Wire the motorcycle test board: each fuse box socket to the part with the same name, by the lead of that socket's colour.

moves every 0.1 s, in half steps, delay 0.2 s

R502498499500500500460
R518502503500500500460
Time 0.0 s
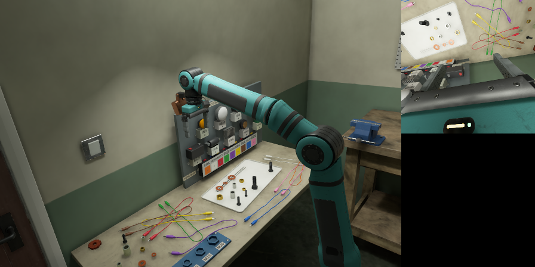C522 R485616541500600500433500426110

R544508512501500502460
R579516522503500503460
R608522532504502505461
R626526538504502505500
R634530541505502503500
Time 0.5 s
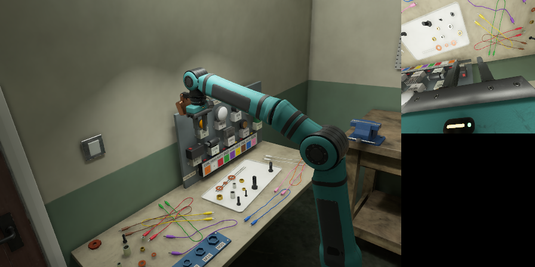C522 R493618544499600501433500426021

R637530541505502503500
R640532542505502503500
R640532542507502505500
R640532542
R640532542507500505500
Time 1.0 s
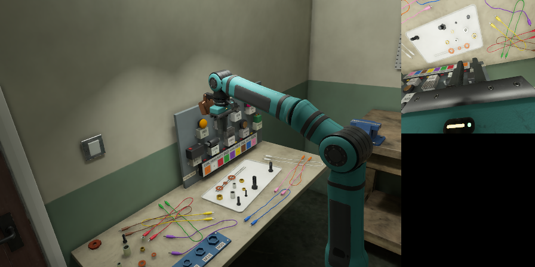C522 R518624552496600503432500427021

R640530542505500503500
R640530542505500503500
R640530542505502503500
R640532542505502503500
R640532542505502503500
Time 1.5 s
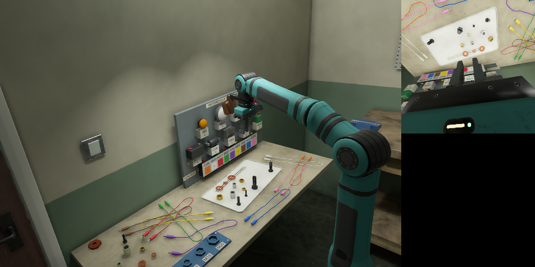C522 R543630561493600506431499427021

R632528538505502503500
R618526534505502503500
R589520524
R555510516
hold
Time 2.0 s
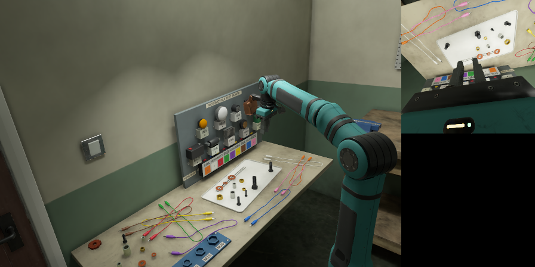C522 R566636569490599509430499428021

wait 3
R500498497
hold
hold
R500496494
hold
hold
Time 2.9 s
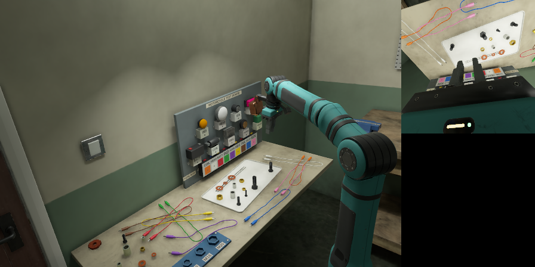C522 R570637570490599510430500428021

hold
R495500494501498502500
R470508483503490503500
R439518468505480506500
R403530454508468509500
R379538440510460512500
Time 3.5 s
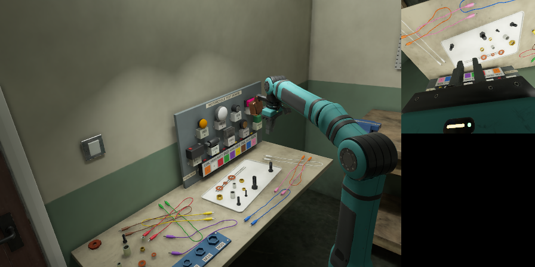C522 R568637569489599510432500427021

R364544435510456515500
R358548431511454517500
R354548430510452518500
R353548428508452519500
R353550428507452520500
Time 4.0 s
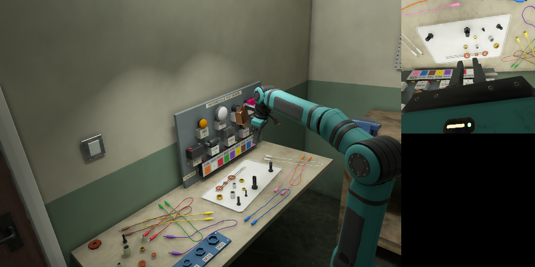C522 R546645558479597512452500412021

R353550428507452520500
R353550428505450522500
R353550428504450520500
R353548428502450521500
R353550428500452521500
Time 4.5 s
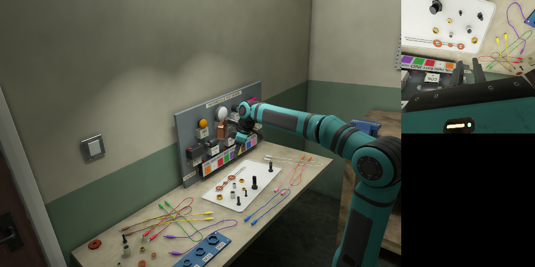C522 R519655545465593507481501402021

R353550428500452521500
R354550430498452523500
R354550430497450521500
R354550430495450522500
R353550431494450521500
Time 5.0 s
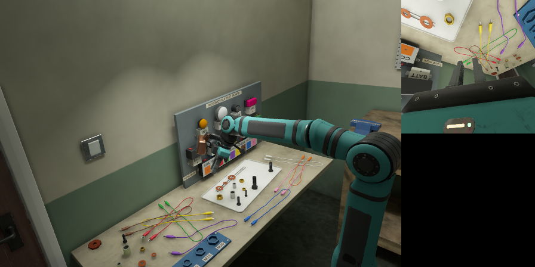C522 R492664531453588495512500401021

R354550430494450521500
R355548431491452521500
R355550431491452521500
R355550431490452519500
R355550431489450517500
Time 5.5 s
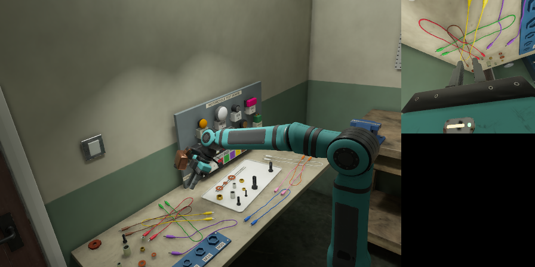C522 R466674518448582476542500409021

R357550433489450517500
R359550433487452516500
R370546439487456516500
R387540446488462513500
R421526465489474509500
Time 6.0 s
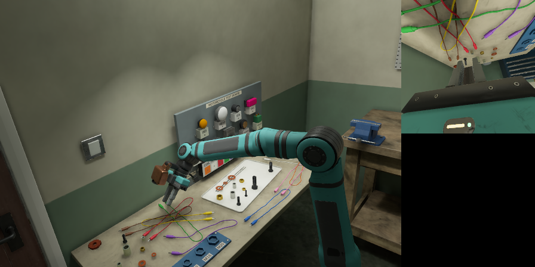C522 R440683505451574455568500427021

R454512479494484505500
hold
hold
hold
hold
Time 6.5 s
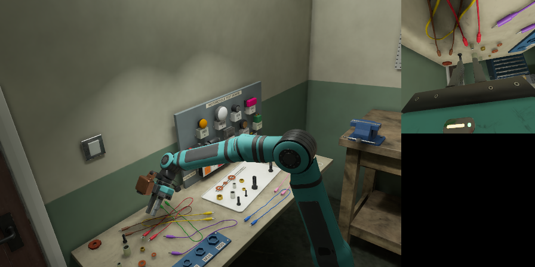C522 R427688499455570444578500437021

hold
hold
R504498502
hold
hold
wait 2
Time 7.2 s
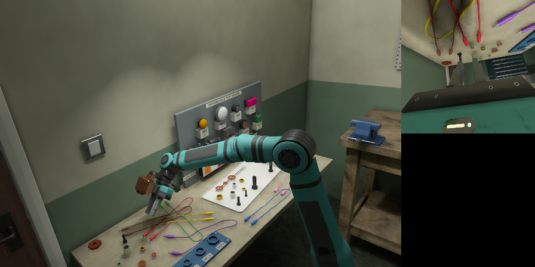C522 R427688500455570444578500437021

R490520485495500504500
R475546471491498508500
R465576459486498512500
R464590457485498513500
R476584468486500512500
R486570480489500509500
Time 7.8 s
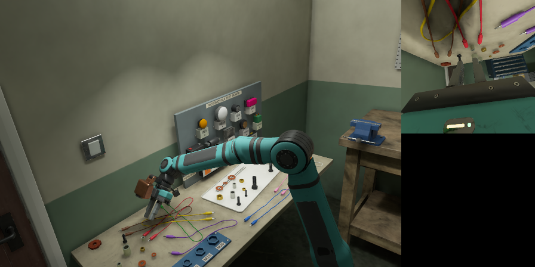C522 R424695496453566441578500438021

R496548493
R500526497
hold
R503504500
hold
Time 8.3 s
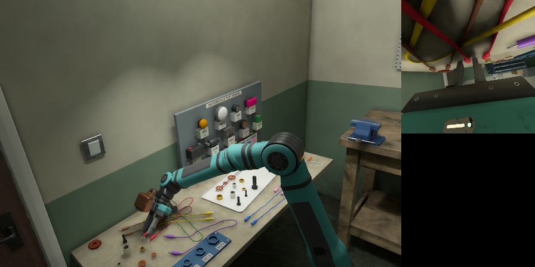C522 R421706492451560437579500438021

R501498502500500500479
hold
hold
R502498499
hold
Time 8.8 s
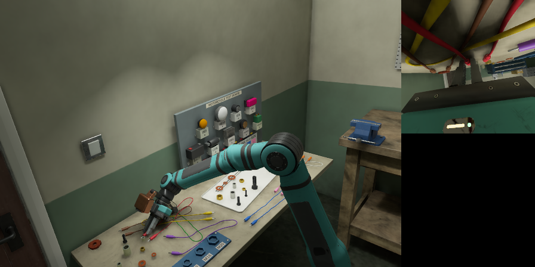C522 R421707493450560437579500438012

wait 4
R503498497
hold
hold
R503472500502500499500
R504444507503502497500
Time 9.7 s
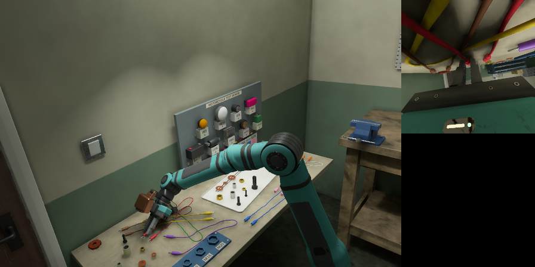C522 R421707492450560437578500438011

R507408523506510498500
R513384544506518498500
R519372565504528499500
R524366582502534499500
R526368593500538500500
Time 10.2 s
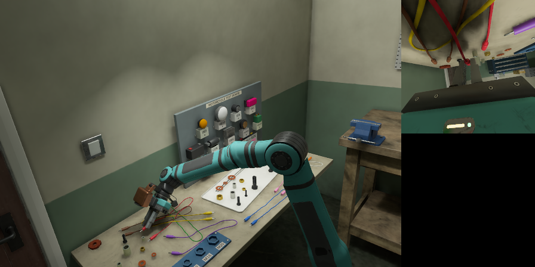C522 R422695496448562441575500434011

R529368599500542500500
R528370602501542502500
R531370602501544502500
R535372604501544502500
R542378606500544500500
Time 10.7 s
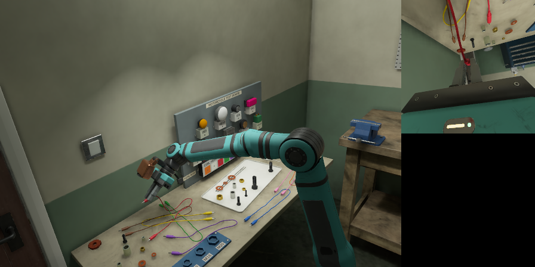C522 R426671513436562455557500418011

R559396607501546502500
R583418608500548500500
R606448604501548502500
R625476598500546500500
R634496594503544500500
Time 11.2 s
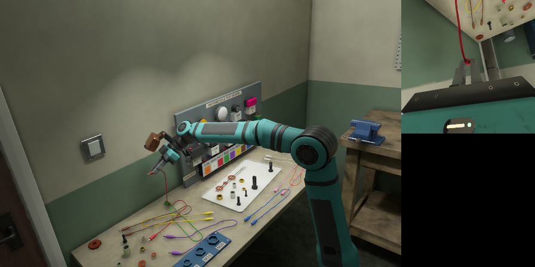C522 R435651533426562475531500405011

R638508593502544499500
R641512590502542499500
R641512590502542499500
R642514584502542499500
R641512580502542499500
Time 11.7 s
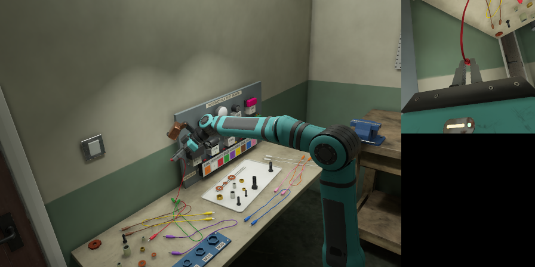C522 R459650552422562497504500400011

R639514584502542499500
R637516588500542500500
R636526592500544500500
R633540592500546500500
R625560589502546499500
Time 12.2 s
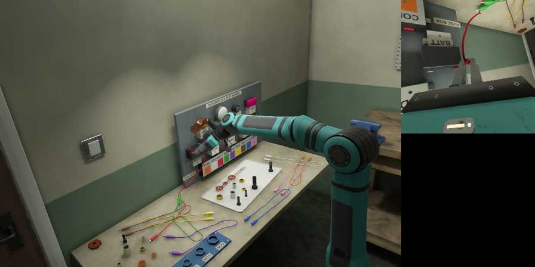C522 R484653568423562517478500403011

R616580585502546499500
R607598583503544500500
R598610579503544500500
R593616576501542502500
R589616571501542502500
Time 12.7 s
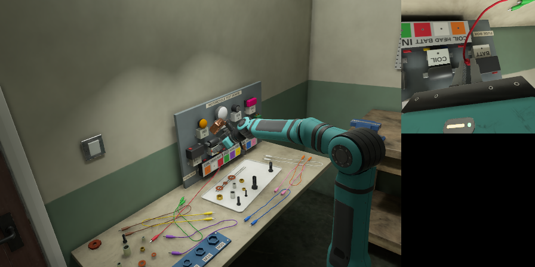C522 R505665585431561538451500413011

R579604562501538502500
R567588551503532500500
R546560532502522499500
hold
hold
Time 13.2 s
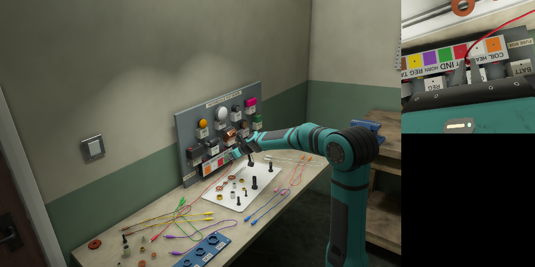C522 R520684598441560555432499427011

hold
hold
hold
hold
hold
R499496498
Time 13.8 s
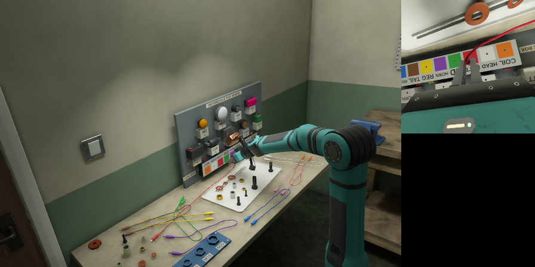C522 R522687600444560557429500430011

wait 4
R493508501
R487520506
R481530511
R477532517
R479526518
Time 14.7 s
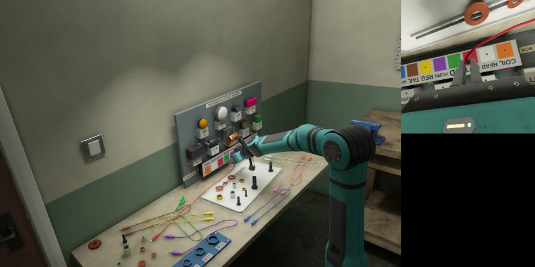C522 R521689601444560557429500430011

R479516518
R479506518
R480500517
R482498515
R484498516
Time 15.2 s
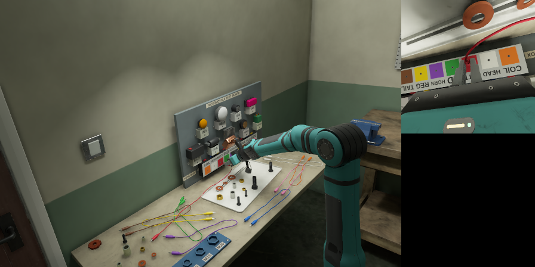C522 R517693604444560557429500430011

R486496512
R489496509
hold
hold
hold
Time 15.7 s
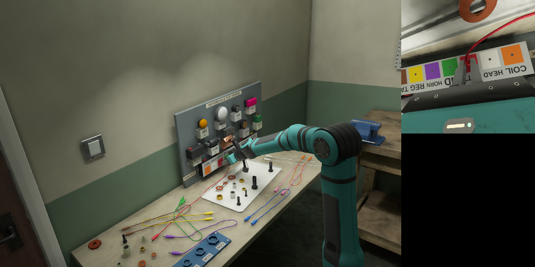C522 R514693607444560557429500430011

hold
R495496504
R491496508
R489496509
hold
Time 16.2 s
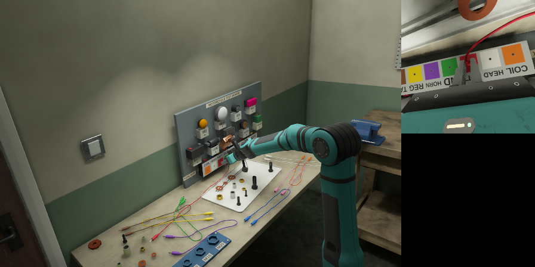C522 R513693608444560557429500430011

hold
R496496501500500500500
hold
hold
hold
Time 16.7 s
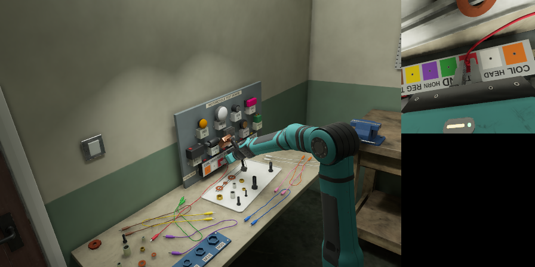C522 R513693609444561556429500430011

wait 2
R496498501504498502500
R493498504507498505500
R493498504503498503500
R493496504499500498500
hold
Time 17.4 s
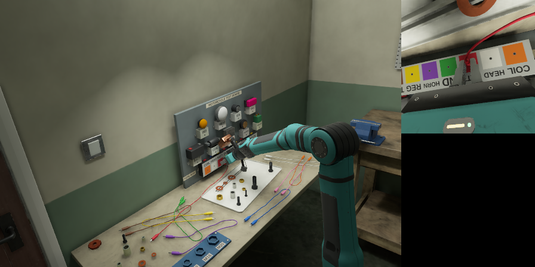C522 R512693609443560557429500429011

R493496504497500497500
hold
hold
hold
hold
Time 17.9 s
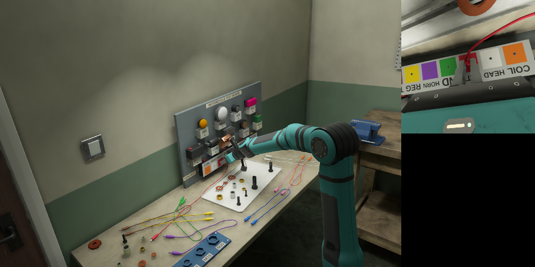C522 R512693609444561556429501429012

R491498505503500503500
R490500506505500506500
R490498506503500503500
R491498508499500498500
R491496508496500495500
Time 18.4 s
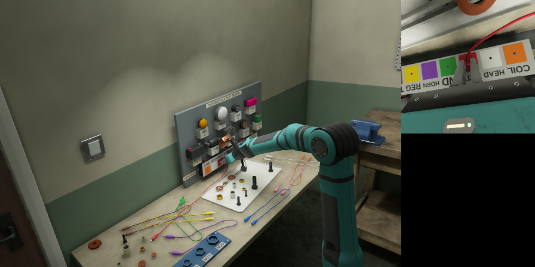C522 R512693609443560557429500429012

hold
hold
hold
hold
hold
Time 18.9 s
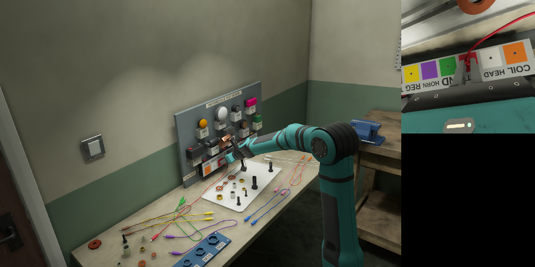C522 R512693609444560557429501429012

hold
hold
R494500502493500495510
R494500502493500495509
hold
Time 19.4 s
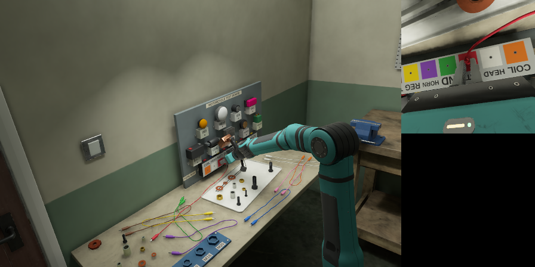C522 R512693609443559558429501429012

hold
R500502497
R514502483493498495500
R527502470495498497500
R528502468
R521500475499500498500
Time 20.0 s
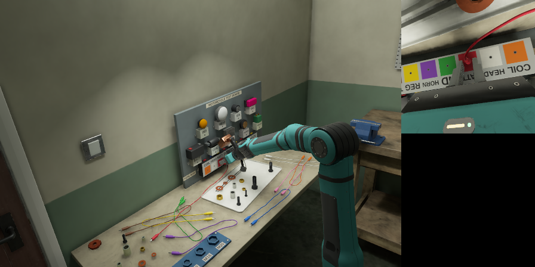C522 R513693608443560557429500429021

hold
hold
hold
R502498496500500500479
hold
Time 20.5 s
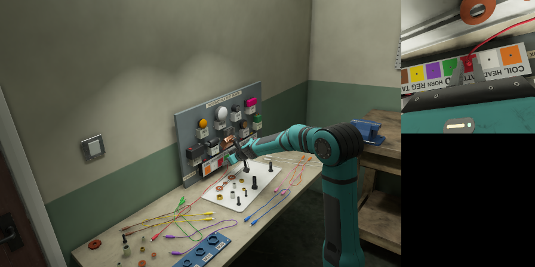C522 R515693606444560557429500429021

hold
hold
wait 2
R502498499
R500500500
hold
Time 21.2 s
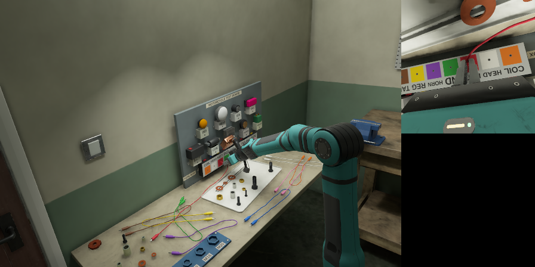C522 R515693606444560557429500429006

R497500500
R497500500
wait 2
R494502502503500503500
R491502505
R491500505500500500500
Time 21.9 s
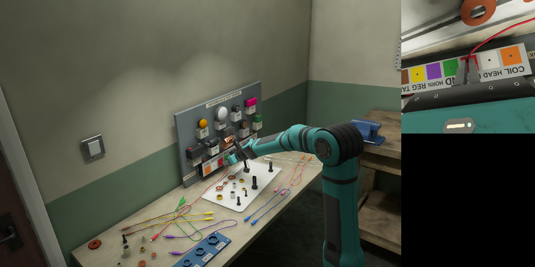C522 R515694606444560557429500429006

R492498506496500495500
R492498506495500494500
hold
hold
hold
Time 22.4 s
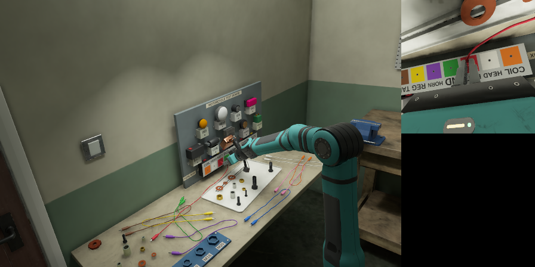C522 R515693606445563555429500429006

hold
hold
R488502508506500508500
R486502509511500509500
R485502510506500508500
R486498512499500498500
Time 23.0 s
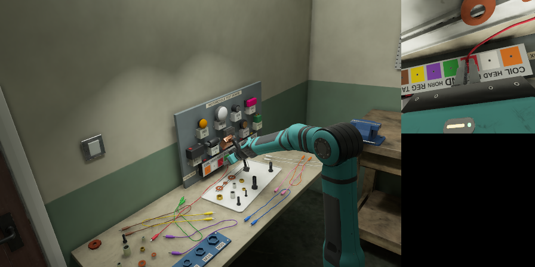C522 R515693606445562556429500429006

R488498510
R488498510496500495500
hold
hold
hold
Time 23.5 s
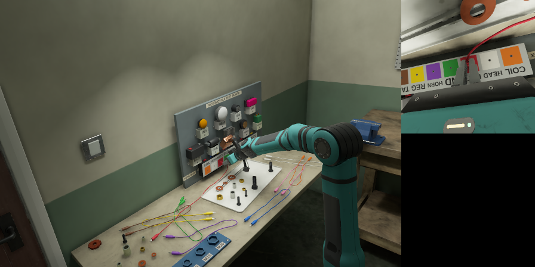C522 R515693606445563555429500429007

hold
R486502512509498508500
R483504514513498512500
R483502514509500508500
R483500514499500498500
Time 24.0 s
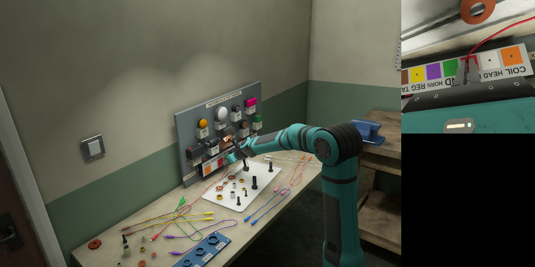C522 R515693606445563555429501429007

hold
hold
R485500513500500500500
hold
hold
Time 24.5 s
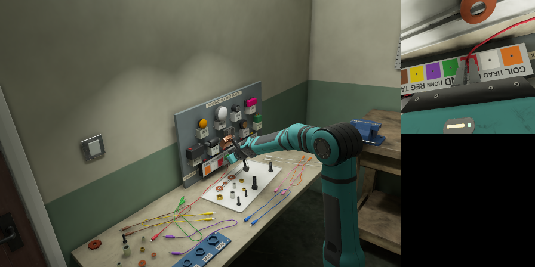C522 R515693606446563555429501429007

hold
hold
R482504515509500511500
R479506518514500514500
R479504518508500509500
R480502520499500498500
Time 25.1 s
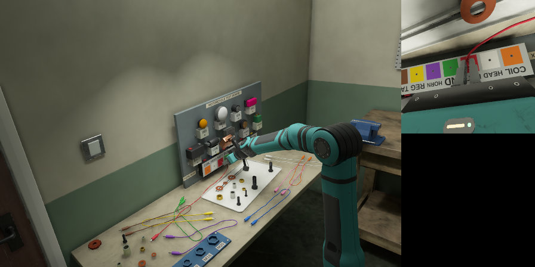C522 R515693606445562555429500429007

R481502518494500492500
hold
hold
hold
hold
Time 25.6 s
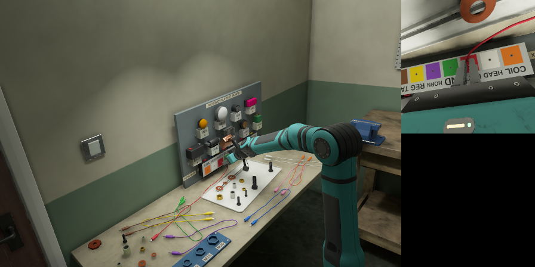C522 R515693606446564555429501429007

hold
R492502506505500506500
R500502497508500506500
R503504495508500506500
hold
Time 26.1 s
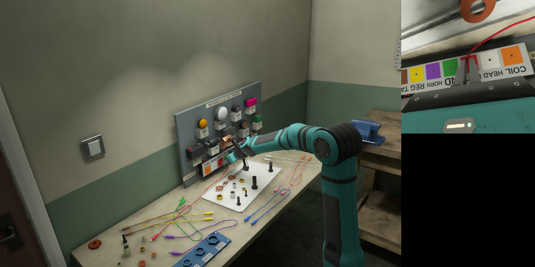C522 R515693606445563555429500429007

hold
hold
hold
hold
R502500496500500500514
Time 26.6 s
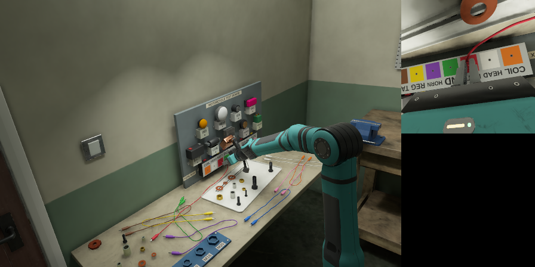C522 R515693606444560557429501429007

hold
hold
hold
hold
hold
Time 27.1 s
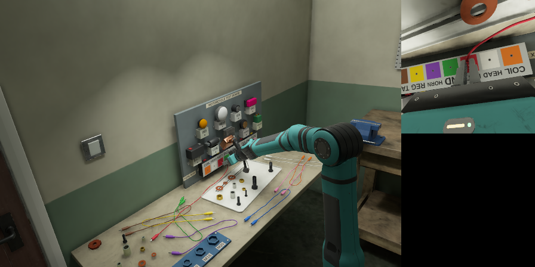C522 R515693606444560557429501429007

R500500497
hold
R507494489499500498500
R521484475
R543474461493502495500
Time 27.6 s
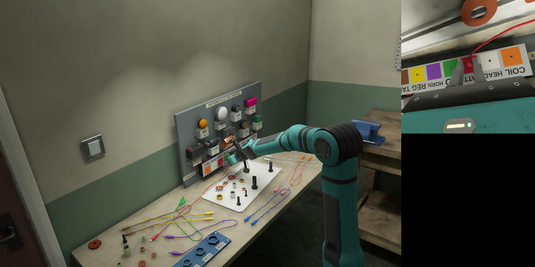C522 R515694606444560557429501429021

R571468453485508489500
R597470463483520486500
R619478483484534487500
R633486503491546492500
R638492517496552495500
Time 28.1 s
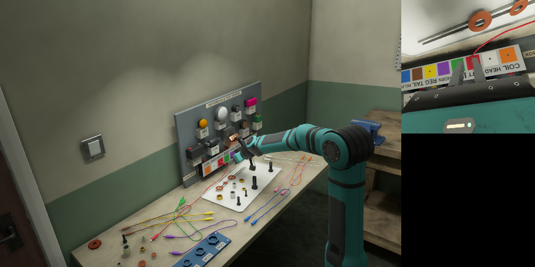C522 R528690600452567556424500434021

R641494525499554498500
R641494527500554497500
R643496526502554499500
R641496527502554499500
R641496527502556499500
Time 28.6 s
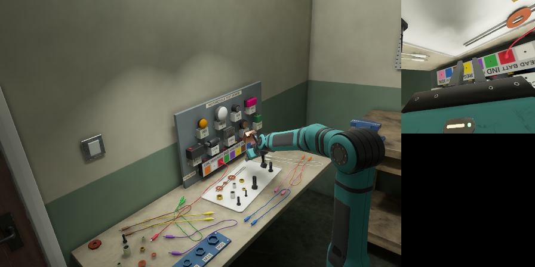C522 R553689604473570567407500462021

R641496527500556500500
R641496527502556499500
R643494526502556499500
R643494526502556499500
R643494526502556499500
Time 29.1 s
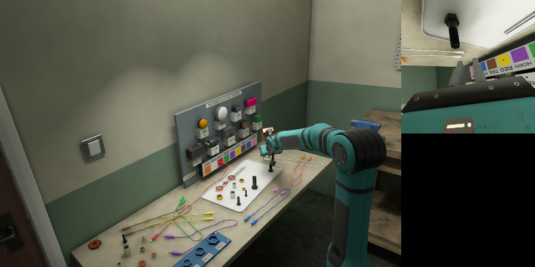C522 R579689610497570572400500496021

R643496526502556499500
R643496526500556497500
R641496525499556498500
R641494525499556498500
R633496524500552500500
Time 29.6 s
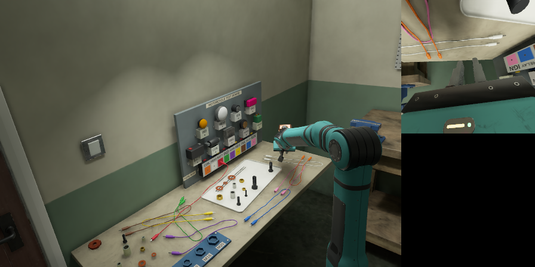C522 R604688616522569569405500530021

R620496521502548499500
R595498517502538499500
R560498509
hold
hold
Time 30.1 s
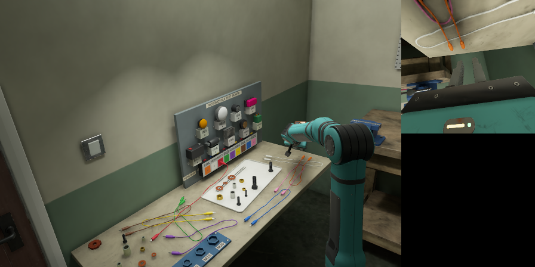C522 R625688621540569560417500556021

hold
hold
R513522515505500496500
R525546529511500491500
R532574541515500487500
R532588541517500486500
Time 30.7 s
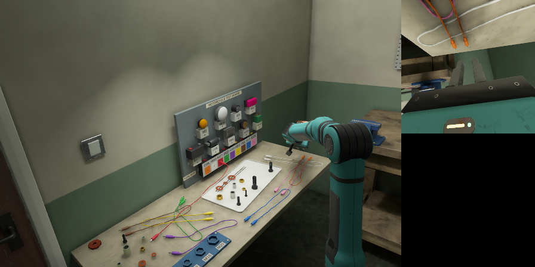C522 R627689622542569560418500558021

R522582529515500490500
R514570517512500492500
R507548505
R503526500
hold
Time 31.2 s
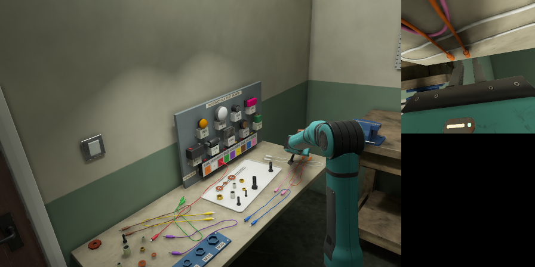C522 R632704628547560565418501558021

hold
hold
R499498498500500500479
hold
hold
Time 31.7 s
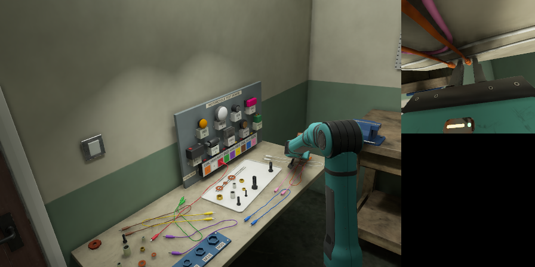C522 R632707628547559566418500558020

R500498497
hold
hold
R499472498498500501500
R493446498497498503500
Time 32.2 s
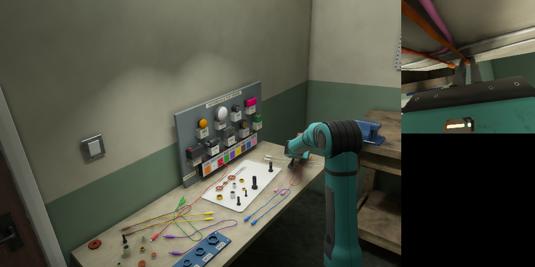C522 R632707628547559566418500558011

R477408498495492504500
R458384496494484505500
R436370496495474504500
R421364496495468504500
R409364498497462503500
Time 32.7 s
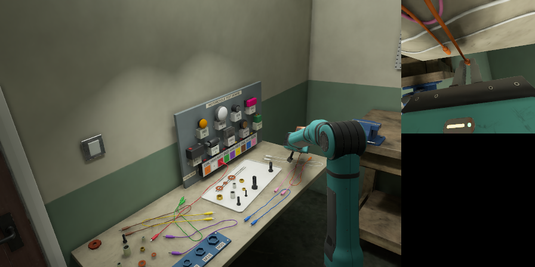C522 R627692628542562566415501553011

R404364498498460501500
R401364497498460501500
R400366496498460501500
R400366496498460501500
R401366495498460501500
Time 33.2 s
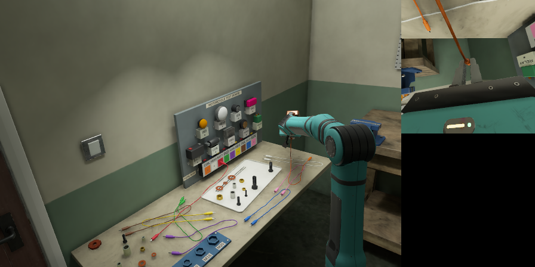C522 R610668628525564573405501531011

R400364496498458501500
R398366494498458501500
R392376489498456501500
R380394481498454501500
R367430466500454500500
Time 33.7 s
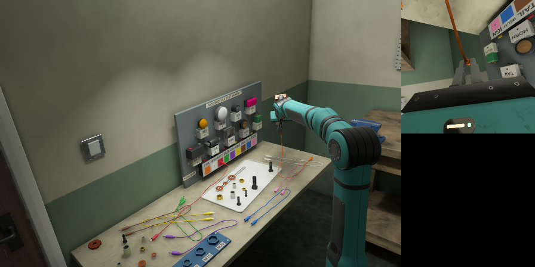C522 R592644627505565576400501506011

R358470453501454502500
R353508441501454502500
R355534434503456503500
R357550433504458502500
R357558430504458502500
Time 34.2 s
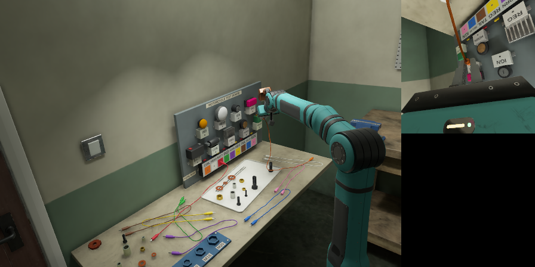C522 R566638619483565575403501478011

R358558429504458502500
R358560429503458503500
R360564430503458503500
R364570432503458503500
R370582437503460503500
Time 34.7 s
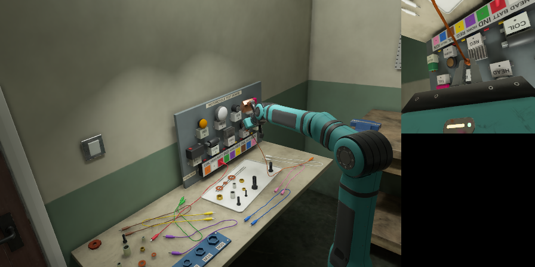C522 R540648606464562569412501453011

R381588443504460505500
R400588453504464505500
R422580464504470505500
R451556476503480503500
hold
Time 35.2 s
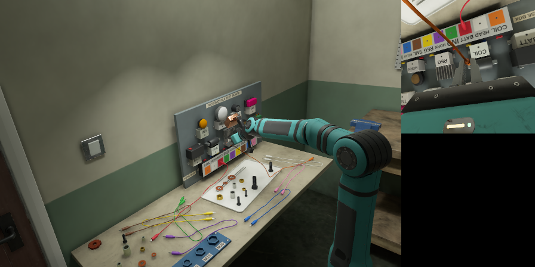C522 R519663596447560560426500433011

hold
hold
hold
R500500497
R499502498
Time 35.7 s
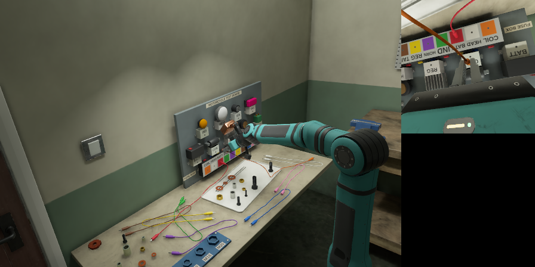C522 R516667594443559557429500430011

R494512502
R487522506
R481530511
R479532515
R479524518
R480516520
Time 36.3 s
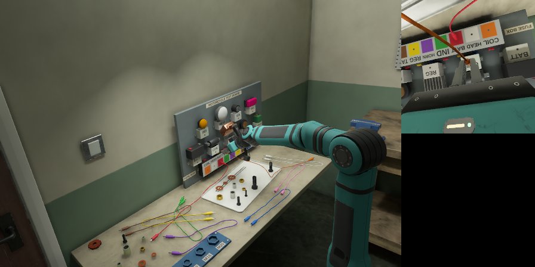C522 R514671595443559557429500430011

R481506518
R480500517
R482498515
R482500515
R483498517
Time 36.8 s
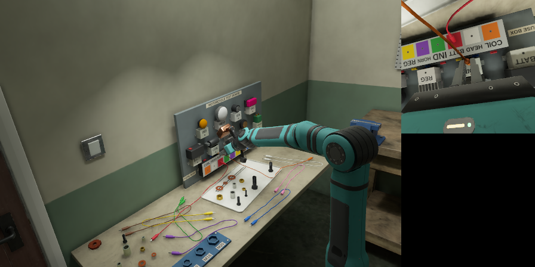C522 R510674599443559557429500430011

R483498517
R484496516
R486496512
hold
hold
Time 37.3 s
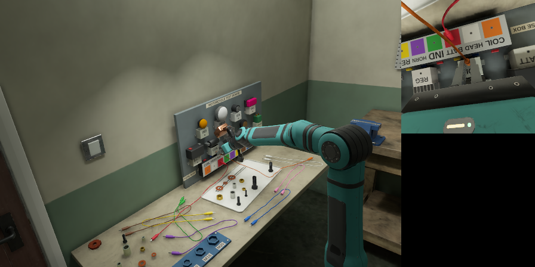C522 R508674602444560557429500430011

R492498506
hold
hold
R492500506504498502500
R491500508
R489500509504500505500
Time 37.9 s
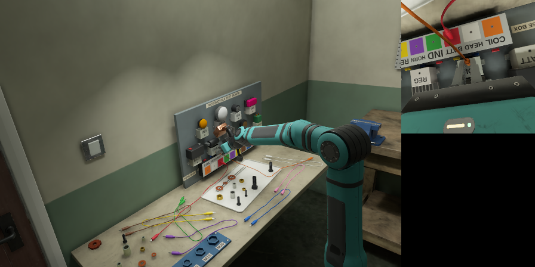C522 R507674602444560557429500430011

R491500508503500503500
hold
hold
R491500508
R489500509
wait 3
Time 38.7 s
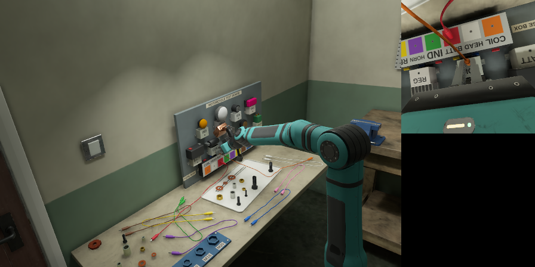C522 R507674603443559557429500429012

R496500501
R502500496501500502500
hold
R503500495500500500500
hold
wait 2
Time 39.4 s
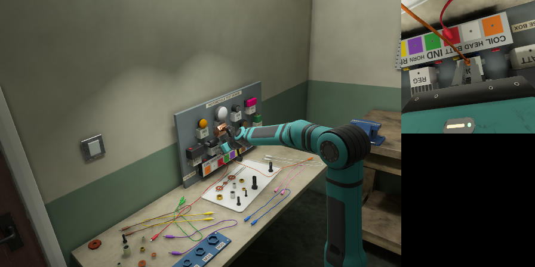C522 R507674603443559557429500429011

hold
R502500496500500500510
hold
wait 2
R503496495
R516490481
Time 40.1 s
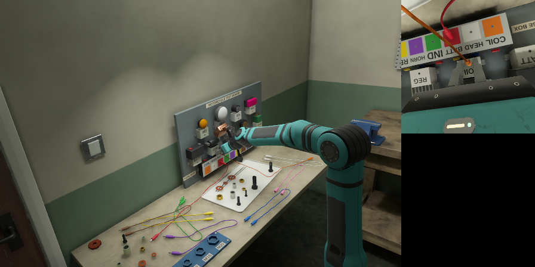C522 R507674602443559557429500429021

R534484466500502500500
R563476454499508498500
R589472454499518498500
R608480469499532498500
R617494490497544497500
R619506507497550497500
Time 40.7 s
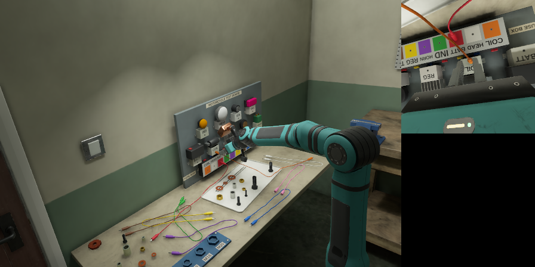C522 R516671597446559559426500433021

R619514517497554497500
R620516521497556497500
R623516522499558498500
R622516523499558498500
R622516523497558500500
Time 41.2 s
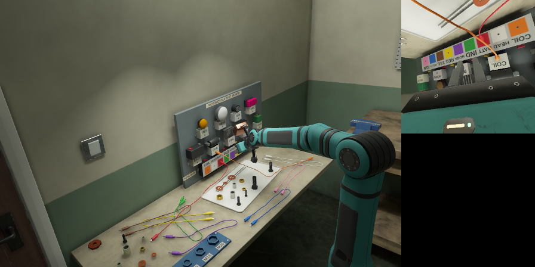C522 R538673599468561572409500459021

R622516523496556498500
R623516522496556498500
R623516522496558498500
R623516522496558498500
R623516522497558500500
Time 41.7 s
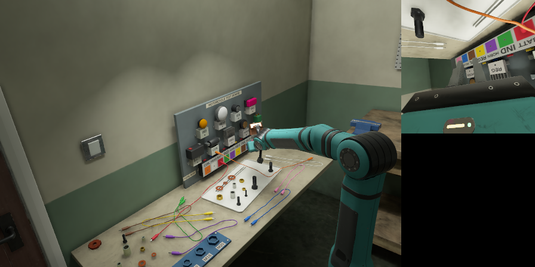C522 R560677603494563577400500493021

R623516522497558500500
R625516520497558500500
R622516520496558498500
R622516520496558498500
R620516519497558500500
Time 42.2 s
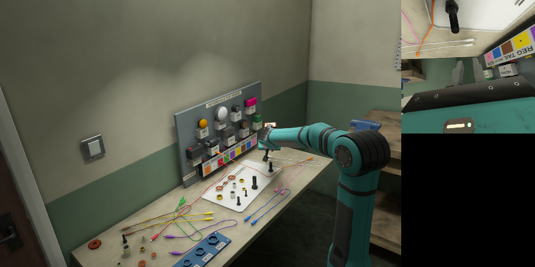C522 R582680608521565573404499528021

R620518519497558500500
R620518519498556501500
R620518519497556500500
R620518519497556503500
R620516519497558503500
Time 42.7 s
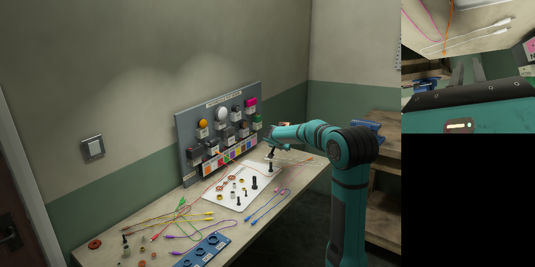C522 R604684613544567559420500560021

R619516517497556503500
R609516515498552501500
R594514512498546501500
R566510507497532500500
hold
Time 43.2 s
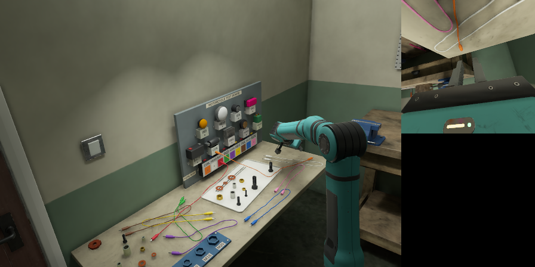C522 R625687617560569540445500584021

hold
R506496498
hold
hold
R518520509505496493497
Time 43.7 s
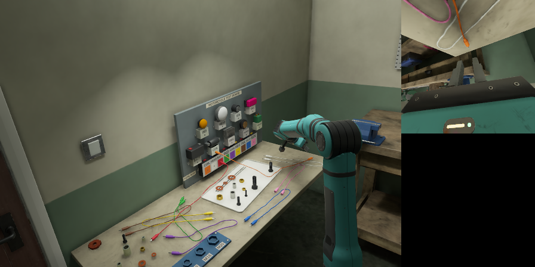C522 R632688618564570532455501589021

R535544517508492488500
R548572522510490484500
R548586522511490483500
R536580514510494484500
R519568507508496488500
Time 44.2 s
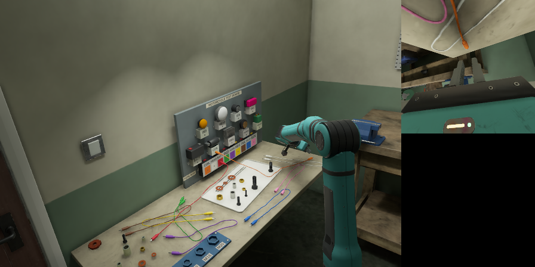C522 R637697621567564537452500587018

R508546501
R502526499
R500510497
hold
hold
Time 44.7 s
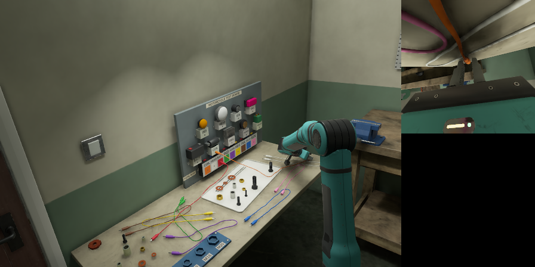C522 R640706622570559541450500587018

R500498497500500500481
hold
hold
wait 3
R499472498498498501500
R496444498498496504500
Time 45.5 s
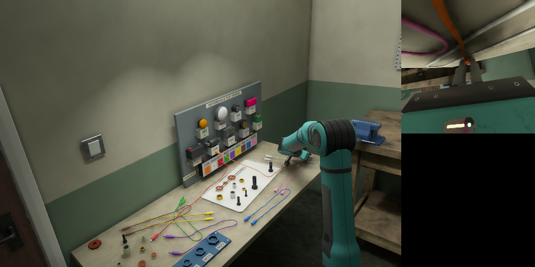C522 R640706622570559541450500587011

R483406499497492505500
R470380499498484507500
R453364500497476505500
R440356501498470504500
R432352500500466503500
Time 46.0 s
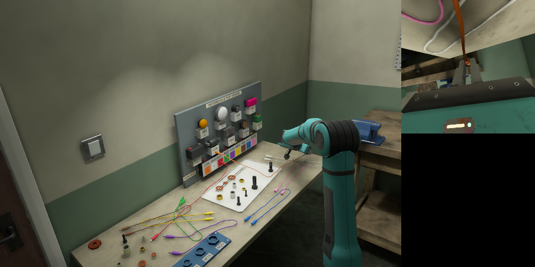C522 R636692622566562544445500583011

R428352498500464503500
R425352498500462503500
R425354498500462503500
R423352499498460501500
R423352499498460501500
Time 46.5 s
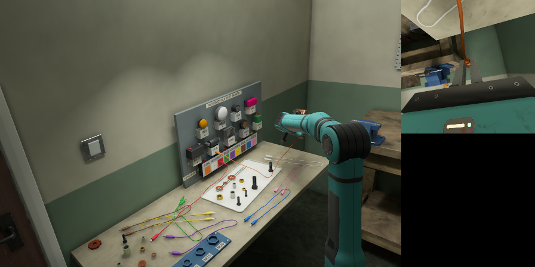C522 R623665622553563556428500569011

R423352499498460501500
R421354496500460503500
R411360494500458503500
R400372490500456503500
R384398483498450501500
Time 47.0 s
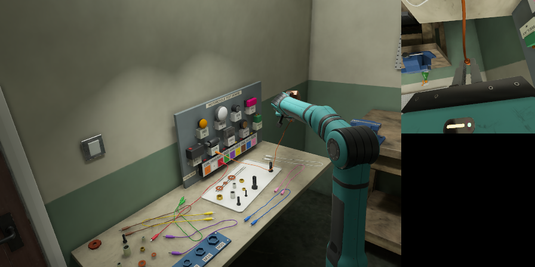C522 R609639622537565567413500549011

R369430475498448501500
R357474464498446501500
R352514458500448500500
R355550455501452502500
R359572454501456502500
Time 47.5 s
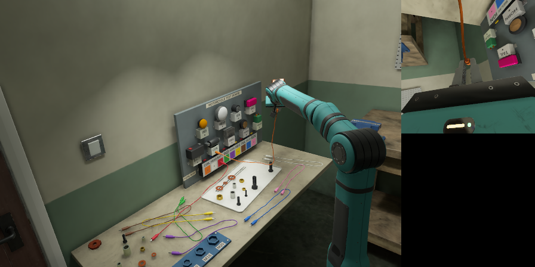C522 R585627617514565574402500519011

R365584452500458503500
R368592452498460501500
R368592449498460501500
R370594448498460501500
R370592439498460501500
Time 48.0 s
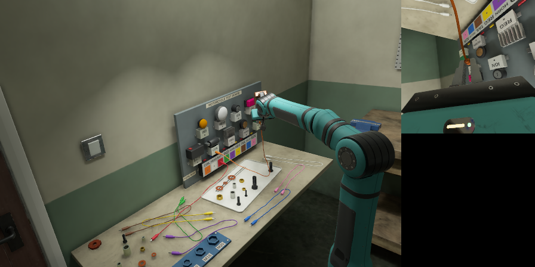C522 R560641609494565576400500492012

R372590433498460501500
R376584419498460501500
R381578409498460501500
R384574399498460501500
R387574397501460502500
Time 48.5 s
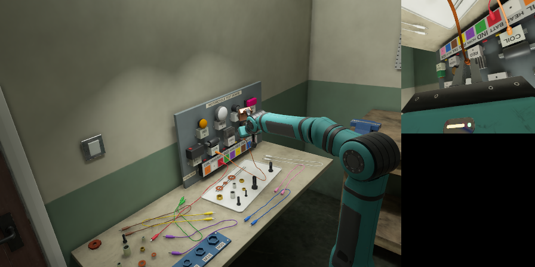C522 R537657596475565571405500467012

R386582408501458502500
R387592425503458503500
R390598454504458505500
R397604480506460508500
R411596500506466508500
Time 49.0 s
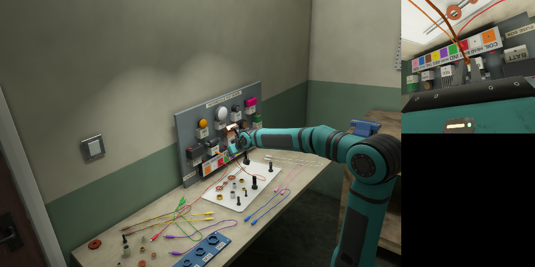C522 R516672581457564564417500444012

R428584511509472508500
R454560510508480506500
hold
R490514503
R497504500
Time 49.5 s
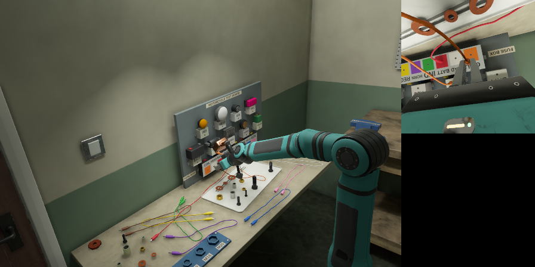C522 R503686581444559558428500430012

hold
hold
hold
R496510501
R491520505499500498500
R485530510
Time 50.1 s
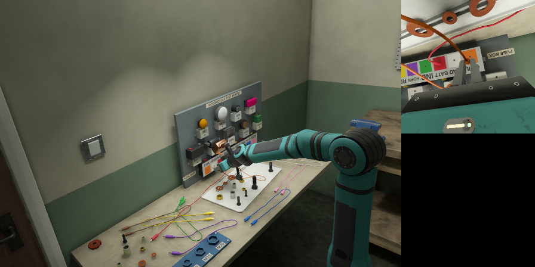C522 R503687581443559557429500430012

R480532514
R479526518
R480516520
R480506520
R481500518
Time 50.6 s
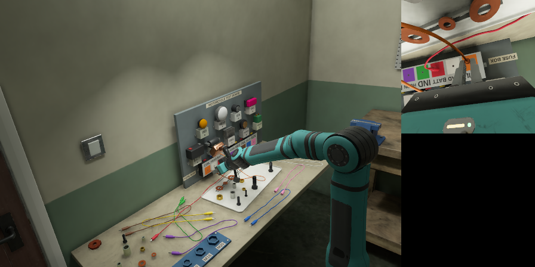C522 R499693584443560557429500430012

R481498518
R482496515
R482498515
R481498518
R481498518
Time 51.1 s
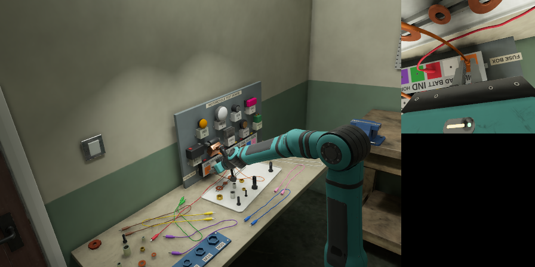C522 R496693588443560557429500430012

R481498518501500502500
R486498514
R491498511500500500500
hold
hold
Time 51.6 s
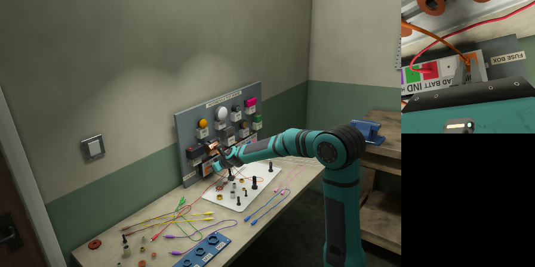C522 R494693590443560557429500429012

hold
hold
hold
R498498501
R502498496
R503498495
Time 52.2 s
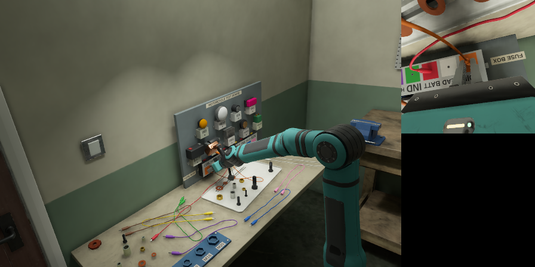C522 R494693590444561556429500429011

hold
hold
hold
R502496496500500500510
hold
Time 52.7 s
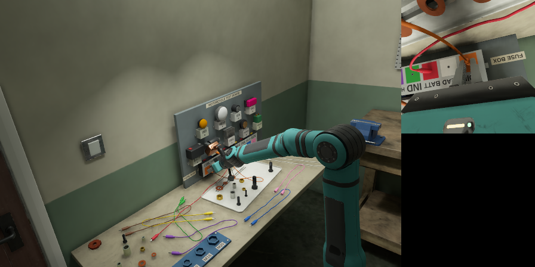C522 R494693590443560557429500429011

hold
hold
R511494488
R526488472497500497500
R546466458
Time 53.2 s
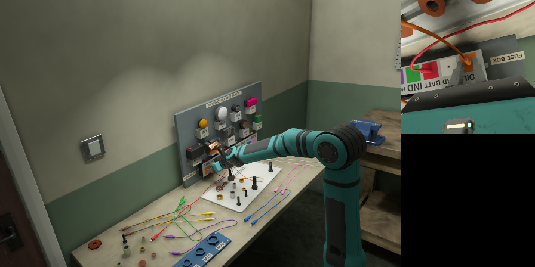C522 R494693589443560557429500429021

R564438451496498495500
R576410462495494494500
R584388481489490491500
R593390508487488488500
R608406532488486486500
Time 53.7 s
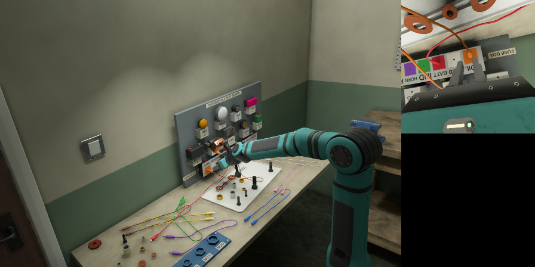C522 R505682583444563554431500428021

R625440549491484489500
R637472560494484492500
R642498566497484497500
R642514569499486498500
R643522570500486500500
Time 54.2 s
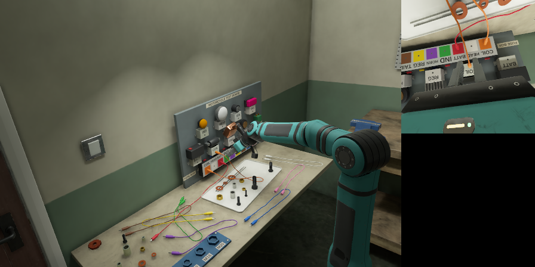C522 R527671591443569544438500421021

R643522570500486500500
R643524570500486500500
R643526570502486499500
R643526570502486499500
R643526570502486499500
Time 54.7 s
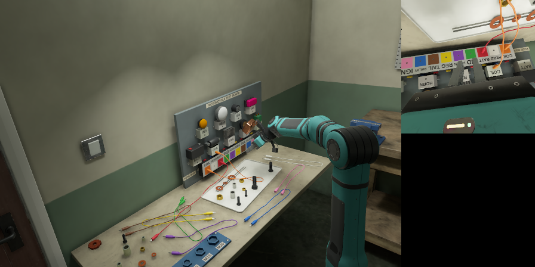C522 R553676605439570538446499416021

R640530570500486500500
R637536573500486500500
R626542572500486500500
R608548569500488500500
R581542555500490500500
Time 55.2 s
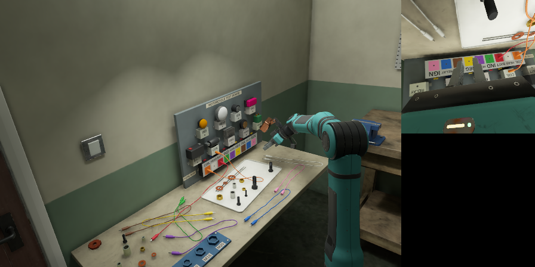C522 R578682620436569533454500411021

R548528535
R524514516
hold
hold
hold
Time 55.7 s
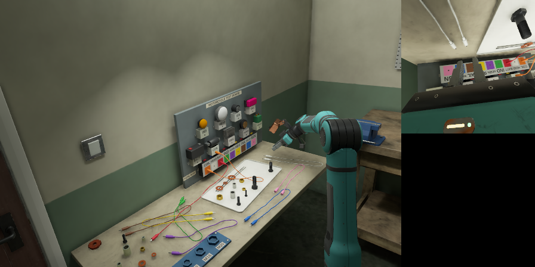C522 R588688627435569530458499409021

hold
R482520507504500505500
R466544516508498512500
R454574523509496516500
R454586523510496518500
R468582514509498516500
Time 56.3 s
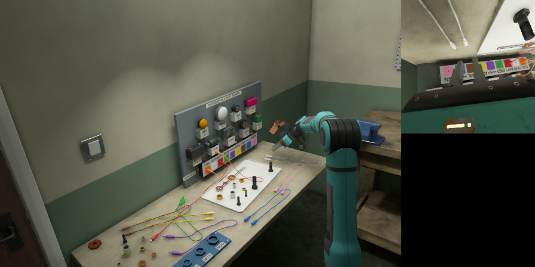C522 R585691629433567531458500409021

R481568508508500512500
R493546501
R497526500
R499512498501500502500
hold
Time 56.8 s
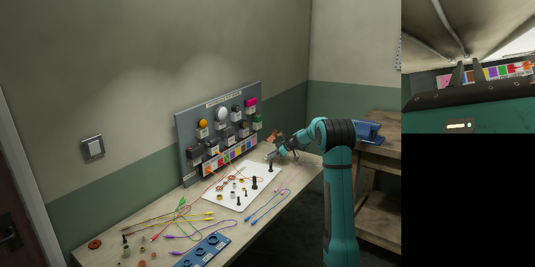C522 R580705631427560533459500409021

hold
R500498497500500500478
hold
hold
hold
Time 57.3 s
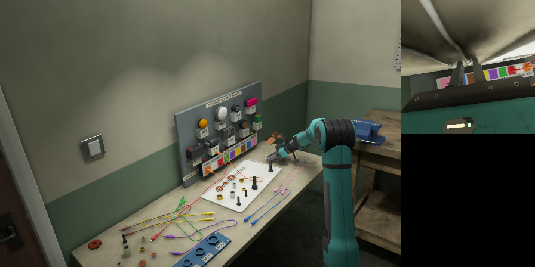C522 R580706631426559533459500409012

hold
hold
R500472497499500498500
R500444494499500496500
R500406484498504494500
R501380473498506494500
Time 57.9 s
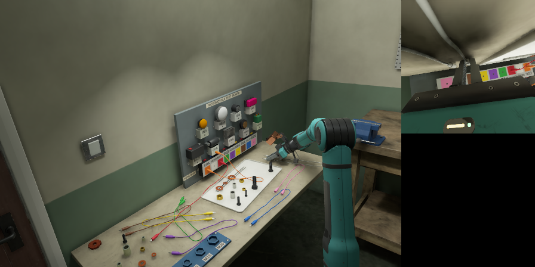C522 R580705632427559533459500409011

R502362459498510494500
R503352451498512494500
R505350444499514496500
R505350441499516496500
R505350441500516497500
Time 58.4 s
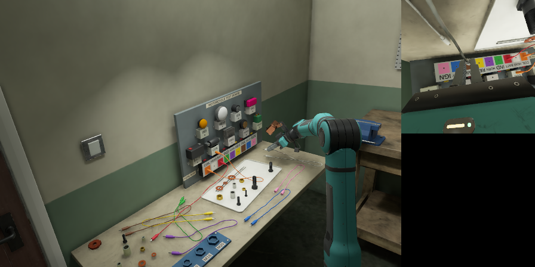C522 R581684626431563535455500411011

R504350439499516498500
R502350438499516498500
R501352436499516498500
R492354431499516498500
R478364424499518498500
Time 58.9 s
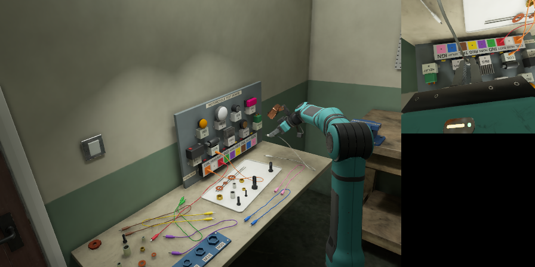C522 R582656615436564541446500416011

R449394418497518497500
R421430412497518497500
R396480417499516498500
R383522426500514500500
R379554437500510500500
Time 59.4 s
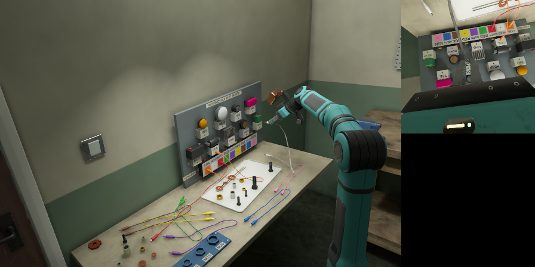C522 R575636602442566547437500422011

R378574443500508500500
R380582447500508500500
R380586447
R380588447500506500500
R381590449500506500500
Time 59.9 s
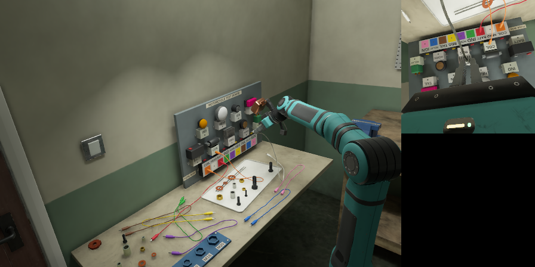C522 R553647590446566551432500427011

R384596449
R388598451501504502500
R394604461
R399608480504500505500
R408608515505500506500
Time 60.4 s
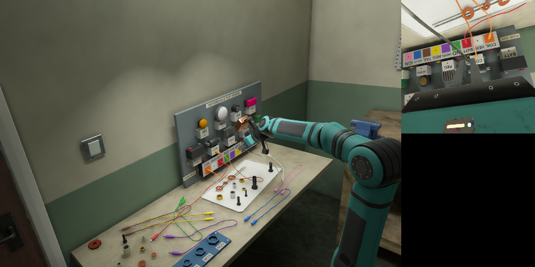C522 R531664581448566553429501430011

R419602547508500509500
R438582566511500509500
R456566569509500508500
R474540550
hold
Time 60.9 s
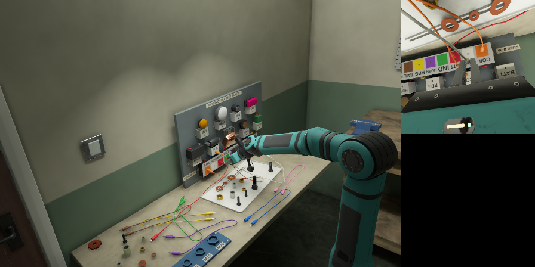C522 R515683585445562556429500430011

hold
R500500503501500502500
R500498500
hold
hold
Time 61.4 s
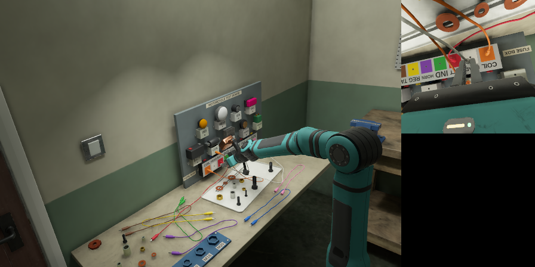C522 R513687591444560557429500430011

hold
R494508502
R487520506
R481530511
R479532515
R479524518
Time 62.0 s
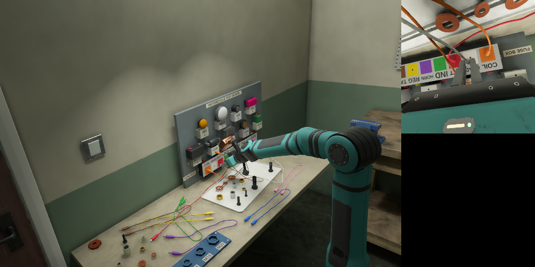C522 R512689591444560557429500430011

R480516520
R480506520
R480500517501500502500
R482498515
R482498515
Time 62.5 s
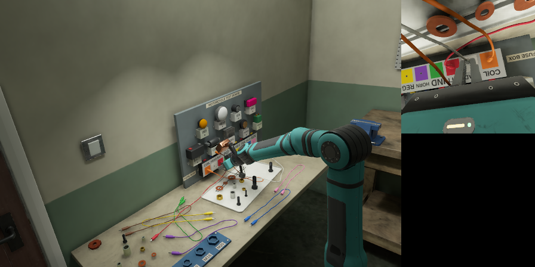C522 R508693595444560557429500430011

R483498517
R481496518
R481498518
R481498518
hold
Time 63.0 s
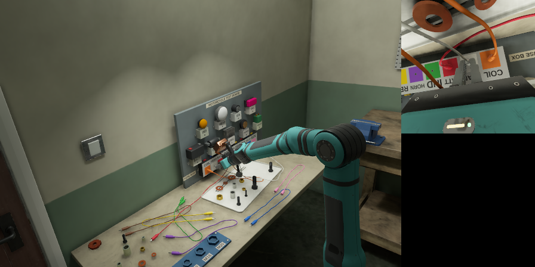C522 R504693598443559557429500429011

R488498510500500500500
hold
hold
hold
hold
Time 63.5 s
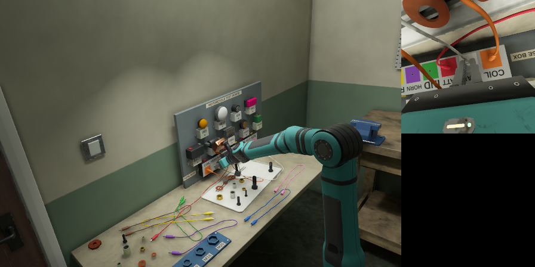C522 R503693599444560557429500429011

hold
R498498501
R502498496
R502498496504500502500
hold
R502496496
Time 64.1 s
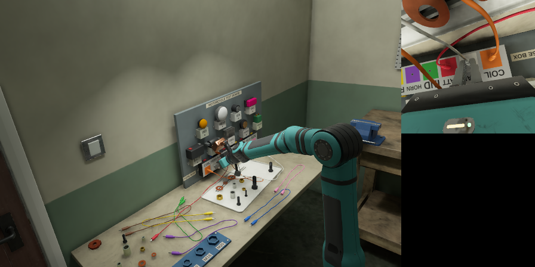C522 R503693599444560557429500429011

hold
hold
R502496496500500500510
hold
hold
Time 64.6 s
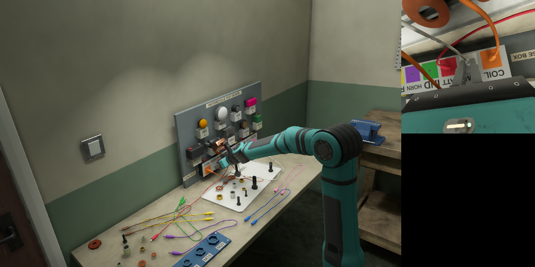C522 R503693599443559557429501429018

hold
R508494491
R522488476
R542474457
R562454443499502498500
R576430438495504497500
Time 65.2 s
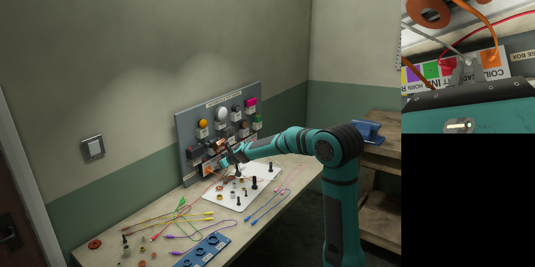C522 R505693598443559557429501430021

R587410445491506492500
R599402459488510489500
R610402475486514486500
R619420499487516488500
R628448528489516491500
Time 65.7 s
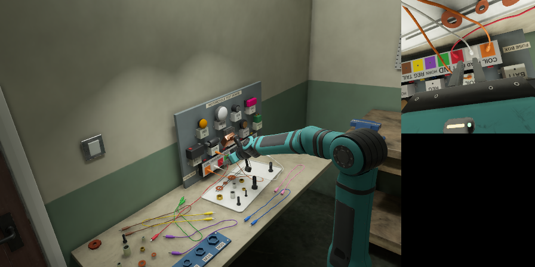C522 R519679588447563557427500431021

R629480553492516494500
R626508574495516497500
R622524585499514498500
R620532592499514498500
R620536592502514499500
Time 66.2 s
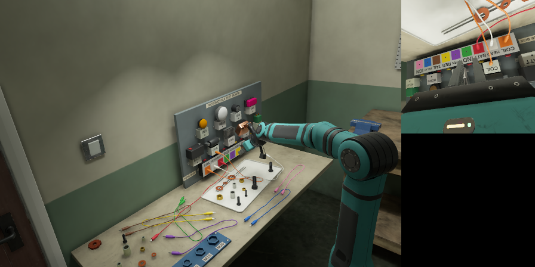C522 R542672596456569557421500439021

R618536594502514499500
R617538592502514499500
R617536592502514499500
R617538592500514500500
R617536592500514500500
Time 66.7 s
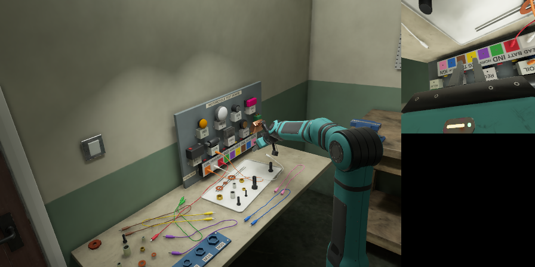C522 R563679614461569561416500446021

R610534587500514500500
R600532578502512499500
R577522560502510499500
R549514537
hold
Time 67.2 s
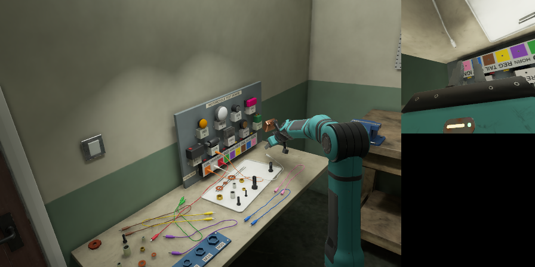C522 R583686631466569563412500453021

hold
hold
hold
hold
R492522515504502502500
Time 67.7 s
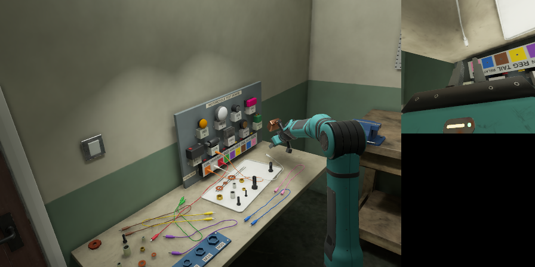C522 R587688634468569564411500455021

R483546533508502504500
R478574545512504505500
R479588546514504507500
R485584531514502507500
R491570518512502505500
R497548505
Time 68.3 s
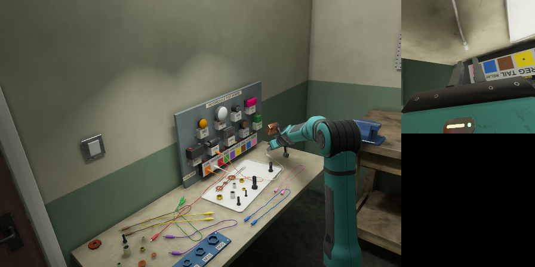C522 R584698641467565568410500456021

R500526500
hold
hold
hold
R499498498500500500479
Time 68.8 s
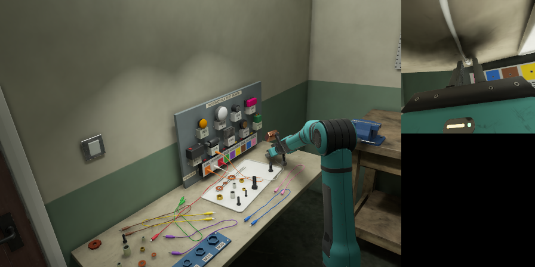C522 R584706642466561571410500457021

hold
hold
hold
hold
hold
R499472496497500500500
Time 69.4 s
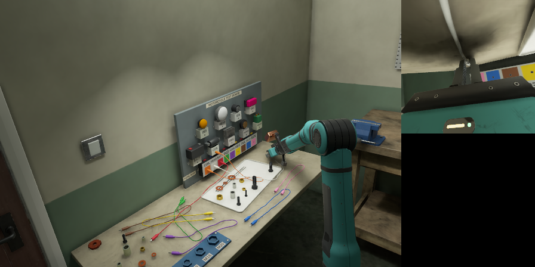C522 R583707642466561571410500457011

R501446492496498498500
R499410480495496497500
R502386465495494497500
R500372448496492498500
R500364435496490498500
R499364425496488498500
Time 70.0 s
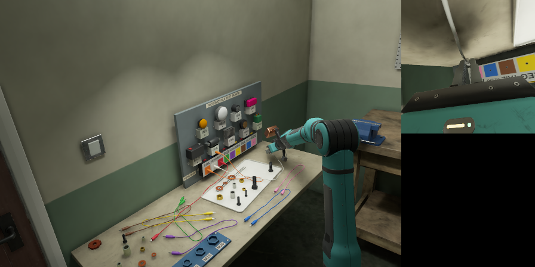C522 R583695640465564569411500455011

R500364419496486498500
R500364416496486498500
R500366416496484498500
R500364416499484498500
R500364416499484498500
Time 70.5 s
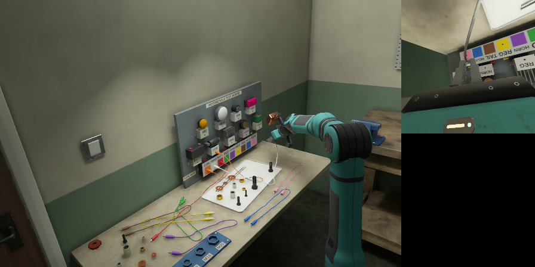C522 R584670626461566564415500448011

R499366415499486498500
R493366414497486500500
R479372410496486498500
R459382409497484500500
R433402408499486498500
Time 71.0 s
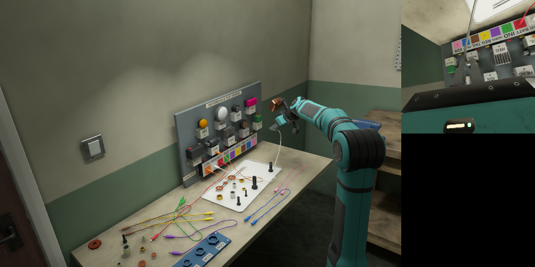C522 R583646611456567560420500440011

R408422410500486500500
R388442414500486500500
R375456420500488500500
R366472443501488502500
R359486470503490503500
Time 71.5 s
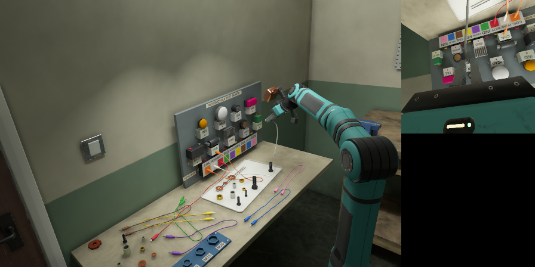C522 R570630595451568555425500433011

R361504512504492505500
R368520549505494506500
R379532574506498508500
R389536586508498509500
R405532580
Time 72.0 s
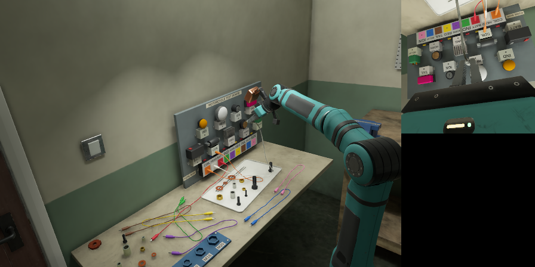C522 R545629593447566553429501429011

R423526567508500506500
R449516545
hold
R488500508
hold
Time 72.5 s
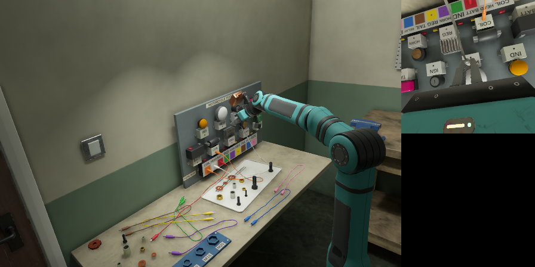C522 R529635606445562556429500429011

hold
hold
hold
hold
hold
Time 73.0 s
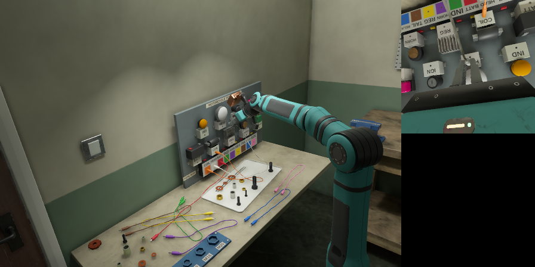C522 R528635607445562556429500429011

hold
hold
hold
hold
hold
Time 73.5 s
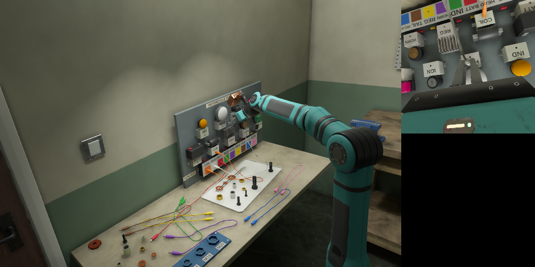C522 R528635607445562556429500429011

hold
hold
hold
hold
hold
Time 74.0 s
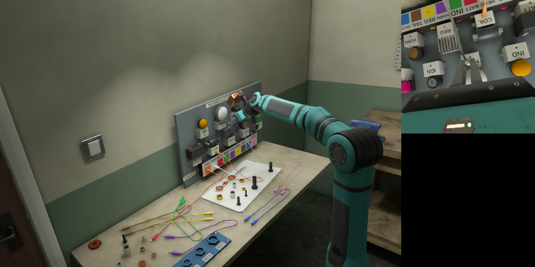C522 R528635607445562556429500429011

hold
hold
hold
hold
R494510502
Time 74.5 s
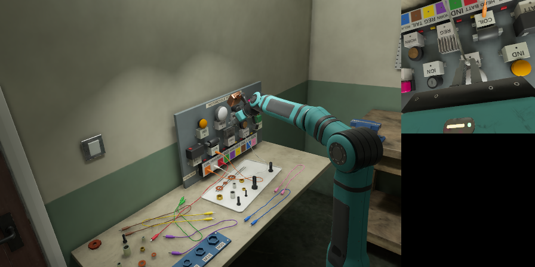C522 R528635607445562556429500429011

R488522508
R482532513497500500500
R479534515
R479526515
R479518518
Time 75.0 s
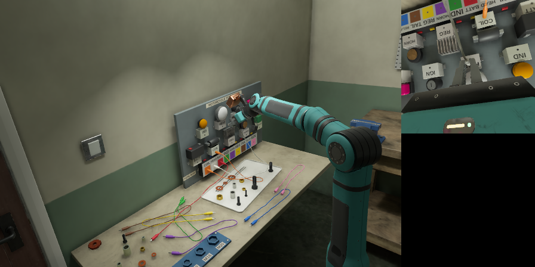C522 R526639608445562556429500429011

R479508518
R480502517
R482498515
R485496513
R486498512
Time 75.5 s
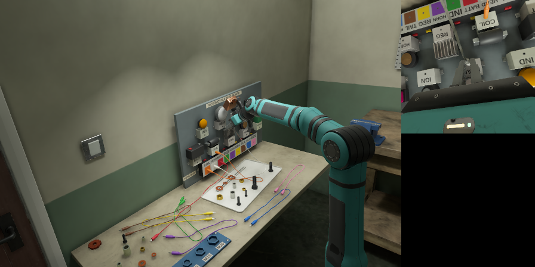C522 R522642612445562555429500429011

R489498509
hold
hold
hold
hold
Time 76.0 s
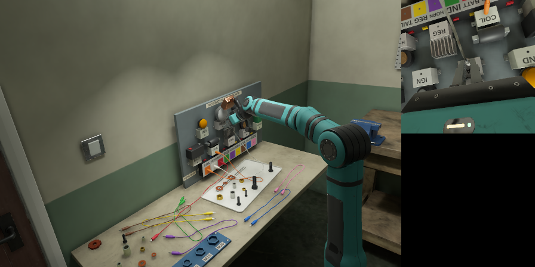C522 R520642614445562555429499429011

hold
R495498504
R491498508503500500500
R485498513
R483498514
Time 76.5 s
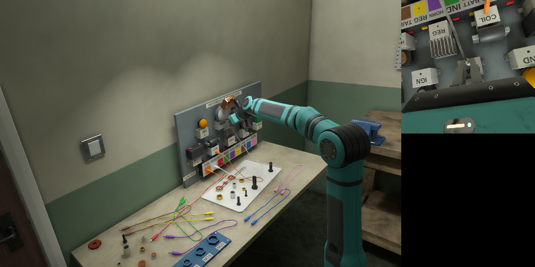C522 R520642614445563555429499429011

R485498513
R489498509500500500500
hold
hold
hold
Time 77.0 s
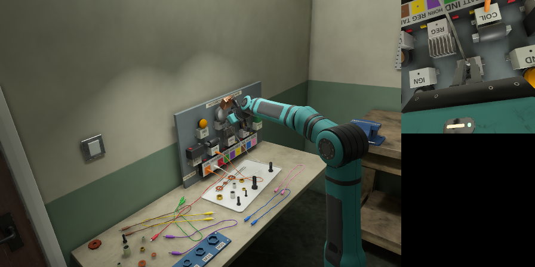C522 R519642615445563555429500429011

hold
hold
R497498503
R502498496
R503498495
hold
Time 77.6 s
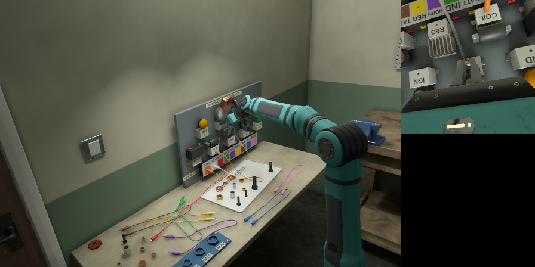C522 R519642615445563555429500429011

hold
R502498496501500502500
hold
hold
hold
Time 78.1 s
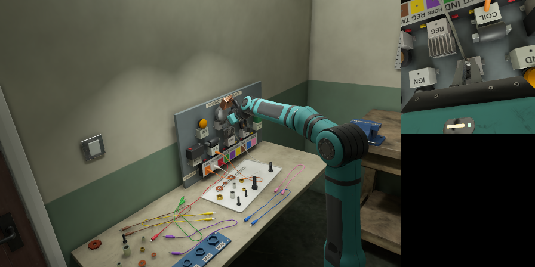C522 R519642615444562555429500429011

R502496496500500500510
hold
hold
hold
R502496493
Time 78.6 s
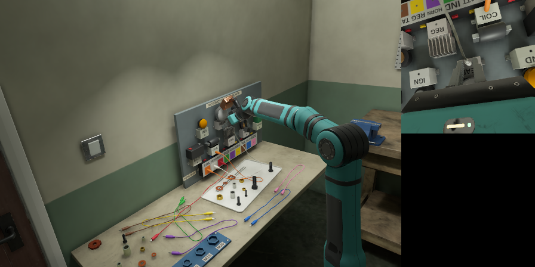C522 R519642615444562555429500429021

R516490479
R530484459
R529480426499494498500
R511484399497486497500
R472502383496476495500
R434520375496470495500
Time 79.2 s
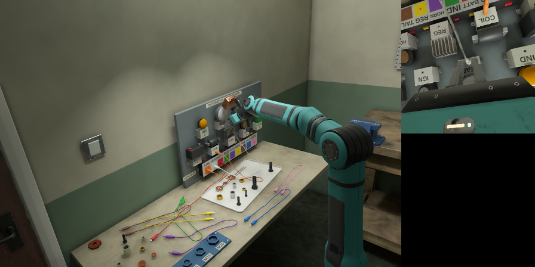C522 R523640609444562555430499429021

R405534376496464495500
R390542376496462495500
R385544377496460495500
R384546378495458494500
R382546379496458493500
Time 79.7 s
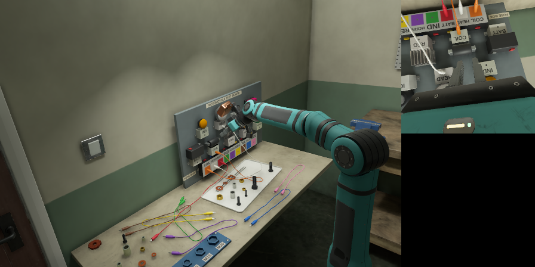C522 R510645587436565542445500416021

R384546381496458493500
R382546382498460494500
R380546386497460497500
R376550393497460497500
R371550400499462498500
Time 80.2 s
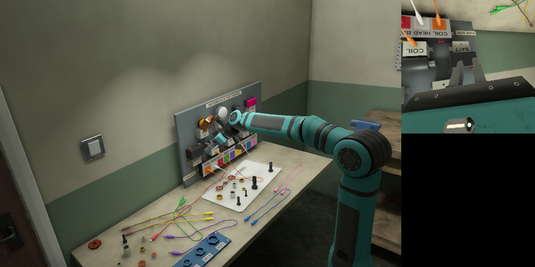C522 R489654565431568524468501405021

R367552405499462498500
R364552411500464500500
R363550412498464501500
R362552415498464501500
R362550415498464501500
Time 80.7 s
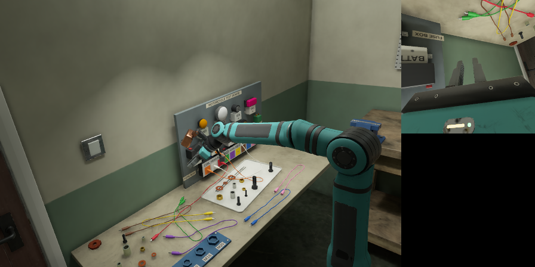C522 R466663547429570507491501400021

R364552416498464501500
R364552416498464501500
R364552416498464501500
R362552417500464500500
R362552417500464500500
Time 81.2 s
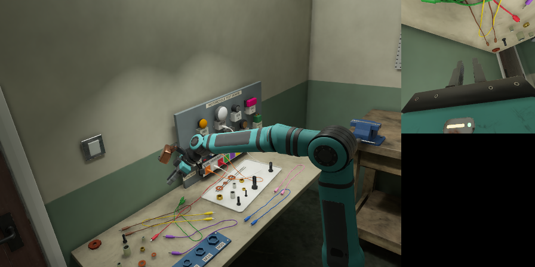C522 R441673531429570490514500401021

R362552417500464500500
R367552416498466501500
R377546423498468501500
R394540433500472503500
R427528454
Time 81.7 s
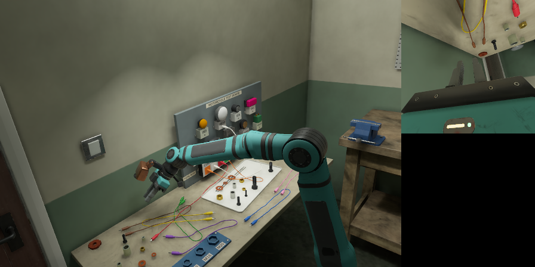C522 R416683515433570475535500406021

R458514475
hold
R496498498498498501500
hold
hold
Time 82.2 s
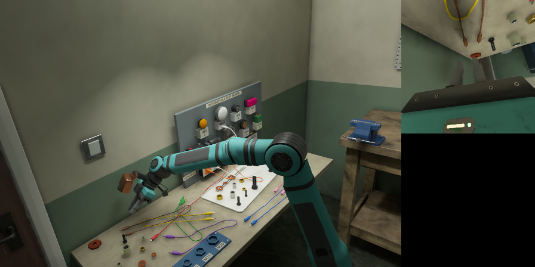C522 R405688508436570468545500411021

hold
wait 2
R506496500
hold
hold
R486520493498504507500
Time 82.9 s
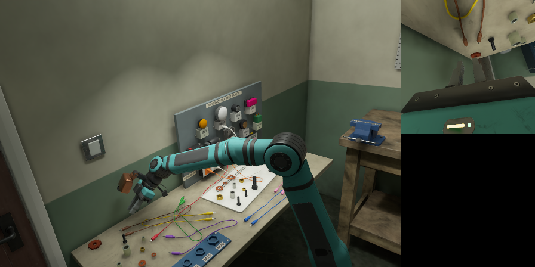C522 R405688508436569467545500411021

R468544487495508512500
R456574482493510516500
R456586482493508519500
R470584486493506516500
R482568491496504514500
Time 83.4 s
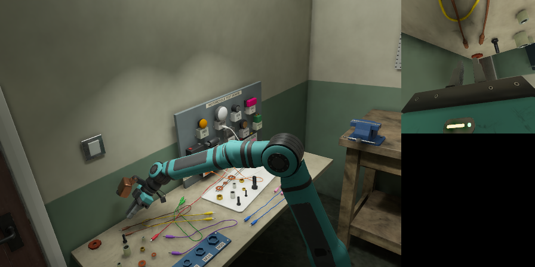C522 R400696506430564468542500409021

R495546497
R502526499
hold
R503502500
hold
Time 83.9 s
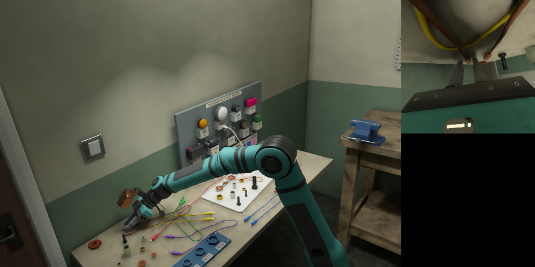C522 R397706504426559468540501408021

R502498499500500500479
hold
hold
hold
hold
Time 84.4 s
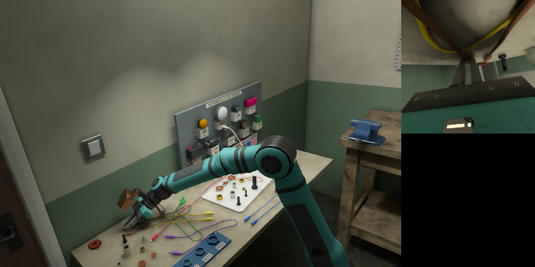C522 R397706504426559468540501408011

hold
R506470500500500497500
R510442499
R523404499500504494500
R536378499503506495500
R552362500502510496500
R564354501503512497500
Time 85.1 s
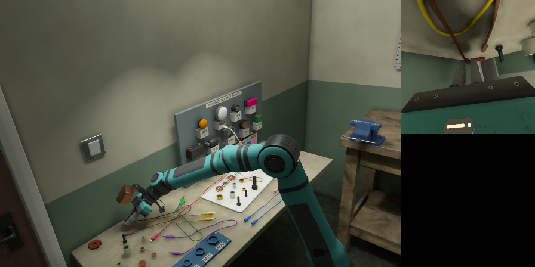C522 R399696504427561469539500408011

R571352503502514499500
R574352503500516500500
R576352504500516500500
R578352505500516500500
R578352505500516500500
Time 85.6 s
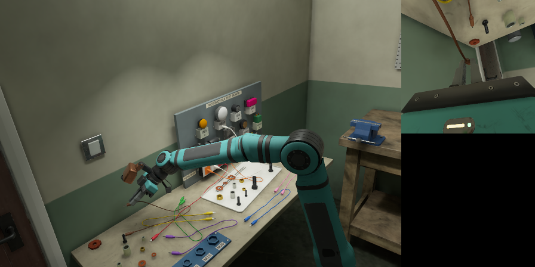C522 R411670505425562476531500405011

R578352505500516500500
R575350505500516500500
R575350505500516500500
R570348506500518503500
R568346506500520503500
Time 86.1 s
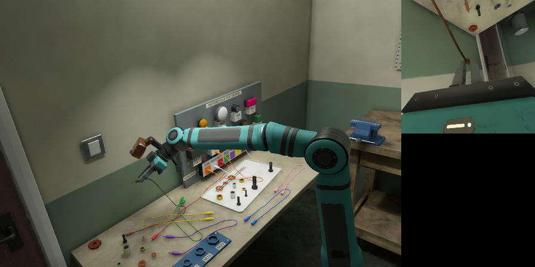C522 R425643506423562483521500402011

R562344508500520506500
R559342508500522506500
R555342509501522507500
R553342507501522507500
R553340507501522507500
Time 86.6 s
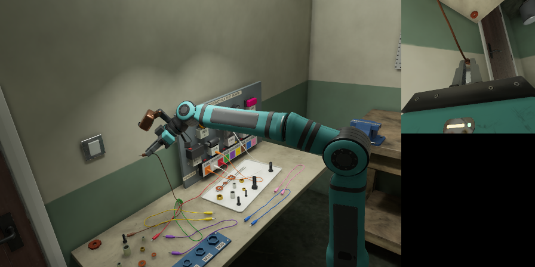C522 R436615508420560493508500400011

R553340507501522507500
R553340510501522507500
R553340510501522507500
R553340510501522507500
R553340507501522507500
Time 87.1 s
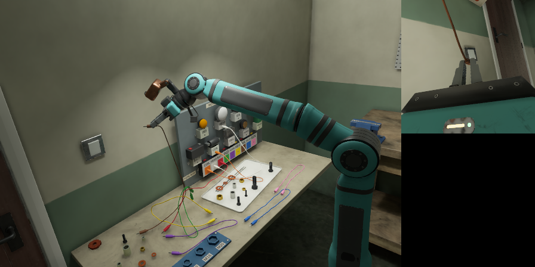C522 R445586510418557505495500400011

R553340507501522507500
R553340507501522507500
R555340509502522506500
R553342510504522507500
R553344510504522507500
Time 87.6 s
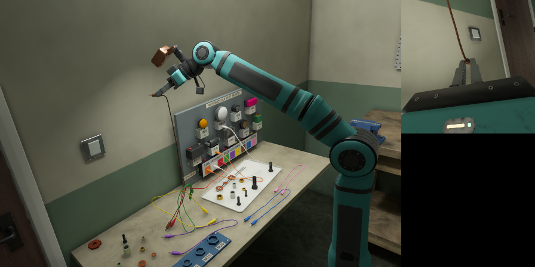C522 R455557512417554516481500402011

R552348509504522507500
R548362507502520506500
R539384506502516506500
R527422504
R516456500500506503500
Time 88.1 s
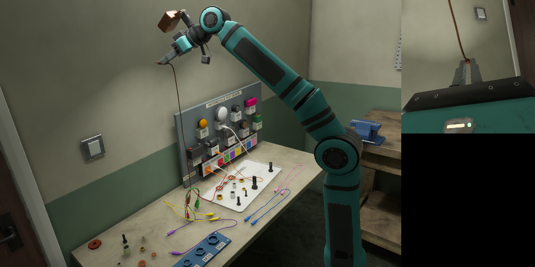C522 R464530514418550528468501405011

hold
hold
hold
hold
hold
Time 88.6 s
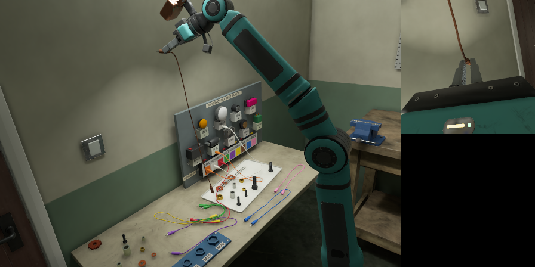C522 R465525514418549530466500406011

hold
hold
hold
hold
hold
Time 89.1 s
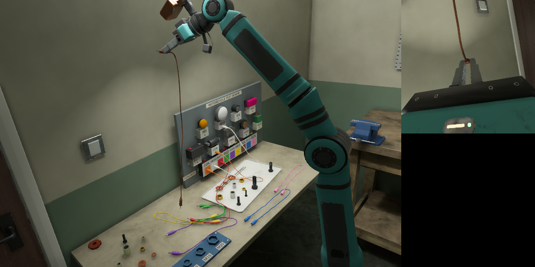C522 R465525514418549530466500406011

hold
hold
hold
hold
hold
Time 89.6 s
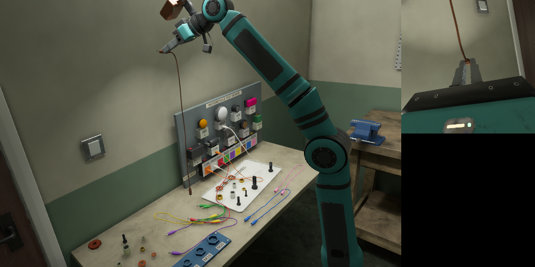C522 R465525514418549530466500406011

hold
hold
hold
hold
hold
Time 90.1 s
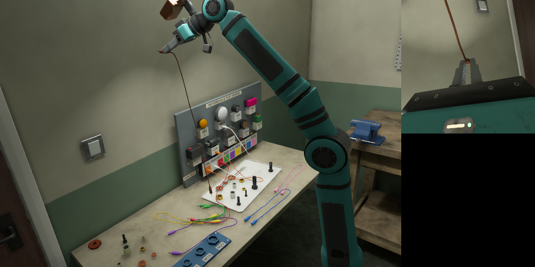C522 R465525514418549530466500406011

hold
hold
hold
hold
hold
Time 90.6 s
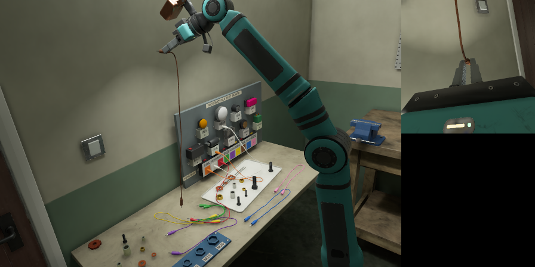C522 R465525514418549530466500406011

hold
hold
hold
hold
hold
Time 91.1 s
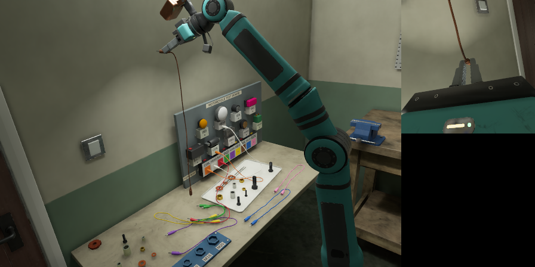C522 R465525514418549530466500406011

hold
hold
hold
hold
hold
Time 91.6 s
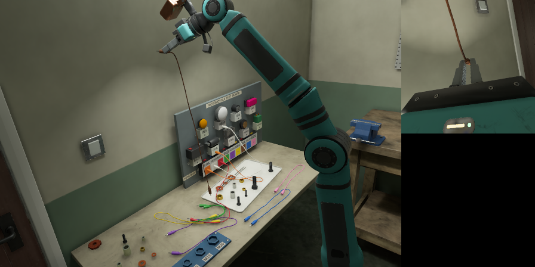C522 R465525514418549530466500406011

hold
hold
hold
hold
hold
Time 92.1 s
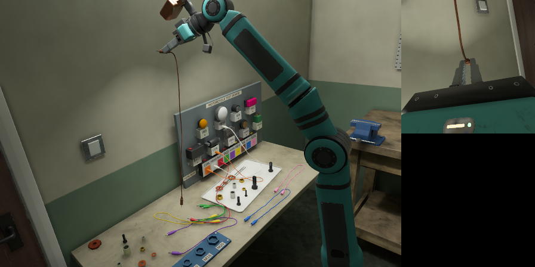C522 R465525514418549530466500406011

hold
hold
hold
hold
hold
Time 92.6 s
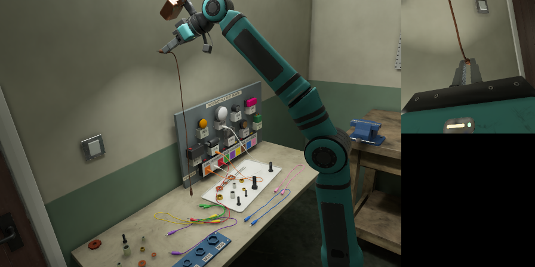C522 R465525514418549530466500406011

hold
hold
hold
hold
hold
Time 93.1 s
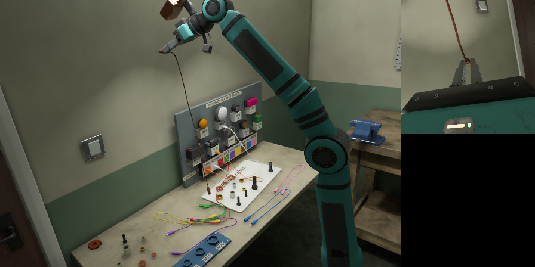C522 R465525514418549530466500406011

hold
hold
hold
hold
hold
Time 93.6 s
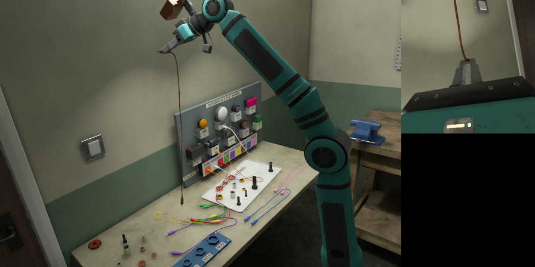C522 R465525514418549530466500406011

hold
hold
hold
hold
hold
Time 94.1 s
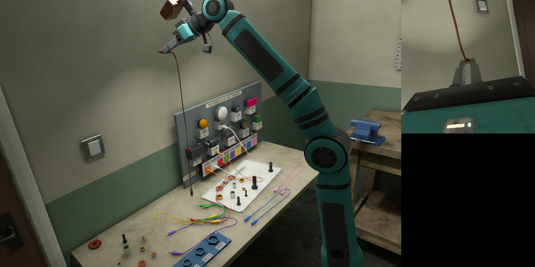C522 R465525514418549530466500406011

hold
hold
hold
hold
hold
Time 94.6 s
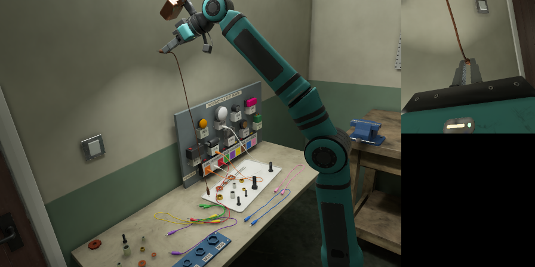C522 R465525514418549530466500406011

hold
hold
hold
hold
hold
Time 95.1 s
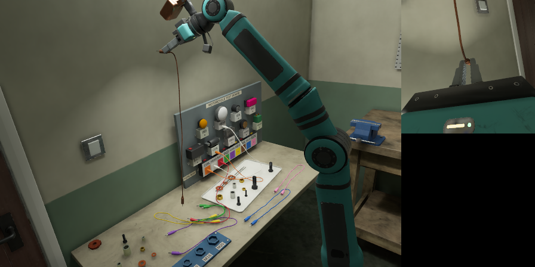C522 R465525514418549530466500406011

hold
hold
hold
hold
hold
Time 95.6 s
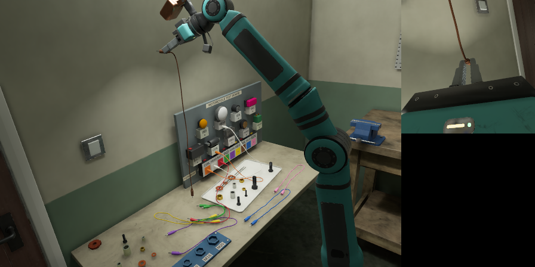C522 R465525514418549530466500406011

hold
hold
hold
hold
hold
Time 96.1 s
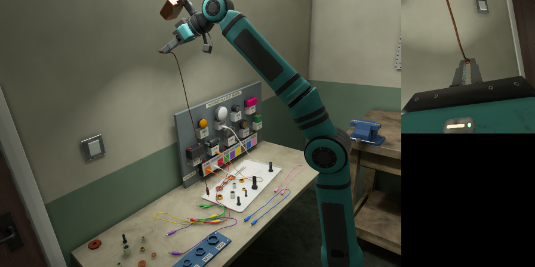C522 R465525514418549530466500406011

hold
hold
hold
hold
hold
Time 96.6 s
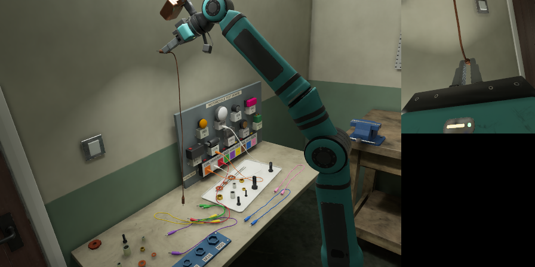C522 R465525514418549530466500406011

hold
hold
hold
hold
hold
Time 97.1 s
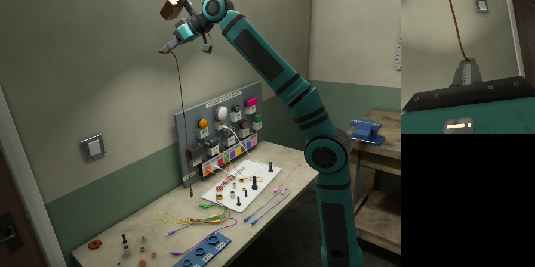C522 R465525514418549530466500406011

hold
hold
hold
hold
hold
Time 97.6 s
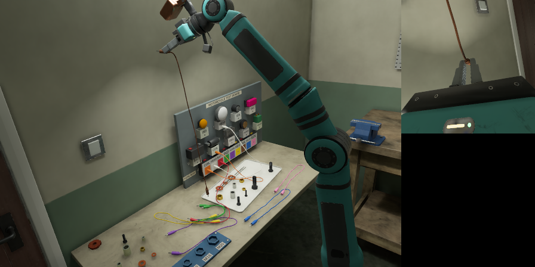C522 R465525514418549530466500406011

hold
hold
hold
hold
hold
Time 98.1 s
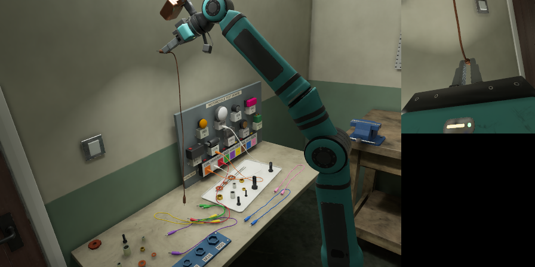C522 R465525514418549530466500406011

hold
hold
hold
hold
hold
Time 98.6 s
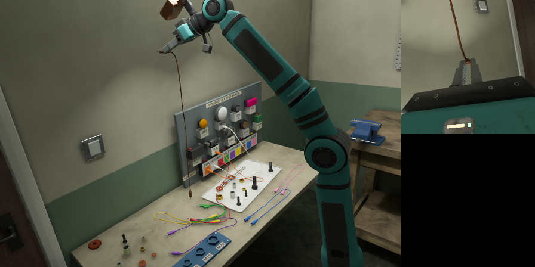C522 R465525514418549530466500406011

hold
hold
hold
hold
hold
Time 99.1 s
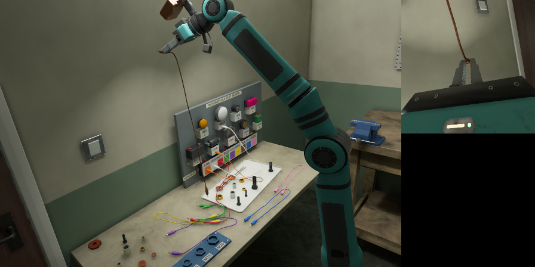C522 R465525514418549530466500406011

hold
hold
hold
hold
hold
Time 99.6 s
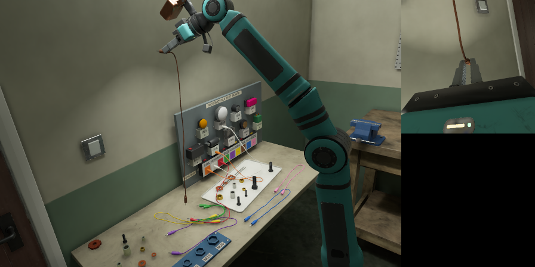C522 R465525514418549530466500406011

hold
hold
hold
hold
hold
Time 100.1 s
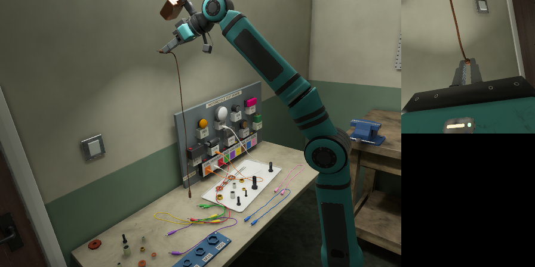C522 R465525514418549530466500406011

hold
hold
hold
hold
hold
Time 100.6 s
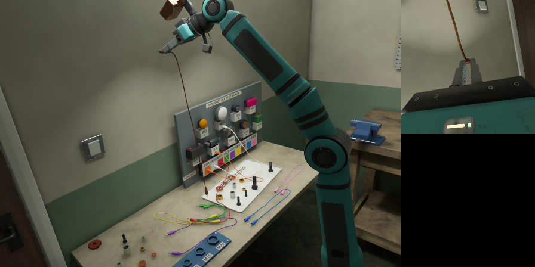C522 R465525514418549530466500406011

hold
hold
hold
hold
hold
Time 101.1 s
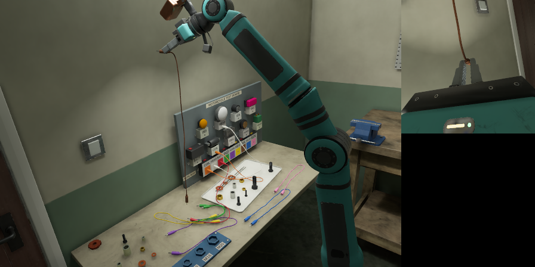C522 R465525514418549530466500406011

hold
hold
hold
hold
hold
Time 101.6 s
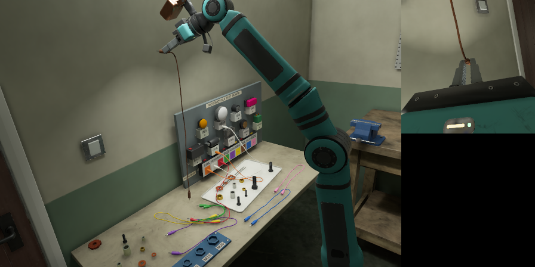C522 R465525514418549530466500406011

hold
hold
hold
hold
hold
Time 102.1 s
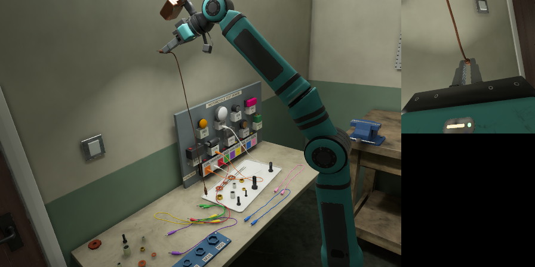C522 R465525514418549530466500406011

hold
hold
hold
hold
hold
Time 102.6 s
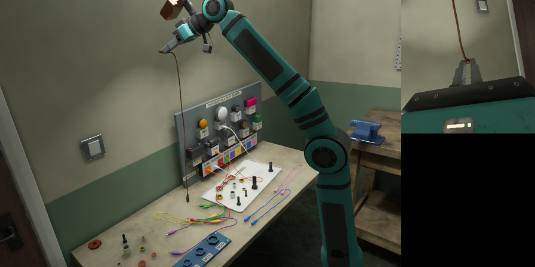C522 R465525514418549530466500406011

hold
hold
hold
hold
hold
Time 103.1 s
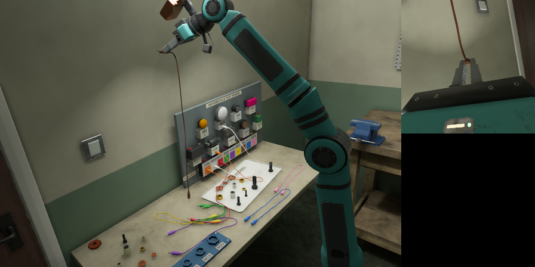C522 R465525514418549530466500406011

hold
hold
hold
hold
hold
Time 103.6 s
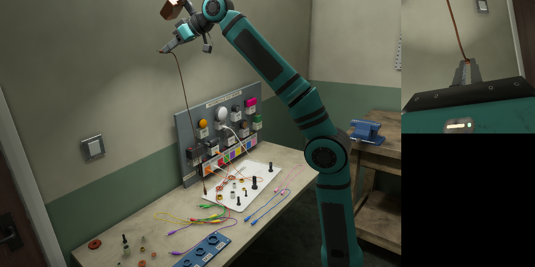C522 R465525514418549530466500406011

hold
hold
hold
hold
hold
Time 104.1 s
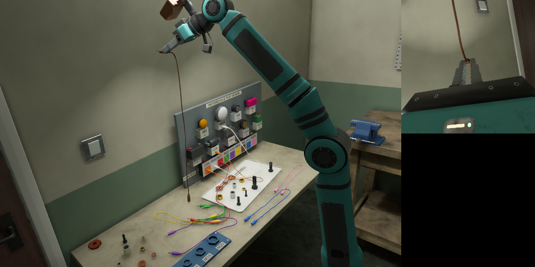C522 R465525514418549530466500406011

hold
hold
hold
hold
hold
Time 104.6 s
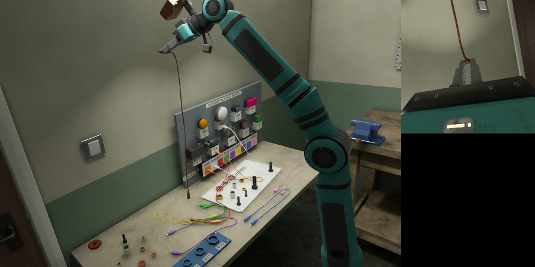C522 R465525514418549530466500406011

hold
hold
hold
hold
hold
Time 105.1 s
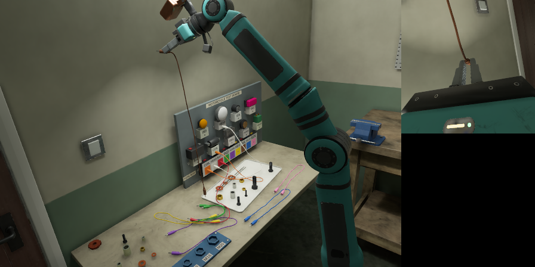C522 R465525514418549530466500406011

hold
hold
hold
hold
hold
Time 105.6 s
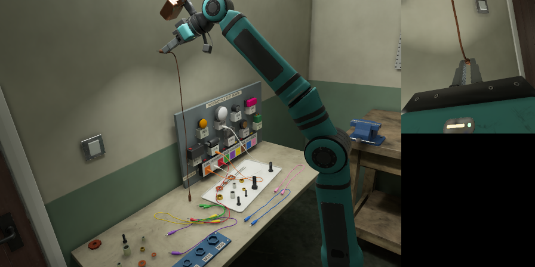C522 R465525514418549530466500406011

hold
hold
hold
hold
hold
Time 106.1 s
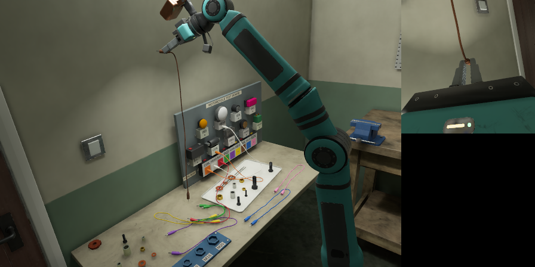C522 R465525514418549530466500406011

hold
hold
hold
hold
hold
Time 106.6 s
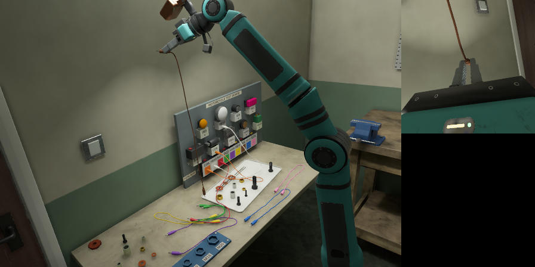C522 R465525514418549530466500406011

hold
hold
R506498500
R524498513500506500500
R547496531499514498500
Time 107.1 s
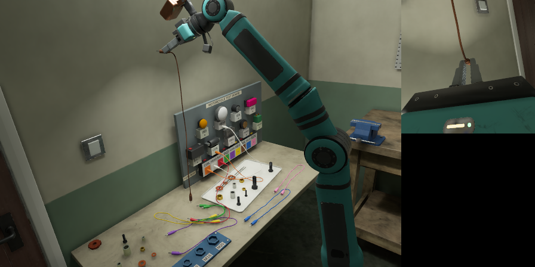C522 R465525514418549530466500406011

R581494555500522497500
R604494574499530496500
R620496590499534496500
R627496597499536496500
R631496599499536498500
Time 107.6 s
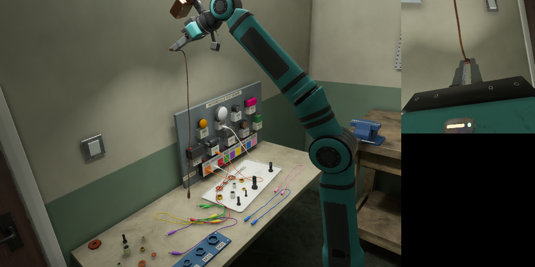C522 R478525524423551540454500411011

R632494600500534497500
R632494603500534500500
R630496607503532500500
R629496609503530500500
R629496609504528502500
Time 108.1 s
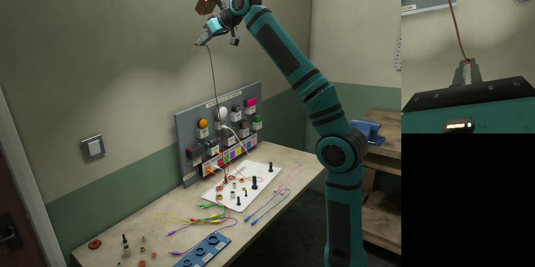C522 R501524544434552554436500423011

R627496607505526503500
R626498608505526503500
R624498610507524505500
R623496611507524505500
R621498612508522506500
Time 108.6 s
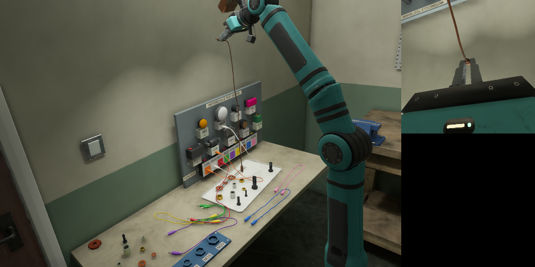C522 R523524565443549566425500434011

R620498611511520507500
R618498612511518507500
R618498612512518505500
R615500615512518505500
R614502616514516507500
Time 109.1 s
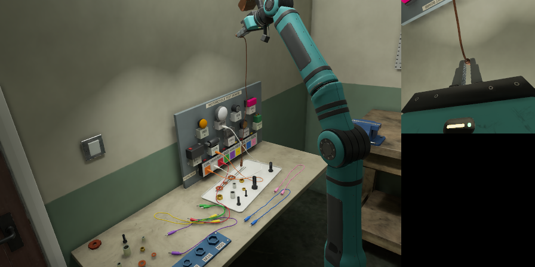C522 R544524586449543575417500444011

R609506617514516507500
R609508617515516508500
R607510617515516508500
R604514619516514507500
R602514621516514507500
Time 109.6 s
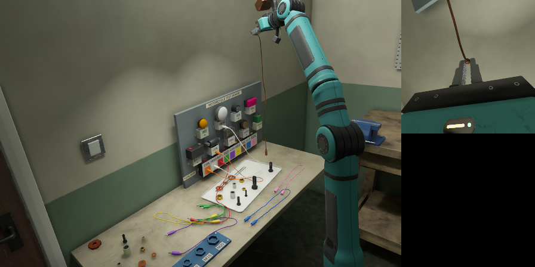C522 R564525609455534583412500452011

R600518622516512507500
R596520623516512507500
R595524624519512507500
R592526624519510507500
R589528624519510507500
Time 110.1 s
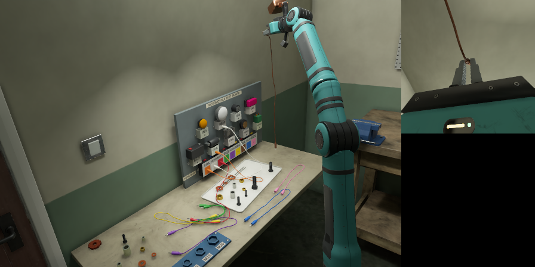C522 R582529633461524589409500459011

R585530622519510507500
R581530620519508507500
R569528607518508506500
R556522588517506504500
R538514557
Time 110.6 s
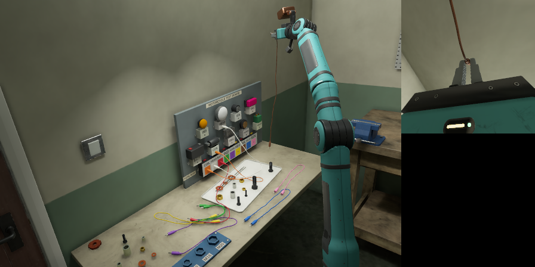C522 R596535656465511593407500464011

hold
R509500508
hold
R502498499
hold
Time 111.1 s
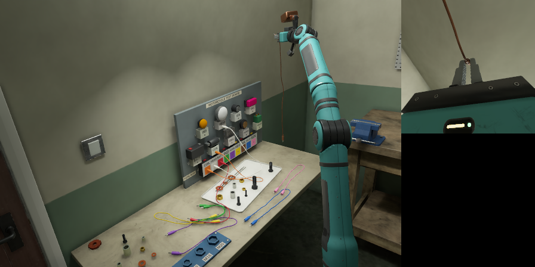C522 R601537664466506594406501466011

hold
hold
hold
hold
R506520485493498498500
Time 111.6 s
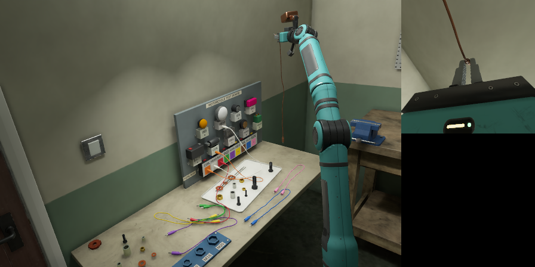C522 R601537664466506594406501466011

R512546474482498494500
R519580458471496490500
R524608445460494487500
R525630440455492483500
R524646435452492483500
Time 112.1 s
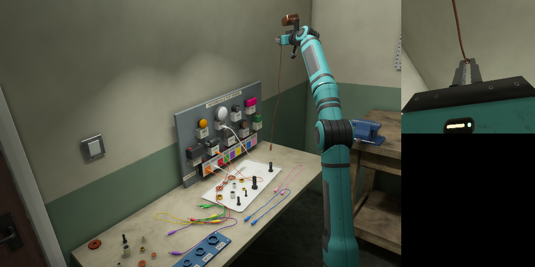C522 R603547660465517592406500465011

R518654435453490482500
R513656434456490482500
R505656435459488482500
R498658439463488484500
R489656441467486486500
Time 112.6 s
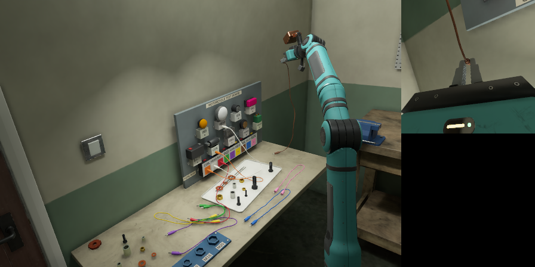C522 R607575649464546581409501459011

R482656445473486486500
R476654447477484488500
R469652451482484491500
R463650453486482493500
R455650457490482495500
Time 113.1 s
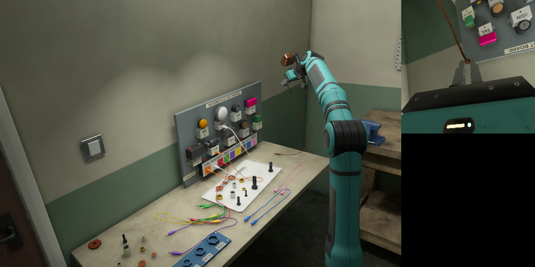C522 R604604640462562568413501451011

R450648459493482495500
R445646463496482498500
R442644462497482500500
R441644464498480501500
R441644464500480500500
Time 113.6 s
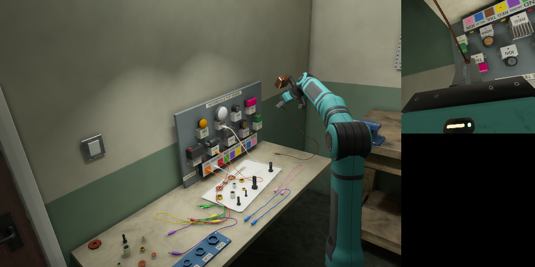C522 R595632633456566561419501441011

R439644468500480500500
R434640475500482500500
R429638487501486502500
R420632505503488503500
R414624523504492505500
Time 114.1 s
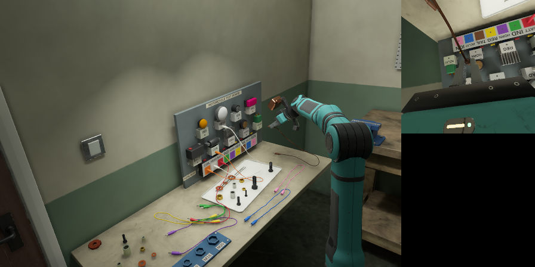C522 R583659628449566555427500432011

R409614538505496506500
R408606546506498508500
R417588547508500506500
R429574539508500506500
R452546527
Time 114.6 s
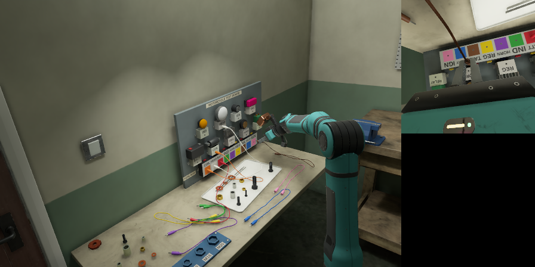C522 R567681634445562555429500429011

hold
hold
hold
hold
hold
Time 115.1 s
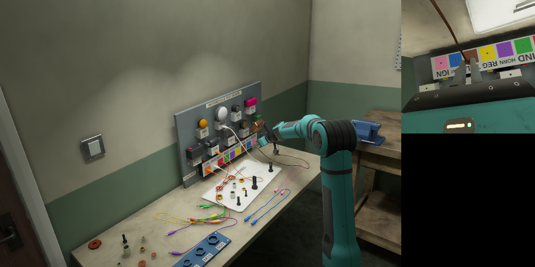C522 R561687638444560557429500430011

hold
hold
R497496497
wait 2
R491508502
R484522506
R478532511
R475534513
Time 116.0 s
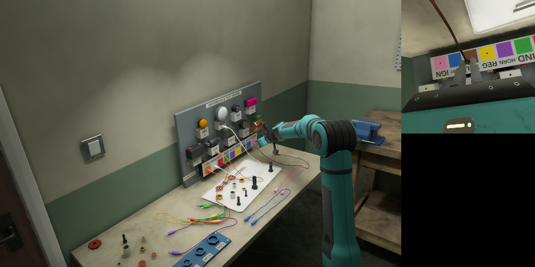C522 R560687638444560557429500430011

R476524515
R477514517
R479506518
R481502518
R481498518
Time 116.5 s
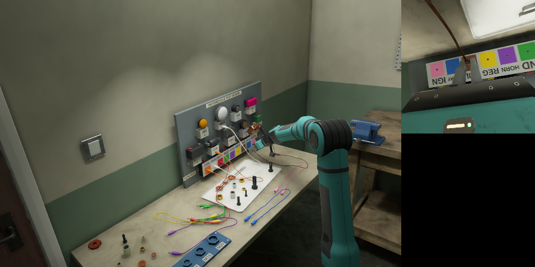C522 R556693641444560557429500430011

R483496517
R480494517
R480496517
R480496517501498502500
R480498517
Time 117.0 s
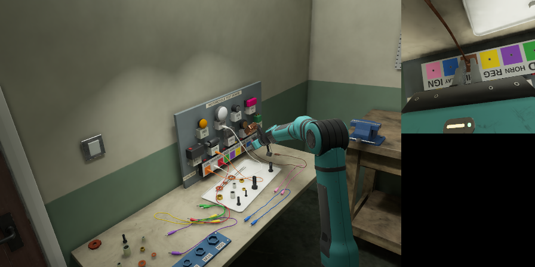C522 R552693644444560557429500430011

R483498514501498502500
R488496510500500500500
hold
hold
hold
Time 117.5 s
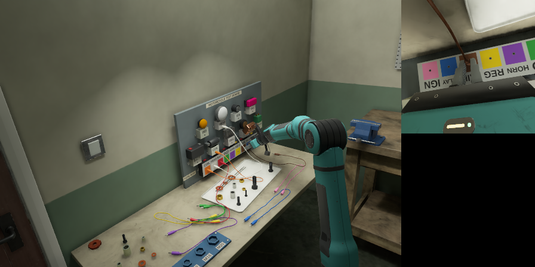C522 R551693646444561556429500429012

hold
R490498506504500505500
R488498508507500505500
hold
hold
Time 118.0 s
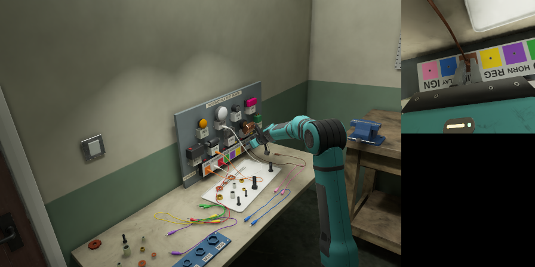C522 R550693646444561556429500429012

hold
hold
hold
R490500506503500503510
hold
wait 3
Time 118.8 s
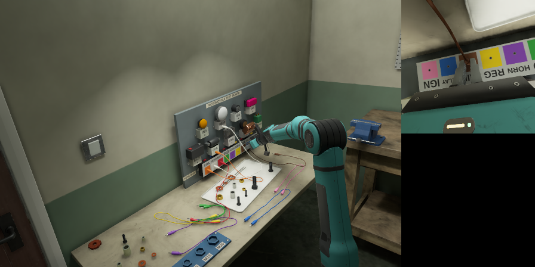C522 R550693646444559557429501430011

hold
R509494489500500500500
R526494472497500497500
R533494464496500495500
R529494470
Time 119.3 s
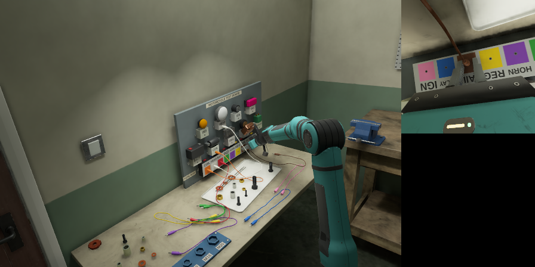C522 R549694647443559557429500429021

hold
hold
hold
hold
R499496496500500500478
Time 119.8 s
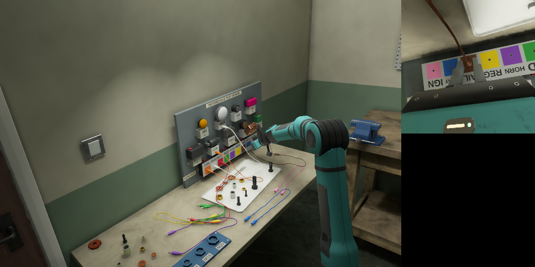C522 R553693643444561556429501429021

hold
hold
R500496497
hold
hold
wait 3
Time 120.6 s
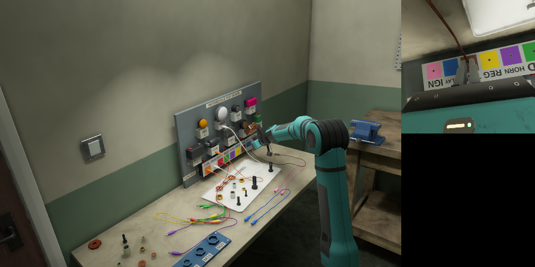C522 R553693643444561556429500429006

hold
R497498500
R492500506501500502500
R488502510
R486502512
R485502513
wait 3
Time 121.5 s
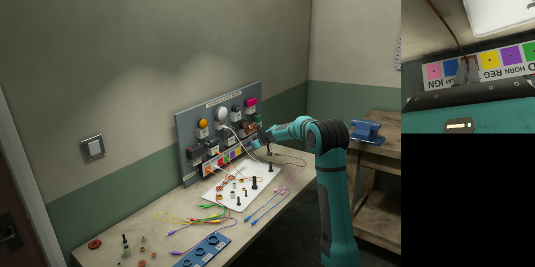C522 R553693643444561556429500429007

hold
hold
R494502502
R500500497501500502500
R502500496
hold
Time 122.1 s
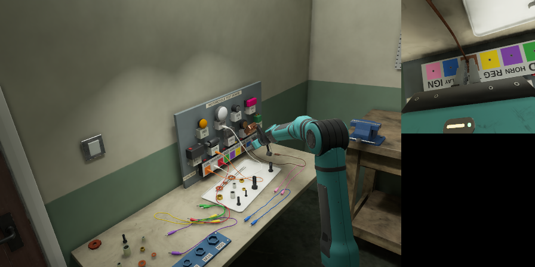C522 R553693644444561556429500429007

hold
hold
R499500496500498500514
hold
hold
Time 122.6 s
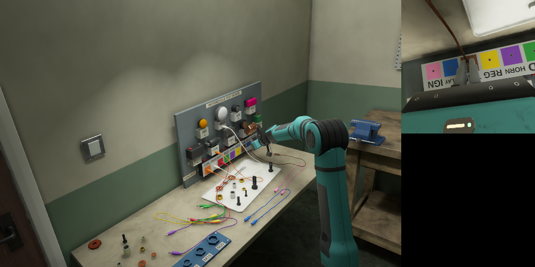C522 R553693644444560557429500429008

hold
R507494489499500498500
R522488473497500497500
R546478461494498492500
R572468452487496488500
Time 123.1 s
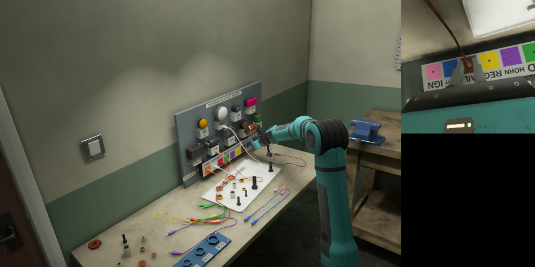C522 R554694643444561556430500429021

R600464460486490486500
R623472475487484488500
R638482490492478491500
R646488502496474495500
R650490510497472497500
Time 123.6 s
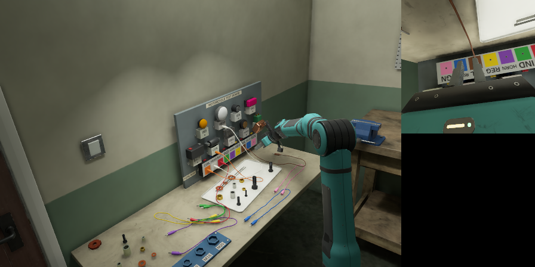C522 R571689637445569548434500425021

R649492513499472498500
R642492513500472500500
R628494512500476500500
R599494508500480500500
R564496504
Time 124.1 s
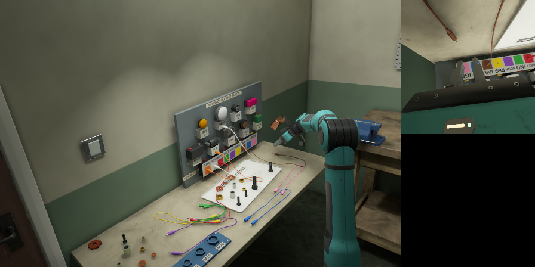C522 R598688640438569537449500414021

hold
hold
hold
hold
hold
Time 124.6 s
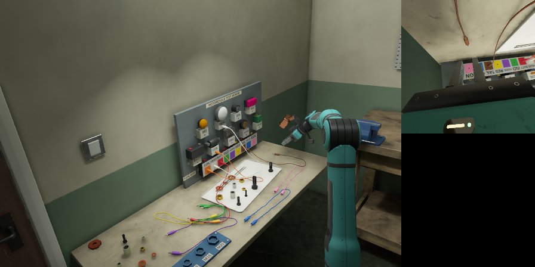C522 R606688641436570533453500411021

R481522506504500505500
R465546514505500509500
R451574520508500512500
R454588520509500514500
R466582513508500512500
R480570507506500510500
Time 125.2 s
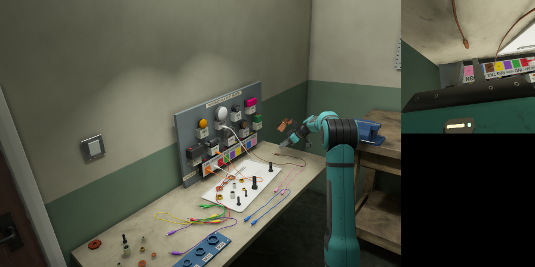C522 R600697644433566535454500411021

R490548501
R496526498
hold
R500502497
hold
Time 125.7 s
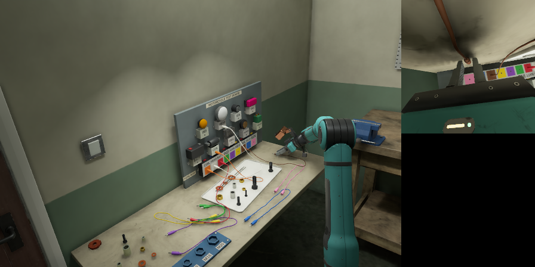C522 R598706645430562537454500411021

R502498499500500500479
hold
hold
hold
hold
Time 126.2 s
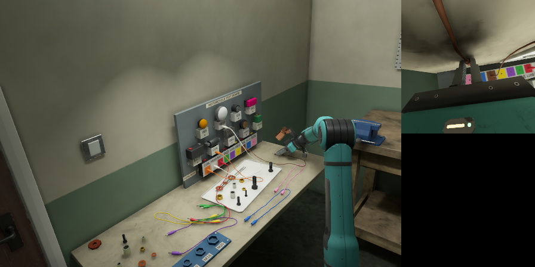C522 R598707645430562537454500411011

hold
R499474498499502498500
R497448500499502496500
R493412504498504494500
R489386509496506493500
R483368517496510493500
R480360522496514493500
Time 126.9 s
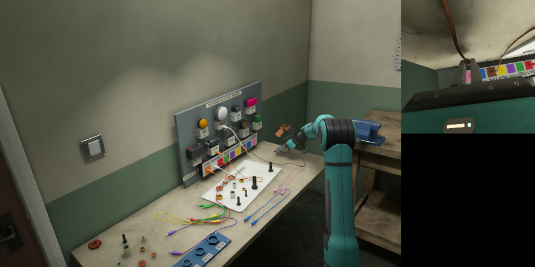C522 R597697645432564537452500412011

R475356526498516494500
R472352526499518496500
R465352524500518497500
R463352521500520500500
R460352518501520502500
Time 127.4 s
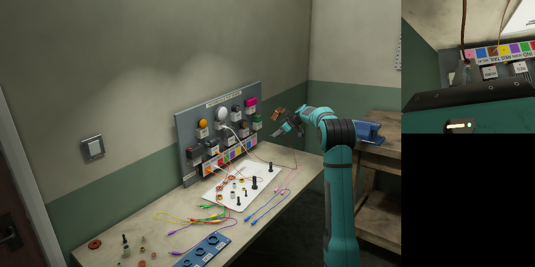C522 R592672650439567542444500417011

R458350515503520503500
R453354513504518505500
R451364513507518505500
R449388517508518506500
R449416520509516508500
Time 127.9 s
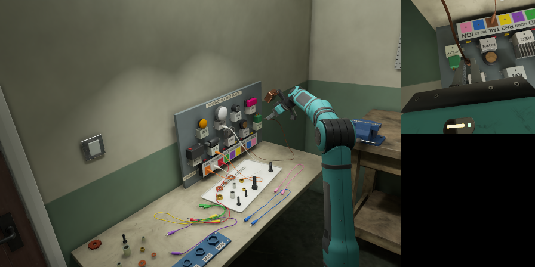C522 R584645653443566549434500425011

R462448517
hold
R491486502
hold
hold
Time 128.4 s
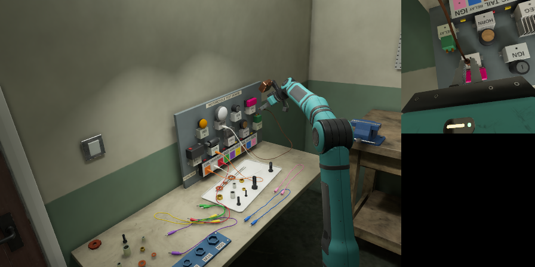C522 R578635656445562556429500429011

hold
hold
hold
hold
hold
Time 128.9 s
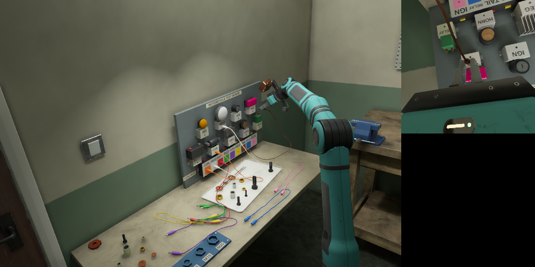C522 R578635656445562556429500429011

hold
R493508501
R487522506
R481532511
R479536515
R477526517
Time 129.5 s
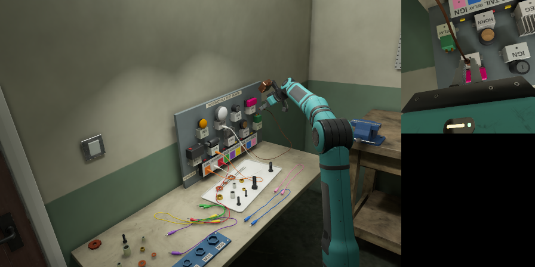C522 R577637657445562556429500429011

R477516517
R479506518
R480500517
R482498515
R483496514
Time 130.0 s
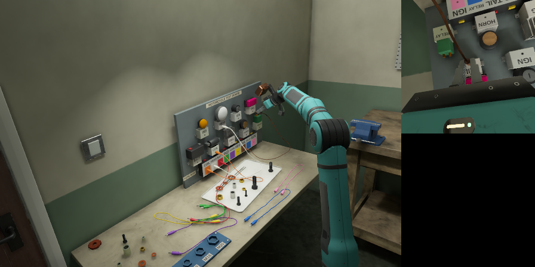C522 R572642661445562556429500429011

R482498515
R480496517
R480498517501500502500
R480498517
R483498514
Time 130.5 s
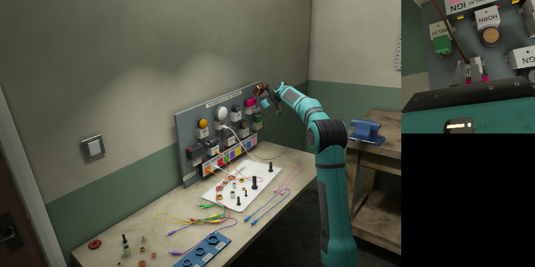C522 R569642664445562556429500429011

R488498510500502500500
hold
hold
hold
hold
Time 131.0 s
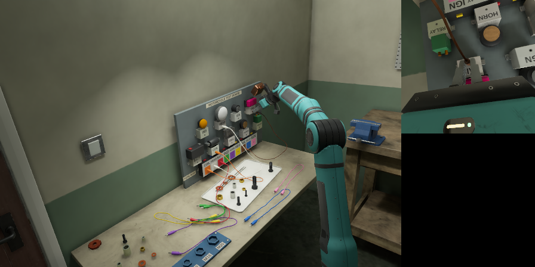C522 R568642665446563555429500430012

R496498501504500502500
R502498496505500503500
R503498495
hold
R500496494
hold
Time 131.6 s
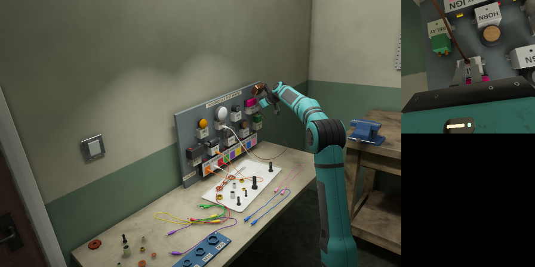C522 R568642665445562556429500430011

hold
R499496496500498500510
hold
hold
R502496496500500500500
R510494487
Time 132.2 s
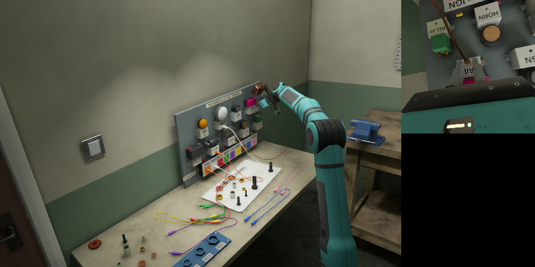C522 R568642664445562556429500430021

R524486472
R537478445
R546468414499498498500
R538470384495494497500
R520478360492490494500
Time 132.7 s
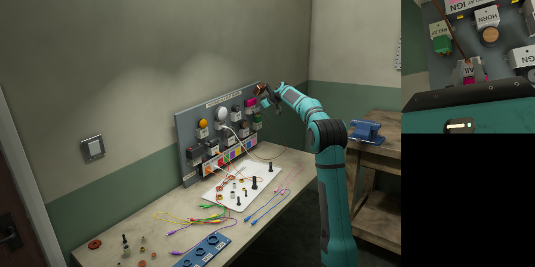C522 R572640661445562556429500430021

R502492344489488491500
R485500337490488488500
R480506334488486486500
R474508333488486486500
R467514337488486486500
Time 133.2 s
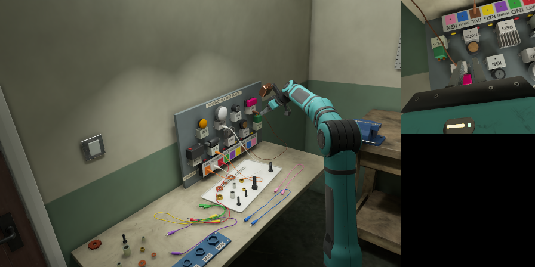C522 R575638635445567550433500426021

R455518342488486486500
R440526349488486486500
R424534357490488488500
R413540366490488488500
R406544373491488489500
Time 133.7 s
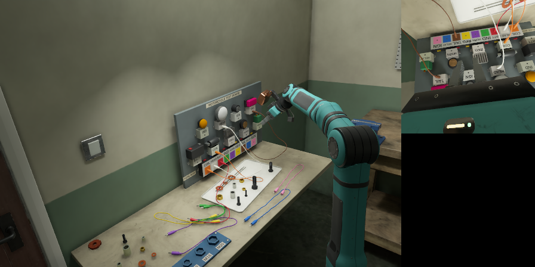C522 R568641606447574541440501420021

R401546377491488489500
R400548378491490489500
R400548378491490489500
R400546378491490489500
R400546378491490489500
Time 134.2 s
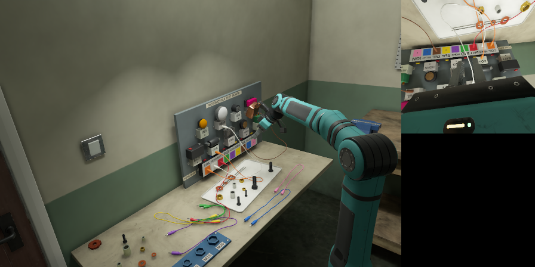C522 R551650583450580533446501416021

R401546380492488488500
R401548380492488488500
R401548380494488490500
R399548381494490490500
R399548381494490490500
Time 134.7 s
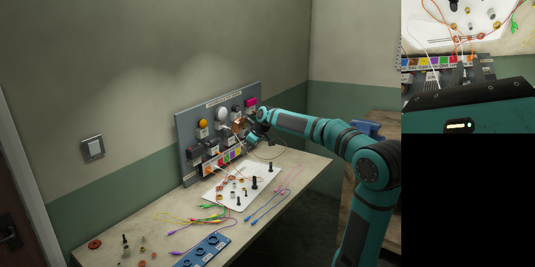C522 R533659560455585526451501413021

R399550381494490490500
R401554382492490488500
R400558385494488490500
R403564388494488490500
R403570391494488490500
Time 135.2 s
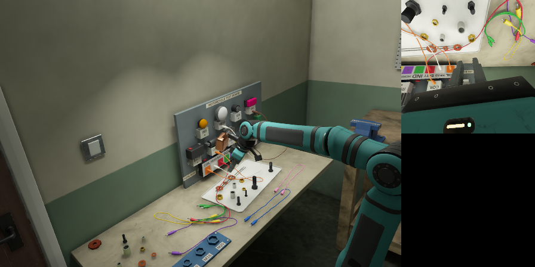C522 R515669538460590520457501410021

R404576395494490490500
R409574402494490490500
R418570412494492492500
R436554431495492494500
R460534455
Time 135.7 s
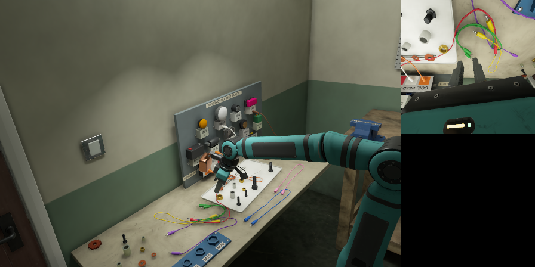C522 R497683519466593515463501407021

hold
hold
hold
hold
hold
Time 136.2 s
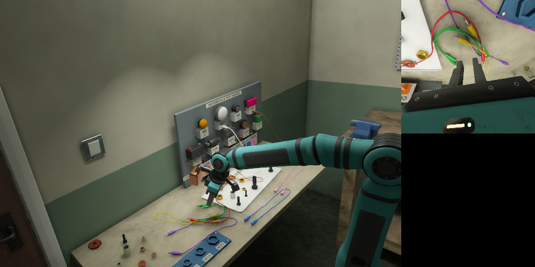C522 R491688512468594512466500406021

hold
hold
hold
R503500500
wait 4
R502496512504496507500
R501496526504492515500
R501496541508486525500
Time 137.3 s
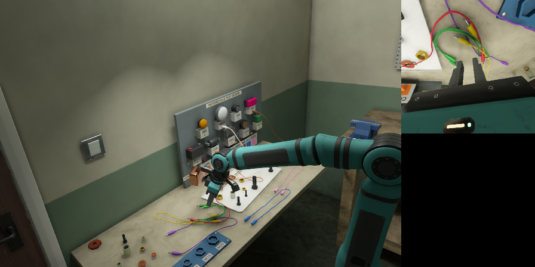C522 R491689512467594512466500406021

R503496553510482531500
R502496558513480537500
R503496563512478539500
R505496564511478541500
R506496566509478539500
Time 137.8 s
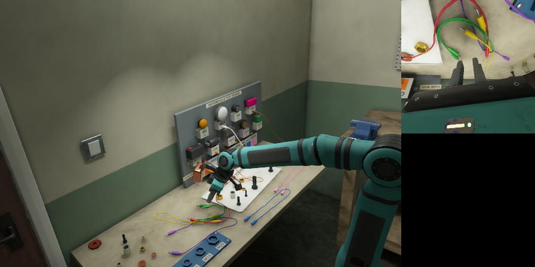C522 R491688520451587512475500403021

R505496561508480538500
R504496551506484532500
R503496537505488522500
R501496520503494513500
hold
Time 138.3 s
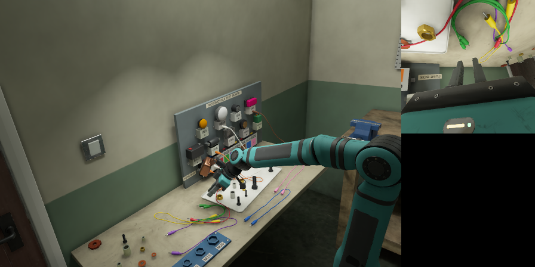C522 R491688531431572508488499401021

hold
R502498499
hold
R499500498500500500497
R482512500
R460528502501498502500
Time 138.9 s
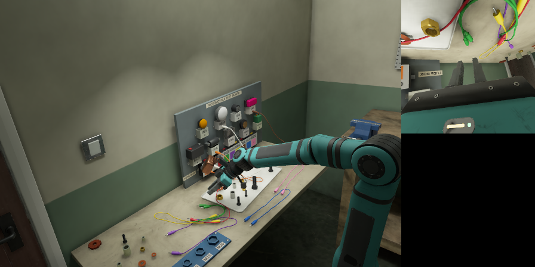C522 R491688533428569507490500401021

R436546505
R424558506501496502500
R430568507501498504500
R444570502501498504500
R467564502501498504500
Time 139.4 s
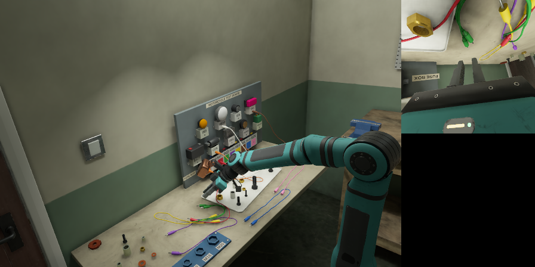C522 R482695533428569507491500400018

R483554499501498504500
R494536500
R497522500
R500510500
hold
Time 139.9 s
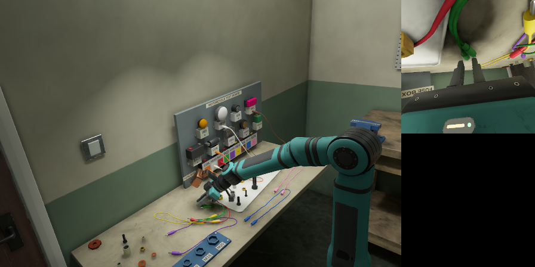C522 R476706534426567506492501400018

hold
R502498499500500500481
hold
hold
hold
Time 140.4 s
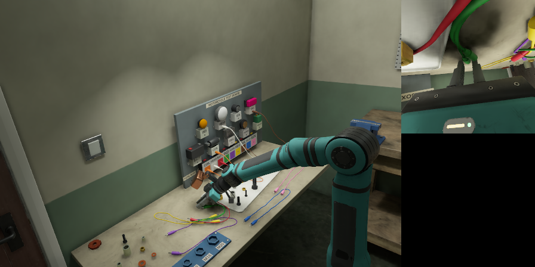C522 R476707534426567506492500400012

R500498500500502500500
R494498502500508500500
R486496509500516500500
R479498512500524500500
R473498518500530500500
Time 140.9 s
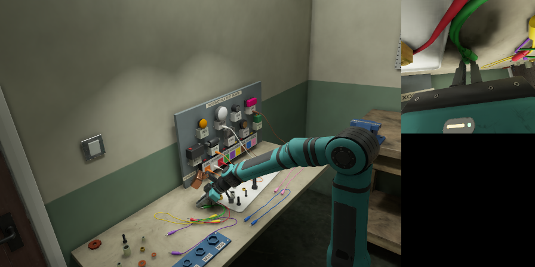C522 R476707534426567508490500401011

R473498518500530500500
R476496515501526502510
R483496511501518502507
R491496505
hold
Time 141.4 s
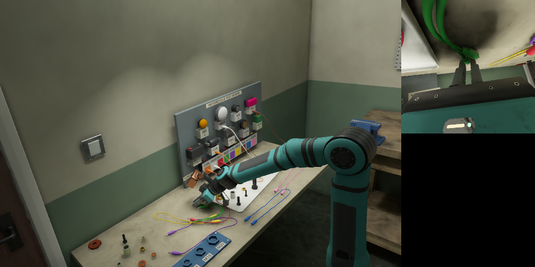C522 R471707537429567520473500404018

hold
hold
R514496504501508502500
R526498506501512504500
R538496502502514506500
R543498495502508509500
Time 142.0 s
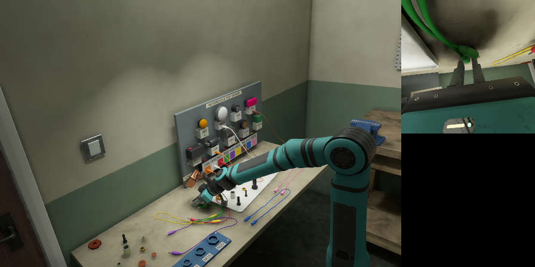C522 R471706538429566524469500405018

R536498490505504509500
R526498491504502507500
hold
hold
hold
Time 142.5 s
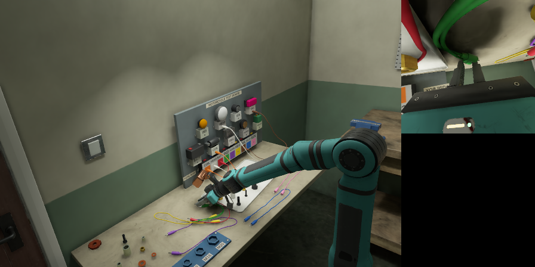C522 R477706537427562528465500406018

R502498499500500500482
hold
R502498499
hold
hold
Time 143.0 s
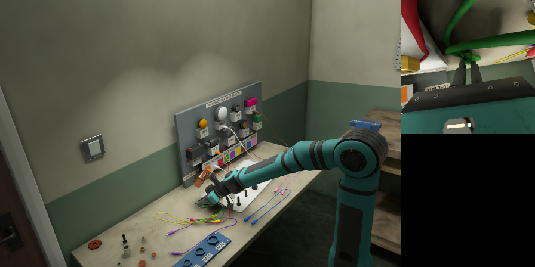C522 R478706537427562528465500406012

hold
R496474498499500498500
R488446495499500496500
R473410486498498494500
R458386475498496494500
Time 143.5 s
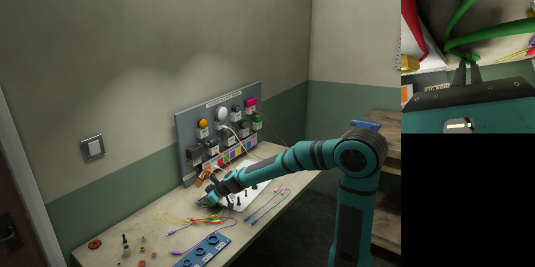C522 R477704537427563527465500406012

R445372463498494494500
R436366452498492494500
R429366444499492496500
R426366440499492496500
R424366438499492498500
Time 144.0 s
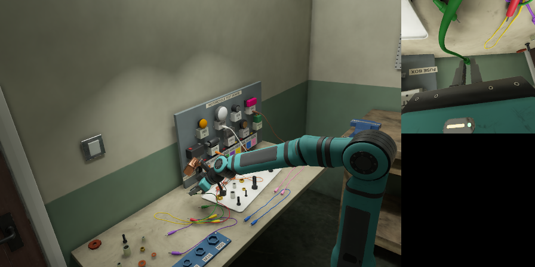C522 R467683531429566524469500405012

R424366438499492498500
R424366438499490498500
R424366438499490498500
R426366440499490498500
R430362442500492500500
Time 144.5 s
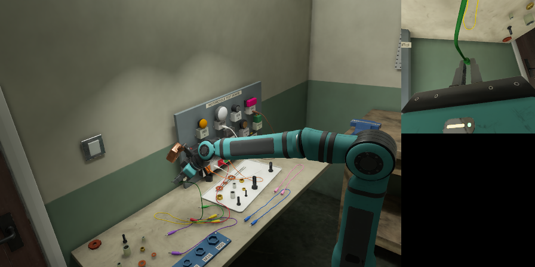C522 R453659519429568520474500404012

R440356451500494503500
R453348463502496506500
R469340479502498509500
R484334493503498513500
R493332501503500516500
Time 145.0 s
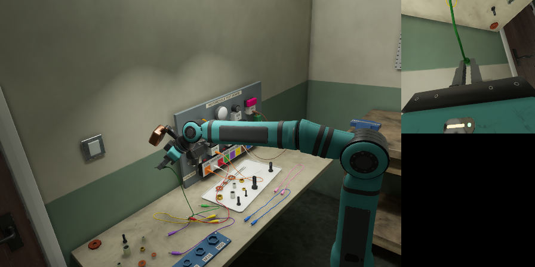C522 R442632510428567517477501403012

R499332508504500517500
R501332510504502517500
R502332512504502517500
R501332510504502517500
R503330510504502517500
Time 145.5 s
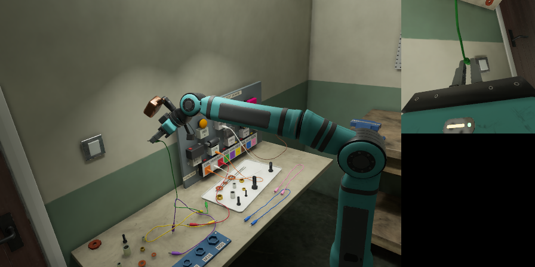C522 R441602512422559519477500403012

R503330510504502517500
R503330510504502517500
R503330510506502519500
R502332512506504519500
R502332512506504519500
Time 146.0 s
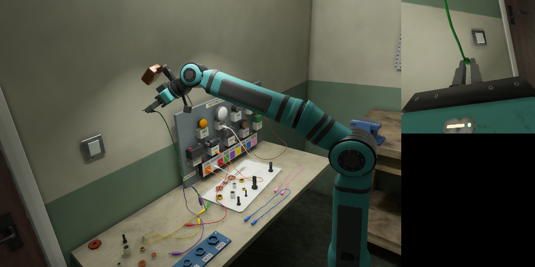C522 R441571514416551521476500403012

R503330510504502517500
R503332510504502517500
R502338509506502516500
R504356507506502516500
R502378506504502515500
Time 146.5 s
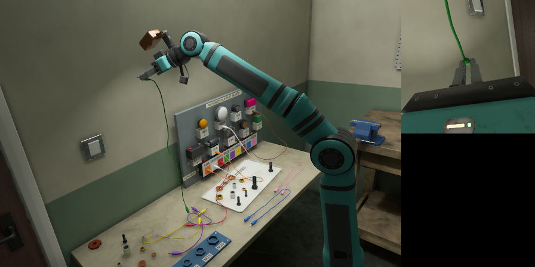C522 R441541516412541523474500403012

R504418505
R503452503
hold
hold
hold
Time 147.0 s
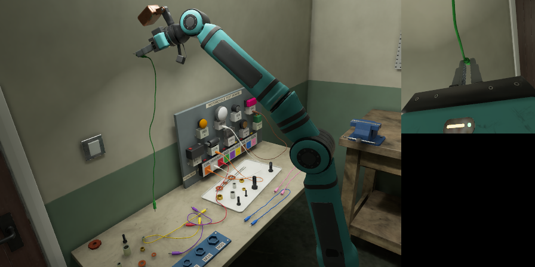C522 R441525517410535525473500404012

hold
hold
hold
hold
hold
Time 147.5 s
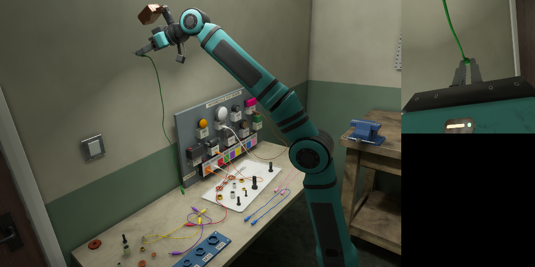C522 R441525517410535525473500404011

hold
hold
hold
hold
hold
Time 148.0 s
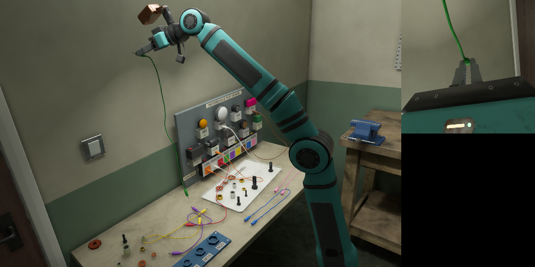C522 R441525517410535525473500404011

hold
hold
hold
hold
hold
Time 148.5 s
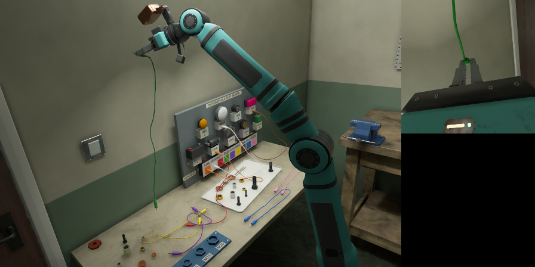C522 R441525517410535525473500404011

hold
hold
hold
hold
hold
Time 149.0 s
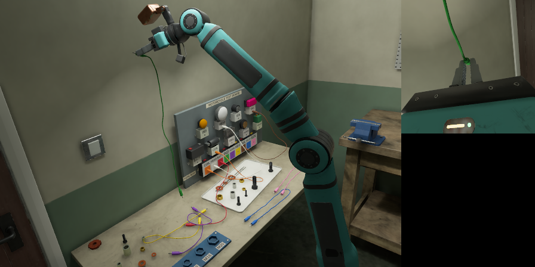C522 R441525517410535525473500404011

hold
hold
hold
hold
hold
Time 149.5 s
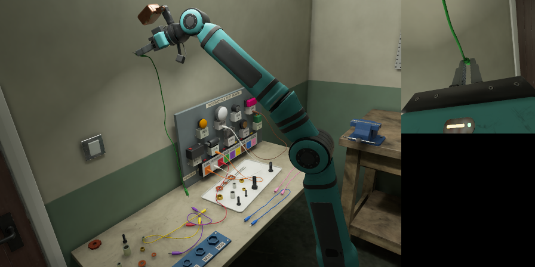C522 R441525517410535525473500404011

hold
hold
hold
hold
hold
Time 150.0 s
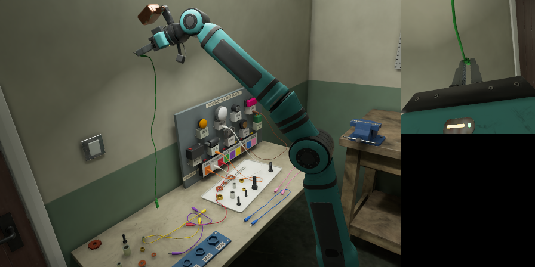C522 R441525517410535525473500404011

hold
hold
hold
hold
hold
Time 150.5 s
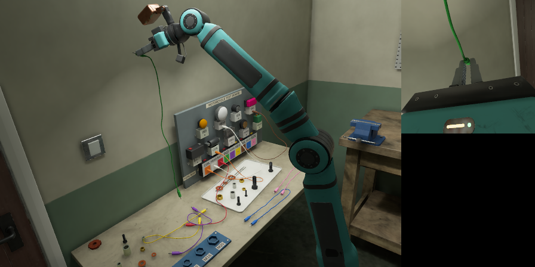C522 R441525517410535525473500404011

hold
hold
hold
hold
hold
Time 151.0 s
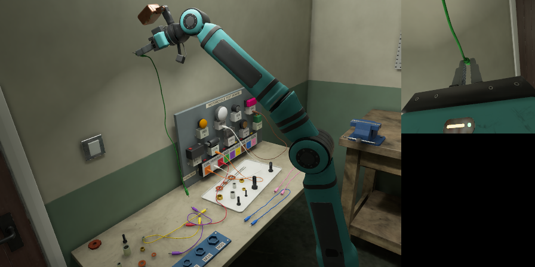C522 R441525517410535525473500404011

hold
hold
R528496508500506497500
R556496520499512496500
R593494536498520491500
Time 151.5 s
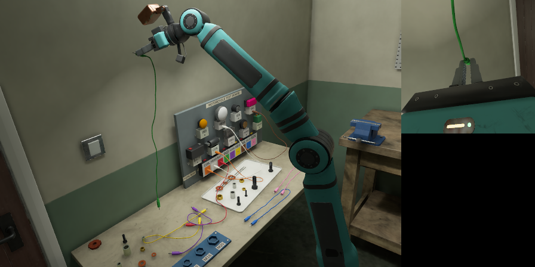C522 R441525517410535525473500404011

R624494550495526488500
R641494559494532487500
R649496565494534487500
R653496567494536487500
R656494570495534488500
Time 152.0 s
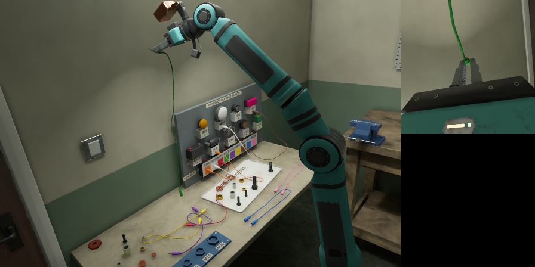C522 R461525526417541538459500409011

R656496573494534490500
R654496577495534491500
R651498579496532493500
R649496583498530494500
R648496585497528497500
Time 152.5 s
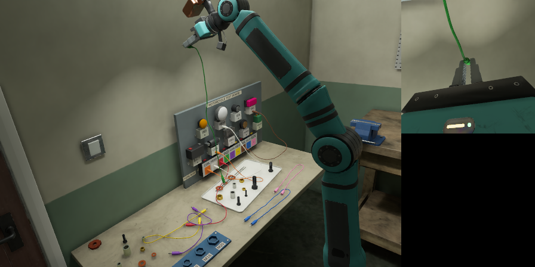C522 R489524541429548552441500419011

R645496587499528498500
R643496591500528500500
R641496593503526500500
R638496595504524502500
R635496598505522503500
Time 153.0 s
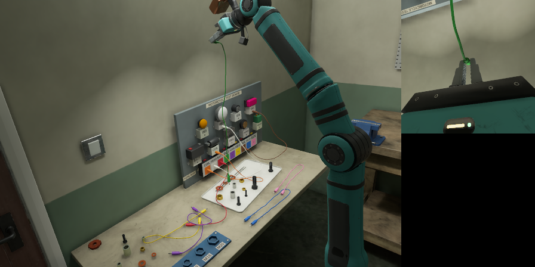C522 R514524558439549563428500431012

R633496602507520505500
R630496605507520505500
R629498606510520505500
R627498607510518505500
R626498608512518505500
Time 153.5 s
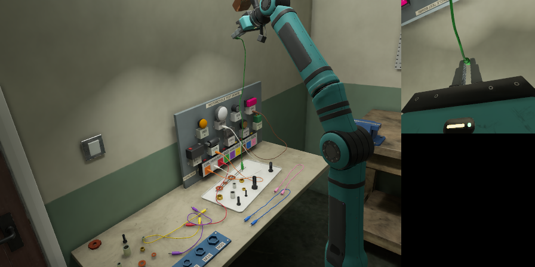C522 R538524577447545572420500440012

R624500610511518507500
R623502611511518507500
R621504610511518507500
R620508611510518505500
R619510609511518504500
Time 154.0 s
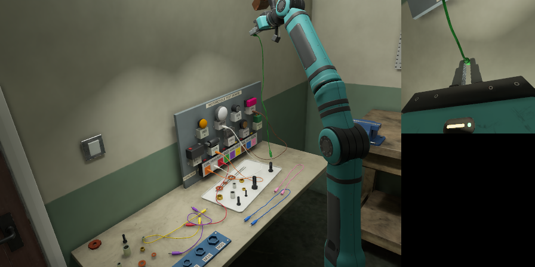C522 R560524599453538580414500450012

R617516611510518502500
R613522612507518502500
R608530613504518502500
R599536610503516500500
R584540596500514500500
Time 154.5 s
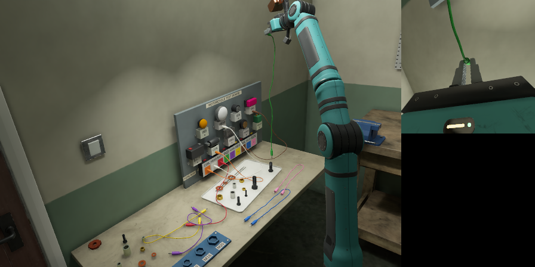C522 R581528620462533586409500459012

R567538579500512500500
R543528550
R523516527500506500500
hold
hold
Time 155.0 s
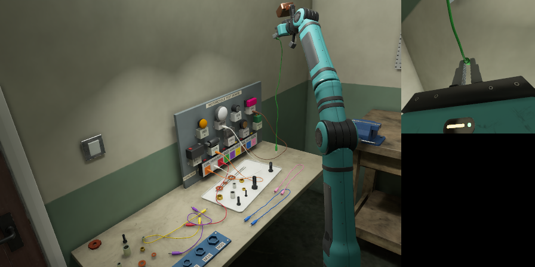C522 R592535636468533589406500466012

R500496497
hold
hold
hold
hold
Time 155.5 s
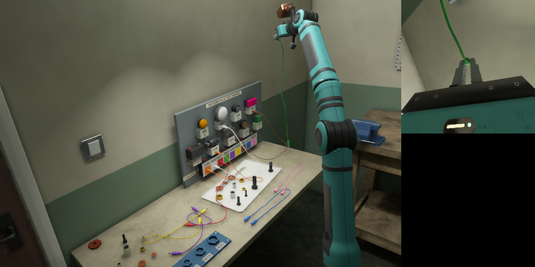C522 R593535636468533589406500467012

R501500492
R503520482496496498500
R507546465495490497500
R512580446488484495500
R516608429485480494500
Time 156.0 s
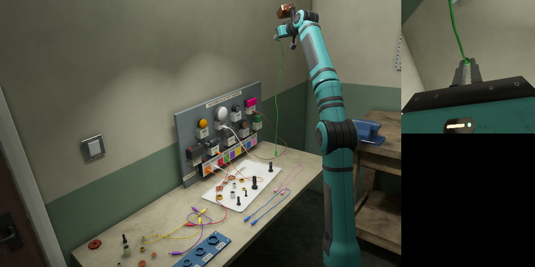C522 R593537635467534588406500465012

R517626418482478491500
R517636412482476491500
R518642409481474490500
R519644408481474490500
R518644406480472488500
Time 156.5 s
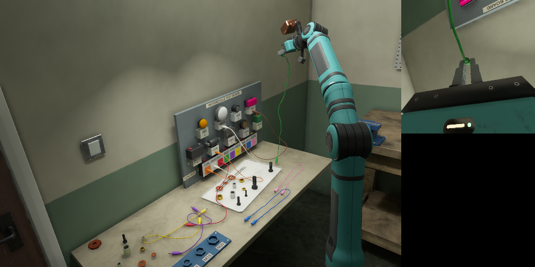C522 R596560622458544579412501453012

R518642406480474488500
R516642408480474488500
R518644409481474487500
R515644412481474487500
R508646417483476486500
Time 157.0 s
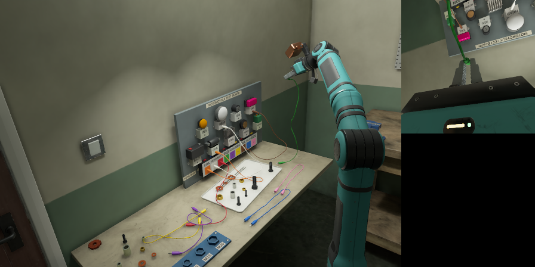C522 R600587606449556566421500439011

R493648427484478487500
R477650441487482488500
R456648464488488489500
R436642486489496491500
R417630510492502494500
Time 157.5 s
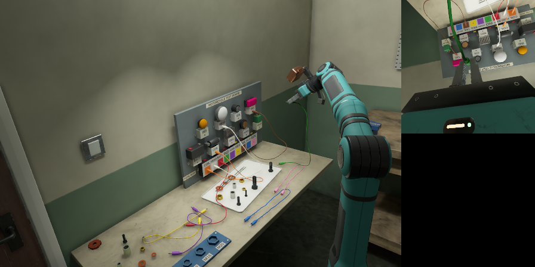C522 R599614593446565553430501429011

R404620529495508497500
R393608544499512498500
R388600553500514500500
R387596556500514500500
R389598557501514502500
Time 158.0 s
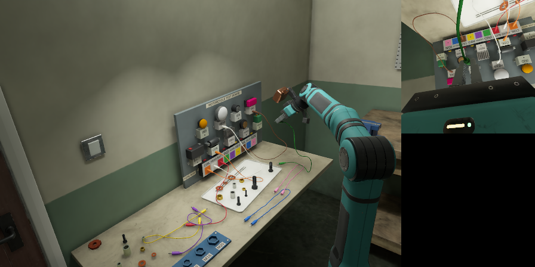C522 R582637598451569553427500432011

R394602558503512500500
R399610557504510502500
R406616556505506503500
R410620552
R409622548507500505500
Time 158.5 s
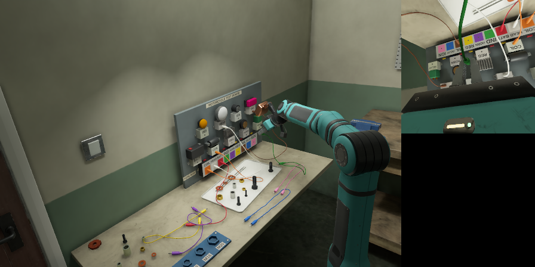C522 R562657609454568557422500437011

R406620538507496505500
R397610514508492506500
R390598491508486506500
R395576468507484505500
R408554460504484505500
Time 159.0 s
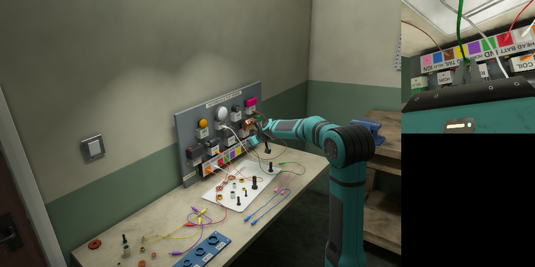C522 R544679615451564558424501435011

R438530466503488503500
R463514478
R485504489
hold
hold
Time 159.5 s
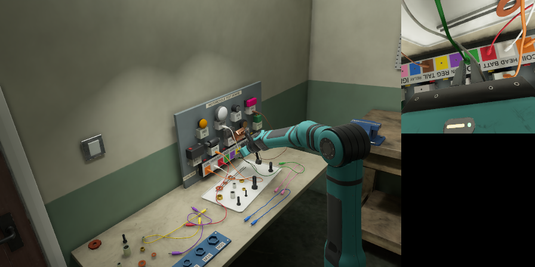C522 R532687610445562556429500430011

hold
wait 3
R499496496
hold
hold
hold
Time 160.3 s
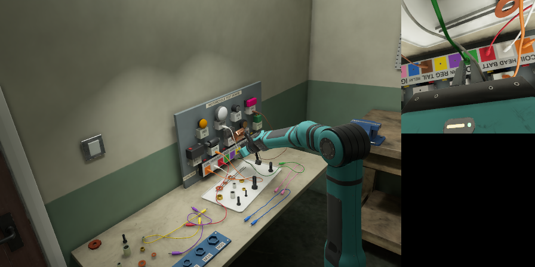C522 R532687610445562556429500430011

hold
R486512509506498508500
R474526519512498511500
R469538526512498511500
R469538526509500508500
R474528522
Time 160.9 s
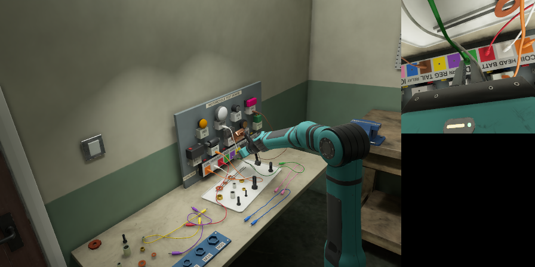C522 R529689611443559557429500429011

R477516519
R480506520
R481500518
R483496517
R485496513
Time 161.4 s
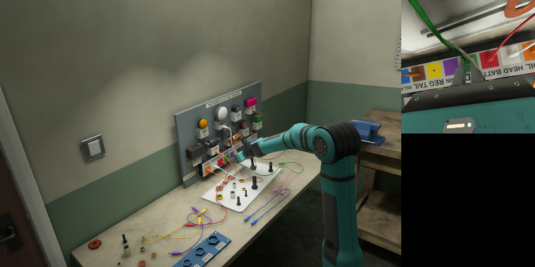C522 R525694615441556559429500429011

R486496512
R489496509
R492494506
hold
hold
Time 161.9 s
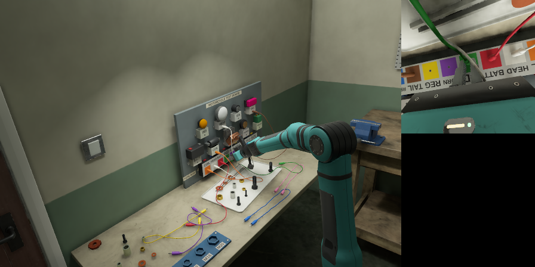C522 R522693618442556559429500429012

hold
hold
R496496501
R494496505
hold
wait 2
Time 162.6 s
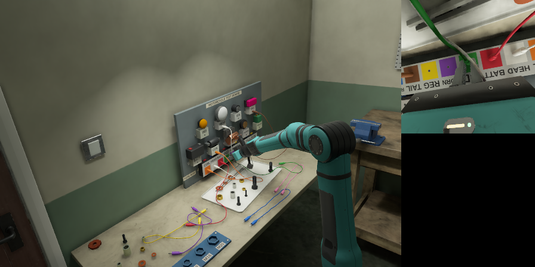C522 R522693618442556558429500429011

R495496504501500502510
hold
R496496501
hold
R504494492
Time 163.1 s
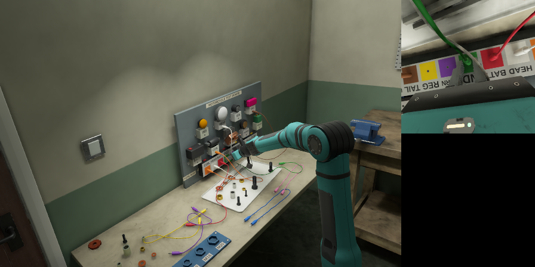C522 R521694620441556558430500429021

R519496476496500495500
R536498459492500494500
R536498459491500492500
R528498471495502494500
hold
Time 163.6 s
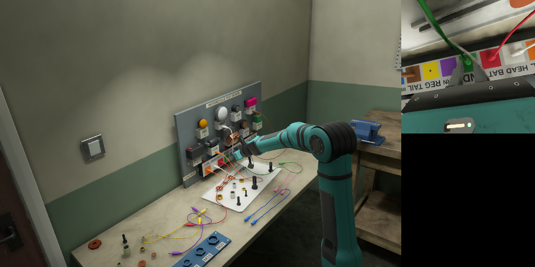C522 R524693615442559557430500429021

R505498493
R502496496500500500500
R500496497500500500478
hold
hold
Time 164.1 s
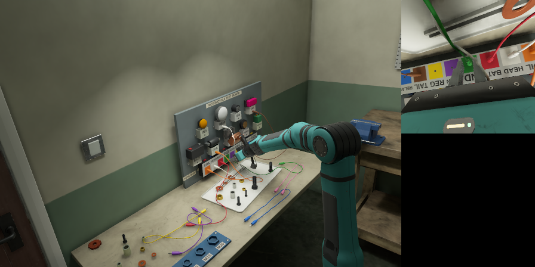C522 R526693614444560556429500429019

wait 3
R499498498
R492500506
R485502513501500502500
R480502520
R477504522
hold
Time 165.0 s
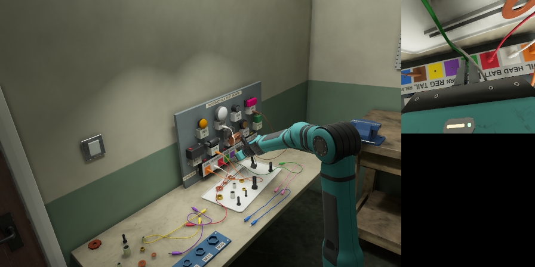C522 R526693614444561556429500429005

R481504518
hold
hold
R494502505
R500502497
R502502496
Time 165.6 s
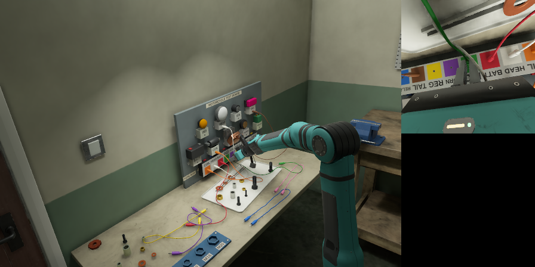C522 R525693615444561556429500429007

hold
hold
R500502497499500498500
hold
hold
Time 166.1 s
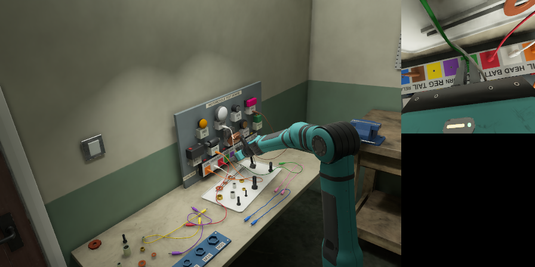C522 R525693615443559557429500429007

hold
hold
R499500498
R497498500
R492496506
R488496510500500500500
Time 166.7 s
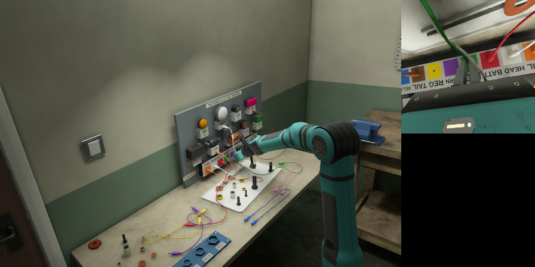C522 R525693615443560557429500429007

R485496513
R485496513
hold
R489502509
hold
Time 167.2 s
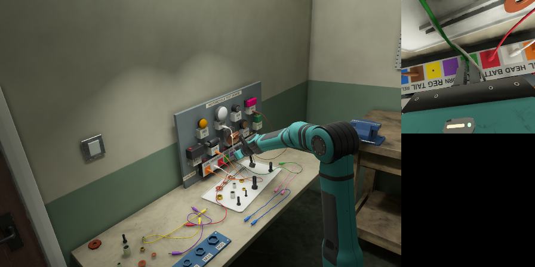C522 R524693616444561556429500429007

hold
hold
R496500501
R500500497
R502498496
hold
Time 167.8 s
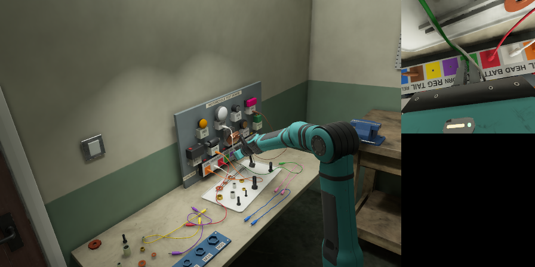C522 R524693616444561556429500429007

hold
hold
R500498497500500500514
hold
hold
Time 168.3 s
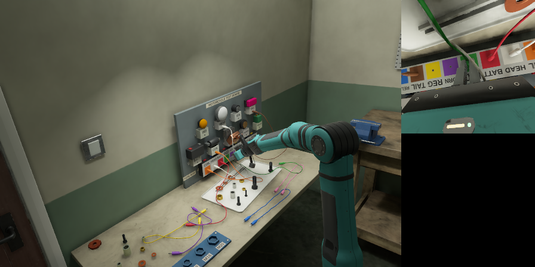C522 R524693616443560557429500429008

hold
R509492489
R525484477
R549470471499496498500
R576452475497492497500
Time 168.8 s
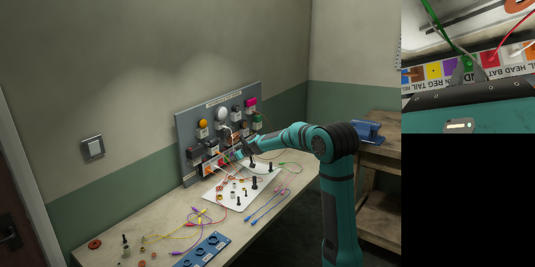C522 R525693615444560557429500430021

R600442491495484494500
R617436508492476491500
R629440519491468489500
R637450526490462488500
R643464523492458488500
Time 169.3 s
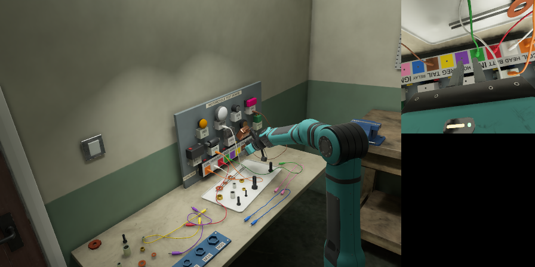C522 R543683614440564549437500423021

R645478516494452490500
R644496509496448493500
R642510501497446497500
R638520496499446498500
R635526493500446500500
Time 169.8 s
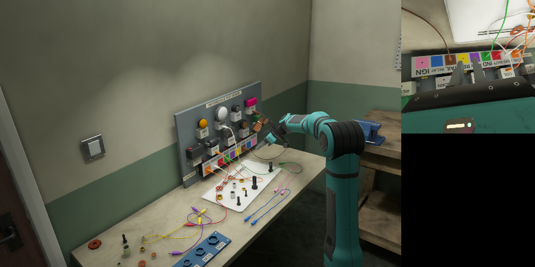C522 R569680618433569528462500407021

R634528491500446500500
R634530491500446500500
R627528492500448500500
R617526493500452500500
R590520495498462501500
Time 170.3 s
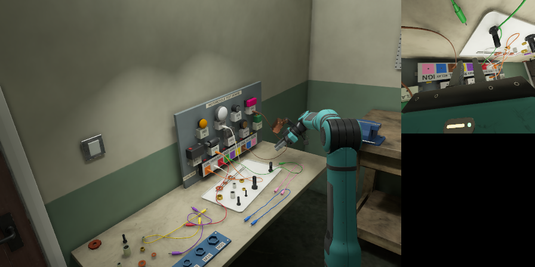C522 R594685618428569504495501400021

R557512496
hold
hold
hold
hold
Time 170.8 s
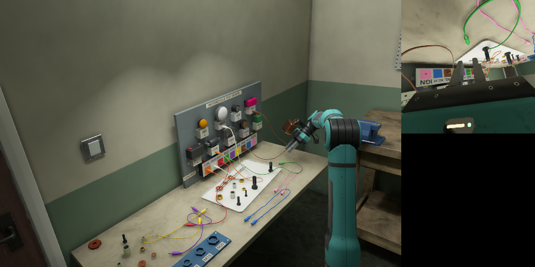C522 R605688618428569492512500401021

R482522494500498503500
R464546488501496507500
R452574486499496511500
R452588486500496513500
R465584490500498513500
R478570492499498511500
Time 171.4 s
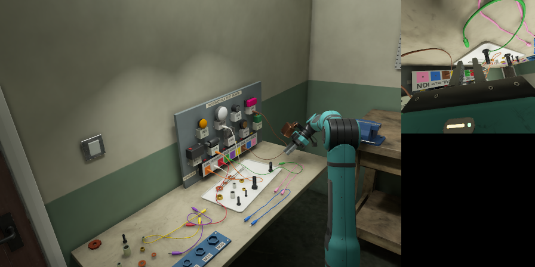C522 R601695617426566490513500401021

R490548495
R497526497
R500512497
R500502497
hold
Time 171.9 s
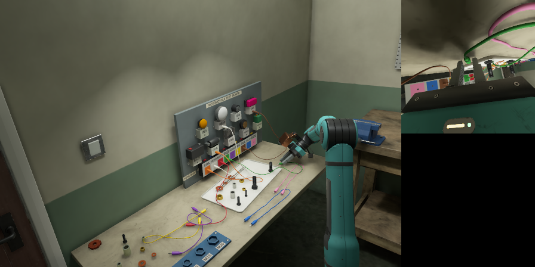C522 R597706616422562489514500401021

R500498497500500500479
hold
hold
hold
hold
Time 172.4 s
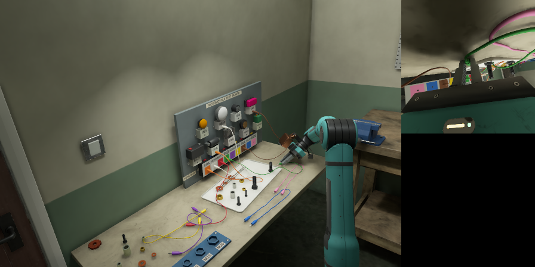C522 R597707616422562489514500401011

hold
R499472496500502497500
R498444494502502496500
R491404486502506493500
R485378476502512493500
R476362465502518493500
R471354456500522494500
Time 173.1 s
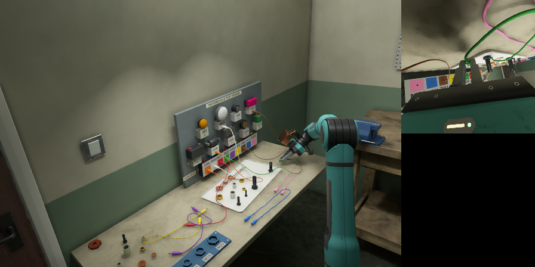C522 R596697614424564491512500401011

R467350452502524496500
R466350447500526497500
R466350447500528497500
R465350446500528497500
R465350446500528497500
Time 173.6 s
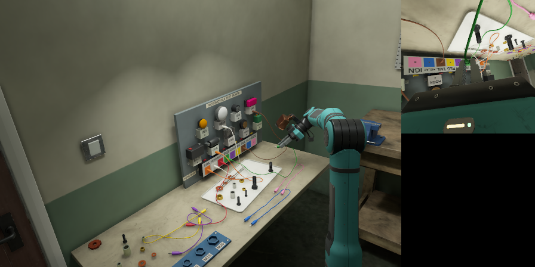C522 R591670606425566503497500400011

R463350447500528497500
R459352448502528499500
R452354449502528499500
R436360455500530500500
R420368461499532498500
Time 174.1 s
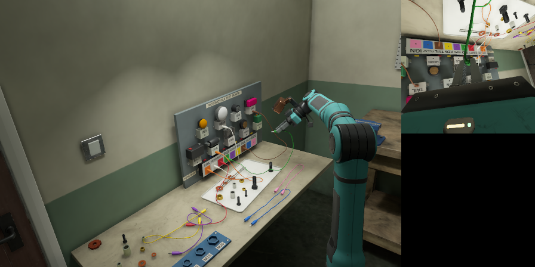C522 R584643597428568516479500402011

R397386472499532498500
R380406481500532500500
R363432493502532499500
R352454502501530502500
R346476504501530502500
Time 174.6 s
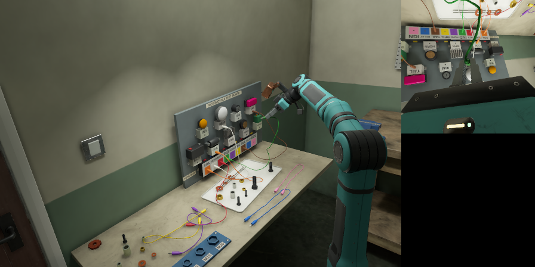C522 R566623592434569529460500409011

R344494504503528503500
R343510497504526505500
R345520487505526506500
R347532477505524506500
R351542469505524506500
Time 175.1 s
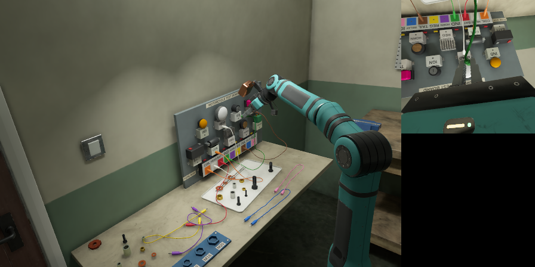C522 R537622592440568541444500417011

R357550461508522506500
R366556456508520506500
R383554458508516506500
R404546461505512506500
R436532473504508505500
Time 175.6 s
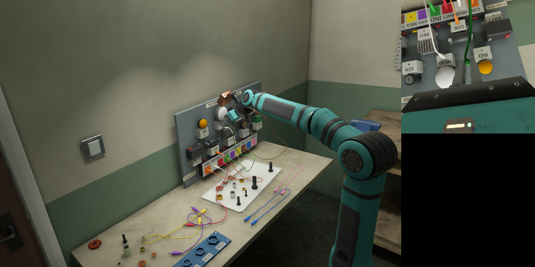C522 R511631585444564552432501426011

hold
hold
R496500495
hold
hold
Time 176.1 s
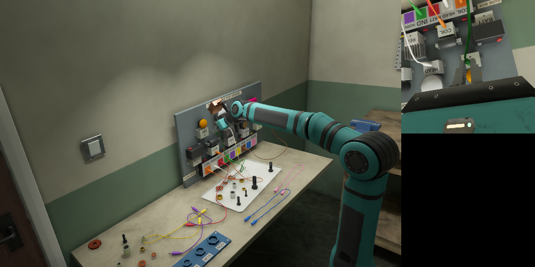C522 R503635582445562555430501429011

hold
hold
hold
hold
hold
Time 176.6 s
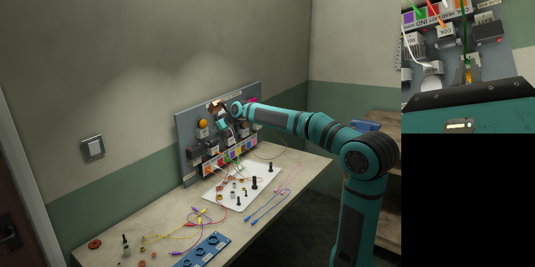C522 R503635582445562555430501429011

hold
hold
hold
hold
hold
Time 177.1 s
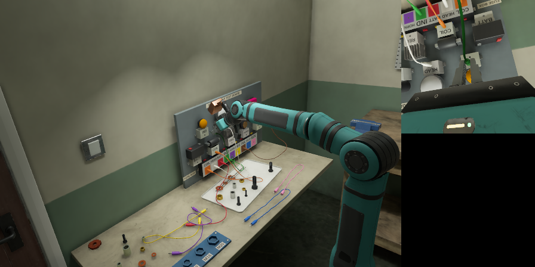C522 R503635582445562555430501429011

hold
hold
hold
hold
hold
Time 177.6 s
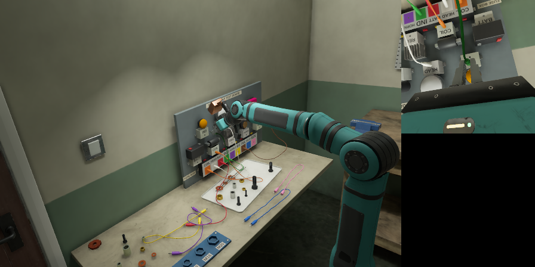C522 R503635582445562555430501429011

hold
hold
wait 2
R495510504500502500500
R489524509
R483534514
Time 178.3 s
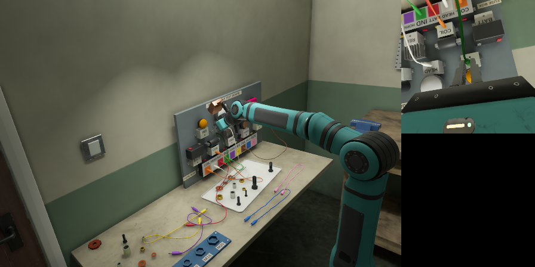C522 R503635582445562555430501429011

R480538517
R480528517
R479518518
R480508517498500501500
R481502518
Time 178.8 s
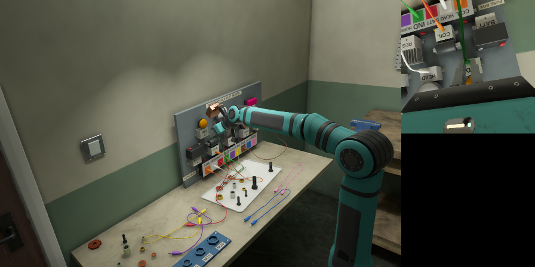C522 R500641585445562556429500430011

R483500517
R483498517500500500500
R483496517
R481496518
R481498518
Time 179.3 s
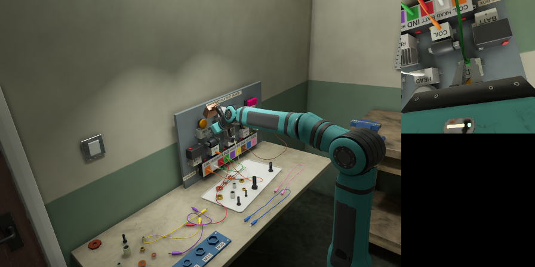C522 R496642589445563555429500430011

R481498518
hold
hold
R491498508
hold
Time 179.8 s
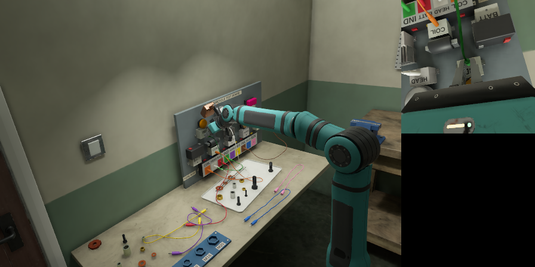C522 R494642590446564555429500429011

hold
hold
R497498503
R502498496
R503498495
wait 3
R502496496500500500510
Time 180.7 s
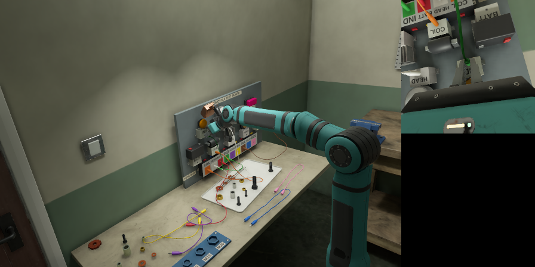C522 R494642590445563555429500430011

hold
hold
hold
R509494489
R524488472
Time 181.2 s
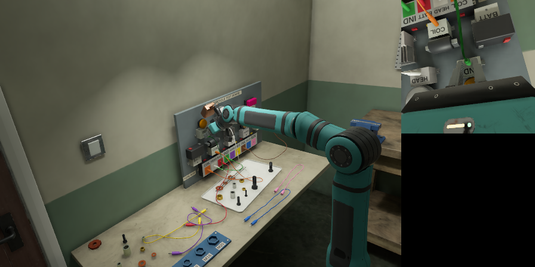C522 R494642590445563555429500430021

R534484445499498498500
R537480414496498495500
R522492387492494491500
R498512368486492486500
R476534358482490481500
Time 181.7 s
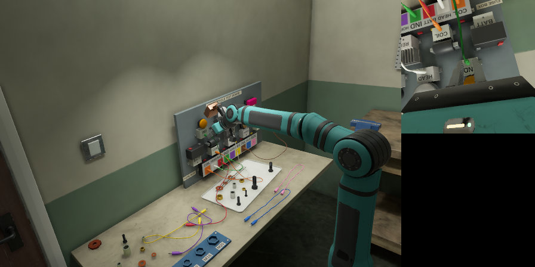C522 R499640580446564554430500429021

R461546355479488478500
R453554354478486477500
R450556354477486475500
R447564356478486477500
R445570361479486476500
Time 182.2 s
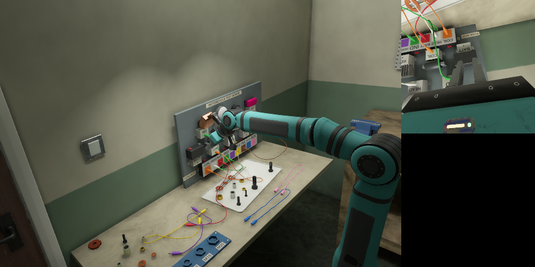C522 R494648554451577542435501424021

R444580369481486477500
R442590376482488479500
R440598386485488482500
R440606391486488483500
R439608397486488483500
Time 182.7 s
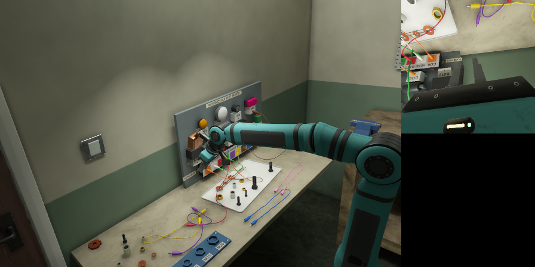C522 R484662530461587529441501419021

R440610398487488485500
R443604404487488485500
R448594413490490485500
R460572431491492489500
R477544457
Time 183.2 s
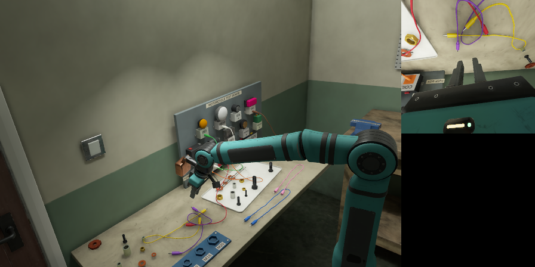C522 R473683512468593520448501415021

R489522478
hold
hold
hold
hold
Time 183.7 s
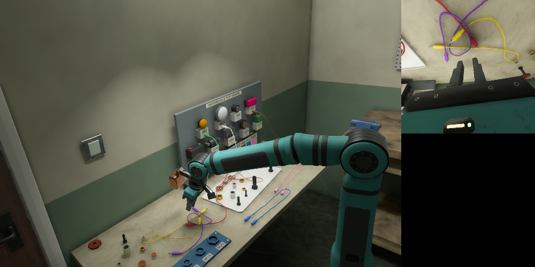C522 R470689506471594517449500414021

hold
hold
R504498502
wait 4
R510496512506500508500
R521496524513500518500
R532494541519500529500
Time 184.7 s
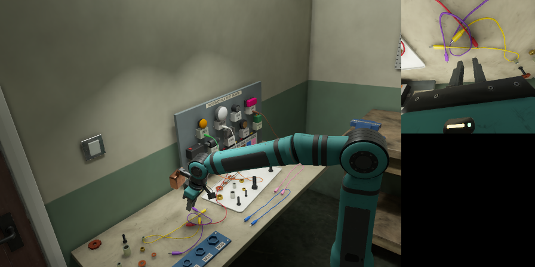C522 R470689507471594517449500414021

R541494552524500537500
R545496559525500542500
R546496561526500543500
R545496556525500542500
R540496550523500536500
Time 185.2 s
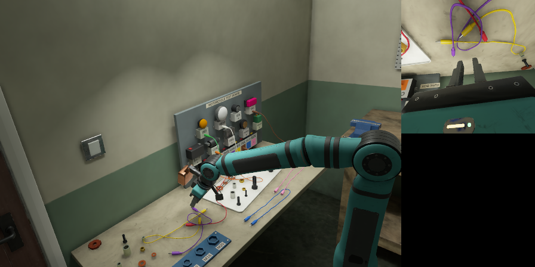C522 R476688515453584527450500414021

R530496535518500524500
hold
hold
hold
hold
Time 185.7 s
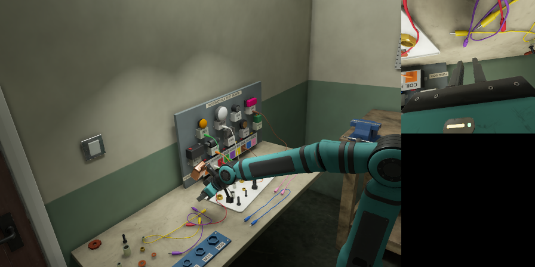C522 R481688523438570536450500413021

hold
R494510505501512502497
R483522511501522502500
R473534515501532504500
R469538516501534504500
R469540516504534505500
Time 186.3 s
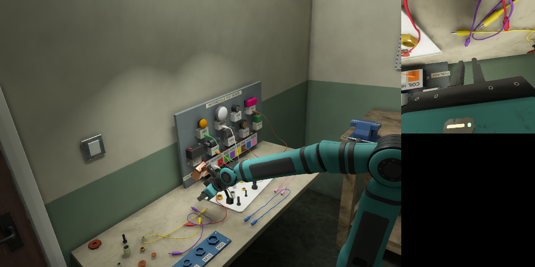C522 R480690524440570540445500417018

R470546515505532506500
R472554513506530508500
R477560509506524508500
R487558506506516508500
R494544502
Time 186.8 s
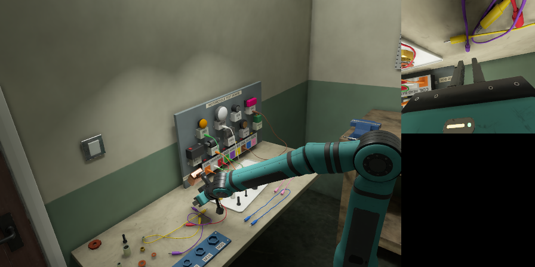C522 R474699527448567553429500430018

R498526501
hold
hold
hold
R502500499500500500482
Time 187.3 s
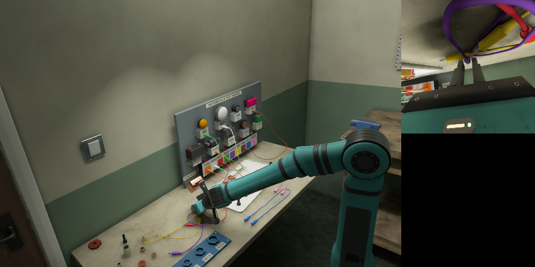C522 R473706527449564557425500434018

hold
hold
hold
hold
hold
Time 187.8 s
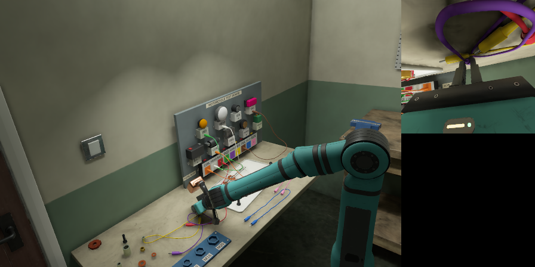C522 R473706527449564557425500434012

hold
hold
hold
R500472503501500502500
R495442507504500502500
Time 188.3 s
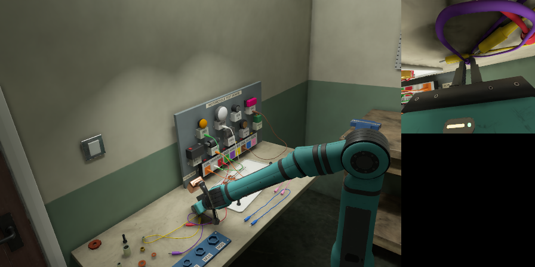C522 R473706527449564557425500434012

R488402513505500503500
R480372517505498503500
R473354523503498503500
R468344524
R465340527498498501500
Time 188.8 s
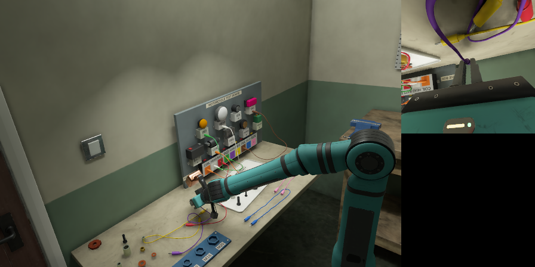C522 R471693529448562559425500433012

R464340528499496498500
R464340528
R464340528499496498500
R464340528
R464340528497496500500
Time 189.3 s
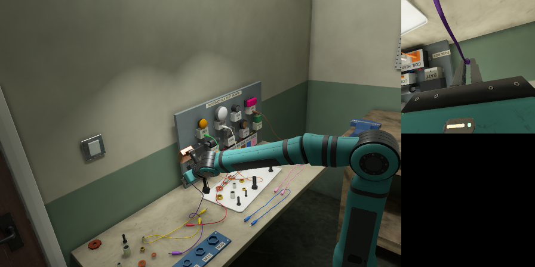C522 R464665534447563557426500432012

R465340527
R464338525500496500500
R466338521501496502500
R469336516501494502500
R473334512504492505500
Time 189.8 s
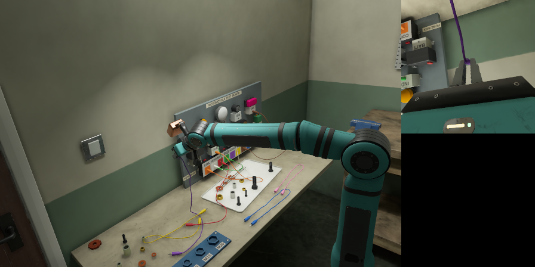C522 R457636539447564555428500431012

R475334505505492506500
R479332500506490508500
R481330493508490509500
R484330487512488511500
R487330482513488512500
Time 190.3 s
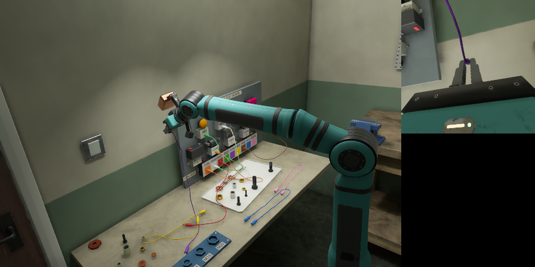C522 R451605541443562554431500427012

R489330478514486514500
R491330474513486515500
R491330474513486518500
R491332474513486518500
R492330472513486518500
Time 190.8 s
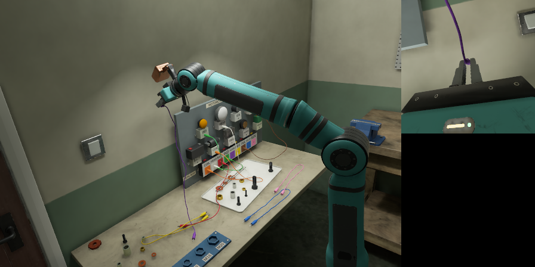C522 R449575537434553553438500422012

R492330472513486518500
R491332474511486517500
R491336474511486517500
R493354477510486515500
R494378481509488514500
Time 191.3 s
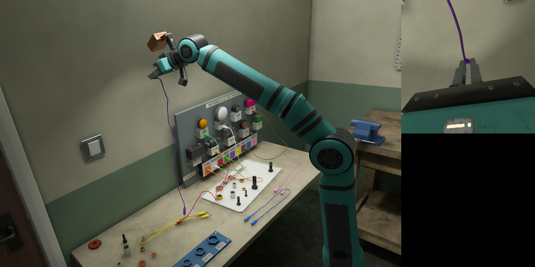C522 R447544533424542550445500417012

R497416487
hold
R502478496
hold
R503496497501500502500
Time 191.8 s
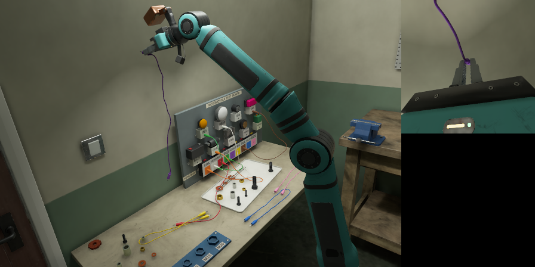C522 R446525530419535547450500414012

hold
hold
hold
hold
hold
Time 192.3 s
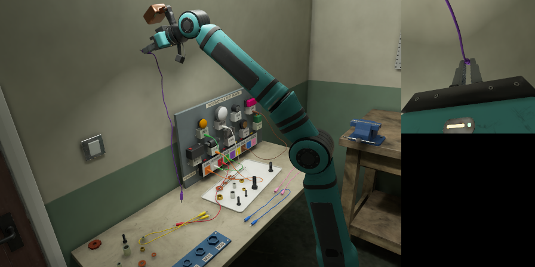C522 R446525530419534547450500414012

hold
hold
hold
hold
hold
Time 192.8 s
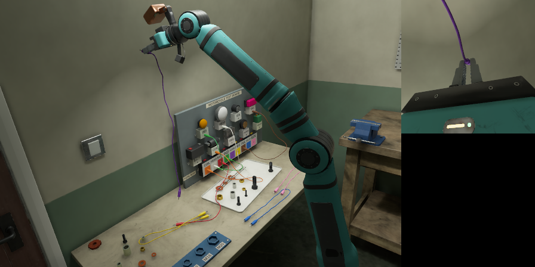C522 R445525530419534547450500414012

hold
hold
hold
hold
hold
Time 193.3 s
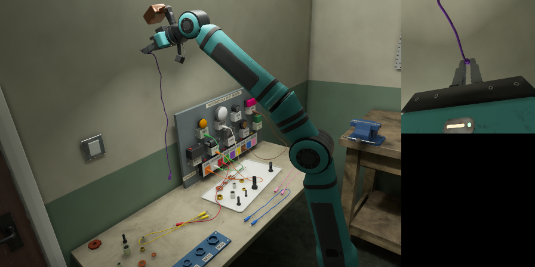C522 R445525530419534547450500414012

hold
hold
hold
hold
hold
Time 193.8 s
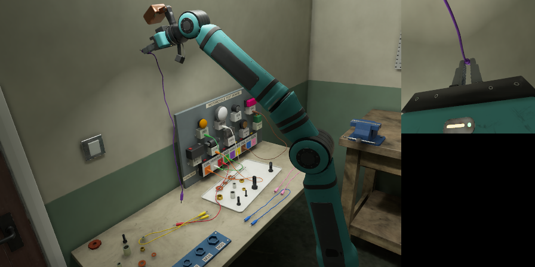C522 R445525530419534547450500414012

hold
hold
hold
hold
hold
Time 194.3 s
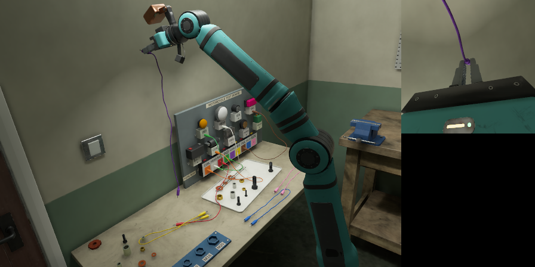C522 R445525530419534547450500414012

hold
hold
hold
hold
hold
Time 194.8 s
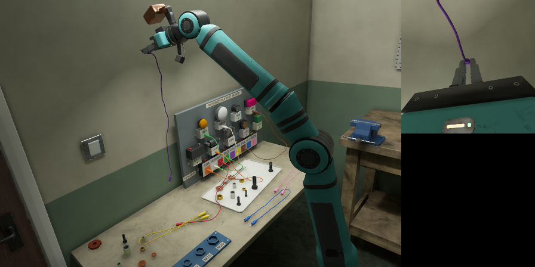C522 R446525530419534547450500414011

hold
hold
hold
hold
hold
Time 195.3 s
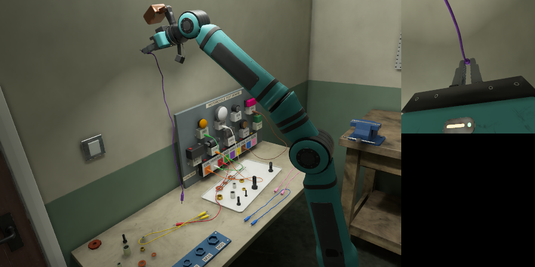C522 R445525530419534547450500414011

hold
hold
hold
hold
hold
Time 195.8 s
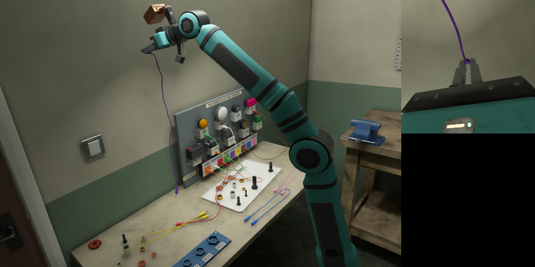C522 R445525530419534547450500414011

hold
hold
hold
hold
R531496503497504497500
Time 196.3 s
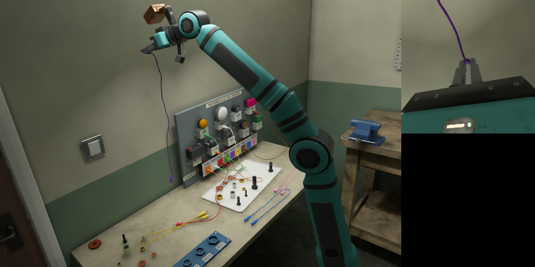C522 R445525530419534547450500414011

R561496504495506494500
R603494507494510490500
R634492510491514486500
R655492513490518485500
R663494517489520483500
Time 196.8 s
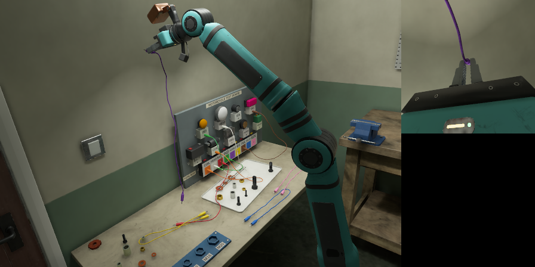C522 R454525531421537549447500415011

R668494523489520483500
R668494528488520486500
R669494535490520488500
R664496542491520489500
R663496551494520492500
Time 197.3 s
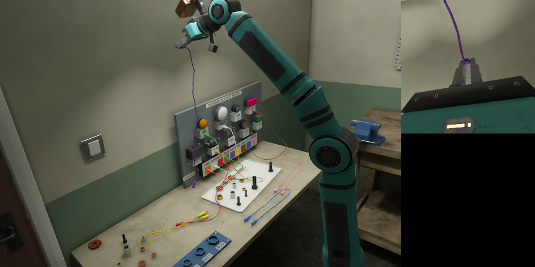C522 R483524535431547555438500422011

R660496556495520494500
R656496564496518495500
R654494571499518498500
R648496579502518499500
R646496586503520500500
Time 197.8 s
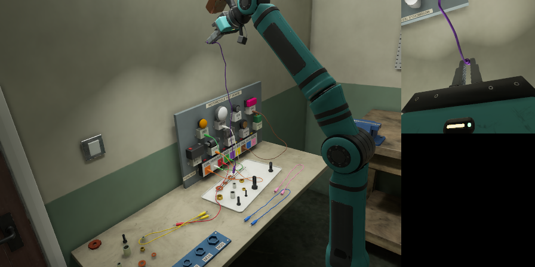C522 R512524546440553560429499430011

R643496591504520502500
R638496598505518503500
R633496605510518505500
R630496607511518507500
R627498610512518508500
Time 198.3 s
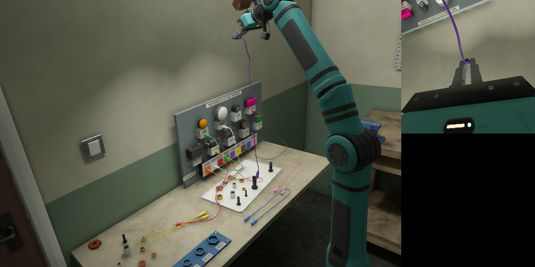C522 R538523563447551567421499438011

R625498611512518508500
R624500615512516505500
R622502617512516505500
R619504616512516505500
R618506618514516507500
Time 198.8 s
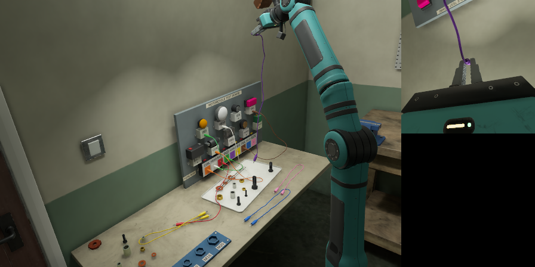C522 R560523585452544576415499447012

R615508618514516507500
R613510619515516506500
R610516621515514506500
R607520624515514506500
R603524625515514506500
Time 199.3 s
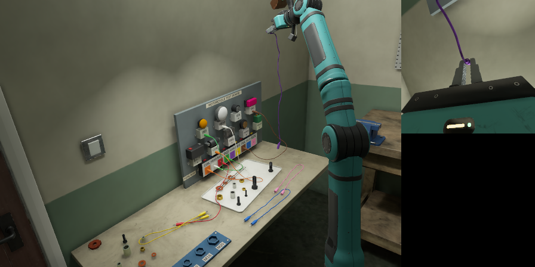C522 R581525608458536583411500455012

R600526628515514506500
R593530626515512506500
R588532622515512506500
R577532610512510505500
R562528592511508504500
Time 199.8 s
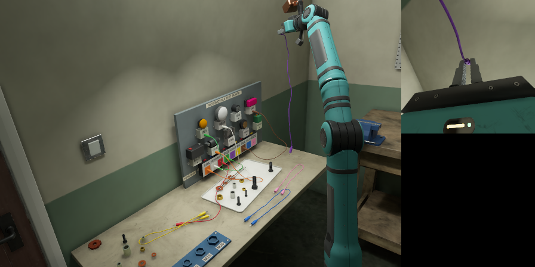C522 R599530632464527589407500462012

R542518559
R523508530
hold
hold
hold
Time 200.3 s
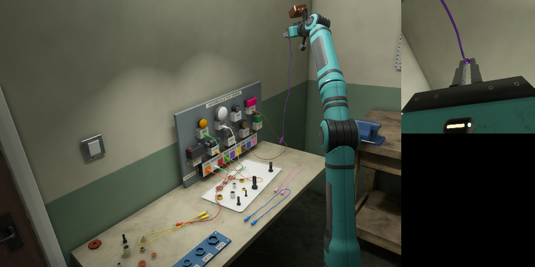C522 R608535647467521592406500466012

hold
hold
R498496494
hold
hold
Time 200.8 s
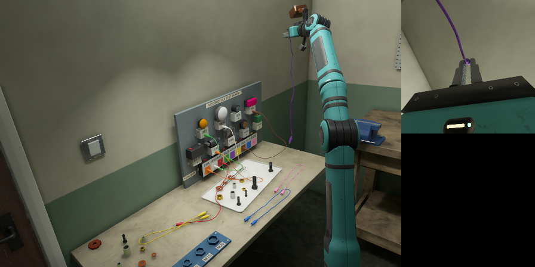C522 R609535648467521592406500466012

R499498493
R500498494
hold
R501500492
R500520482497496500500
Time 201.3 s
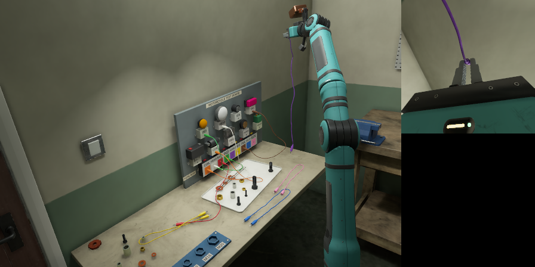C522 R608535647467521592406500466011

R502544465493492498500
R503576445488486495500
R506602427484482493500
R506622417479478491500
R506634411477476491500
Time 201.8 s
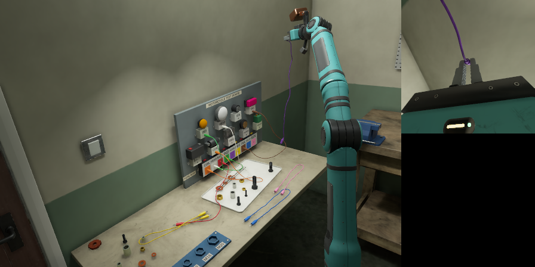C522 R609542643463524590407500462011

R506638408475476489500
R506640408476476487500
R505640407476474487500
R505640407477474485500
R507642405477474485500
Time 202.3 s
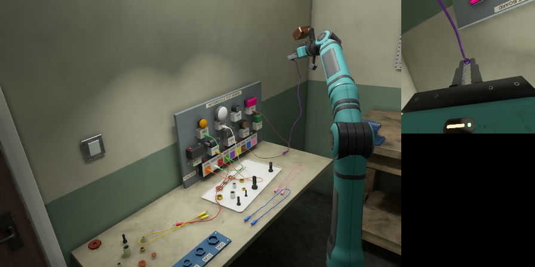C522 R610567627453538580414500449011

R505642407477476485500
R501642408477476485500
R495642413479478484500
R484644425481480484500
R470646439483486486500
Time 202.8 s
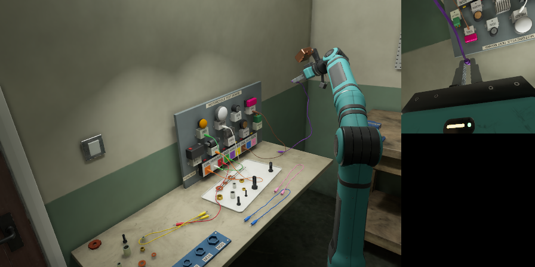C522 R611594611446553566423500436011

R453644456485492489500
R434640475488498489500
R420632495491502492500
R408624509495508494500
R400614524497512497500
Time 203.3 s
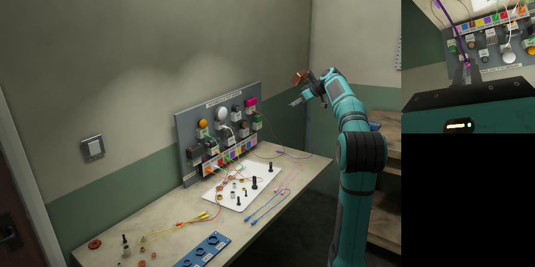C522 R604620602447563556428500431011

R395608534499516498500
R392602539500516500500
R389602542500516500500
R389600542501514502500
R386600539
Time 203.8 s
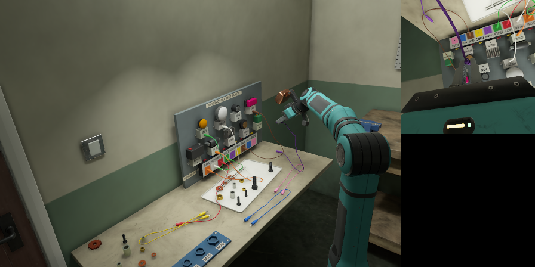C522 R586642607452566559422500437011

R385600537504502502500
R382600534505494503500
R381600530505484503500
R383602526507478505500
R387606522505478506500
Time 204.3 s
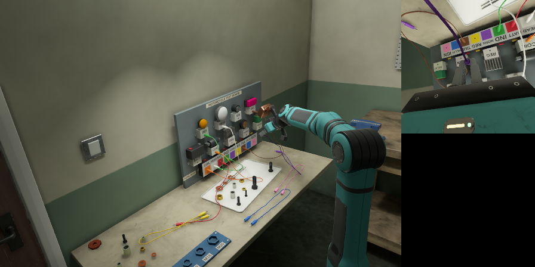C522 R564661614454564561420500440011

R398608518506480508500
R414602513506486508500
R436588507
R460560502
hold
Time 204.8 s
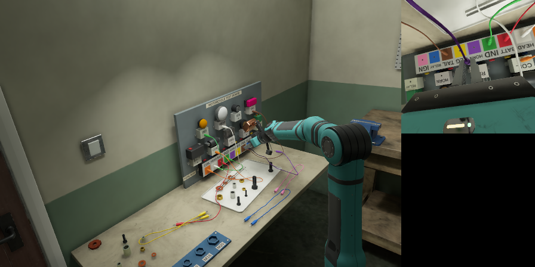C522 R545681618444560557428500430011

hold
R497502497
hold
hold
R493508504503498500500
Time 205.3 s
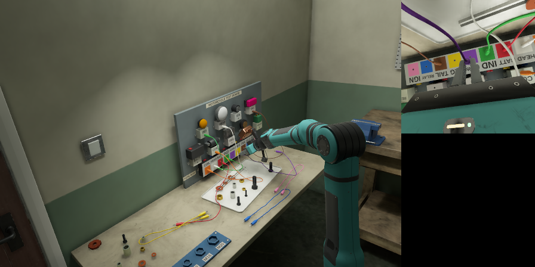C522 R541687619443559557429500430011

R486520509
R480530514504498502500
R477532517
R479524518
R479514518
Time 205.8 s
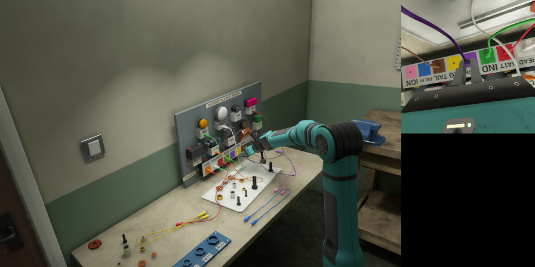C522 R539691620442558557430500429011

R480506520
R481500518
R482498515
R485496513
R486496512
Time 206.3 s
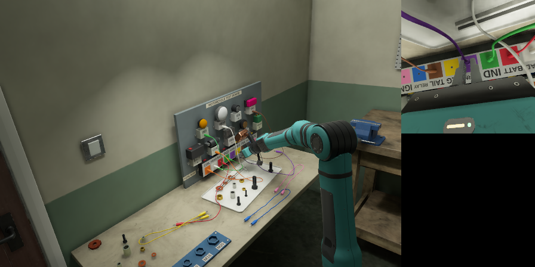C522 R535693624442558558430500429011

R489496509
R492496506
hold
hold
hold
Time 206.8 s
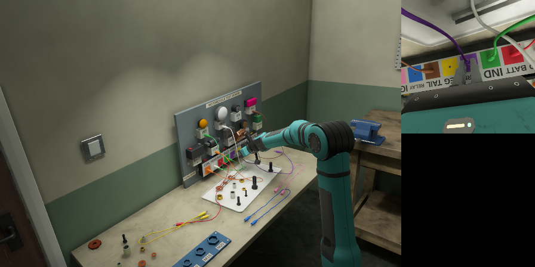C522 R533693626442558558430500429011

R499498498
hold
R499498498
R494498502
R491498508
R486498512
R485498513
hold
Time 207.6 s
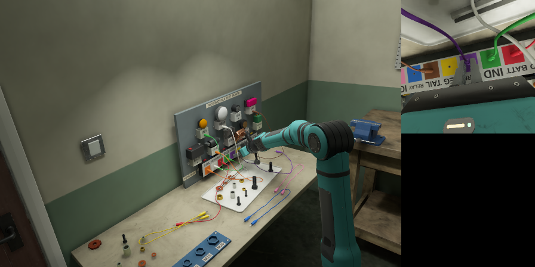C522 R532693627442558558429500429011

R489498509500500500500
hold
hold
hold
hold
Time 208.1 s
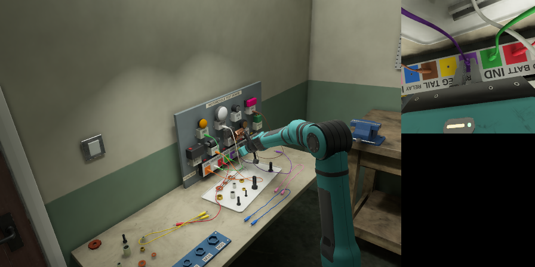C522 R531693628443559557429500429011

R492498506
R489500509505500503500
hold
hold
hold
hold
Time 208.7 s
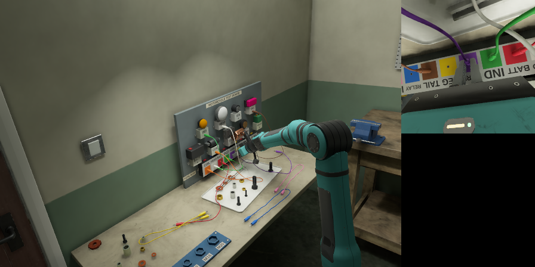C522 R531693628442558558430500429011

hold
R495500504501500502500
R500498497500500500500
R502498496
hold
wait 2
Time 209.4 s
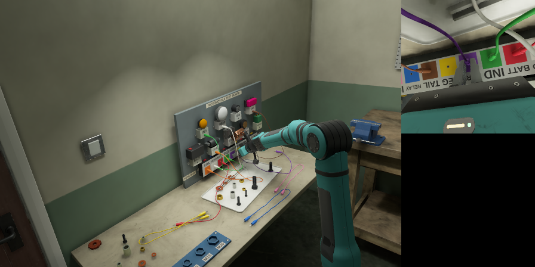C522 R531693628442558558429500429011

hold
R500498497500500500510
hold
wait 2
R509492489
R523488478
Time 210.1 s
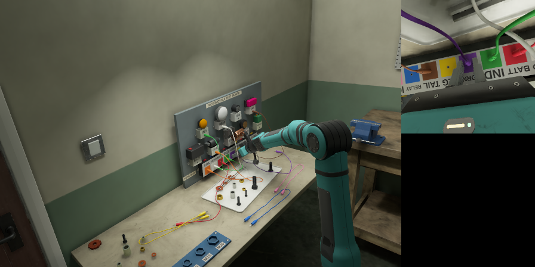C522 R531693628442558558429500429021

R547476466
R573460459499500498500
R598452464497500497500
R617446477494500492500
R631450494489500491500
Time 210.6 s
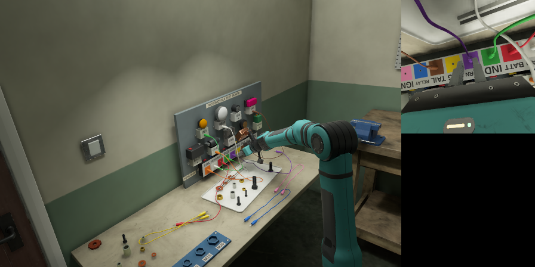C522 R540689623442558558430500429021

R637452507488500489500
R642460516487500488500
R644470525488500489500
R643482533491502489500
R641494543494502492500
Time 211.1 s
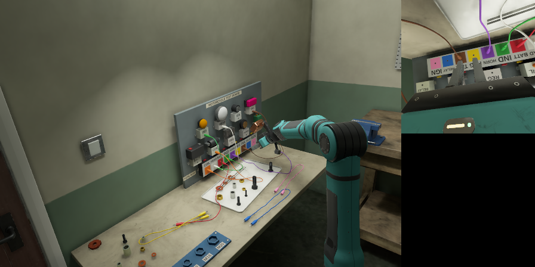C522 R565681624446565553430500429021

R638506551495502494500
R633518558
R631526562
R628530565
R621528563
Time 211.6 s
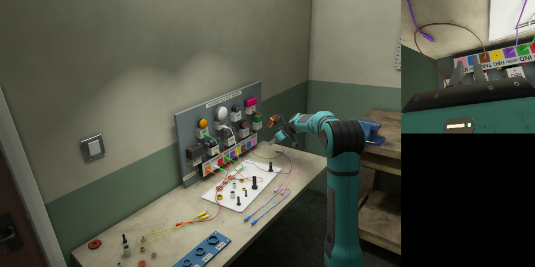C522 R590683635449569551429500429021

R610526556
R586520543
R553510526
hold
hold
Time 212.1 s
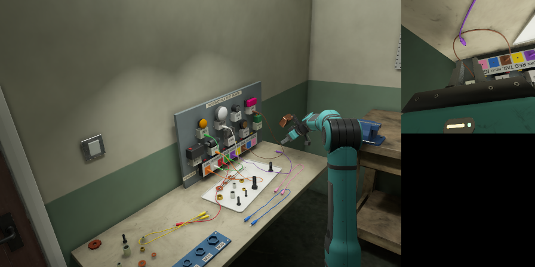C522 R609688645449569551429500429021

hold
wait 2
R500498497
R497502500501498502497
R482520513504492505500
R465544527509484508500
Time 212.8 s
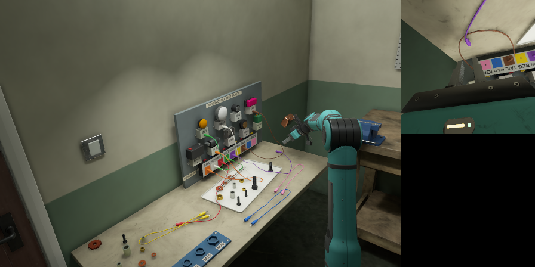C522 R610688646449569551429500429021

R454570536513480512500
R452586536514480514500
R464582525513486515500
R478568514510492512500
R490546503506496508500
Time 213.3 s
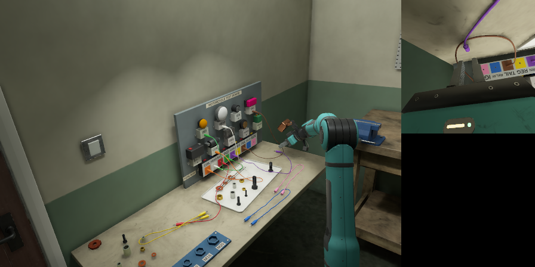C522 R603700652439562550437501422018

R497526500
hold
R499504498
hold
R500498497500500500481
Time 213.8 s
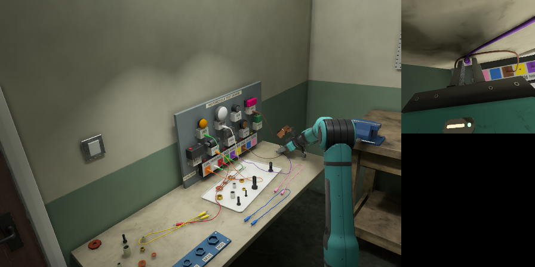C522 R601706652436559550438500421018

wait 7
R499496498
hold
hold
R500470497499500498500
R498442494497500497500
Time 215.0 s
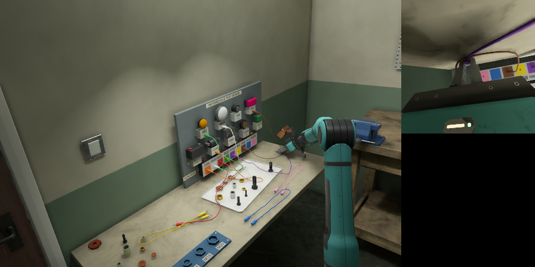C522 R601706653436559550438500421012

R490404482495502494500
R483378467495504494500
R473362449495506494500
R467356439495506494500
R454356437495508494500
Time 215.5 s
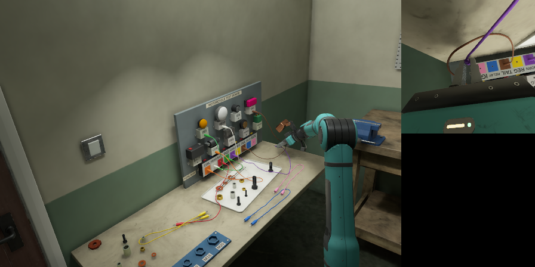C522 R599692649439562549437500422012

R440362438496508495500
R413378450497508497500
R391396464499508498500
R373432489501508502500
R366466511507508505500
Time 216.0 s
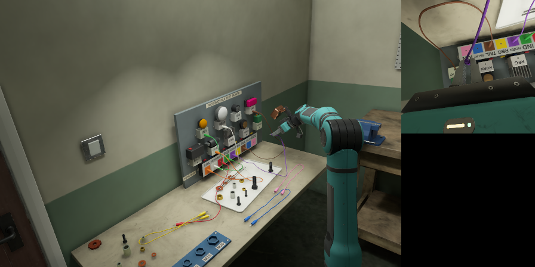C522 R588668639443565551433500425012

R383502528511508509500
R408524533512506511500
R444526527
R470518515505502506500
R488508505503502503500
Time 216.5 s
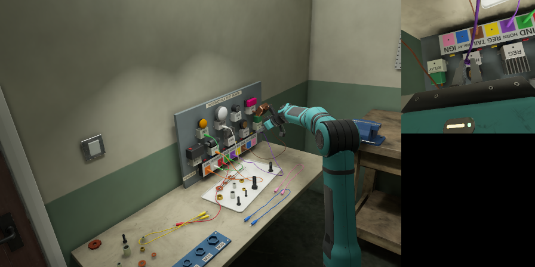C522 R567666643443560556430500429012

R497500500
hold
hold
R494508502
R488520508
R480530514
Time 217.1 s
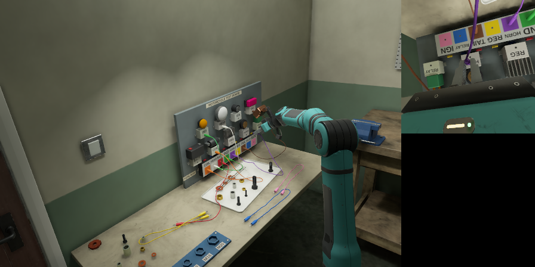C522 R566668644443559557429500429012

R477532517
R477522517
R477514517
R479506518
R480502517
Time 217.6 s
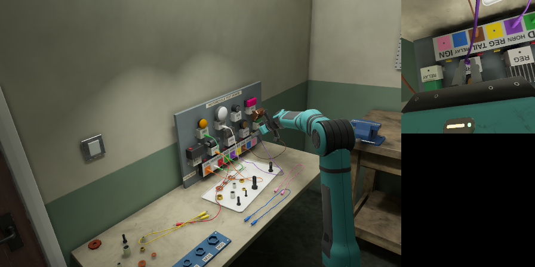C522 R562673646443559557429500429012

R483498517
R485496513
R486496512
R489496509
hold
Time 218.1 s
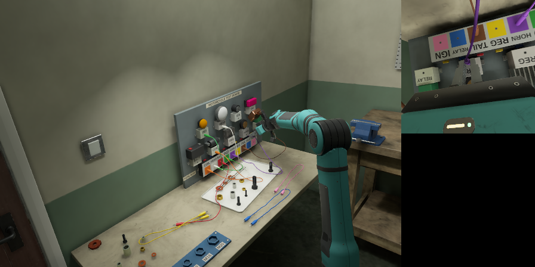C522 R559674650443559557429500429012

hold
hold
hold
R495496504
R491496508
R486498512
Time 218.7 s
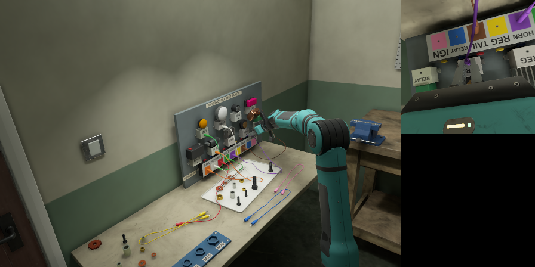C522 R558674651443559557430500429011

R483498514
hold
R489496509500502500500
hold
hold
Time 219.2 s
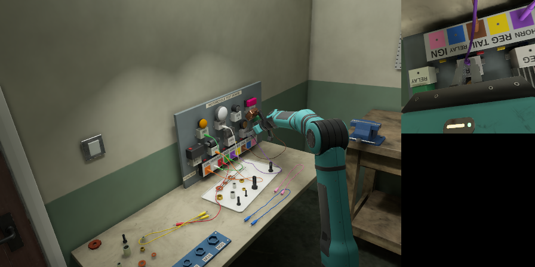C522 R556674653443559557429500429012

hold
hold
R492498506504500502500
R491498511505500503500
hold
hold
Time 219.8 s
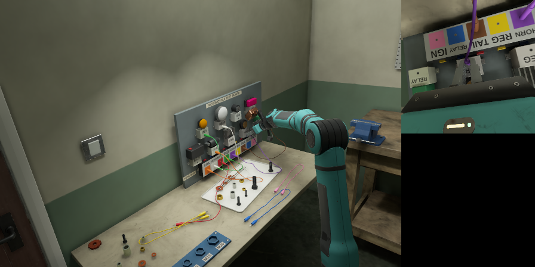C522 R556674653443560557429500429011

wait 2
R497498503
R500498497501500502500
R502498496
R502498496500500500500
hold
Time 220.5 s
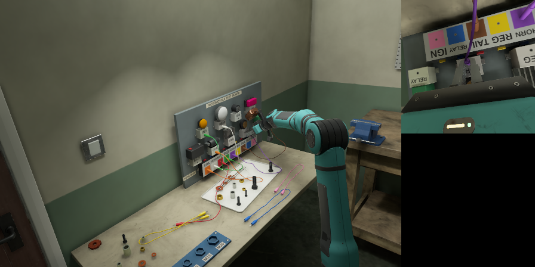C522 R556674653443559557429500429011

hold
hold
hold
R500498497500500500510
hold
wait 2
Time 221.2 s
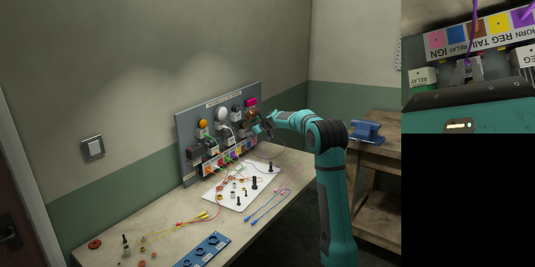C522 R556674653443559557429500429021

R508490488
R522482471499500498500
R540464448497500497500
R556444427494500492500
R562426409491500489500
R564412396487502488500
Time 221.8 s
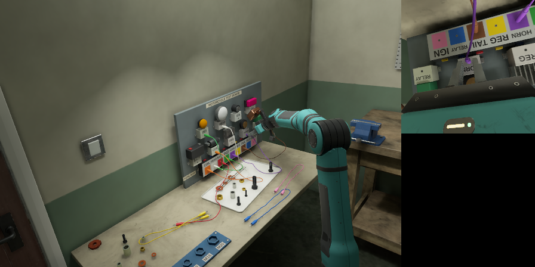C522 R560671647443560556429500429021

R554412384487506488500
R536422370488510489500
R516438358491516492500
R494454350493520495500
R479468348496524495500
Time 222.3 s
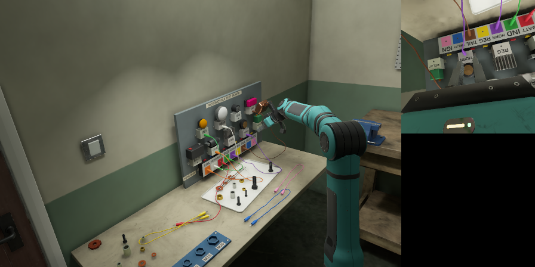C522 R570656627450568554427500432021

R467478347497526497500
R463484345499526498500
R461486345500526500500
R461488345500526500500
R461486345500528500500
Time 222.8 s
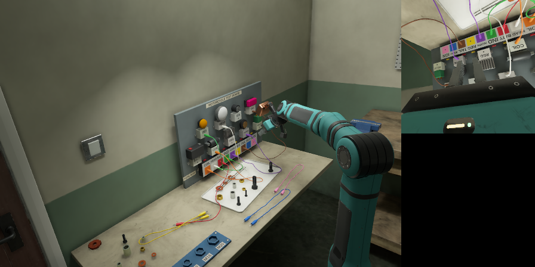C522 R565652599460570560417500445021

R459488346500528500500
R455488347500530500500
R445492355500530500500
R436498368500532500500
R427504383500534500500
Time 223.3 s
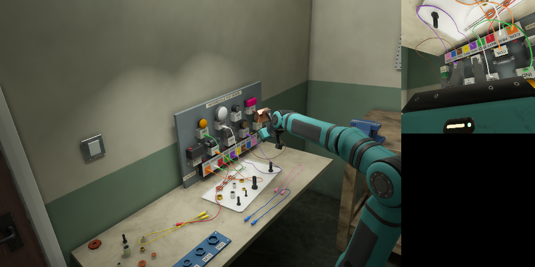C522 R558650571472569566408501461021

R419508401500538500500
R414512413500538500500
R407514421501540502500
R403516425501540502500
R398518426501542502500
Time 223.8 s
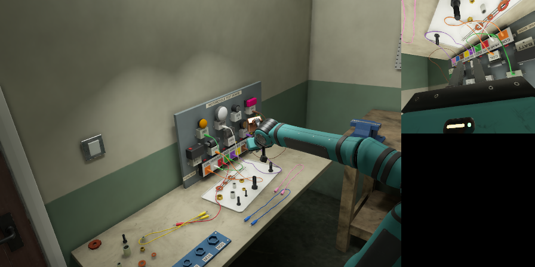C522 R543652551488570571402501483021

R389520424501546502500
R382520419501548502500
R377522416498550501500
R375522411498550501500
R375524411498552501500
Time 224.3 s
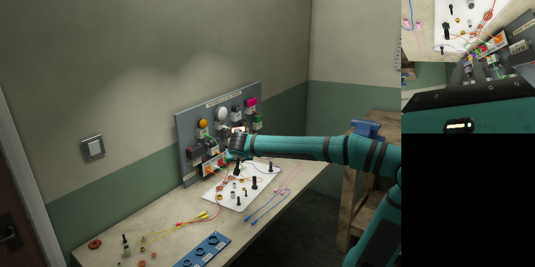C522 R523656537508569572401500511021

R374524410500552500500
R374526410500552500500
R374528410499552498500
R374530410497552500500
R374536416497552500500
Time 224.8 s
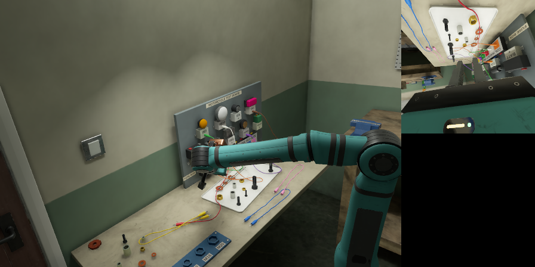C522 R500660520530569566409500542021

R376552427497550500500
R383574445497548500500
R395598466497544500500
R410612487497540500500
R428614501497532500500
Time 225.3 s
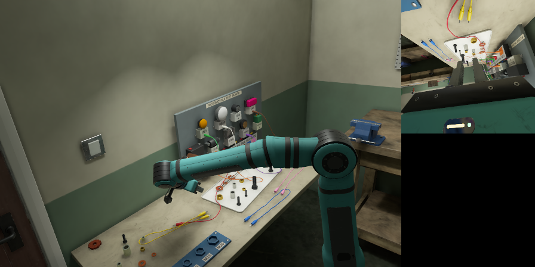C522 R478671506549569553427500568021

R447598508500524500500
R468566509
R485534504500508500500
hold
hold
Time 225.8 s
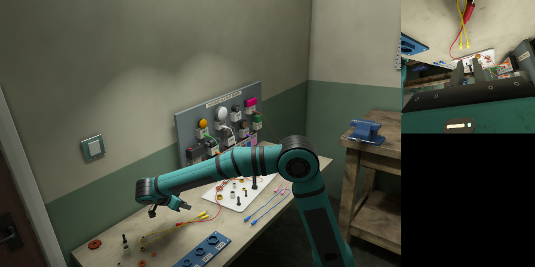C522 R467688507557569545438500578021

hold
hold
hold
R504498502
R504498505
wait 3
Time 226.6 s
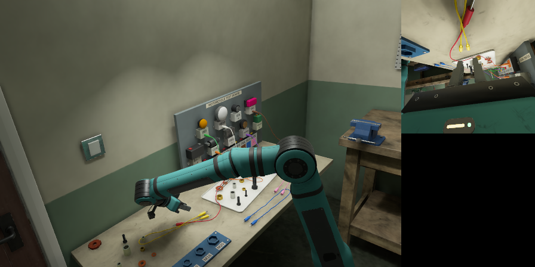C522 R467688507557569544438500579021

hold
R522510513502502499496
R542526528503504495500
R564544545508508491500
R575556555508510488500
R568564550511510488500
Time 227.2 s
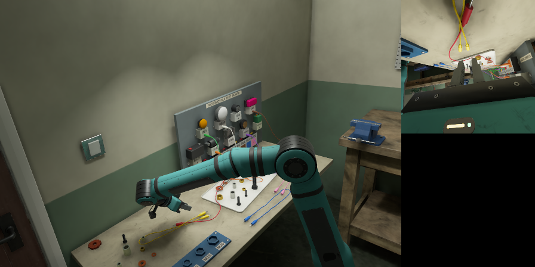C522 R470690509559568544439501579017

R558568540510508487500
R538564526
R522554513506502492500
R511538507
R506524500
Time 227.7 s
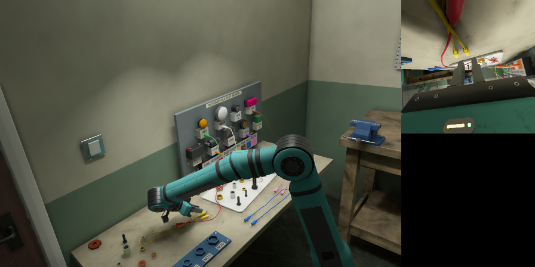C522 R481702517566561545444500583017

hold
hold
hold
R503498500500500500482
hold
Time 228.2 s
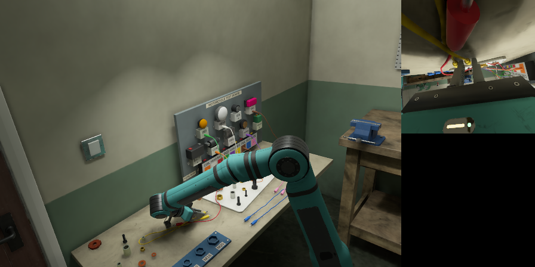C522 R481706518567559546444500583017

hold
hold
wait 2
R491474492498500501500
R473450484497498505500
R449422470495494507500
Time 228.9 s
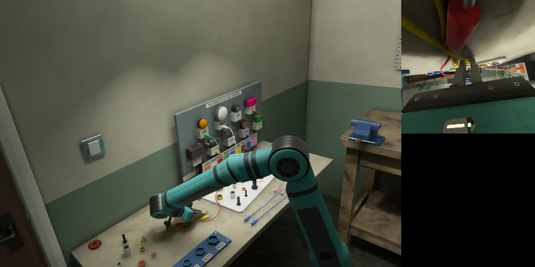C522 R481706518567559546444500583011

R427404460494490508500
R407396452495484507500
R395396447495480507500
R388396445497478505500
R383398445497476505500
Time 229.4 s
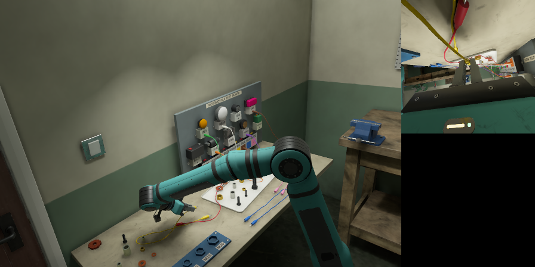C522 R468690510561563548438500579011

R381396449498474504500
R380396454497472503500
R377394463498470501500
R376392471500468500500
R375392480503466500500
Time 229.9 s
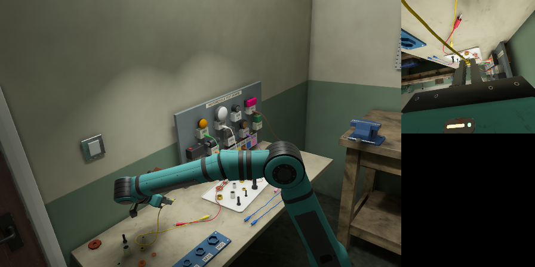C522 R446672501551566555426500568011

R375390485504466499500
R374388491504464499500
R376386492506464498500
R379382493506462498500
R390376496507460496500
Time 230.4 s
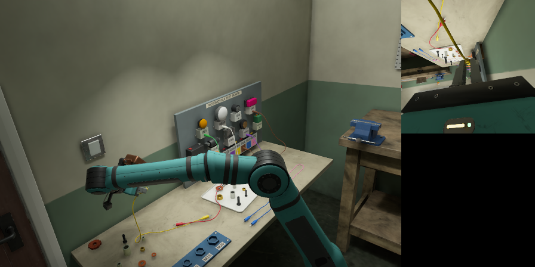C522 R422652497538565566413500550011

R417362504510458497500
R448350513513458497500
R488340520516458497500
R518336527517458499500
R537336531519460497500
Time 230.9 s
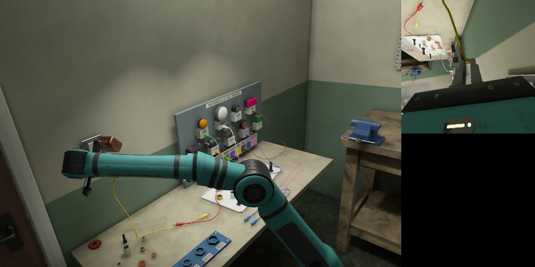C522 R407627497522560577404500527011

R546336532519460497500
R547336531520460499500
R549338530520460499500
R551338530520460502500
R551338530520460502500
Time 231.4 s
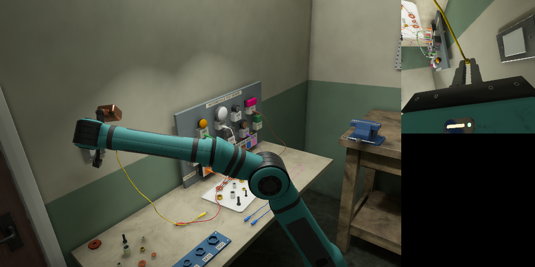C522 R413598503501550586400500501011

R551338530518462503500
R550340528518462503500
R551340530517462504500
R551340530518460506500
R551340530519460507500
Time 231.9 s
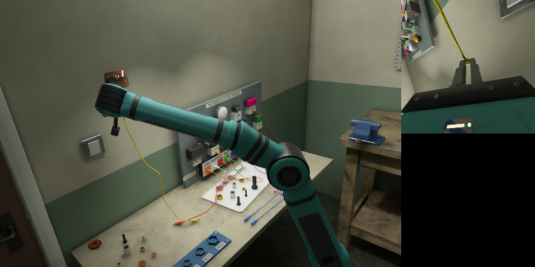C522 R422569508479540589403500477011

R551338530519460507500
R551340530518462509500
R550344528518464509500
R546360524515468508500
R538384520512472508500
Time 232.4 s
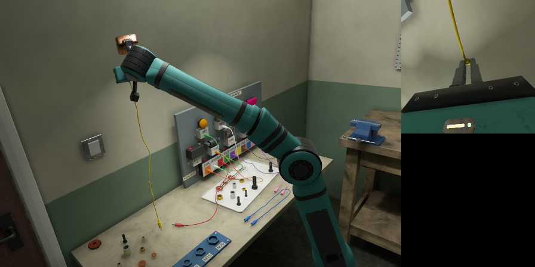C522 R430540514456530585411500454011

R527420514510480505500
hold
hold
hold
hold
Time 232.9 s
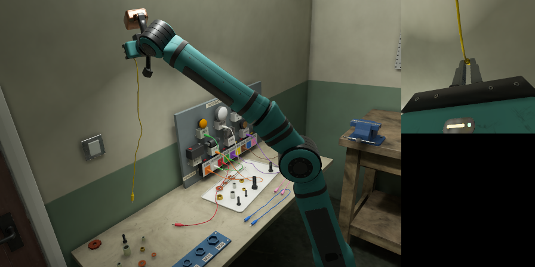C522 R435525517444523580418500443011

hold
hold
hold
hold
R506498500
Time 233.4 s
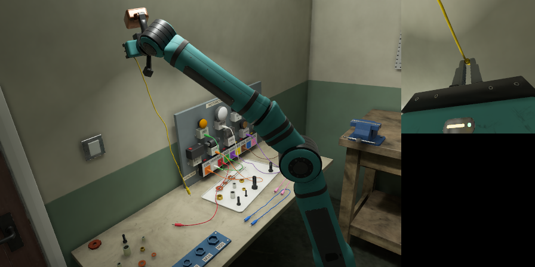C522 R435525517444523580418500443011

hold
hold
hold
hold
hold
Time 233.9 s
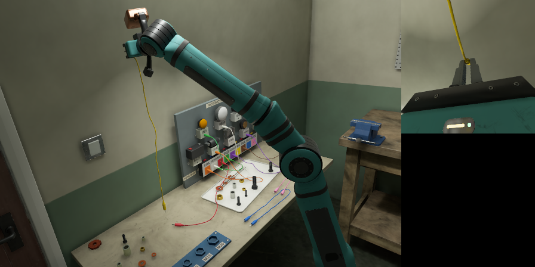C522 R435525517444523580418500443011

hold
hold
hold
hold
hold
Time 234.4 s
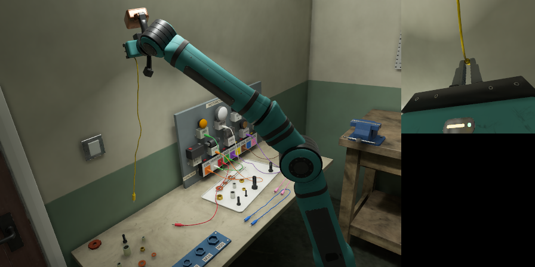C522 R435525517444523580418500443011

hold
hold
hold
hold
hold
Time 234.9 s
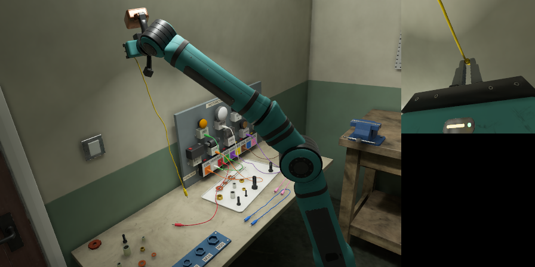C522 R435525517444523580418500443011

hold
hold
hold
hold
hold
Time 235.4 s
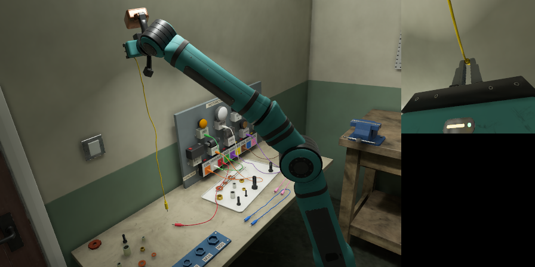C522 R435525517444523580418500443011

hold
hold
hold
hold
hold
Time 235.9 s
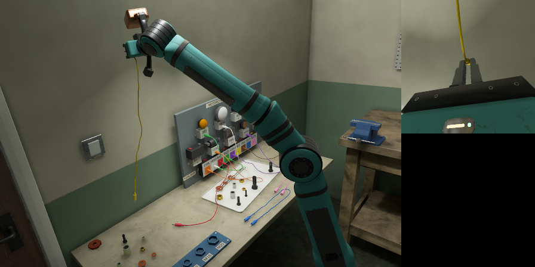C522 R435525517444523580418500443011

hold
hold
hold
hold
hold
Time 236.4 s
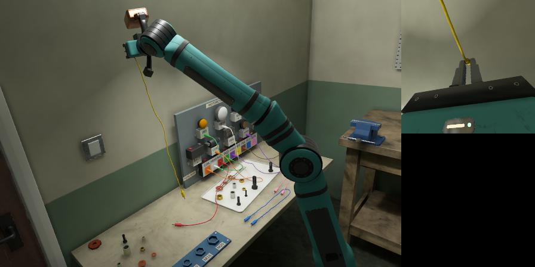C522 R435525517444523580418500443011

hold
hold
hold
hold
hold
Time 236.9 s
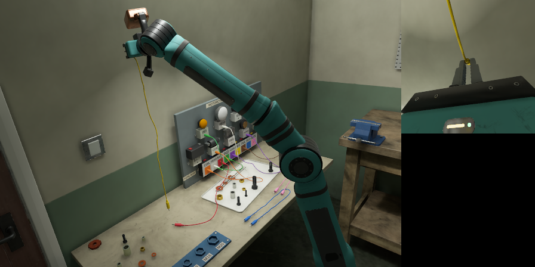C522 R435525517444523580418500443011

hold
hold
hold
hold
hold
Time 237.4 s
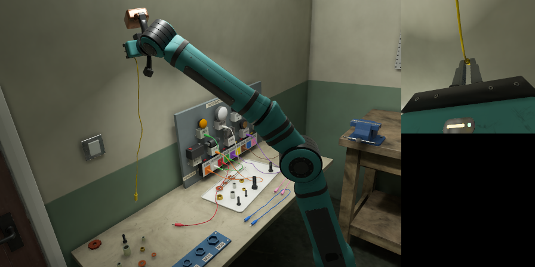C522 R435525517444523580418500443011

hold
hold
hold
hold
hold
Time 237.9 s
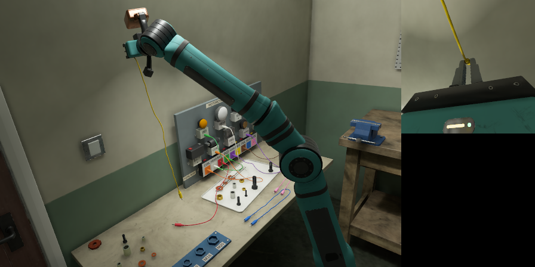C522 R435525517444523580418500443011

R531496505496498498500
R560496512492496496500
R599494521486494493500
R631492528484492490500
R648492532483492489500
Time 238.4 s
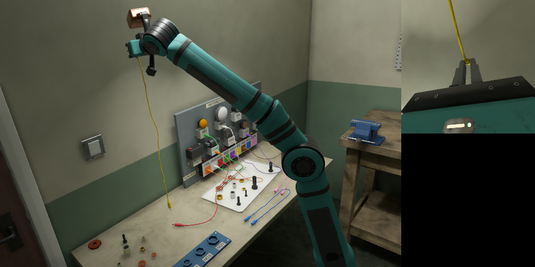C522 R440525518444526578419500442011

R656494536481490487500
R662494536480490486500
R661494539480490486500
R661494542483492486500
R661494545484494487500
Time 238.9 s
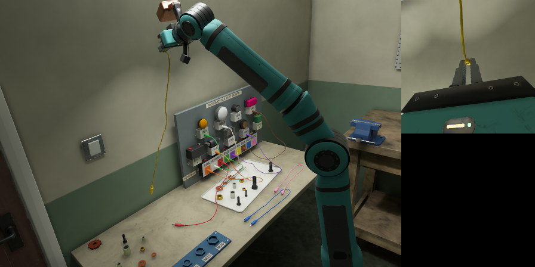C522 R468524526442540571423500437011

R659494549487496488500
R659494554488496489500
R657496561489498491500
R653496567491500492500
R650496572
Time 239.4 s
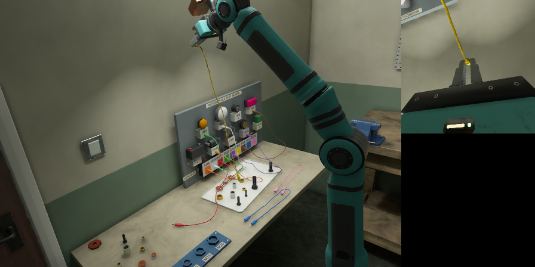C522 R496524536443550565425500434011

R648496576496504495500
R645494582499506498500
R643494586500508500500
R640496591503510500500
R638496598504512502500
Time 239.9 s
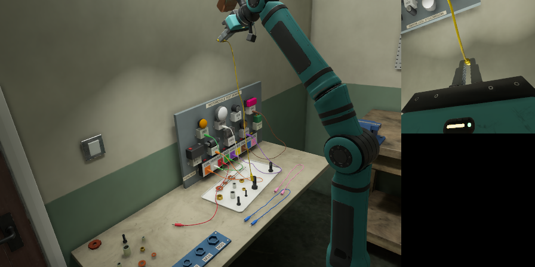C522 R523523551445553564424499435011

R633496602507514505500
R632496606510514505500
R627498610511516507500
R627498613511516507500
R625500614511518507500
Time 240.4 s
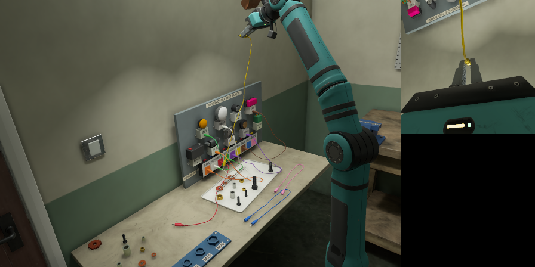C522 R547523571448550570419500441011

R625500614512518505500
R624502613512518505500
R624506613512516505500
R624508613512516505500
R622512614512516505500
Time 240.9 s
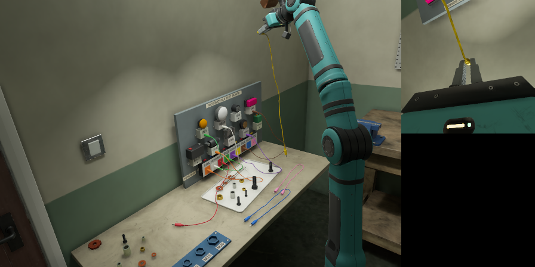C522 R569524593454543578414500450011

R620514614512516505500
R618518612512514505500
R618522612512514505500
R617526613511514504500
R615532612511514504500
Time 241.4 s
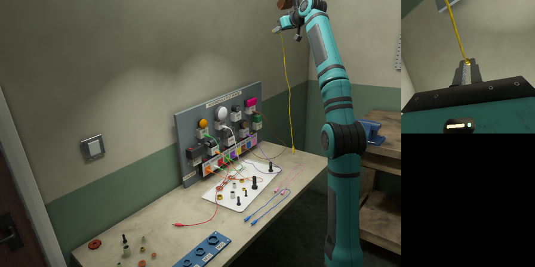C522 R590527616460535585409500457011

R609534610510512502500
R596534595508510504500
R579528578507508502500
R553520550504506502500
R529510525
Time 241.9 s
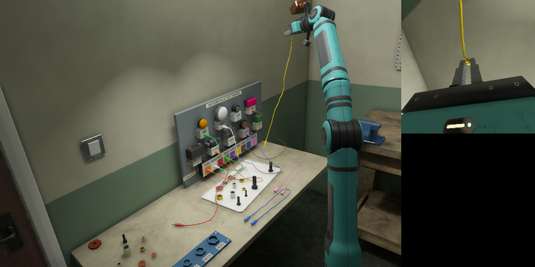C522 R609533636466530589407500464011

hold
hold
hold
hold
hold
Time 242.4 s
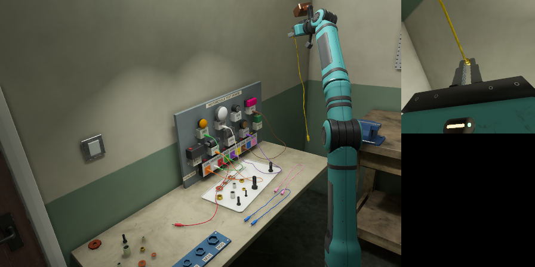C522 R613535640467529590406500466011

R499496496
R496496493
hold
hold
hold
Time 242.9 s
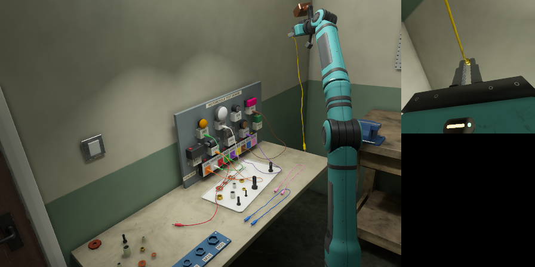C522 R613535640467529590406500466011

hold
hold
hold
hold
hold
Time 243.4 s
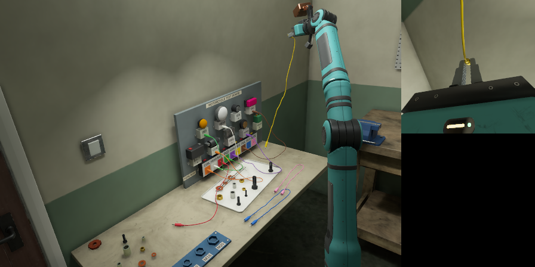C522 R612535640467529590406500466011

R504520486497496500500
R508548475493492498500
R515584459488486495500
R519610448484480493500
R523628441482478491500
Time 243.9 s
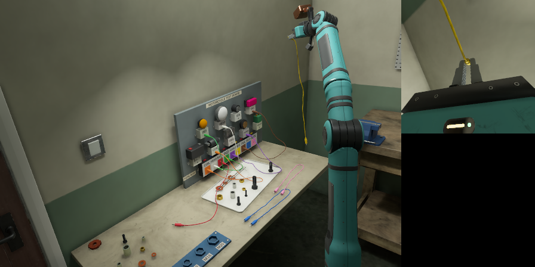C522 R613540638465531588407500463011

R524640438479474491500
R524646435478474490500
R524648435477474488500
R524648435478474487500
R524648435478474487500
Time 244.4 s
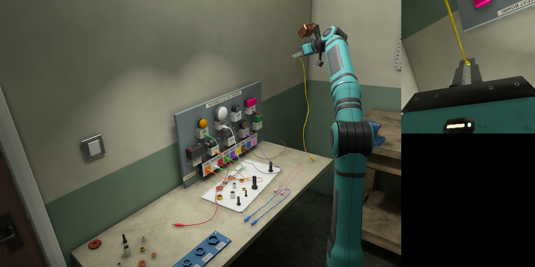C522 R618566627454543578414500449011

R523648434480474486500
R521650435480474486500
R512650440481474487500
R502652446481476487500
R482650457484480487500
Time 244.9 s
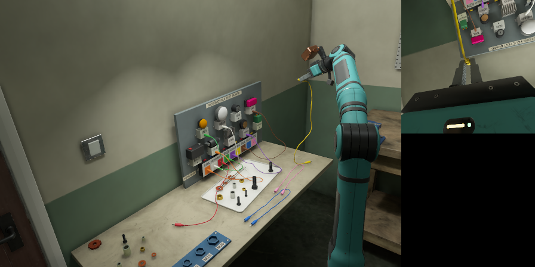C522 R622594616447556564423500436011

R463648469487482488500
R440640482489488491500
R421630496492490494500
R405620512493496495500
R393608519
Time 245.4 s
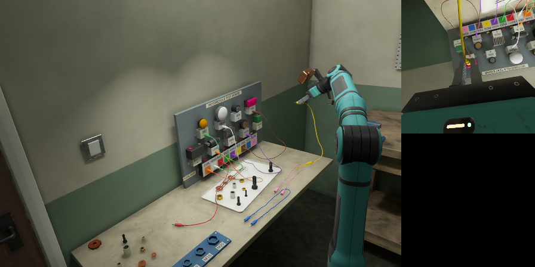C522 R615621611445565553431500428011

R386598526499502498500
R382592531
R379590534500504500500
R379590534
R379592534501504502500
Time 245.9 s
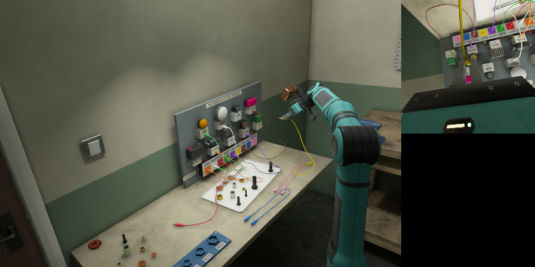C522 R595641616446566552431500428011

R381594530
R383596528504502502500
R384598527505500503500
R386600526507500505500
R390604525505500506500
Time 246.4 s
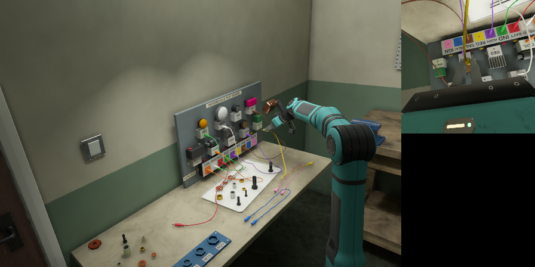C522 R572659622446565553429500429011

R399610523505500506500
R412612522505500506500
R430604520508500506500
R450592516
R471562509
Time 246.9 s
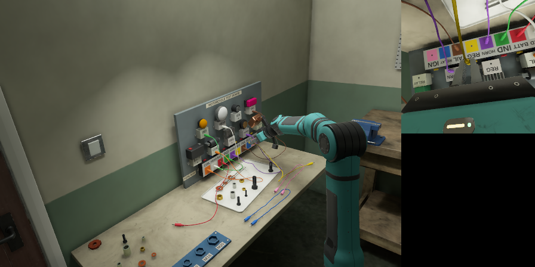C522 R554679627444562556429500429011

R485534504503500503500
R494512500
hold
hold
hold
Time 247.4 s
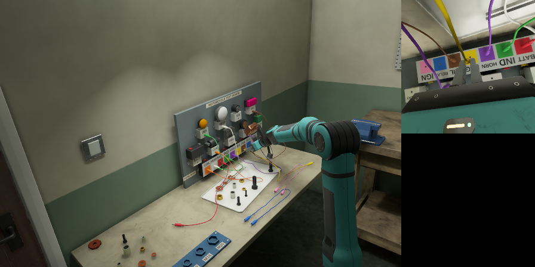C522 R550687628443559557429500429011

R493508504
R486518509
R480528514500500497500
R477528517497500497500
R479522518
R479514518
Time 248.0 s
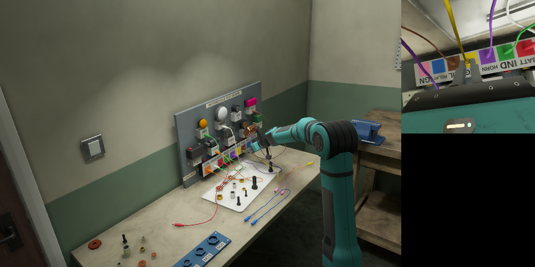C522 R548691630443560557429500429011

R481506518501500502500
R480500517504500502500
R482498515
R482498515
R483498517
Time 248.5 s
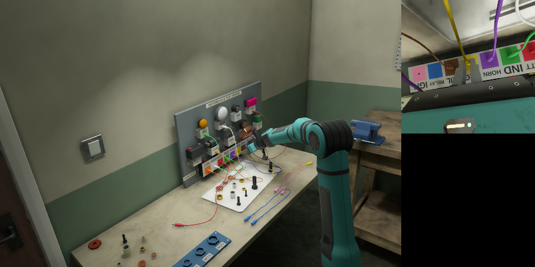C522 R544693634443560557429500429011

R481498518501500502500
R480498520
R481498518
R483496514
hold
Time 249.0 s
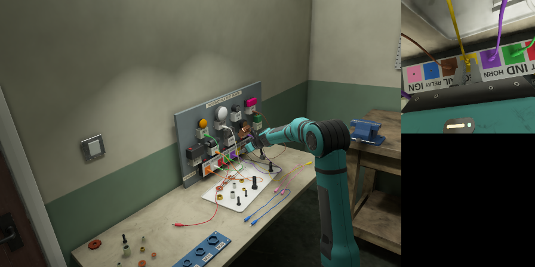C522 R541693636443560557429500429011

hold
R491498508501500502500
hold
hold
hold
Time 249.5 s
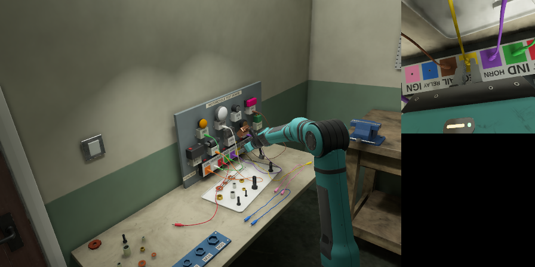C522 R541693637443560556429500429012

hold
R497498500
R502498496
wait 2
R502498496501500502500
hold
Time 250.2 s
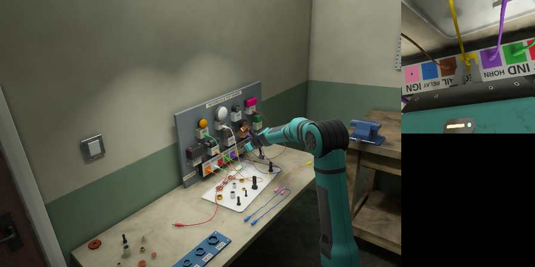C522 R541693637443559557429500429011

hold
hold
R500496494500500500510
hold
hold
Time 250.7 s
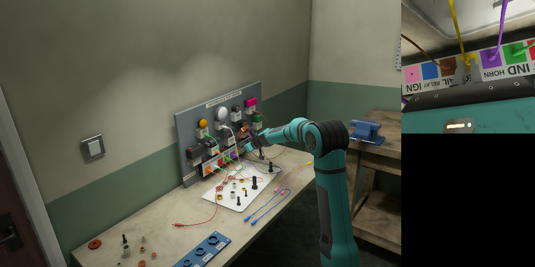C522 R541693637443559557429500429011

R500496497
R502496496
R516488481499500498500
R533474464497500497500
R549446443494500492500
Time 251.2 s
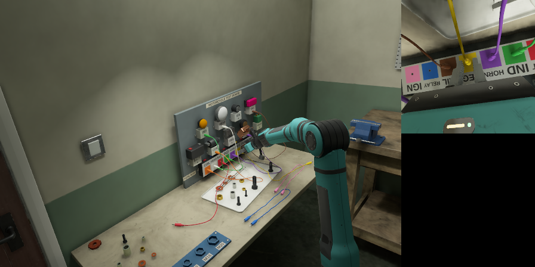C522 R541693636443559557429500429021

R563422429488502489500
R575406421486510486500
R585400421486520486500
R590414427488534489500
R589434435491546492500
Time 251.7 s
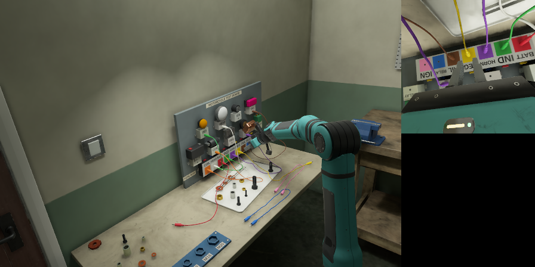C522 R553681625449566555427500432021

R588452444495552497500
R588464452499556498500
R588468455500558500500
R586470456502558499500
R583470456502558499500
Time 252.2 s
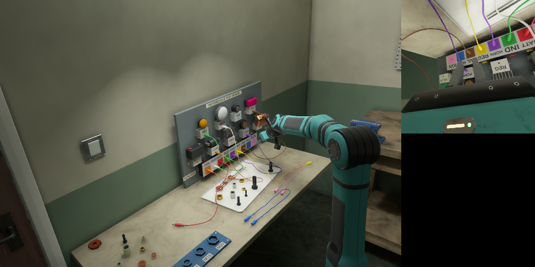C522 R569671615469570565410500457021

R583474456502558499500
R584480460500558500500
R584490466500558500500
R582502473500558500500
R580516480500558497500
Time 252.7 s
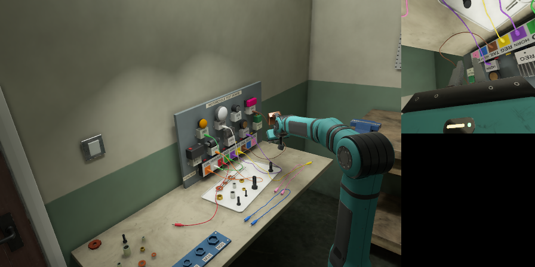C522 R585667608494570572400500492021

R576526485500558497500
R576532491500558497500
R574538492502558499500
R576540494500558500500
R573542493500558500500
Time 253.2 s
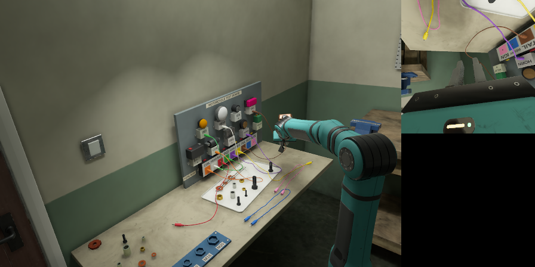C522 R599672606520570569404500529021

R574542495499558498500
R573542493500558497500
R574542492500558497500
R574542492499560498500
R572542492500558500500
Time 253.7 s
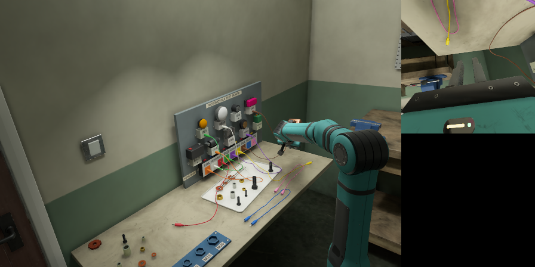C522 R613680605544570557421500561021

R567540493500554500500
R559534492499546498500
R542522494499532498500
hold
hold
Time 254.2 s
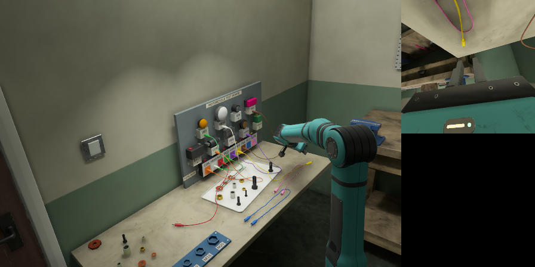C522 R625687605560570540444500583021

hold
R500498497
hold
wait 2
R518522509503508495500
R534546518508512488500
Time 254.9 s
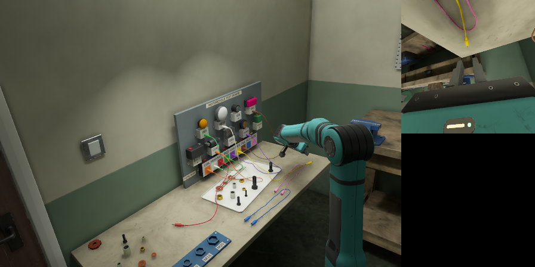C522 R626688604561570538447501585021

R544576528510516484500
R544588528512516480500
R532584520510512484500
R521572509507508486500
R510546502
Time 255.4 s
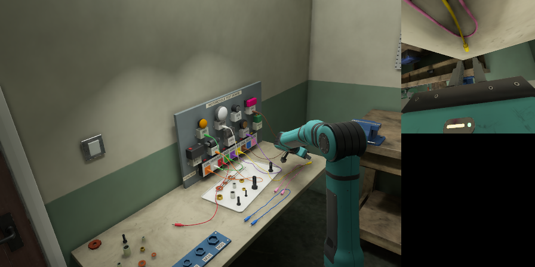C522 R633700609570562535455500589021

R503528497
R502512499502500499500
hold
hold
R500498497500500500478
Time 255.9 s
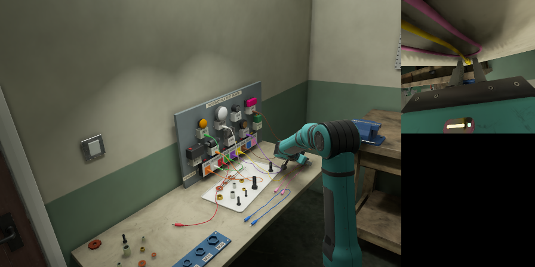C522 R634707610573559536456500590021

hold
hold
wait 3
R497472497500498503500
R495444494498496504500
R480410483498486507500
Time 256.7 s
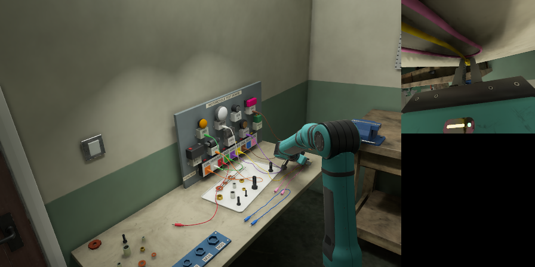C522 R634707610573559536456500590011

R463390471498474507500
R445386457498460507500
R432390450498452504500
R427396444498446504500
R423400442498446504500
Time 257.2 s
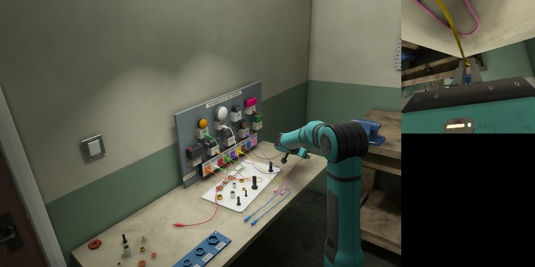C522 R629691606565562543445500583011

R423400442498444504500
R423402442497444503500
R423402442498444501500
R421402444498444501500
R418408449498444501500
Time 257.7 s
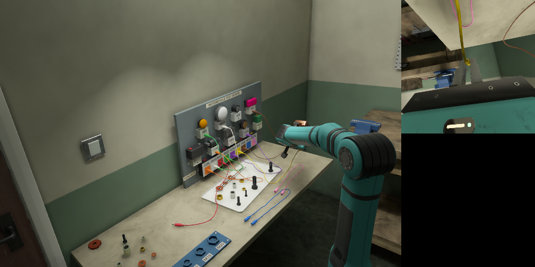C522 R615673595546564562420500559011

R415416459498444501500
R409432480498444501500
R403448500500444503500
R396468525500444503500
R391484545500444503500
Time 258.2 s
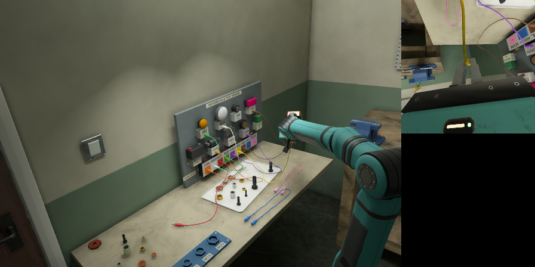C522 R599658587522565573404501528011

R387496559500444503500
R385504566498444501500
R385504568501444502500
R383506570501444502500
R385508568501444502500
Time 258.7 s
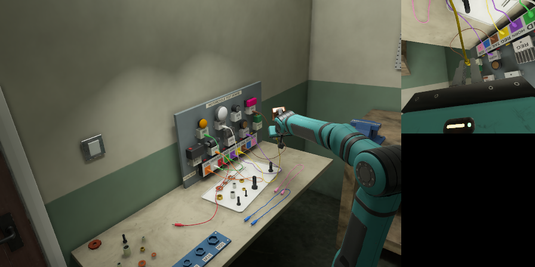C522 R579655595495566575400500493011

R385514568503444503500
R391522569504444502500
R396532567507444505500
R404542563508444506500
R411550559509446508500
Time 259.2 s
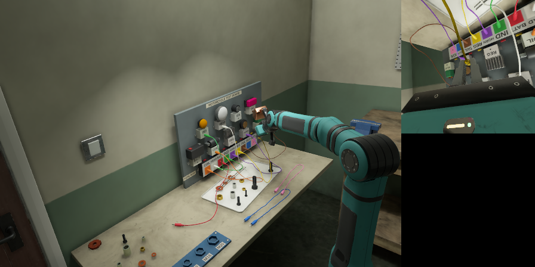C522 R558658607469565569409500459011

R425550553509452508500
R438542544508462506500
R459528529505474506500
hold
R491506505
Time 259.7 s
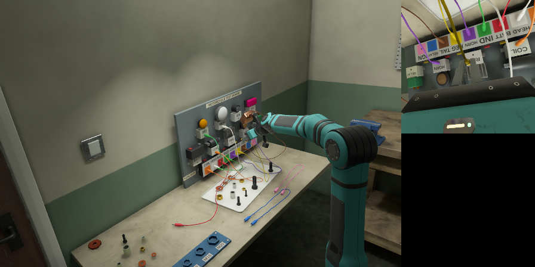C522 R543666617447560559426500433011

hold
hold
hold
hold
hold
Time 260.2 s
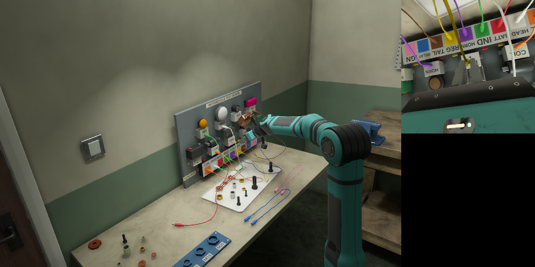C522 R541668619443559557429500430011

R493508501
R488520505502498499500
R482530510
R479532515
R479524518
R479516518
R480506517500500500500
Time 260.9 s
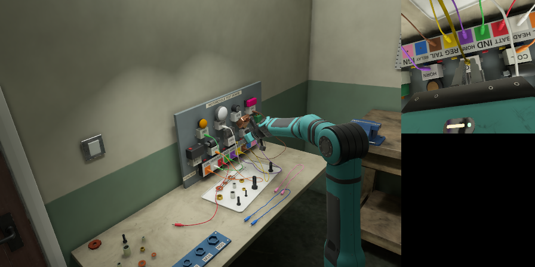C522 R538672621443559557429500429011

R480500517
R482498515
R482496515
R482496515
R480496517
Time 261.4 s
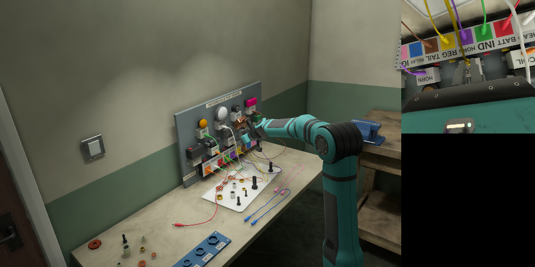C522 R534674624443559557429500429011

R481498518
R481498518501500502500
hold
R488498510500500500500
R491496508
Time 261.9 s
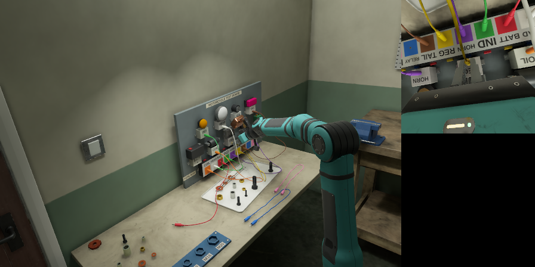C522 R532674627443560557429500429012

hold
hold
hold
hold
R497498500
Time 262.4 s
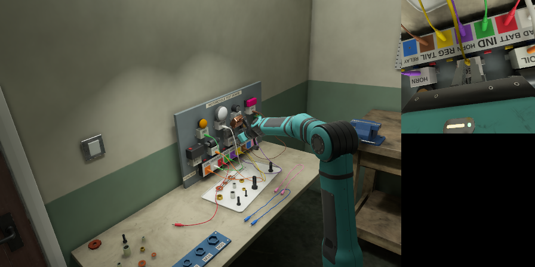C522 R532674627444561556429500429011

R502498496
hold
R500496494503500503500
R500496494
hold
hold
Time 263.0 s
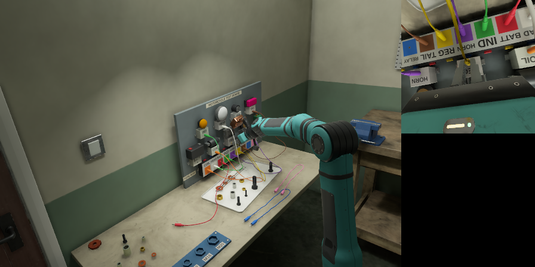C522 R532674627443560557429500429011

hold
R502496496500500500510
hold
R502496496
hold
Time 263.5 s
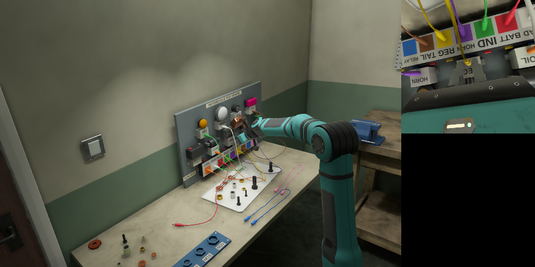C522 R532674627443560557429500429021

R509494489
R525486477
R546468458499500498500
R566448442495500494500
R579430426492498491500
R584420416488498489500
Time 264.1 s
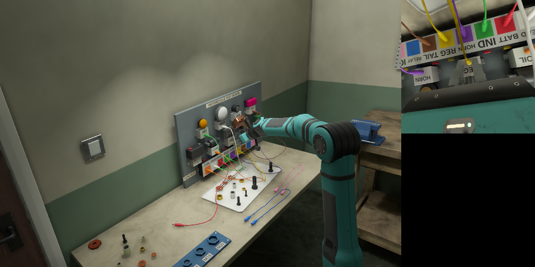C522 R536672624444560557429500430021

R576418401487498488500
R561422386488496489500
R535436368491492489500
R509452356494488492500
R484468348496486495500
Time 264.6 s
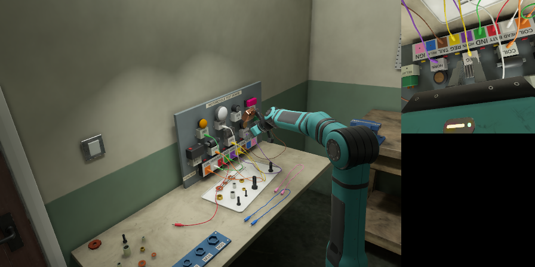C522 R550658608447567552430500428021

R469480346497484497500
R461488345499484498500
R458490345500484500500
R452492347500482500500
R447494348498482501500
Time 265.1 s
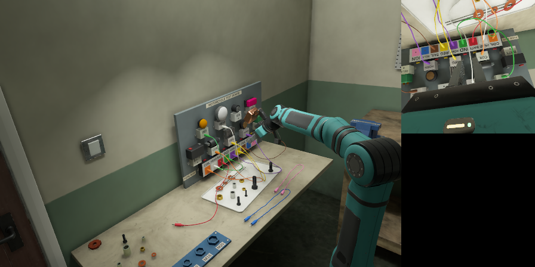C522 R547653580445570546437501422021

R436500353498480501500
R424508360498480501500
R410516372500478500500
R396522383500476500500
R387528394500476500500
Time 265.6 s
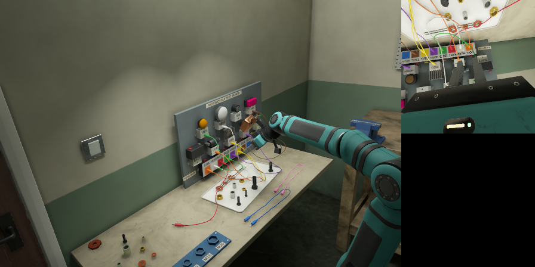C522 R536653553440569539446501416021

R379532400498476501500
R376534403498476501500
R376534403498474501500
R376534403498474501500
R375534404498474501500
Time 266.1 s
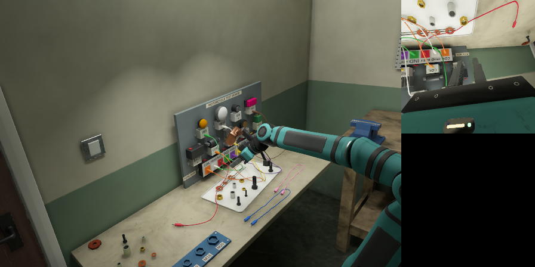C522 R516659534435570530459501409021

R375534404498476501500
R374536407498476501500
R375544411498476501500
R376554419501478502500
R378570430500480503500
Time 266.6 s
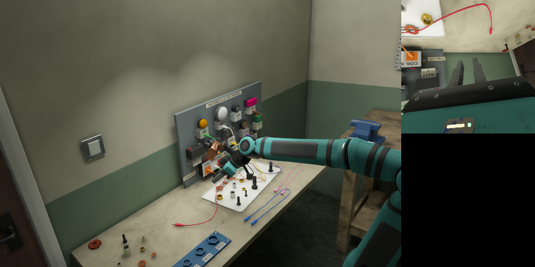C522 R493666516431570519473500404021

R384586443498482501500
R396594460498486501500
R409594472500488500500
R432576484
R458550491
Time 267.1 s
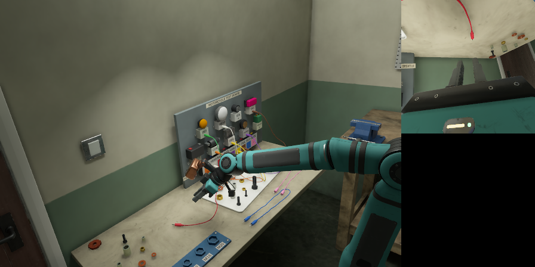C522 R472680504429570511485500401021

hold
hold
hold
hold
hold
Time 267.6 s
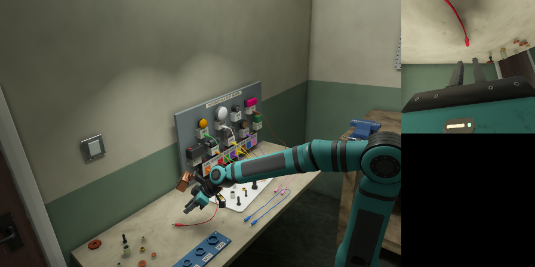C522 R465688502429570509487501401021

hold
hold
R503498503
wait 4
R479520500501498507500
R457544499502496514500
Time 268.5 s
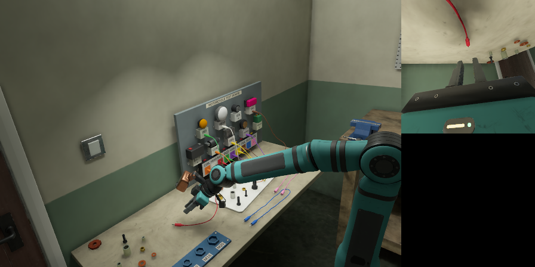C522 R465688503429570509487501401021

R445572500501496520500
R445584500502496521500
R462582501503498519500
R479572502502500514500
R491552502
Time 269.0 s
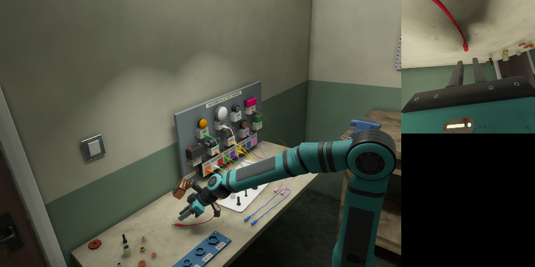C522 R457699502422562508490500401021

R498530501
R500514500
hold
R502500499501500502500
R502498499501500502478
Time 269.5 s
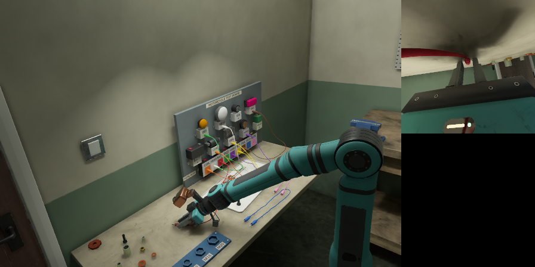C522 R455706503420559508490500401021

hold
hold
hold
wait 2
R504480499499508498500
R507464502497514497500
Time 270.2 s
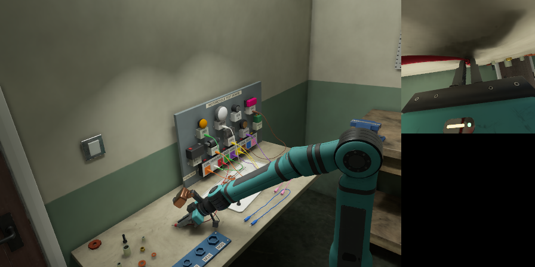C522 R455707503419559509490500401011

R510456505498520494500
R509456511498522491500
R508462512498522488500
R506462516497522487500
R506460526497524487500
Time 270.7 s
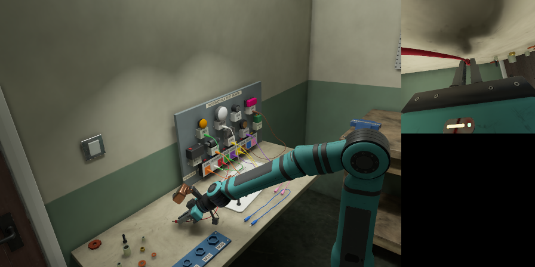C522 R457701504423562516479499402011

R508456535497526487500
R509448545497530487500
R515438564499536493500
R519426584503544500500
R527420603505548506500
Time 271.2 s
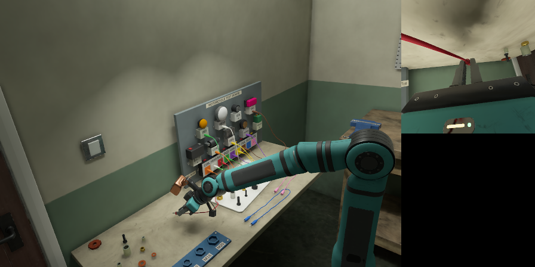C522 R457693510432569526464499407011

R537418615508550509500
R554422622508548509500
R569428625506546508500
R580434626505544506500
R590440625507542505500
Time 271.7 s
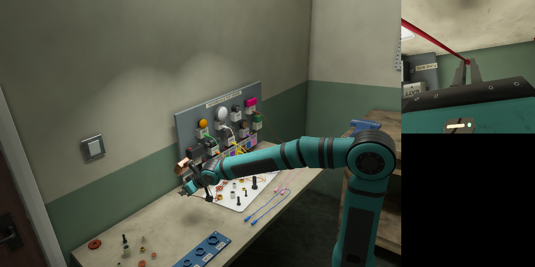C522 R464679530440565547438500422011

R595448624507534505500
R596454623507526505500
R594464617505512503500
R591474611505500503500
R581482599505488503500
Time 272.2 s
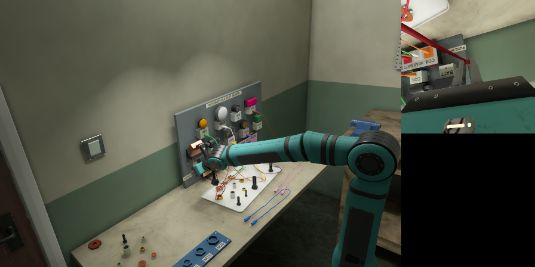C522 R479670553449561560423500436011

R571488584505482503500
R552492561505484503500
hold
hold
R507496505
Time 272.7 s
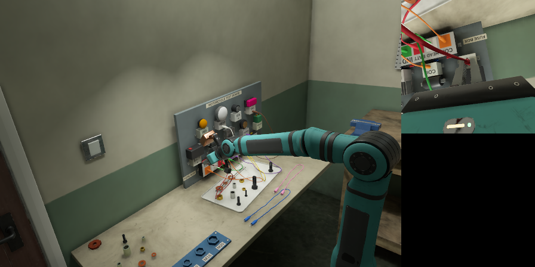C522 R491668568443559557429500430011

hold
hold
hold
hold
hold
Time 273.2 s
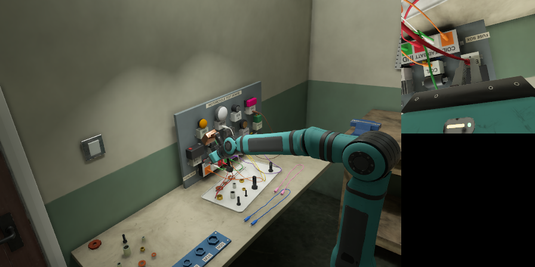C522 R491668569443558557429500429011

R500498497
hold
hold
R502498496
hold
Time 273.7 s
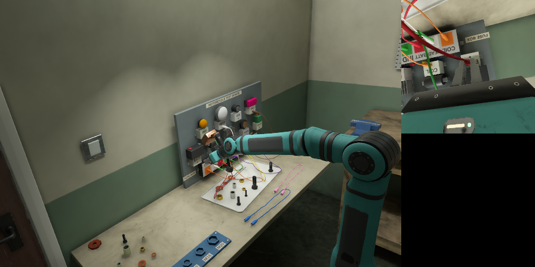C522 R491668569443558557429500429011

hold
hold
hold
hold
hold
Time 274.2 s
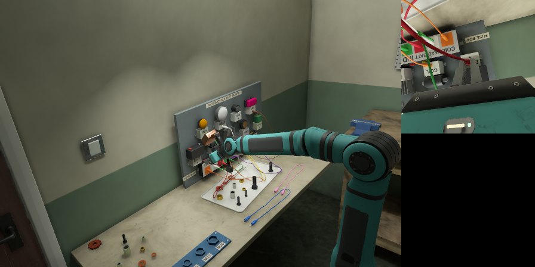C522 R491668569443558557429500429011

hold
hold
hold
hold
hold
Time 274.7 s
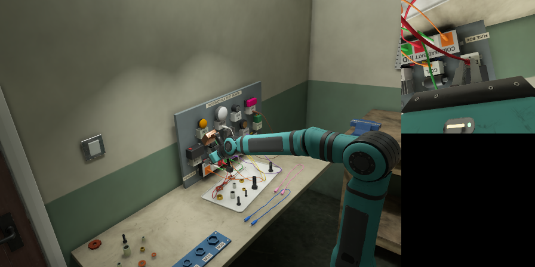C522 R491668569443558557429500429011

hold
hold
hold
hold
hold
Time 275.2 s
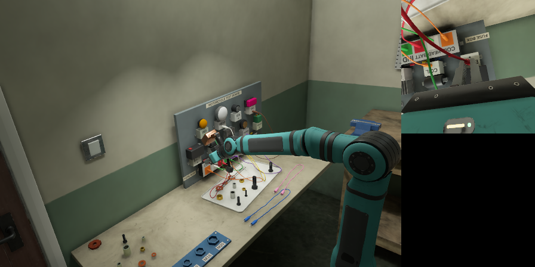C522 R491668569443558557429500429011

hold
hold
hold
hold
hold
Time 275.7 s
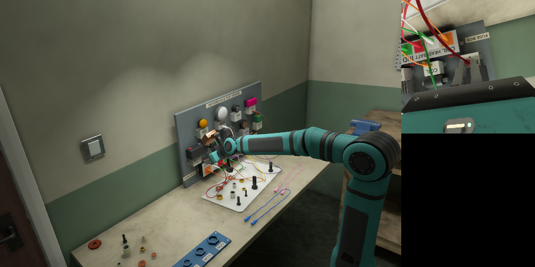C522 R491668569443558557429500429011

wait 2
R494508505499500498500
R488520510
R480530517
R479532518
R479526518
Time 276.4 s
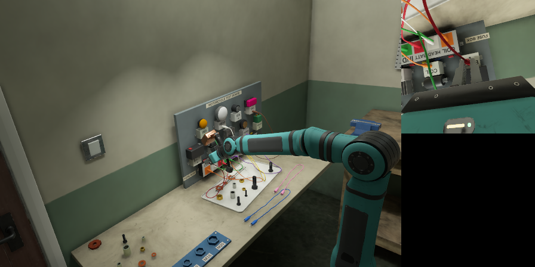C522 R490669570443559557429500429011

R480516520
R481506518
R481502518
R483498517
R484496516
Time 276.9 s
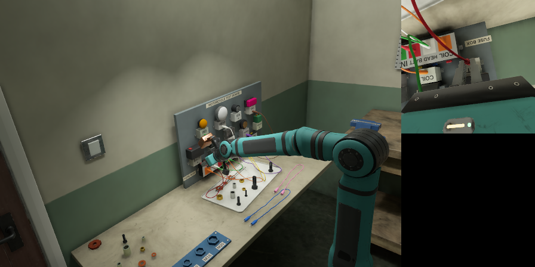C522 R486674574443559557429500429011

R488496513
R489496509
R492498506
hold
hold
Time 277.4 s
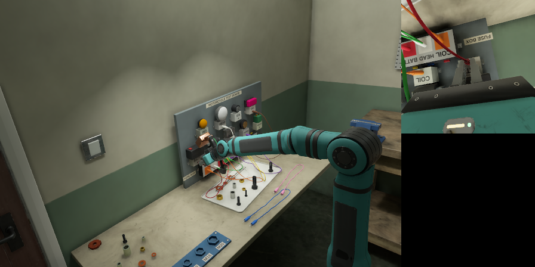C522 R484674576443559557429500429011

hold
R494498505
R489498509
R486498514
R484500516
R486498514
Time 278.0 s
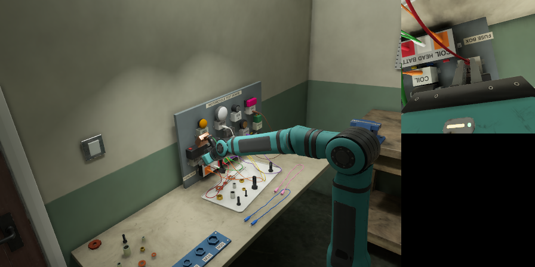C522 R483674577443560557429500429011

R488498510500500500500
hold
hold
hold
hold
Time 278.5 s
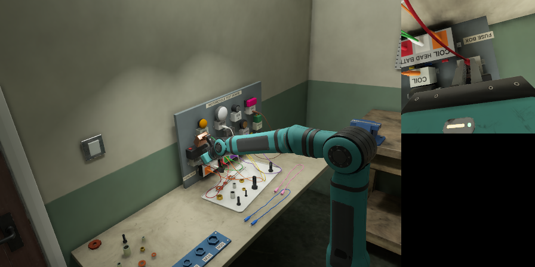C522 R482674578444561556429500429011

R498498501503500503500
R500498497
R502498496504500505500
hold
hold
hold
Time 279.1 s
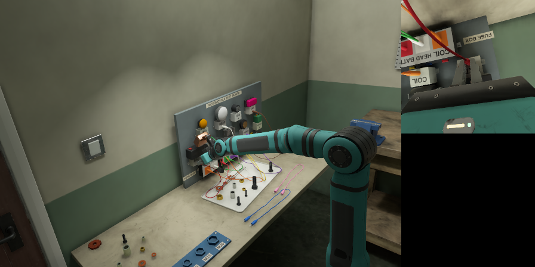C522 R482674578443560557429500429011

hold
R502496496500500500510
hold
hold
hold
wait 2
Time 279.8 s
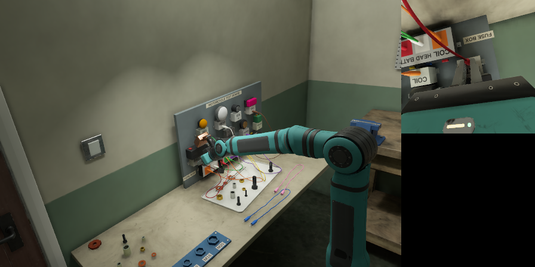C522 R482674578443559557429500430011

R503496497
R516490481
R531478463499500498500
R555458438495500497500
R572440421491498492500
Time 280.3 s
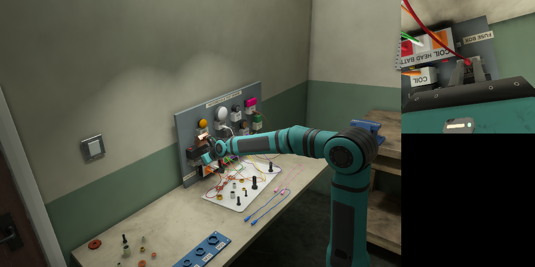C522 R483673577443559557429500429021

R587424411488496489500
R597418410487492488500
R610426420488482486500
R619440436490470488500
R619462457492458491500
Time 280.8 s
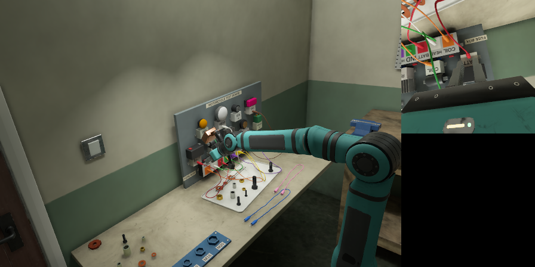C522 R497662563445565552431500428021

R614480477496450495500
R607492491499444498500
R607498499500442500500
R605498500501442502500
R606498502501442502500
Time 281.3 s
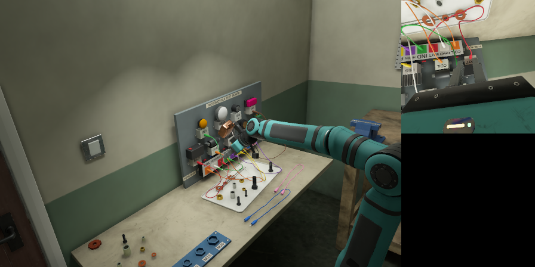C522 R518657557437570534452500412021

R606500502500442500500
R608502503500442500500
R608504503498442501500
R608504503498442501500
R609502502498442501500
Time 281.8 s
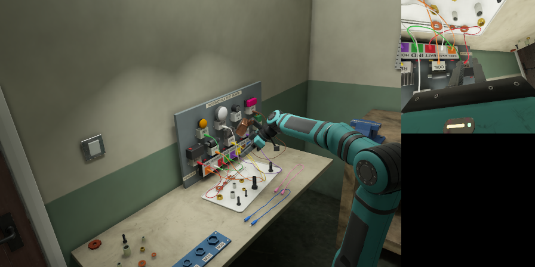C522 R537657558429570509487500401021

R609504502499442498500
R606508502499442498500
R601518501499442498500
R593534502499442498500
R585552501499442498500
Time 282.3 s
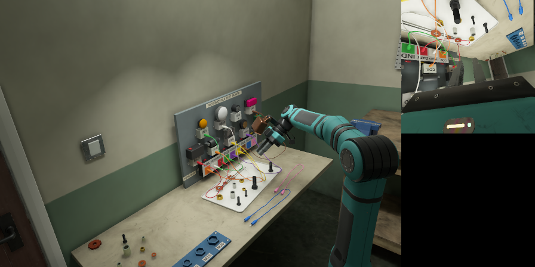C522 R557658559430570483524500403021

R574572501499442498500
R562592500499442498500
R554606499499442498500
R548614498499442498500
R543608498500446500500
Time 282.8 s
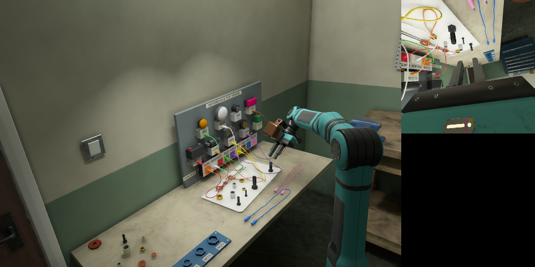C522 R571669559441570460557500418021

R536594499500454500500
R526564499500468500500
R516536497
hold
hold
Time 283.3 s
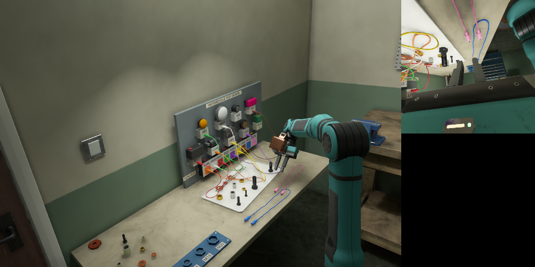C522 R578687560455570444579500438021

hold
hold
R487522482495500504496
R474546467489500509500
R467574455483500511500
R468588456482500513500
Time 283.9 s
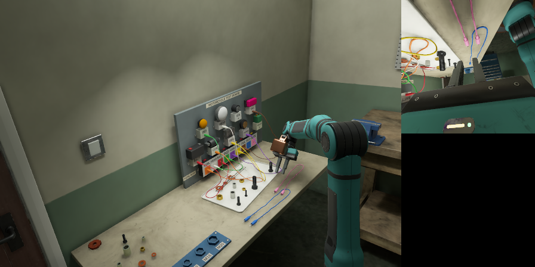C522 R579689559456569442580500440017

R477584467485500510500
R486572478489500509500
R494548487
R499528493
hold
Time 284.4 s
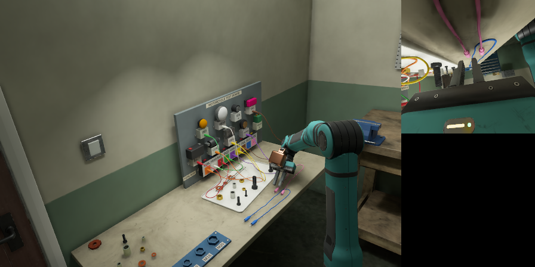C522 R574704553452560436580500440017

hold
hold
R499500498500500500483
hold
hold
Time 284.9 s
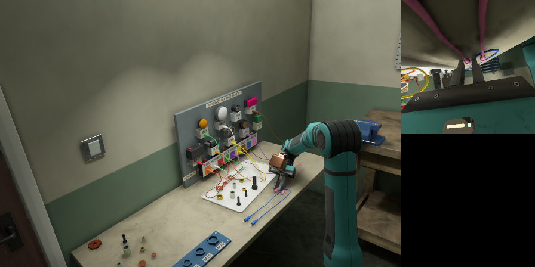C522 R574706552451559435580500440017

hold
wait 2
R501476502504502499500
R506452508506506498500
R525426526506514495500
R546412548505526496500
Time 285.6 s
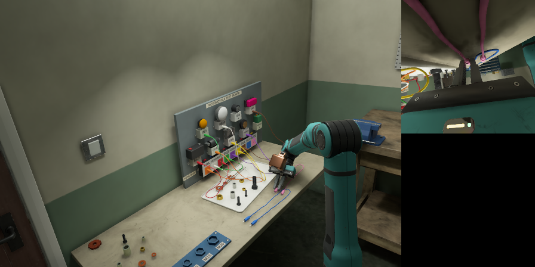C522 R574705553451559436580500439011

R568414574505536496500
R582422591503546497500
R591432601503550497500
R595436606503554497500
R596438607503554497500
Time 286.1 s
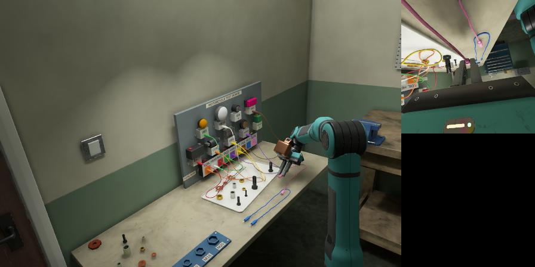C522 R585690566440562449564500424011

R596440607502554496500
R597440609502554496500
R596440610500554497500
R593442610503554497500
R586446611502556499500
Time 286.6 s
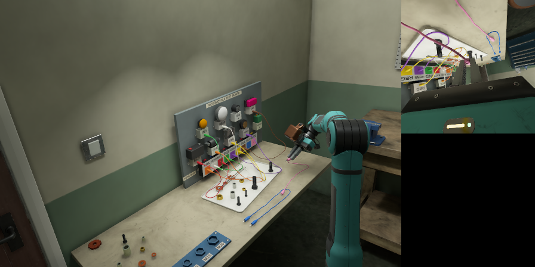C522 R602679587428564473535499406011

R565456610503556497500
R536466611502556499500
R499484613502556499500
R462498616502554499500
R433512616502554499500
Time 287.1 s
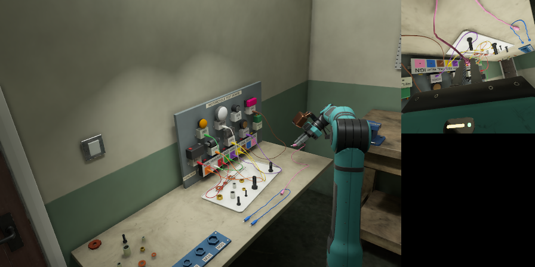C522 R613672608424565499501499400011

R413520618502556499500
R405526617503556500500
R404530618503556503500
R405536617504556505500
R412542616505554506500
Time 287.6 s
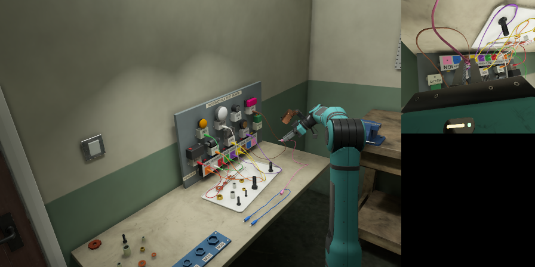C522 R599675629428565525467499406011

R417546612506554508500
R424548606508552509500
R435544594506546508500
R445538578508538506500
R463526552505526503500
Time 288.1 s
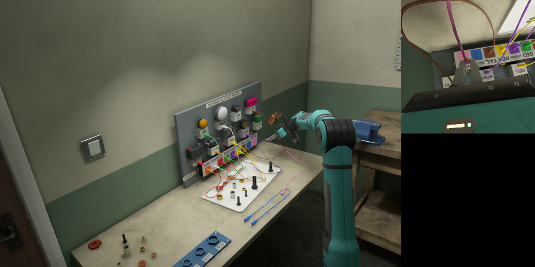C522 R583684650438561549438499422011

hold
hold
hold
hold
hold
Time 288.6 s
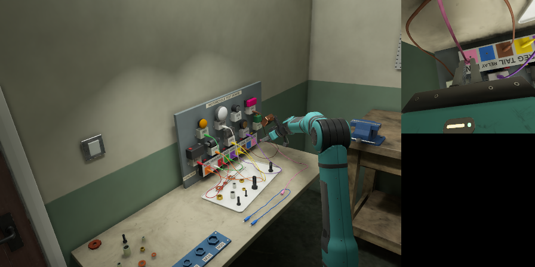C522 R579687657443559557429500429011

hold
hold
R499496496
hold
R497494497
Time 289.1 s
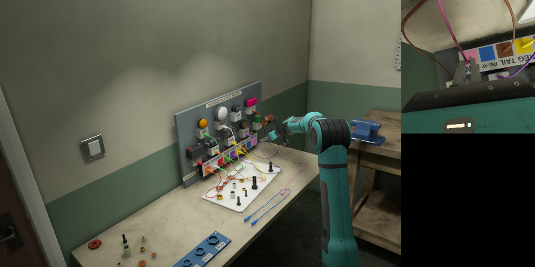C522 R579687657443559557429500429011

hold
R499496498
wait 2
R496508501
R490518506
R483528511
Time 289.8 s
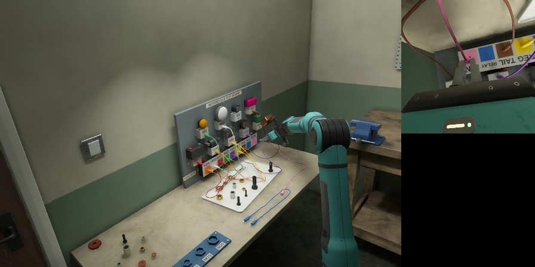C522 R578687657443559557429500429011

R479530515
R477524517
R479514518
R480506517
R480500517
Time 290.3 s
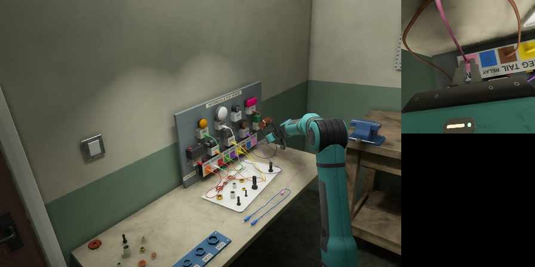C522 R575693660443559557429500429011

R482498515
R483496517
R483496517
R481496518
R480496517503500500500
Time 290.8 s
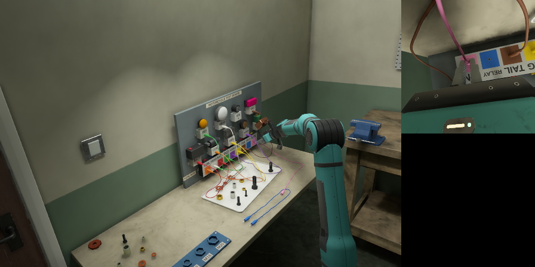C522 R571693663443559557429500429011

R481496518
R485496513
R489496509500502500500
R492496506
hold
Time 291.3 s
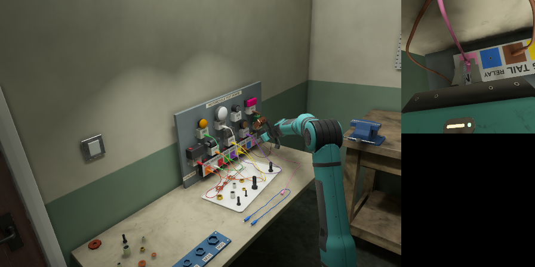C522 R569693665443559557430500429011

hold
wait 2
R498496501504500502500
R502496496
R503496495
hold
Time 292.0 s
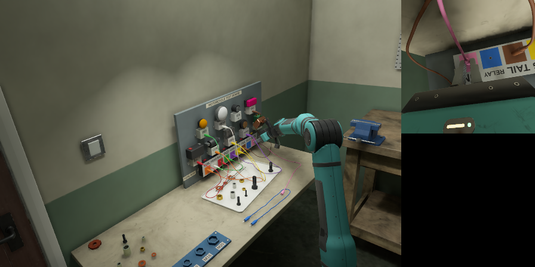C522 R569693665443560556429500429011

hold
hold
R502496496500500500510
hold
hold
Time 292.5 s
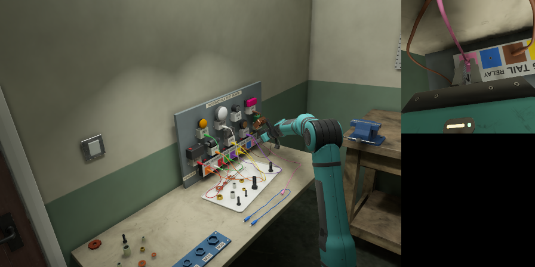C522 R569693665443559557429500429014

hold
R502496496
R514490480
R532478460499500498500
R551458436492500494500
R564438415488498489500
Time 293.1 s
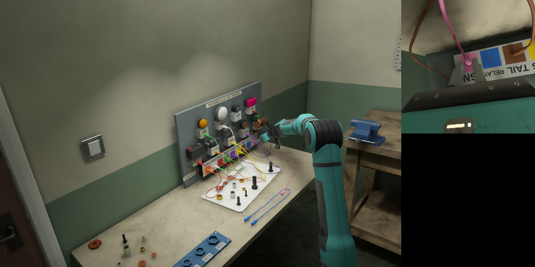C522 R570693664443559557429500429021

R567428394484490484500
R563426379486478483500
R550438376488466486500
R537454377492454491500
R524468383496448495500
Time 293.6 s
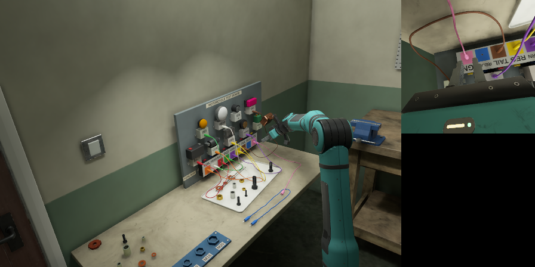C522 R582682648445566550433500426021

R518476385499444498500
R515478388500442500500
R514478389498442501500
R514478389498442501500
R514478389498442501500
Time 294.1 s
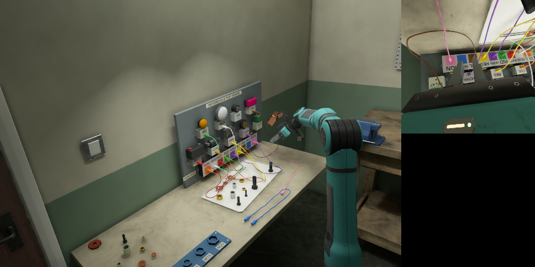C522 R587677627434569529460501408021

R514480389498442501500
R514480389500440500500
R514482389500440500500
R512484390500440500500
R508492391497442500500
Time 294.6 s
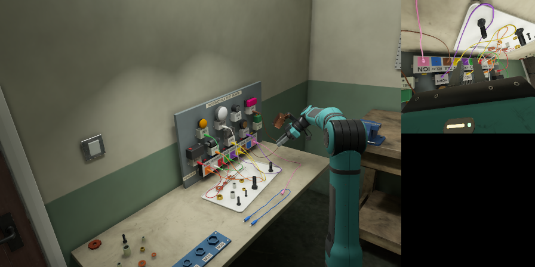C522 R590673607428569504496501400021

R502500394497442500500
R495512395497442500500
R487522395498440501500
R482532395498440501500
R478538396498440501500
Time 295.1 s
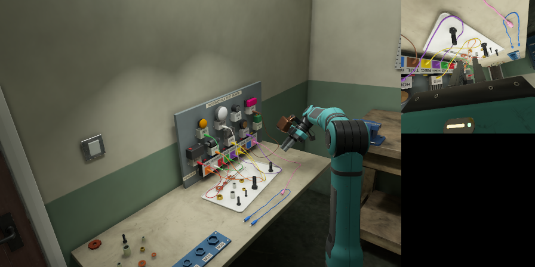C522 R591673588432570478531500405021

R476542397500442500500
R476544397500442500500
R477544399500442500500
R477542402500442500500
R479538407500446500500
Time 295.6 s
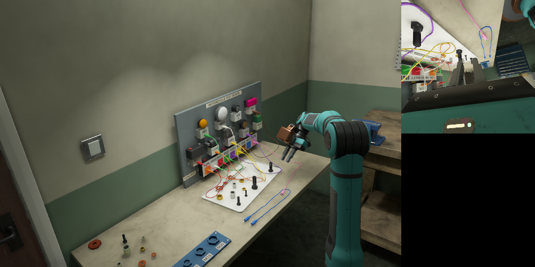C522 R588681569444569455564501423021

R483532420500454500500
R489522444500468500500
hold
hold
hold
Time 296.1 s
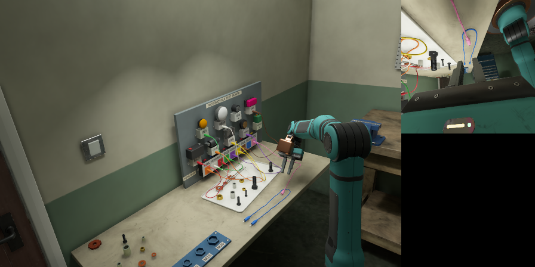C522 R585687554460570440584501445021

R499498496
hold
R496500493500500500490
R485512476497500500500
R470526455494500502500
R453542432493502504500
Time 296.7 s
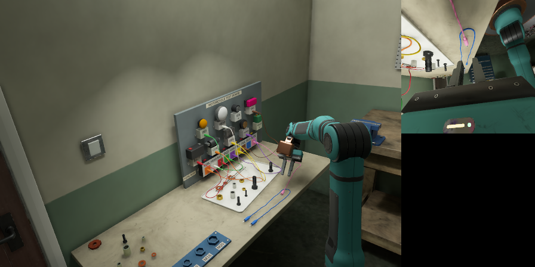C522 R584688553461569439585501447012

R443554417491502505500
R446564420490502506500
R453570432490502506500
R470568455492502506500
R484558475494500505500
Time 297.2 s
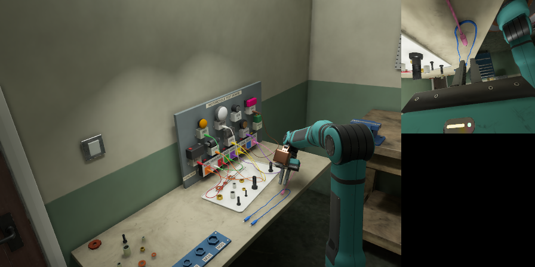C522 R576697541460565436584500446011

R494540487495500504500
R498524494497500503511
hold
hold
hold
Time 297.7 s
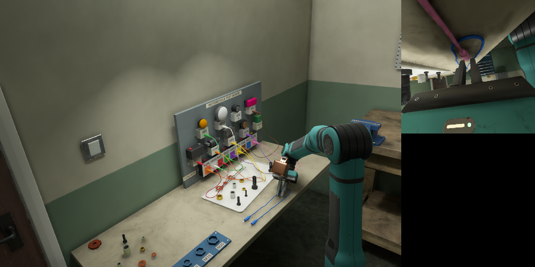C522 R573706537457561433584500446022

hold
R503500500
R505500506
R513500515
R520500527
R528500536
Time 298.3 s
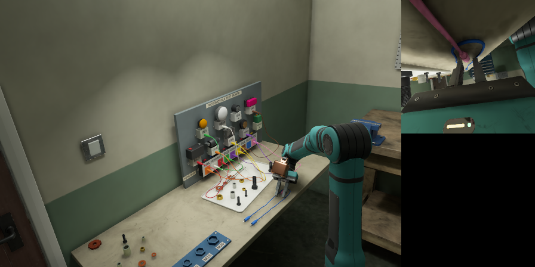C522 R574706537457561433584499446022

R531500539
R527502535
R523502527
R514502517
R509502508502500499490
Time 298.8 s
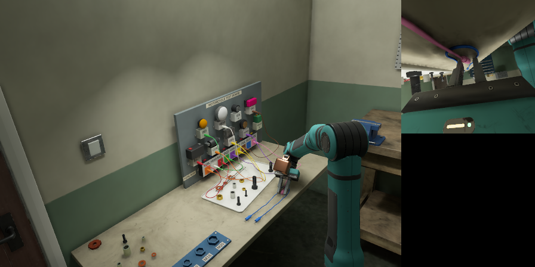C522 R578706543457561433584500446022

R505500503502500499490
R501500502503500500485
hold
hold
hold
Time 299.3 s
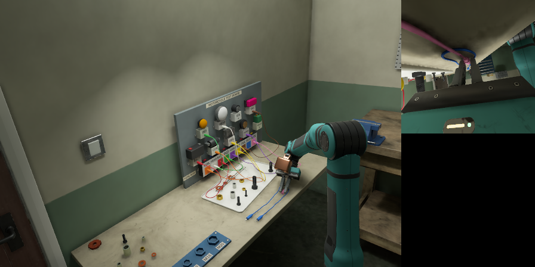C522 R579706545457560433584499446012

R500502500503500500510
R500502500502500499509
hold
hold
R504500502
R508500506
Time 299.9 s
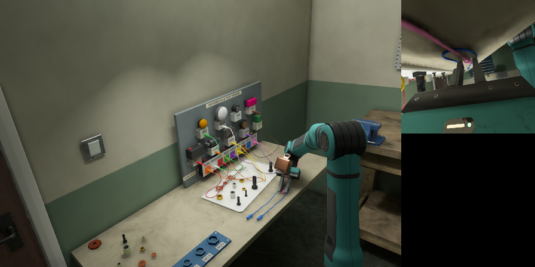C522 R579706545457561433584499446021

R509500508
hold
hold
hold
R501502502503498500479
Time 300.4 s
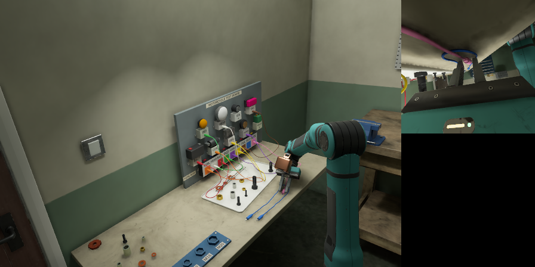C522 R580706546457561433584499446021

hold
hold
hold
hold
hold
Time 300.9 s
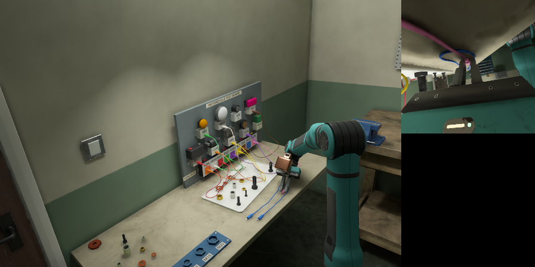C522 R580706546458561433584499446012

R503476503504502499500
R506448508506506498500
R516414525506516498500
R529390544506526498500
R542384569505538496500
R551384585503546497500
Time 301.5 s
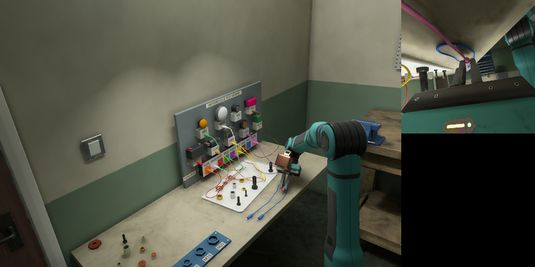C522 R581699549456562436582499443012

R557390596503554497500
R560392599502556499500
R561394600503558497500
R562394602503556497500
R561394603503556497500
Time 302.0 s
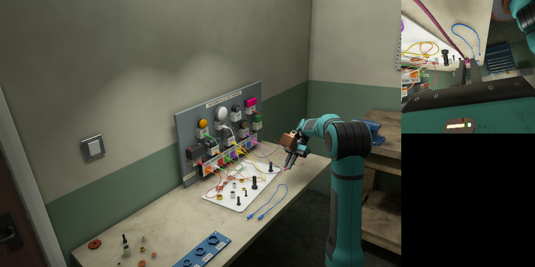C522 R590679565440565453561499421012

R561394603503556497500
R552396602502558499500
R541398601502558499500
R515402598502558499500
R486408595502558499500
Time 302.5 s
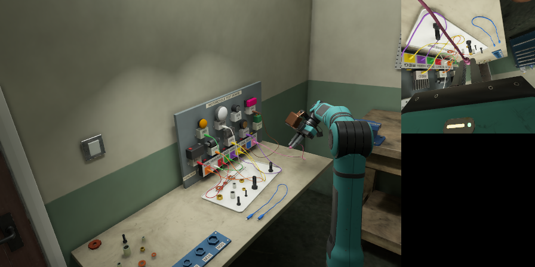C522 R601660585429566477530499405012

R451412591502558499500
R423416589502558499500
R403420587503558500500
R392422586503558500500
R388428584501558502500
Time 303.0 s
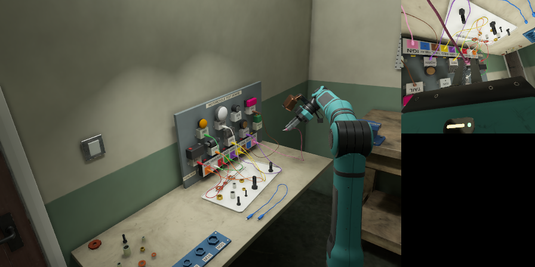C522 R596644602426568504494499400012

R385434584503558503500
R384448582504558505500
R381466579505556506500
R381488577506556508500
R382508571508554509500
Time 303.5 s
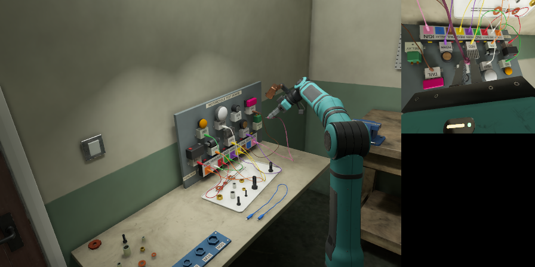C522 R575632618432567530458499409012

R393518562511548509500
R411520549509540508500
R439514530
R466508516505514503500
hold
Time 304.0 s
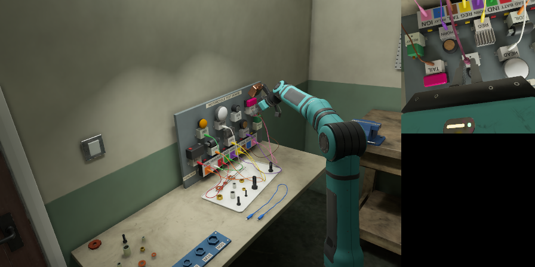C522 R556634630442562553433499426012

hold
hold
R497498497
hold
R497500497
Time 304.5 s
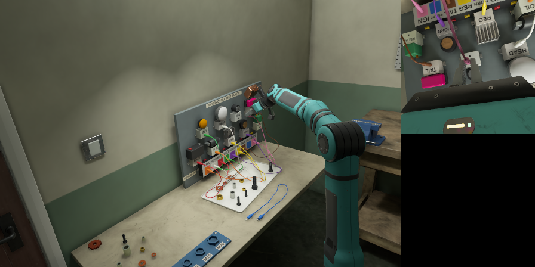C522 R552635632443560556430500429012

R494510502499502498500
R488524508
R482532513
R479536515
R477526517
R477516517
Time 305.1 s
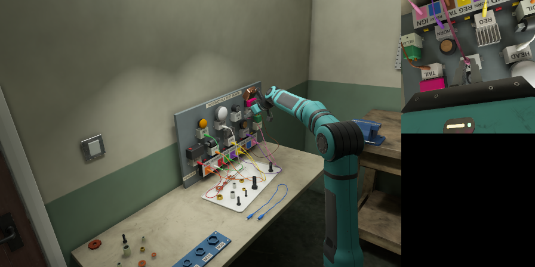C522 R550639634444561556429500430012

R477506517
R480502517
R483498514
R486498514
R488496510
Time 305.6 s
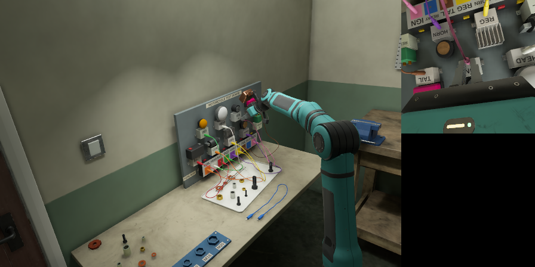C522 R546642637444561556429500430012

R489496509
hold
hold
hold
hold
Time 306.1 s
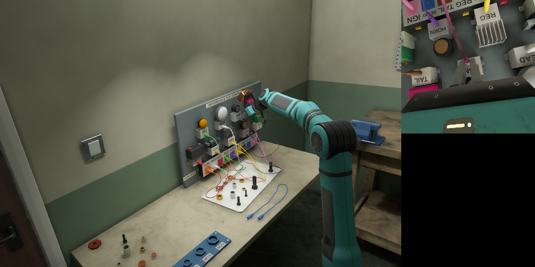C522 R544641639444561556429500430012

R493498504
R491498508
R485498513
R485498513
R486498512
R489498509502500499500
hold
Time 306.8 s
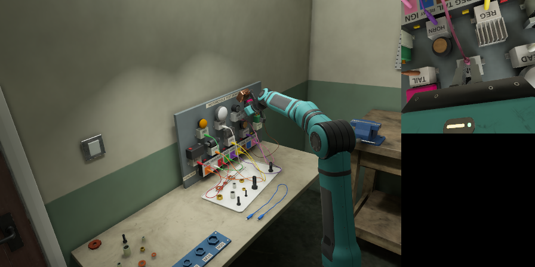C522 R543641640444562556429500429012

hold
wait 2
R491500505503500503500
R488500508504500505500
hold
hold
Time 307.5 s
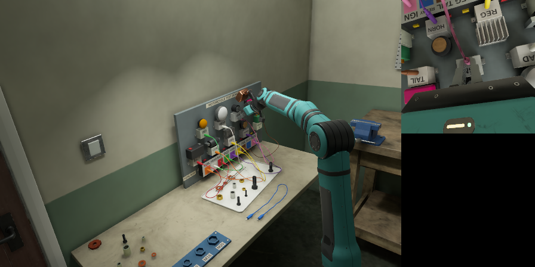C522 R543641641445562556429500429012

R488502508
hold
hold
hold
R488500508
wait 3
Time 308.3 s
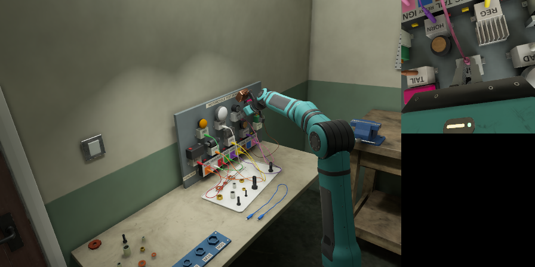C522 R542641641444561556429500429012

hold
R490500506503500503510
R490500506503500503509
hold
hold
R498500491
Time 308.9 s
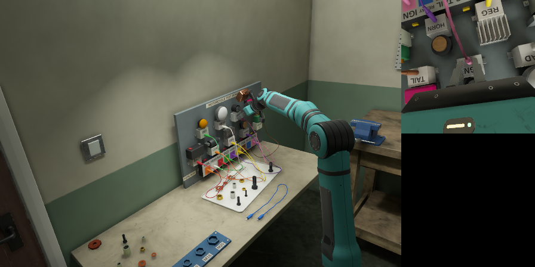C522 R543641642444561556429500429019

R520500470500500500500
R530502459
R532498460
R524494472
hold
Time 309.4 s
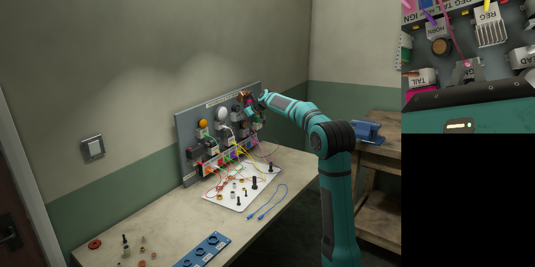C522 R545642638444561556429500429021

hold
hold
R502496496500500500479
hold
hold
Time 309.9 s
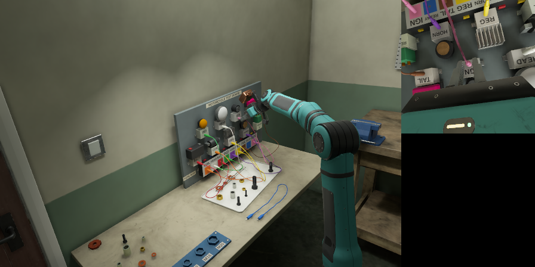C522 R547642637444561556429500429008

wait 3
R497498500
R492500506
R489502509
R486502512
R486502512
R486502512
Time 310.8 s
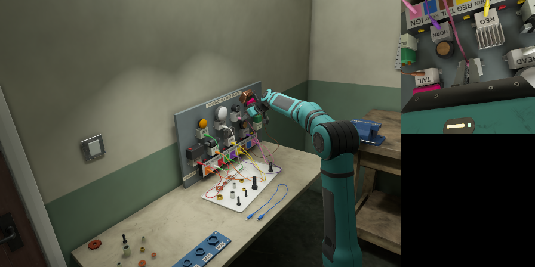C522 R547642637444561556429500429007

hold
hold
R495502504
R500502497
R502502496
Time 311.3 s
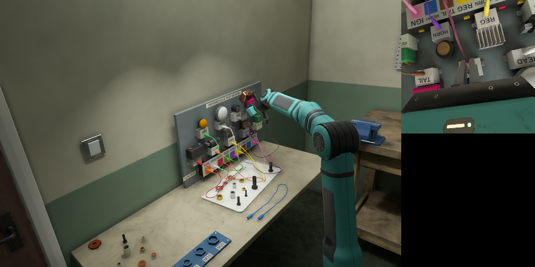C522 R547642637444562556429500429007

hold
hold
hold
R499500496500500500514
hold
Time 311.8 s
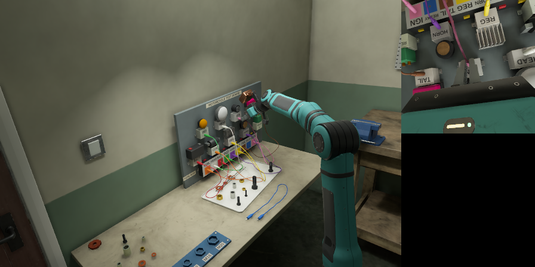C522 R547642637444561556429500429007

hold
hold
R503494495
R516488479499500498500
R532480460497500497500
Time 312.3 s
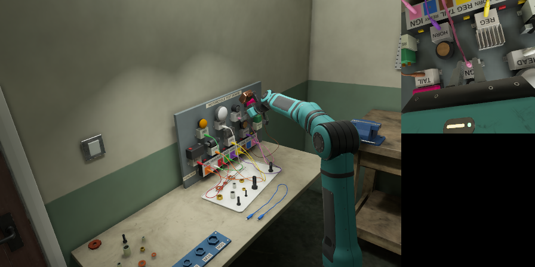C522 R547643637444561556429500430021

R554468431495500494500
R567458406494500492500
R574456383491496489500
R571460367488490489500
R555476354490478488500
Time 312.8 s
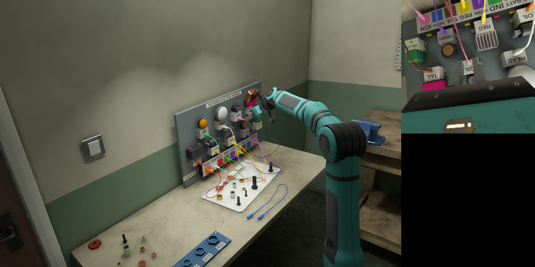C522 R556638625446564555429500429021

R534498345492466491500
R513518345495456494500
R496532346497448497500
R488540350496444498500
R483544352497442500500
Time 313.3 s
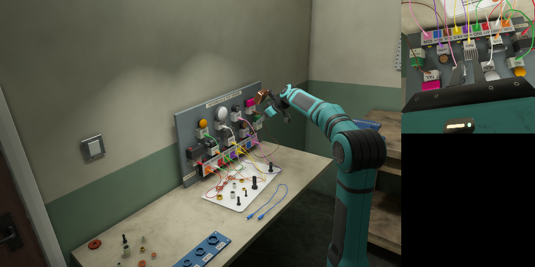C522 R563637599440569541444501417021

R481546354497442500500
R480546352498442501500
R481546354500442500500
R481546354500442500500
R483546352500442500500
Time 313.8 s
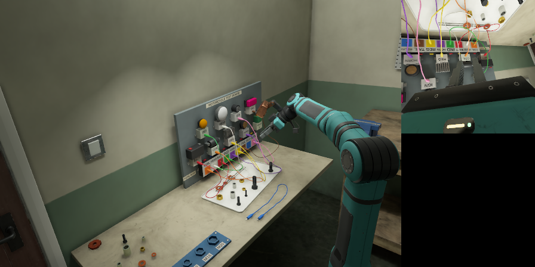C522 R561646572430570517477500403021

R481548354498442501500
R482550355497442500500
R482554361497442500500
R483564368499440498500
R482576376500440500500
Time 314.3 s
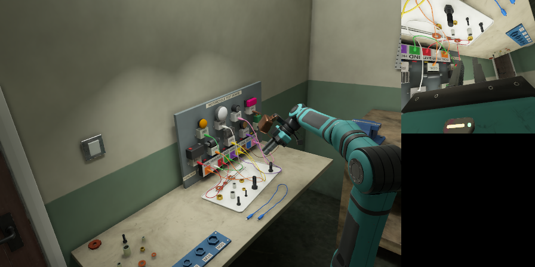C522 R558655546429570491513501401021

R480590386498440501500
R480602396498442501500
R478610403497442500500
R481614409499444498500
R483606418499448498500
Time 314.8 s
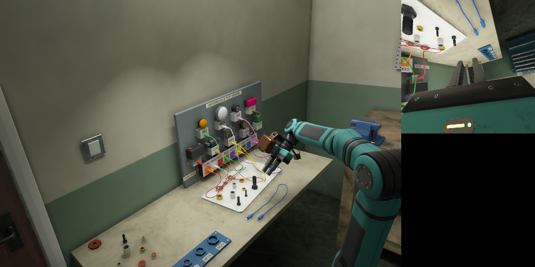C522 R555671525437570466548501412021

R486592428500454500500
R490562451500468500500
R494536471
hold
hold
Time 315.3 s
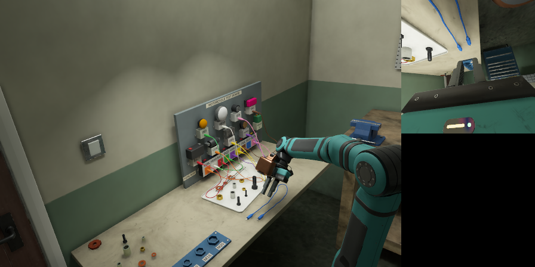C522 R552687513448570451569500428021

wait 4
R502498499
hold
hold
R487522482495500507500
R472546466491500511500
R461572454486500514500
R460586453484500516500
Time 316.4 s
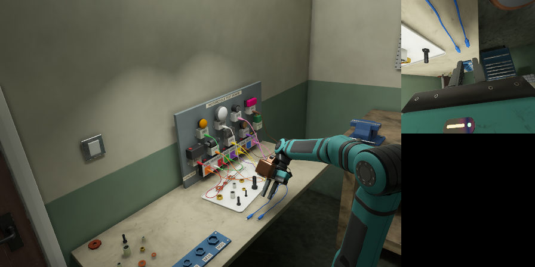C522 R551689512448569449570500429021

R470582465486500514500
R483572477489500512500
R494550490
R498530494
hold
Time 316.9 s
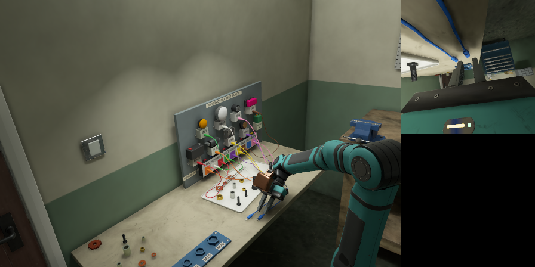C522 R546704505443559443570500429021

R500504497
hold
R502498499500500500479
hold
hold
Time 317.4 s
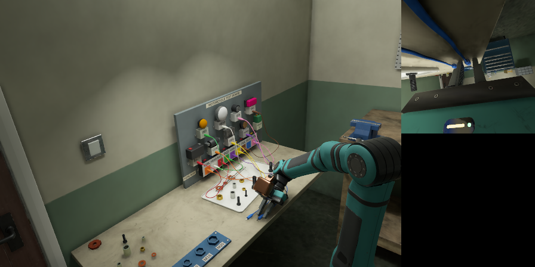C522 R545707505442558443570500429020

hold
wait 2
R503472503502502499500
R511446509503504497500
R529420531505510496500
R551410554505518496500
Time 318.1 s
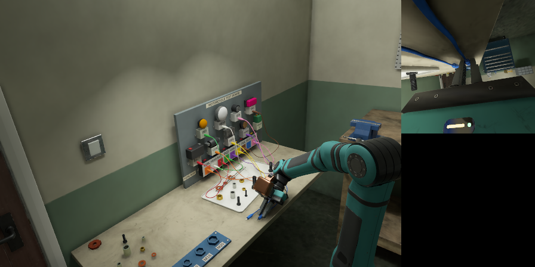C522 R546704506442559444570500428011

R573414580505526496500
R590422597503530497500
R599432608500534497500
R603436612500534497500
R604438614500536497500
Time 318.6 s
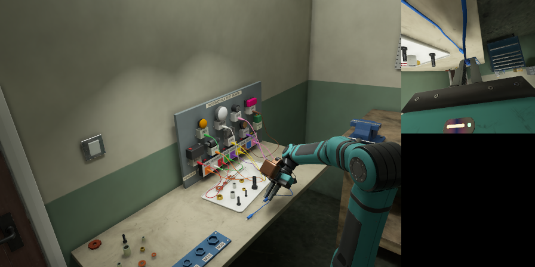C522 R558689519436561454558500419011

R605438615502536499500
R605438615502536499500
R605438615502536499500
R605438615502536499500
R605438615502538499500
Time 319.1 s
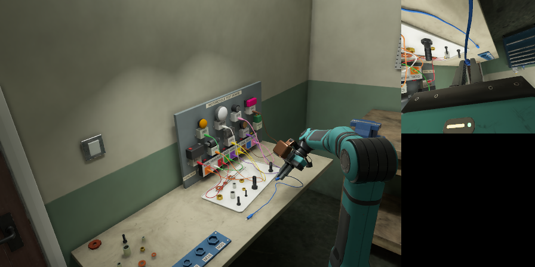C522 R576678541428562470539500408011

R605438615502538499500
R607438617502538499500
R607436617502536499500
R607436617500536497500
R607436617500536497500
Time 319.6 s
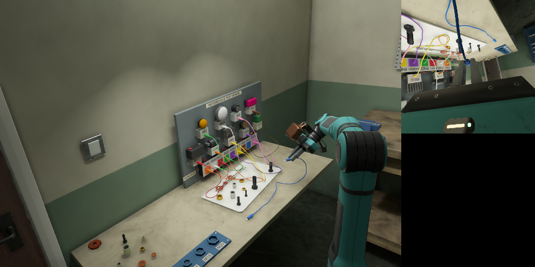C522 R595667563423563488516500401011

R605438615500538497500
R605438618502538499500
R605436618502538499500
R605436618502538499500
R607436617502538499500
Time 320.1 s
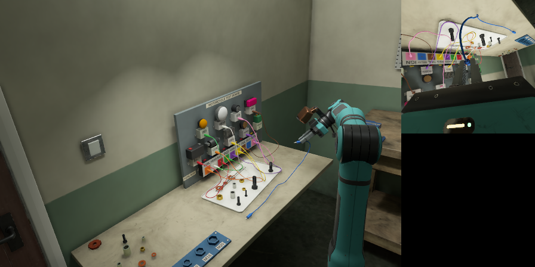C522 R614655586423564505493500400011

R607436617502538499500
R606438620502538499500
R599442623502540499500
R582456625502542499500
R528490610500542500500
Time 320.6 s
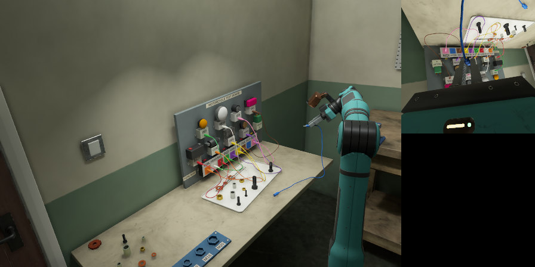C522 R633644608427565523470500405011

R467528591500540500500
R414560565502536499500
R383578544502530499500
R371586530502526499500
R367590526502524499500
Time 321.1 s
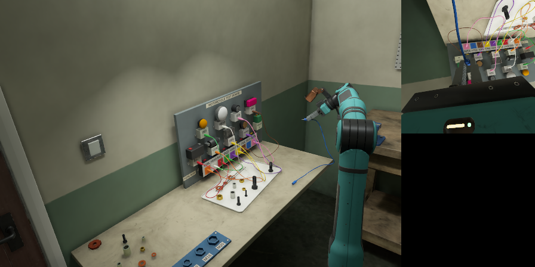C522 R629648625435565539448500415011

R366592524500524500500
R366590524501524502500
R366590527501522502500
R365590533501520502500
R367586541504516502500
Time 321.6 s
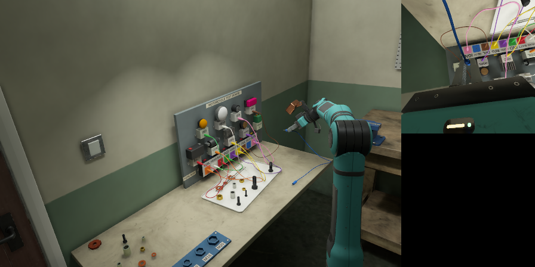C522 R605665629442565549436500423011

R369582553505512503500
R377578565508508506500
R383572573509504508500
R396564569508502509500
R414552559506502508500
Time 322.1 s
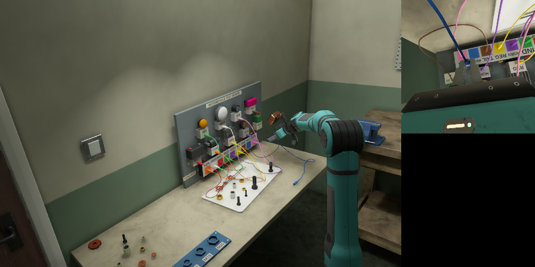C522 R581680639444562555430500429011

R441532539
hold
hold
hold
hold
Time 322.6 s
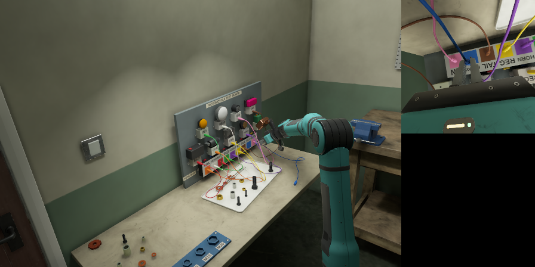C522 R570687647443559557429500429011

hold
R493508504
R484520509502498499500
R478530514
R476532515
R477522517
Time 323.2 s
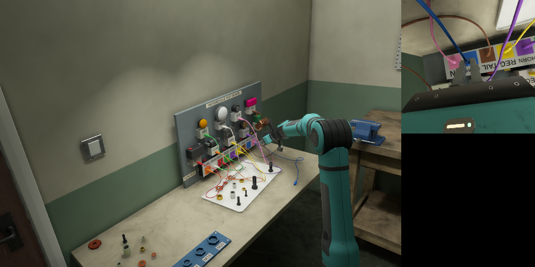C522 R568690648443559557430500429011

R479512518
R480504520
R481500518
R483498517
R482496515
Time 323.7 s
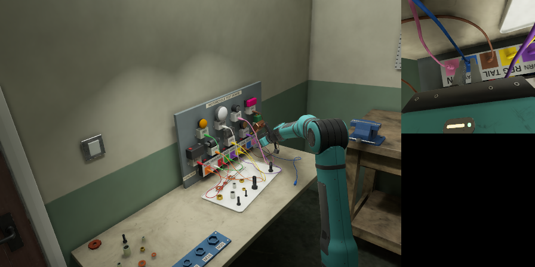C522 R564693652443559557430501429011

R482496515
R480496517
R480498517501500502500
R481498518
hold
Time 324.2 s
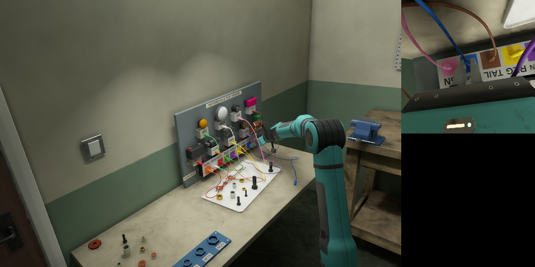C522 R561693655443559557430501429011

R488496510500502500500
hold
hold
hold
hold
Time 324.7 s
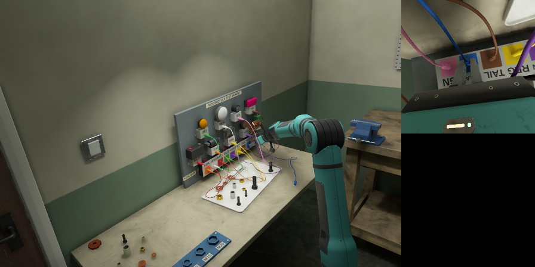C522 R560693656444560556429500429012

hold
R497498503504500502500
R500498497
R502498496
R502498496503500503500
hold
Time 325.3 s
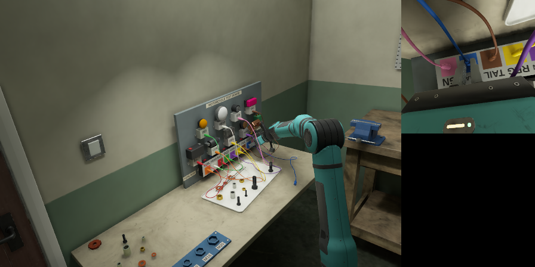C522 R560693656444560557429501429011

hold
R500496497
hold
R500496497500500500510
hold
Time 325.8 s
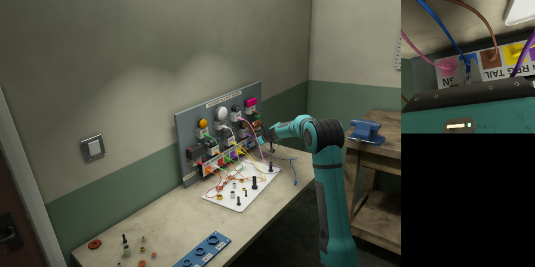C522 R560693656443559557429500429011

hold
hold
R503496495
R516490481
R534480463497500497500
R556460442494500492500
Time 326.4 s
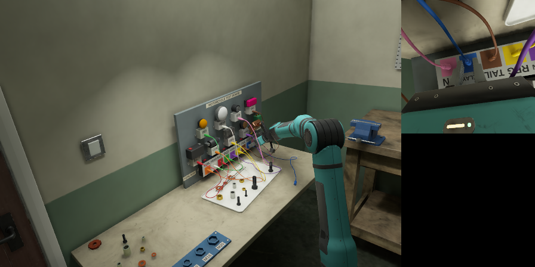C522 R560693655443559557429500429021

R572440424488498489500
R581426410486490486500
R586424401484478484500
R581436400488466486500
R571450404492456491500
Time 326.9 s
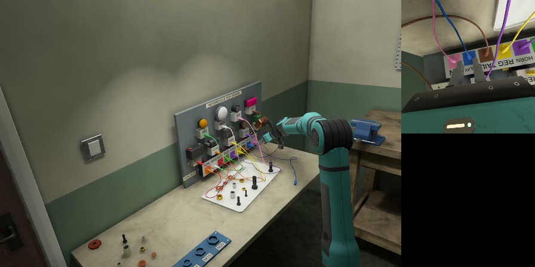C522 R573684643445565552432500427021

R560464410496448495500
R553472414499444498500
R550476416500442500500
R548478417500442500500
R551478418500442500500
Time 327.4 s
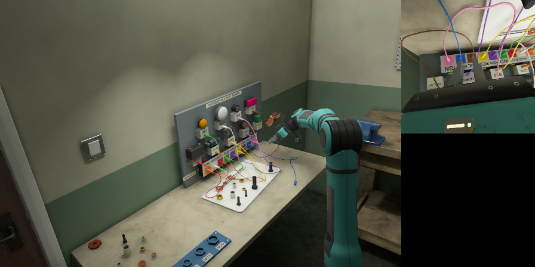C522 R585677627435569532457501410021

R551478418498442501500
R551478418498442501500
R548478417498442501500
R545484417500442500500
R542490417499442498500
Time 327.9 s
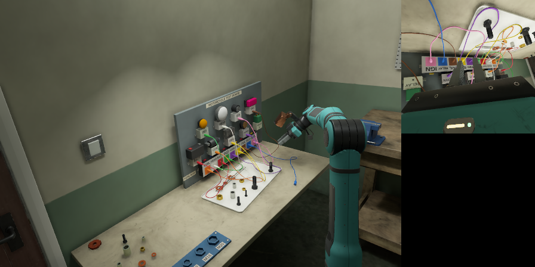C522 R595673612428569507491501400021

R538502415499442498500
R533512412499442498500
R526524410499442498500
R520534409499442498500
R518542409500442497500
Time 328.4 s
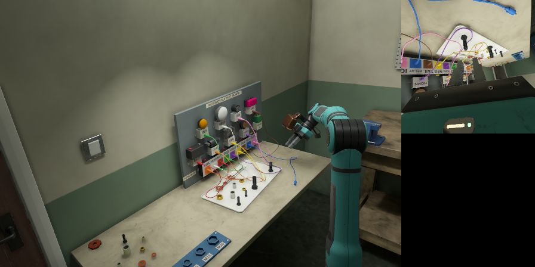C522 R602674597431570481527501404021

R516548408500442497500
R516548408502442499500
R515548409502444499500
R514544417502448499500
R512538427500454497500
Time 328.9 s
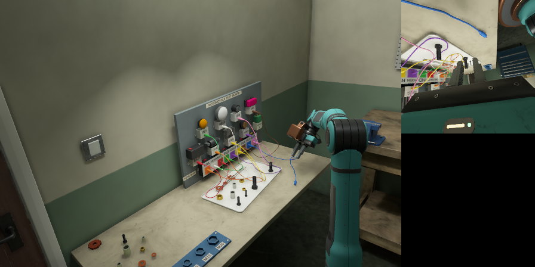C522 R606683581443571459559501419021

R510526450500468497500
R505514469
R503504485500492500500
hold
hold
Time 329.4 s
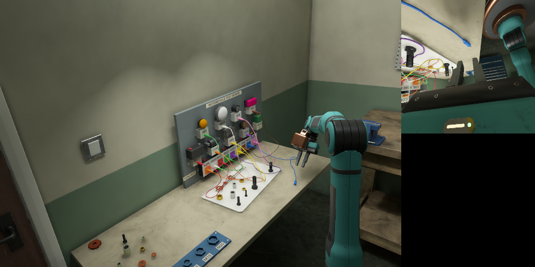C522 R607688572453572449574500433021

hold
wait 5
R482520481494500505503
R466544466488498510500
R454572455482498515500
R455586457480498517500
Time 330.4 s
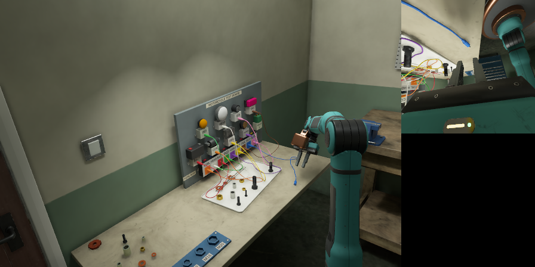C522 R607689570452571448574500433024

R467584467483500514500
R482572479489500512500
R492548488494500508500
R498528494
hold
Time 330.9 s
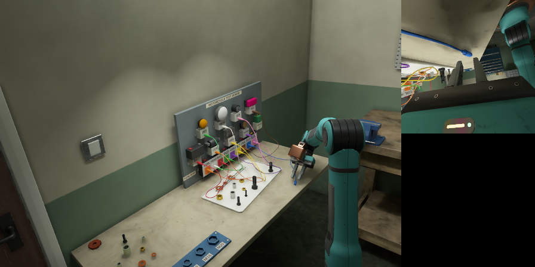C522 R600704564447560440575500434024

hold
R500500497
R500498497500500500475
hold
hold
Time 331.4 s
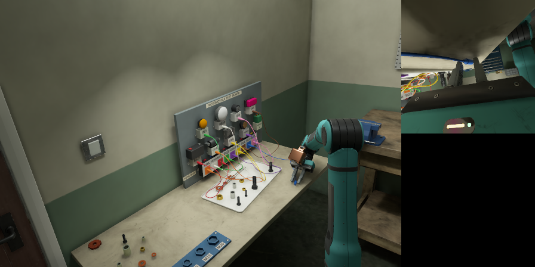C522 R600707564446559439575500434024

hold
hold
hold
R501472502503502497500
R505446506505506496500
R516416528506516495500
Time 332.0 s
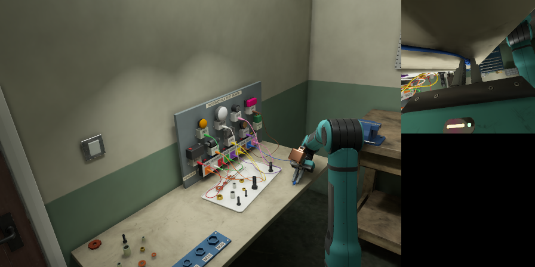C522 R600706564446559439575500434012

R531400552506526495500
R544396580505538496500
R554400598502546496500
R559406607502554496500
R563410612502556496500
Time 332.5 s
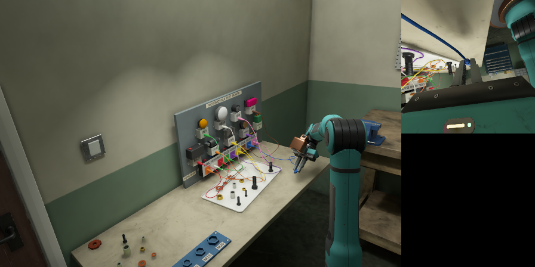C522 R605690574440562450563500423012

R564412613503558497500
R564414616503556497500
R555420618503556497500
R544426623503556497500
R525438628502558499500
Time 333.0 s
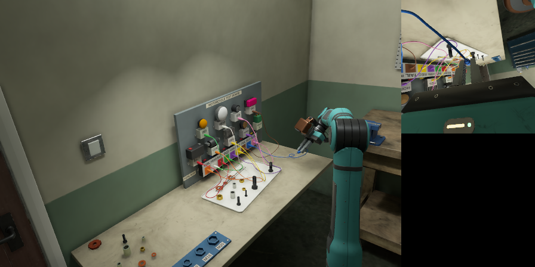C522 R616674596428564475533499405011

R504450635502558499500
R485462641502558499500
R472472647502558499500
R462476650503558500500
R458478651503558500500
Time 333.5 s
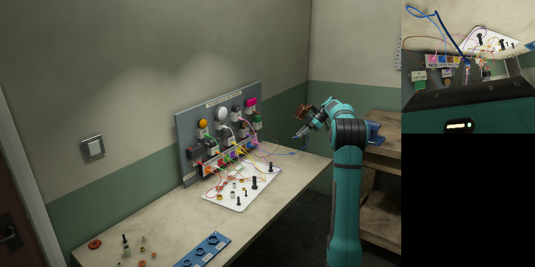C522 R617665621425566501497499400011

R455480651503558500500
R452482648501558502500
R446490640503558503500
R437500630504558505500
R425512613508556506500
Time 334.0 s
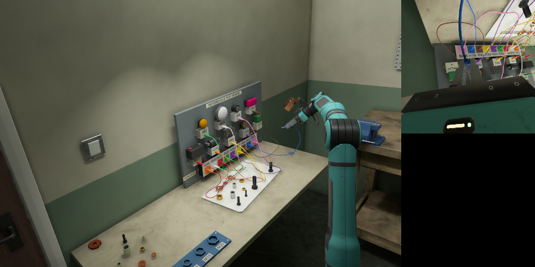C522 R608662648430566528462499407011

R415522595509554508500
R417528575511548509500
R424528556509540508500
R447522534507528505500
hold
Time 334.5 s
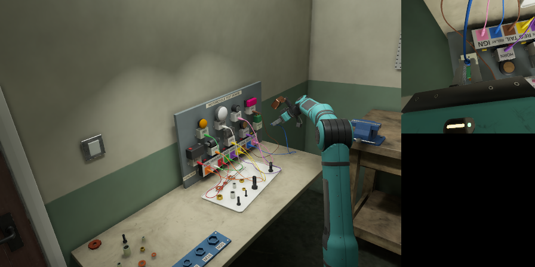C522 R594666666440561552435500424011

hold
R497500500501502502500
R499498498
hold
hold
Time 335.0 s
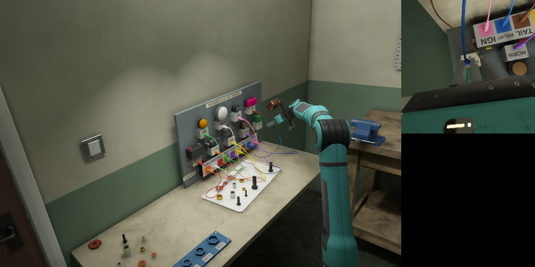C522 R590668668443559557430500429011

R494508502
R488518508500502500500
R480528514
R477532517
R477524517
R477516517
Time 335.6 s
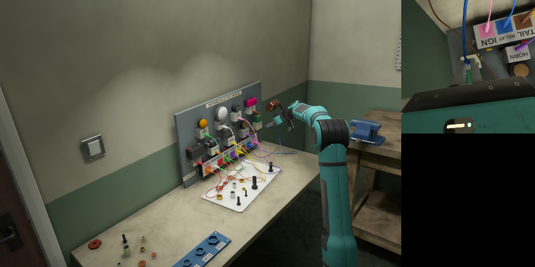C522 R589671670443559557429500429011

R479506518
R480500517
R482496515
R485496513
R486496512
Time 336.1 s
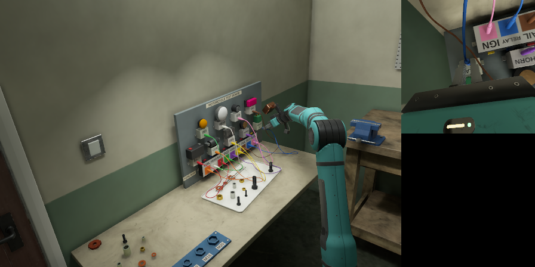C522 R584674673443559557429500430011

R489496509
R492496506
hold
hold
hold
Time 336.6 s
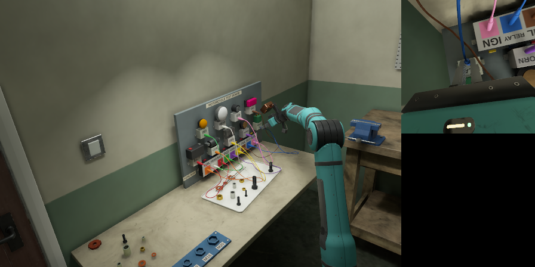C522 R582674675443559557429500429011

hold
R494496502
R491496508
R486498512503500500500
R485498513
R486498512
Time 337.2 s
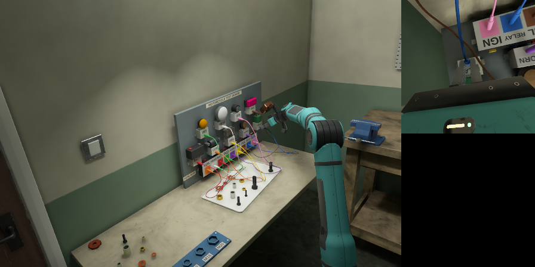C522 R582674676443559557429500429011

R489496509500500500500
hold
hold
hold
hold
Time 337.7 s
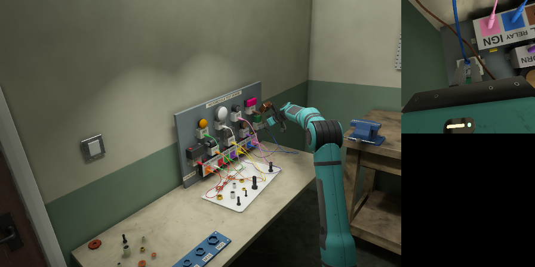C522 R581674677443560556429500429011

R491498508504502502500
R489498509505502503500
hold
hold
hold
hold
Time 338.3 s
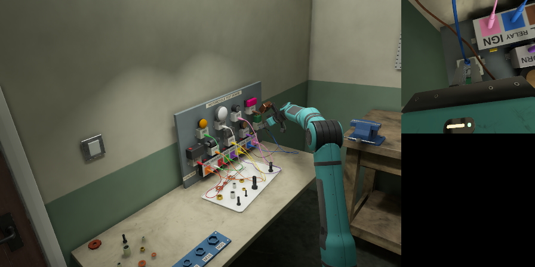C522 R581674677443559557429500430011

R494498502
R500498497501500502500
R502498496
hold
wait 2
R497496497500500500510
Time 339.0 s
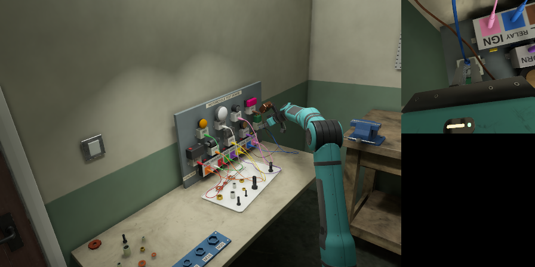C522 R581674677443559558429500430011

hold
hold
hold
R508492488
R522484473499500498500
R541470452496500495500
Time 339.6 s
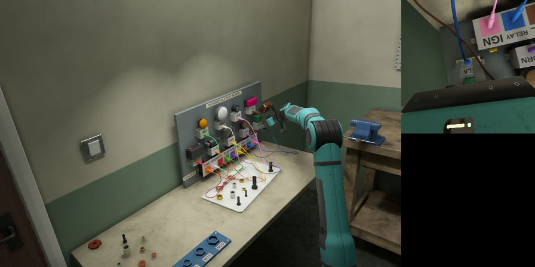C522 R580674677443559557429500430021

R560452431494500492500
R568436413491500489500
R572424402487500488500
R562416390487500488500
R548416381488500489500
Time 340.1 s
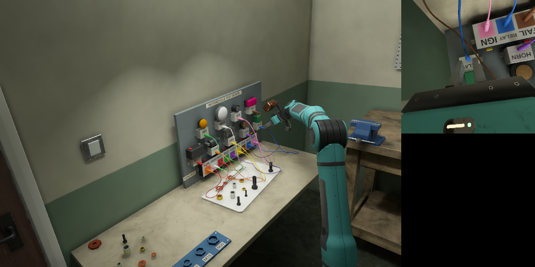C522 R589668668445562556429500430021

R529418370491500492500
R511424365
R498428361496500495540
R489432357497500497540
R486432357499500498535
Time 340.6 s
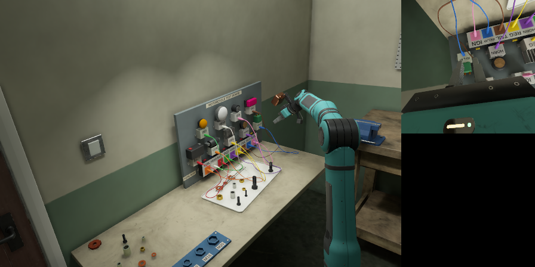C522 R597653646449569552429500430022

R484434357
R484436364
R485444377
R490456404
R494470440
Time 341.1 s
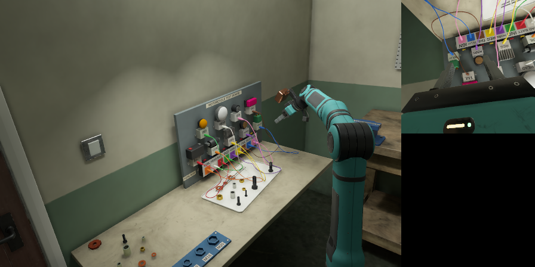C522 R595641620449569552429500430066

R497484469
hold
hold
R500496494
hold
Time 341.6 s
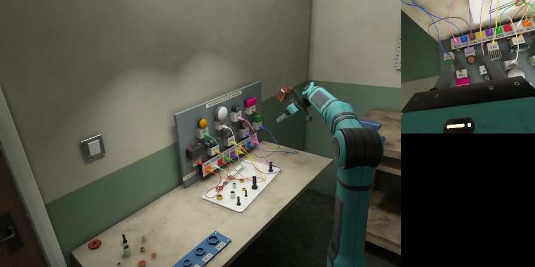C522 R594637611449569551429500430066

hold
hold
hold
hold
hold
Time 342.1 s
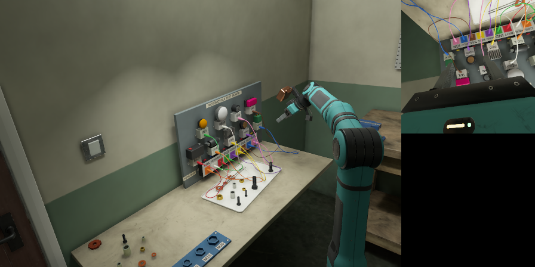C522 R594637611449569551429500430066

hold
hold
hold
hold
hold
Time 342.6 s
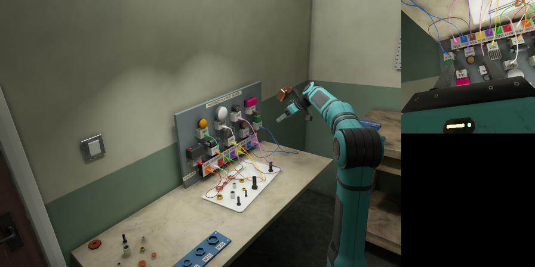C522 R594637611449569551429500430066

done
